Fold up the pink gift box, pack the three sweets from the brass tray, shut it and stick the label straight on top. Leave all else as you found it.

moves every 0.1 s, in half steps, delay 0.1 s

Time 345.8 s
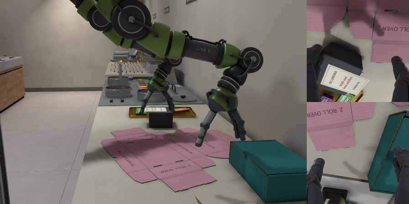C513 R555570447500600500591500542126t500425646i512574647m488574647e488487446 L507578556500600500410500457126t500575645i512426647m488426647e448480551

R496498501 L496496501
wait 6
L494498499
hold
hold
hold
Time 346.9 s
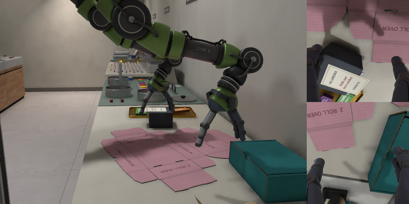C513 R555570447500600500591500543126t500425646i512574647m488574647e488487446 L507578556500600500409500457126t500575645i512426647m488426647e448480551

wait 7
R498496500501500496500t500501500i500499500m500499500 L494496501500502498500t500499500i500501500m500501500
R496498499503496484500t500509500i500491500m500491500 L490492498500514492500t500491500i500509500m500509500
R491498502506492471500t500512500i500488500m500488500 L485488495501526484500t500488500i500512500m500512500
R482496519509480465500t500511500i500489500m500489500 L479486494501534476500t500489500i500511500m500511500
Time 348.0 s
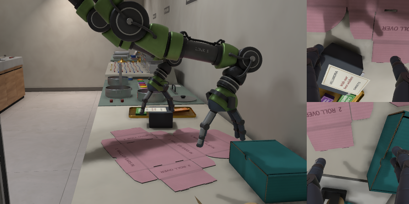C513 R555571447506600501590494544116t500433646i512566647m488566647e484491446 L507578556503600500407503462117t500568646i512434647m488434647e443485550

R472492537511468467500t500510499i500490499m500490499 L475482493504536470500t500489500i500511500m500511500
R464490556510458480500t500511500i500489500m500489500 L473482493504540468500t500489500i500511500m500511500
R462492566510452490500t500511500i500489500m500489500 L475482493504542470500t500489500i500511500m500511500
R461494572511450498500t500512500i500488500m500488500 L479482494503544474500t500489500i500511500m500511500
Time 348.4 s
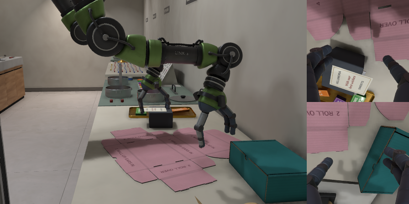C513 R551570453518598508580480556094t500444646i512555647m488555647e472498446 L504575555517599500404516479094t500556646i512445647m488445647e431494547

R463496574510450502500t500511498i500489497m500489497 L481484492502546480500t500489498i500511497m500511497
R463496576509452506500t500511493i500489492m500489492 L481484492501546484500t500489494i500511493m500511493
R461494576509454508500t500512487i500488486m500488486 L479484492500546488500t500488488i500512487m500512487
R461492576511454508500t500509492i500495496m500495496 L479482492501544486500t500490490i500507494m500507494
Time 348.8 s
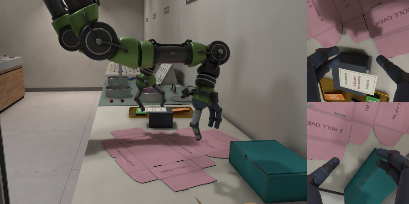C513 R545569466512598518561478576061t500460640i512538640m488538640e465501449 L501573553527596494404528506062t500541640i512462640m488462640e418501545

R459492575511454508500t500509498i500494499m500494499 L479482494502544482500t500491498i500506499m500506499
R461494576513454507500t500504494i500497494m500497494 L479482494500544480500t500496493i500504494m500504494
R461494576514452503500t500504498i500495497m500495497 L479484494500546478500t500497499i500503498m500503498
R461494576515452497500t500498496i500501496m500501496 L479484494501546476500t500491496i500507497m500507497
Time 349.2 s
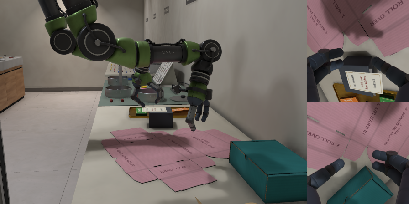C513 R539568478503596526541475587047t500468633i512532634m488532634e463502452 L499570552535593487411537528047t500532633i512468634m488468634e409505544

R461494576518450493500t500501499i500500499m500500499 L479484492501546476500t500501499i500498500m500498500
R461494576518450491500t500507497i500495498m500495498 L479484494501544476500t500496497i500503498m500503498
R461494576518450491500t500500499i500500499m500500499 L479484492501544476500t500505497i500498496m500498496
R461494576518450491500t500504498i500497499m500497499 L479484494501544476500t500498496i500495507m500495507
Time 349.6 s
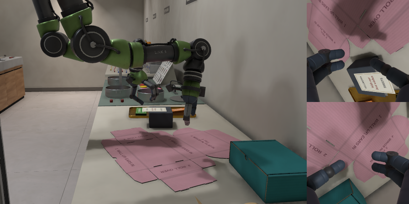C513 R533567490499594535516466593042t500471631i512530633m488530633e457503453 L496568551542588478426547548042t500529631i512470633m488470633e400507543

R461494576518450491500t500496499i500502498m500502498 L481484494500544478500t500504499i500498498m500498498
R461494574518450491500 L485488495502534482500
R461494576518450491500 L489492496500524488500
R461496576518450491500 Lt500501500
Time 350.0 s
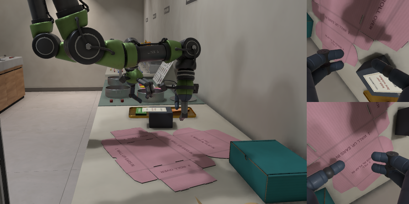C513 R527567502492590542490457590047t500468630i512531631m488531631e453505454 L494566550546584470443554562047t500533630i512469631m488469631e393508542

R463494574518450491500
R461494576518450493500
R463494574518450493500
R463494576518450491500
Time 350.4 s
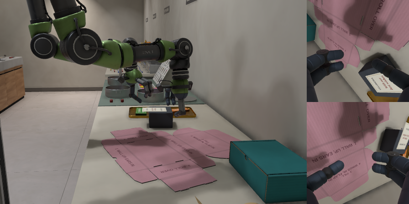C513 R522566512485587547468451581047t500467630i512532631m488532631e452505454 L494565550546583468445555563047t500533629i512468631m488468631e392508542

R463494572518452491500 L498498500
R470496557514462493500
R478496538511474496500
R488498520
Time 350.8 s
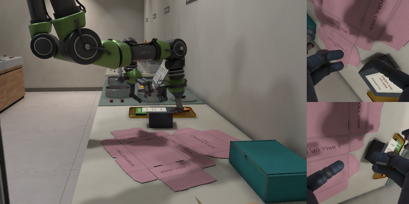C513 R517565523477584549448447566047t500467630i512532631m488532631e451505456 L494565550546583468445555563047t500533629i512468631m488468631e392508542

hold
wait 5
R498498498
R496496497
L496498499
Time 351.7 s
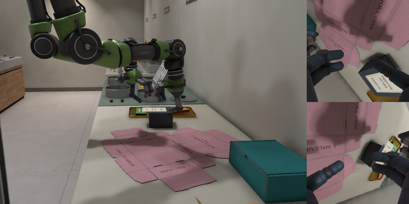C513 R516565524475583550445445563047t500467630i512532631m488532631e450505457 L494565550546583468445555563047t500533629i512468631m488468631e392508542

hold
hold
R498500500 L498498498
hold
B499500499
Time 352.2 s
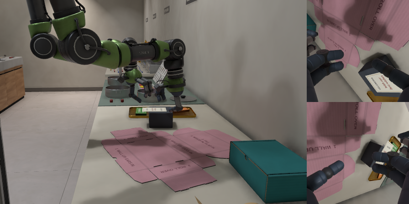C513 R516565524475583550445445563047t500467630i512532631m488532631e450505456 L493565550546583468445555563047t500533629i512468631m488468631e392508542

B495497489
L498498500 B487493472
B477488454
B471486443
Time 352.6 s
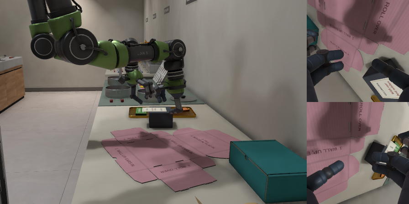C513 R516566516477583551448446566047t500467630i512532631m488532631e448505452 L495566542544583466448555565047t500533629i512468631m488468631e393508540

B469485439
B472486444
B479489458
B490495478
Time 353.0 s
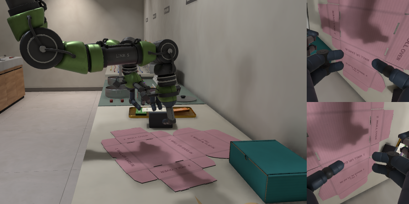C513 R510565482486583555460445573047t500467630i512532631m488532631e433505432 L493565511538583460460554574047t500533629i512468631m488468631e393508528

hold
hold
hold
hold
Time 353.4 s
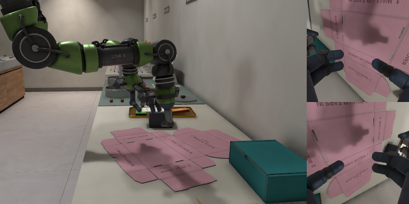C513 R510566480487583554461445574047t500467630i512532631m488532631e430505429 L494565510537583458461555574047t500533629i512468631m488468631e394508525

hold
hold
hold
hold
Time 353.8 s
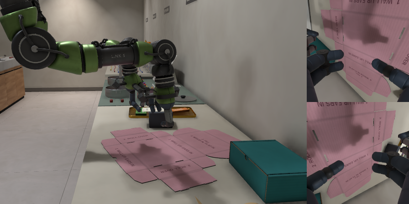C513 R509565479487583554461445574047t500467630i512532631m488532631e430505428 L493565508537583459461554574047t500533629i512468631m488468631e393508525

hold
hold
hold
hold
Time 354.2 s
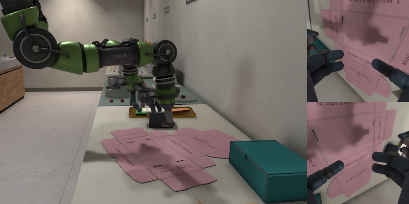C513 R510565479487583554461445574047t500467630i512532631m488532631e430505429 L494565509537583458461555574047t500533629i512468631m488468631e394508525

hold
R498504500e504506501 L498506500e504506501
R500520500e504520501 L500520500e504520501
R500538500e504538501 L500538500e504538501
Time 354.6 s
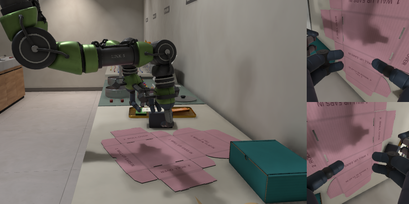C513 R510566479487583554461445574047t500467630i512532631m488532631e430506429 L494566509537583459461555574047t500533629i512468631m488468631e394509525

R500548500e502550500 L500548500e502550500
R498546500e502548500 L498544500e502548500
R498530500e502534500 L498530500e502534500
hold
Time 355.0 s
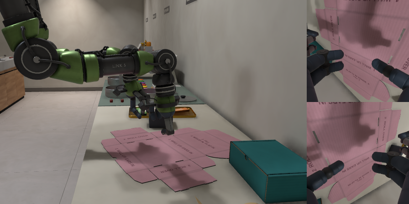C513 R510573479487583554461445574047t500467630i512532631m488532631e430511429 L494572509537583458461555574047t500533629i512468631m488468631e394515525

hold
hold
hold
R498538502 L498538500
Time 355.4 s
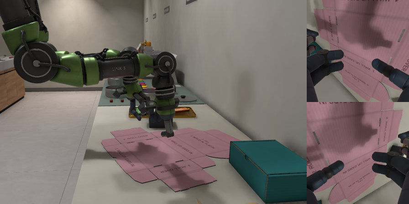C513 R510574479487583554461445574047t500467630i512532631m488532631e430513429 L494574509537583458461555574047t500533629i512468631m488468631e394517525

R498576502 L496576501
R495610503 L496610501
R496616501 L496618501
R496600501 L496602501
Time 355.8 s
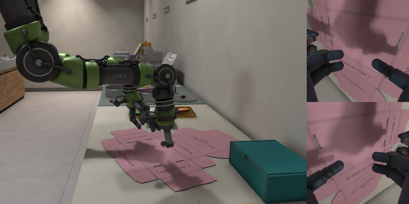C513 R510585479487583554461445574047t500467630i512532631m488532631e431513429 L494585509537583458461555574047t500533629i512468631m488468631e394517525

R496578499 L496580501
R496556499 L496558501
R496542499 L496542499
R496528499 L496526499
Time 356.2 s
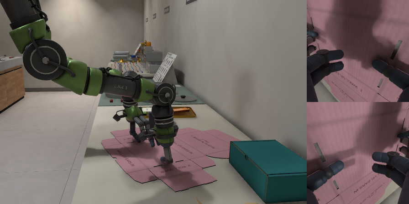C513 R510598479487583554461445574045t500470629i512532631m488532631e435512431 L494598509537583458461555574045t500531628i512468631m488468631e397516525

R496520501500498500500 L496518499
Rt500495502 Lt500505503
Rt500493503
R493512503t500491504 Lt500508505
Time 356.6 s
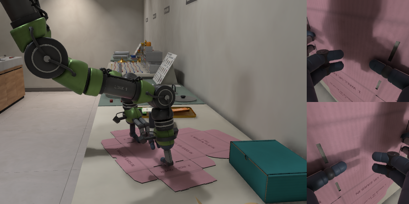C513 R510599479488584554460446574042t500473626i512532631m488532631e436511431 L493599510537583459461554575042t500527626i512468631m488468631e398516525

Rt500490505 Lt500510506
R491510502t500489506 L497510495t500511506
R482510500t500488506 L487510493t500512506
R470512498t500487507 L475512491t500513506
R454514493502502502500t500486506 L460514488t500514506
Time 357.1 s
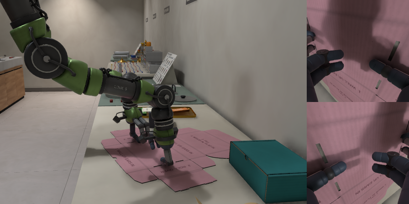C513 R510598479488584553460447575043t500471627i512532631m488532631e435512431 L493598510537583460461554575043t500528628i512468631m488468631e397516525

R441516490t500486506 L445514487498502502500t500514506
R429516488502506502500t500485506 L440514486498504500500t500516506
R425516487503508505500t500484506 L437514488498506502500t500517506
R423518485503510505500t500484506 L441516490498508502500t500518506
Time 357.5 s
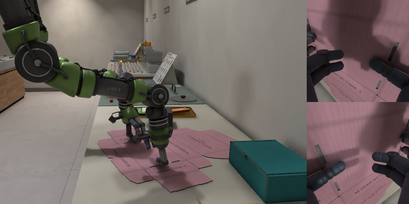C513 R504598478490584553460448575045t500470628i512532631m488532631e427514428 L488598508537583459462554576043t500528628i512468631m488468631e390517525

R425518485503512505500t500484506 L445516491498510502500t500519505
R427520486503514507500t500483506 L448516494498514502500t500519505
R429520486503518507500 L452516495496516501500t500520505
R433520489503520507500t500482505 L460516496496518501500t500521505
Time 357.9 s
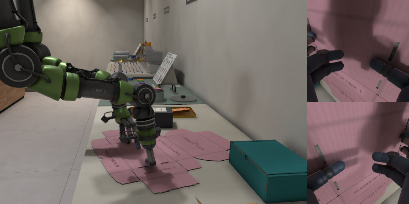C513 R495598476493584554465447577045t500470629i512532631m488532631e417516424 L481598507535584458467553578043t500529629i512468631m488468631e385518526

R437520490503522505500 L468518498496520501500t500522505
R443520491503522505500t500481505 L477518502498522502500
R451520490503522505500 L483518503498522502500t500523505
R461520492503520507500t500481505 L491518502498520502500
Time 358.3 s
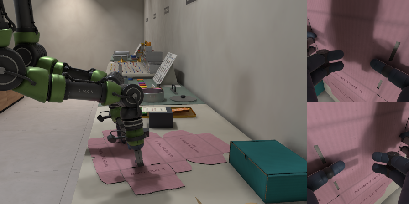C513 R489598475499584555472447580046t500469629i512532631m488532631e411517421 L477598507530583454474554580044t500530629i512468631m488468631e383518526

R467522493503518507500t500480505 L497518504498518502500t500524505
R473522495503514507500
Lt500525505
Rt500480504 L501518504496504499500t500526505
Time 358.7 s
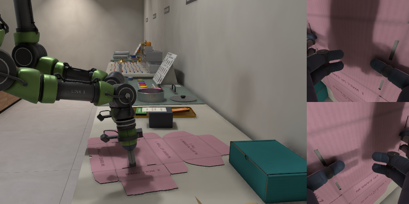C513 R486597475504583555480447582046t500469629i512532631m488532631e408517420 L476598507525584452481553583044t500530629i512468631m488468631e384518526

Lt500526504
Rt500479504 Lt500527504
hold
R482524497 Lt500528504
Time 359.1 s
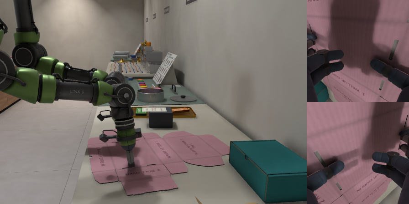C513 R485597475504583555481446582047t500468629i512532631m488532631e407518419 L476598507524584451482553583044t500530629i512468631m488468631e384518526

R478524496501504506500 L497518504498504500500
R473524495501508506500t500479504 L495518503498508500500
R466524495501512506500 L495518505498512500500t500528504
R462524495503514507500 L495518507496516499500
R462524497503516505500 L496518507496518499500t500529504
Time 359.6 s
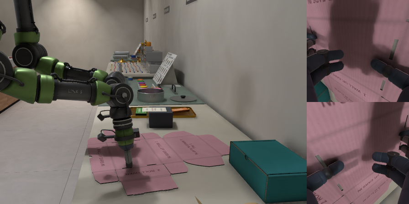C513 R483597474507584554484447583048t500467629i512532631m488532631e405518418 L476598506522584450485553583045t500530629i512468631m488468631e384518526

R464524497503518505500 L498518508496518499500t500529503
R468524498503516505500 L498518508498514500500
R472524498503512507500 L500518508498510500500
Lt500529503
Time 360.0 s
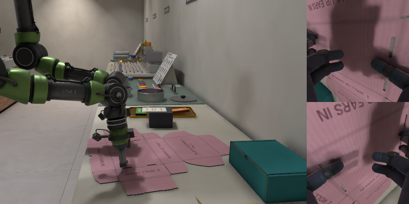C513 R481597474511583554490447584048t500467629i512532631m488532631e403518417 L476598507519584449491553584046t500531628i512468631m488468631e385518526

hold
hold
hold
R495494493 L504488513
R511466484501500504500t500481504 L512462521498500500500
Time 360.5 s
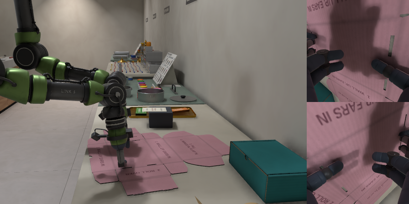C513 R480597474511584554491447584048t500466629i512532631m488532631e402518416 L476598507518584449492553584046t500532628i512468631m488468631e385518526

R547454467498496502500t500482504 L531452541502496498500
R585454452495494497500 L552454557507490497500t500519501
R610460440491490496500t500503499 L570458571511488498500t500502498
R617468433489490496500t500511496 L574466578513486498500t500489496
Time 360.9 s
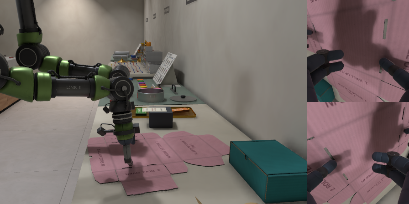C513 R488591470509585552490448585062t500453635i512532631m488532631e403518417 L481591513520585451490552585062t500548635i512468631m488468631e386518526

R621470432487490495500t500513495 L578470581515484499500t500487495
R615472435487490495500 L574472578515484499500t500489497
R585480452489492496500t500505498 L553480560511488498500t500494498
R549488471 L530488534
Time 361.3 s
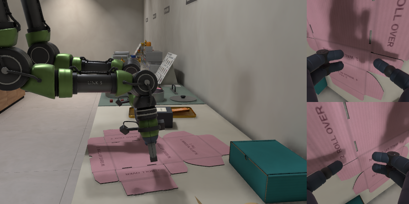C513 R506587459508588548484454587049t500466630i512532631m488532631e416517422 L493587525524588459484546588049t500535630i512468631m488468631e396517527

hold
hold
hold
hold
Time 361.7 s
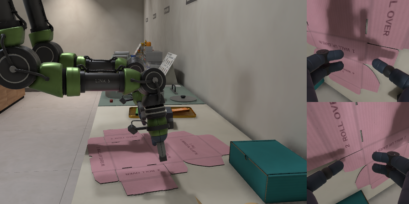C513 R510586457508589546482456588048t500467629i512532631m488532631e420516423 L496586528525588461482544588048t500533629i512468631m488468631e399516528

hold
hold
L500502500
R500502502 L500502500
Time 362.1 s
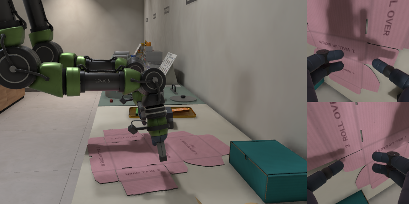C513 R510586457508589546482456588048t500467629i512532631m488532631e420516423 L496586528525588461482544588048t500533629i512468631m488468631e399516528

hold
hold
hold
hold
B500497505
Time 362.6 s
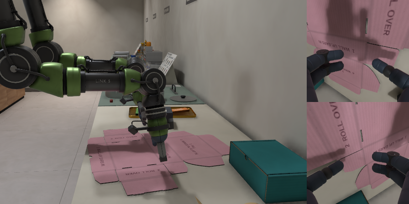C513 R510586457508589546482456588048t500467629i512532631m488532631e421516423 L496586529525588461482544588048t500533629i512468631m488468631e400516528

B501489518
B501479533
B501475539
B501480530
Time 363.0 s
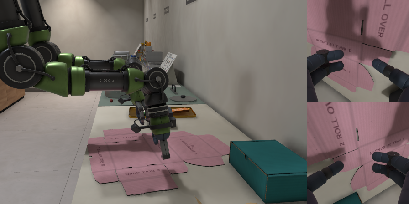C513 R513586462505589546476457587048t500467629i512532631m488532631e426516420 L493586532528588463476544586048t500533629i512468631m488468631e397516523

B501491514
hold
hold
hold
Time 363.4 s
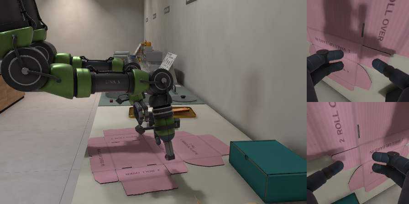C513 R514587462504589546474456586048t500467629i512532631m488532631e428516419 L492586532529588464474544586048t500533629i512468631m488468631e396516521

hold
hold
hold
hold
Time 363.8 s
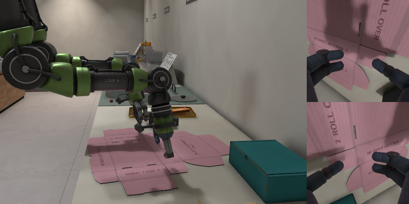C513 R513586463504589546474456586048t500467629i512532631m488532631e428516419 L492586532529588463474544586048t500533629i512468631m488468631e396516521

hold
hold
R524520491496500499500 L513520529504500501500
R551540478491500496500 L526540552510500502500
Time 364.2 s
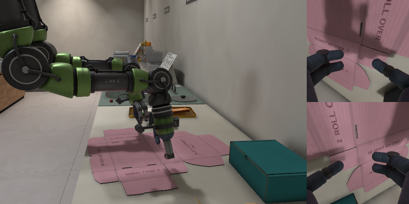C513 R514587462504589546474457586048t500467629i512532631m488532631e428516419 L492587532529589464474544586048t500533629i512468631m488468631e397516521

R567554470489500496500 L536554564512500502500
R565556472489500496500 L537558562511500504500
R542548484 L526548542
R520538494 L514538521
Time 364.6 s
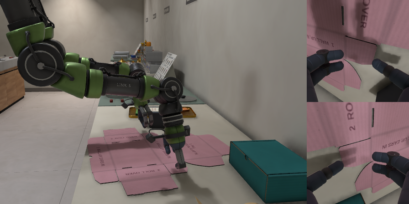C513 R523595458505591541473461588048t500467629i512532631m488532631e436514422 L497595541528591468473539588048t500533629i512468631m488468631e404514524

R502530500 L504530503
R497524505 L499524496502498498500
L497518493
R497510504
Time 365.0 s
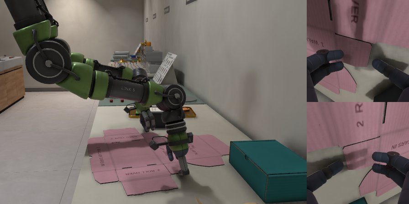C513 R525599458506591540472463589047t500468629i512532631m488532631e440513423 L499599542528591470472538589047t500532629i512468631m488468631e409512525

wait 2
Rt500498502 Lt500502502
hold
R497504504 L499504496
R494500511t500497503 L502502488t500503503
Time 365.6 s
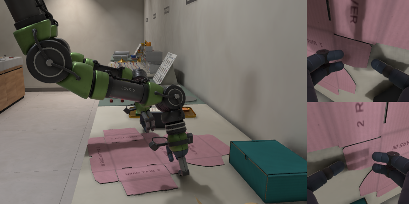C513 R525600458506592540473463589046t500469628i512532631m488532631e441512423 L499600542528592471472537589046t500531628i512468631m488468631e409512525

R492498519 L504498480
R492498521t500496503 L504498478t500504503
R492498519 L504498478
R493492513 L501494484t500503501
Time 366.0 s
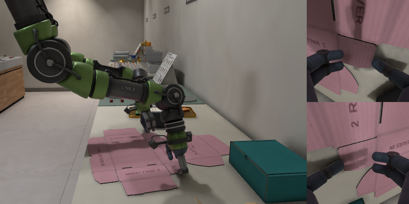C513 R524599461506592540472463589048t500467630i512532631m488532631e440513424 L499599540528592471472537589047t500533630i512468631m488468631e409512524

R494484509 L500486490
R495472507 L500472492
R494460509t500501500 L500458492
R493446513506500501500t500502499 L501444486492500498500t500498500
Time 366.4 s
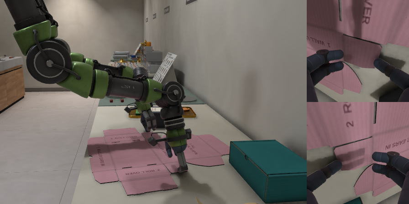C513 R524597462506591540473463589051t500463632i512532631m488532631e439513424 L500597539528591470472537589051t500537631i512468631m488468631e409513524

R490436520514500503500t500503498 L502436478487500495500t500497499
R488432530523500507500t500505498 L509432467477500493500t500495499
R486434542531500510500t500506498 L512434458469500490500t500494498
R482442551538498514500t500507498 L514442448462500488500t500493498
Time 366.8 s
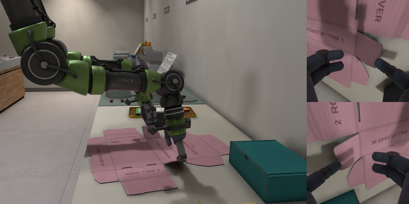C513 R523587465505589546473457586052t500463630i512532631m488532631e437514423 L501587536530589465473543586052t500538631i512468631m488468631e406514523

R480454559544498515500t500507498 L516454440456502487500t500493498
R479470563546498515500 L519470434454502487500t500494499
R477484567542500512500 L519484432456500487500
R476496569531500508500t500499502 L520496429467500489500
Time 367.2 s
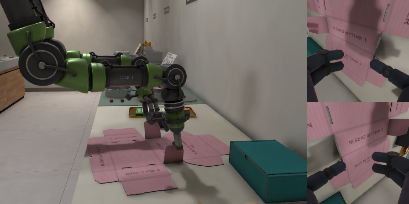C513 R520579475498576565477436573043t500472627i512532631m488532631e437514422 L504580526535575445477564573042t500528627i512468631m488468631e405514524

R476508571519500506500t500497502 L519508426t500503502
R476524569t500496503 L518524430t500504503
R480540561t500495503 L516540438t500505503
R483556544t500494503 L510556457t500506502
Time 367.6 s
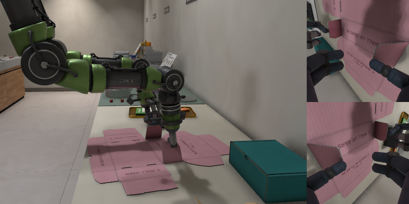C513 R516582486496570571479430568045t500470629i512532631m488532631e437513424 L507582515537570439479571568044t500530629i512468631m488468631e406513523

R489564526 L507562473
R494562511t500497500 L502560488t500503501
R498554502 L499552496t500502500
R498540500 L496540499
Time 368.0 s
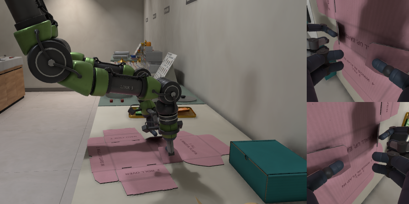C513 R515590489495570571479429568048t500466630i512532631m488532631e439513426 L508590512537569438479571567048t500533630i512468631m488468631e409513522

R498528500 L498528500
R498516500 L498516500
hold
hold
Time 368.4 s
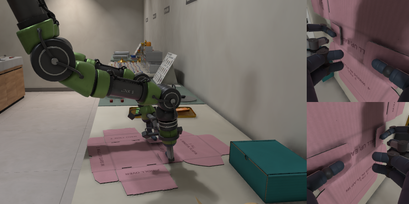C513 R515594489496570571479430568047t500468629i512532631m488532631e441512426 L508594512538569439479571567046t500532629i512468631m488468631e411512523

L498506498
hold
Rt500496502 Lt500504502
R496500501t500495502 L498498498t500505502
R496476501 L499476496
R496448501t500495502 L498448498t500505503
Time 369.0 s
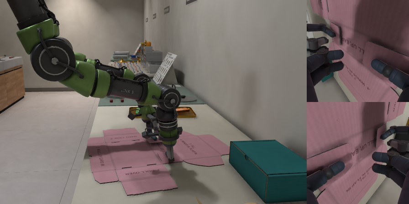C513 R515594489496570571479430568046t500468629i512532631m488532631e441512427 L508595512537570439479571568046t500532629i512468631m488468631e411512523

R500424492t500496502 L495424507t500504502
R500408480t500498501 L486408518500500500500
R490404457498500498500 L468404530504500501500
R482406437495500497500t500502499 L451406541508500502500t500498499
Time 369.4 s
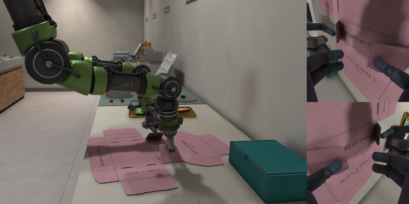C513 R515582487496570571479430568051t500464631i512532631m488532631e436514424 L507582514537570439479570568051t500536631i512468631m488468631e406514522

R477432412487500495500t500503499 L431432560513500505500t500497499
R477464389481500494500 L419464578517500505500
R478494373477500493500t500502499 L410496594521500508500t500498499
R480514364475500493500 L406514604525500507500
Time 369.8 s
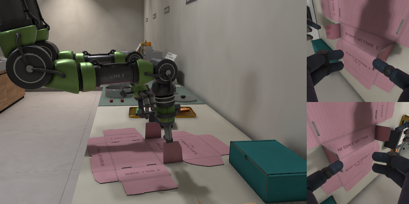C513 R513574474498575566477435573049t500466630i512532631m488532631e430516420 L497574523536575444477565572048t500534630i512468631m488468631e398516522

R481524360475500493500 L403524607527500509500
R479532359473500493500 L404532605527500509500
R478548365473500493500 L407548598527500509500
R476564375473500493500 L411564588525500507500
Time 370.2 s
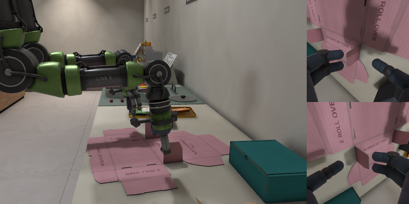C513 R510579450502584554475448581048t500467629i512532631m488532631e420517414 L481579541532584456474552581048t500533630i512468631m488468631e387517521

R473580387475500493500 L413582579525500507500
R473588399475500493500 L419588568525500507500
R476582424481500494500 L437580551521500506500
R479568449485500495500 L455568532
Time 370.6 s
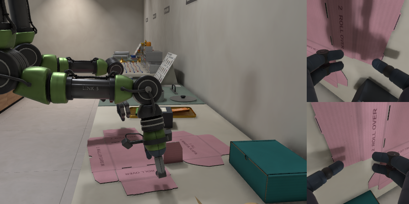C513 R506592433504590544473459587048t500467629i512532631m488532631e415518413 L469592553529590467473541587048t500533630i512468631m488468631e381518519

R487552475 L477552514
R491540492 L490540500504500501500
R496526501 L497526495
L499514496
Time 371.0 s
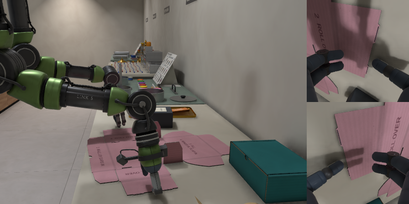C513 R505599430505591540472463589048t500467629i512532631m488532631e414518413 L466599554528591469472538588048t500533630i512468631m488468631e381518519

hold
hold
hold
R494500509t500499501 L500502490t500501501
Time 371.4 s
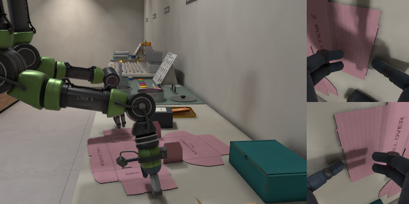C513 R505599430506592540472463589047t500468629i512532631m488532631e414518413 L466600554528591470472537589047t500532629i512468631m488468631e381518519

R492498519 L501500484
R489498524 L503500476
R489498526 L505498476
R492492519t500499501 L504494480t500502502
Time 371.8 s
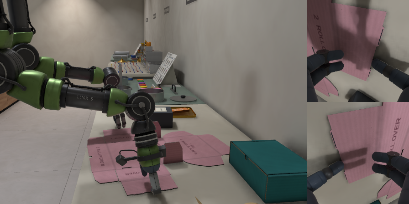C513 R504599433506592540472463589047t500467629i512532631m488532631e414518413 L467599552528591470472537589047t500532629i512468631m488468631e381518519

R493486513 L503486486
R496478511 L500476490t500500501
R496468509 L500468490t500498500
R495456513508500502500t500505499 L500456488492500498500t500496499
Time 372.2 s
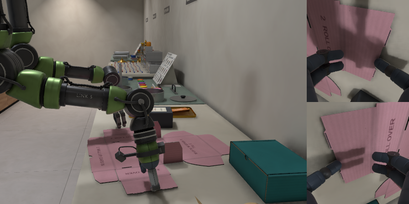C513 R503597435506592539472463589052t500462631i512532631m488532631e413518413 L467597551527591470472537589052t500538631i512468631m488468631e380518518

R493448515513500505500t500506499 L503448482487500495500t500494499
R489442522521500506500t500508498 L505442476479500494500t500492498
R488442528527500509500t500509498 L508442469473500491500t500490498
R487448534531500510500t500510498 L509446463469500490500t500489497
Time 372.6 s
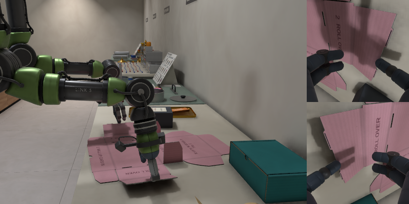C513 R503588437504589546473456586053t500462631i512532631m488532631e412518413 L468588548530588464473544586053t500539631i512468631m488468631e378518518

R484456538535500511500t500511498 L510454459467500489500t500488497
R484466540533498511500t500511498 L510466457467500491500t500489497
R485474536529498510500 L507476463471500492500t500492499
R486480509513500505500 L494480487484500497500
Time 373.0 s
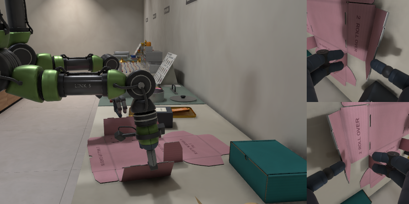C513 R501581442500581559475443578042t500473627i512532631m488532631e412518413 L470582543534581451475557578042t500527627i512468631m488468631e378518518

R481484482498500500500t500500501 L473484505502500500500t500500502
R448494465485500495500t500496502 L439494500515500505500t500504502
R411508466477500491500t500494502 L407508477523500507500t500506502
R379526474475500491500 L387524453525500507500
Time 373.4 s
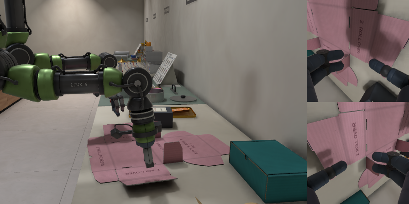C513 R495581439501583556475446580044t500471629i512532631m488532631e405517412 L463581542532583454474554580044t500530629i512468631m488468631e372517515

R371536485473500491500 L385536441527500507500
R385558504475500493500 L408558431525500507500
R407576525479500494500 L437576428521500506500t500501500
R437578532485500495500 L465578438515502505500
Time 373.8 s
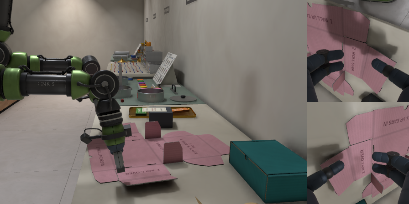C513 R477588438505590544473458587047t500468630i512532631m488532631e389514406 L448588533529589466473542587047t500532630i512468631m488468631e356514511

R460570529 L483568454509500504500
R478554520494500499500 L494554470
R487540514 L498540479502500500500
R494526509 L500526488
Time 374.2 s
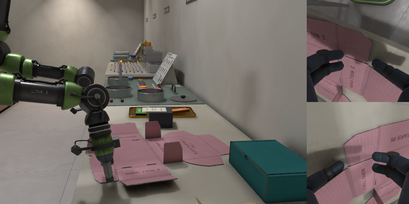C513 R472598442506591540473463589047t500468630i512532631m488532631e389514402 L446598527528591470472538588047t500533630i512468631m488468631e354514514

hold
hold
Rt500499500
Rt500498500
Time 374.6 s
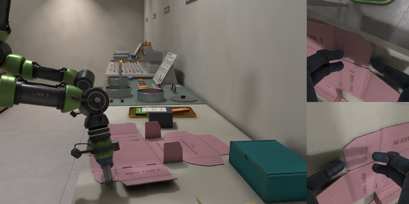C513 R472600443506592540472463589046t500468629i512532631m488532631e390514402 L446600526528591470472537589046t500532629i512468631m488468631e355514514

hold
R498502502 L498502498
R496500511t500497501 L502500492t500502501
R492498519t500497502 L503500486
R491498523 L505500483
R494498519 L505500485
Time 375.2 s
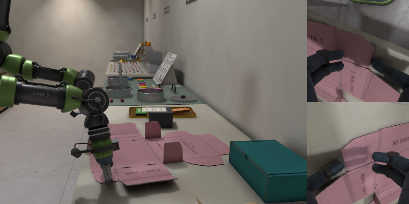C513 R472599444506592540472463589048t500467629i512532631m488532631e390514402 L446599525528591470472537589047t500532629i512468631m488468631e355514514

R495492513 L504492489t500502502
R498484510 L502484492
R498472508 L502470492
R498458510502500500500t500502500 L502458492t500499500
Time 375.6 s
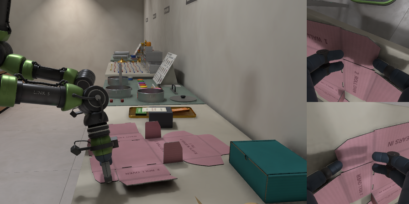C513 R471598446506592539473463589051t500464631i512532631m488532631e390514401 L447598523528591470472537589050t500536631i512468631m488468631e354514515

R495446513508500502500t500503499 L503446486495500497500t500497499
R492438521514500503500t500505499 L504438478489500496500
R490434531523500507500 L509434467477500493500t500495498
R486434542531500510500t500507499 L512434458469500492500t500494498
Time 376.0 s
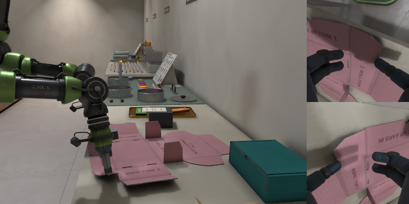C513 R470590448505590543473460588052t500463631i512532631m488532631e388514400 L447590521529590468473540587052t500538631i512468631m488468631e352514515

R484442552540498512500t500508498 L516442448460500488500t500492498
R480452559546498515500t500508498 L518452440454500487500
R479470565548500516500t500506499 L519470434452500484500t500494500
R479484567542500512500t500502501 L519484432456500487500
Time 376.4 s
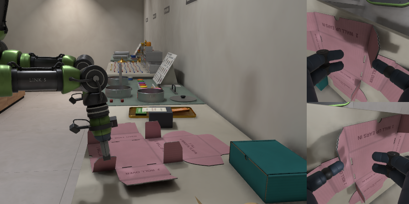C513 R468581456500581559475443578044t500471628i512532631m488532631e386513401 L450581514534581452475557578044t500530628i512468631m488468631e351513513

R476496571531500510500t500499502 L520496429469500490500
R475508573519500506500t500497502 L520508429t500503502
R478524569t500495503 L520524431t500504502
R480540561t500494502 L516540438t500505502
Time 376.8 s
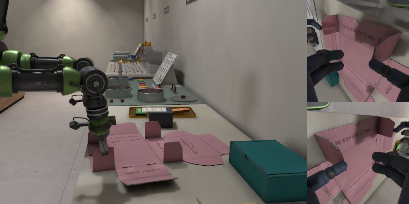C513 R464580466496571571479430569042t500473628i512532631m488532631e388514399 L453580503537571440478570568042t500528628i512468631m488468631e352514515

R486556542t500494502 L513556456t500506502
R491564527t500495501 L507564473t500505502
R496562511 L502562488t500504501
R497554504 L498554498
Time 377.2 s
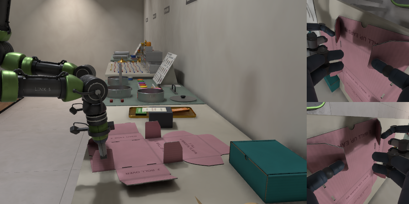C513 R462588473496570571479429568048t500467630i512532631m488532631e392514399 L455588496538570439478570568047t500533630i512468631m488468631e355514518

R500540500 L500540500
R498530500 L500528500t500501500
Rt500499500 L498518500
R498510500 L498510498t500501500
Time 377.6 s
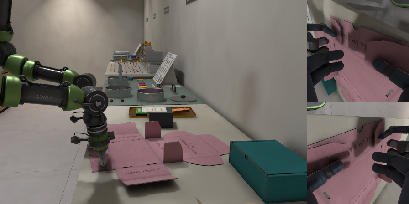C513 R462594473496570572479429567048t500467630i512532631m488532631e393515400 L455594496538570439479570568048t500533630i512468631m488468631e356515518

hold
Lt500503501
Lt500504502
Rt500495502
R498500502 L498500498t500505502
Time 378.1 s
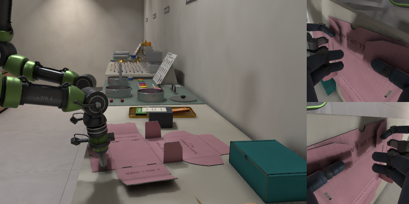C513 R462595473496570571479430568045t500469628i512532631m488532631e394515400 L455595496538570440479570568046t500531628i512468631m488468631e357515518

R498480502t500494503 L499476496
R498454502 L498450498t500505503
R499434496t500494502 L497428505t500504502
R502420488t500497501 L495416515
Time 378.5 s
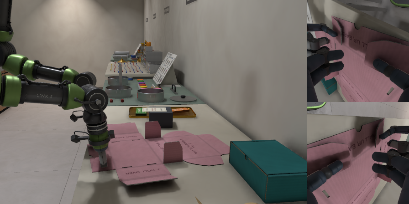C513 R462590473496570571479430568051t500464631i512532631m488532631e392515399 L455589496538570439478570568050t500536631i512468631m488468631e355515518

R505412476496500499500t500499500 L493408527504500501500
R503410466493500496500t500502499 L498406530507502504500t500498499
R481426460485500495500t500504499 L531430518509504508500t500497499
R453450460481500494500t500504499 L567462499508508512500
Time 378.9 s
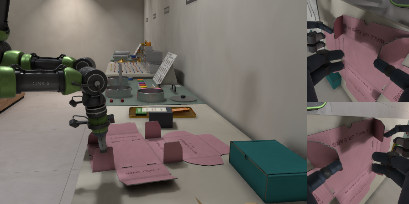C513 R463577469497572569478432570050t500464630i512532631m488532631e388513398 L455576500536572441478568570050t500535630i512468631m488468631e353514517

R425482465477500493500t500503499 L604494480506510513500t500498499
R416510469479500494500 L623514465505512515500
R437538479485500495500 L632522459505512517500
R464560487 L631526459503512517500
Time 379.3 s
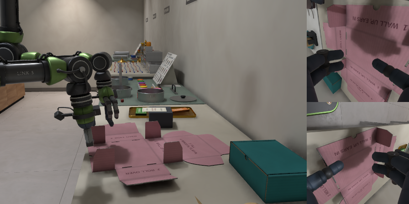C513 R452576464500580560476441577048t500467630i512532631m488532631e384510387 L472576496527576441477564573048t500533629i512468631m488468631e375518518

R487574495 L611540465504510513500
R500576500 L585558474502508511500
R502556502 L550578485
L524586492
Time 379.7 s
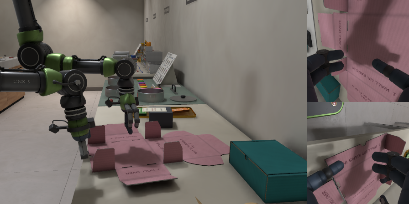C513 R451587463500580559476442578048t500467630i512532631m488532631e385510388 L487585492519579441476562575048t500533629i512468631m488468631e396516517

L507580497
R496504499 L500568500
L498554500
L498542500
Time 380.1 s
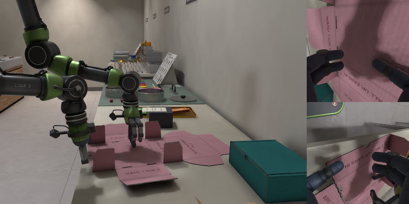C513 R450589463500581559476442578048t500467630i512532631m488532631e385510388 L488596491518579441476562575048t500533629i512468631m488468631e400515517

L498528500
hold
Lt500505503
Lt500507505
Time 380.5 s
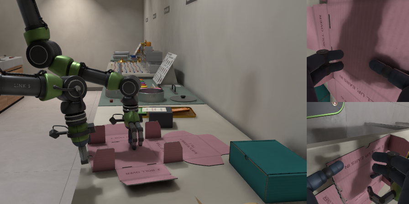C513 R450589463500581559476442578048t500467630i512532631m488532631e385510388 L488598492519579442476561576042t500527626i512468631m488468631e401515516

Lt500509505
Lt500511506
Lt500512506
Lt500513506
R502498498 Lt500514506
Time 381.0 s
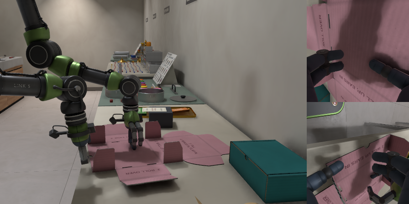C513 R450589463500581559476442578048t500467630i512532631m488532631e385510388 L488598492519580443476560576042t500528627i512468631m488468631e401515516

Lt500515506
Lt500516506
Lt500516506
Lt500517506
Lt500518506
hold
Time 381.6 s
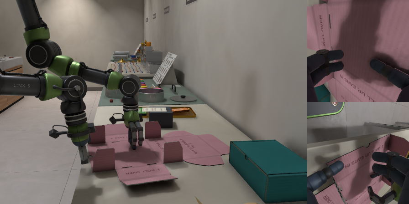C513 R450589463500580559476442578048t500467630i512532631m488532631e385510388 L488598492519580443476560576044t500529629i512468631m488468631e401515516

Lt500519505
R511500504498498500500 Lt500519505
R531498510 Lt500520505
R546490515 Lt500520505
R552476516 Lt500520505
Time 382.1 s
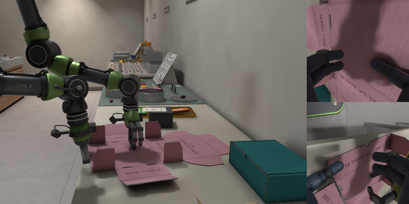C513 R452589464500581559475443578048t500467630i512532631m488532631e386511389 L489597491519580443476560576045t500531629i512468631m488468631e401515516

R552464516 Lt500521505
R555458519
R557460519 Lt500521505
R561466522
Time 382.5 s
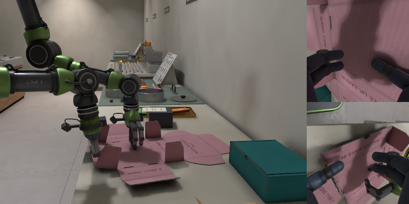C513 R460584466500581558476443579047t500468629i512532631m488532631e389513394 L489597491519580443476560576046t500532629i512468631m488468631e402515516

R565472523 Lt500521505
R569480524t500499501
R569490524 Lt500522504
R569500524
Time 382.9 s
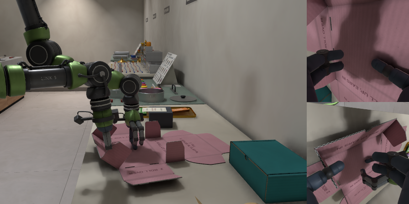C513 R469579469500581558476443579046t500468629i512532631m488532631e394515400 L489597491519580443477560576046t500532629i512468631m488468631e402515516

R569510524
R567520523t500497501
R551510518t500496501 Lt500522504
R525482509502498502500t500495502
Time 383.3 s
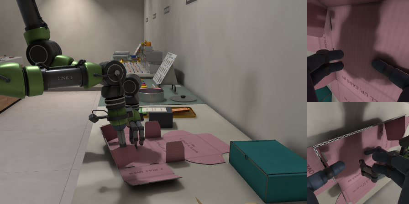C513 R480580472500582558475444579045t500469629i512532631m488532631e404517407 L489597491519580443477560576047t500532629i512468631m488468631e402515516

R507458493t500495502
R507446473 Lt500523504
R521456445
R542474421t500500499
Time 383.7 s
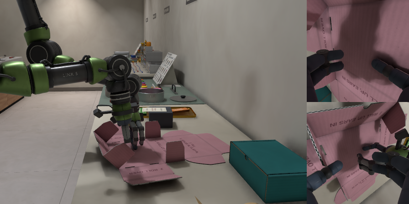C513 R482574469499581558475443578050t500465630i512532631m488532631e403517408 L489597491519580443476560576047t500532629i512468631m488468631e402515516

R558490401t500502499
R566504391
R569518387
R566536391496500499500 Lt500523504
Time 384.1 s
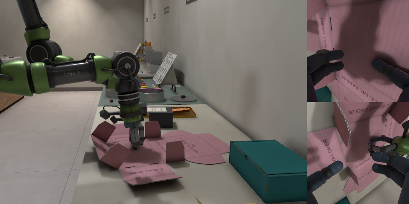C513 R491573454499581559475443578048t500466630i512532631m488532631e405517410 L489597491519580443476560576047t500532629i512468631m488468631e402515516

R566550395
R563560396495500497500
R557568405493500496500
R548574422491502496500 Lt500524504
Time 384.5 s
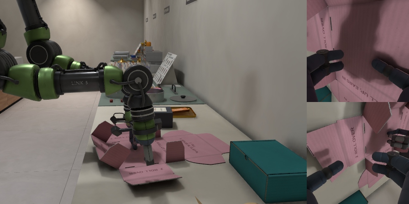C513 R500580439499581558474444579048t500467630i512532631m488532631e410518412 L489597491519580443476560576047t500532629i512468631m488468631e402515516

R534582450491502496500
R517590477489500496500
R505578495489500496500
R499554504
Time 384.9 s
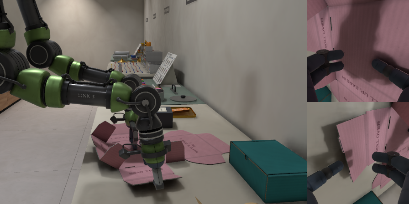C513 R505593431501584554474448581048t500467630i512532631m488532631e416517413 L489597491519580443476560576047t500532629i512468631m488468631e402515516

hold
hold
hold
hold
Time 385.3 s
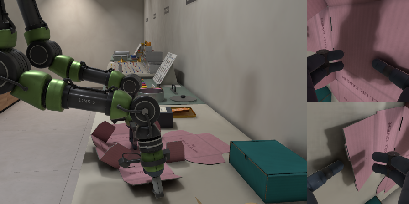C513 R505598431502586552473450583048t500467630i512532631m488532631e417517413 L489597491519580443476560576047t500532629i512468631m488468631e402515516

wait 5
R508498524502496502500
R512496543505492503500
R506488560511492504500 Lt500524503
R495476564515496505500
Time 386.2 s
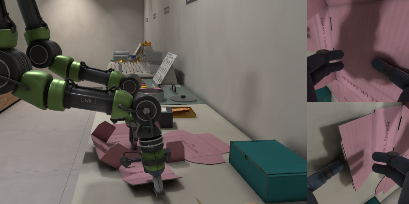C513 R506597434500585553472450582048t500467630i512532631m488532631e418517413 L489597491519580443476560576047t500533629i512468631m488468631e402515516

R487452557517498505500
R484430548519500506500
R485414544517500505500
R483410546517500507500t500501500
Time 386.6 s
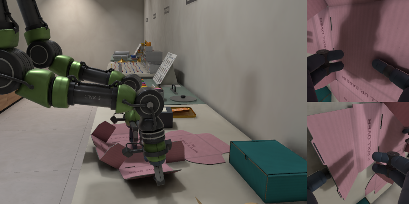C513 R505590443497580560472441576048t500466630i512532631m488532631e418517413 L490597491519580443476560576047t500533629i512468631m488468631e402515516

R482414551515500507500
R480418559513500505500
R476428571511500504500 Lt500523504
R472438578509498504500t500502500
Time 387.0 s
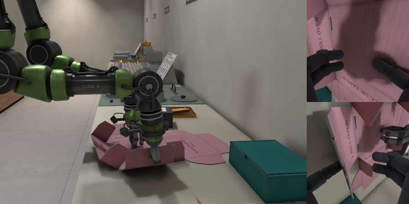C513 R502578450495575566474435572049t500466630i512532631m488532631e416518413 L490597491519580443476560576048t500533629i512468631m488468631e402515516

R469452586509498504500
R468462589509498504500t500502499
R467474593t500502499
R467480593505500503500
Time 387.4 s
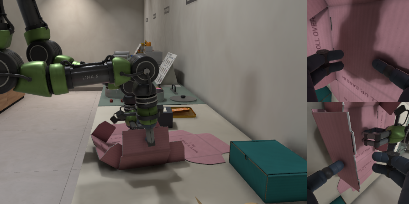C513 R497569464493572570475431568048t500467630i512532631m488532631e414518413 L490597491519580443476560576047t500533629i512468631m488468631e402515516

R474470570 Lt500522504
R485454544
R494434521498500500500
R498424512495500497500
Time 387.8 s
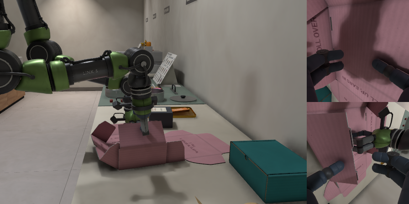C513 R493564474493570571476430567047t500468629i512532631m488532631e414518414 L490597491519580443476560576047t500533629i512468631m488468631e402515516

R496438509
R496462511496502497500t500499501 L489514502
R492484519499502496500 L491480504496498501500
R490496529499504494500 L495442507496496501500
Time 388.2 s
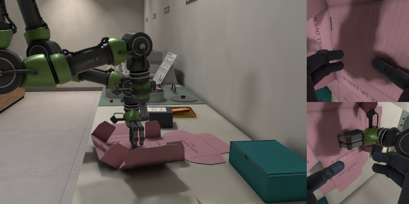C513 R493555476494572569475432569047t500468629i512532631m488532631e415518414 L490597491519580443476560576048t500533629i512468631m488468631e401515516

R486500540498506491500 L492412519496492499500t500519504
R482502551496508489500 L489400535499492496500t500508501
R477508557496508489500 L475410562502490492500t500491497
R476518558496508487500 L462434588506490491500t500487495
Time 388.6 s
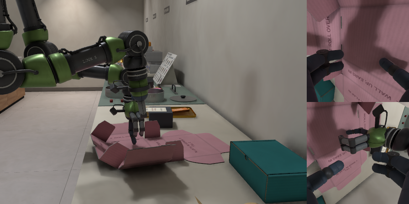C513 R492555482499573568474434571048t500467630i512532631m488532631e414518414 L489585494521579443474561575062t500547635i512468631m488468631e395516517

R479534557498508487500 L454452607508490489500t500487496
R482552551498508489500 L450462617508490489500t500493497
R487580536500506492500 L450466621509490487500
R492606519 L447472622511490488500
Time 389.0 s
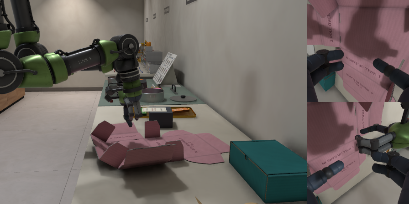C513 R489560490507574567474437573048t500467630i512532631m488532631e413518413 L482577510529580447473560576048t500534630i512468631m488468631e384517519

R495626505 L447486622510492490500t500499500
R496634499 L448504618509494494500
R496630497 L450524619
R496620497 L452538617506498499500
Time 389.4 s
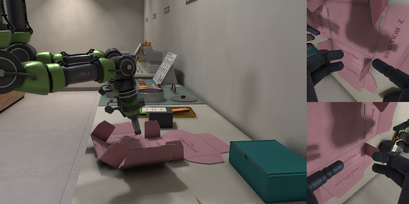C513 R488579492508574567473437573048t500467630i512532631m488532631e413518413 L475575529535581452473557577047t500533629i512468631m488468631e377518517

R498600498 L450548617
R498580498 L451552613505498503500
R498560498 L458558598505498503500
R496546497 L467566575507500504500
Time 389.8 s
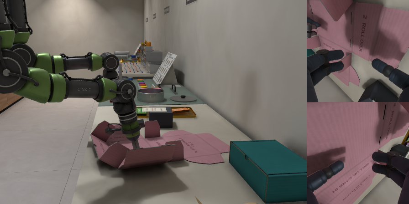C513 R488594492508574567473437573048t500467630i512532631m488532631e415518415 L468581545535581454473556578047t500533630i512468631m488468631e378518517

R498530498 L479578543510500502500
Rt500496501 L491582516512500502500
Rt500493503 L498566502
Rt500490504
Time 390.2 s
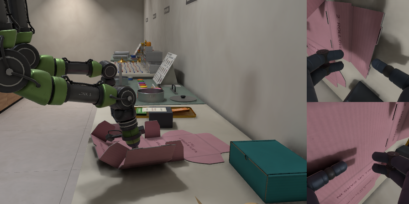C513 R489598491509574566473438574040t500474626i512532631m488532631e416517416 L464594554534584457472552581047t500533630i512468631m488468631e380517519

Rt500488506
Rt500487506
Rt500485507 L500500500502500500500
Rt500484507
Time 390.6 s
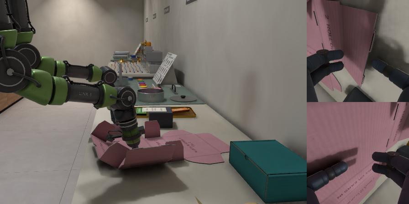C513 R489598492509575566473438574041t500474626i512532631m488532631e416517416 L464597554533585459471551581047t500533630i512468631m488468631e381518519

Rt500482507
R494514501t500481507 L501500496
Rt500480507 L509500475496500499500
Rt500479507 L520498453490500498500
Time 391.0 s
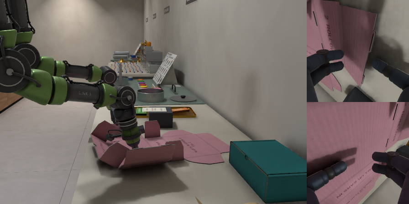C513 R489598492510575566473439574042t500473627i512532631m488532631e416517416 L464597554533585459471550582047t500533630i512468631m488468631e380518519

Rt500479506 L523476443484500497500
Rt500478506 L521450445481500494500
Rt500477506 L520424453479500494500
Rt500476506 L517410454481500494500
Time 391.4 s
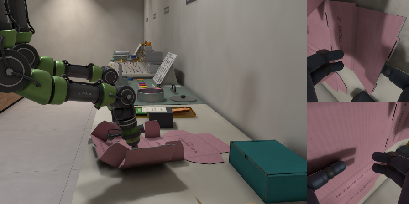C513 R489597492510575565473439574044t500471628i512532631m488532631e416517416 L467593546535581453472557578047t500533630i512468631m488468631e379518518

Rt500476505 L518404449483500495500
Rt500475505 L522406441485500495500
L526416430485500495500
Rt500475505 L530426420487502495500
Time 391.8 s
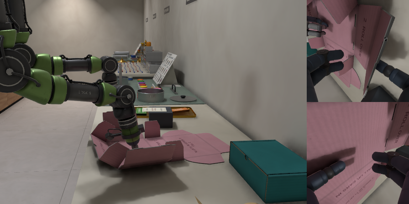C513 R488597492510575565473439574045t500470629i512532631m488532631e416517416 L470579538538576447474564572048t500533630i512468631m488468631e377518517

L534440411488502498500
Rt500475504 L535452405490502498500t500499499
L539466398492500498500
Rt500474504 L538476400492500498500
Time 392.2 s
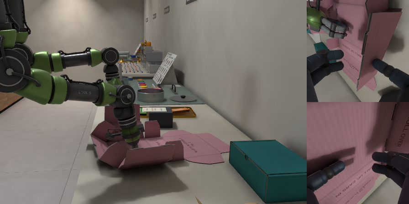C513 R488597492510575565473439574045t500470629i512532631m488532631e416517416 L474570527539572443475568569048t500533630i512468631m488468631e377518517

L529470424
L517454454t500499500
L510434480502500500500
Rt500474504 L510424490508500502500
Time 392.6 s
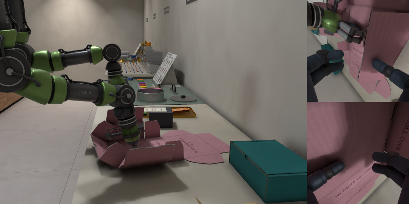C513 R488597492510575565473439574046t500469629i512532631m488532631e416517416 L479565514539570441476570567047t500533629i512468631m488468631e378518518

L530438502520500502500
L553462510533498500500
L571484520543498500500
Rt500474504 L579498526547496499500
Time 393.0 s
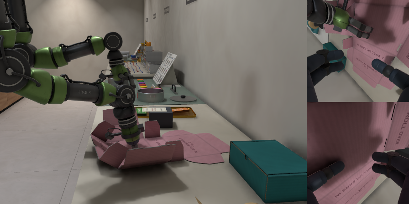C513 R488597492510575565473439574046t500469629i512532631m488532631e416517416 L483555514539576449475562574047t500532629i512468631m488468631e384517519

L577504534549496500500t500501501
L571510541549496500500
L564516549549498500500
L559520554549498500500
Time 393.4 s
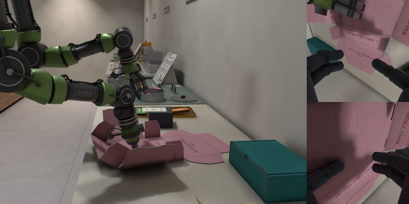C513 R488597492510575565473439574046t500469629i512532631m488532631e416517416 L493556519540586468474544586047t500533630i512468631m488468631e392517518

L554524558549498498500
L553526560549496498500
L553526560549496498500
Rt500473504 L553526560549496500500
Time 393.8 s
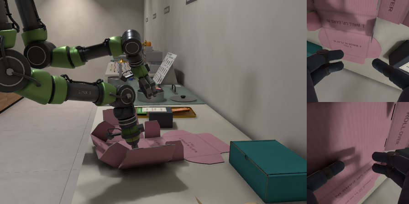C513 R488597492510575565473439574046t500469629i512532631m488532631e416517416 L503560530541591494473518594048t500533630i512468631m488468631e401515518

L551528561549496500500
L552528559549496500500
L550530559549498498500
L548534554551498498500
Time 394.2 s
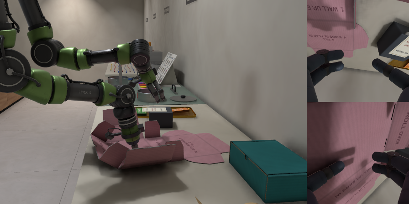C513 R488597492510575565473439574046t500469629i512532631m488532631e416517416 L509563539541590516471497596048t500533630i512468631m488468631e406514517

L539546542551498498500
L526562525547496499500
L512580511535498499500
Rt500473503 L506592501
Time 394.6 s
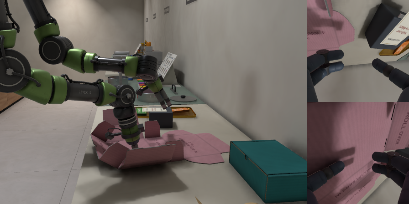C513 R488597492510575565473439575046t500469629i512532631m488532631e416517416 L516571547541581542469469590048t500533630i512468631m488468631e417510515

L502602498
L500602498
L498576500
hold
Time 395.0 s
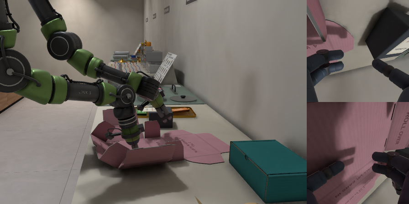C513 R488597492510575565473439574047t500468628i512532631m488532631e416517416 L516584548541578547469464588048t500533630i512468631m488468631e424506513

Rt500473504 L498518500
hold
hold
hold
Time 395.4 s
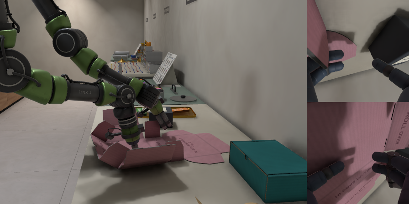C513 R488597492510575565473439574047t500468628i512532631m488532631e416517416 L516589548541578547469464588048t500533630i512468631m488468631e428504513

L485504493500500502500
L470504486499498504500
L458492484496496511500
Rt500474504 L460474484494492519500
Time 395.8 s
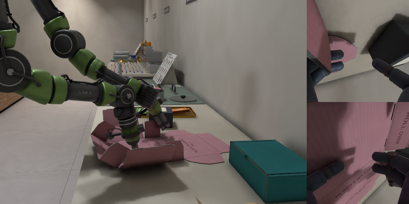C513 R488597492510575565473439575046t500468628i512532631m488532631e416517416 L513590546540579547469464588048t500533630i512468631m488468631e426505513

L460464486491490525500
L454462485490490529500
L451466482490490531500
L445470481490490531500i500500499
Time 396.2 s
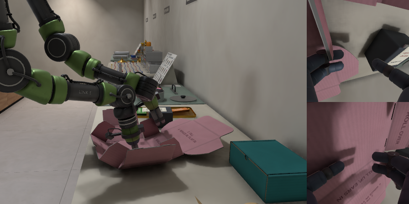C513 R488597492510575565473439575046t500468628i512532631m488532631e416517416 L507584544527586544468464588048t500533630i512468631m488468631e419509513

L443478481490490531500
L439484480490490529500
L439492478490490529500
L437498477493490527500
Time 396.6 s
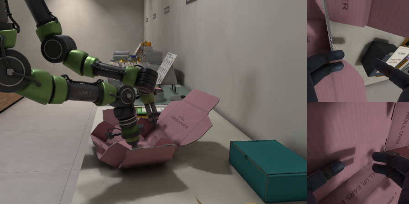C513 R488597492510575565473439575046t500468628i512532631m488532631e416517416 L499580542513590541468465588047t500533630i512470630m488468631e417510513

L439506478494494521500i500498501
L439512478497496516500i500497501
L441518480498498510500
Rt500475505 L443520481498498508500i500496502
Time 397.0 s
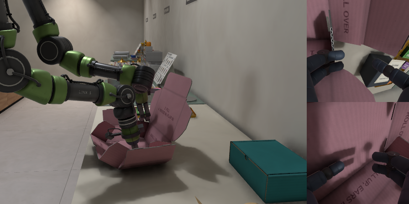C513 R488597492510575565473439574046t500468628i512532631m488532631e416517416 L488581538502593538468465588047t500533630i512470629m488468631e412512513

L447520479498498508500
L451520480
L455524481
L458528484501500504500i500497502
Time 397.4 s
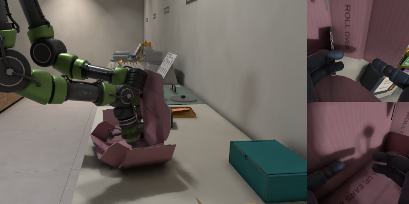C513 R488597492510575565473439574046t500468628i512532631m488532631e416517416 L482583535499593537468465588047t500533630i512469630m488469630e407513513

L467526489
Lm500496502
hold
Lm500492505
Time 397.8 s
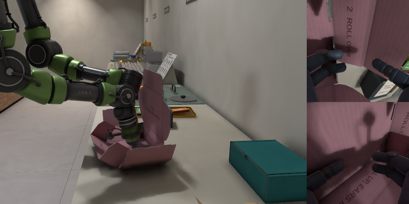C513 R488597492510575565473439574046t500468628i512532631m488532631e416517416 L478584533499593536468465588046t500533630i512467631m488474627e403514513

L496516501m500491505
Li500499500m500490506
Lm500489506
L498516502503500505500m500488507
Rt500476505 Li500501499m500486507
Lm500485507
R492502488503498505500 L497518504i500502499m500484507
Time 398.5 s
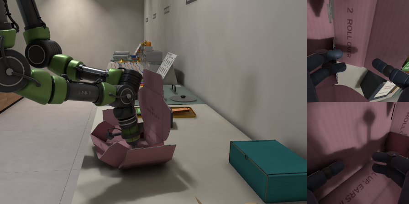C513 R488597492510575565473439574047t500468628i512532631m488532631e416517416 L477584533499593536468466588046t500533630i512467631m488473628e403514513

R485462475 Lm500483507
R475424460505498507500 L497520504m500482508
R469392451505498507500 L497520505m500481508
R463378448505496505500t500500499 L495522505m500480508
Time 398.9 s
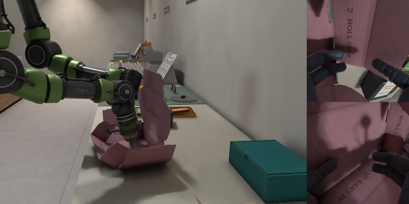C513 R486588488508575566474437573062t500452635i512532631m488532631e411518412 L477584533499594535468466589045t500533630i512468631m488473628e402515514

R450386441505496505500t500511496 Lm500479508
R434406430507496505500t500514495 Lm500478508
R418428421509496508500 L495524507m500477508
R410452417509498508500t500506498 Lm500476508
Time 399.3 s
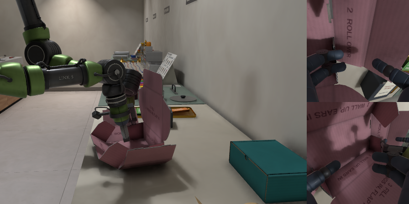C513 R477573477505573569474434571050t500465630i512532631m488532631e399516404 L477584533500594535468467589046t500533630i512468631m488473629e402515514

R412476421509498506500 Lm500475508
R425508436509498506500 Lm500475507
R443546456
R462558474505500503500 Lm500475507
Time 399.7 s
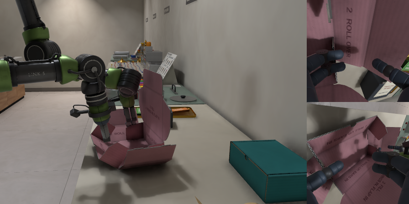C513 R465570467502570572476431568048t500467630i512532631m488532631e387513398 L477584534500594535468467589046t500533630i512468631m488472629e401515514

R480548488 Lm500475507
hold
Lm500475507
Lm500474506
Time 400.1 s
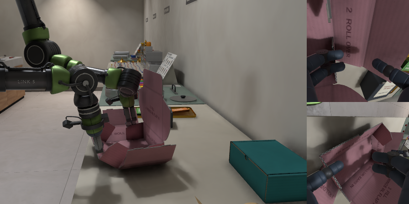C513 R462577465501568573476429567048t500467630i512532631m488532631e382511397 L477584534500594535468467589046t500533630i512468631m488471629e401515514

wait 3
Lm500474506
R504502501
hold
R504504501
hold
hold
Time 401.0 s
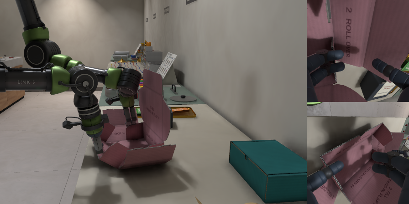C513 R462578465501568573476429567048t500467630i512532631m488532631e382511397 L477584534500594535468467589047t500533630i512468631m488470629e401515514

Lm500473506
hold
R505502503
R513510507
R522516511
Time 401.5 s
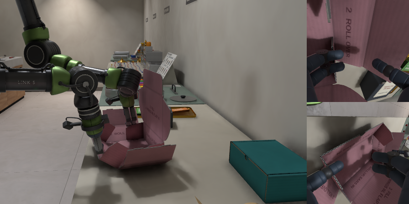C513 R462578465501568573476429567048t500467630i512532631m488532631e382511397 L477584534500594535468467589047t500533630i512468631m488470629e401515514

R534510515
R541498518
R547488520
R553486521
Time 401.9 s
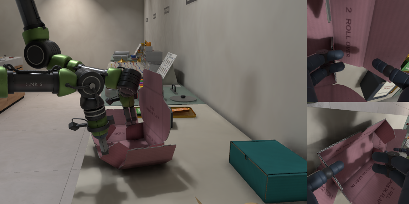C513 R467578467501569573476429567047t500468629i512532631m488532631e387513400 L477584534500594535468467589047t500533630i512468631m488470629e401515514

R555490521
R557494523
R557502523
R557506523
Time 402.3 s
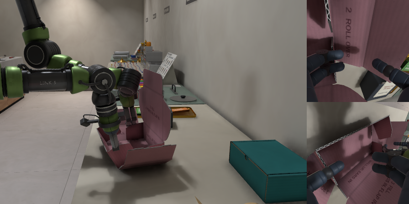C513 R475577470502569573477430567047t500468629i512532631m488532631e394515404 L477584534500594535468467589047t500533630i512468631m488470629e401515514

R557512521
R553518521t500498501
R540522516
R524524511
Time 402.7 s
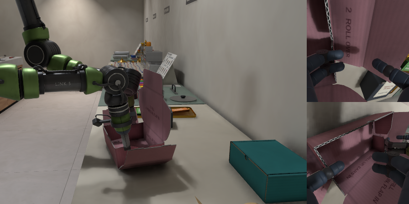C513 R483578473502569573477430567046t500468629i512532631m488532631e401517407 L477584534500594535468467589047t500533630i512468631m488470629e401515514

R511524506t500497501
R504524503 L496524501
L490518498506498511500m500473506
Rt500494502 L483510495507498516500
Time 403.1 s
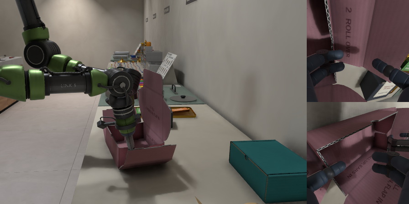C513 R485580474502569572476431568043t500472627i512532631m488532631e403517408 L477584534500594535467467589047t500533630i512468631m488470630e401515514

Rt500492503 L475512491510496520500
Rt500490504 L470518488512498521500
Rt500489504 L473526491513498519500
Rt500488505 L479532494511500516500m500478504
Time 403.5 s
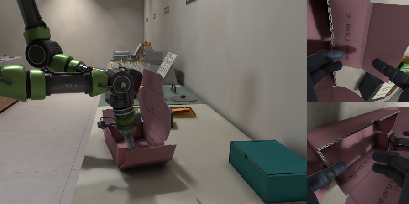C513 R485580474502570571476431568043t500472627i512532631m488532631e403517408 L474583532493593537468463587050t500533630i512468631m488465631e402514513

Rt500487505
Rt500486505 L498526502m500481504
Rt500486505
Rt500486504 Lm500483504
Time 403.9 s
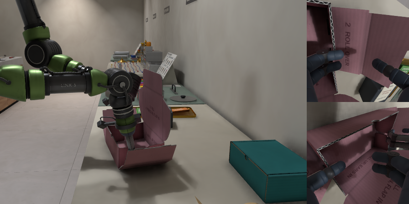C513 R485580474503570572476431568045t500470629i512532631m488532631e403517408 L472584531491592539469461587049t500533630i512469630m488465631e403514513

Rt500485504 Lm500483505
Rt500485504 L501522506507498505500m500485505
Rt500484504 Li500498501m500486505
hold
R496514499t500484504 Lm500487505
R493486493502498502500t500484504 Lm500488506
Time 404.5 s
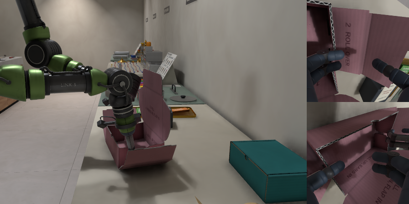C513 R485580474503570571476431568046t500469629i512532631m488532631e403517408 L472584531491592539469461587049t500533630i512469630m488464631e403514513

R493456482498498502500t500484503 Lm500489506
R504434458486496499500t500486502 Li500497502m500490506
R521420433474496497500t500493500
R538422412462494497500t500506498 L500522508i500496502m500490506
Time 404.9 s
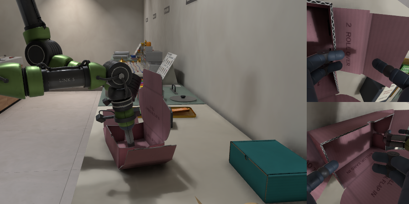C513 R484573470502573569474434571058t500457633i512532631m488532631e402517408 L472584531491592539470461587048t500533630i512470630m488466631e403515513

R548432399454492497500t500511497i500496500m500496500
R554456390452494497500t500519497i500490500m500490500 Lm500490505
R558480383454496495500t500510499i500499500m500499500 Li500495502m500490505
R559508379456496493500t500505497i500498499m500498499
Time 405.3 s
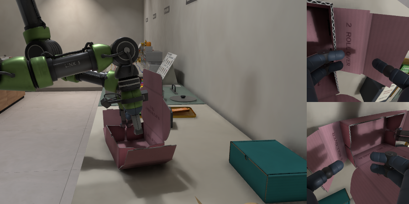C513 R492564452502588548470455584037t500472630i512526631m488526631e406517410 L472584531491592539470460587047t500533630i512470630m488467632e403514513

R559526375457498491500t500503499i500497500m500497500 Lm500490505
R557538375457498491500t500505498i500497499m500497499 Li500494503
R557546379459498492500t500510496i500493498m500493498
R550564390459498490500t500502500i500497500m500497500
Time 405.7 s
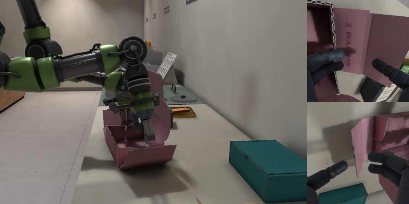C513 R500567434505595531468472590033t500475628i512524630m488524630e409518412 L472584531491592539470460587047t500533630i512470630m488468632e403514513

R541582408462500488500t500502500i500498500m500498500 Li500493503
R523602443469500490500t500506499i500494499m500494499 Lm500490504
R511608478t500501500i500499500m500499500
R502586498t500504499i500496499m500496499 Li500492503
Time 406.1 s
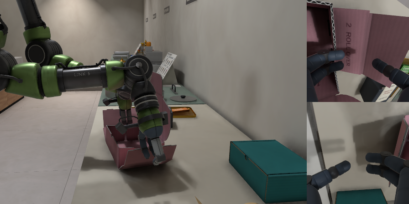C513 R506580420510599514467490594022t500481627i512520629m488520629e411518412 L472584531491592539470460587047t500533630i512470630m488468632e403514513

Rt500496503i500503502m500503502
hold
Rt500496502 Li500491503m500490503
Ri500501500m500501500
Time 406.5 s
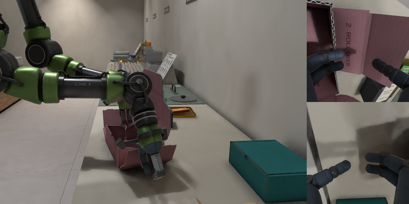C513 R506588420511599511466493594026t500478629i512521631m488521631e411518412 L472584531490592539470460587047t500533630i512470630m488468631e403514513

hold
R498500508 Li500491504
R489494535507500504500 Li500490504
R477488567515500507500
R467480593521500508500 Li500490505
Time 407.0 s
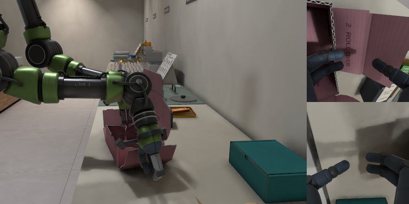C513 R505588422510599513466492594027t500477629i512521630m488521630e411518412 L472584531490592539470460587047t500533630i512470630m488468631e403514513

R463476605525500509500
R463474607530500512500 Li500489505
R465472603538500516500
R468478598541500518500
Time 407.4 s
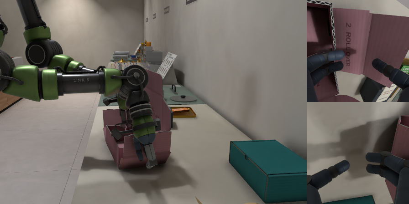C513 R499584438506596526467478592027t500477629i512521630m488521630e410518412 L472584531490592539470460587048t500533630i512469630m488468631e403514513

R470484590539500518500 Li500488505m500491503
R474494580535498517500
R478502571529496516500
R482512560529496518500i500501501 Lm500492503
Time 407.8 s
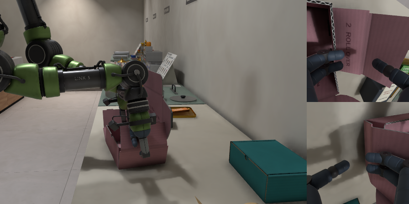C513 R494581452497589545470457585027t500477629i512520630m488521630e411518412 L472584531490592538470460587048t500533630i512469630m488467631e403514513

R486518552529494520500i500502501
R487518546529496518500 Li500487505
R488516542527498516500
R488512538522500511500 Lm500492504
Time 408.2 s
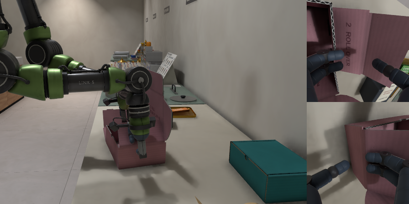C513 R492583459488582556472443578027t500477629i512521631m488521630e413518413 L472584531490592538470460587048t500533630i512469630m488468630e403514513

R489510537517500507500i500503502 L498522508
R490514531i500505503 Lm500493504
R493520525t500504500i500501504m500498502 Li500487505
R494522519502500500500t500505500i500500504
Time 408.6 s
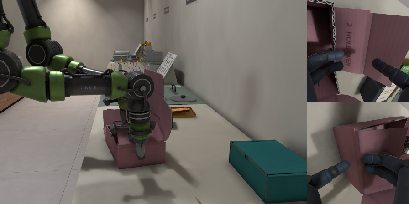C513 R490584464484575565475434571024t500477629i512517626m488519628e414518413 L473584531490592539470460587048t500533630i512469631m488468630e404514512

R498522512t500505500i500499504m500497502
R499522506t500501499i500503503m500501500
R500522500t500501498i500500501m500500499 Lm500492505
R500524502496500499500 Li500487505
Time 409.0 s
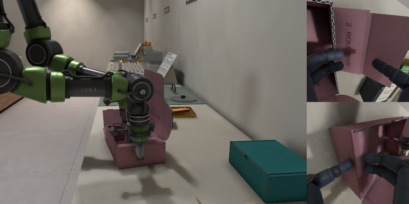C513 R490586466484574566475432569020t500482629i512519629m488519630e415517414 L473584531490592538470460587048t500533630i512469630m488468631e404514513

R500524500492500498500m500498500 Lm500493504
R500522500488500498500i500498501
R500522500485500495500
R500524500481500494500t500501500i500497500
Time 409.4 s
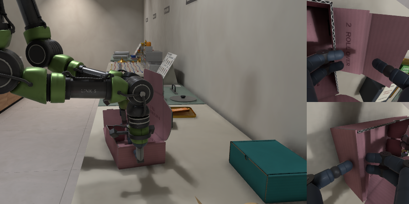C513 R490588466484575564475434571021t500482627i512521629m488520629e415518414 L472584531490592538470460587048t500533630i512469630m488468631e404514513

R500524500477500493500i500496499m500496499
R500520500t500502499m500495499
Ri500495499 Lm500492503
R500512498494500499500t500502499m500494499
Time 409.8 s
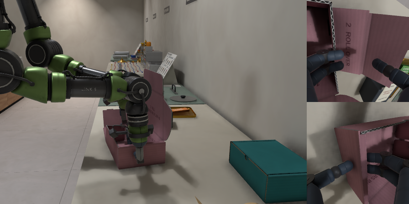C513 R490590466487581557473442577020t500483627i512521630m488520629e415518414 L472584531490592538470461587048t500533630i512469630m488468631e404514513

Ri500495499 Li500486505
Rt500502500i500495499m500494499
Ri500495499 Lm500492502
Rt500503499i500494498m500493498
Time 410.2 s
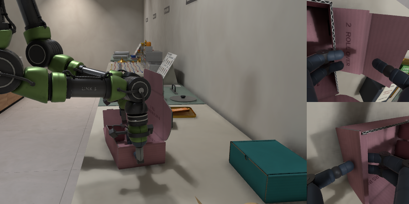C513 R490590466488582556472443578018t500485626i512519629m488519629e415518414 L472584531490592538470461587048t500533630i512469631m488468631e404514513

Rt500504499i500493498m500492498
hold
Rt500505498i500493498 Lm500493503
Rt500506498m500492498
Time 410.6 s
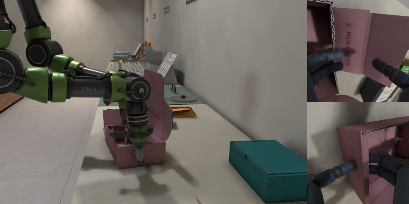C513 R490591465488582555472444578014t500486626i512517629m488517629e415518414 L473584531490592538470461587048t500533630i512468631m488468630e404514513

Ri500493498m500492497
Ri500494499
Rt500504499i500496499m500494498
Rt500503500i500498500m500496499 Lm500494503
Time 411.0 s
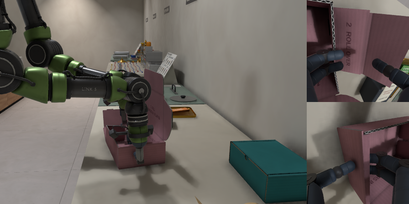C513 R490591465488582555472444578011t500487626i512514629m488515629e415518414 L473584531490592538470460587048t500533630i512468631m488468630e404514513

Rt500501501i500499500m500497499
R499506504494500499500m500498499 L498514508
R499512506480500496500t500500499i500499500m500499500 L496488509
R498520510465498491500t500499500i500500499m500500499 L493462515504498501500i500486505
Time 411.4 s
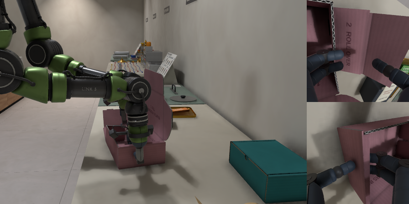C513 R490591465488583554472445579012t500487626i512515630m488516630e415518414 L473584531490592538470460587049t500533630i512468631m488467631e403514513

R496528511456498487500t500497500i500502499m500502499 L486448530493498495500i500489504
R496532511450498484500t500496500i500503499m500503499 L477442542480500488500i500496501m500498501
R492532509451500482500t500494501i500505500m500505500 L466444557469500482500i500507497m500504498
R493532507451500482500t500491503i500507501m500507501 L459450563463500479500t500494500i500513496m500509498
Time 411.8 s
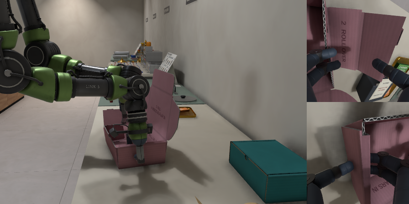C513 R490595466492592538469462587017t500484626i512518629m488518629e417518416 L472578535491593535469464588057t500533630i512455636m488462633e398516515

R495532507453500482500t500490503i500507501m500508501 L456456569462500476500t500489500i500519496m500515498
R499528506458500484500t500500501i500499500m500499500 L455466573460502476500i500516498m500513499
R500518500t500510497i500491498m500491498 L454480581460502476500t500494499i500512498m500506499
R501510496489500496500t500517493i500486496m500486496 L450494586460502476500i500502499
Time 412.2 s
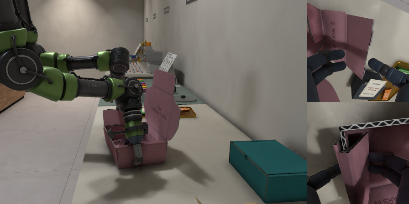C513 R489600467500599513467488594033t500475629i512525630m488525630e422517421 L466571544503599515466487593034t500525630i512472632m488475631e384518518

R501504494502500500500t500515493i500487496m500488496 L447508592464500477500i500502499m500502499
R502500492507500504500t500511494i500489495m500490496 L448524590473500480500i500502500m500502500
R502500490511500504500t500509496i500489496m500490496 L455550581492500490500
R502500490513500505500t500508497 L467572565508500500500
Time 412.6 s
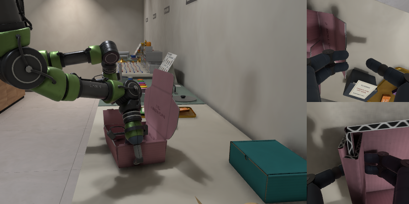C513 R490601466502600509467492594014t500486625i512517629m488517629e422517422 L459572558515599494466510594028t500523629i512477631m488478631e374517516

R502500490517500505500 L483594535
R502500490519500506500t500508497i500490495m500490496 L494594511
R500500490519500506500t500509497 L498570498506500501500
R502498492517500505500
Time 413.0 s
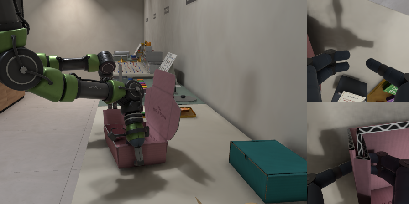C513 R490601465498598518467482593012t500487625i512515630m488516630e421517419 L455586565515599497466508594027t500523629i512479631m488478631e374517516

Ri500489494m500489494
R499498496508500502500
R498500498
hold
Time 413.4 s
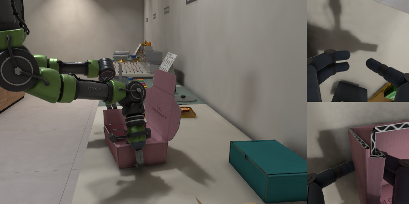C513 R490601464496597524468476591011t500488625i512515630m488516630e420517418 L455589565515599498467507594027t500523629i512479631m488478631e374517516

hold
Rt500507498i500488493m500488493
hold
hold
R495498497 L498498498
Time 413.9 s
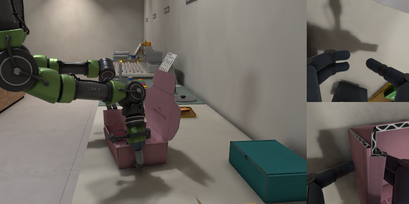C513 R490601464497597525468475591011t500488625i512515630m488515630e420517418 L455589565515599498467507594027t500523629i512479631m488478631e374517516

R495496497
hold
Rt500506499
hold
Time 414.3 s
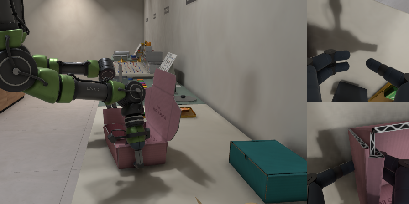C513 R490601464497597525468475591011t500488626i512515630m488515630e419517418 L455589565515599498467507594027t500523629i512479631m488478631e374517516

hold
R498500502505500503500
R498498502511500504500
R498498502519500506500
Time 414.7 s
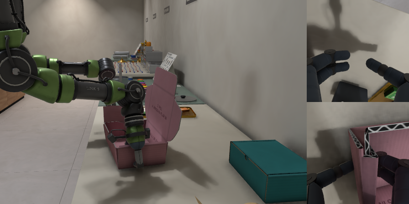C513 R490601464496597526468474591011t500487627i512515630m488515630e419517418 L455589565515599498467507594027t500523629i512479631m488478631e374517516

R498496500525500507500
R498496500525500507500
R500496498521500506500
R500498498511500504500
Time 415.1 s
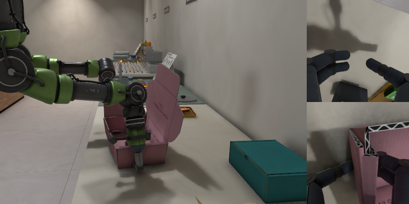C513 R490600465492593537469463588011t500487627i512515630m488514630e418517416 L455589565515599498467507594027t500523629i512479631m488478631e374517516

R498500498
hold
R498500498
hold
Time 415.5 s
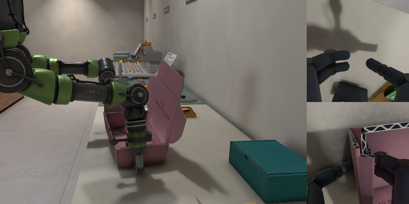C513 R490600465491591540470460586011t500487627i512514630m488514630e418517416 L455589565515599498467507594027t500523629i512479631m488478631e374517516

hold
L497456495493500495500t500509500i500491500m500492500
Rt500507498i500489492m500489492 L496412491484498491500t500510500i500489500m500490500
L497376485476498485500
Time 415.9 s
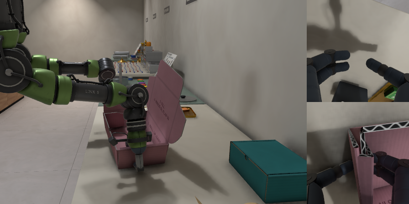C513 R490600464491591540470460586011t500487627i512514630m488514630e418517416 L455586565516599497467508594034t500526629i512475631m488475631e373517515

L498364479474498485500i500495500
L503366464474498485500
L508372451476498487500
L513380433476498487500
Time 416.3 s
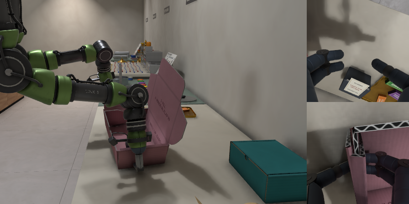C513 R490600464491591540470460586011t500486628i512514630m488514629e418517416 L455566561524596485466523591047t500532629i512468631m488469631e371517514

L516386420476498487500
L519396412476500487500
L521408406476500487500
L524436397478500487500
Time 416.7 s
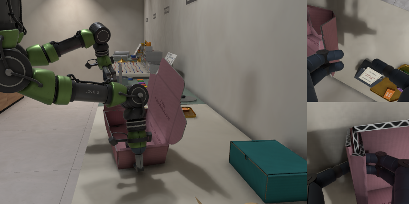C513 R490600464491591539470460586011t500486628i512514629m488514629e418517416 L458549549531592474468536587047t500532629i512468631m488468631e372517515

L528464387478498487500
L532496380480498488500
L535518372480498488500
L538532371480498488500
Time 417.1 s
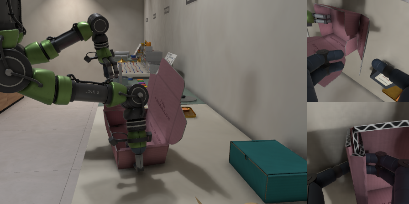C513 R490600464491591539470460586011t500486628i512514629m488514629e418517416 L463543532537586465469547583047t500532629i512468631m488468631e369517516

L538540371480498488500
L534550378482500490500
L530558390484500491500
L526572409
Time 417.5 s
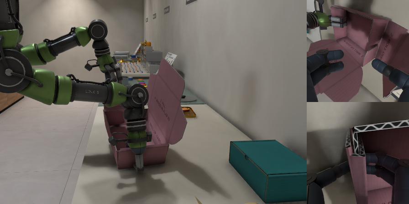C513 R490600464491591539470460586011t500486628i512514629m488514629e418517416 L469548514541581458472556578047t500532629i512468631m488468631e368517517

L520582431
L512578460
L503568484
L495556505496500497500
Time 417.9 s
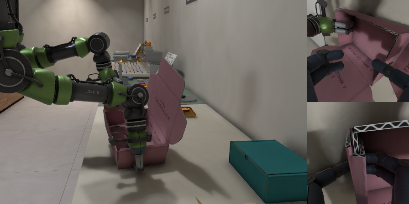C513 R490600464491591539470460586011t500486628i512514629m488514629e418517416 L473560502543578454473560576047t500532629i512468631m488468631e368517519

L491550516493500496500
L489550524489500496500
L489550526487498495500
L489552526487498495500
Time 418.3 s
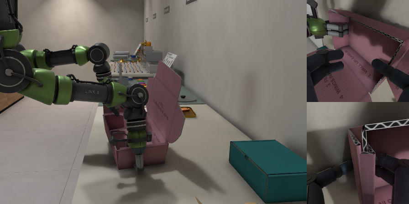C513 R490600464491591539470460586011t500486627i512514629m488514629e418517416 L472569504544575451474563573047t500532629i512468631m488468631e365517518

L489550524487498495500t500501501
Rt500506499m500489492 L490546518489500496500
L493540515491500496500
L494530509
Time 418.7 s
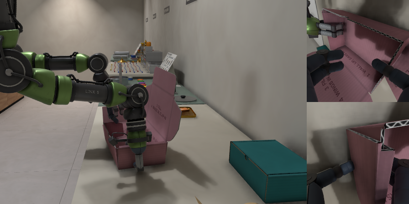C513 R490600464491592539470460587011t500487627i512514630m488514630e418517416 L471577507546570446475569568047t500533630i512468631m488468631e364516516

L495520505
L496514501
Lt500505502
Lt500507502
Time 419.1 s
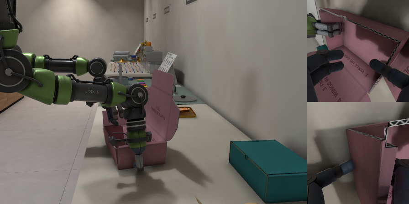C513 R490600464491592539469460587011t500487627i512514630m488514630e418517416 L470579508547569445476570567042t500528628i512468631m488468631e364516516

Lt500509503
Lt500510503
Rt500506500i500489492m500488491 Lt500511504
Lt500512504
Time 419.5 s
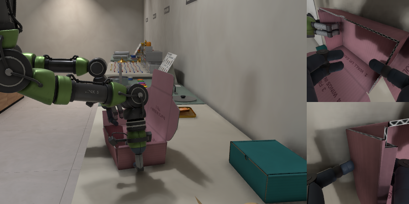C513 R490600464491592539469460587011t500487627i512514630m488514630e418517416 L470579508547570446475569568042t500528628i512468631m488468631e364516516

Lt500513504
Rt500504499i500491493m500490493 L498510498t500513504
Rt500502500i500496498m500496498 Lt500514504
Rt500499500i500501500m500501500 Lt500514504
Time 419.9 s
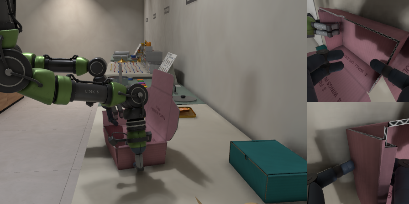C513 R490600464491592539469460587011t500487628i512514630m488514630e418517416 L470579509547570446475569568044t500530628i512468631m488468631e364516516

Rt500498500i500502500m500502500 Lt500514504
Rt500497500i500503499m500503499 Lt500514504
Rt500497500m500501499 Lt500512503
hold
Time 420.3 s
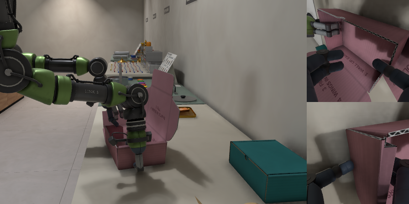C513 R490600464491591540470460586018t500484627i512518631m488519631e418517416 L471579509547570446476569568049t500534630i512468631m488468631e364516516

Ri500499499m500499499 L493510496494500499500
R498498500498500500500 Lt500510502
R498500500487500495500 L493510496490500498500t500509502
R496500497475500491500i500498499m500498498 L493508496484500497500t500508502
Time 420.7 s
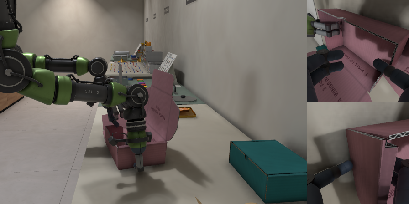C513 R490600464491591540470460586020t500483627i512519630m488519631e418517416 L471579509547570446476569568050t500535630i512468631m488468631e364516516

R496500497464500487500 L492508498480500496500
R496500497458500486500 L492506498477498493500t500507502
R498500500454498485500i500498499 L492506498477498493500t500507502
R498502500454500485500 L493506496477498493500t500506502
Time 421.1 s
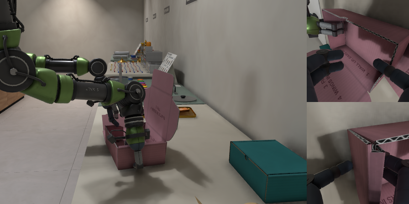C513 R489601464497598522468478592019t500483627i512518630m488518629e420517419 L471578509549564441478574563049t500535630i512468631m488468631e364516515

R498500500453500482500m500499500 L491508496480500496500
R500500500454500483500
R500500500454500483500i500499500
R500498500458498486500m500499501 Lt500507502
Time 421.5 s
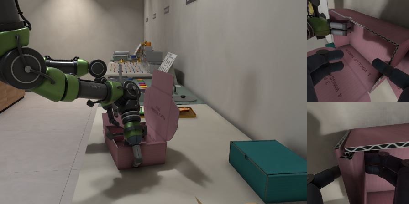C513 R490601463506600497467505594018t500483627i512518629m488518629e424516425 L471577509550559436480579558048t500533630i512468631m488468631e364516514

R498498500468500488500 Lt500507501
Ri500499501m500500501
hold
Rt500498502i500501501
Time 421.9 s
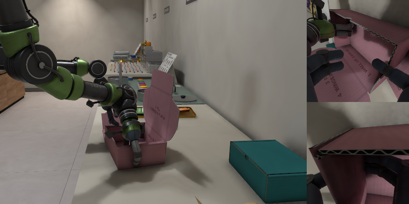C513 R490601463512598481467522592019t500482627i512518629m488518630e426515429 L471578509550558436480580557047t500533630i512468631m488468631e364516514

Rt500503499i500497499m500497499 L493508495
Rt500508496i500493497m500493497
Rt500513492i500489495m500489495
hold
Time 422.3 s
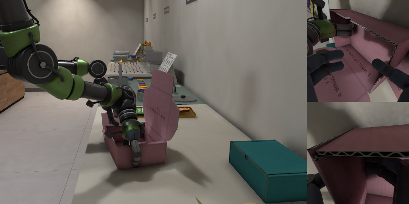C513 R490601463512597480468523592013t500485627i512515629m488515629e426515430 L471578509550558436480580557048t500533630i512468631m488468631e364516514

Rt500511495i500493498m500492497 L495508495496498499500
R500498500m500493498
R500500498509500504500i500494498
R500500498521500508500t500510495i500492497m500491496
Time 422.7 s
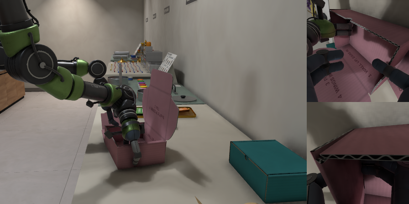C513 R490601462512597481468522592007t500488626i512512628m488512628e426515429 L471578509550558436480580557048t500533629i512468631m488468631e364516514

R500498498531500510500
R500498498533500511500m500490496 Lt500507502
R500498498525500507500i500491496m500490495
R500498498515500505500
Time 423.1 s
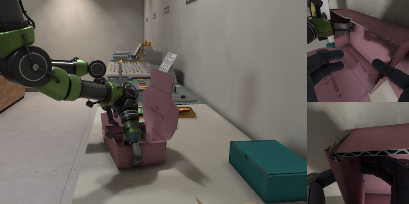C513 R490601463507600495467507594005t500490626i512512629m488512630e423516424 L471578509551558436480580557047t500533629i512468631m488468631e363516514

hold
Rt500509496i500490495m500489494
hold
hold
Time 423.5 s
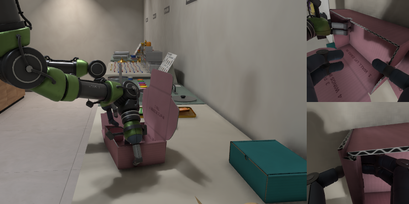C513 R490601463505600500466502594004t500490626i512511630m488512630e423516423 L471578509551558436480580557047t500533629i512468631m488468631e363516514

Lt500506502
Rt500505498i500494497m500493497
Rt500500499i500499500m500499500
Rt500499500i500501500m500501500
Rt500497500i500503500m500503500 Lt500507502
Rt500497500i500504499m500504499
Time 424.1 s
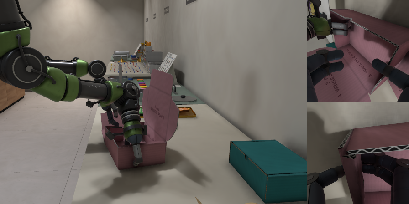C513 R490601463505600500467502594008t500489627i512513631m488514631e423516423 L471578509551558436480580557047t500532629i512468631m488468631e363516514

Rt500495500i500505499m500505499
R498500500t500494502i500504500
Ri500504500m500503500
R498496500506500501500t500496502m500502500
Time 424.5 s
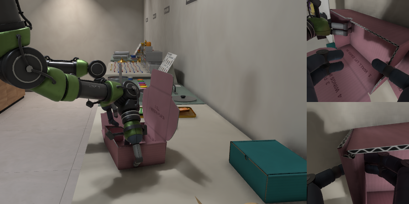C513 R490601463505600500467502594019t500483628i512519630m488519630e423516423 L471578509551558436480580557047t500533629i512468631m488468631e364516514

R498486500515498505500
R498476500527498509500
R500468498534498513500m500499500 Lt500508502
R500464498538498514500i500499500
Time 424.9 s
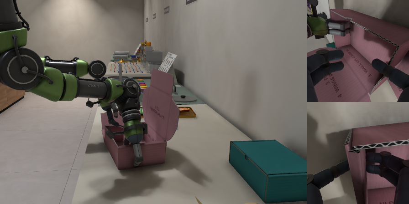C513 R490599463502600508466493594023t500481629i512521630m488521630e421517421 L471578509551558436480580557047t500533629i512468631m488468631e364516514

R500462500538498514500m500498500
R500462500535498511500i500498501
R500462500i500497500m500497499
R498468500
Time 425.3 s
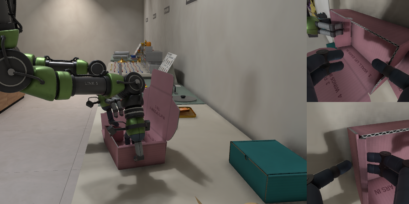C513 R490593464495596527466473590023t500481629i512521631m488520631e417517416 L471578509551558436480580557047t500533629i512468631m488468631e364516514

Ri500497499m500497499
R498490498502500502500i500497499
hold
R500498498i500497499m500497500
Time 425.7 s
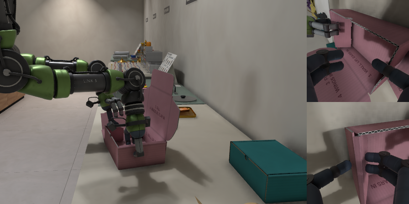C513 R489590464494595530466469589022t500481629i512519631m488519631e416517415 L471578509551558436480580557047t500533629i512468631m488468631e364516514

R500498498500500500500
Rt500504500i500498499m500499499
Ri500499499m500500499
Rt500504500
Rt500504500
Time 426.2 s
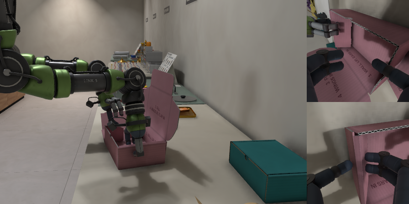C513 R489590464494595530467469589019t500483629i512519631m488519631e416517415 L471578509551558436480580557047t500533629i512468631m488468631e363516514

Rt500504501
Rt500504501
Rt500503498i500495498m500495498
Rt500508493i500490495m500491496
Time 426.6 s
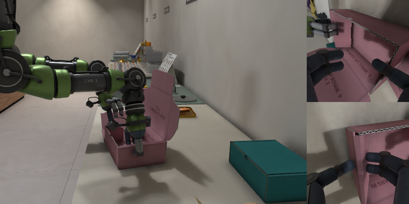C513 R490590463494595530467469589016t500487630i512520631m488520631e416517415 L471578509551558436480580557047t500533629i512468631m488468631e364516514

Rt500512490i500486494m500487494
Ri500488494
R498502500t500510495i500490496m500490496 Lt500508503
R498508500
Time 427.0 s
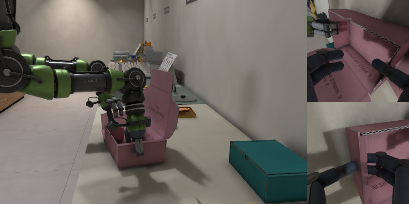C513 R490590464494595530467469589005t500492625i512514629m488514629e416517415 L471578509551558436480580557047t500533629i512468631m488468631e364516514

R498514500
R498518500t500509496i500491496m500491496 Lt500508502
R498520502 L495508497
R498522502
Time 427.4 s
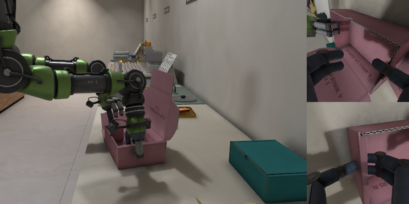C513 R490591463494595530466469589004t500493625i512513629m488514629e416517415 L471578509551558436480580557048t500533630i512468631m488468631e364516514

R497526504
R497530504
R497532504
Lt500507501
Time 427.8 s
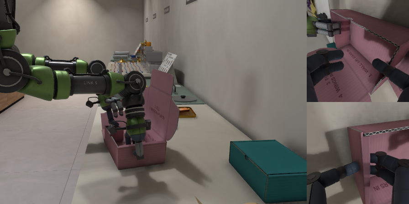C513 R490593463494595530466469589003t500494622i512514629m488514629e417517416 L471577509551558436481580557048t500533630i512468631m488468631e364516514

R495524503
R495510505
R495504505
R495502505
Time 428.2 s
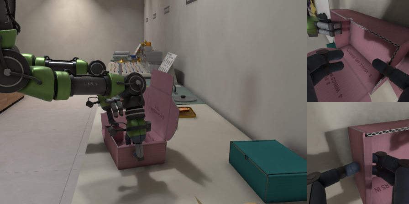C513 R490593463494595530466470589003t500494623i512514629m488514629e417517416 L471578509551558436481580557048t500533630i512468631m488468631e364516514

hold
hold
hold
L495474493t500501501i500503500m500504500
L502448488496500501500t500490501i500511500m500510500
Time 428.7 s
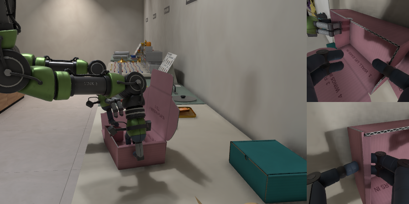C513 R490593463494595530466469589003t500494624i512514630m488514629e417517416 L471578509551558436480580557048t500533629i512468631m488469631e364516514

L538444475493504503500t500495498i500503499m500503499
L575462460491508504500t500489495i500505498m500505498
Rt500508496 L601488441489512506500t500496499i500503500m500503500
L607508425489516506500t500496501i500504500m500504500
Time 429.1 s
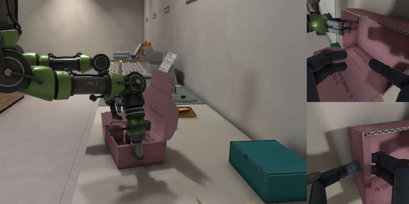C513 R490593464494595530466470589003t500494624i512514630m488514630e417517416 L479571504547556432480582554032t500525627i512475630m488475630e371517517

L597520411489516506500t500498502i500504501m500503501
L583528398489516506500t500495499i500504499m500504499
L572538392488514508500t500499500i500501500m500501500
L567546389490514508500t500496498i500503499m500503499
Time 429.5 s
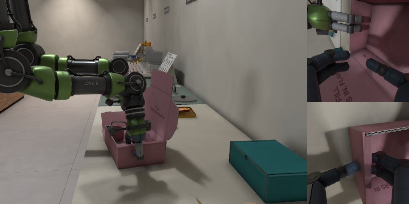C513 R490593464494595530466470589003t500494624i512514630m488514630e417517416 L493575489539553425482584550025t500521628i512479630m488479630e389517518

L561554390490514508500t500501501i500500501m500500501
L555558395491514506500
L538552422493510505500i500499501m500499501
L519540455
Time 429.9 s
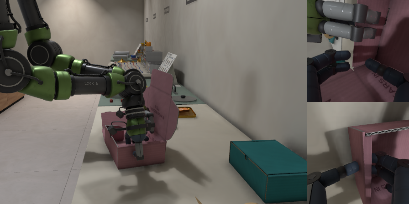C513 R490593464494595530466470589003t500494624i512514630m488514630e417517416 L501582474532551420482586548025t500521629i512480631m488479631e402515517

R496508499 L505528483
R496510499 L498522498500502500500
R498512500 L498518502
R498514500 L497520504
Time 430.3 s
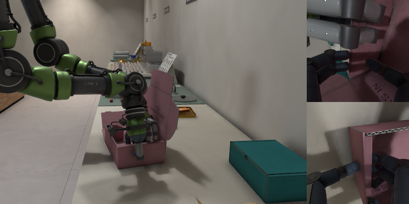C513 R490593464494595530466469589003t500495624i512514630m488514630e417517416 L503587471531550419482587547027t500522629i512478631m488478631e409513515

R498516500 L498522502
L498522502
R496516499 L498520500m500505499
Li500507499
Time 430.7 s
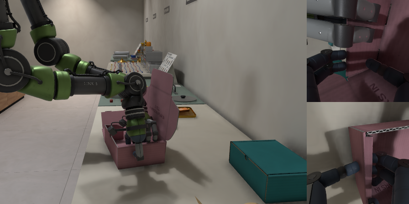C513 R490593463494595530466469589003t500495623i512515630m488515630e417517416 L503588471531549419483587546031t500522629i512473631m488473631e410512515

Li500508499m500508499
Li500510499m500510499
Rt500506498 Li500511499m500511499
Li500512499m500512499
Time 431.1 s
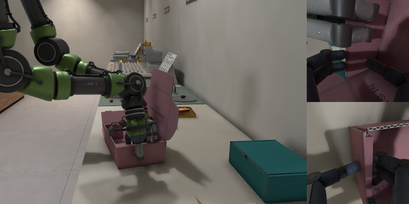C513 R490593463494595531466469589003t500495623i512515630m488515630e417517416 L503588471531549419483587546031t500522629i512473631m488473631e409512515

Li500513498m500512498
L498518500i500513498m500513498
L498522500i500513498m500513498
L498526500i500514497m500514497
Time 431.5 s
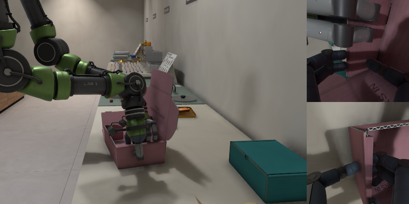C513 R490593464494595531466469589003t500495623i512515630m488515630e417517416 L503587471531549418484587546030t500522629i512475631m488475631e409512515

L498530502
L498534502i500515497m500515497
Li500516496m500516497
Li500517496
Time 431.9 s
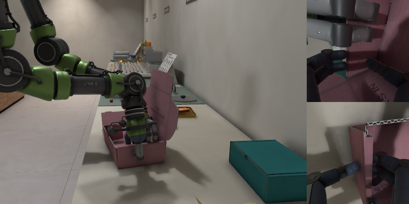C513 R490593464495595531466470589003t500495623i512515630m488515630e417517416 L503588471531548418484588546031t500522629i512474631m488474631e410512515

Li500518495m500518496
Li500519495m500519495
Li500520494m500520495
Li500521494
Li500522493m500521494
R498518500 L496534499m500522493
R498520500 L496536499i500523492
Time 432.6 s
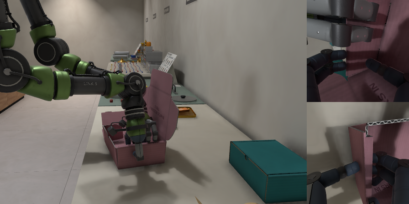C513 R490593464495595531466470589003t500495623i512515630m488515630e417517416 L503588471531548418485588545031t500522629i512474632m488474632e410512516

R498524500 L496538499i500524492m500523493
R498526500
R500528498 L494540501i500525491m500524492
R500530498 L494542501m500525492
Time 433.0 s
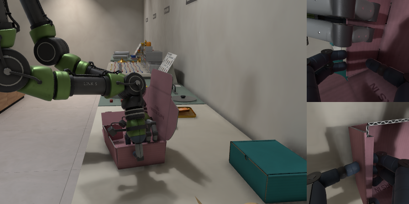C513 R490594464495595531466469589003t500495622i512515630m488515629e418517416 L503588471532548418485588545030t500522629i512474631m488475631e410512515

Li500526491
Li500527490m500526491
hold
R500524500 Li500528489m500527490
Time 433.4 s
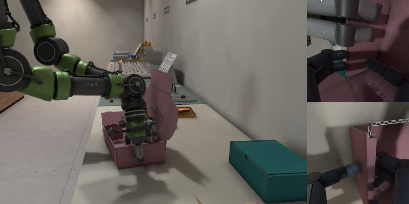C513 R490595463495595531466469589003t500496621i512515630m488516629e418517416 L503588471532547418485588545030t500522629i512474631m488474631e410512515

Li500529489
Lm500528489
R500520500 Li500529488m500528489
R500510500 Li500530488m500528489
R500498500t500504501i500491497m500491497 Lm500528488
R500494498t500501500i500497499m500497499 Lm500529488
R500490500502500502500t500500499i500501500m500501500 Li500529487
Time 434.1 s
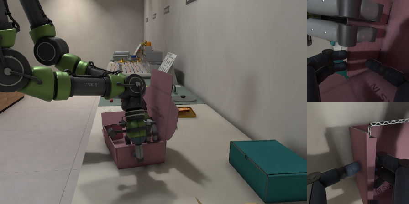C513 R490594464495595531466469589003t500495622i512515630m488515630e418517416 L503587471532547418485588545029t500522629i512475631m488476631e410512515

R498472502513500509500t500499498i500502499m500502499 Lm500529487
R495452505524502515500t500498498i500503499m500503499
R499444504535502519500t500497499i500504499m500504499 Li500529487
R504450501541502520500t500488504i500505500m500506500
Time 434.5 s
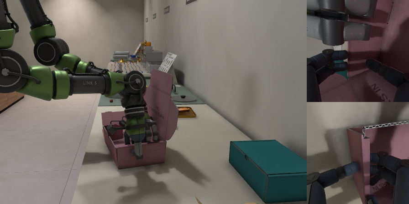C513 R488589464491592537468462587008t500492622i512518630m488518630e416517415 L503587471532547418485588545028t500522629i512476631m488477631e410512515

R507468493545500519500t500485506i500503500m500503500
R510484490546500517500t500487507m500501501
R511500488546500517500t500494504
R511510488546500517500
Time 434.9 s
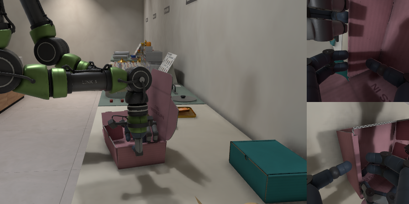C513 R488583464482580557473440575026t500478628i512521630m488522630e415518414 L503587471532548418485588545028t500522629i512477630m488477631e410512515

R510516490546500517500
R509520494544500515500 Lm500528487
R509522496533500511500
R509522498
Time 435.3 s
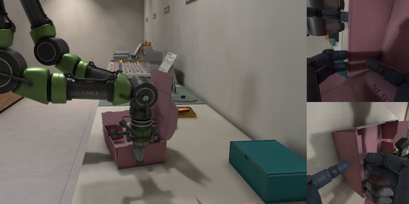C513 R489585462476565573478424561027t500478629i512521630m488521631e417517414 L503587471532548418485588545028t500522629i512477630m488477630e410512515

R506522499
R506522499
R506520499
R506522499i500498501
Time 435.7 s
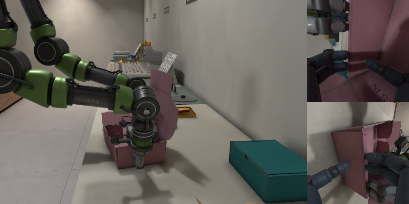C513 R489587462475557578480418554028t500478629i512523630m488523631e419517414 L503587471532548418485588545027t500522629i512477630m488477630e410512515

Rm500497500
Ri500495500
Ri500493500m500494499
Rm500492499
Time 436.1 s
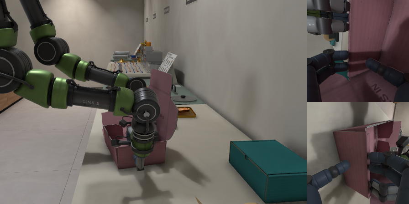C513 R489587461475557578480418553031t500478629i512526631m488526631e420517414 L503587471532548418485588545027t500522629i512477630m488478630e411512515

Ri500491499
Ri500490499m500491498
Ri500489499m500490498 L491544502
Ri500488498m500489498 L493530503
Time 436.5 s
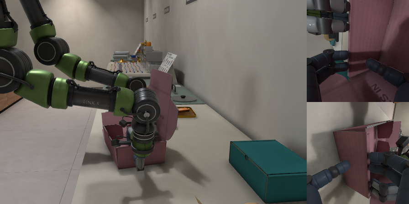C513 R489587461475557578480418553031t500478629i512526631m488526631e420517414 L503587471532548418485588545027t500522629i512477630m488478630e411512515

Ri500488498m500488497 L496514501
Ri500487498 L498498502
Rm500487497 L496486509m500524488
Ri500486497 L484472538i500520489m500520489
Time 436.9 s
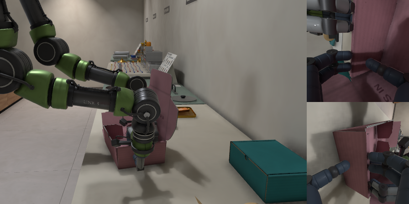C513 R489587461474557578480418553031t500478629i512526632m488526632e419517414 L504585470531549419484587546019t500522629i512486629m488486629e410513515

Ri500484496m500485496 L466460569i500515491m500514491
Ri500485495m500485496 L452438586510498502500i500491505m500491505
Ri500485494m500484495 L431432592520498504500i500483509m500483509
L420430594529498506500i500482509m500482509
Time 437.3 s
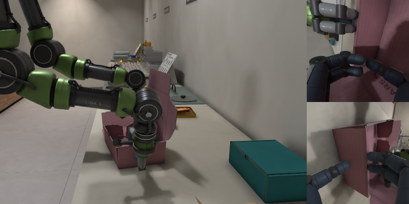C513 R490587462474557578480418553029t500478629i512524632m488525631e419517414 L500581478530551420482586548004t500522629i512501621m488501621e403515517

Ri500486494m500485496 L416432595533498509500i500485505m500485505
Rm500485496 L417438598535496509500
L421446603537496509500
L427466610537496509500
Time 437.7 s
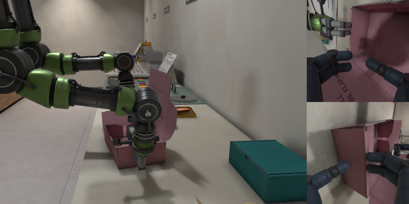C513 R490587462475557578480418553027t500478629i512521631m488522630e419517414 L486569495529566431478575562024t500522629i512480630m488480630e386517518

L434484617537498509500
R496518499498500502500m500485496 L439502624535498509500
Ri500488494 L442512627537498509500
L444518630537498509500
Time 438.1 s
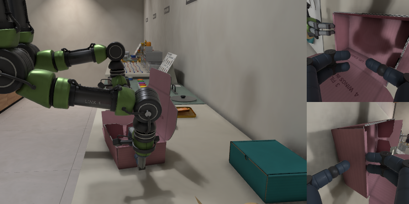C513 R490587462475557578480418553027t500478629i512521631m488522630e419517414 L476566510527578443474563574025t500522629i512479630m488479630e381518518

L444522630537498509500
Rm500485497 L443522632537496509500
L445522632537496507500
L445522632537496507500
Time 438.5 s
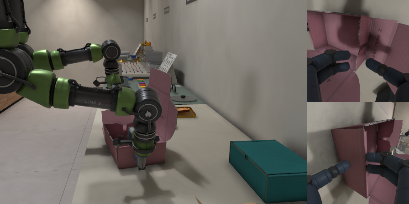C513 R490587462475556579480417553027t500478629i512521631m488522630e419517414 L466570533524589461470545584026t500522629i512479630m488479630e375517517

L446522630537498507500
Rm500485497 L444522630539498510500
L446526628539498510500
L453548613538498512500
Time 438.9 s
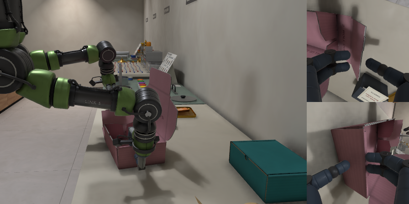C513 R490587462475556579480417553027t500478629i512521630m488522630e419517414 L458573554521596479467527591026t500522629i512479630m488479630e373517515

Ri500489494 L466574591537498511500
L479598553529500510500
L494606521
L500584502
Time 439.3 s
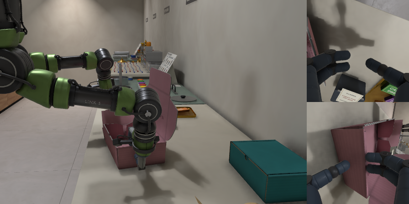C513 R490587462475556579480418553027t500478629i512521630m488522630e419517414 L452584568516599496466509593026t500522629i512479630m488479630e373517515

Ri500490495 L503550496
hold
hold
hold
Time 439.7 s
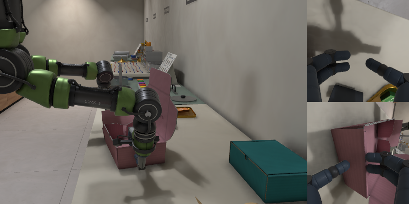C513 R490587462475556579480418553027t500478629i512521630m488522630e419517414 L452592568515599498466507594026t500522629i512479630m488479630e374517516

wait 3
L502502498
L504502499
hold
hold
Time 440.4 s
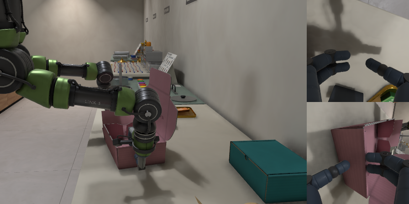C513 R490587462475556579480418553027t500478629i512521630m488522630e419517414 L452593568515599498466507594026t500522629i512479630m488479630e374517516

hold
Ri500491495
hold
Rm500484497
L507494483498500500500
R496518499 L516484458492500498500
R496518501 L526474432489500496500
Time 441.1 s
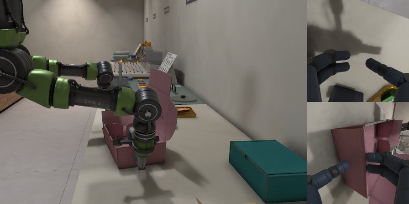C513 R490587462475556579480418553027t500478629i512521630m488522630e419517414 L453592567515599498466507594026t500522629i512479630m488479630e374517516

R495518503i500491496 L531466416485500495500
L532464409485500495500
R493518503 L533462407483500495500
L535464407477500491500
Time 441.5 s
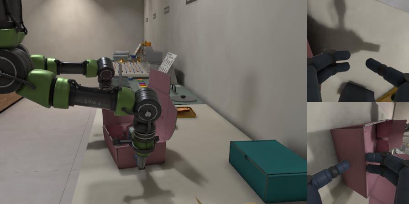C513 R490587463475556579480417553027t500478629i512521630m488522630e419517414 L457587554518598491466515593026t500522629i512479630m488479630e373517516

L535466407467500489500
L534472409460500488500
L534480411457500490500
L531488416459502490500
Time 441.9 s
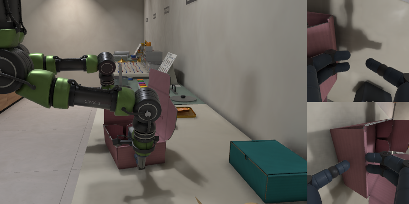C513 R490587463475556579480417553026t500478629i512521630m488522630e419517414 L462583542522595478467528590026t500522629i512479630m488479630e372517516

Ri500492497 L529498426465502493500
Rm500485498 L525506438466504495500
L521514447466504495500
L518518453466504495500i500499501
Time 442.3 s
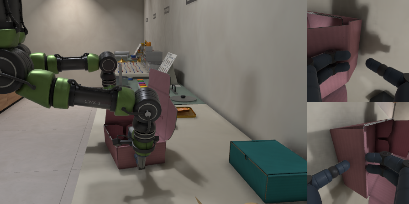C513 R490587463475556579480417553026t500478629i512521630m488522630e419517414 L467581528526587458470549582025t500522629i512480630m488479630e375517517

L516518458469504494500
L516514462473502495500i500498501
Ri500493497 L515510464479500494500
Ri500493498 L512510468485500495500
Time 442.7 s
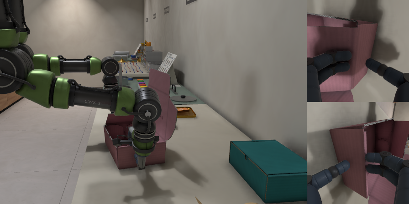C513 R490587463475556579480417553026t500478629i512520630m488521630e419517414 L469583522528578444473563573024t500522629i512482628m488480630e376518517

L509516473i500494504m500498502
Ri500494498 L506520481t500495500i500501504m500503502
Ri500494499m500486499 L504522489
L501520494i500497503m500499500
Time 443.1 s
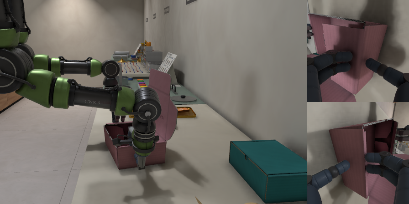C513 R490587463475556579480417553026t500478629i512520630m488521630e419517414 L470585518529574439474567569021t500520629i512483627m488481630e377518517

Ri500494499 L500520498t500499498i500498502m500500499
Ri500494498 L500522498t500500499i500500501m500500499
Ri500495498 L500522498504500501500i500503500
Rm500486498 L500520498509500504500
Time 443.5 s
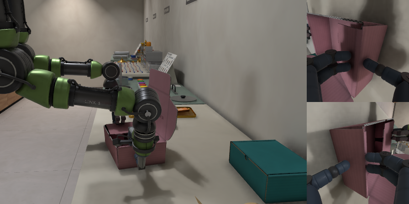C513 R490587463475556579480417553026t500478629i512521631m488522631e419517414 L470586518529574439474567569020t500518628i512480629m488481630e377518517

L498522500513500505500i500504499
L498526498517500507500i500502501
L498530498521500508500
Ri500495498 L498532498521500508500
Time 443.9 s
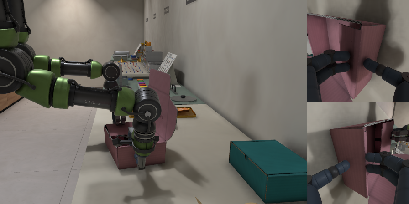C513 R490587463475556579480417553026t500478629i512521631m488522631e420517414 L471587518528577443473563573023t500518628i512478628m488479629e378517518

hold
Li500506501
hold
Ri500495498 Lt500499500
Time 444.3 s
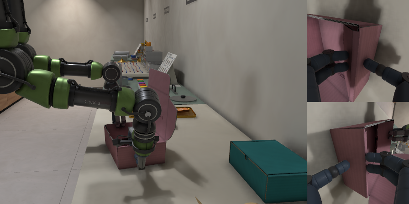C513 R490587463475556579480417553027t500478629i512521631m488522631e419517414 L470590518526582449472557577023t500518628i512478630m488478630e378518518

Lt500498500
Lt500497499i500503500m500503500
Rm500486497
Lt500496498i500504499m500504499
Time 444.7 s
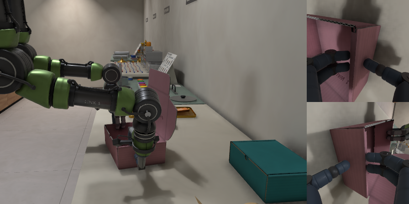C513 R490587463475556579480417553027t500478629i512521631m488522631e419517414 L470591518526582449472557577020t500518628i512480630m488480630e378518518

Ri500496498 Li500504499m500505499
Lt500495498i500505498m500505498
Lm500505498
Ri500496499 Lt500494498i500505498m500506498
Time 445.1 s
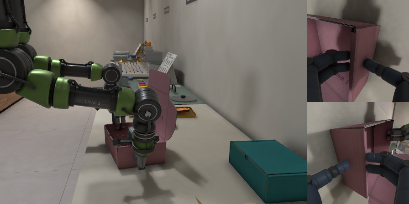C513 R490587463475556579480417553027t500478629i512521630m488522630e419517414 L470591518526582450472556578019t500517627i512481630m488481630e378518518

Li500505498
Lt500493498i500506498m500506498
Rm500486498 L502504500502500502500t500494498i500505498m500505498
L502508498513500507500t500498499i500502499m500502499
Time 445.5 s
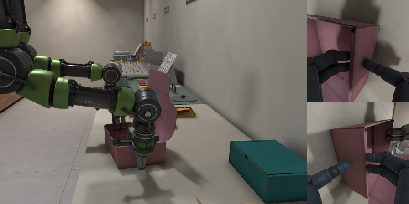C513 R490587463475556579480417553027t500478629i512521630m488522630e419517414 L470591518526583450472556578017t500517627i512482630m488482630e378518518

L503514495528500514500t500501500i500499500m500499500
L503518495534500515500t500503500i500497500m500498500
L504520493536500515500t500505500i500496500m500496500
L503522495532500512500t500505500i500496500m500496500
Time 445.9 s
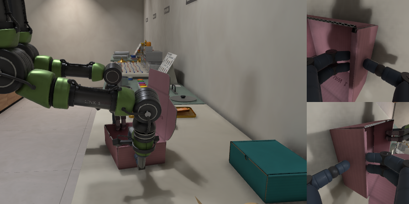C513 R490587463475556579480417553027t500478629i512521630m488522630e419517414 L470592518521589460469545584021t500518627i512480630m488480630e381518518

Ri500496500 L503520496530500512500i500497500m500497500
L502518498530500512500t500503501i500498500m500498500
L500518498530500512500
Ri500496499 L501518496530500512500
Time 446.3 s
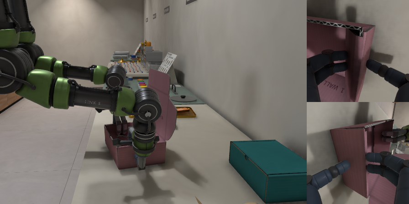C513 R490587463475556579480417553027t500478629i512521631m488522631e419517414 L470595517514596475466529590030t500523627i512475630m488475630e385517518

Rm500485497 L501518496531500510500
L500516498531500510500t500499500m500501500
L502514498529500510500i500501500
L502514498529502510500
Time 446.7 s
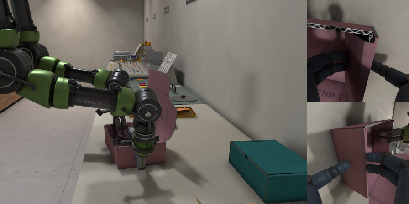C513 R490587463475556579480417553027t500478629i512521631m488522631e419517414 L470597517510599489465514593031t500524628i512475630m488475630e389517517

L503514496527502509500m500502500
L502512498530500512500t500498499i500502500
L502510498532500512500t500500501i500501501m500501501
Rm500485497 L502506500530500512500t500494498i500504499m500504499
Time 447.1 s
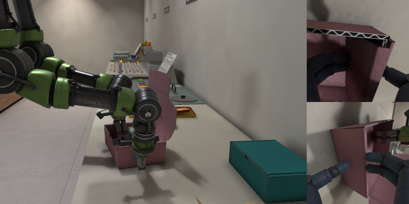C513 R490587463475556579480417553027t500478629i512521631m488522630e419517414 L470599517503600506465496594031t500524628i512476630m488476630e396516514

L502504500525500509500t500488495i500508497m500508497
L499504504517500507500t500485492i500510496m500510496
L499502506513500505500t500485492i500510496m500510496
L499502506509500504500i500510497
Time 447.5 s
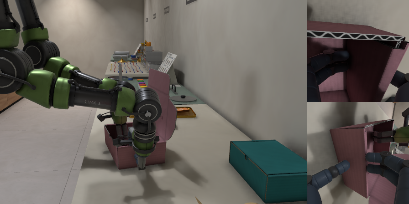C513 R490587463475556579480417553027t500478629i512521631m488522630e419517414 L470600518499598518466483592027t500522628i512478629m488478629e400515512

Ri500497499 L498500508507500504500t500487493m500509497
L498500508t500487494i500509498m500509498
L498498508504500501500t500488494
R493518503i500497499 L499498506i500508498m500508498
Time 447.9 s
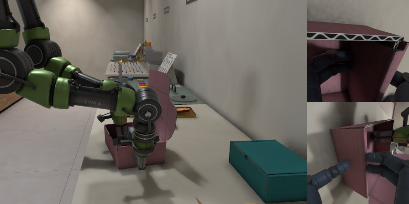C513 R490587463475556579480417553027t500478629i512521630m488522630e419517414 L470600520497597522466478591017t500517626i512482628m488483628e402515512

Rm500484497 L499498506500500500500t500489494i500508497m500509497
L499498504491500496500t500489495i500509497
L499500504479500492500m500508497
L500500502472500488500t500491496i500508497m500508497
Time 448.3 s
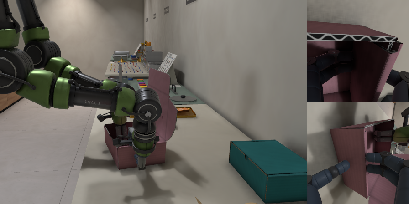C513 R490587463475556579480417553027t500478629i512521630m488522630e419517414 L469600520497598522466479592010t500513625i512486628m488486628e401515512

L500500500470500488500t500491496m500508497
L502500498475502491500i500507498
Lt500491497i500507497m500508497
Li500508496m500509496
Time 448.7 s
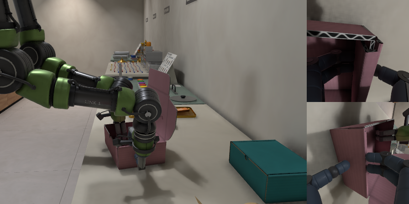C513 R490587463475556579480417553027t500478629i512521630m488522630e419517414 L469600520503600506465496594005t500510625i512488629m488488629e394516515

L502498498498500500500t500491496i500508496
Lt500490495i500509496m500509495
hold
L502500498t500492496i500507496m500508496
Lt500497499i500503499m500503499
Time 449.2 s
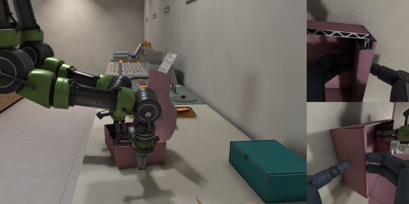C513 R490587463475556579480417553027t500478629i512521630m488522630e419517414 L469600520504600504465498594004t500510626i512488629m488489629e393516515

Lt500501500i500499500m500499500
Lt500502500i500498500m500498500
Lt500503499i500497499m500497499
Lt500504499i500496499m500496499
Ri500497500
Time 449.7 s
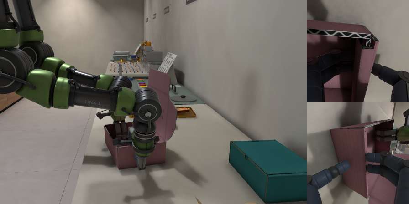C513 R490587463475556579480417553027t500478629i512521630m488522630e419517414 L469600520504600504465498594009t500513627i512486630m488487630e394516515

Lt500502500
Lt500502502i500499501m500498501
L500492500491500496500t500503502i500499501
L500482500477500491500t500503502i500498501
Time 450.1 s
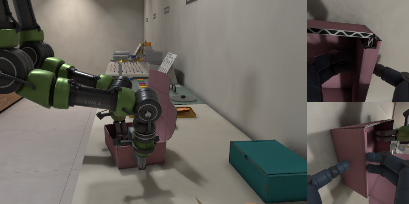C513 R490587463475556579480417553027t500478629i512521631m488522631e419517414 L470600520504600504465498594016t500516627i512483629m488483629e394516515

L500472500468500488500t500503502m500499501
Ri500497499 L500468500462500486500i500499501
L500466500462500486500
L500466500462500486500
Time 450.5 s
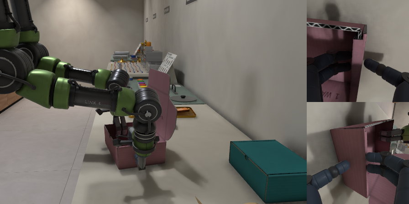C513 R490587463475556579480417553027t500478629i512521631m488522631e419517414 L470596520510599488466515593020t500519629i512482630m488482630e388517517

Rm500483496 L502466498472500488500
L500466500
L502474500493500496500
hold
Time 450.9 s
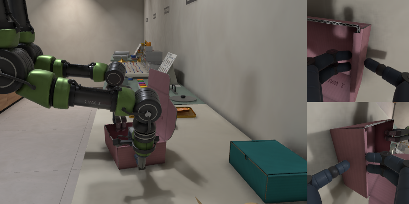C513 R490587463475556579480417553027t500478629i512521631m488522630e419517414 L470591519515595474467530590020t500519629i512482631m488482631e383518518

hold
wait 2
Lt500495500i500505500m500505500
hold
Lt500495500i500505500m500505500
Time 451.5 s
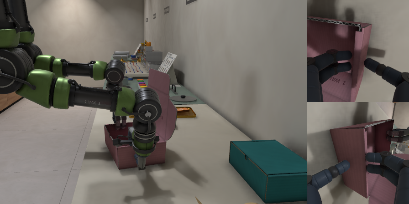C513 R490587463475556579480417553027t500478629i512521631m488522630e419517414 L470589519515595473467531589016t500517629i512484631m488484631e382518518

Lt500495500i500505500m500505500
Lt500501500i500505500m500505500
Lt500501500i500505500m500505500
Li500505500m500500499
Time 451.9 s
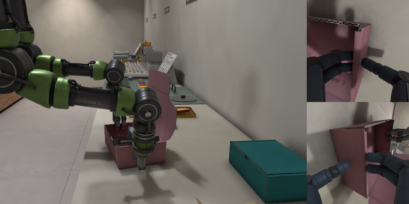C513 R490587463475556579480417553027t500478629i512521630m488522630e419517414 L470589519515595473467531589009t500515630i512489631m488489631e382518518

Lt500494497i500503498m500503498
Lt500488493i500506496m500506496
Lt500484489i500509493m500511494
L500504500t500486491
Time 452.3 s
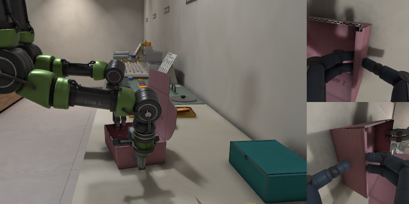C513 R490587463475556579480417553027t500478629i512521630m488522630e419517414 L470590519515595473467531589006t500514629i512491631m488490630e382518518

L500510498i500510494
Rm500483496 L500514498
L500518498
L500524500t500488494
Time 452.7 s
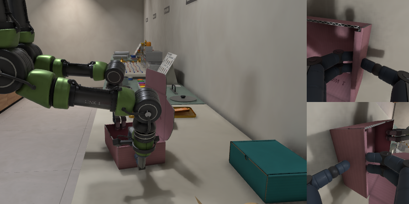C513 R490587463475556579480417553027t500478629i512521630m488522630e419517414 L470590519516595473467531589004t500512627i512491630m488491629e382517518

L500528500
Ri500498500 L500532500
L500534498
L500534498
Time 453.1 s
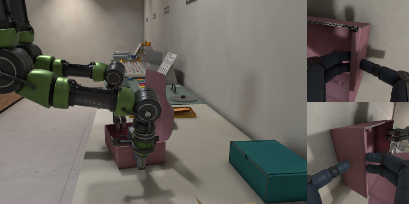C513 R490587463475556579480417553027t500478629i512521630m488522630e420517414 L470591519516595474467530589003t500510624i512490630m488489630e383517518

L501534496
L501528496
L501516496
L499504496
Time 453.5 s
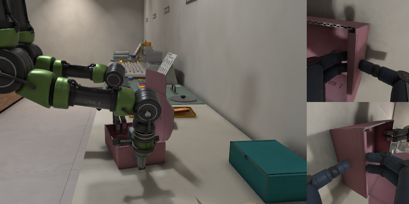C513 R490587463475556579480417553027t500478629i512521630m488522630e420517414 L470593520516595474467530590003t500508623i512489630m488488630e383517518

L499504496
hold
hold
Rm500483497
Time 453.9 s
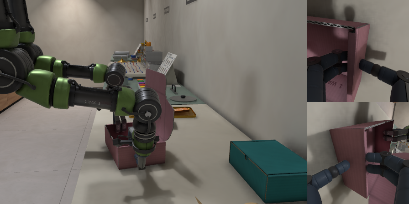C513 R490587463475556579480417553027t500478629i512521630m488522630e419517414 L470593519516595473467530589003t500509625i512489631m488489631e383518518

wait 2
R496502501t500492500i500507500m500492498 L501504496t500495498i500507497m500507497
R496486501494500501500t500489500i500512500m500496499 Lt500499500i500501500m500501500
R498472502486502497500i500514500m500499499 L501502496t500501500i500499500m500499500
R498460500479502492500t500495500i500507500m500502500 L498498498t500503501i500497500m500497500
R498454500471504484500i500502500m500509501 L496496497t500504500i500497499m500497499
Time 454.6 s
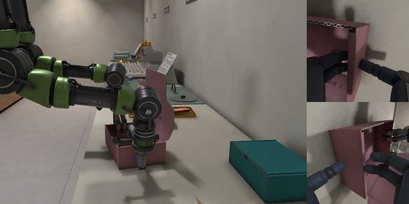C513 R490586463475558577480419555039t500469629i512530631m488519629e418518414 L470593519515595473467531589004t500509624i512488632m488488632e383518518

R496456499465504481500i500499500m500511501 L496486499t500509502i500491499m500492499
R494460501462504478500 L496454499502500500500t500520503i500484499m500484499
R493466503462504478500m500506500 L496422499506498499500t500519504i500483500m500483500
R493472503462504478500m500503500 L494410499519498496500i500488500m500488500
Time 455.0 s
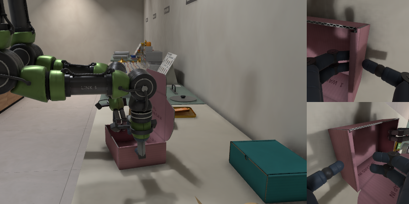C513 R490580462482572567475431568046t500467629i512532631m488529630e413518413 L470591519515595473467530589022t500519626i512480631m488480631e382518518

R493478505462504478500 L491420496530496494500
R493480505462506478500 L491446496528496493500
R493482505462506478500
R493486503473504484500 L496488499509498498500
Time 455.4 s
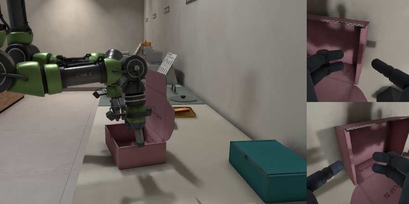C513 R490576463493586550470450581048t500467629i512532631m488531630e410518412 L469578519518597485466520592047t500532629i512468631m488468631e379518518

R498492502484502491500
R498496502
hold
hold
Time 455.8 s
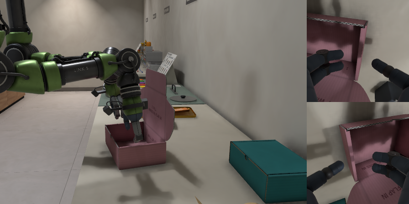C513 R489574463500592539468463587048t500467629i512532631m488531630e410518411 L469577519519598489466517592047t500532629i512468631m488468631e379518518

hold
hold
hold
L496500501
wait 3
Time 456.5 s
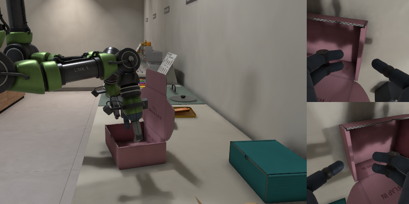C513 R489574463500592539468463587048t500467629i512532631m488531630e410518411 L469577519519598489466517592047t500532629i512468631m488468631e378518518

Lt500501501
Lt500510506i500491505m500491505
Lt500533511i500468511m500468511
Lt500555504i500444504m500444504
Lt500559492i500441493m500441493
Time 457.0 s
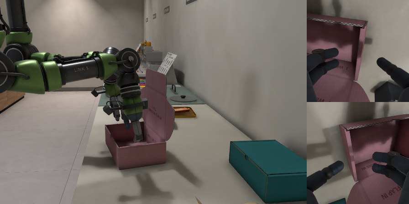C513 R489574463500592539468463587048t500467629i512532631m488531630e410518411 L469577519519598489466517592084t500551638i512450640m488450640e378518518

Li500461489m500461489
hold
Lt500507495i500492495m500492495
hold
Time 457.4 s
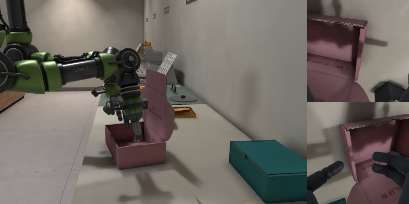C513 R489574463500592539468463587048t500467629i512532631m488531630e410518411 L469577519519598489466517592126t500602627i512399630m488399630e378518518

Rm500501501
Rt500494506i500505506m500505506
Rt500481514i500518514m500518514
Rt500467516i500532516m500532516
Rt500467511i500535510m500535510
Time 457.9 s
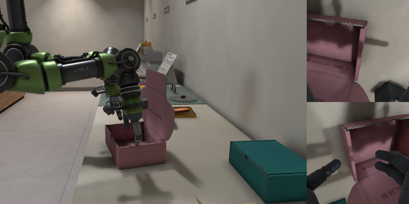C513 R489574463500592539468463587083t500450642i512550644m488549644e410518411 L469577519519598489466517592126t500603627i512397628m488397628e378518518

Rt500479504
Rm500512500
Rt500494499
Rt500496499i500501500m500501500
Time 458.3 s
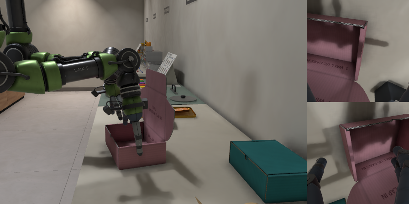C513 R489574463500592539468463587126t500429646i512573647m488574647e410518411 L469577519519598489466517592126t500603627i512397628m488397628e378518518

R499496496498498500500t500502500i500496500m500496500 L495496505t500495503i500505503m500505503
R503478484495488495500t500512500i500488500m500488500 L487486536502502500500t500487509i500514508m500514508
R510458471490476488500 L478472571504502501500t500487509i500513508m500513508
R512440462485466483500t500510499i500490499m500490499 L470462602506502499500t500488509i500512508m500512508
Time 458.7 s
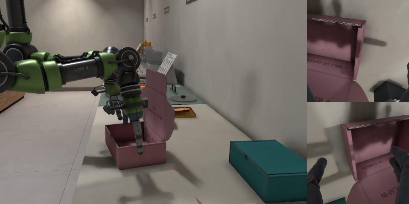C513 R490572461500593538463465586112t500435646i512564647m488564647e409518411 L468575523519598489466517593126t500593634i512408635m488408635e377518518

R515434456482460480500t500510499i500490499m500490499 L465460617506502499500t500488508i500511507m500511507
R515430454482458480500t500511500i500489500m500489500 L465466624506504499500t500488508i500513508m500513508
R516430452481458482500t500512500i500488500m500488500 L467476626506504499500t500487507i500513508m500513508
R516430452481458482500t500512500i500488500m500488500 L469488628508504500500t500499500i500499500m500499500
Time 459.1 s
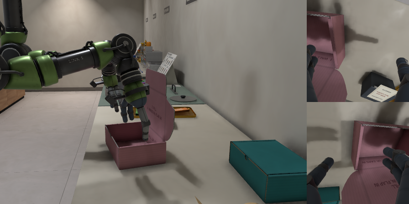C513 R492562454502596529442478579088t500448646i512552647m488552647e407517410 L463570542519598491468515594126t500579643i512421643m488421644e373517517

R518430453480460480500t500512500i500488500m500488500 L472498629t500493503i500504502m500504502
R519430455480460480500t500512500i500488500m500488500 L472506631508502500500t500499501i500503502m500503502
R525432458480460480500t500512500i500488500m500488500 L472510631509502498500t500499501i500506503m500506503
R530434463482458480500t500512500i500488500m500488500 L472512633509502498500t500498501i500505502
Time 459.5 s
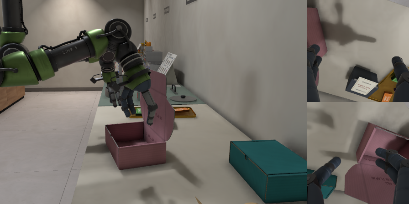C513 R496551447507598520425492566059t500462646i512538647m488538647e405517409 L458570562519598494469512594126t500576645i512424646m488424646e374517516

R539438469482458480500t500512500i500488500m500488500 L474512631509504498500t500490504i500505502m500505502
R548440475482458480500t500512500i500488500m500488500 L474512631508504500500t500498501i500501500m500502500
R555440480482458480500t500502500i500498500m500498500 L474514631508504500500
R558442483482458480500t500510497i500492498m500492498 L474516633508502500500
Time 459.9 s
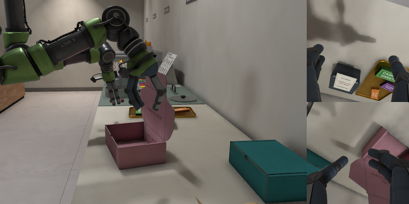C513 R503542443513598513412506547034t500474646i512525647m488526647e406517410 L455572582520598497472509595126t500572646i512427647m488428647e378518517

R560442483482460480500t500501500i500498500m500498500 L474522631508502500500m500499500
R560444483482460480500t500510497i500492498m500492498 L476526630509502498500
R560444483482460480500t500500501i500499501m500499501 L478528622509504498500
R560444483482458480500t500504499i500497499m500497499 L483522588
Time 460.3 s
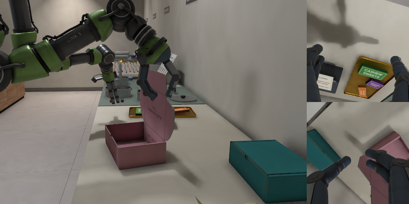C513 R513533440521597507405519526023t500481644i512520646m488521646e411518412 L451576602520598500473506596126t500574646i512427646m488427647e384517523

R560444483482458480500t500510497i500492498m500492498 L488512551
R562442484482458480500t500501500i500499500m500499500 L494504521
R558446483482460480500t500496502i500502501m500501501
R544458486487472483500t500492503m500504502
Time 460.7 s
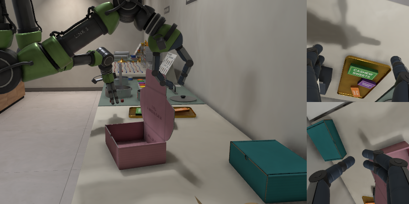C513 R522525438530595503405530502019t500483644i512518645m488519646e416517414 L450578609521598501474504596126t500574646i512427646m488427647e386517526

R524476491492484490500i500503501
hold
hold
hold
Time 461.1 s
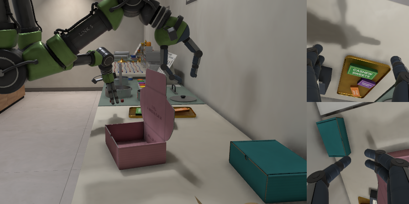C513 R526522437534594502406534494026t500478645i512521646m488521647e418517414 L450578609521598501474504596126t500574646i512427646m488427647e386517526

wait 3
L498498498
L500498498
hold
hold
L498498498
hold
hold
B500501499
B501508493
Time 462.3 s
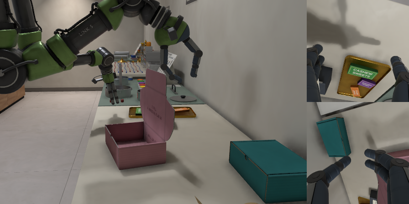C513 R526522437534594502406534494026t500478645i512521646m488521647e418517414 L450578609521598501474504596126t500574646i512427646m488427647e386517526

B504520482
B508535469
L498504508500500500500 B511546459
B512554453
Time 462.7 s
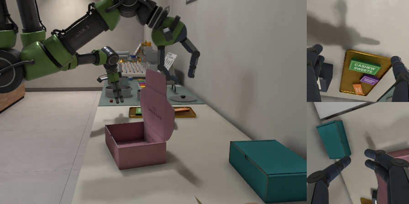C513 R523522436534594500406534500026t500478645i512521646m488521647e415517420 L458577612521598501480503598126t500574646i512427646m488427647e389517533

B512555452
B511552455
B510543461
B507531471
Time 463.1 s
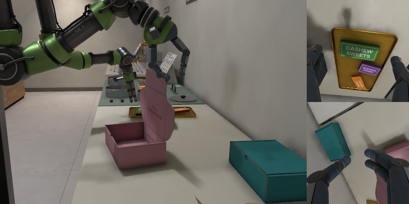C513 R518522442533594495407534512026t500478645i512521646m488521647e408517438 L477579625521598497493504600126t500574646i512427646m488427647e397517553

B504516484
hold
hold
hold
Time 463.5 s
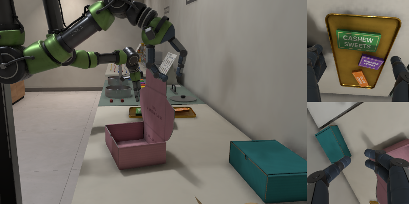C513 R517522441533594494407534516026t500478645i512521646m488521647e406517444 L483578626520598497497504600126t500574646i512427646m488427647e401517560

hold
hold
hold
hold
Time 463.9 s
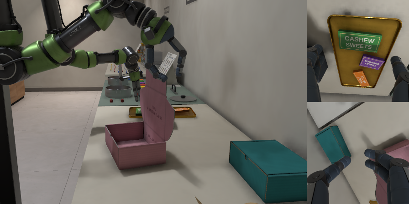C513 R516522441533594494407534516026t500478645i512521646m488521647e406517444 L483578626521598497497504600126t500574646i512427646m488427647e401517560

hold
hold
hold
L498498500
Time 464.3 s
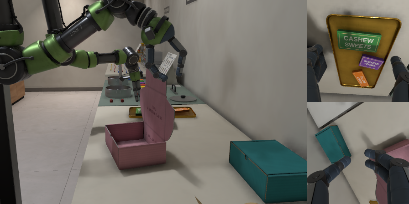C513 R516522441533594494407534516026t500478645i512521646m488521647e406517444 L483578626521598497497504600126t500574646i512427646m488427647e401517561

hold
hold
L500504500i500501500
L502526498t500499500m500501500
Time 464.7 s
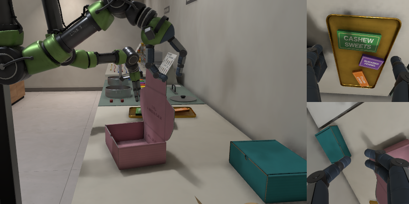C513 R516522441533594494407534516026t500478645i512521646m488521647e406517444 L483578626521598497497504600126t500574646i512427646m488427647e401517561

L507550497
L509570496
L511576498
L506572499
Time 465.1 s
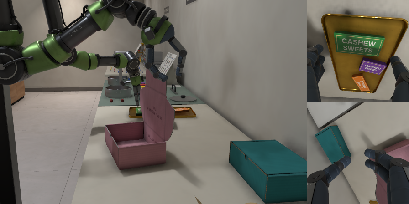C513 R516522441533594494407534516026t500478645i512521646m488521647e406517444 L484587626520598497497504600126t500573646i512428646m488428647e403517562

L502564498
L500548498
L498532498
L498518500
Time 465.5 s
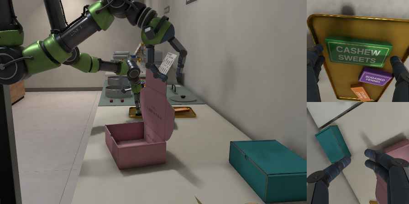C513 R516522441533594494407534516026t500478645i512521646m488521647e406517444 L485596626520598497497504600126t500573646i512428646m488428647e405516563

L498512500
hold
hold
hold
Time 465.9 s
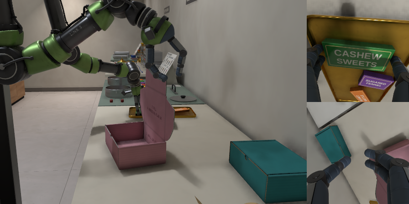C513 R516522441533594494407534516026t500478645i512521646m488521647e406517444 L485597626521598497497504600126t500573646i512428646m488428647e406516563

Lt500497500i500505500m500504500
Lt500496500
Lt500496500i500505500m500504500
Lt500496500i500505500m500504500
Lt500499500i500502500m500504500
Li500501500m500499500
Lt500495501i500503501m500501500
Lt500491503i500506502m500505502
Lt500488503i500509502m500508502
Lm500508502
Li500510502m500508502
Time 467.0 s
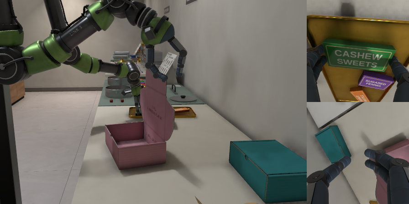C513 R516522441533594494407534516026t500478645i512521646m488521647e406517444 L485597626521598497497503600115t500567646i512435647m488434647e406516563

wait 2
L498492498
L498482498
L497454495
L496432489
L491426462498498498500
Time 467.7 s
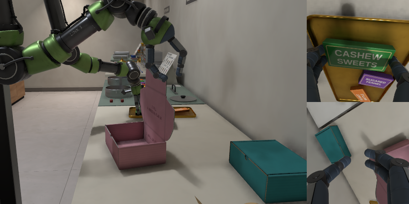C513 R516522441533594494407534516026t500478645i512521646m488521647e406517444 L485595626520598497497504600115t500567646i512435647m488434647e405516563

L485436430498496498500
L477454398496494497500
L473466378496492497500
L471474368496492497500
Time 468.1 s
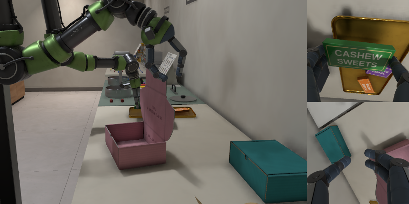C513 R516522441533594494407534516026t500478645i512521646m488521647e406517444 L483585615522598497495504600115t500567646i512435647m488434647e396518556

L470478362496490497500
L470480362496490497500
L468480361496490497500
L471482356495492497500i500503501m500501500
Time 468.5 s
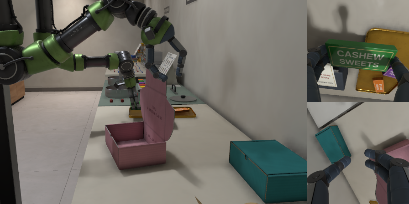C513 R516522442533594494407534516026t500478645i512521646m488521647e406517445 L478581595523597497489505599115t500571645i512439648m488439648e384517552

L472480354495492497500
L475480350495492497500t500484504i500501500m500502500
L475480350495492497500t500485504i500503500
L477482351495494497500
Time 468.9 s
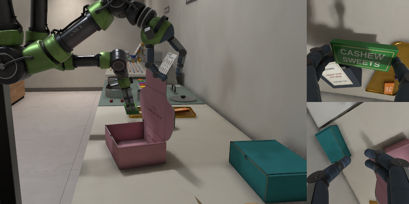C513 R516522442533594493407534516026t500478645i512521646m488521647e406517445 L474579577524597497484507599115t500572644i512441648m488440648e378516553

L478482355493494496500
L483488391
hold
hold
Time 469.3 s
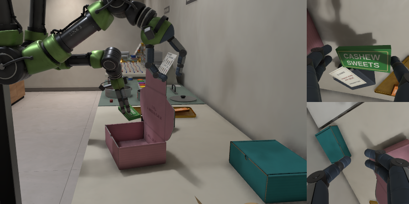C513 R516522441533594494407534516026t500478645i512521646m488521647e406517444 L470576556526597497479508598111t500570645i512443648m488441649e375516558

L507498485
Lt500487503
Lt500487502i500502500m500502500
Lt500494500i500503500m500503500
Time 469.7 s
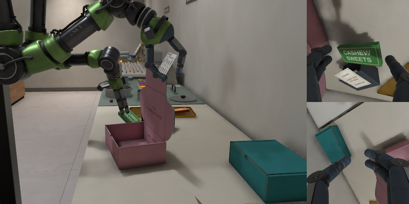C513 R516522441533594494407534516026t500478645i512521646m488521647e406517444 L470576552526596496479510597101t500560648i512443648m488441649e376516559

Lt500507498i500496499m500495498
L496500501500500500500t500503498i500500499m500499498
Lt500501498
Lt500499499i500502499m500502499
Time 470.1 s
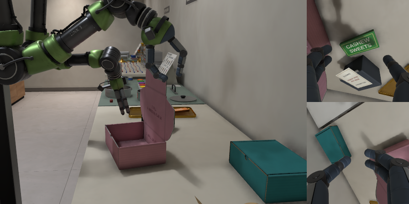C513 R516522441533594494407534516026t500478645i512521646m488521647e406517444 L470576552526596495480510597101t500560646i512443647m488441647e375516559

Lt500497499i500503499m500504499
Lt500496500i500503500m500505500
Li500504500m500505500
Lt500495500i500505500m500506500
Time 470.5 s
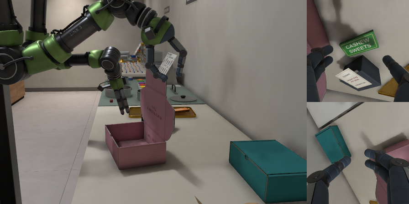C513 R516522441533594494407534516026t500478645i512521646m488521647e406517444 L470576552526596495480510597094t500557645i512446647m488445646e376516559

Lt500495500m500505500
Li500504500m500505500
Lt500495500i500505500m500506500
Lt500495500i500505500
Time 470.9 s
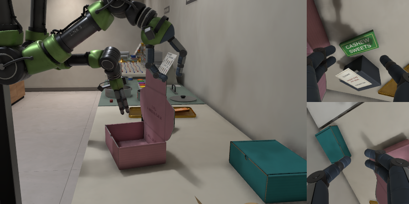C513 R516522441533594494407534516026t500478645i512521646m488521647e406517444 L470576552526596495480510597083t500551646i512451647m488450646e376516559

Lt500495500i500505500m500505500
Lt500495500i500505500m500505500
Lt500495500i500505500m500505500
Lt500495500i500505500m500505500
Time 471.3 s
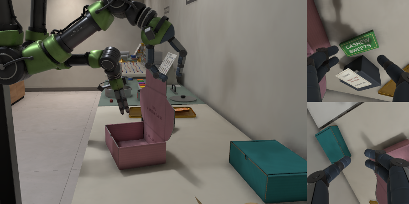C513 R516522441533594494407534516026t500478645i512521646m488521647e406517444 L470576552526596495480510597072t500546646i512456647m488456646e376516559

Lt500495500i500505500m500505500
Lt500495500i500505500m500505500
Lt500495500i500505500m500505500
Lt500495500i500505500m500505500
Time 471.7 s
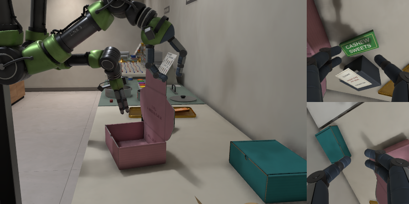C513 R516522441533594494407534516026t500478645i512521646m488521647e406517444 L470576552526596495480510597060t500539646i512462647m488462646e376516559

Lt500495500i500505500m500505500
Lt500495500i500505500m500505500
Lt500495500i500505500m500505500
Lt500495500i500505500m500505500
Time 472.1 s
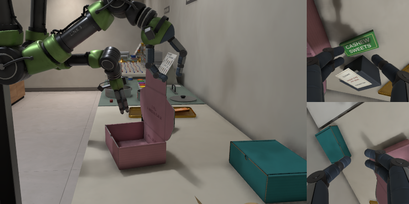C513 R516522441533594494407534516026t500478645i512521646m488521647e406517444 L470576552526596495480510597049t500534646i512468647m488468646e376516559

Lt500495500i500505500m500505500
Lt500495500i500505500m500505500
Lt500495500i500505500m500505500
Lt500495500i500505500m500505500
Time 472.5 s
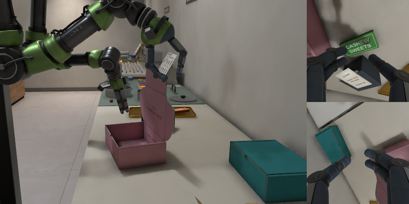C513 R516522441533594494407534516026t500478645i512521646m488521647e406517444 L470576552526596495480510597039t500529646i512473647m488473646e376516559

Lt500495500i500505500m500505500
Lt500495500i500505500m500505500
Lt500495500i500505500m500505500
Lt500495500i500505500m500505500
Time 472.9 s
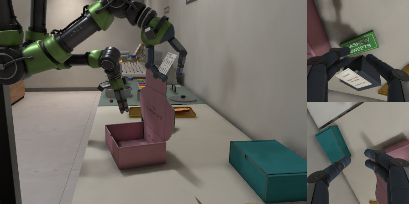C513 R516522441533594494407534516026t500478645i512521646m488521647e406517444 L470576552526596495480510597026t500522646i512479647m488479646e376516559

Lt500495500i500505500m500505500
Lt500495500i500505500m500505500
Lt500495500i500505500m500505500
Lt500495500i500506500m500505500
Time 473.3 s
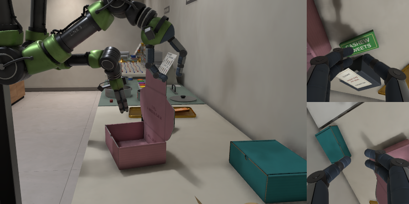C513 R516522441533594494407534516026t500478645i512521646m488521647e406517444 L470576552526596495480510597016t500517646i512484647m488484646e376516559

Lt500495500i500506500m500505500
Lt500495500i500506500m500505500
Lt500495500i500506500m500505500
Lt500499500i500500499m500499500
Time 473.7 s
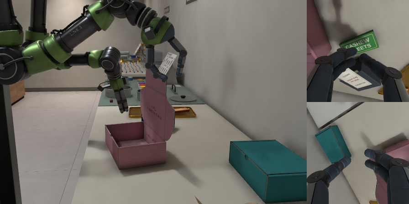C513 R516522441533594494407534516026t500478645i512521646m488521647e406517444 L470576552526596495480510597004t500511646i512490647m488489647e376516559

Lt500511500i500488500m500489500
Lt500515500i500481500m500481500
Lt500526500i500476500m500475500
Lt500529500i500474500m500472500
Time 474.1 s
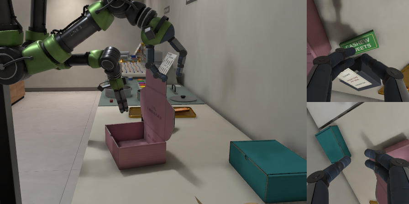C513 R516522441533594494407534516026t500478645i512521646m488521647e406517444 L470576552526596495480510597016t500517646i512484647m488483647e376516559

Lt500527501i500470500m500476501
Lt500530500i500473500m500476500
Lt500526500i500471500m500472500
Lt500527497i500470496m500468496
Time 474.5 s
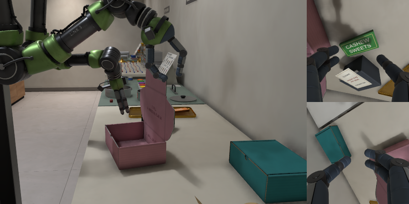C513 R516522441533594494407534516026t500478645i512521646m488521647e406517444 L470576552526596495480510597088t500554647i512448647m488450648e376516559

Lt500527492i500469491m500469491
Lt500527487i500475489m500474488
Lt500527484i500477487m500477487
Lt500520486i500482488m500482488
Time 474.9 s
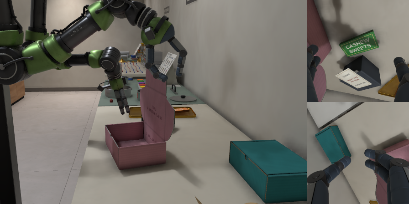C513 R516522441533594494407534516026t500478645i512521646m488521647e406517444 L470576552526596495480510597126t500587638i512414639m488414639e376516559

Li500487491m500487491
Lt500503497i500495497m500496497
L502508498502490500500t500491506i500511507m500511507
L507524497504476501500t500487509m500513508
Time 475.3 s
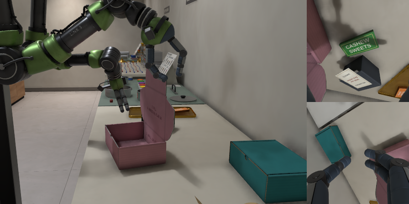C513 R516522441533594494407534516026t500478645i512521646m488521647e406517444 L470576552526596495480510597126t500602628i512399630m488400630e376516559

L513540494508464502500t500487509m500512508
L516552493508456502500t500490507i500508505m500509506
L518554491510452502500t500488508i500512507m500511507
L518554491510450502500t500498501i500504502m500503501
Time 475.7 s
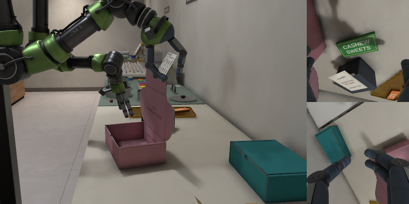C513 R516522441533594494407534516026t500478645i512521646m488521647e406517444 L472581552526597502466507594126t500588637i512412638m488413639e381517558

L517552495508460502500t500495502i500506503m500505502
L518550500506474501500t500496502i500503502m500504502
L520550504502486500500t500498502i500502502m500502502
L521548506i500502502m500501502
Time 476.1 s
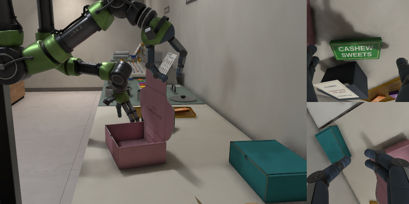C513 R516522441533594494407534516026t500478645i512521646m488521647e406517444 L475589551523596512445503584126t500582641i512420642m488420642e391518555

L519542506t500498502i500502502m500501502
L513532505i500503501m500503501
L507520504t500491504i500507503m500507503
L502514502t500499500i500501500m500501500
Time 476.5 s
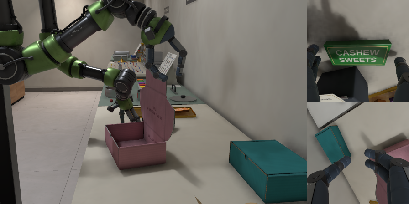C513 R516522441533594494407534516026t500478645i512521646m488521647e406517444 L478596552523596513443502582126t500580643i512422644m488422645e396518553

hold
hold
hold
Lt500501500i500499500m500500501
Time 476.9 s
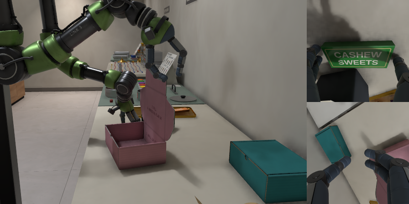C513 R516522441533594494407534516026t500478645i512521646m488521647e406517444 L479598552523596513443503582126t500579643i512423645m488423645e397517553

Lt500497502i500503502m500504502
Lm500506502
Lt500495502i500505502m500508501
Lt500495501i500505501
Li500504500m500504499
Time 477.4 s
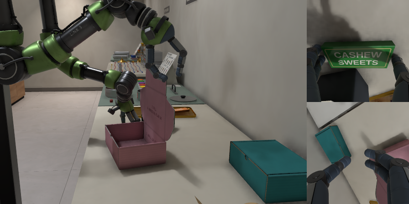C513 R516522441533594494407534516026t500478645i512521646m488521647e406517444 L479598552523596513443503582126t500574646i512427647m488431647e397517553

Lt500495500i500505500m500504500
Lt500496500i500505500m500505500
Lt500496500i500505500m500505500
Lt500501500i500499500m500505500
Lt500496501i500502501m500502501
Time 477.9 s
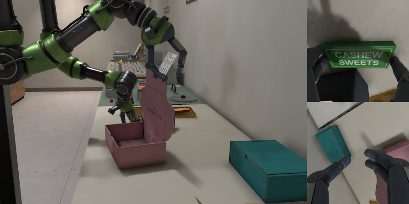C513 R516522441533594494407534516026t500478645i512521646m488521647e406517444 L479598552523597513443503582119t500570645i512432646m488436646e397517553

Lt500491503i500505502m500504502
Lt500486503i500509502m500507502
Lt500489503
Li500509502m500509501
Lm500509502
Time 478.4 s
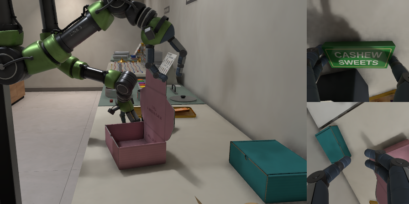C513 R516522441533594494407534516026t500478645i512521646m488521647e406517444 L479598552523596513443502582116t500568646i512433647m488436647e397517553

Li500509502
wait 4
L498500502
hold
hold
L498492502
L494482499
L482456497
L465430491500502500500
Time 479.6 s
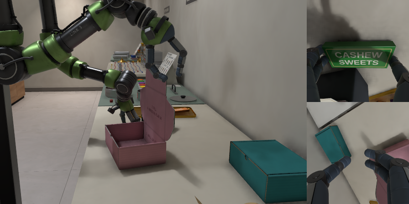C513 R516522441533594494407534516026t500478645i512521646m488521647e406517444 L478597552523596513443503582116t500568646i512433647m488436647e396518553

L450406484500512500500
L440394476500522498500
L438394463498534498500
L447402449497542495500
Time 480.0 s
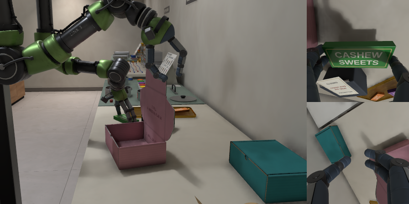C513 R516522441533594494407534516026t500478645i512521646m488521647e406517444 L470581549524596511451503587116t500568646i512433647m488436647e385517557

L470426423497544495500
L497452400497544493500
L526474381497538495500
L546488372497532495500
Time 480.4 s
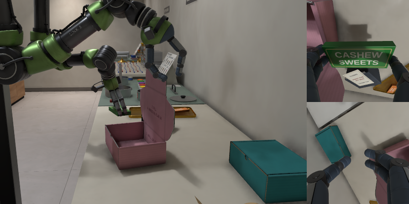C513 R516522441533594494407534516026t500478645i512521646m488521647e406517444 L468572535529596503472505596116t500568646i512433647m488436647e383517560

L560498371496522497500
L572502374496514497500
L577506377
L583506380498504500500
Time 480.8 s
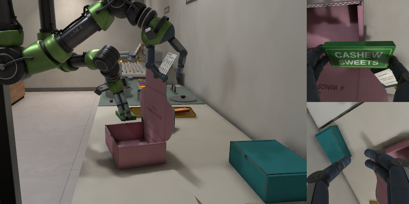C513 R517522441533594494407534516026t500478645i512521646m488521647e406517444 L477572518530595500481506598116t500568646i512433647m488436647e392518554

L585506380502502502500
L582506386503500505500
L559502416
L534500452
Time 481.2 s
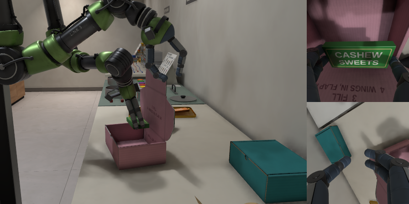C513 R516522441533594494407534516026t500478645i512521646m488521647e406517444 L490574500529596500482505598116t500568646i512433647m488436647e409515540

hold
hold
hold
hold
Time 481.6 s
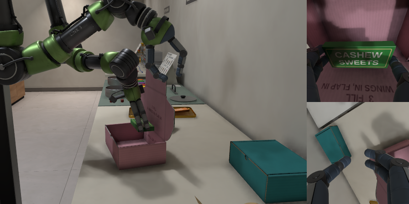C513 R516522441533594494407534516026t500478645i512521646m488521647e406517444 L493574496528596501482505598116t500568646i512433647m488436647e415513534

hold
hold
L498524502502500502500
L498550502
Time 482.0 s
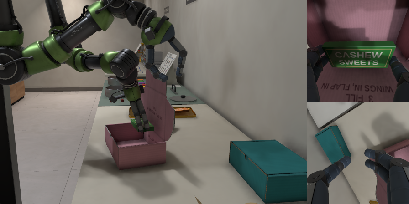C513 R516522441533594494407534516026t500478645i512521646m488521647e406517444 L493574496528596501482505598116t500568646i512433647m488436647e415513534

L497572504502498502500
L500582502502498502500
L500584502
L500582502502498502500
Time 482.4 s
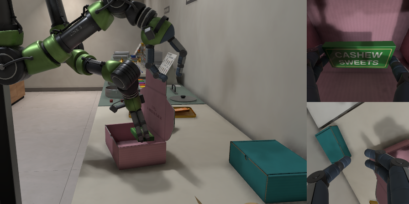C513 R516522441533594494407534516026t500478645i512521646m488521647e406517444 L493586496527596502481503598116t500568646i512433647m488436647e418511532

L498568502
L498550502
L495532503
L498520502t500493502i500507502m500506501
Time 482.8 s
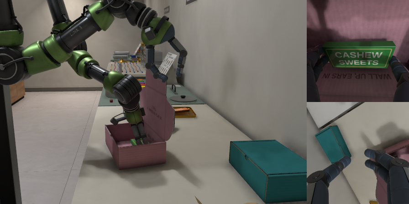C513 R516522441533594494407534516026t500478645i512521646m488521647e406517444 L493595496526597503480503598116t500568646i512433647m488436647e421510530

L498512502t500498501i500502501m500502501
Lt500501500i500499500m500499500
Lt500502500i500498500m500498500
Lt500503500i500497500m500497500
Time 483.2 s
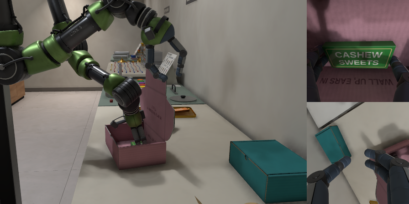C513 R516522441533594494407534516026t500478645i512521646m488521647e406517444 L493597496526597503480503598122t500571646i512430647m488434647e422509529

Lt500503500i500496500m500496500
hold
Lm500496500
Lt500501500m500497500
Lm500497500
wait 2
L498484502
L498464502
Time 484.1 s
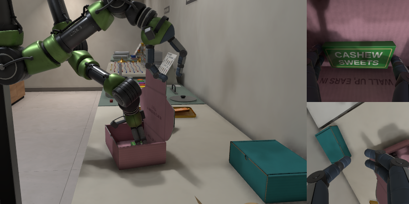C513 R516522441533594494407534516026t500478645i512521646m488521647e406517444 L493597496526597503480503598126t500574646i512427647m488427647e422509529

L498428502500502498500
L495396503499502496500t500504498i500496498m500496498
L490378508497504495500t500507497i500493497m500493497
L480380518495504495500m500494497
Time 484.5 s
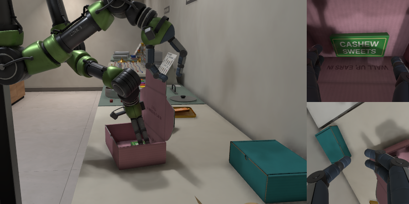C513 R516522441533594494407534516026t500478645i512521646m488521647e406517444 L493584496527596502481503598126t500577644i512424645m488424646e417512533

L459404541493506495500t500504498
L440432566493506493500i500498499
L425458591495506493500m500499499
L421476609
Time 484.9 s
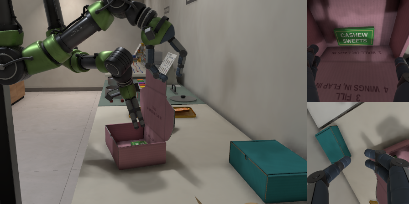C513 R516522441533594494407534516026t500478645i512521646m488521647e406517444 L486572503530595498484507599126t500581642i512420644m488421644e406516543

L425486620502500500500
L432494625503496505500
L440498627505494505500
L446500630
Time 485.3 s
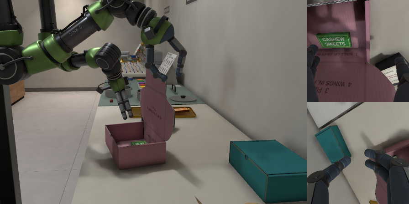C513 R516522441533594494407534516026t500478645i512521646m488521647e406517444 L475570522530596498484507598126t500581642i512420643m488420643e391518555

L456500632502494502500
L468500632500494502500
L486502634498488502500
L504504633498484500500
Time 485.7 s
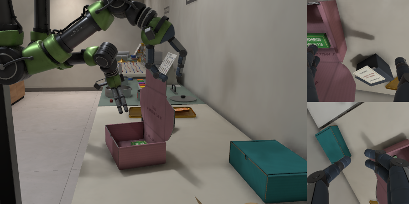C513 R516522441533594494407534516026t500478645i512521646m488521647e406517444 L470570543528596499481507598126t500581642i512420643m488420643e379516560

L521506631496480499500
L535506623496478499500
L553508604494472501500
L567508583492466500500
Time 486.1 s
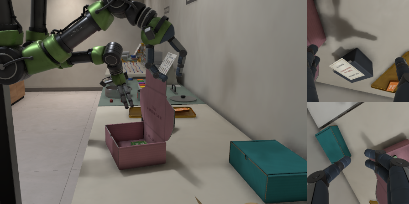C513 R516522441533594494407534516026t500478645i512521646m488521647e406517444 L473571560528596499472509595126t500581642i512420643m488420643e377516557

L585508556489458502500
L597506535487454502500
L603506516485452501500
L601506506485452501500
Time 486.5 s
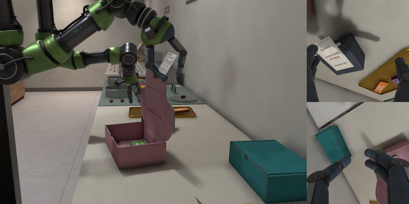C513 R516522441533594494407534516026t500478645i512521646m488521647e406517444 L486573569527596499452515586126t500581642i512420643m488420643e390518554

L595504494485452501500
L587504485485452501500
L580504477485452501500
L571504473485454501500
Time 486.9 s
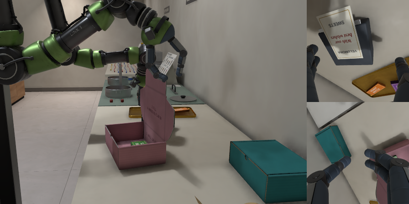C513 R516522441533594494407534516026t500478645i512521646m488521647e406517444 L501574568527596499431520570126t500581642i512420643m488420643e410516555

L549502479489468502500
hold
L507498493498492502500
hold
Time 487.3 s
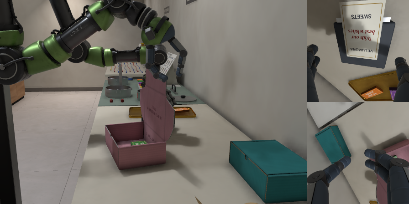C513 R517522441533594494407534516026t500478645i512521646m488521647e406517444 L509575565526596498420523556126t500581642i512420643m488420643e422513555

hold
hold
L502516500500496508500
L502532502500494518500
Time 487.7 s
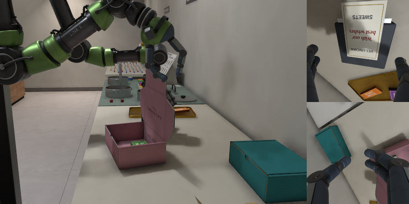C513 R516522441533594494407534516026t500478645i512521646m488521647e406517444 L509575565526597498419522555126t500581642i512420643m488420643e422513555

L504546503500490529500
L504552503500488533500
L504554501500488533500
L502550500500488531500
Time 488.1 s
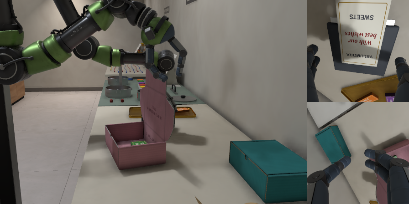C513 R516522441533594494407534516026t500478645i512521646m488521647e406517444 L510583565510599499414509550126t500581642i512420643m488420643e434508555

L500534500502492523500
L498518502
hold
hold
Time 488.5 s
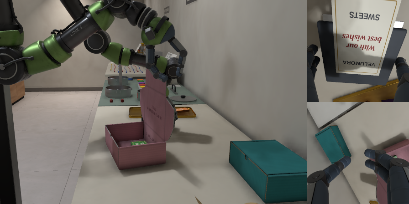C513 R516522441533594494407534516026t500478645i512521646m488521647e406517444 L510587565500600500412500547126t500581642i512420643m488420643e443503555

hold
Lt500495503i500505503m500504502
Lt500494503i500506503m500504503
Lt500494503i500506503m500504503
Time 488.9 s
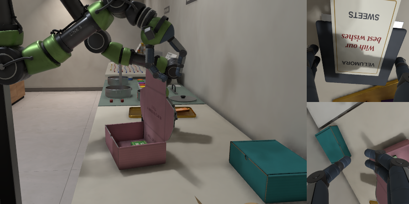C513 R516522441533594494407534516026t500478645i512521646m488521647e406517444 L510587565500600500412500547126t500578644i512423645m488422644e443503555

Lt500496501i500506501m500505502
Lt500499500i500505500m500507501
Lt500501500i500505500m500507501
Li500505500m500505500
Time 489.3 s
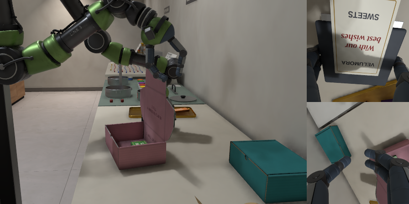C513 R516522441533594494407534516026t500478645i512521646m488521647e406517444 L509587565500600500412500547126t500576645i512430646m488430647e443503555

Li500505500m500505500
Lt500501500i500505500m500504500
Li500505500m500505500
Lt500496501i500501500m500501500
Lt500489504i500505501m500504501
Lt500482506i500510503m500509503
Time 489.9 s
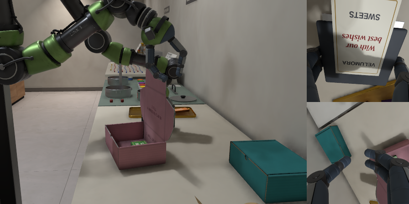C513 R516522441533594494407534516026t500478645i512521646m488521647e406517444 L510587565500600500412500547125t500576645i512434646m488434646e443503555

Lt500480506i500516503m500515503
Li500517503m500516503
Li500518503m500517503
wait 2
L500498502500506500500
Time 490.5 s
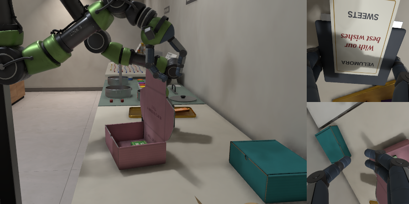C513 R516522441533594494407534516026t500478645i512521646m488521647e406517444 L509587565500600500412500547121t500573646i512434647m488434647e443503555

L499498506500512500500
L500498508500520500500
L502498513500526500500
L502498519500534500500
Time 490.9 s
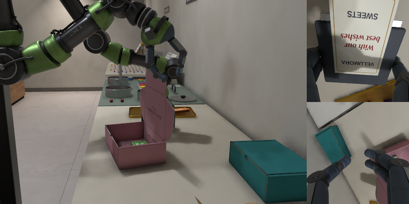C513 R516522441533594494407534516026t500478645i512521646m488521647e406517444 L509587565500600500414500552121t500572646i512434646m488434647e443503555

L503498525500542500500
L502500529500548500500t500485504i500520503
L502500531500552500500
L502498533500552500500
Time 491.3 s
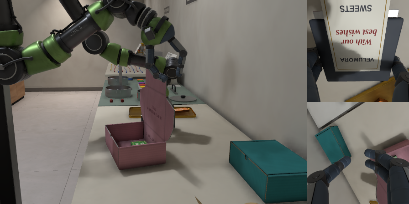C513 R516522441533594494407534516026t500478645i512521646m488521647e406517444 L510587568500600500428500569122t500572646i512431646m488434647e441504555

L502498533500554500500
L503498535500554500500t500487504i500521504
L505498536500554500500
L505498536500554500500
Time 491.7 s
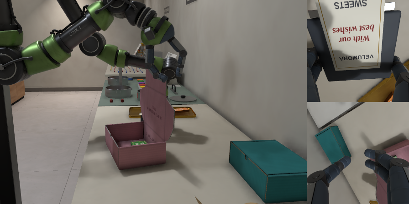C513 R516522441533594494407534516026t500478645i512521646m488521647e406517444 L510587571500600500445500583123t500571646i512430645m488434647e438506555

L505498536500554500500
L505500536498556500500
L505500538498556500500
L507500538498554498500t500483505i500523505m500516503
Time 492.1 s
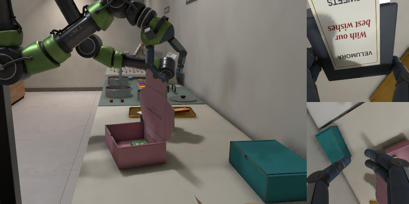C513 R516522441533594494407534516026t500478645i512521646m488521647e406517444 L511587574500600500468499595125t500571646i512427644m488433646e434508555

L507500538500552500500
L508500532500540500500
hold
hold
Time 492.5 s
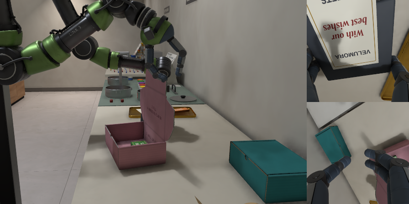C513 R516522441533594494407534516026t500478645i512521646m488521647e406517444 L511587578499600501491499600125t500569647i512423642m488430645e429510556

L507500516
hold
hold
L506498509496508499500t500482504i500528506m500521504
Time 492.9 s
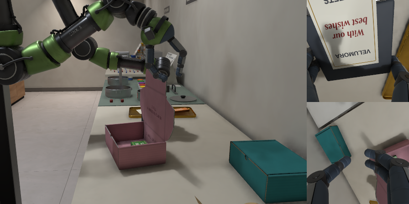C513 R516522441533594494407534516026t500478645i512521646m488521647e406517444 L511587579500600502494498600125t500569647i512424643m488430645e429510556

L507498507496510499500t500477505i500531507m500525505
L508498510496516499500t500476505i500532507
L512498511496518499500
L516498513498518500500t500476505m500525504
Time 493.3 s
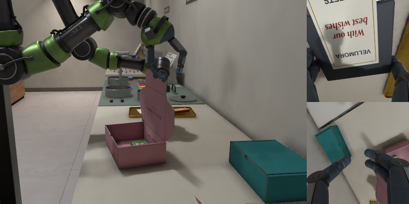C513 R516522441533594494407534516026t500478645i512521646m488521647e406517444 L511587579500600501499499600124t500569647i512424643m488431646e428511556

L522498514498518500500
L526498515498516500500
L529498516496514499500
L529500516
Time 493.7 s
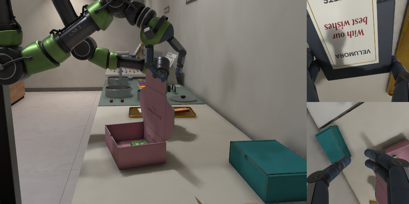C513 R516522441533594494407534516026t500478645i512521646m488521647e406517444 L513587580500600501506499600124t500569647i512424643m488430645e429510557

L528500514
hold
hold
L515502509
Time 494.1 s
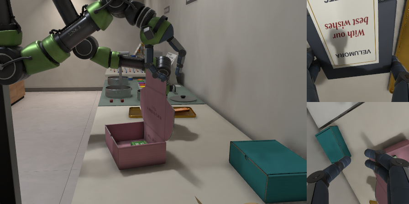C513 R516522441533594494407534516026t500478645i512521646m488521647e406517444 L515587581500600500508500600123t500568647i512425643m488431646e430510557

hold
hold
L502498502500500500500t500482504i500524506m500519504
L498498502t500494502i500508503m500506502
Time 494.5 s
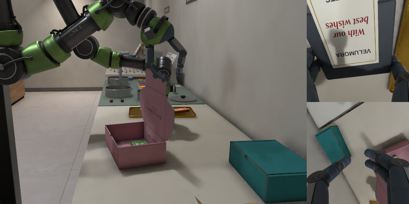C513 R516522441533594494407534516026t500478645i512521646m488521647e406517444 L515587581500600501508499600123t500568647i512425643m488431646e431509557

L496498501t500501500i500499500m500499500
L496492501t500502500i500498500m500498500
L496458501t500503500i500497500m500497500
L495422505t500498500i500512505m500507502
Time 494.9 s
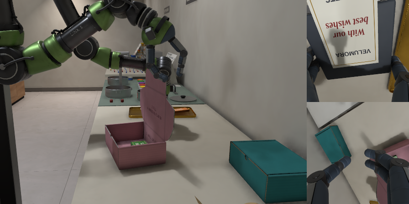C513 R517522441533594494407534516026t500478645i512521646m488521647e406517444 L515586581500600501508499600126t500572647i512421643m488428645e430510557

L490408529498500498500t500487503i500521507m500516504
L482422558497502493500t500476505i500528507m500523505
L474452591496504491500t500478504i500522504m500520503
L471474615496504489500t500482501i500516501m500515501
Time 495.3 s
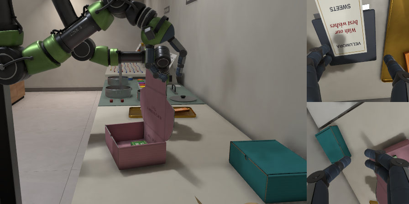C513 R516522441533594494407534516026t500478645i512521646m488521647e406517444 L514574588503600499509500600089t500553651i512446650m488447650e425512559

L469490628496504489500t500512495i500495497m500495497
L467498634496504487500t500510494i500492497m500494497
L467504636496504487500t500506495i500495497m500494497
L465510634496504487500
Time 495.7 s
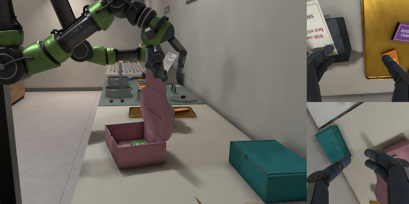C513 R516522441533594494407534516026t500478645i512521646m488521647e406517444 L510573605508600497511502599095t500557647i512445648m488447647e421513563

L465514634496504487500
L465518634497504485500t500492500i500506500m500507500
L467522634497504485500t500501500i500501500m500501500
L469520628496504487500t500501500m500499500
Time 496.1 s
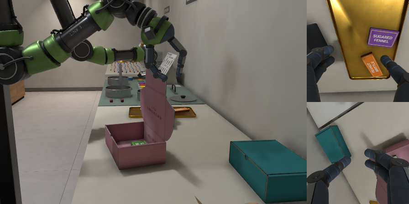C513 R516522441533594494407534516026t500478645i512521646m488521647e406517444 L505575626515599494513504599085t500551646i512448647m488449646e419513569

L475514595498502489500i500498500m500497500
hold
L492502521t500501500
hold
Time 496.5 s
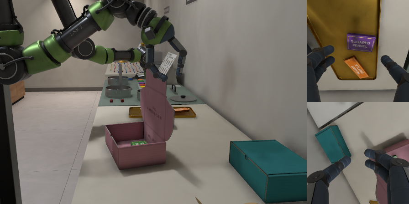C513 R516522442533594494407534516026t500478645i512521646m488521647e406517444 L502578640520598492515505599089t500554646i512447647m488447647e420511575

hold
hold
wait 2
L498498498
hold
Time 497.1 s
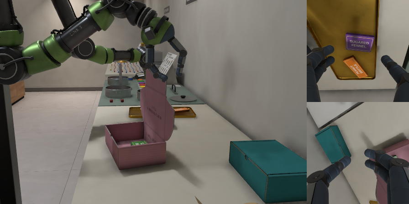C513 R516522442533594494407534516026t500478645i512521646m488521647e406517444 L502578640520598493515505599090t500554646i512447647m488447647e420511575

hold
L505522495t500498500i500502500m500502500
L513548494t500494500i500504500m500505500
L518568493t500498500i500501500m500502500
L518572493t500501500m500499500
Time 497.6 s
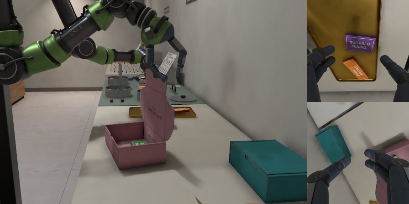C513 R516522441533594494407534516026t500478645i512521646m488521647e406517444 L503583640520598492515505599084t500551646i512450647m488450647e422510576

L511568494m500498500
L505560495i500499500
L499546494
L498530491
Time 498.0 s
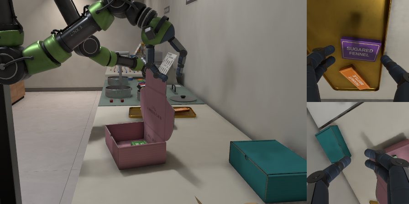C513 R516522442533594494407534516026t500478645i512521646m488521647e406517444 L505594639520598492515505599087t500553646i512449647m488449647e425508578

L496518489
L496514489
L496512491t500498500
L495512493t500496500
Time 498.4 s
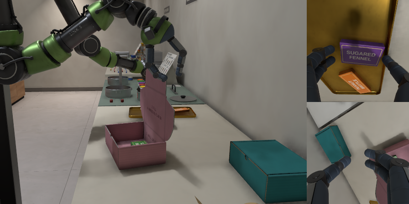C513 R516522441533594494407534516026t500478645i512521646m488521647e406517444 L505595639521598494515503599091t500557645i512449647m488449647e426508578

L495512493t500495501
Lt500497501i500504500m500504500
Lt500498501m500505500
Li500505500m500505500
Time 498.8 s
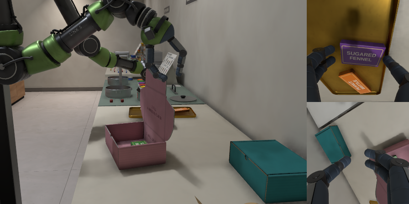C513 R516522441533594494407534516026t500478645i512521646m488521647e406517444 L505596638521598495515502599090t500558645i512451647m488451647e425509578

Li500505500m500505500
Li500505500m500505500
Lt500497501i500505500m500505500
Li500505500m500505500
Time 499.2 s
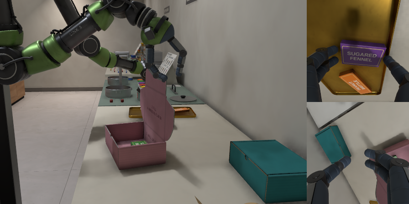C513 R516522441533594494407534516026t500478645i512521646m488521647e406517444 L505596638521598495515502599085t500558645i512456647m488457646e425509578

Li500505500m500505500
Li500505500m500505500
Lt500497501i500505500m500505500
Li500505500m500505500
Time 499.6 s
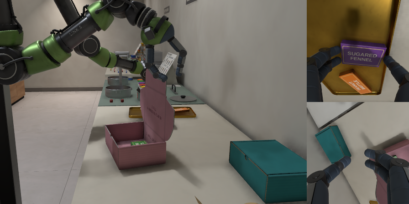C513 R516522441533594494407534516026t500478645i512521646m488521647e406517444 L505596638521598495515502599080t500559645i512461647m488461647e425509578

Li500505500m500505500
Lt500498501i500505500m500505500
Li500500499m500505500
L496508497t500497501i500501500m500501500
Lt500492501i500503499m500502499
Lt500488501i500507499m500505499
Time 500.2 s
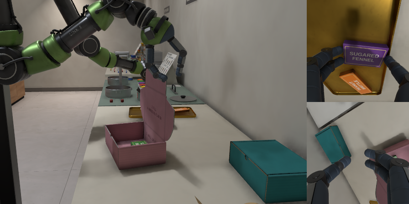C513 R516522441533594494407534516026t500478645i512521646m488521647e406517444 L505596638521598495515502599076t500559645i512465647m488466647e425509578

Lt500486501i500508499m500507499
hold
hold
L495502495
L495490495
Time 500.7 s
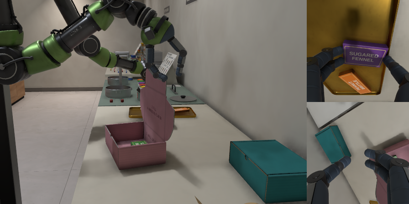C513 R516522441533594494407534516026t500478645i512521646m488521647e406517444 L505596638521598495515502599074t500557645i512465646m488467646e425509578

L495460493
L492430488
L480408469496498499500i500510498m500502499
L464406444496496499500
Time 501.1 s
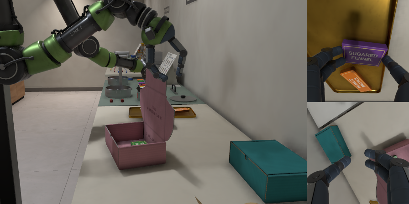C513 R517522442533594494407534516026t500478645i512521646m488521647e406517444 L505592638520598493515504599072t500555645i512464647m488469646e424510576

L447412416496492499500
L439420398494490499500
L433430387495488497500
L432442381495488497500
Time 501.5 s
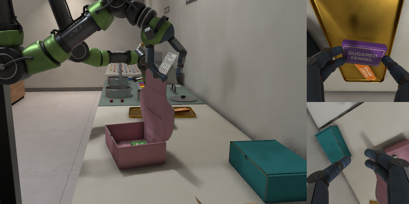C513 R516522441533594494407534516026t500478645i512521646m488521647e406517444 L499578628521597492511506599072t500555645i512464647m488469646e413515567

L431458374495486497500
L432472368493486496500
L433484364493484496500
L433492364493484496500
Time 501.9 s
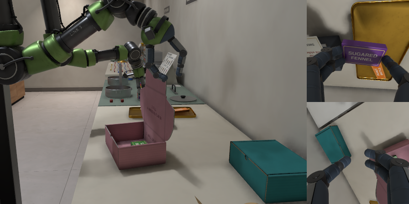C513 R516522441533594494407534516026t500478645i512521646m488521647e406517444 L487570606524597491504508600072t500555645i512464647m488469646e394518555

L433496362493484496500
L433500362491484496500
L436500361491484496500
L440500362491484496500
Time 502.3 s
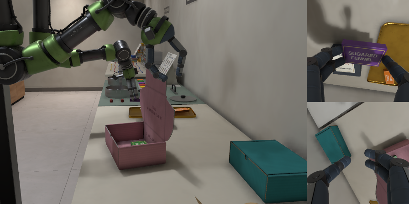C513 R516522441533594494407534516026t500478645i512521646m488521647e406517444 L478570585527596490495512599072t500555645i512464647m488469646e378516551

L446500361493484496500
L455500359492486498500
L466500355494488499500
L474500352494490499500
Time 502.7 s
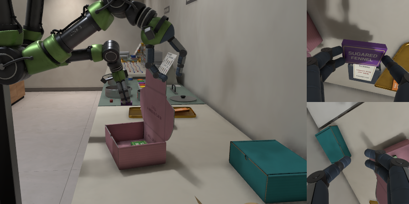C513 R516522441533594494407534516026t500478645i512521646m488521647e406517444 L470570563530595489487516598072t500555645i512464647m488469646e369515556

L481502349494490499500
L487502349494490499500
L497504349494492499500
L509506349494494499500
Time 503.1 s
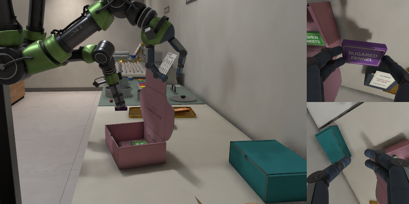C513 R516522441533594494407534516026t500478645i512521646m488521647e406517444 L467570543531594489482518597072t500555645i512464647m488469646e372515562

L524510350496496499500
L533512352496496499500
L540514351496496499500
L541512353496496499500
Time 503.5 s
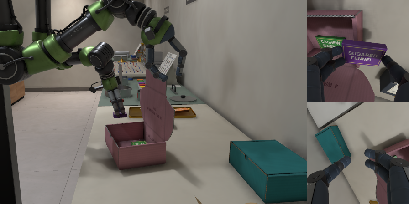C513 R516522441533594494407534516026t500478645i512521646m488521647e406517444 L471572518532594488479519596072t500555645i512464647m488469646e389517557

L541512353
L538512361498496500500
L528508398
hold
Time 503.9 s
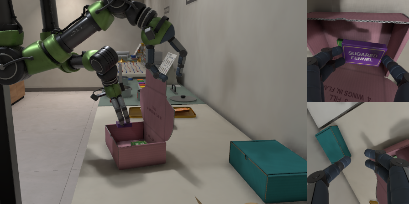C513 R516522441533594494407534516026t500478645i512521646m488521647e406517444 L477574498533594488477520595072t500555645i512464647m488469646e400517547

hold
hold
hold
hold
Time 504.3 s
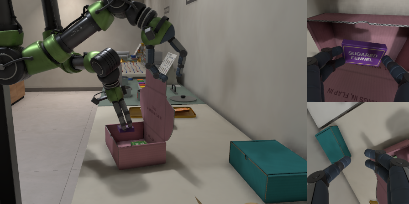C513 R516522441533594494407534516026t500478645i512521646m488521647e406517444 L479574491533594488476521595072t500555645i512464647m488469646e404516542

hold
hold
Lt500491501i500512498m500503501
hold
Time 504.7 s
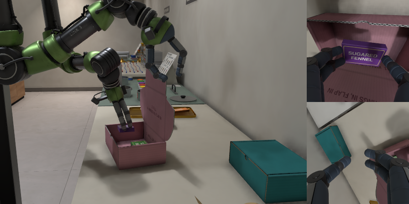C513 R516522441533594494407534516026t500478645i512521646m488521647e406517444 L479574491533594488476521595072t500555645i512464647m488469646e404516542

hold
L498522502503498505500
L498544502508494510500
L498564500514490513500
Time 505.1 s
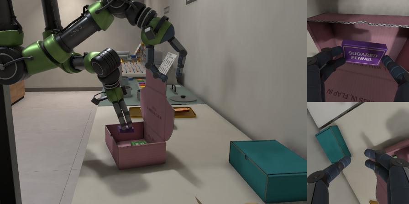C513 R516522441533594494407534516026t500478645i512521646m488521647e406517444 L479576491532594489475520595071t500555645i512464647m488469647e404516542

L496570497515488515500
L496572497517488516500t500489500i500513497m500504499
L494570499515490515500t500490499i500507499m500509498
L496560501512492511500t500498500i500500502m500503500
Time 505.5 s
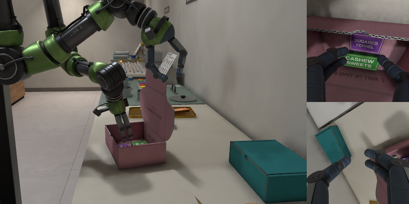C513 R516522441533594494407534516026t500478645i512521646m488521647e406517444 L479587490525597498469510594055t500546646i512475644m488472646e410514536

L496538501t500495500i500501503m500504501
Lt500495500i500501502m500503501
Lt500495500i500504500m500504500
Lt500495500i500506500m500505500
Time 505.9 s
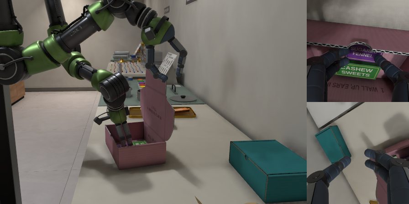C513 R516522441533594494407534516026t500478645i512521646m488521647e406517444 L478593491521598503466505594045t500539646i512477647m488477647e415512532

Lt500495500m500505500
Lt500495500i500505500m500505500
Lt500495500i500505500m500505500
Lt500495500i500505500m500505500
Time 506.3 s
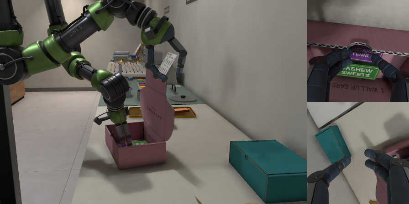C513 R516522441533594494407534516026t500478645i512521646m488521647e406517444 L478593490521598503466505594034t500534646i512482647m488483647e415512531

Lt500495500i500505500m500505500
Lt500495500i500505500m500505500
Lt500495500i500505500m500505500
Lt500495500i500505500m500505500
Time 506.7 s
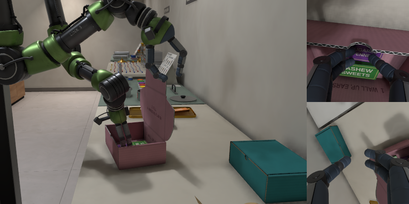C513 R516522441533594494407534516026t500478645i512521646m488521647e406517444 L478593490521598503466505594022t500527646i512489647m488489647e415512531

Lt500495500i500506500m500505500
Lt500495500i500506500m500505500
Lt500495500m500504500
Lt500495500m500503500
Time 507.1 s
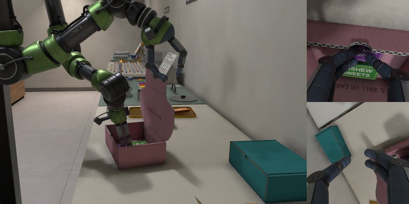C513 R516522441533594494407534516026t500478645i512521646m488521647e406517444 L478593490521598503466505594011t500522646i512494647m488494647e415512531

Lt500495500
Lt500495500
Lt500495500
L498494502t500500499i500488500m500488500
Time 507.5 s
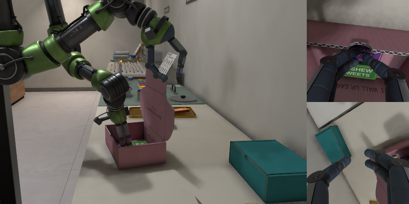C513 R516522441533594494407534516026t500478645i512521646m488521647e406517444 L478593490521598503466505594003t500516646i512496647m488496647e415512531

L498480502t500510500i500480500m500480500
L498460502496502497500t500519500i500473500m500473500
L498432502488508487500t500520500m500479500
L495410507480514480500t500514500i500484500m500484500
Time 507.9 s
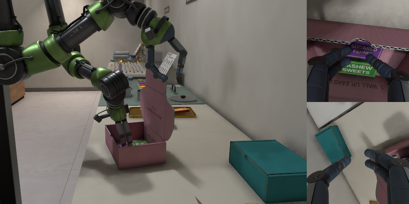C513 R516522441533594494407534516026t500478645i512521646m488521647e406517444 L478590490522598502466506594035t500527646i512476647m488476647e414512532

L489402522476518477500
L485406546478516479500
L479426577
L474446603
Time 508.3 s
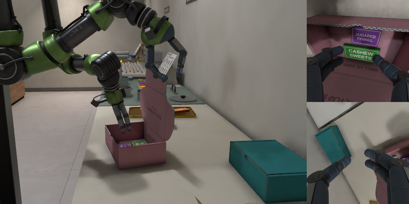C513 R516522441533594494407534516026t500478645i512521646m488521647e406517444 L477576493532594488475520595056t500537646i512465647m488464647e404516543

L468460622
L466468632500498500500
L465470638502496500500
L466470640504496501500
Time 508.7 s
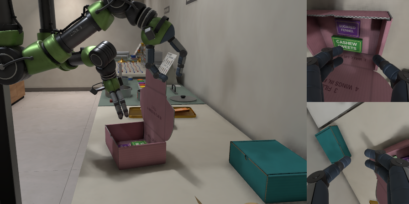C513 R516522441533594494407534516026t500478645i512521646m488521647e406517444 L472569514533593486476523595056t500537646i512464647m488464647e389517557

L470468641504496503500
L472468639504496503500
L481468637504496503500
L491468637504496503500
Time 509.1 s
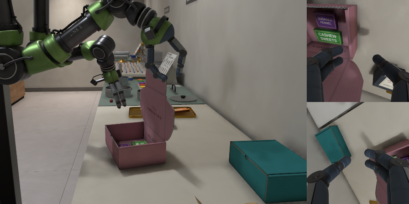C513 R516522441533594494407534516026t500478645i512521646m488521647e406517444 L468564536532594488474521594056t500537646i512464647m488464647e377516562

L506466634505494503500
L523466631505494503500
L538468628505494503500
L550468628505494503500
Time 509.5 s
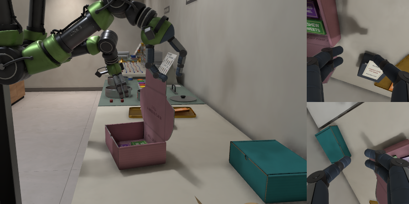C513 R516522441533594494407534516026t500478645i512521646m488521647e406517444 L470559554531595490472519594056t500537646i512464647m488464647e373516558

L560470628505494503500
L565470627507492504500
L571470624507492504500
L576470621507492504500
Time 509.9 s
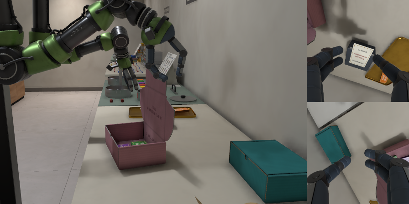C513 R516522441533594494407534516026t500478645i512521646m488521647e406517444 L479555573529595493469517593056t500537646i512464647m488464647e382517554

L583472616505494503500
L588476611505494503500
L593478608505494503500
L596478605505494503500
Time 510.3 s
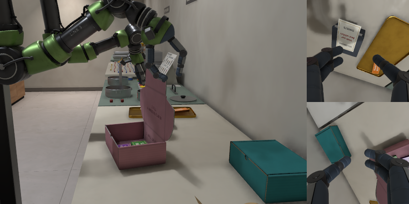C513 R516522441533594494407534516026t500478645i512521646m488521647e406517444 L493551593527596496465513593056t500537646i512464647m488464647e404517557

L598478603505494505500
L598478603505494505500
L598478603505494503500
L598478603505494503500
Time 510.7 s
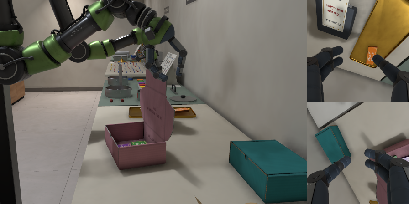C513 R516522441533594494407534516026t500478645i512521646m488521647e406517444 L509548609524597499462510592056t500537646i512464647m488464647e423512565

L598478603505492503500
L598478601
L598478601505494503500
L590480593505494503500
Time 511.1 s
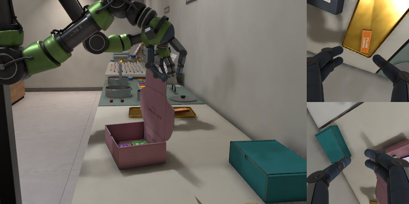C513 R516522441533594494407534516026t500478645i512521646m488521647e406517444 L524545625522598502458507591056t500537646i512464647m488464647e440502575

L566484568
L539488540
hold
L503494505
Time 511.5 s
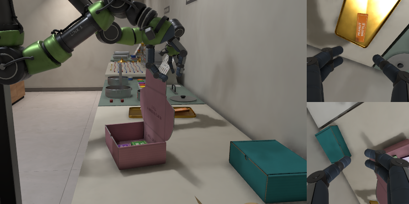C513 R517522442533594494407534516026t500478645i512521646m488521647e406517444 L533544634520598504456505590056t500537646i512464647m488464647e450494580

hold
hold
hold
hold
hold
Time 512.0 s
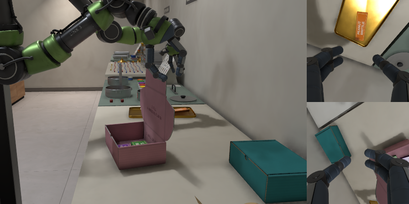C513 R516522441533594494407534516026t500478645i512521646m488521647e406517444 L533543635521598504456505590056t500537646i512464647m488464647e450493581

hold
L496496497
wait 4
R498504500 L498502498
R498514500e504516501 L496514497e502512500
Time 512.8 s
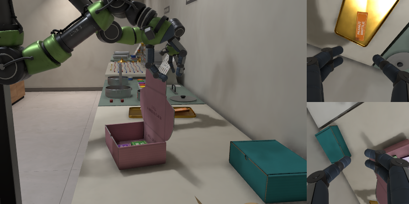C513 R516522441533594494407534516026t500478645i512521646m488521647e406517444 L533543635521598504456505590056t500537646i512464647m488464647e450493581

R498530498e504532501 L496528497e502530500
R498548498e502548500 L496546497e502546500
R498562498e500556500 L498560500e502552500
R498566500e498558500 L498566500e502554500
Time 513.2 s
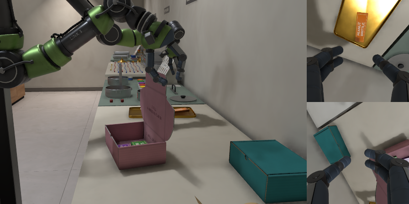C513 R516527441533594494407534516026t500478645i512521646m488521647e406523444 L533548634521598504456505590056t500537646i512464647m488464647e450499580

R496564499e498558500 L498562500e502556500
R496562499e500558500 L498560500e502556500
R496560497e502558500 L498558498e502556500
R498558498e504558501 L498558498e504556501
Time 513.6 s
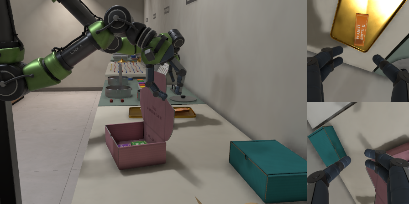C513 R516537442533594494407534516026t500478645i512521646m488521647e405532444 L533559635521598504456505590056t500537646i512464647m488464647e450508580

R498556498e504558501 L498556498e504556501
R498556500e504558501 L498556498e502556500
R498556500e504558501 L498554500e502556500
R498556500e504558501 L498554500e502556500
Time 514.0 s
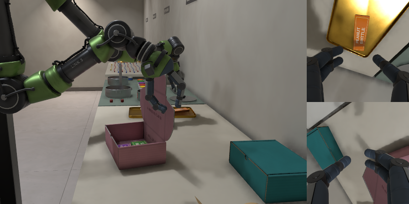C513 R516546441533594494407534516026t500478645i512521646m488521647e405541444 L533568634521598504456505590056t500537646i512464647m488464647e450517580

R498554498e504558501 L496554499e502556500
R498548498e508558500 L496548499e502556500
R498536498e510552500 L498536498e504550501
R498522500 L498520498
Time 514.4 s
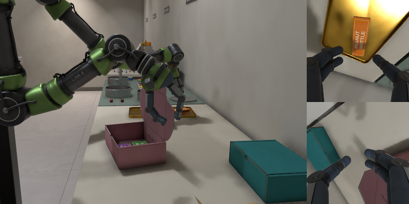C513 R516554441533594494407534516026t500478645i512521646m488521647e405550444 L533576634521598504456505590056t500537646i512464647m488464647e450526580

hold
hold
hold
L498504500i500499500
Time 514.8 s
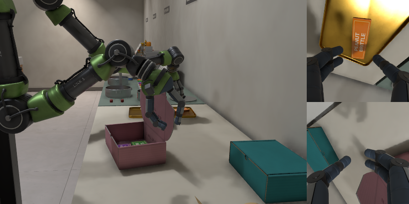C513 R516556441533594494407534516026t500478645i512521646m488521647e406552444 L533578634521598504456505590056t500537646i512464647m488464647e450528580

L506528501500500502500t500502500i500497500m500498500
L511554504499500506500
L515572505500500508500m500498500
L515576505
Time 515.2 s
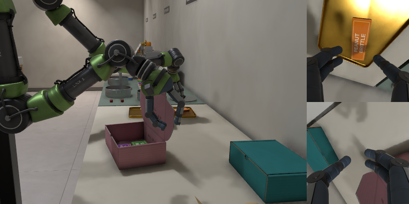C513 R516556441533594494407534516026t500478645i512521646m488521647e406552444 L534583635519598504456505590059t500539646i512462647m488463647e453525581

L510574502501500504500
L504566501
L500548498
L498532498
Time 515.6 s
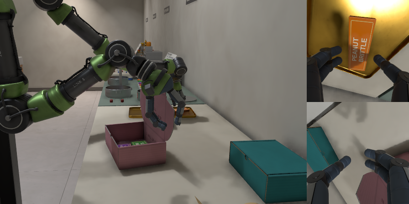C513 R516557442533594494407534516026t500478645i512521646m488521647e406552444 L536593636516599504456503590060t500539646i512462647m488462647e456521583

L498516498
L496510499
hold
hold
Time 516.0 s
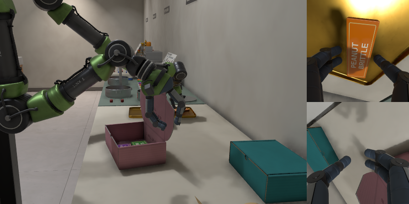C513 R516556442533594494407534516026t500478645i512521646m488521647e406552444 L536597636516599505456503590060t500539645i512462647m488462647e458520583

Lt500501500
Lt500496500i500504500m500504500
Lt500495500i500505500m500505500
Lm500505500
Lt500495500i500505500m500505500
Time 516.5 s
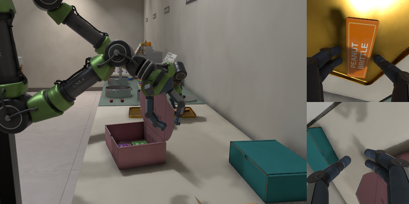C513 R516557441533594494407534516026t500478645i512521646m488521647e406552444 L536597636517599505456503590057t500538645i512462647m488464647e458519583

Lt500495500i500505500m500505500
Lt500495500i500505500m500506500
L496504497t500495500i500505500m500506500
Lt500495500i500505500m500506500
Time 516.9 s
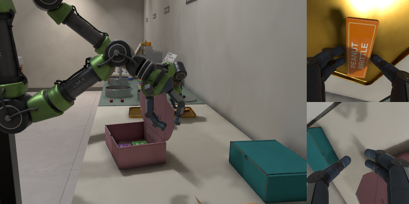C513 R516557441533594494407534516026t500478645i512521646m488521647e406552444 L536597636517598505456503590048t500533645i512466647m488470647e458519583

Lt500499500i500505500m500501500
Lt500501500i500505500
Li500505500
Li500505500
L496504499i500506500
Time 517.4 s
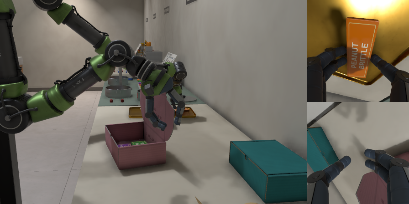C513 R516557441533594494407534516026t500478645i512521646m488521647e406552444 L536597635517598505456503590045t500533645i512471647m488472647e458519583

hold
Li500506500
Li500501500m500502500
Lt500495499i500503499m500505499
Lt500491498i500506498m500507498
Lt500489498i500508498m500508498
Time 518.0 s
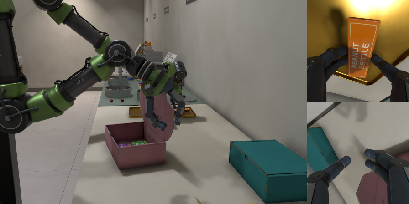C513 R516557441533594494407534516026t500478645i512521646m488521647e406552444 L536597635517598504456503590043t500533645i512473647m488473647e458519583

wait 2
R498496500 L496500497m500508498
R498486500e502488500 L496490497e504484501
R498472500e502472500 L496474497e504468501
R498454498e502454500 L496454499e502452500
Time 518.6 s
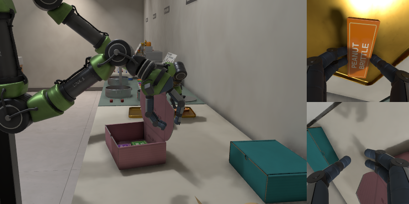C513 R516555442533594494407534516026t500478645i512521646m488521647e406551444 L536597635516599504456503590040t500531645i512474646m488474647e458518583

R496438497e506444501 L496436499e500444500
R496428497e508440500 L494424499e498442500
R496430497e508438500 L496428497e502438500
R498434500e508440500 L496430497e502436500
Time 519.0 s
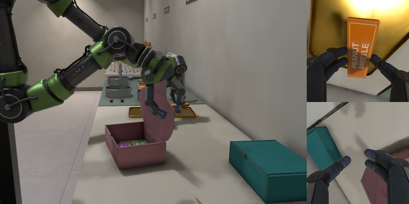C513 R516545441533594494407534516026t500478645i512521646m488521647e407542444 L536587636517599504456503590040t500531645i512474646m488474647e457510583

R498438500e504440501 L498436498e504436501
R498440500e504440501 L498436500e504436501
R498442498e502440500 L498438500e505434503
R498442498e502440500 L496438499e505434503
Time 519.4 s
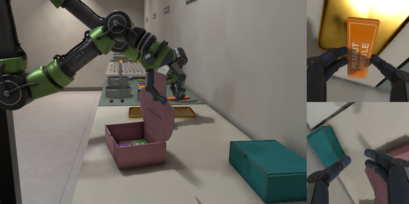C513 R516537442533594494407534516026t500478645i512521646m488521647e407535444 L536578635516599504456503590040t500531645i512474646m488474647e457503583

R498440498e502440500 L496436497e504434501
R498440500e502440500 L496438497e504434501
R498440500e502440500 L498438498e506434501
R498448500e498442500 L498446498e507432504
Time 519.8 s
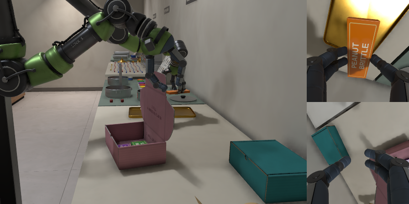C513 R516528441533594494407534516026t500478645i512521646m488521647e407526444 L536569635516599504456503590040t500531645i512474646m488474647e457494583

R496460497e496448499 L498458500e509436504
hold
hold
hold
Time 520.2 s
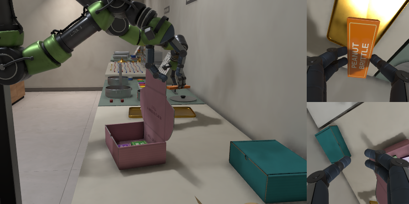C513 R516522441533594494407534516026t500478645i512521646m488521647e406517444 L536563636517599504456503590040t500531645i512474646m488474647e458484583

hold
L493494495
L472496474498502500500
L447498451498504498500
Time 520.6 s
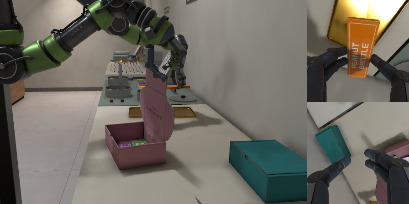C513 R516522441533594494407534516026t500478645i512521646m488521647e406517444 L536563635516599504456503590040t500531645i512474646m488474647e458485583

L423498428496504497500
L407496414497504495500
L396496406497506495500
L393498401497506495500
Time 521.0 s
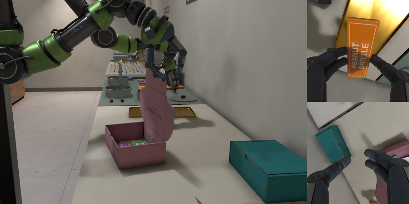C513 R516522441533594494407534516026t500478645i512521646m488521647e406517444 L523563623519598502458506591040t500531645i512474646m488474647e440502573

L393498399496506497500
L393498401496506497500
L393498401496506497500
L393500401496506497500
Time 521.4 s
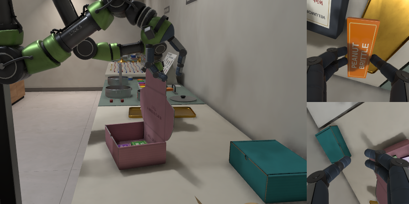C513 R516522441533594494407534516026t500478645i512521646m488521647e406517444 L509563610520598501461507592040t500531645i512474646m488474647e425511566

R498498500 L393500401495506497500
L393500401495506497500
L395500400495506495500
L398500396
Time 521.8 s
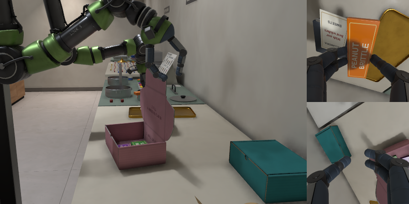C513 R516522441533594494407534516026t500478645i512521646m488521647e406517444 L491564593523597498465510593040t500531645i512474646m488474647e401517557

L405500394497506495500
L410500390495506497500
L412502387495506497500
L417502384495506497500
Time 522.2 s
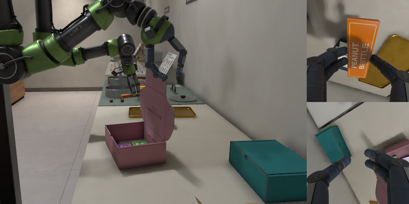C513 R516522441533594494407534516026t500478645i512521646m488521647e406517444 L477564576525597495468513594040t500531645i512474646m488474647e383517553

L422502381495506497500
L426502379495506495500
L439504378495506495500
L455506377495506497500
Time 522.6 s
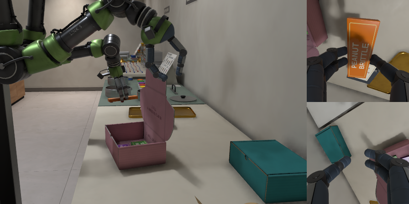C513 R516522441533594494407534516026t500478645i512521646m488521647e406517444 L466564557527596493471515594040t500531645i512474646m488474647e371515558

L478506373495506497500
L501508370
L520510367496506497500
L535512366496506497500
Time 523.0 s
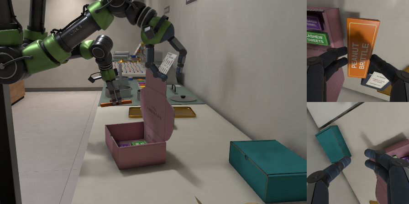C513 R516522441533594494407534516026t500478645i512521646m488521647e406517444 L464565540528596491473517595040t500531645i512474646m488474647e372515562

L545512366495506495500
L551514367495506495500
L555514368495504495500
L558516371495504497500
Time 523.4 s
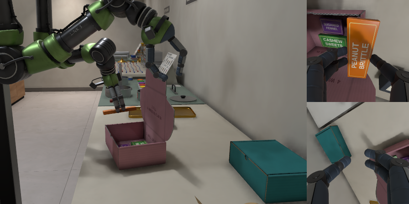C513 R516522441533594494407534516026t500478645i512521646m488521647e406517444 L472568517530595488477519595040t500531645i512474646m488474647e389517557

L562518372496502499500
L566520374500500502500
L557516395
L536508432
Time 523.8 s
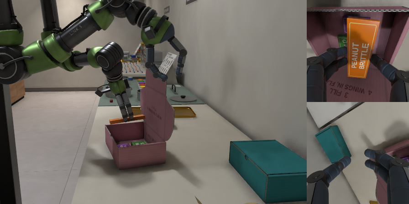C513 R516522441533594494407534516026t500478645i512521646m488521647e406517444 L481571500530594487477520595040t500531645i512474646m488474647e400517548

hold
hold
L498498500
hold
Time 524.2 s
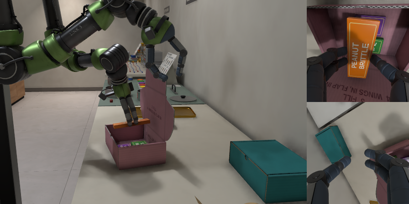C513 R516522441533594494407534516026t500478645i512521646m488521647e406517444 L484572494530595488477520595040t500531645i512474646m488474647e407515541

hold
L504534503507494507500
L507568504513490517500
L510596502520484522500
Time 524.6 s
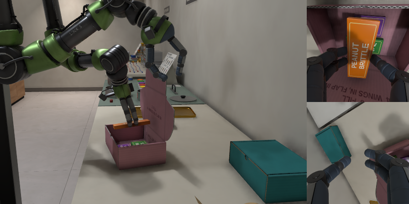C513 R516522441533594494407534516026t500478645i512521646m488521647e406517444 L485576494527596490474517595040t500531645i512474646m488474647e409515539

L508600502522484525500
L504582501517488518500
L500558502
L497534504
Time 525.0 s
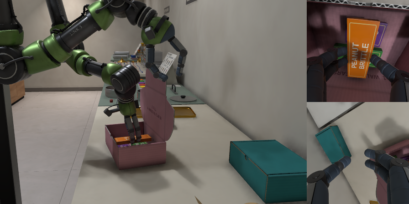C513 R517522441533594494407534516026t500478645i512521646m488521647e406517444 L486589494518598501467505594040t500531645i512474646m488474647e418511532

L495520503502498502500t500493498i500505499m500506498
L495510503t500498500i500502500m500502500
Lt500501500i500499500m500499500
Lt500502500i500498500m500498500
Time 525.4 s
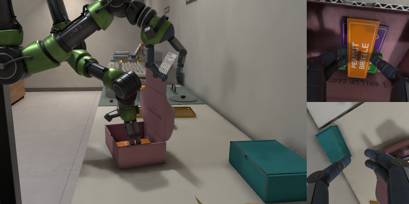C513 R516522441533594494407534516026t500478645i512521646m488521647e406517444 L485592494516599503466503594042t500532645i512473647m488473647e420510530

L500500500t500503500i500497500m500497500
Lt500504500i500496500m500496500
Lt500506500i500492500m500492500
Lt500504500
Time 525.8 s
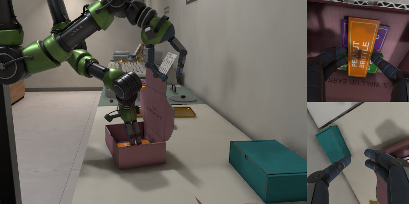C513 R516522441533594494407534516026t500478645i512521646m488521647e406517444 L486593494516599503466503594050t500536645i512469647m488469647e421510530

Lt500501500
Lm500497500
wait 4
L497498504
hold
hold
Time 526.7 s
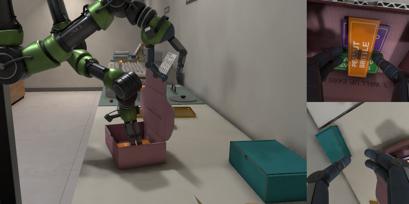C513 R516522441533594494407534516026t500478645i512521646m488521647e406517444 L486593494516599502466503594057t500538645i512464646m488464647e420510530

hold
hold
R491496543500496500500 L500484502
R486492583500492500500 L498464502498502498500
R478490620500488500500 L497430504490508488500
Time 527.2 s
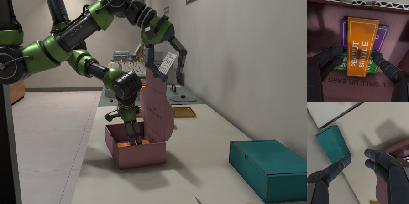C513 R516522443533594494407534515026t500478645i512521646m488521647e406517445 L486592494516599502466503594057t500538645i512464646m488464647e420510531

R476488634500486500500 L494404509482516480500t500496500i500504500m500504500
R474488640500484500500 L489392524480524478500t500488500i500512500m500512500
R476486640500484498500 L483396546483530482500t500488500m500512500
R476488640502484498500 L475414573493536493500t500488500i500512500m500512500
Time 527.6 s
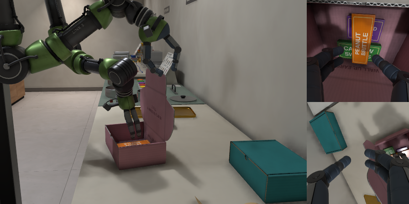C513 R513520461534594496406534509026t500478645i512521646m488521647e406517446 L485580495523597494472512595049t500534645i512467647m488467647e412514537

R477488638502484500500 L470432598502542500500t500497499i500502499m500503499
R477488638502484500500 L467444616509546506500t500498500i500502500m500503500
R477488636500484500500 L463450623513548509500t500498500i500502500m500502500
R477488638500486500500 L461452625515548509500t500494499i500505499m500505499
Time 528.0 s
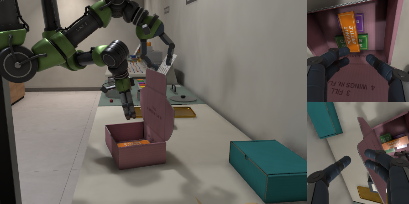C513 R510518482534594499406534502026t500478645i512521646m488521647e409517449 L482568507523596487493515599031t500525645i512476646m488476646e401517548

R476488632502486500500 L461454625515548509500t500499500i500501500m500501500
R483490597 L467454624514548511500t500496499i500503499m500504499
R489494557502494500500 L476454622514548511500t500502501i500498501m500499501
R494498521 L491454617514550511500t500498500i500501500m500502500
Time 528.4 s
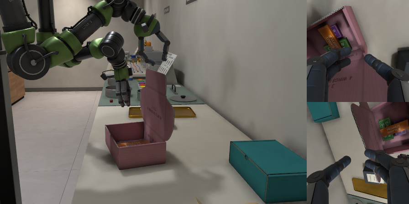C513 R507517502534594501406534495026t500478645i512521646m488521647e413516455 L476561527515598489518509598025t500521645i512479646m488479646e389517556

L507452611515550509500t500502501i500500501m500499501
L521452608515550509500m500499500
L534450607515548509500
L540450608516548509500
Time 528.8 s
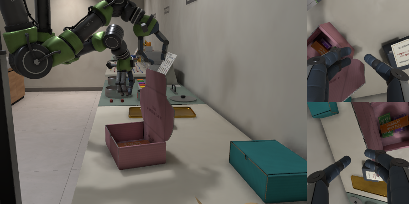C513 R506517505534594502406534494026t500478645i512521646m488521647e414515456 L477553546506600493545504589025t500522645i512479647m488479647e385517556

L541452602515546509500
L530466575511534506500
R498498500 L518480544507520504500
hold
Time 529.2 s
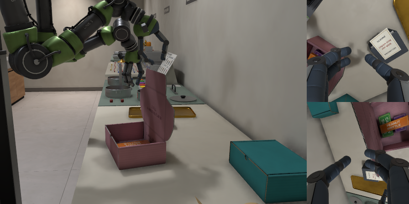C513 R506517505534594502406534494026t500478645i512521646m488521647e414515456 L483547561500600498564501577026t500522645i512479647m488479647e389517555

hold
hold
hold
hold
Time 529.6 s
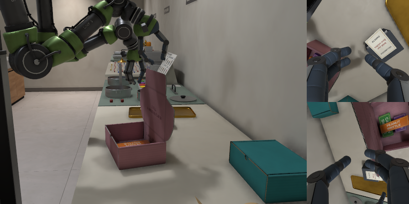C513 R506517505534594502406534494026t500478645i512521646m488521647e414515456 L483546563500600500566500575026t500522646i512479647m488479647e390517555

L498498500
B500497503
B499486513
B497471526
B496457539
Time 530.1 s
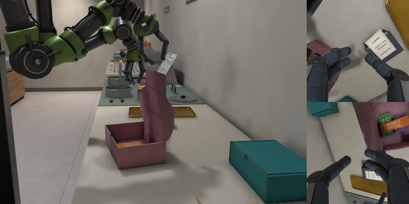C513 R506517506534594503406534490026t500478645i512521646m488521647e415515452 L481547563500600499563501578026t500522646i512479647m488479647e388517550

B495447548
B496441553
B496440554
B496444551
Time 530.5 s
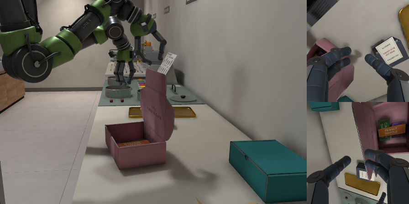C513 R504516499533594508408534479026t500478645i512521646m488521647e420516439 L472546553500600500553500585026t500522646i512479647m488479647e382517534

B496453544
B497466533
B499480519
hold
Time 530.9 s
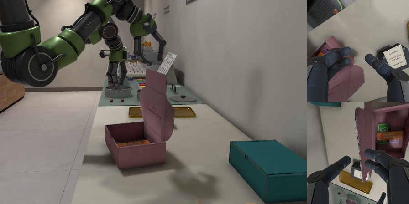C513 R504517496532594512411534469026t500478645i512521646m488521647e427515425 L465546545500600500543500591026t500522646i512479647m488479647e378517514

hold
hold
hold
hold
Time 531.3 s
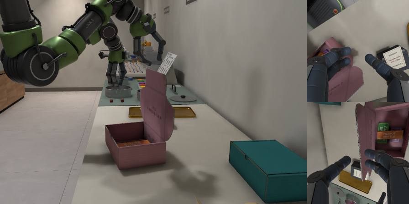C513 R503517498532594511412534468026t500478645i512521646m488521647e428515424 L465546547500600499542501591026t500522646i512479647m488479647e377517512

hold
hold
hold
hold
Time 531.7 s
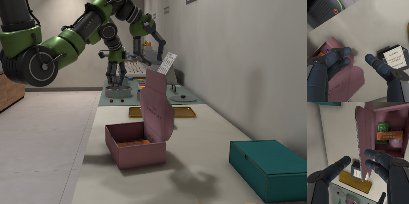C513 R503517497532594512412534468026t500478645i512521646m488521647e428515424 L465546545500600500542500591026t500522646i512479647m488479647e377517512

hold
R495538503
R493574503t500504500i500496500m500496500
R497590504t500505500m500495500
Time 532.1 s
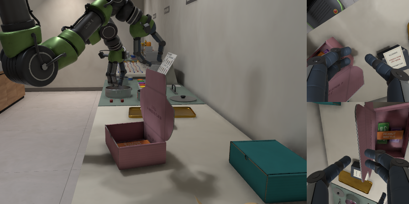C513 R503521497532594511411534468025t500478646i512520646m488520647e427516422 L465546546500600500542500591026t500522646i512479647m488479647e377517512

R503576505t500505500i500492500m500495500
R509552504t500505500i500496500m500495500
R511532504t500499500i500495500m500495500
Rt500501500i500498500m500498500
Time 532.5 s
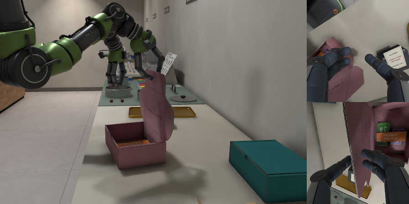C513 R504530498532594512412534468014t500484646i512515646m488515647e425516420 L465546546500600500542500591026t500522646i512479647m488479647e377517512

Rt500506498i500496499m500496499
Rt500504500i500497500m500497500
Rt500503499i500498499m500497499
R500498498t500508496i500493497m500492497
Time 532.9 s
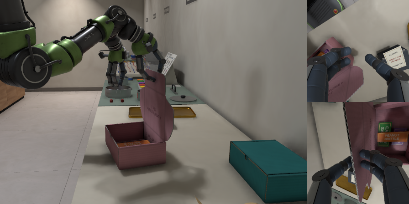C513 R505532499532594512412534468007t500487645i512511646m488511646e426516420 L465546546500600500542500591026t500522646i512479647m488479647e377517512

Rt500504500i500496500m500495500
Rt500499501i500498501m500497501
Rt500501500i500499500m500498499
Rt500511494i500493496m500492495
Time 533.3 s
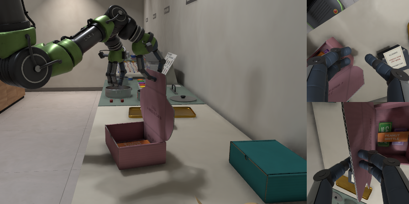C513 R505532499532594512412534468003t500488645i512508646m488508647e426516420 L465546546500600500542500591026t500522646i512479647m488479647e377517512

Rt500520489i500487493m500487492
Rm500486493
Rt500518490i500487494
Rm500486494
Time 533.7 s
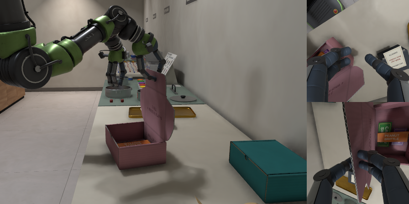C513 R505532499532594511411534468000t500491643i512507645m488507645e426516420 L465546546500600500542500591026t500522646i512479647m488479647e377517512

Rt500517491
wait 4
R498496498
hold
hold
R491498496505500487500
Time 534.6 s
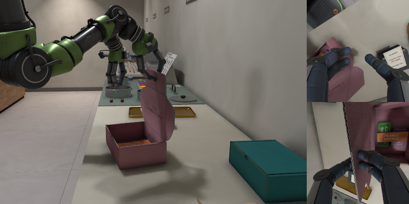C513 R505532498532594512411534468000t500491643i512507645m488507645e426516420 L465546546500600500542500591026t500522646i512479647m488479647e377517512

R481500492509500475500
R473502491513500464500 L500498498498502498500
R470504488514500460500 L500498498497502495500
R470504488514500458500 L503498496495504495500
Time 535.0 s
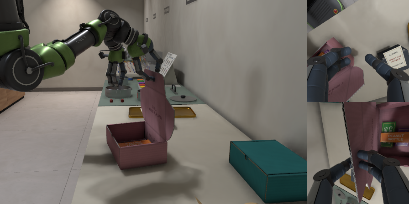C513 R503532498545588516417548471000t500491643i512507645m488507645e420517413 L465546546501600499543501590026t500522646i512479647m488479647e377517512

R472504488514498458500 L506498499495504493500
R474508489515498456500t500518490i500488495m500485493 L508498500495506493500
R473512491517498454500 L510498500494506491500
R471514490518500453500 L511498498492508488500
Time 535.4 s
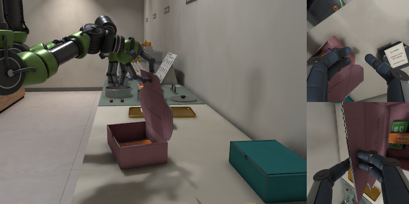C513 R499533496563574523430567475000t500490644i512507645m488507645e415517402 L467546546504600496545501589026t500522646i512479647m488479647e377517512

R471514490518500453500 L511498498491508486500
R473520491515500454500 L515498499489510486500
R475524491515498456500 L516498499489512486500
R479528492514498458500t500520489i500490496m500486494 L518498500487512483500
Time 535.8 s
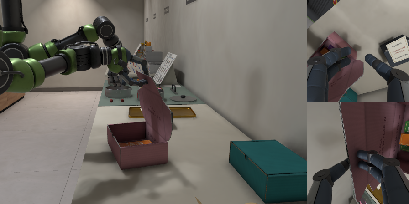C513 R495535495579555528448584481000t500489644i512506644m488506645e413516395 L469546545511599490550503587026t500522646i512479647m488479647e376517511

R481530492514498458500 L520498500485514481500
R485534495514500460500 L520498500484514478500
R487540495514500460500 L522498500484514478500
R491542496514500462500 L524498501482516476500
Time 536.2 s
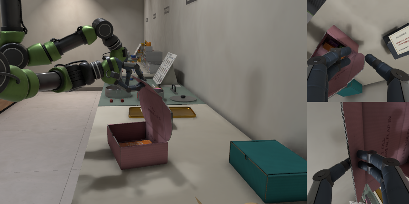C513 R493538494587537532465593487000t500490643i512506644m488505645e413516393 L472545545519597482556504583026t500522646i512479647m488479647e375517511

R492542498514500462500 L528498502480516476500
R498542500513500464500 L531498500479518473500
R502544500513500466500 L531498500479520473500
R506546501512500468500 L533498500477520471500
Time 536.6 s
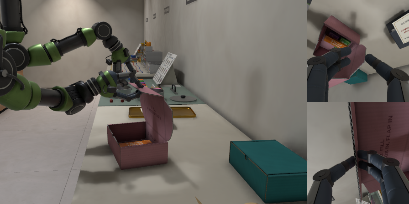C513 R492543494593517534485599494000t500492642i512506645m488506645e415516397 L477545545529591471563505577026t500522646i512479647m488479647e375517510

R506544501509500473500 L535498501478522469500
R504520501504502493500 L536500501476522467500
R502494498495502513500t500516492i500489495m500485492 L535498501476522467500
R500472498490502531500 L526498501480516476500
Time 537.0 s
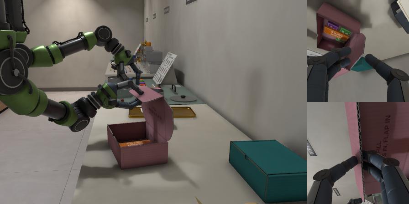C513 R492548494594504535496600498000t500493642i512507645m488507646e417517405 L482545545538581456573503569026t500522646i512479647m488479647e377517511

R499462496486502540500t500512494i500491496m500488494
R497460495485502544500t500504498i500497499m500496498
R495462495485500544500t500499500i500501500m500501500
R495466497486500542500t500498500i500502500m500502500 L498498498
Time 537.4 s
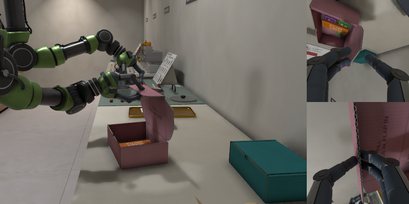C513 R492543494590529532473596490000t500491642i512508646m488507646e414516396 L485545545542575448577502564026t500522646i512479647m488479647e379517512

R493466496486498542500t500500499i500501500m500501500
R479460494487498536500t500500499i500501500m500501500
R464452487489498533500t500493501i500508500m500509500
R449446482491498527500t500488503i500510501m500510501
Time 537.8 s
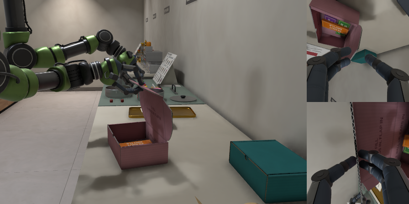C513 R491539493583547530456588484002t500490642i512509646m488509646e413516392 L485545545542574448577502564026t500522646i512479647m488479647e379517512

R448444475493500525500t500490503i500507501m500508501
R472450456500500531500t500492502i500507501m500507501
R501456433509500538500t500498501m500504500
R525462413518498544500
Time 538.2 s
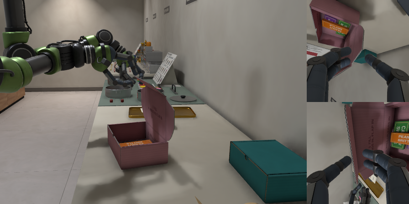C513 R485531487573562529441578482024t500478645i512519647m488520647e412514384 L485545545542574448577502564026t500522646i512479647m488479647e379517512

R535462403522498545500
R538464401524498545500
R539466406524500543500t500499500
R537472424523500537500
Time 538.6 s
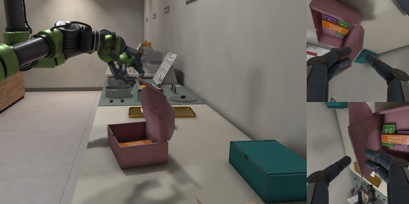C513 R491526473555575537423563489025t500479645i512521647m488521646e398510380 L485545544542575448577502564026t500522646i512479647m488479647e379517512

R534482441520500531500
R533490456515500525500
R536498460513500525500
R551512459516500532500
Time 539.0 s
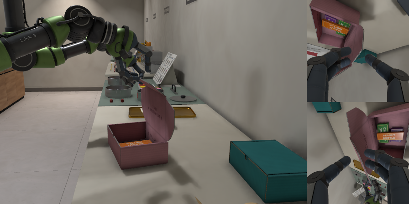C513 R496524464543579544414550495026t500478645i512521647m488521646e390511388 L485545545542574448577501564026t500522646i512479647m488479647e379517512

R566522454519498536500
R579532452522498541500
R585538454524496543500
R579550461524498545500
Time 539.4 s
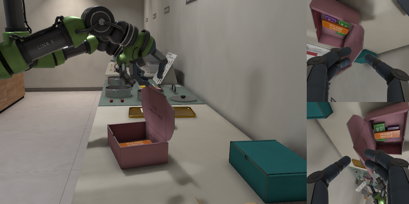C513 R507529458526581553405532499026t500478645i512521647m488521646e397515402 L485545545542575448577501564026t500522646i512479647m488479647e379517512

R569562469526498546500
R555576478524498545500
R544582486524498543500
R526564493516498532500
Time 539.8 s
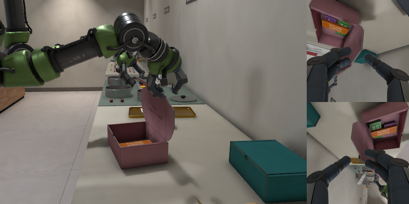C513 R516540454506577564400508500026t500478645i512521647m488521646e412517408 L485545545542575448577501564026t500522646i512479647m488479647e379517512

R513538496510500520500
hold
hold
hold
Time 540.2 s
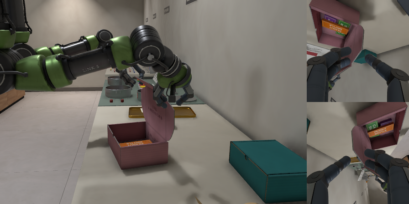C513 R518544454499574567400499500026t500478645i512521647m488521646e416517409 L485545545542575448577501564026t500522646i512479647m488479647e379517512

hold
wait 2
R498500500
R498502502 L500498498
hold
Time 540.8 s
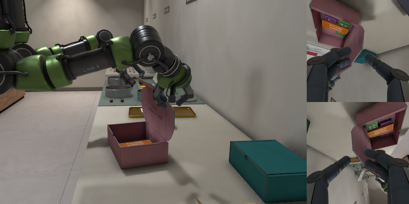C513 R518545454499574567400499500026t500478645i512521647m488521646e416517409 L485545545542575448577502564026t500522646i512479647m488479647e379517512

hold
hold
L498500500
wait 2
R497520516502500492500 L509520484504500493500
R496540532503502486500t500503500i500496500m500496500 L522540470505502487500t500496500i500505500m500504500
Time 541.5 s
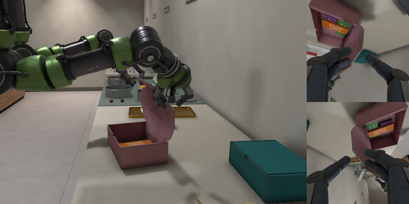C513 R518545454499574567400499500026t500478645i512521647m488521646e416517409 L485545544542575448577501564026t500522646i512479647m488479647e379517512

R495554544t500504500i500495500m500495500 L531554459505502487500t500495500m500505500
R497550544t500508500i500495500 L530552461t500491500i500505500m500509500
R499538535t500504500i500495500m500495500 L524540470t500495500i500506500m500505500
R499526524502500498500t500504500i500495500m500495500 L516526481t500495500i500505500m500505500
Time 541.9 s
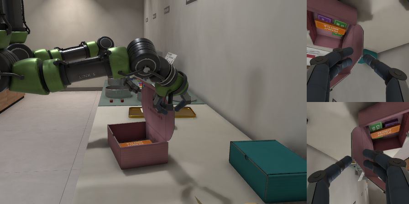C513 R518552460504574568400504501017t500483645i512516647m488516646e413517408 L490552539546573449577496564014t500516646i512484647m488485647e377517511

R499514514t500504500i500495500m500495500 L510514490t500497499i500503499m500502499
Rt500504500 L503504495t500491497i500506498m500507498
Rt500504499i500496499m500497499 Lt500498499i500502499m500502499
Rt500502500i500496500m500497500 Lt500495498i500505499m500505499
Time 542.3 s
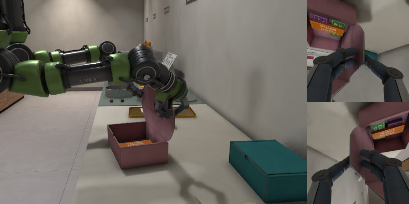C513 R518555463504573568400504501008t500487645i512512647m488512647e414517408 L492555537546573450577495564006t500511645i512489646m488488646e377517511

Rt500504500i500495500m500495500 Lt500489495i500509496m500510496
Rt500499500i500496500m500499500 Lt500482491i500514494m500515494
Rt500501500i500499500 Lm500515493
Rt500508496i500495497m500494497 Lm500515493
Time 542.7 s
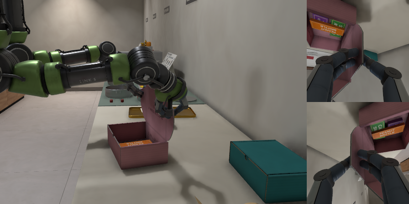C513 R518555463504573568400505501004t500488645i512507647m488510647e413517408 L492555537546573450577495564000t500508643i512494644m488490646e377517511

Rt500516492i500489494m500488494
Rt500520490i500486493m500484493
Rt500517491m500484493
hold
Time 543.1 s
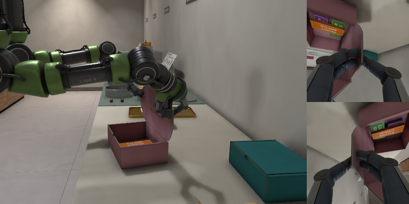C513 R518555463504573568400505501000t500491644i512505645m488509646e413517408 L492555537546573450577495564000t500508643i512494644m488490645e377517511

hold
hold
hold
R498496498
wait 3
R487498495502516500500 L487500493498484500500
R473502493504532501500 L476502487495468497500
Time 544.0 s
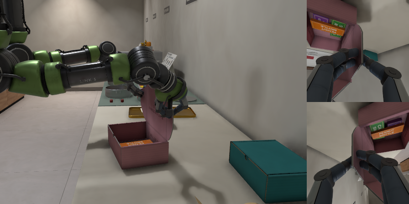C513 R518555463504573568400505500000t500491644i512505645m488508646e413517408 L492555537546573450577495564000t500508643i512494644m488490645e377517511

R461502492506546501500 L465504481493454496500
R455502491508550500500 L460504478493450496500
R458502496510548500500 L464504477493452495500
R465504501510544500500 L470504478493456495500
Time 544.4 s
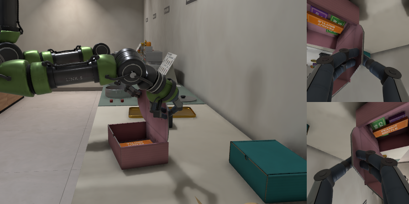C513 R513555462518571568403503523000t500491644i512504645m488509646e401516404 L488555535557571459561497579000t500508643i512495644m488490645e365516506

R471504504512542500500 L478506477491458494500
R472504507512540500500 L480506478491460494500
R470504506512540500500 L480506476491460494500
R470506508512540502500 L480506476491462494500
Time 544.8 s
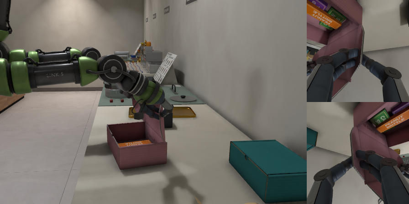C513 R509556462532568566409502542000t500491644i512504645m488508646e396514400 L484556532566568468544499590000t500508643i512495644m488490645e359514505

R471506511514540503500 L485508475489460492500
R475506513514540503500 L489508473487460491500
R477506516516542501500 L491508472485458491500
R476506518518542502500 L491508472485458491500
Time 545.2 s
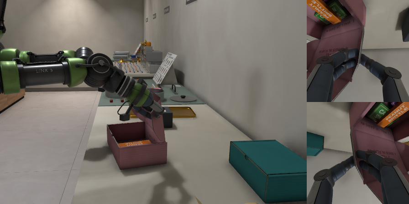C513 R505557463544564563420497559000t500491643i512504645m488508646e393513394 L482557529574564480525502597000t500507643i512494644m488491645e352513508

R478506518518542502500 L493508472486458489500t500486494i500512495
R478506518518542502500 L493508472484458489500
R478508520520542500500 L496510471484458487500
R477510522523544498500 L496510471483458484500
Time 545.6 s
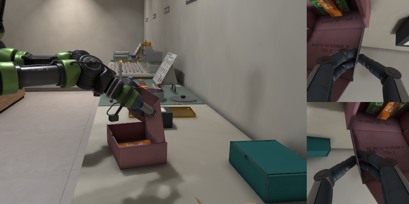C513 R501557465559559556437490577000t500492643i512505645m488507646e397512387 L480558524581558494500510599000t500507643i512494645m488491645e350512515

R479510524525544497500 L498512469483458482500
R479512522525542495500t500515493i500487493m500486492 L498514469483460480500
R479518514523530486500 L493518474491470476500
R477524504517516477500 L485526483500484471500
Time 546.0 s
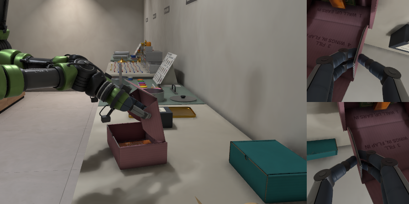C513 R499558468570552549453481586000t500492643i512505645m488507646e402513386 L480558521586551506482519597000t500507643i512493645m488491645e352513519

R474530495512504470500 L478530487509496467500t500487494i500514493m500514493
R473532493511498465500 L473534491513502466500
R473534491509496465500 L473534491515504466500
R473534491509494465500 L475536493516506469500
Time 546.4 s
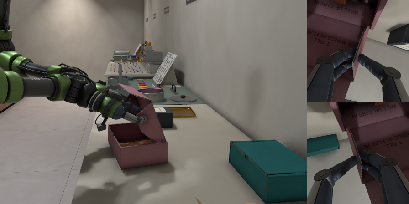C513 R495562467580535548456481588000t500492643i512505645m488507646e405513383 L476562519593535513479520596000t500507643i512493645m488491645e352512524

R478534489505492464500 L476534495520508469500
R482534488501490464500 L478534498524510472500
R484534487497490465500 L480534500525510474500
R486532487494490466500t500514494i500485493 L482534500525510476500
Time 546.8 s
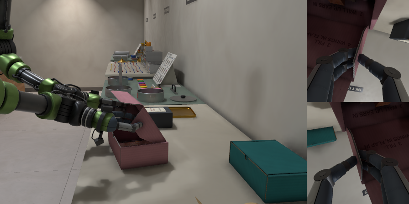C513 R491567466583518552449488585000t500492643i512505645m488507646e407513382 L473567518598518512486512598000t500507643i512493645m488492645e353512525

R489524492495492475500 L488524500518508483500
hold
L498506500
hold
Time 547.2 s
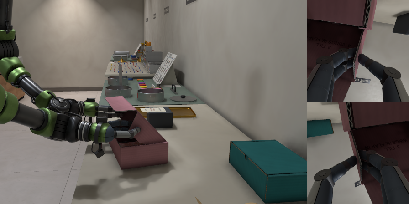C513 R490570464583508555445496583000t500492643i512506646m488507645e408513384 L471570518599508509490504599000t500507643i512493645m488492645e355513525

hold
R500500500 Lt500488494i500515492
Rt500510496i500488494m500490495
Rt500504498i500496498m500496498
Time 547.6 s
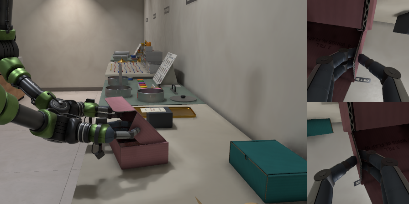C513 R490570464583508555445497583000t500492643i512506646m488507645e408513384 L471570518599508509491504599000t500507643i512493645m488492645e355513525

Rt500499500i500501500m500501500
Rt500498500i500502500m500502500
Rt500497500i500503500m500503500
Rt500496500i500504500m500504500
Rt500490501i500510500m500509500
Rt500490502m500508501
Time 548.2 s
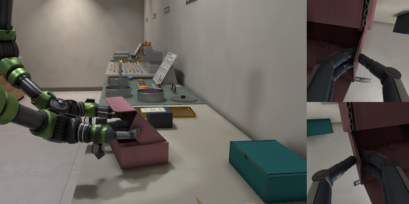C513 R490570464583508555445497583004t500488644i512509646m488510646e408513384 L471570518599508509491504599000t500507643i512493645m488492645e355513525

Rt500495502i500508501m500507501
hold
R496500497t500499500i500503500m500503500
R480498486500498500500i500502500
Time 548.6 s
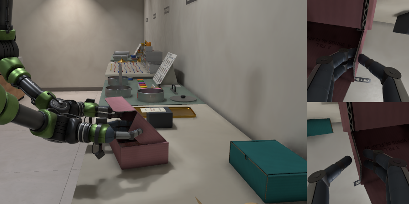C513 R490570464583508555445497583021t500480646i512518647m488518647e408513384 L471570518599508509491504599000t500507643i512493645m488492645e355513525

R463496472
R451492460498498500500
R452490454495498503500
R472484454491498516500
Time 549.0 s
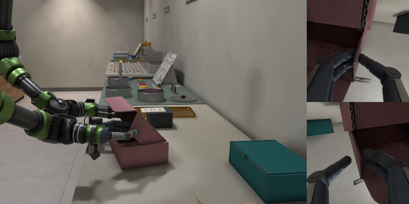C513 R485570461582508556444497583024t500479645i512520646m488520646e409511378 L471570518599508509491504599000t500507643i512493645m488492645e355513525

R495480454486500530500 Lt500489495i500516491m500513494
R515474456482500541500
R525470458479500545500
R528466461479498547500
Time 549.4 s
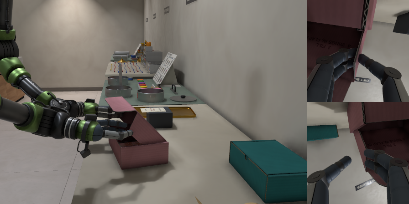C513 R484567453580525555444495583024t500479645i512520646m488520646e400506369 L471570518599508509491504599000t500507643i512494645m488492645e355513525

R527464465479498547500t500495500i500505500m500505500
R526462472477494544500t500487500i500513500m500513500
R522460482476488538500t500479500i500521500m500521500
R520458490475476532500t500475500i500526500m500526500
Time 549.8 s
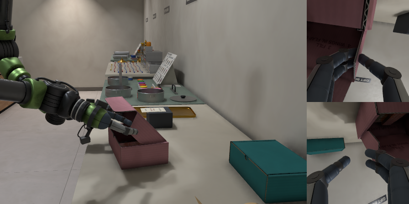C513 R488563448570550551445491583039t500471645i512527647m488527647e386504373 L471570518599508509491504599000t500507643i512494645m488492645e355513525

R517456497477466526500t500476500i500525500m500525500
R515454505478458520500
R512452511478456518500t500491500
R511452514476454518500
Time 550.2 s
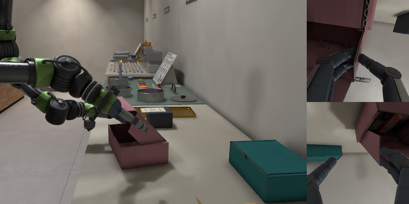C513 R490558448555565553435492576088t500447646i512552647m488552647e380504381 L471570518599508509491504599000t500507643i512494645m488492645e355513525

R509452516476454518500
R509452518476454518500
R509452518478454518500
R508454520478454518500
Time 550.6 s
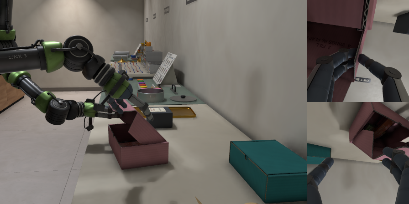C513 R491551450535576555420493560094t500444646i512555647m488555647e381508390 L471570518599508509491504599000t500507643i512494645m488492645e355513525

R508454522478454520500
R505460527476454520500
R503468537476454520500
R498480553476454520500
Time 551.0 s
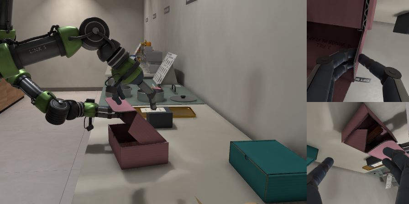C513 R492543454511585551408490538094t500444646i512555647m488555647e395514398 L471570518599508509491504599000t500507643i512494645m488492645e355513525

R493492568478454520500
R488502581478454520500
R486510589478456520500
R486512593478456518500
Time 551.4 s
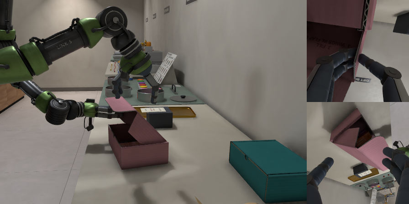C513 R490542464491591540403484516094t500444646i512555647m488555647e410517404 L471570518599508509490504599000t500507643i512494645m488492645e355513525

R485514595478456518500
R483514597478456518500
R483514597478456520500
R483514597478456520500
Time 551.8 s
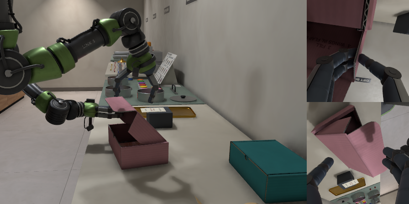C513 R488544476476593526403476498094t500444646i512555647m488555647e421517411 L471570518599508509490504599000t500507643i512494645m488492645e355513525

R483514597478456520500 Lt500489496i500517490
R483514597478456518500
R482514592480458518500
R486510569485468513500
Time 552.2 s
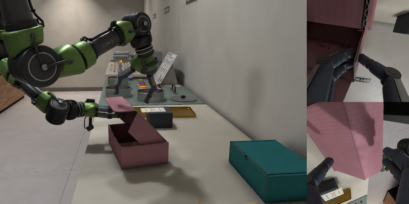C513 R485547493461592505410463477094t500444646i512555647m488555647e435514428 L471570518599508509490504599000t500507643i512494645m488492645e355513525

hold
hold
L498500498
hold
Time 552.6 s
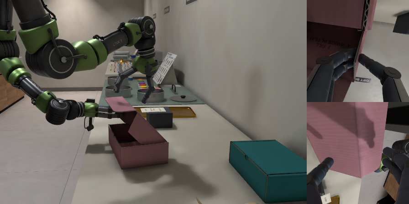C513 R484548499457590495415457470094t500444646i512555647m488555647e438512433 L471570518599508509491504599000t500507643i512494645m488492645e355513525

hold
hold
hold
R500500498
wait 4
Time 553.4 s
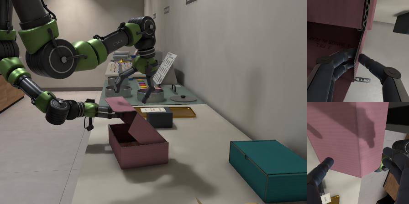C513 R484548499457590496415457470094t500444646i512555647m488555647e439512433 L471570518599508509491504599000t500508644i512494645m488492645e355513525

R490518498500502500500
R484538497500504502500m500499500 Lt500492497i500513493m500510495
R476550495500504500500t500504500i500497500m500497500 Lt500497499i500505498m500503499
R474550495501502496500t500499500i500501500m500499500 L496500499t500501500i500499500m500499500
R478536496t500504500i500497500m500497500 L478498498502502500500t500502500i500498500m500498500
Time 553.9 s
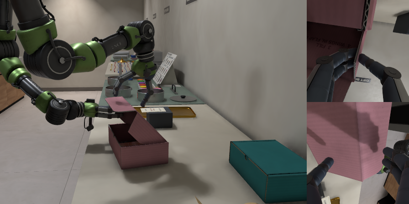C513 R482554499456590496414457471092t500445646i512554647m488554647e436513431 L471570518599508509491504599000t500508644i512493645m488492646e355513525

Rt500499500i500501500m500501500 L458496498502504500500t500503500i500497500m500497500
L439492498t500504500i500496500m500496500
Rt500499500i500501500 L434490503502504500500t500505501i500496500m500496500
L449482522494506509500t500507501i500492500m500492500
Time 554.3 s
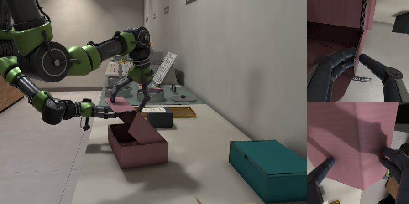C513 R480557499458591497414459471092t500445646i512554647m488554647e435513430 L465570518599509508492503600007t500512644i512488646m488487646e351511530

L469474545488510518500t500507501i500492500m500494500
L488466561480510527500i500494501
L499466565478512530500i500498501
L506466562478512530500
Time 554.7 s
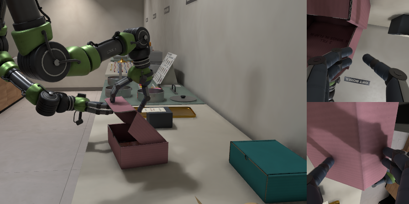C513 R480557499458591496414459471093t500445646i512555647m488554647e435513430 L460568524599517503495508600020t500518645i512481646m488481646e340507527

L516472552480510527500
Ri500499500 L524480542481510523500
L532486533484508519500m500500501
L537492530484508519500
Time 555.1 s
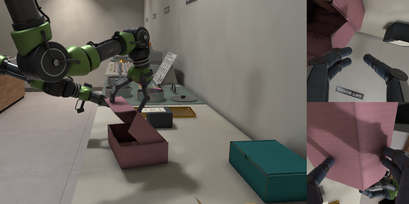C513 R480557499458591497414459471093t500445646i512555647m488554647e435513430 L463564533594533495498520598021t500519645i512481647m488481646e335505503

L542496527486508520500
L544500523486508520500
L547502520486510520500
L547504518486510522500
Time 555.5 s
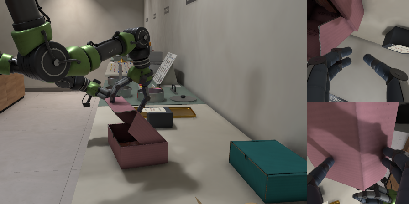C513 R480557499458591496414459471093t500445646i512555646m488554647e435513430 L469564537590542489499528596022t500519645i512481647m488481647e343508499

Ri500498500 L561508520481510525500
L575512525475512532500
L588516521472516537500
L593520512469518541500
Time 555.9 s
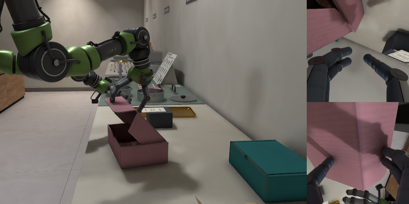C513 R480557499458591497414459471093t500445646i512555646m488554647e435513430 L477565540584550481499536593022t500519645i512481647m488481647e353512501

L593526496469518541500
L592532479469516541500
L586536466469516543500
L584540457469516543500
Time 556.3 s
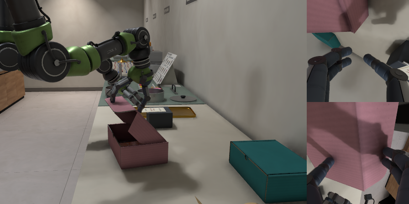C513 R480557499458591496414459471093t500445646i512555646m488554647e435513430 L491570541570562465498550586022t500519645i512481647m488481647e374517510

L573544449471516543500
Ri500498501 L564550443471514541500
L547556436471514541500
L536560430469514541500
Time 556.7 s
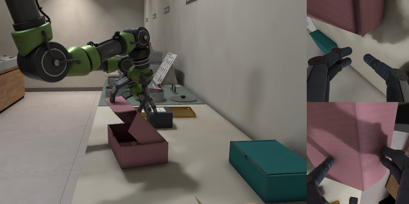C513 R480557499458591496414459471092t500445646i512555646m488554647e434514429 L503577534552569449492563577022t500519645i512481647m488481647e395516518

L521560425469514543500
Ri500498500 L509558422469514541500
L500542439477512532500
L494524460
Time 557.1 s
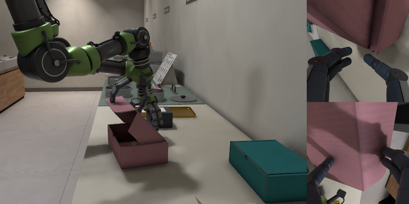C513 R480557499458591496414459471092t500445646i512554647m488554647e434514429 L507588521530568433481573566022t500519645i512481647m488481647e417509524

L492508480
hold
hold
hold
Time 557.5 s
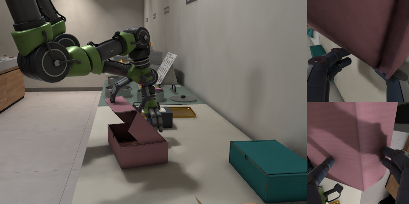C513 R480557499458591496414459471092t500445646i512554647m488554647e434514429 L507590517524567429479575563022t500519645i512481647m488481647e419508524

hold
R494508499505498487500t500502500i500497500m500498500
R486516497510498471500t500505500i500496500m500496500
R484520497513498464500t500513500i500489500m500490500
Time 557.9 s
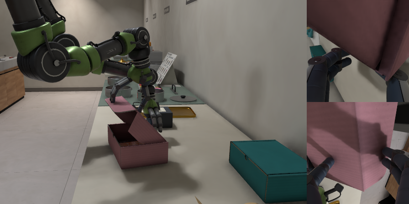C513 R480558499460592497413461470091t500446646i512554647m488553647e432514428 L507590517524567430479574563022t500519645i512481647m488481647e419508524

R484520497513498464500t500507500i500494500m500495500
R489520496512500468500t500506500i500494500m500495500
R490520498510500469500t500505500i500493500m500495500
R494520499510500469500t500505500
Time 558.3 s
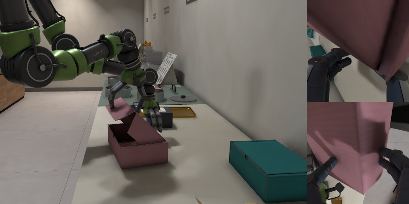C513 R478561499478597503407480468079t500452646i512549646m488547647e425516420 L506590517524567430479574563022t500519645i512481647m488481647e419508524

R496518499510500469500t500505500i500493500m500495500 L500500500
R498518500510500471500t500505500i500493500m500495500
R498518500510500471500t500505500i500492500m500494500
R500516500511500474500t500504500i500492500m500494500
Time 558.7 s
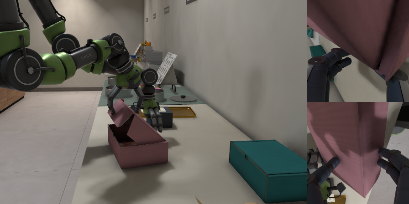C513 R478563499493599508406496467070t500457646i512545646m488544646e421517414 L506590517524567430479574563022t500519645i512481647m488481647e419508524

R500516500509500473500
R502516500509500475500
R500516500509500475500t500505499i500493500m500494500
R496520497509500475500
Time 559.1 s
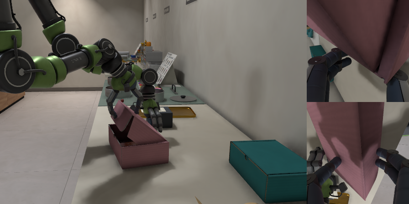C513 R479565499505599513406509467065t500460646i512542646m488541646e419517410 L506590517524567430479574563021t500519645i512481647m488481647e419508524

R489524496509500473500m500496500
R485530495509500473500t500502500
R483532493509500473500i500497500
R485532493509500477500
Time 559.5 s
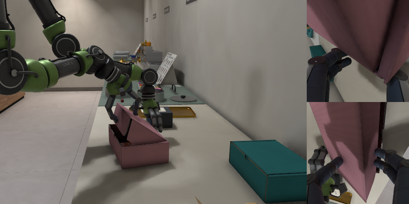C513 R478569499520596518408524468058t500463645i512539646m488538646e416517404 L507590517524567430479574563022t500519645i512481647m488481647e419508524

R485530495506500479500 Li500501500
R487526495505500483500t500505500i500494500m500495500
R489524496t500504500i500495500m500496500
R489518496500500502500t500501500i500499500m500499500
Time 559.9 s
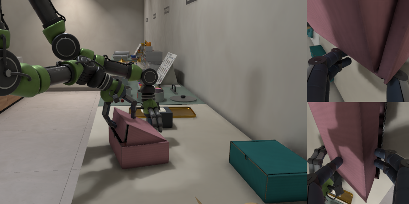C513 R476572498529593521411534469058t500463645i512538646m488538646e415517401 L507590517524567430479574563021t500519645i512481647m488481647e419508524

R489512496495500517500t500499500i500501500m500501500
R489510496491500527500i500501500m500502500
R489510496490500531500i500501500
R487514495490500531500t500499500i500502500m500502500
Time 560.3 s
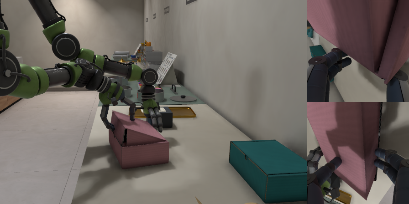C513 R475574498525595520410531469062t500460645i512539646m488538647e415517401 L507590517524567430479574563021t500519645i512481647m488481647e419508524

R487514493490500529500t500497500i500504500m500504500
R485518495492500521500t500497500i500503500
R487520493495500515500t500496500i500503500m500504500
R487522495496500511500t500497500i500502500m500503500
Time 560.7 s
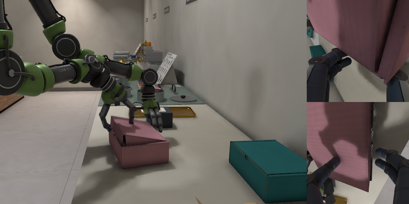C513 R473576497512598515407516468068t500457645i512542646m488541647e416517404 L507590517524567430479574563021t500519645i512481647m488481647e419508524

R489520496496500509500t500497501i500502500m500503500
R491520496i500502500 Li500499500
R493518496
R495514497499500504500
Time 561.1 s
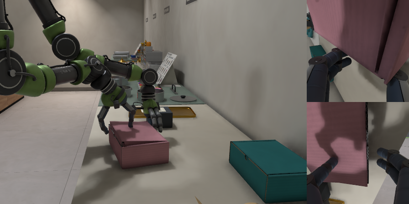C513 R471579496507599513406511468076t500452645i512544646m488545647e416517405 L507590517524567430479574563021t500519645i512481647m488481647e419508524

R496510497
Rt500502500
hold
Rt500503500
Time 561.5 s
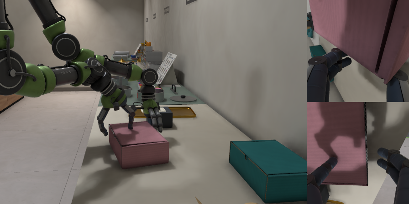C513 R471580496507599513406511468076t500451645i512545646m488545647e416517405 L507590517524567430479574563021t500519645i512481647m488481647e419508524

hold
R498500498t500505500i500496500m500496500 L500492500t500503500i500498500m500498499
R505476495499504506500t500513500i500488500m500488500 L505464507500496500500i500497500
R514452491498512510500i500488500m500488500 L509436518498490498500m500498500
R529444485499522516500t500512500i500488500m500488500 L499430535497478495500i500499500
R543454480498532522500t500512500i500488500m500488500 L486440550496466491500
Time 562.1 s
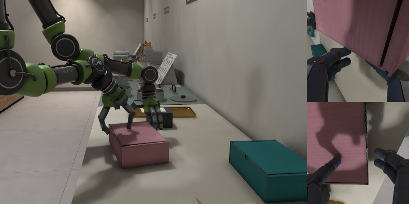C513 R472578496505599513405509469058t500461645i512537647m488536647e416517405 L507587518525567430478574563026t500522645i512479647m488479646e418509524

R550466475497538526500t500512500i500489500m500489500 L472456560494456491500
R554474474497540528500t500505499i500496499m500496499 L467462565492452488500
R556476474497542528500t500502500i500498500m500498500 L465466564492450488500
R558478473498542528500t500504499i500497499m500497499 L462468566492450488500
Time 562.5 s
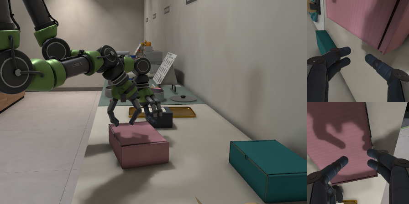C513 R480571492493599512401494489035t500473645i512525646m488525646e420517412 L505578528545563436468578554027t500522645i512478647m488479647e405514523

R558476473498542528500t500512497i500491498m500491498 L462468566492450488500
R559476471498542528500t500501500i500499500m500499500 L462470568493450486500
R557476470497542528500t500507498i500494499m500494499 L459476571493450486500
R557478470496542530500t500496502i500503502m500503502 L454484577493450486500
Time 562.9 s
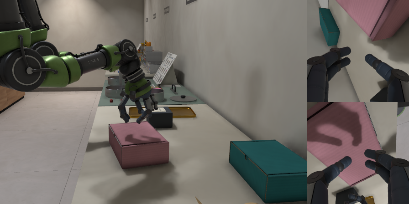C513 R489568488481597514403479512025t500479644i512521645m488521645e426516418 L499573539564557448460582541027t500522645i512478647m488479647e394516520

R556478472496542530500i500502501m500502501 L449494582492450488500
R557478470497542528500 L446502587492450488500
R559476471497542528500 L443506591492448488500
R554478472497540526500 L443508593494448489500
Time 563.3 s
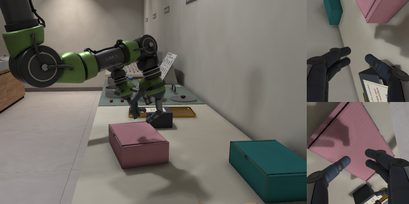C513 R497565484469593518413465533029t500477645i512522646m488522647e435514424 L492572552579550465457586526027t500522645i512478647m488479647e385517517

R541482478498530520500 L441510592494448489500
L444512589494450489500
L450520576494450489500
L462528558494450489500
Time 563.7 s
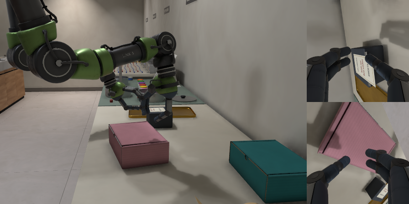C513 R503562481463590523423457546029t500476645i512523646m488523647e441513426 L485573565588545484457589513027t500522645i512478647m488479647e381517514

L475540536494448489500
L487546516494450489500
L493538505496464491500
L496524499
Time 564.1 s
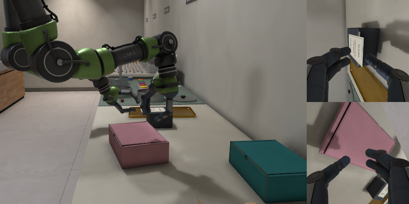C513 R504562481463590523423456547029t500476645i512523646m488523647e441513426 L480579574592539509461592497027t500522645i512478647m488479647e377517510

hold
R498500500
hold
L498498498
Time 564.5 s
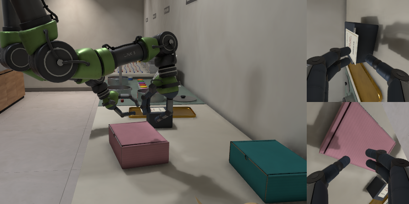C513 R504562481463590523423456547029t500476645i512523646m488523647e441513426 L480582574592537514463593494027t500522645i512478647m488479647e377517509

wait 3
L498498498
hold
hold
L520502500500498500500
L542506502t500497501i500504500m500505500
L554506505t500496501i500505500
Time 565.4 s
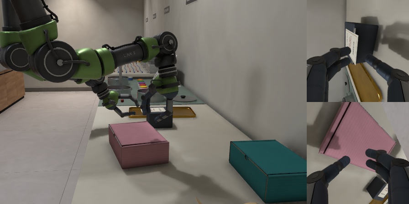C513 R504562481463590523423456547029t500476645i512523646m488523647e441513426 L480582574592537514463593494027t500522645i512478647m488479647e377517510

L550506504t500492500i500505500m500506500
L536504503t500494500i500505500m500506500
L524500503t500494500i500505500m500506500
Lt500496500i500505500
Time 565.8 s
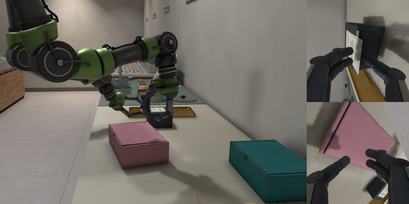C513 R504562481463590523423456547029t500476645i512523646m488523647e441513426 L489583575591538515463593494013t500515646i512484647m488485647e382517514

Lt500497499i500502499m500502499
Lt500493497i500505498m500505498
Lt500496500i500504500m500505500
Lt500497501
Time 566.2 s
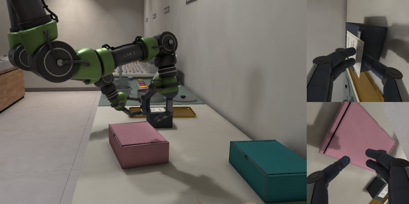C513 R504562481463590523423456547029t500476645i512523646m488523647e441513426 L490583575591537515463593494003t500510644i512489646m488490646e383517515

Lt500498501i500503501m500503501
Lt500496501i500504501m500499500
Li500505500
Lt500496498i500503498m500505498
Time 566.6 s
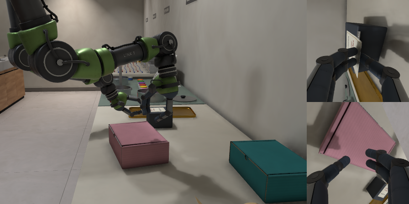C513 R504562481463590523423456547029t500476645i512523646m488523647e441513426 L490583575591538515463593494000t500508646i512491647m488491647e383517515

Lt500492495i500507496m500510496
Lt500488493i500510494m500513495
hold
Li500509496
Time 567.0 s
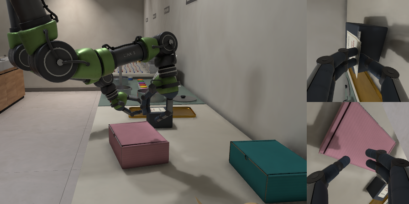C513 R504562481463590523423456547029t500476645i512523646m488523647e441513426 L490583575592537515463593494000t500507645i512492646m488492646e383517515

hold
Lm500510496
hold
hold
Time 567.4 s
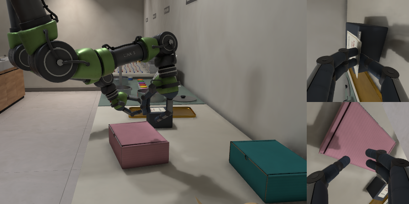C513 R504562481463590523423456547029t500476645i512523646m488523647e441513426 L490583575592537515463593494000t500506645i512493646m488493646e383517515

L496492497
L495482497
L489472496
L482460497
L474446495
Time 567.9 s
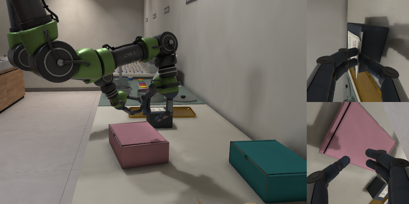C513 R504562481463590523423456547029t500476645i512523646m488523647e441513426 L490581575591538515463593494000t500505644i512493646m488494646e382517514

L469434494
L467418491t500492497i500508497m500508497
L471408484500498500500t500494498i500507498m500506498
L478416459500494500500
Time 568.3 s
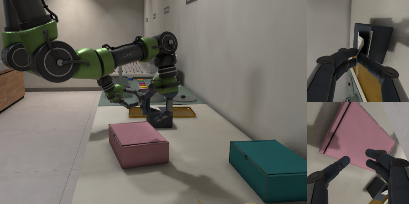C513 R504562481463590523423456547029t500476645i512523646m488523647e441513426 L485570574591538515463593494000t500506644i512493646m488494646e376517509

L483436429500490502500t500493496i500508496m500507497
L490460398499488504500t500491495m500508496
L493476378499484506500t500493497i500506497m500506498
L496484367497484505500
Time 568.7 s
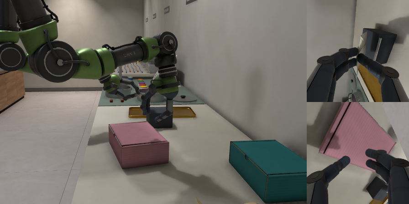C513 R504562481463590523423456547029t500476645i512523646m488523647e441513426 L483561566590539519462592492000t500506644i512493646m488494646e370516505

L497488363497482505500t500494497
L497492363497484505500m500506497
L495494362499486504500
L494496364500492502500
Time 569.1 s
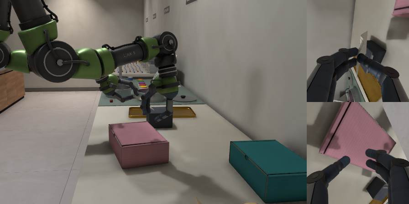C513 R504562481463590523423456547029t500476645i512523646m488523647e441513426 L482559543586543528459590487000t500506644i512493646m488494646e358514508

L490500364t500493497i500507497
L490502364t500491496i500508497m500507497
L491502362t500493497i500507497m500506497
L491504362t500492496i500508497m500507497
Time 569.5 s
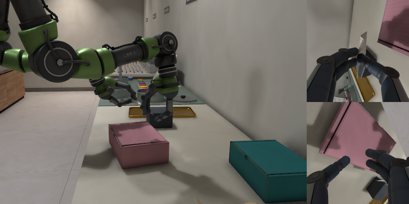C513 R504562481463590523423456547029t500476645i512523646m488523647e441513426 L482559522585543530459590486000t500506644i512493646m488494646e356514516

L493502362t500493497i500507497m500506497
L493502362t500492496m500507497
L491504370t500490496i500509496m500508497
L491502402t500492496i500508496m500507497
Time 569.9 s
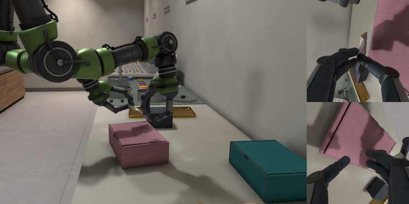C513 R504562481463590523423456547029t500476645i512523646m488523647e441513426 L481560501585543530459590486000t500506644i512493646m488494646e363515521

Lt500491496i500509496m500508497
Lt500490495m500509496
Lt500494498i500506498m500506498
hold
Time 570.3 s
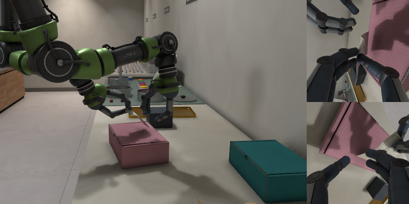C513 R504562481463590523423456547029t500476645i512523646m488523647e441513426 L480560491585543530459590486000t500506644i512493646m488494646e366516522

Li500506497
hold
hold
L498500500
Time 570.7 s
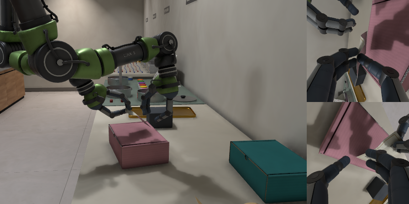C513 R504562481463590523423456547029t500476645i512523646m488523647e441513426 L480560491585544530459590486000t500506645i512493646m488494647e366516522

hold
hold
R495500503 L505518503
R493504507 L509536504500498500500
R489510516 L510542502
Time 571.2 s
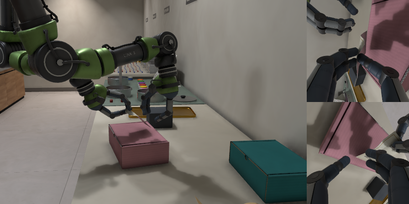C513 R503562482463590523423456547029t500476645i512523646m488523647e441513426 L481562492585544530459590486000t500506645i512493646m488494647e366516521

R484518527 L506538501
R478524540 L498526498497500504500
R470532551 L495520497496500507500
R463538564500498500500 L489522496496500511500
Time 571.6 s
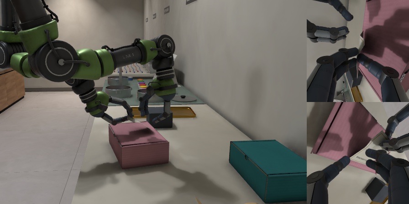C513 R501566487463590523423456547029t500476645i512523646m488523647e441512428 L481568492584545530458589485000t500506645i512493646m488494647e367516520

R458544569 L485528495496500511500
R464546558 L483532495495500513500
R471546541 L485530495496500511500
R482540521 L489524496496500511500
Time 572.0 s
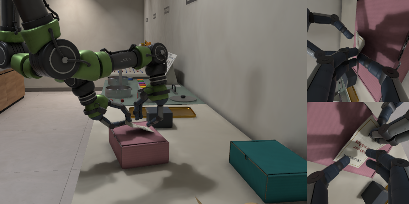C513 R495573496462590522423456546029t500476645i512523646m488523647e441512432 L479572491581551529452586482000t500506645i512493646m488494647e368516520

R490532508 L495520497496500511500
R496524501
R498520500 L498506498499500506500
R496520499
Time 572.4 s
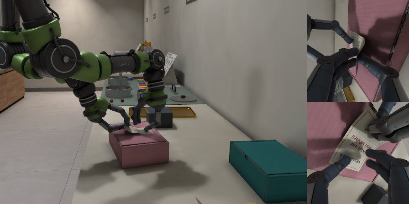C513 R494577497462590522423456546027t500478645i512523646m488523647e441511432 L478575491578555528448583481000t500506645i512493646m488493647e369516519

R496520499t500497501 Lt500493497i500505498m500508496
Rt500495501
Rt500493502
Rt500492503
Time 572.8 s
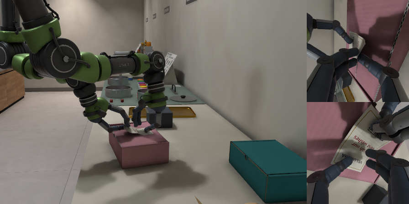C513 R495578497463590522423457546024t500481643i512523646m488523647e441511432 L478575491578556528447583481000t500507645i512494646m488494647e369516519

Rt500490504
Rt500489504
Rt500488504
Rt500486504 Lt500494497i500504498m500506497
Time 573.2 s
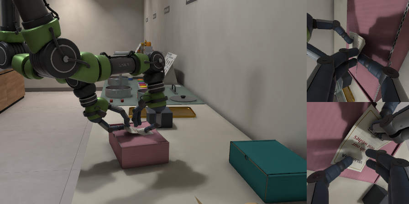C513 R495578497463590522422457546024t500481643i512523646m488523647e441511432 L478575491578556528447583481000t500507645i512494646m488494647e369516519

R494512501t500485504 Lt500498499i500501499m500502499
Rt500484505 Lt500501500i500499500m500499500
Rt500483505 Lt500502500i500498500m500498500
Rt500482505 Lt500504500i500496500m500497500
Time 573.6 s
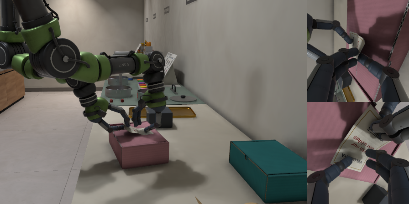C513 R495578497463590522422457546025t500481644i512523646m488523647e441511432 L478575491578556528448583481000t500508645i512492646m488492647e369516519

Lt500505500i500495500m500495500
Rt500481504 Lt500510500i500492501m500491500
Rt500480504 Lt500510500
Lt500509500
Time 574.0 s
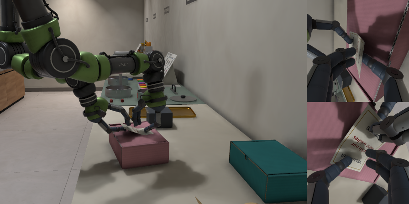C513 R495578497463590522422457546026t500480645i512523646m488523647e441511432 L478575491578556528448583481015t500517646i512486646m488485647e369516519

Rt500479504
Rt500478504
Rt500477504 L496500499i500499500
Rt500476504 L492500498t500499500
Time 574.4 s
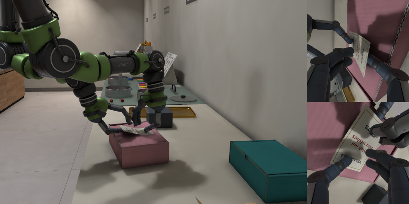C513 R494577497463590522422457546026t500480645i512523646m488523647e441511432 L478575491578556528448583481022t500522646i512484646m488483647e369516519

Rt500476504 L488500498
Rt500475504 L484500497t500498499
L483500495t500497499
Rt500474504 L479500494t500497499
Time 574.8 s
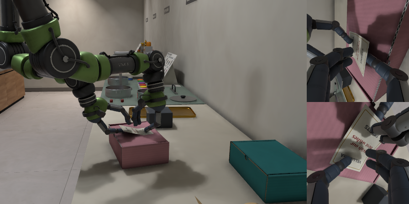C513 R494577497463590522423457546026t500479645i512523646m488523647e441511432 L478575490579555528448583481021t500521646i512483646m488483647e369516519

Rt500473504 L475498493t500497499
Rt500472504 L471498492t500497499
L467498491
Rt500471503 L463498489t500497498
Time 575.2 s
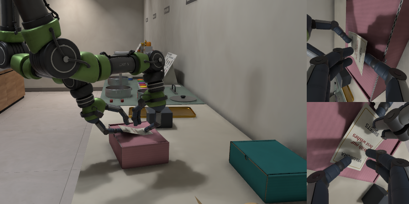C513 R495577498463590522422457546027t500478645i512523646m488523647e441511432 L475575490578555528448583481019t500519646i512483646m488483647e367516521

Rt500471503 L462496488
L460494486
L463494489
Rt500472503
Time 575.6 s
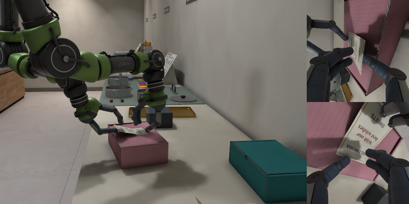C513 R495577498464590522422457546030t500475646i512523646m488523647e441511433 L470575488578556528448583481017t500517645i512483646m488483647e365515523

hold
Lt500501501
Rt500475502
hold
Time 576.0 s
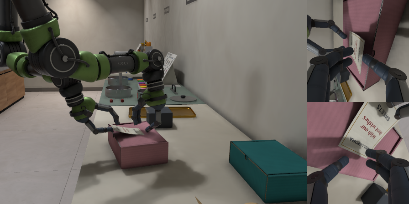C513 R495577498464591523422458546031t500474646i512523646m488523647e441511432 L468574487578556528448583481017t500517645i512483646m488483647e364515524

Lt500501501
Rt500476502
hold
L504502499
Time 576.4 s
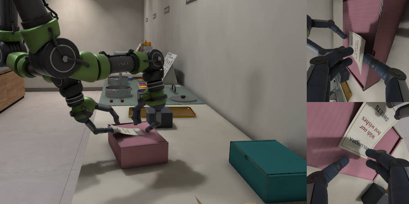C513 R495577498464591523422458546031t500474646i512523646m488523647e441511432 L468574487578556528448583481018t500518646i512483646m488483647e364515524

Rt500477502
hold
Lt500500499
Rt500477502
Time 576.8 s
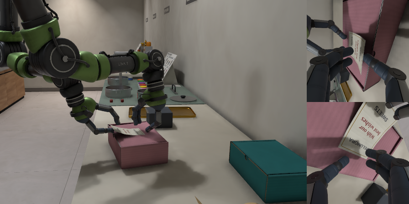C513 R495577498464591523422458546031t500475646i512523646m488523647e441511432 L468575487578556528448583481018t500518646i512483646m488483647e365515524

Rt500478502 L502500500
hold
R495508493 L504500501
R495484493t500478503 L508500502
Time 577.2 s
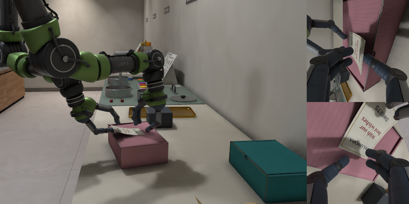C513 R495577498464591523422458546031t500474645i512523646m488523647e441511432 L469574487578556528448583481018t500518645i512483646m488483647e365515524

R510468480t500469500i500509500m500509500 L509500504
R541462455498500500500t500461496i500518500m500518500 L511502504t500500501
R570472434496500497500t500458491i500525500m500525500 L510502502
R587486421497500493500t500466490i500528500m500528500
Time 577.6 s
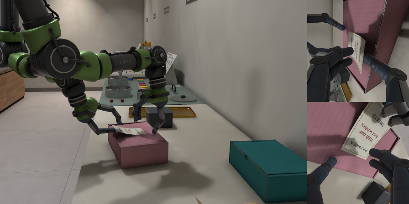C513 R497573495463590522422457546073t500443645i512533647m488533647e441512432 L470575488578556528447583481018t500518645i512483646m488483647e365516523

R594496417495500493500t500494500i500523500m500523500 Lt500495500i500505500m500505500
R596500417495500493500t500511504 Lt500494500
R581498430495500493500t500517506 Lt500494500m500505500
R554498454 Lt500494500i500505500m500506500
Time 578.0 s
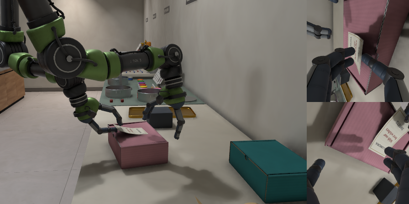C513 R514572481467592520421461547109t500434644i512559647m488559647e447510429 L471575488578556528447583481009t500513646i512487647m488487647e365516523

R525498474 Lt500494500i500505500m500505500
Lt500494500i500505500m500506500
Lt500495500i500505500m500506500
Lt500498499i500501499m500501499
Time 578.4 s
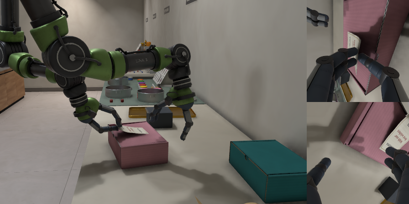C513 R517572478468593519420462547105t500438645i512560647m488560647e449510429 L471575488578556528448583481000t500508646i512492647m488492647e365516523

Lt500494497i500504498m500504498
Lt500490494i500507496m500507496
L498498500t500487493i500509496m500510495
R498500502 L494498501t500488494
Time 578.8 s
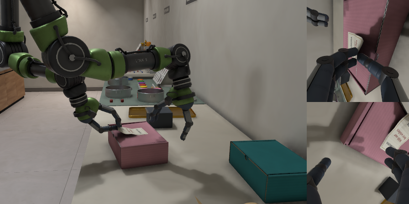C513 R517572478468593519420463547105t500438645i512560647m488560647e449510429 L471575488578556528447583481000t500506645i512492646m488493646e365516523

Li500509496
R496498501
hold
hold
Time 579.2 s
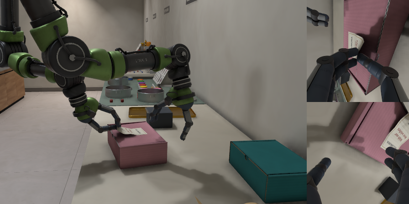C513 R517572478468593519420463547105t500438645i512560647m488560647e449510429 L470575488578556528447583481000t500506645i512493646m488493646e365515523

hold
L502484500
L508470502
L511454504
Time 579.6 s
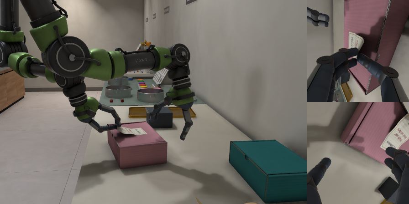C513 R517572478468593519420463547105t500438645i512560647m488560647e448510429 L471573489578556528447583481000t500506645i512493646m488493646e365515523

L511448504501500496500
L508442502505500485500
L508442502509502473500
L521450506509502475500
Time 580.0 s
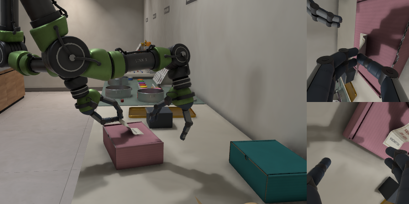C513 R517572478468593519420463547105t500438645i512560647m488560647e448510429 L473565489581551529452586483000t500505644i512493646m488493646e364515524

L536464513
L536478513504500491500
hold
hold
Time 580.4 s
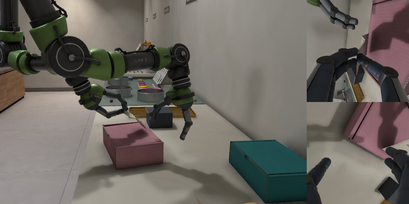C513 R517572478468593519420463547105t500438645i512560647m488560647e448510429 L477560491585544529458590485000t500505644i512493646m488493646e364515523

L502498500
hold
hold
R496500501 L491512494500504500500
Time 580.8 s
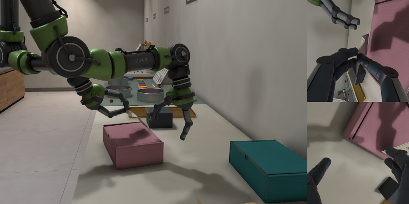C513 R517572478468593519420463547105t500438645i512560647m488560647e448510429 L478560491585543530459590486000t500505644i512493646m488493646e365515522

R493502503 L485524491500508500500
R488504508 L485532491
R479506512 L487532493500506500500
R472508517 L485530495499502504500t500490496i500510496
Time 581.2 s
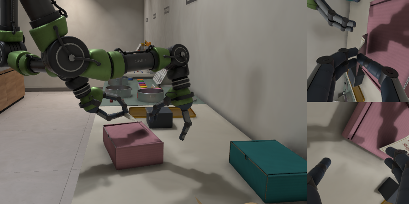C513 R516572479468593519420463547105t500438645i512560647m488560647e448510429 L477564490586543527458590487000t500505644i512493646m488493646e364515523

R465512522500498500500 L477528491496502507500
R458518528 L473532491496500511500
R455524534 L473534491495500513500
R449532541 L479536492495500513500
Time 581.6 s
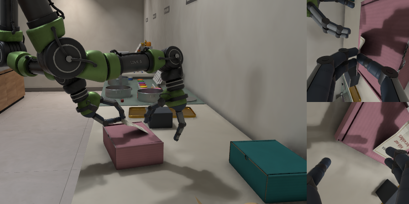C513 R510575483468593519420463547105t500438645i512560647m488560647e445511429 L473569489584548526454588486000t500505645i512493646m488493646e363515524

R451538543500498500500 L483534493496500511500
R463544533 L489532496496500511500
R478544520 L493528496498500512500
R491538506
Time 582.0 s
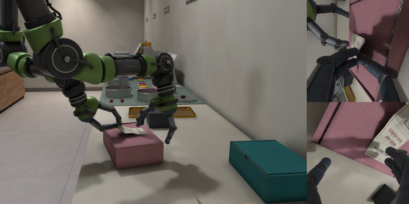C513 R504581489467593518420463546105t500438645i512560647m488560647e443511431 L471574488581554525449584484000t500505645i512493646m488493646e364515523

R496530501 L498510498499500506500
R498524500
R498520500
R498518500
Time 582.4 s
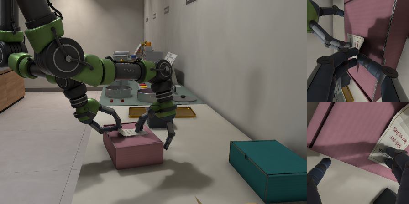C513 R504585489467593518420463546105t500438645i512560647m488560647e444511431 L471576488579556524447583484000t500505645i512493646m488493646e365515523

R498516498
R498516498m500498500
Ri500497500
Rm500495501
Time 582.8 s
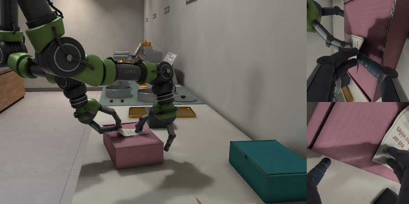C513 R504587489466592519420461546108t500438645i512564646m488564646e445510432 L471576488579556525447583484000t500505645i512493646m488493646e365515523

R494510499i500494501
Rm500493502
Ri500493502m500492502
Ri500492502m500491502
R495508495m500490502
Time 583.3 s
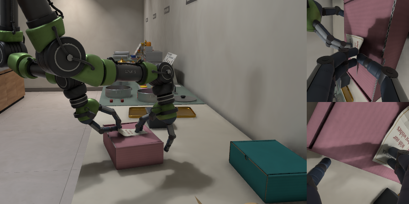C513 R504587489466592520420461545109t500438645i512564645m488564645e445510432 L471576488579556525447583483000t500505645i512493646m488493646e365515523

R498506491i500491503m500490503 Li500511495
R498508489i500491503m500489503
R500510488i500490503
R500514488i500489502m500488503
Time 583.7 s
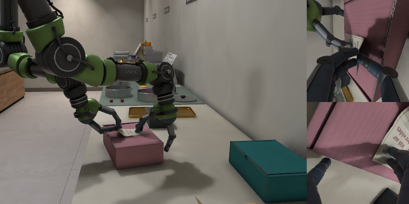C513 R504587489466592520420461545109t500438645i512564646m488564646e445511432 L471576488579556524447583483000t500505645i512493646m488493646e365515523

R500518488i500488502m500487503
R500520488i500487502m500485503
R500522488i500485502m500483503
Ri500483503m500481503
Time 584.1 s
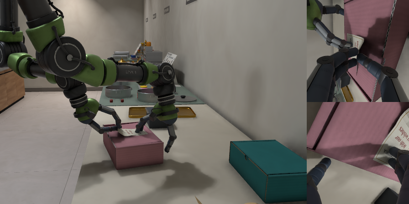C513 R505587489466592520420460546111t500438645i512566645m488566645e445510432 L471576488579556524447583483000t500505645i512493646m488493646e365515523

Ri500482503m500480503
Ri500480503m500478503
Ri500478503m500476503
Ri500477503m500475503
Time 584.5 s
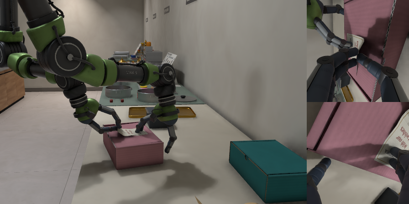C513 R505588489465591521421459546112t500438645i512567645m488567645e446510432 L471576488579556524447583483000t500505645i512493646m488493646e365515523

Ri500476503m500474503
R498518489i500475503m500473503
R495522493i500474503m500472503
R495526497i500473503m500471503 Lt500493496i500509496m500507497
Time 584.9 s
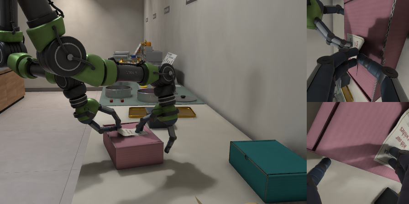C513 R505587489465591521421459545110t500438645i512565645m488566645e446510432 L471576488579556525447583483000t500505645i512493646m488493646e365515523

Ri500472503m500470503 Lt500498499i500503499m500502499
Ri500472503m500469503 Lt500501500i500499500m500499500
R495526495i500471503m500469503 Lt500502500i500497500m500498500
Ri500470503m500468503 Lt500503500i500496500m500496500
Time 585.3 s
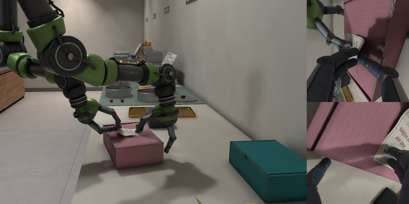C513 R504588489464591522421458544109t500438645i512564645m488564645e446510432 L471576488579556525447583484000t500507645i512492646m488492646e365515523

Rm500467503 Lt500504500i500495500m500495500
Ri500469503m500467503 Lt500511500i500492500m500492500
Rm500467503 Lt500512500i500494500
Ri500469503m500466503 Lt500511500
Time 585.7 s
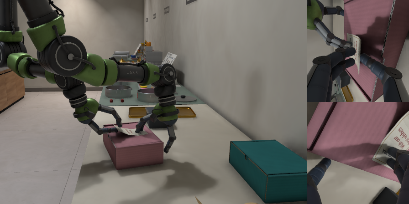C513 R504587489463590522421457544107t500438645i512563646m488563646e446510432 L471576488579556525447583483010t500514645i512486646m488487646e365515523

Ri500469503 Lt500507500
Ri500469503m500466503 L500500500m500499501
Ri500468502
Ri500468502m500465502 Lt500500499
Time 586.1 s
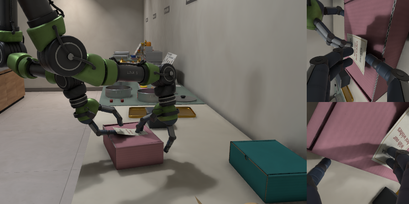C513 R504587489463590522421457544107t500438645i512562646m488562646e446510432 L471576488579556525447583483022t500523646i512483646m488483647e365515523

Ri500468502 Lt500499499
Rm500465502 Lt500498500
Ri500467502 Lt500497500
Rm500464501 Lt500497500
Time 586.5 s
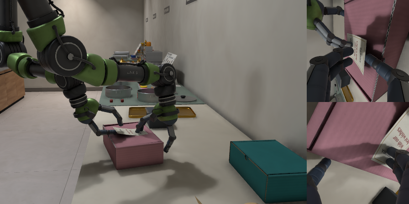C513 R504587489463590522421457544106t500438645i512561647m488562646e446510432 L471576488579556525447583483021t500521645i512483646m488483647e365515523

Ri500467501 Lt500497500
L498502500
Ri500467501 L496504497
L493504496
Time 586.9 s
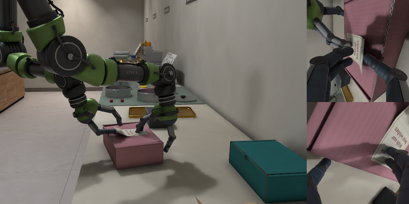C513 R504587489463590522421457544105t500438645i512561647m488561646e446510432 L470576488579556525447583483018t500519645i512483646m488483647e365515523

Rm500464501 L491504494
L489504494
L489504494
L487504495
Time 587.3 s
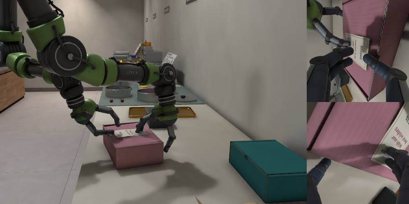C513 R504587489463590522421457544105t500438645i512561647m488561647e446510432 L468576487579556524447583483018t500518645i512483646m488483647e364515524

L489502496
L487500495
L489500494
Ri500467500 L489498494
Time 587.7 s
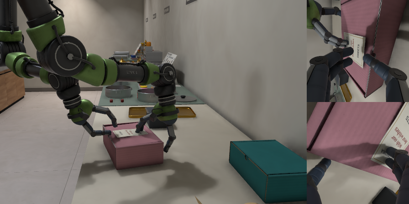C513 R504587489463590522421457544105t500438645i512561647m488561647e446510432 L466576486579556524447583484018t500518645i512483646m488483647e363515525

L489498494
L491496496
Ri500467500m500463500
L500500500
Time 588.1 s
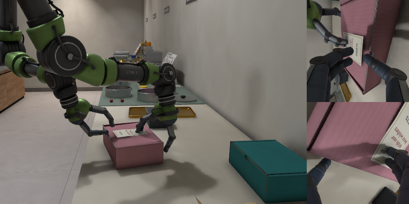C513 R504587489463590523421457544105t500438645i512560647m488560647e446510432 L464576485579556524447583483018t500518645i512483646m488483647e363515526

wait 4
L506502499
L508504500
L510504500
hold
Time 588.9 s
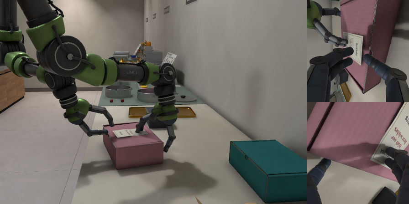C513 R504587490463590523421457544105t500438645i512560647m488560646e446510432 L464576485579556525447583483018t500518645i512483646m488483647e363515526

L506502499
hold
hold
R500516490 L478478506500504502500t500508500i500491500m500491499
R500500492488502487500 L455456520499508506500t500517500i500483500m500483499
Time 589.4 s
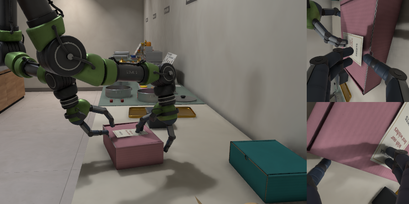C513 R504587490463590523421457544105t500438645i512560647m488560646e446510432 L464576485579556525447583483018t500518645i512483646m488483647e363515526

R498480500482502476500m500465500 L441440552498514512500t500520500i500480500m500480500
R492466509476500465500i500473500m500469500 L443434582499518516500t500514500
R482458509472500456500i500480500m500475500 L446434608498522518500
R475456501471500451500i500490500m500484500 L448436616498524520500
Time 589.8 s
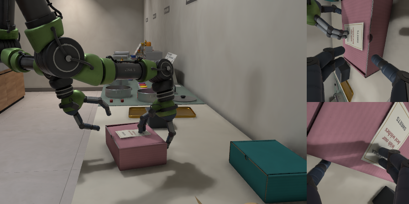C513 R504583490469593519419464546088t500438645i512543648m488544648e443511431 L457569491578560519442580486054t500537646i512466646m488465647e353511531

R465460493471500451500i500506501m500495500 L450436621496524520500
R458464488473500452500i500523500m500511501 L450436619498524520500
R450476484474500454500i500525499m500525499 L448436618498524518500
R450490484476500458500i500520498m500526498 L451440613498522518500
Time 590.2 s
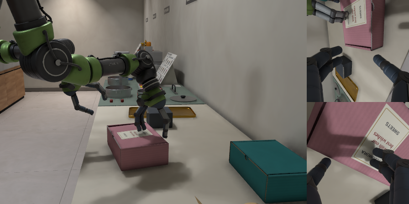C513 R500578490493600504413492549081t500438645i512540648m488532648e435514429 L450559510573568508432573493059t500539646i512463646m488463647e336506520

R463508489483500470500m500520498 L463456584499516514500
R479520494
R491526496 L492490521
R496524499
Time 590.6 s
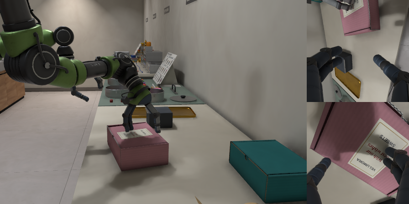C513 R494578487512599494414513549104t500438645i512559647m488559647e428515426 L443551524567574500426567499059t500539646i512463646m488462647e336505499

R496522499 L500500502500500500500
R496518499m500502500
R492502498
R484486501m500504500
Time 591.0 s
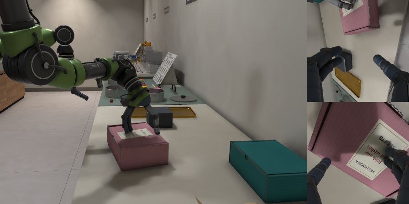C513 R494578488511599495414512549103t500438645i512558646m488557646e428515426 L443551525567574500426567500059t500539646i512463646m488462647e337505499

R461484502i500502500m500505500
R444488505
R446502504m500501500
R461518500m500499500
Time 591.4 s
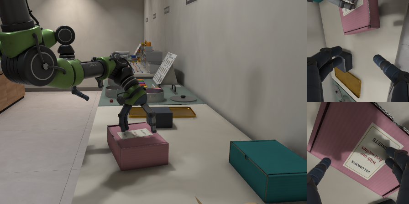C513 R490577488512599494414513549105t500438645i512560647m488561646e427516425 L443551525567574500426567499059t500539646i512463646m488462647e337506499

R482524500
R492524500
R498520500
R498518498
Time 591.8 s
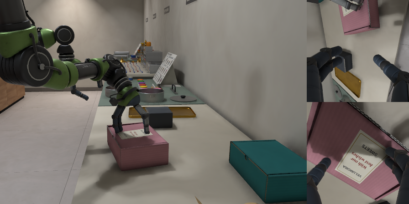C513 R485578489511599494414513549104t500438645i512559646m488559646e426516424 L443551525567574500426567499059t500539646i512463646m488462647e337505499

R502502492
R503486484
R513484466
R521486453i500501500
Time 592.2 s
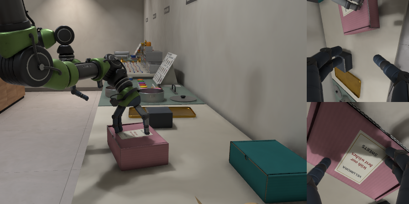C513 R486578487511599494414512549105t500438645i512560646m488560646e425516423 L443551525567574500426567499059t500539646i512463646m488462647e337506499

R519500455
R515514466
R506522481i500499500
R502524490
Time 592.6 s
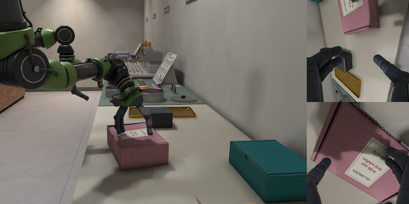C513 R488577482512599494414513549105t500438645i512561646m488560646e424516420 L443551525567574500426567499059t500539646i512463646m488462647e337505499

R501520496
R499514496m500498501
R499482496i500499501
R499452496m500498502
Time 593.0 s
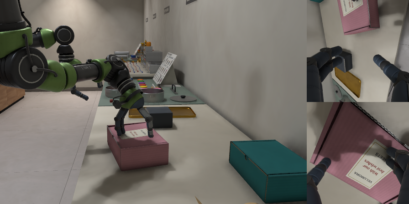C513 R489578481510599495414511549106t500438645i512561646m488561646e424517419 L443551525567574500426567499059t500539646i512463646m488462647e337505499

R498446498m500497501
R498456500m500499500
hold
Rm500501500
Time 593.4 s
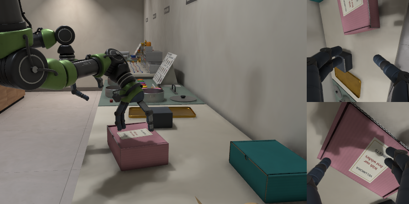C513 R489572481512599494414513549104t500438645i512560647m488559647e424517419 L443551525567574500426567499059t500539646i512463646m488462647e337505499

Rm500501500
hold
R500500500
hold
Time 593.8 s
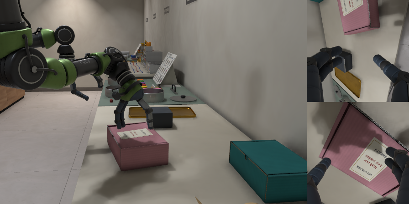C513 R489572481512599493414514549105t500438645i512560647m488560647e424517419 L443551525567574500426567499059t500539646i512463646m488462647e337505499

L496498499
L494498499
L492498498
L495498497
hold
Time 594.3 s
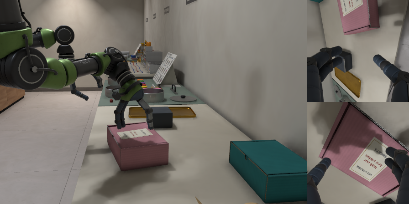C513 R489572481512599493414514549105t500438645i512560647m488560647e424517419 L442551525567574500426567499059t500539646i512463646m488462647e336505499

hold
hold
R502466488502504500500
R503436474503506505500
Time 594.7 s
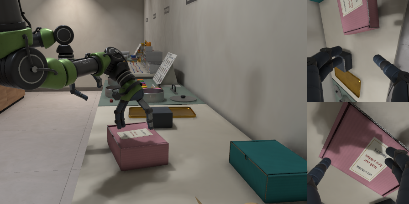C513 R489571481512599493414514549105t500438645i512560647m488560647e424517419 L442551525567574500426567499059t500539646i512463646m488462647e336505499

R507422446510514512500
R506430418515520519500
R508442398520526524500
R508448387522530525500
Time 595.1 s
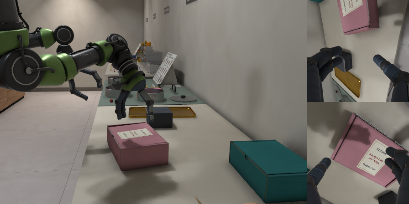C513 R490560471504600499418503557105t500438645i512560647m488560647e422517414 L442551525567574500426567499059t500539646i512463646m488462647e336505499

R508450385521530527500
R508450385521530527500
R508450385521530527500
R507452391522530525500
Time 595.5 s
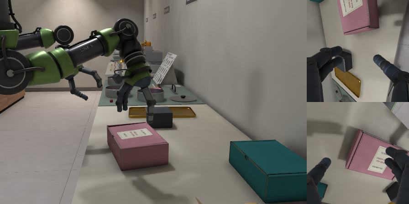C513 R491553456491599510428487568105t500438645i512560647m488560647e419517410 L442551525567574500426567499059t500539646i512463646m488462647e336505499

R504466419515522517500
R501480453508512510500
hold
hold
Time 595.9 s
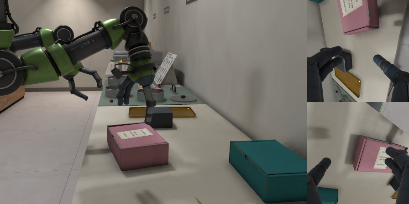C513 R492548444484597520438474574105t500438645i512560647m488560647e417517409 L442551525567574500426567499059t500539646i512463646m488462647e336505499

R500498500
hold
hold
hold
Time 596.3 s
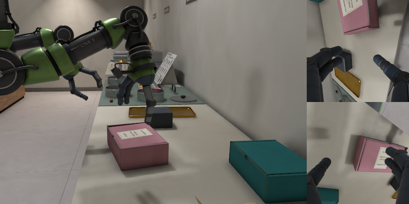C513 R492548444484597520438474574105t500438645i512560647m488560647e417517409 L442551525567574500426567499059t500539646i512463646m488462647e336505499

hold
hold
hold
hold
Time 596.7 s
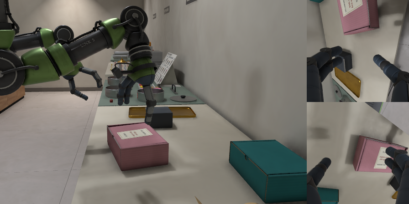C513 R492548444484597520438474574105t500438645i512560647m488560647e417517409 L442551525567574500426567499059t500539646i512463646m488462647e336505499

hold
hold
hold
hold
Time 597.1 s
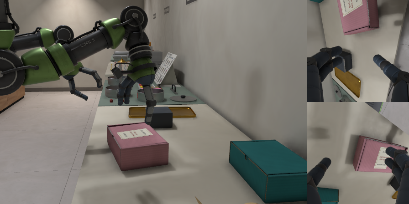C513 R492548444484597520438474574105t500438645i512560647m488560647e417517409 L442551525567574500426567499059t500539646i512463646m488462647e336505499

done
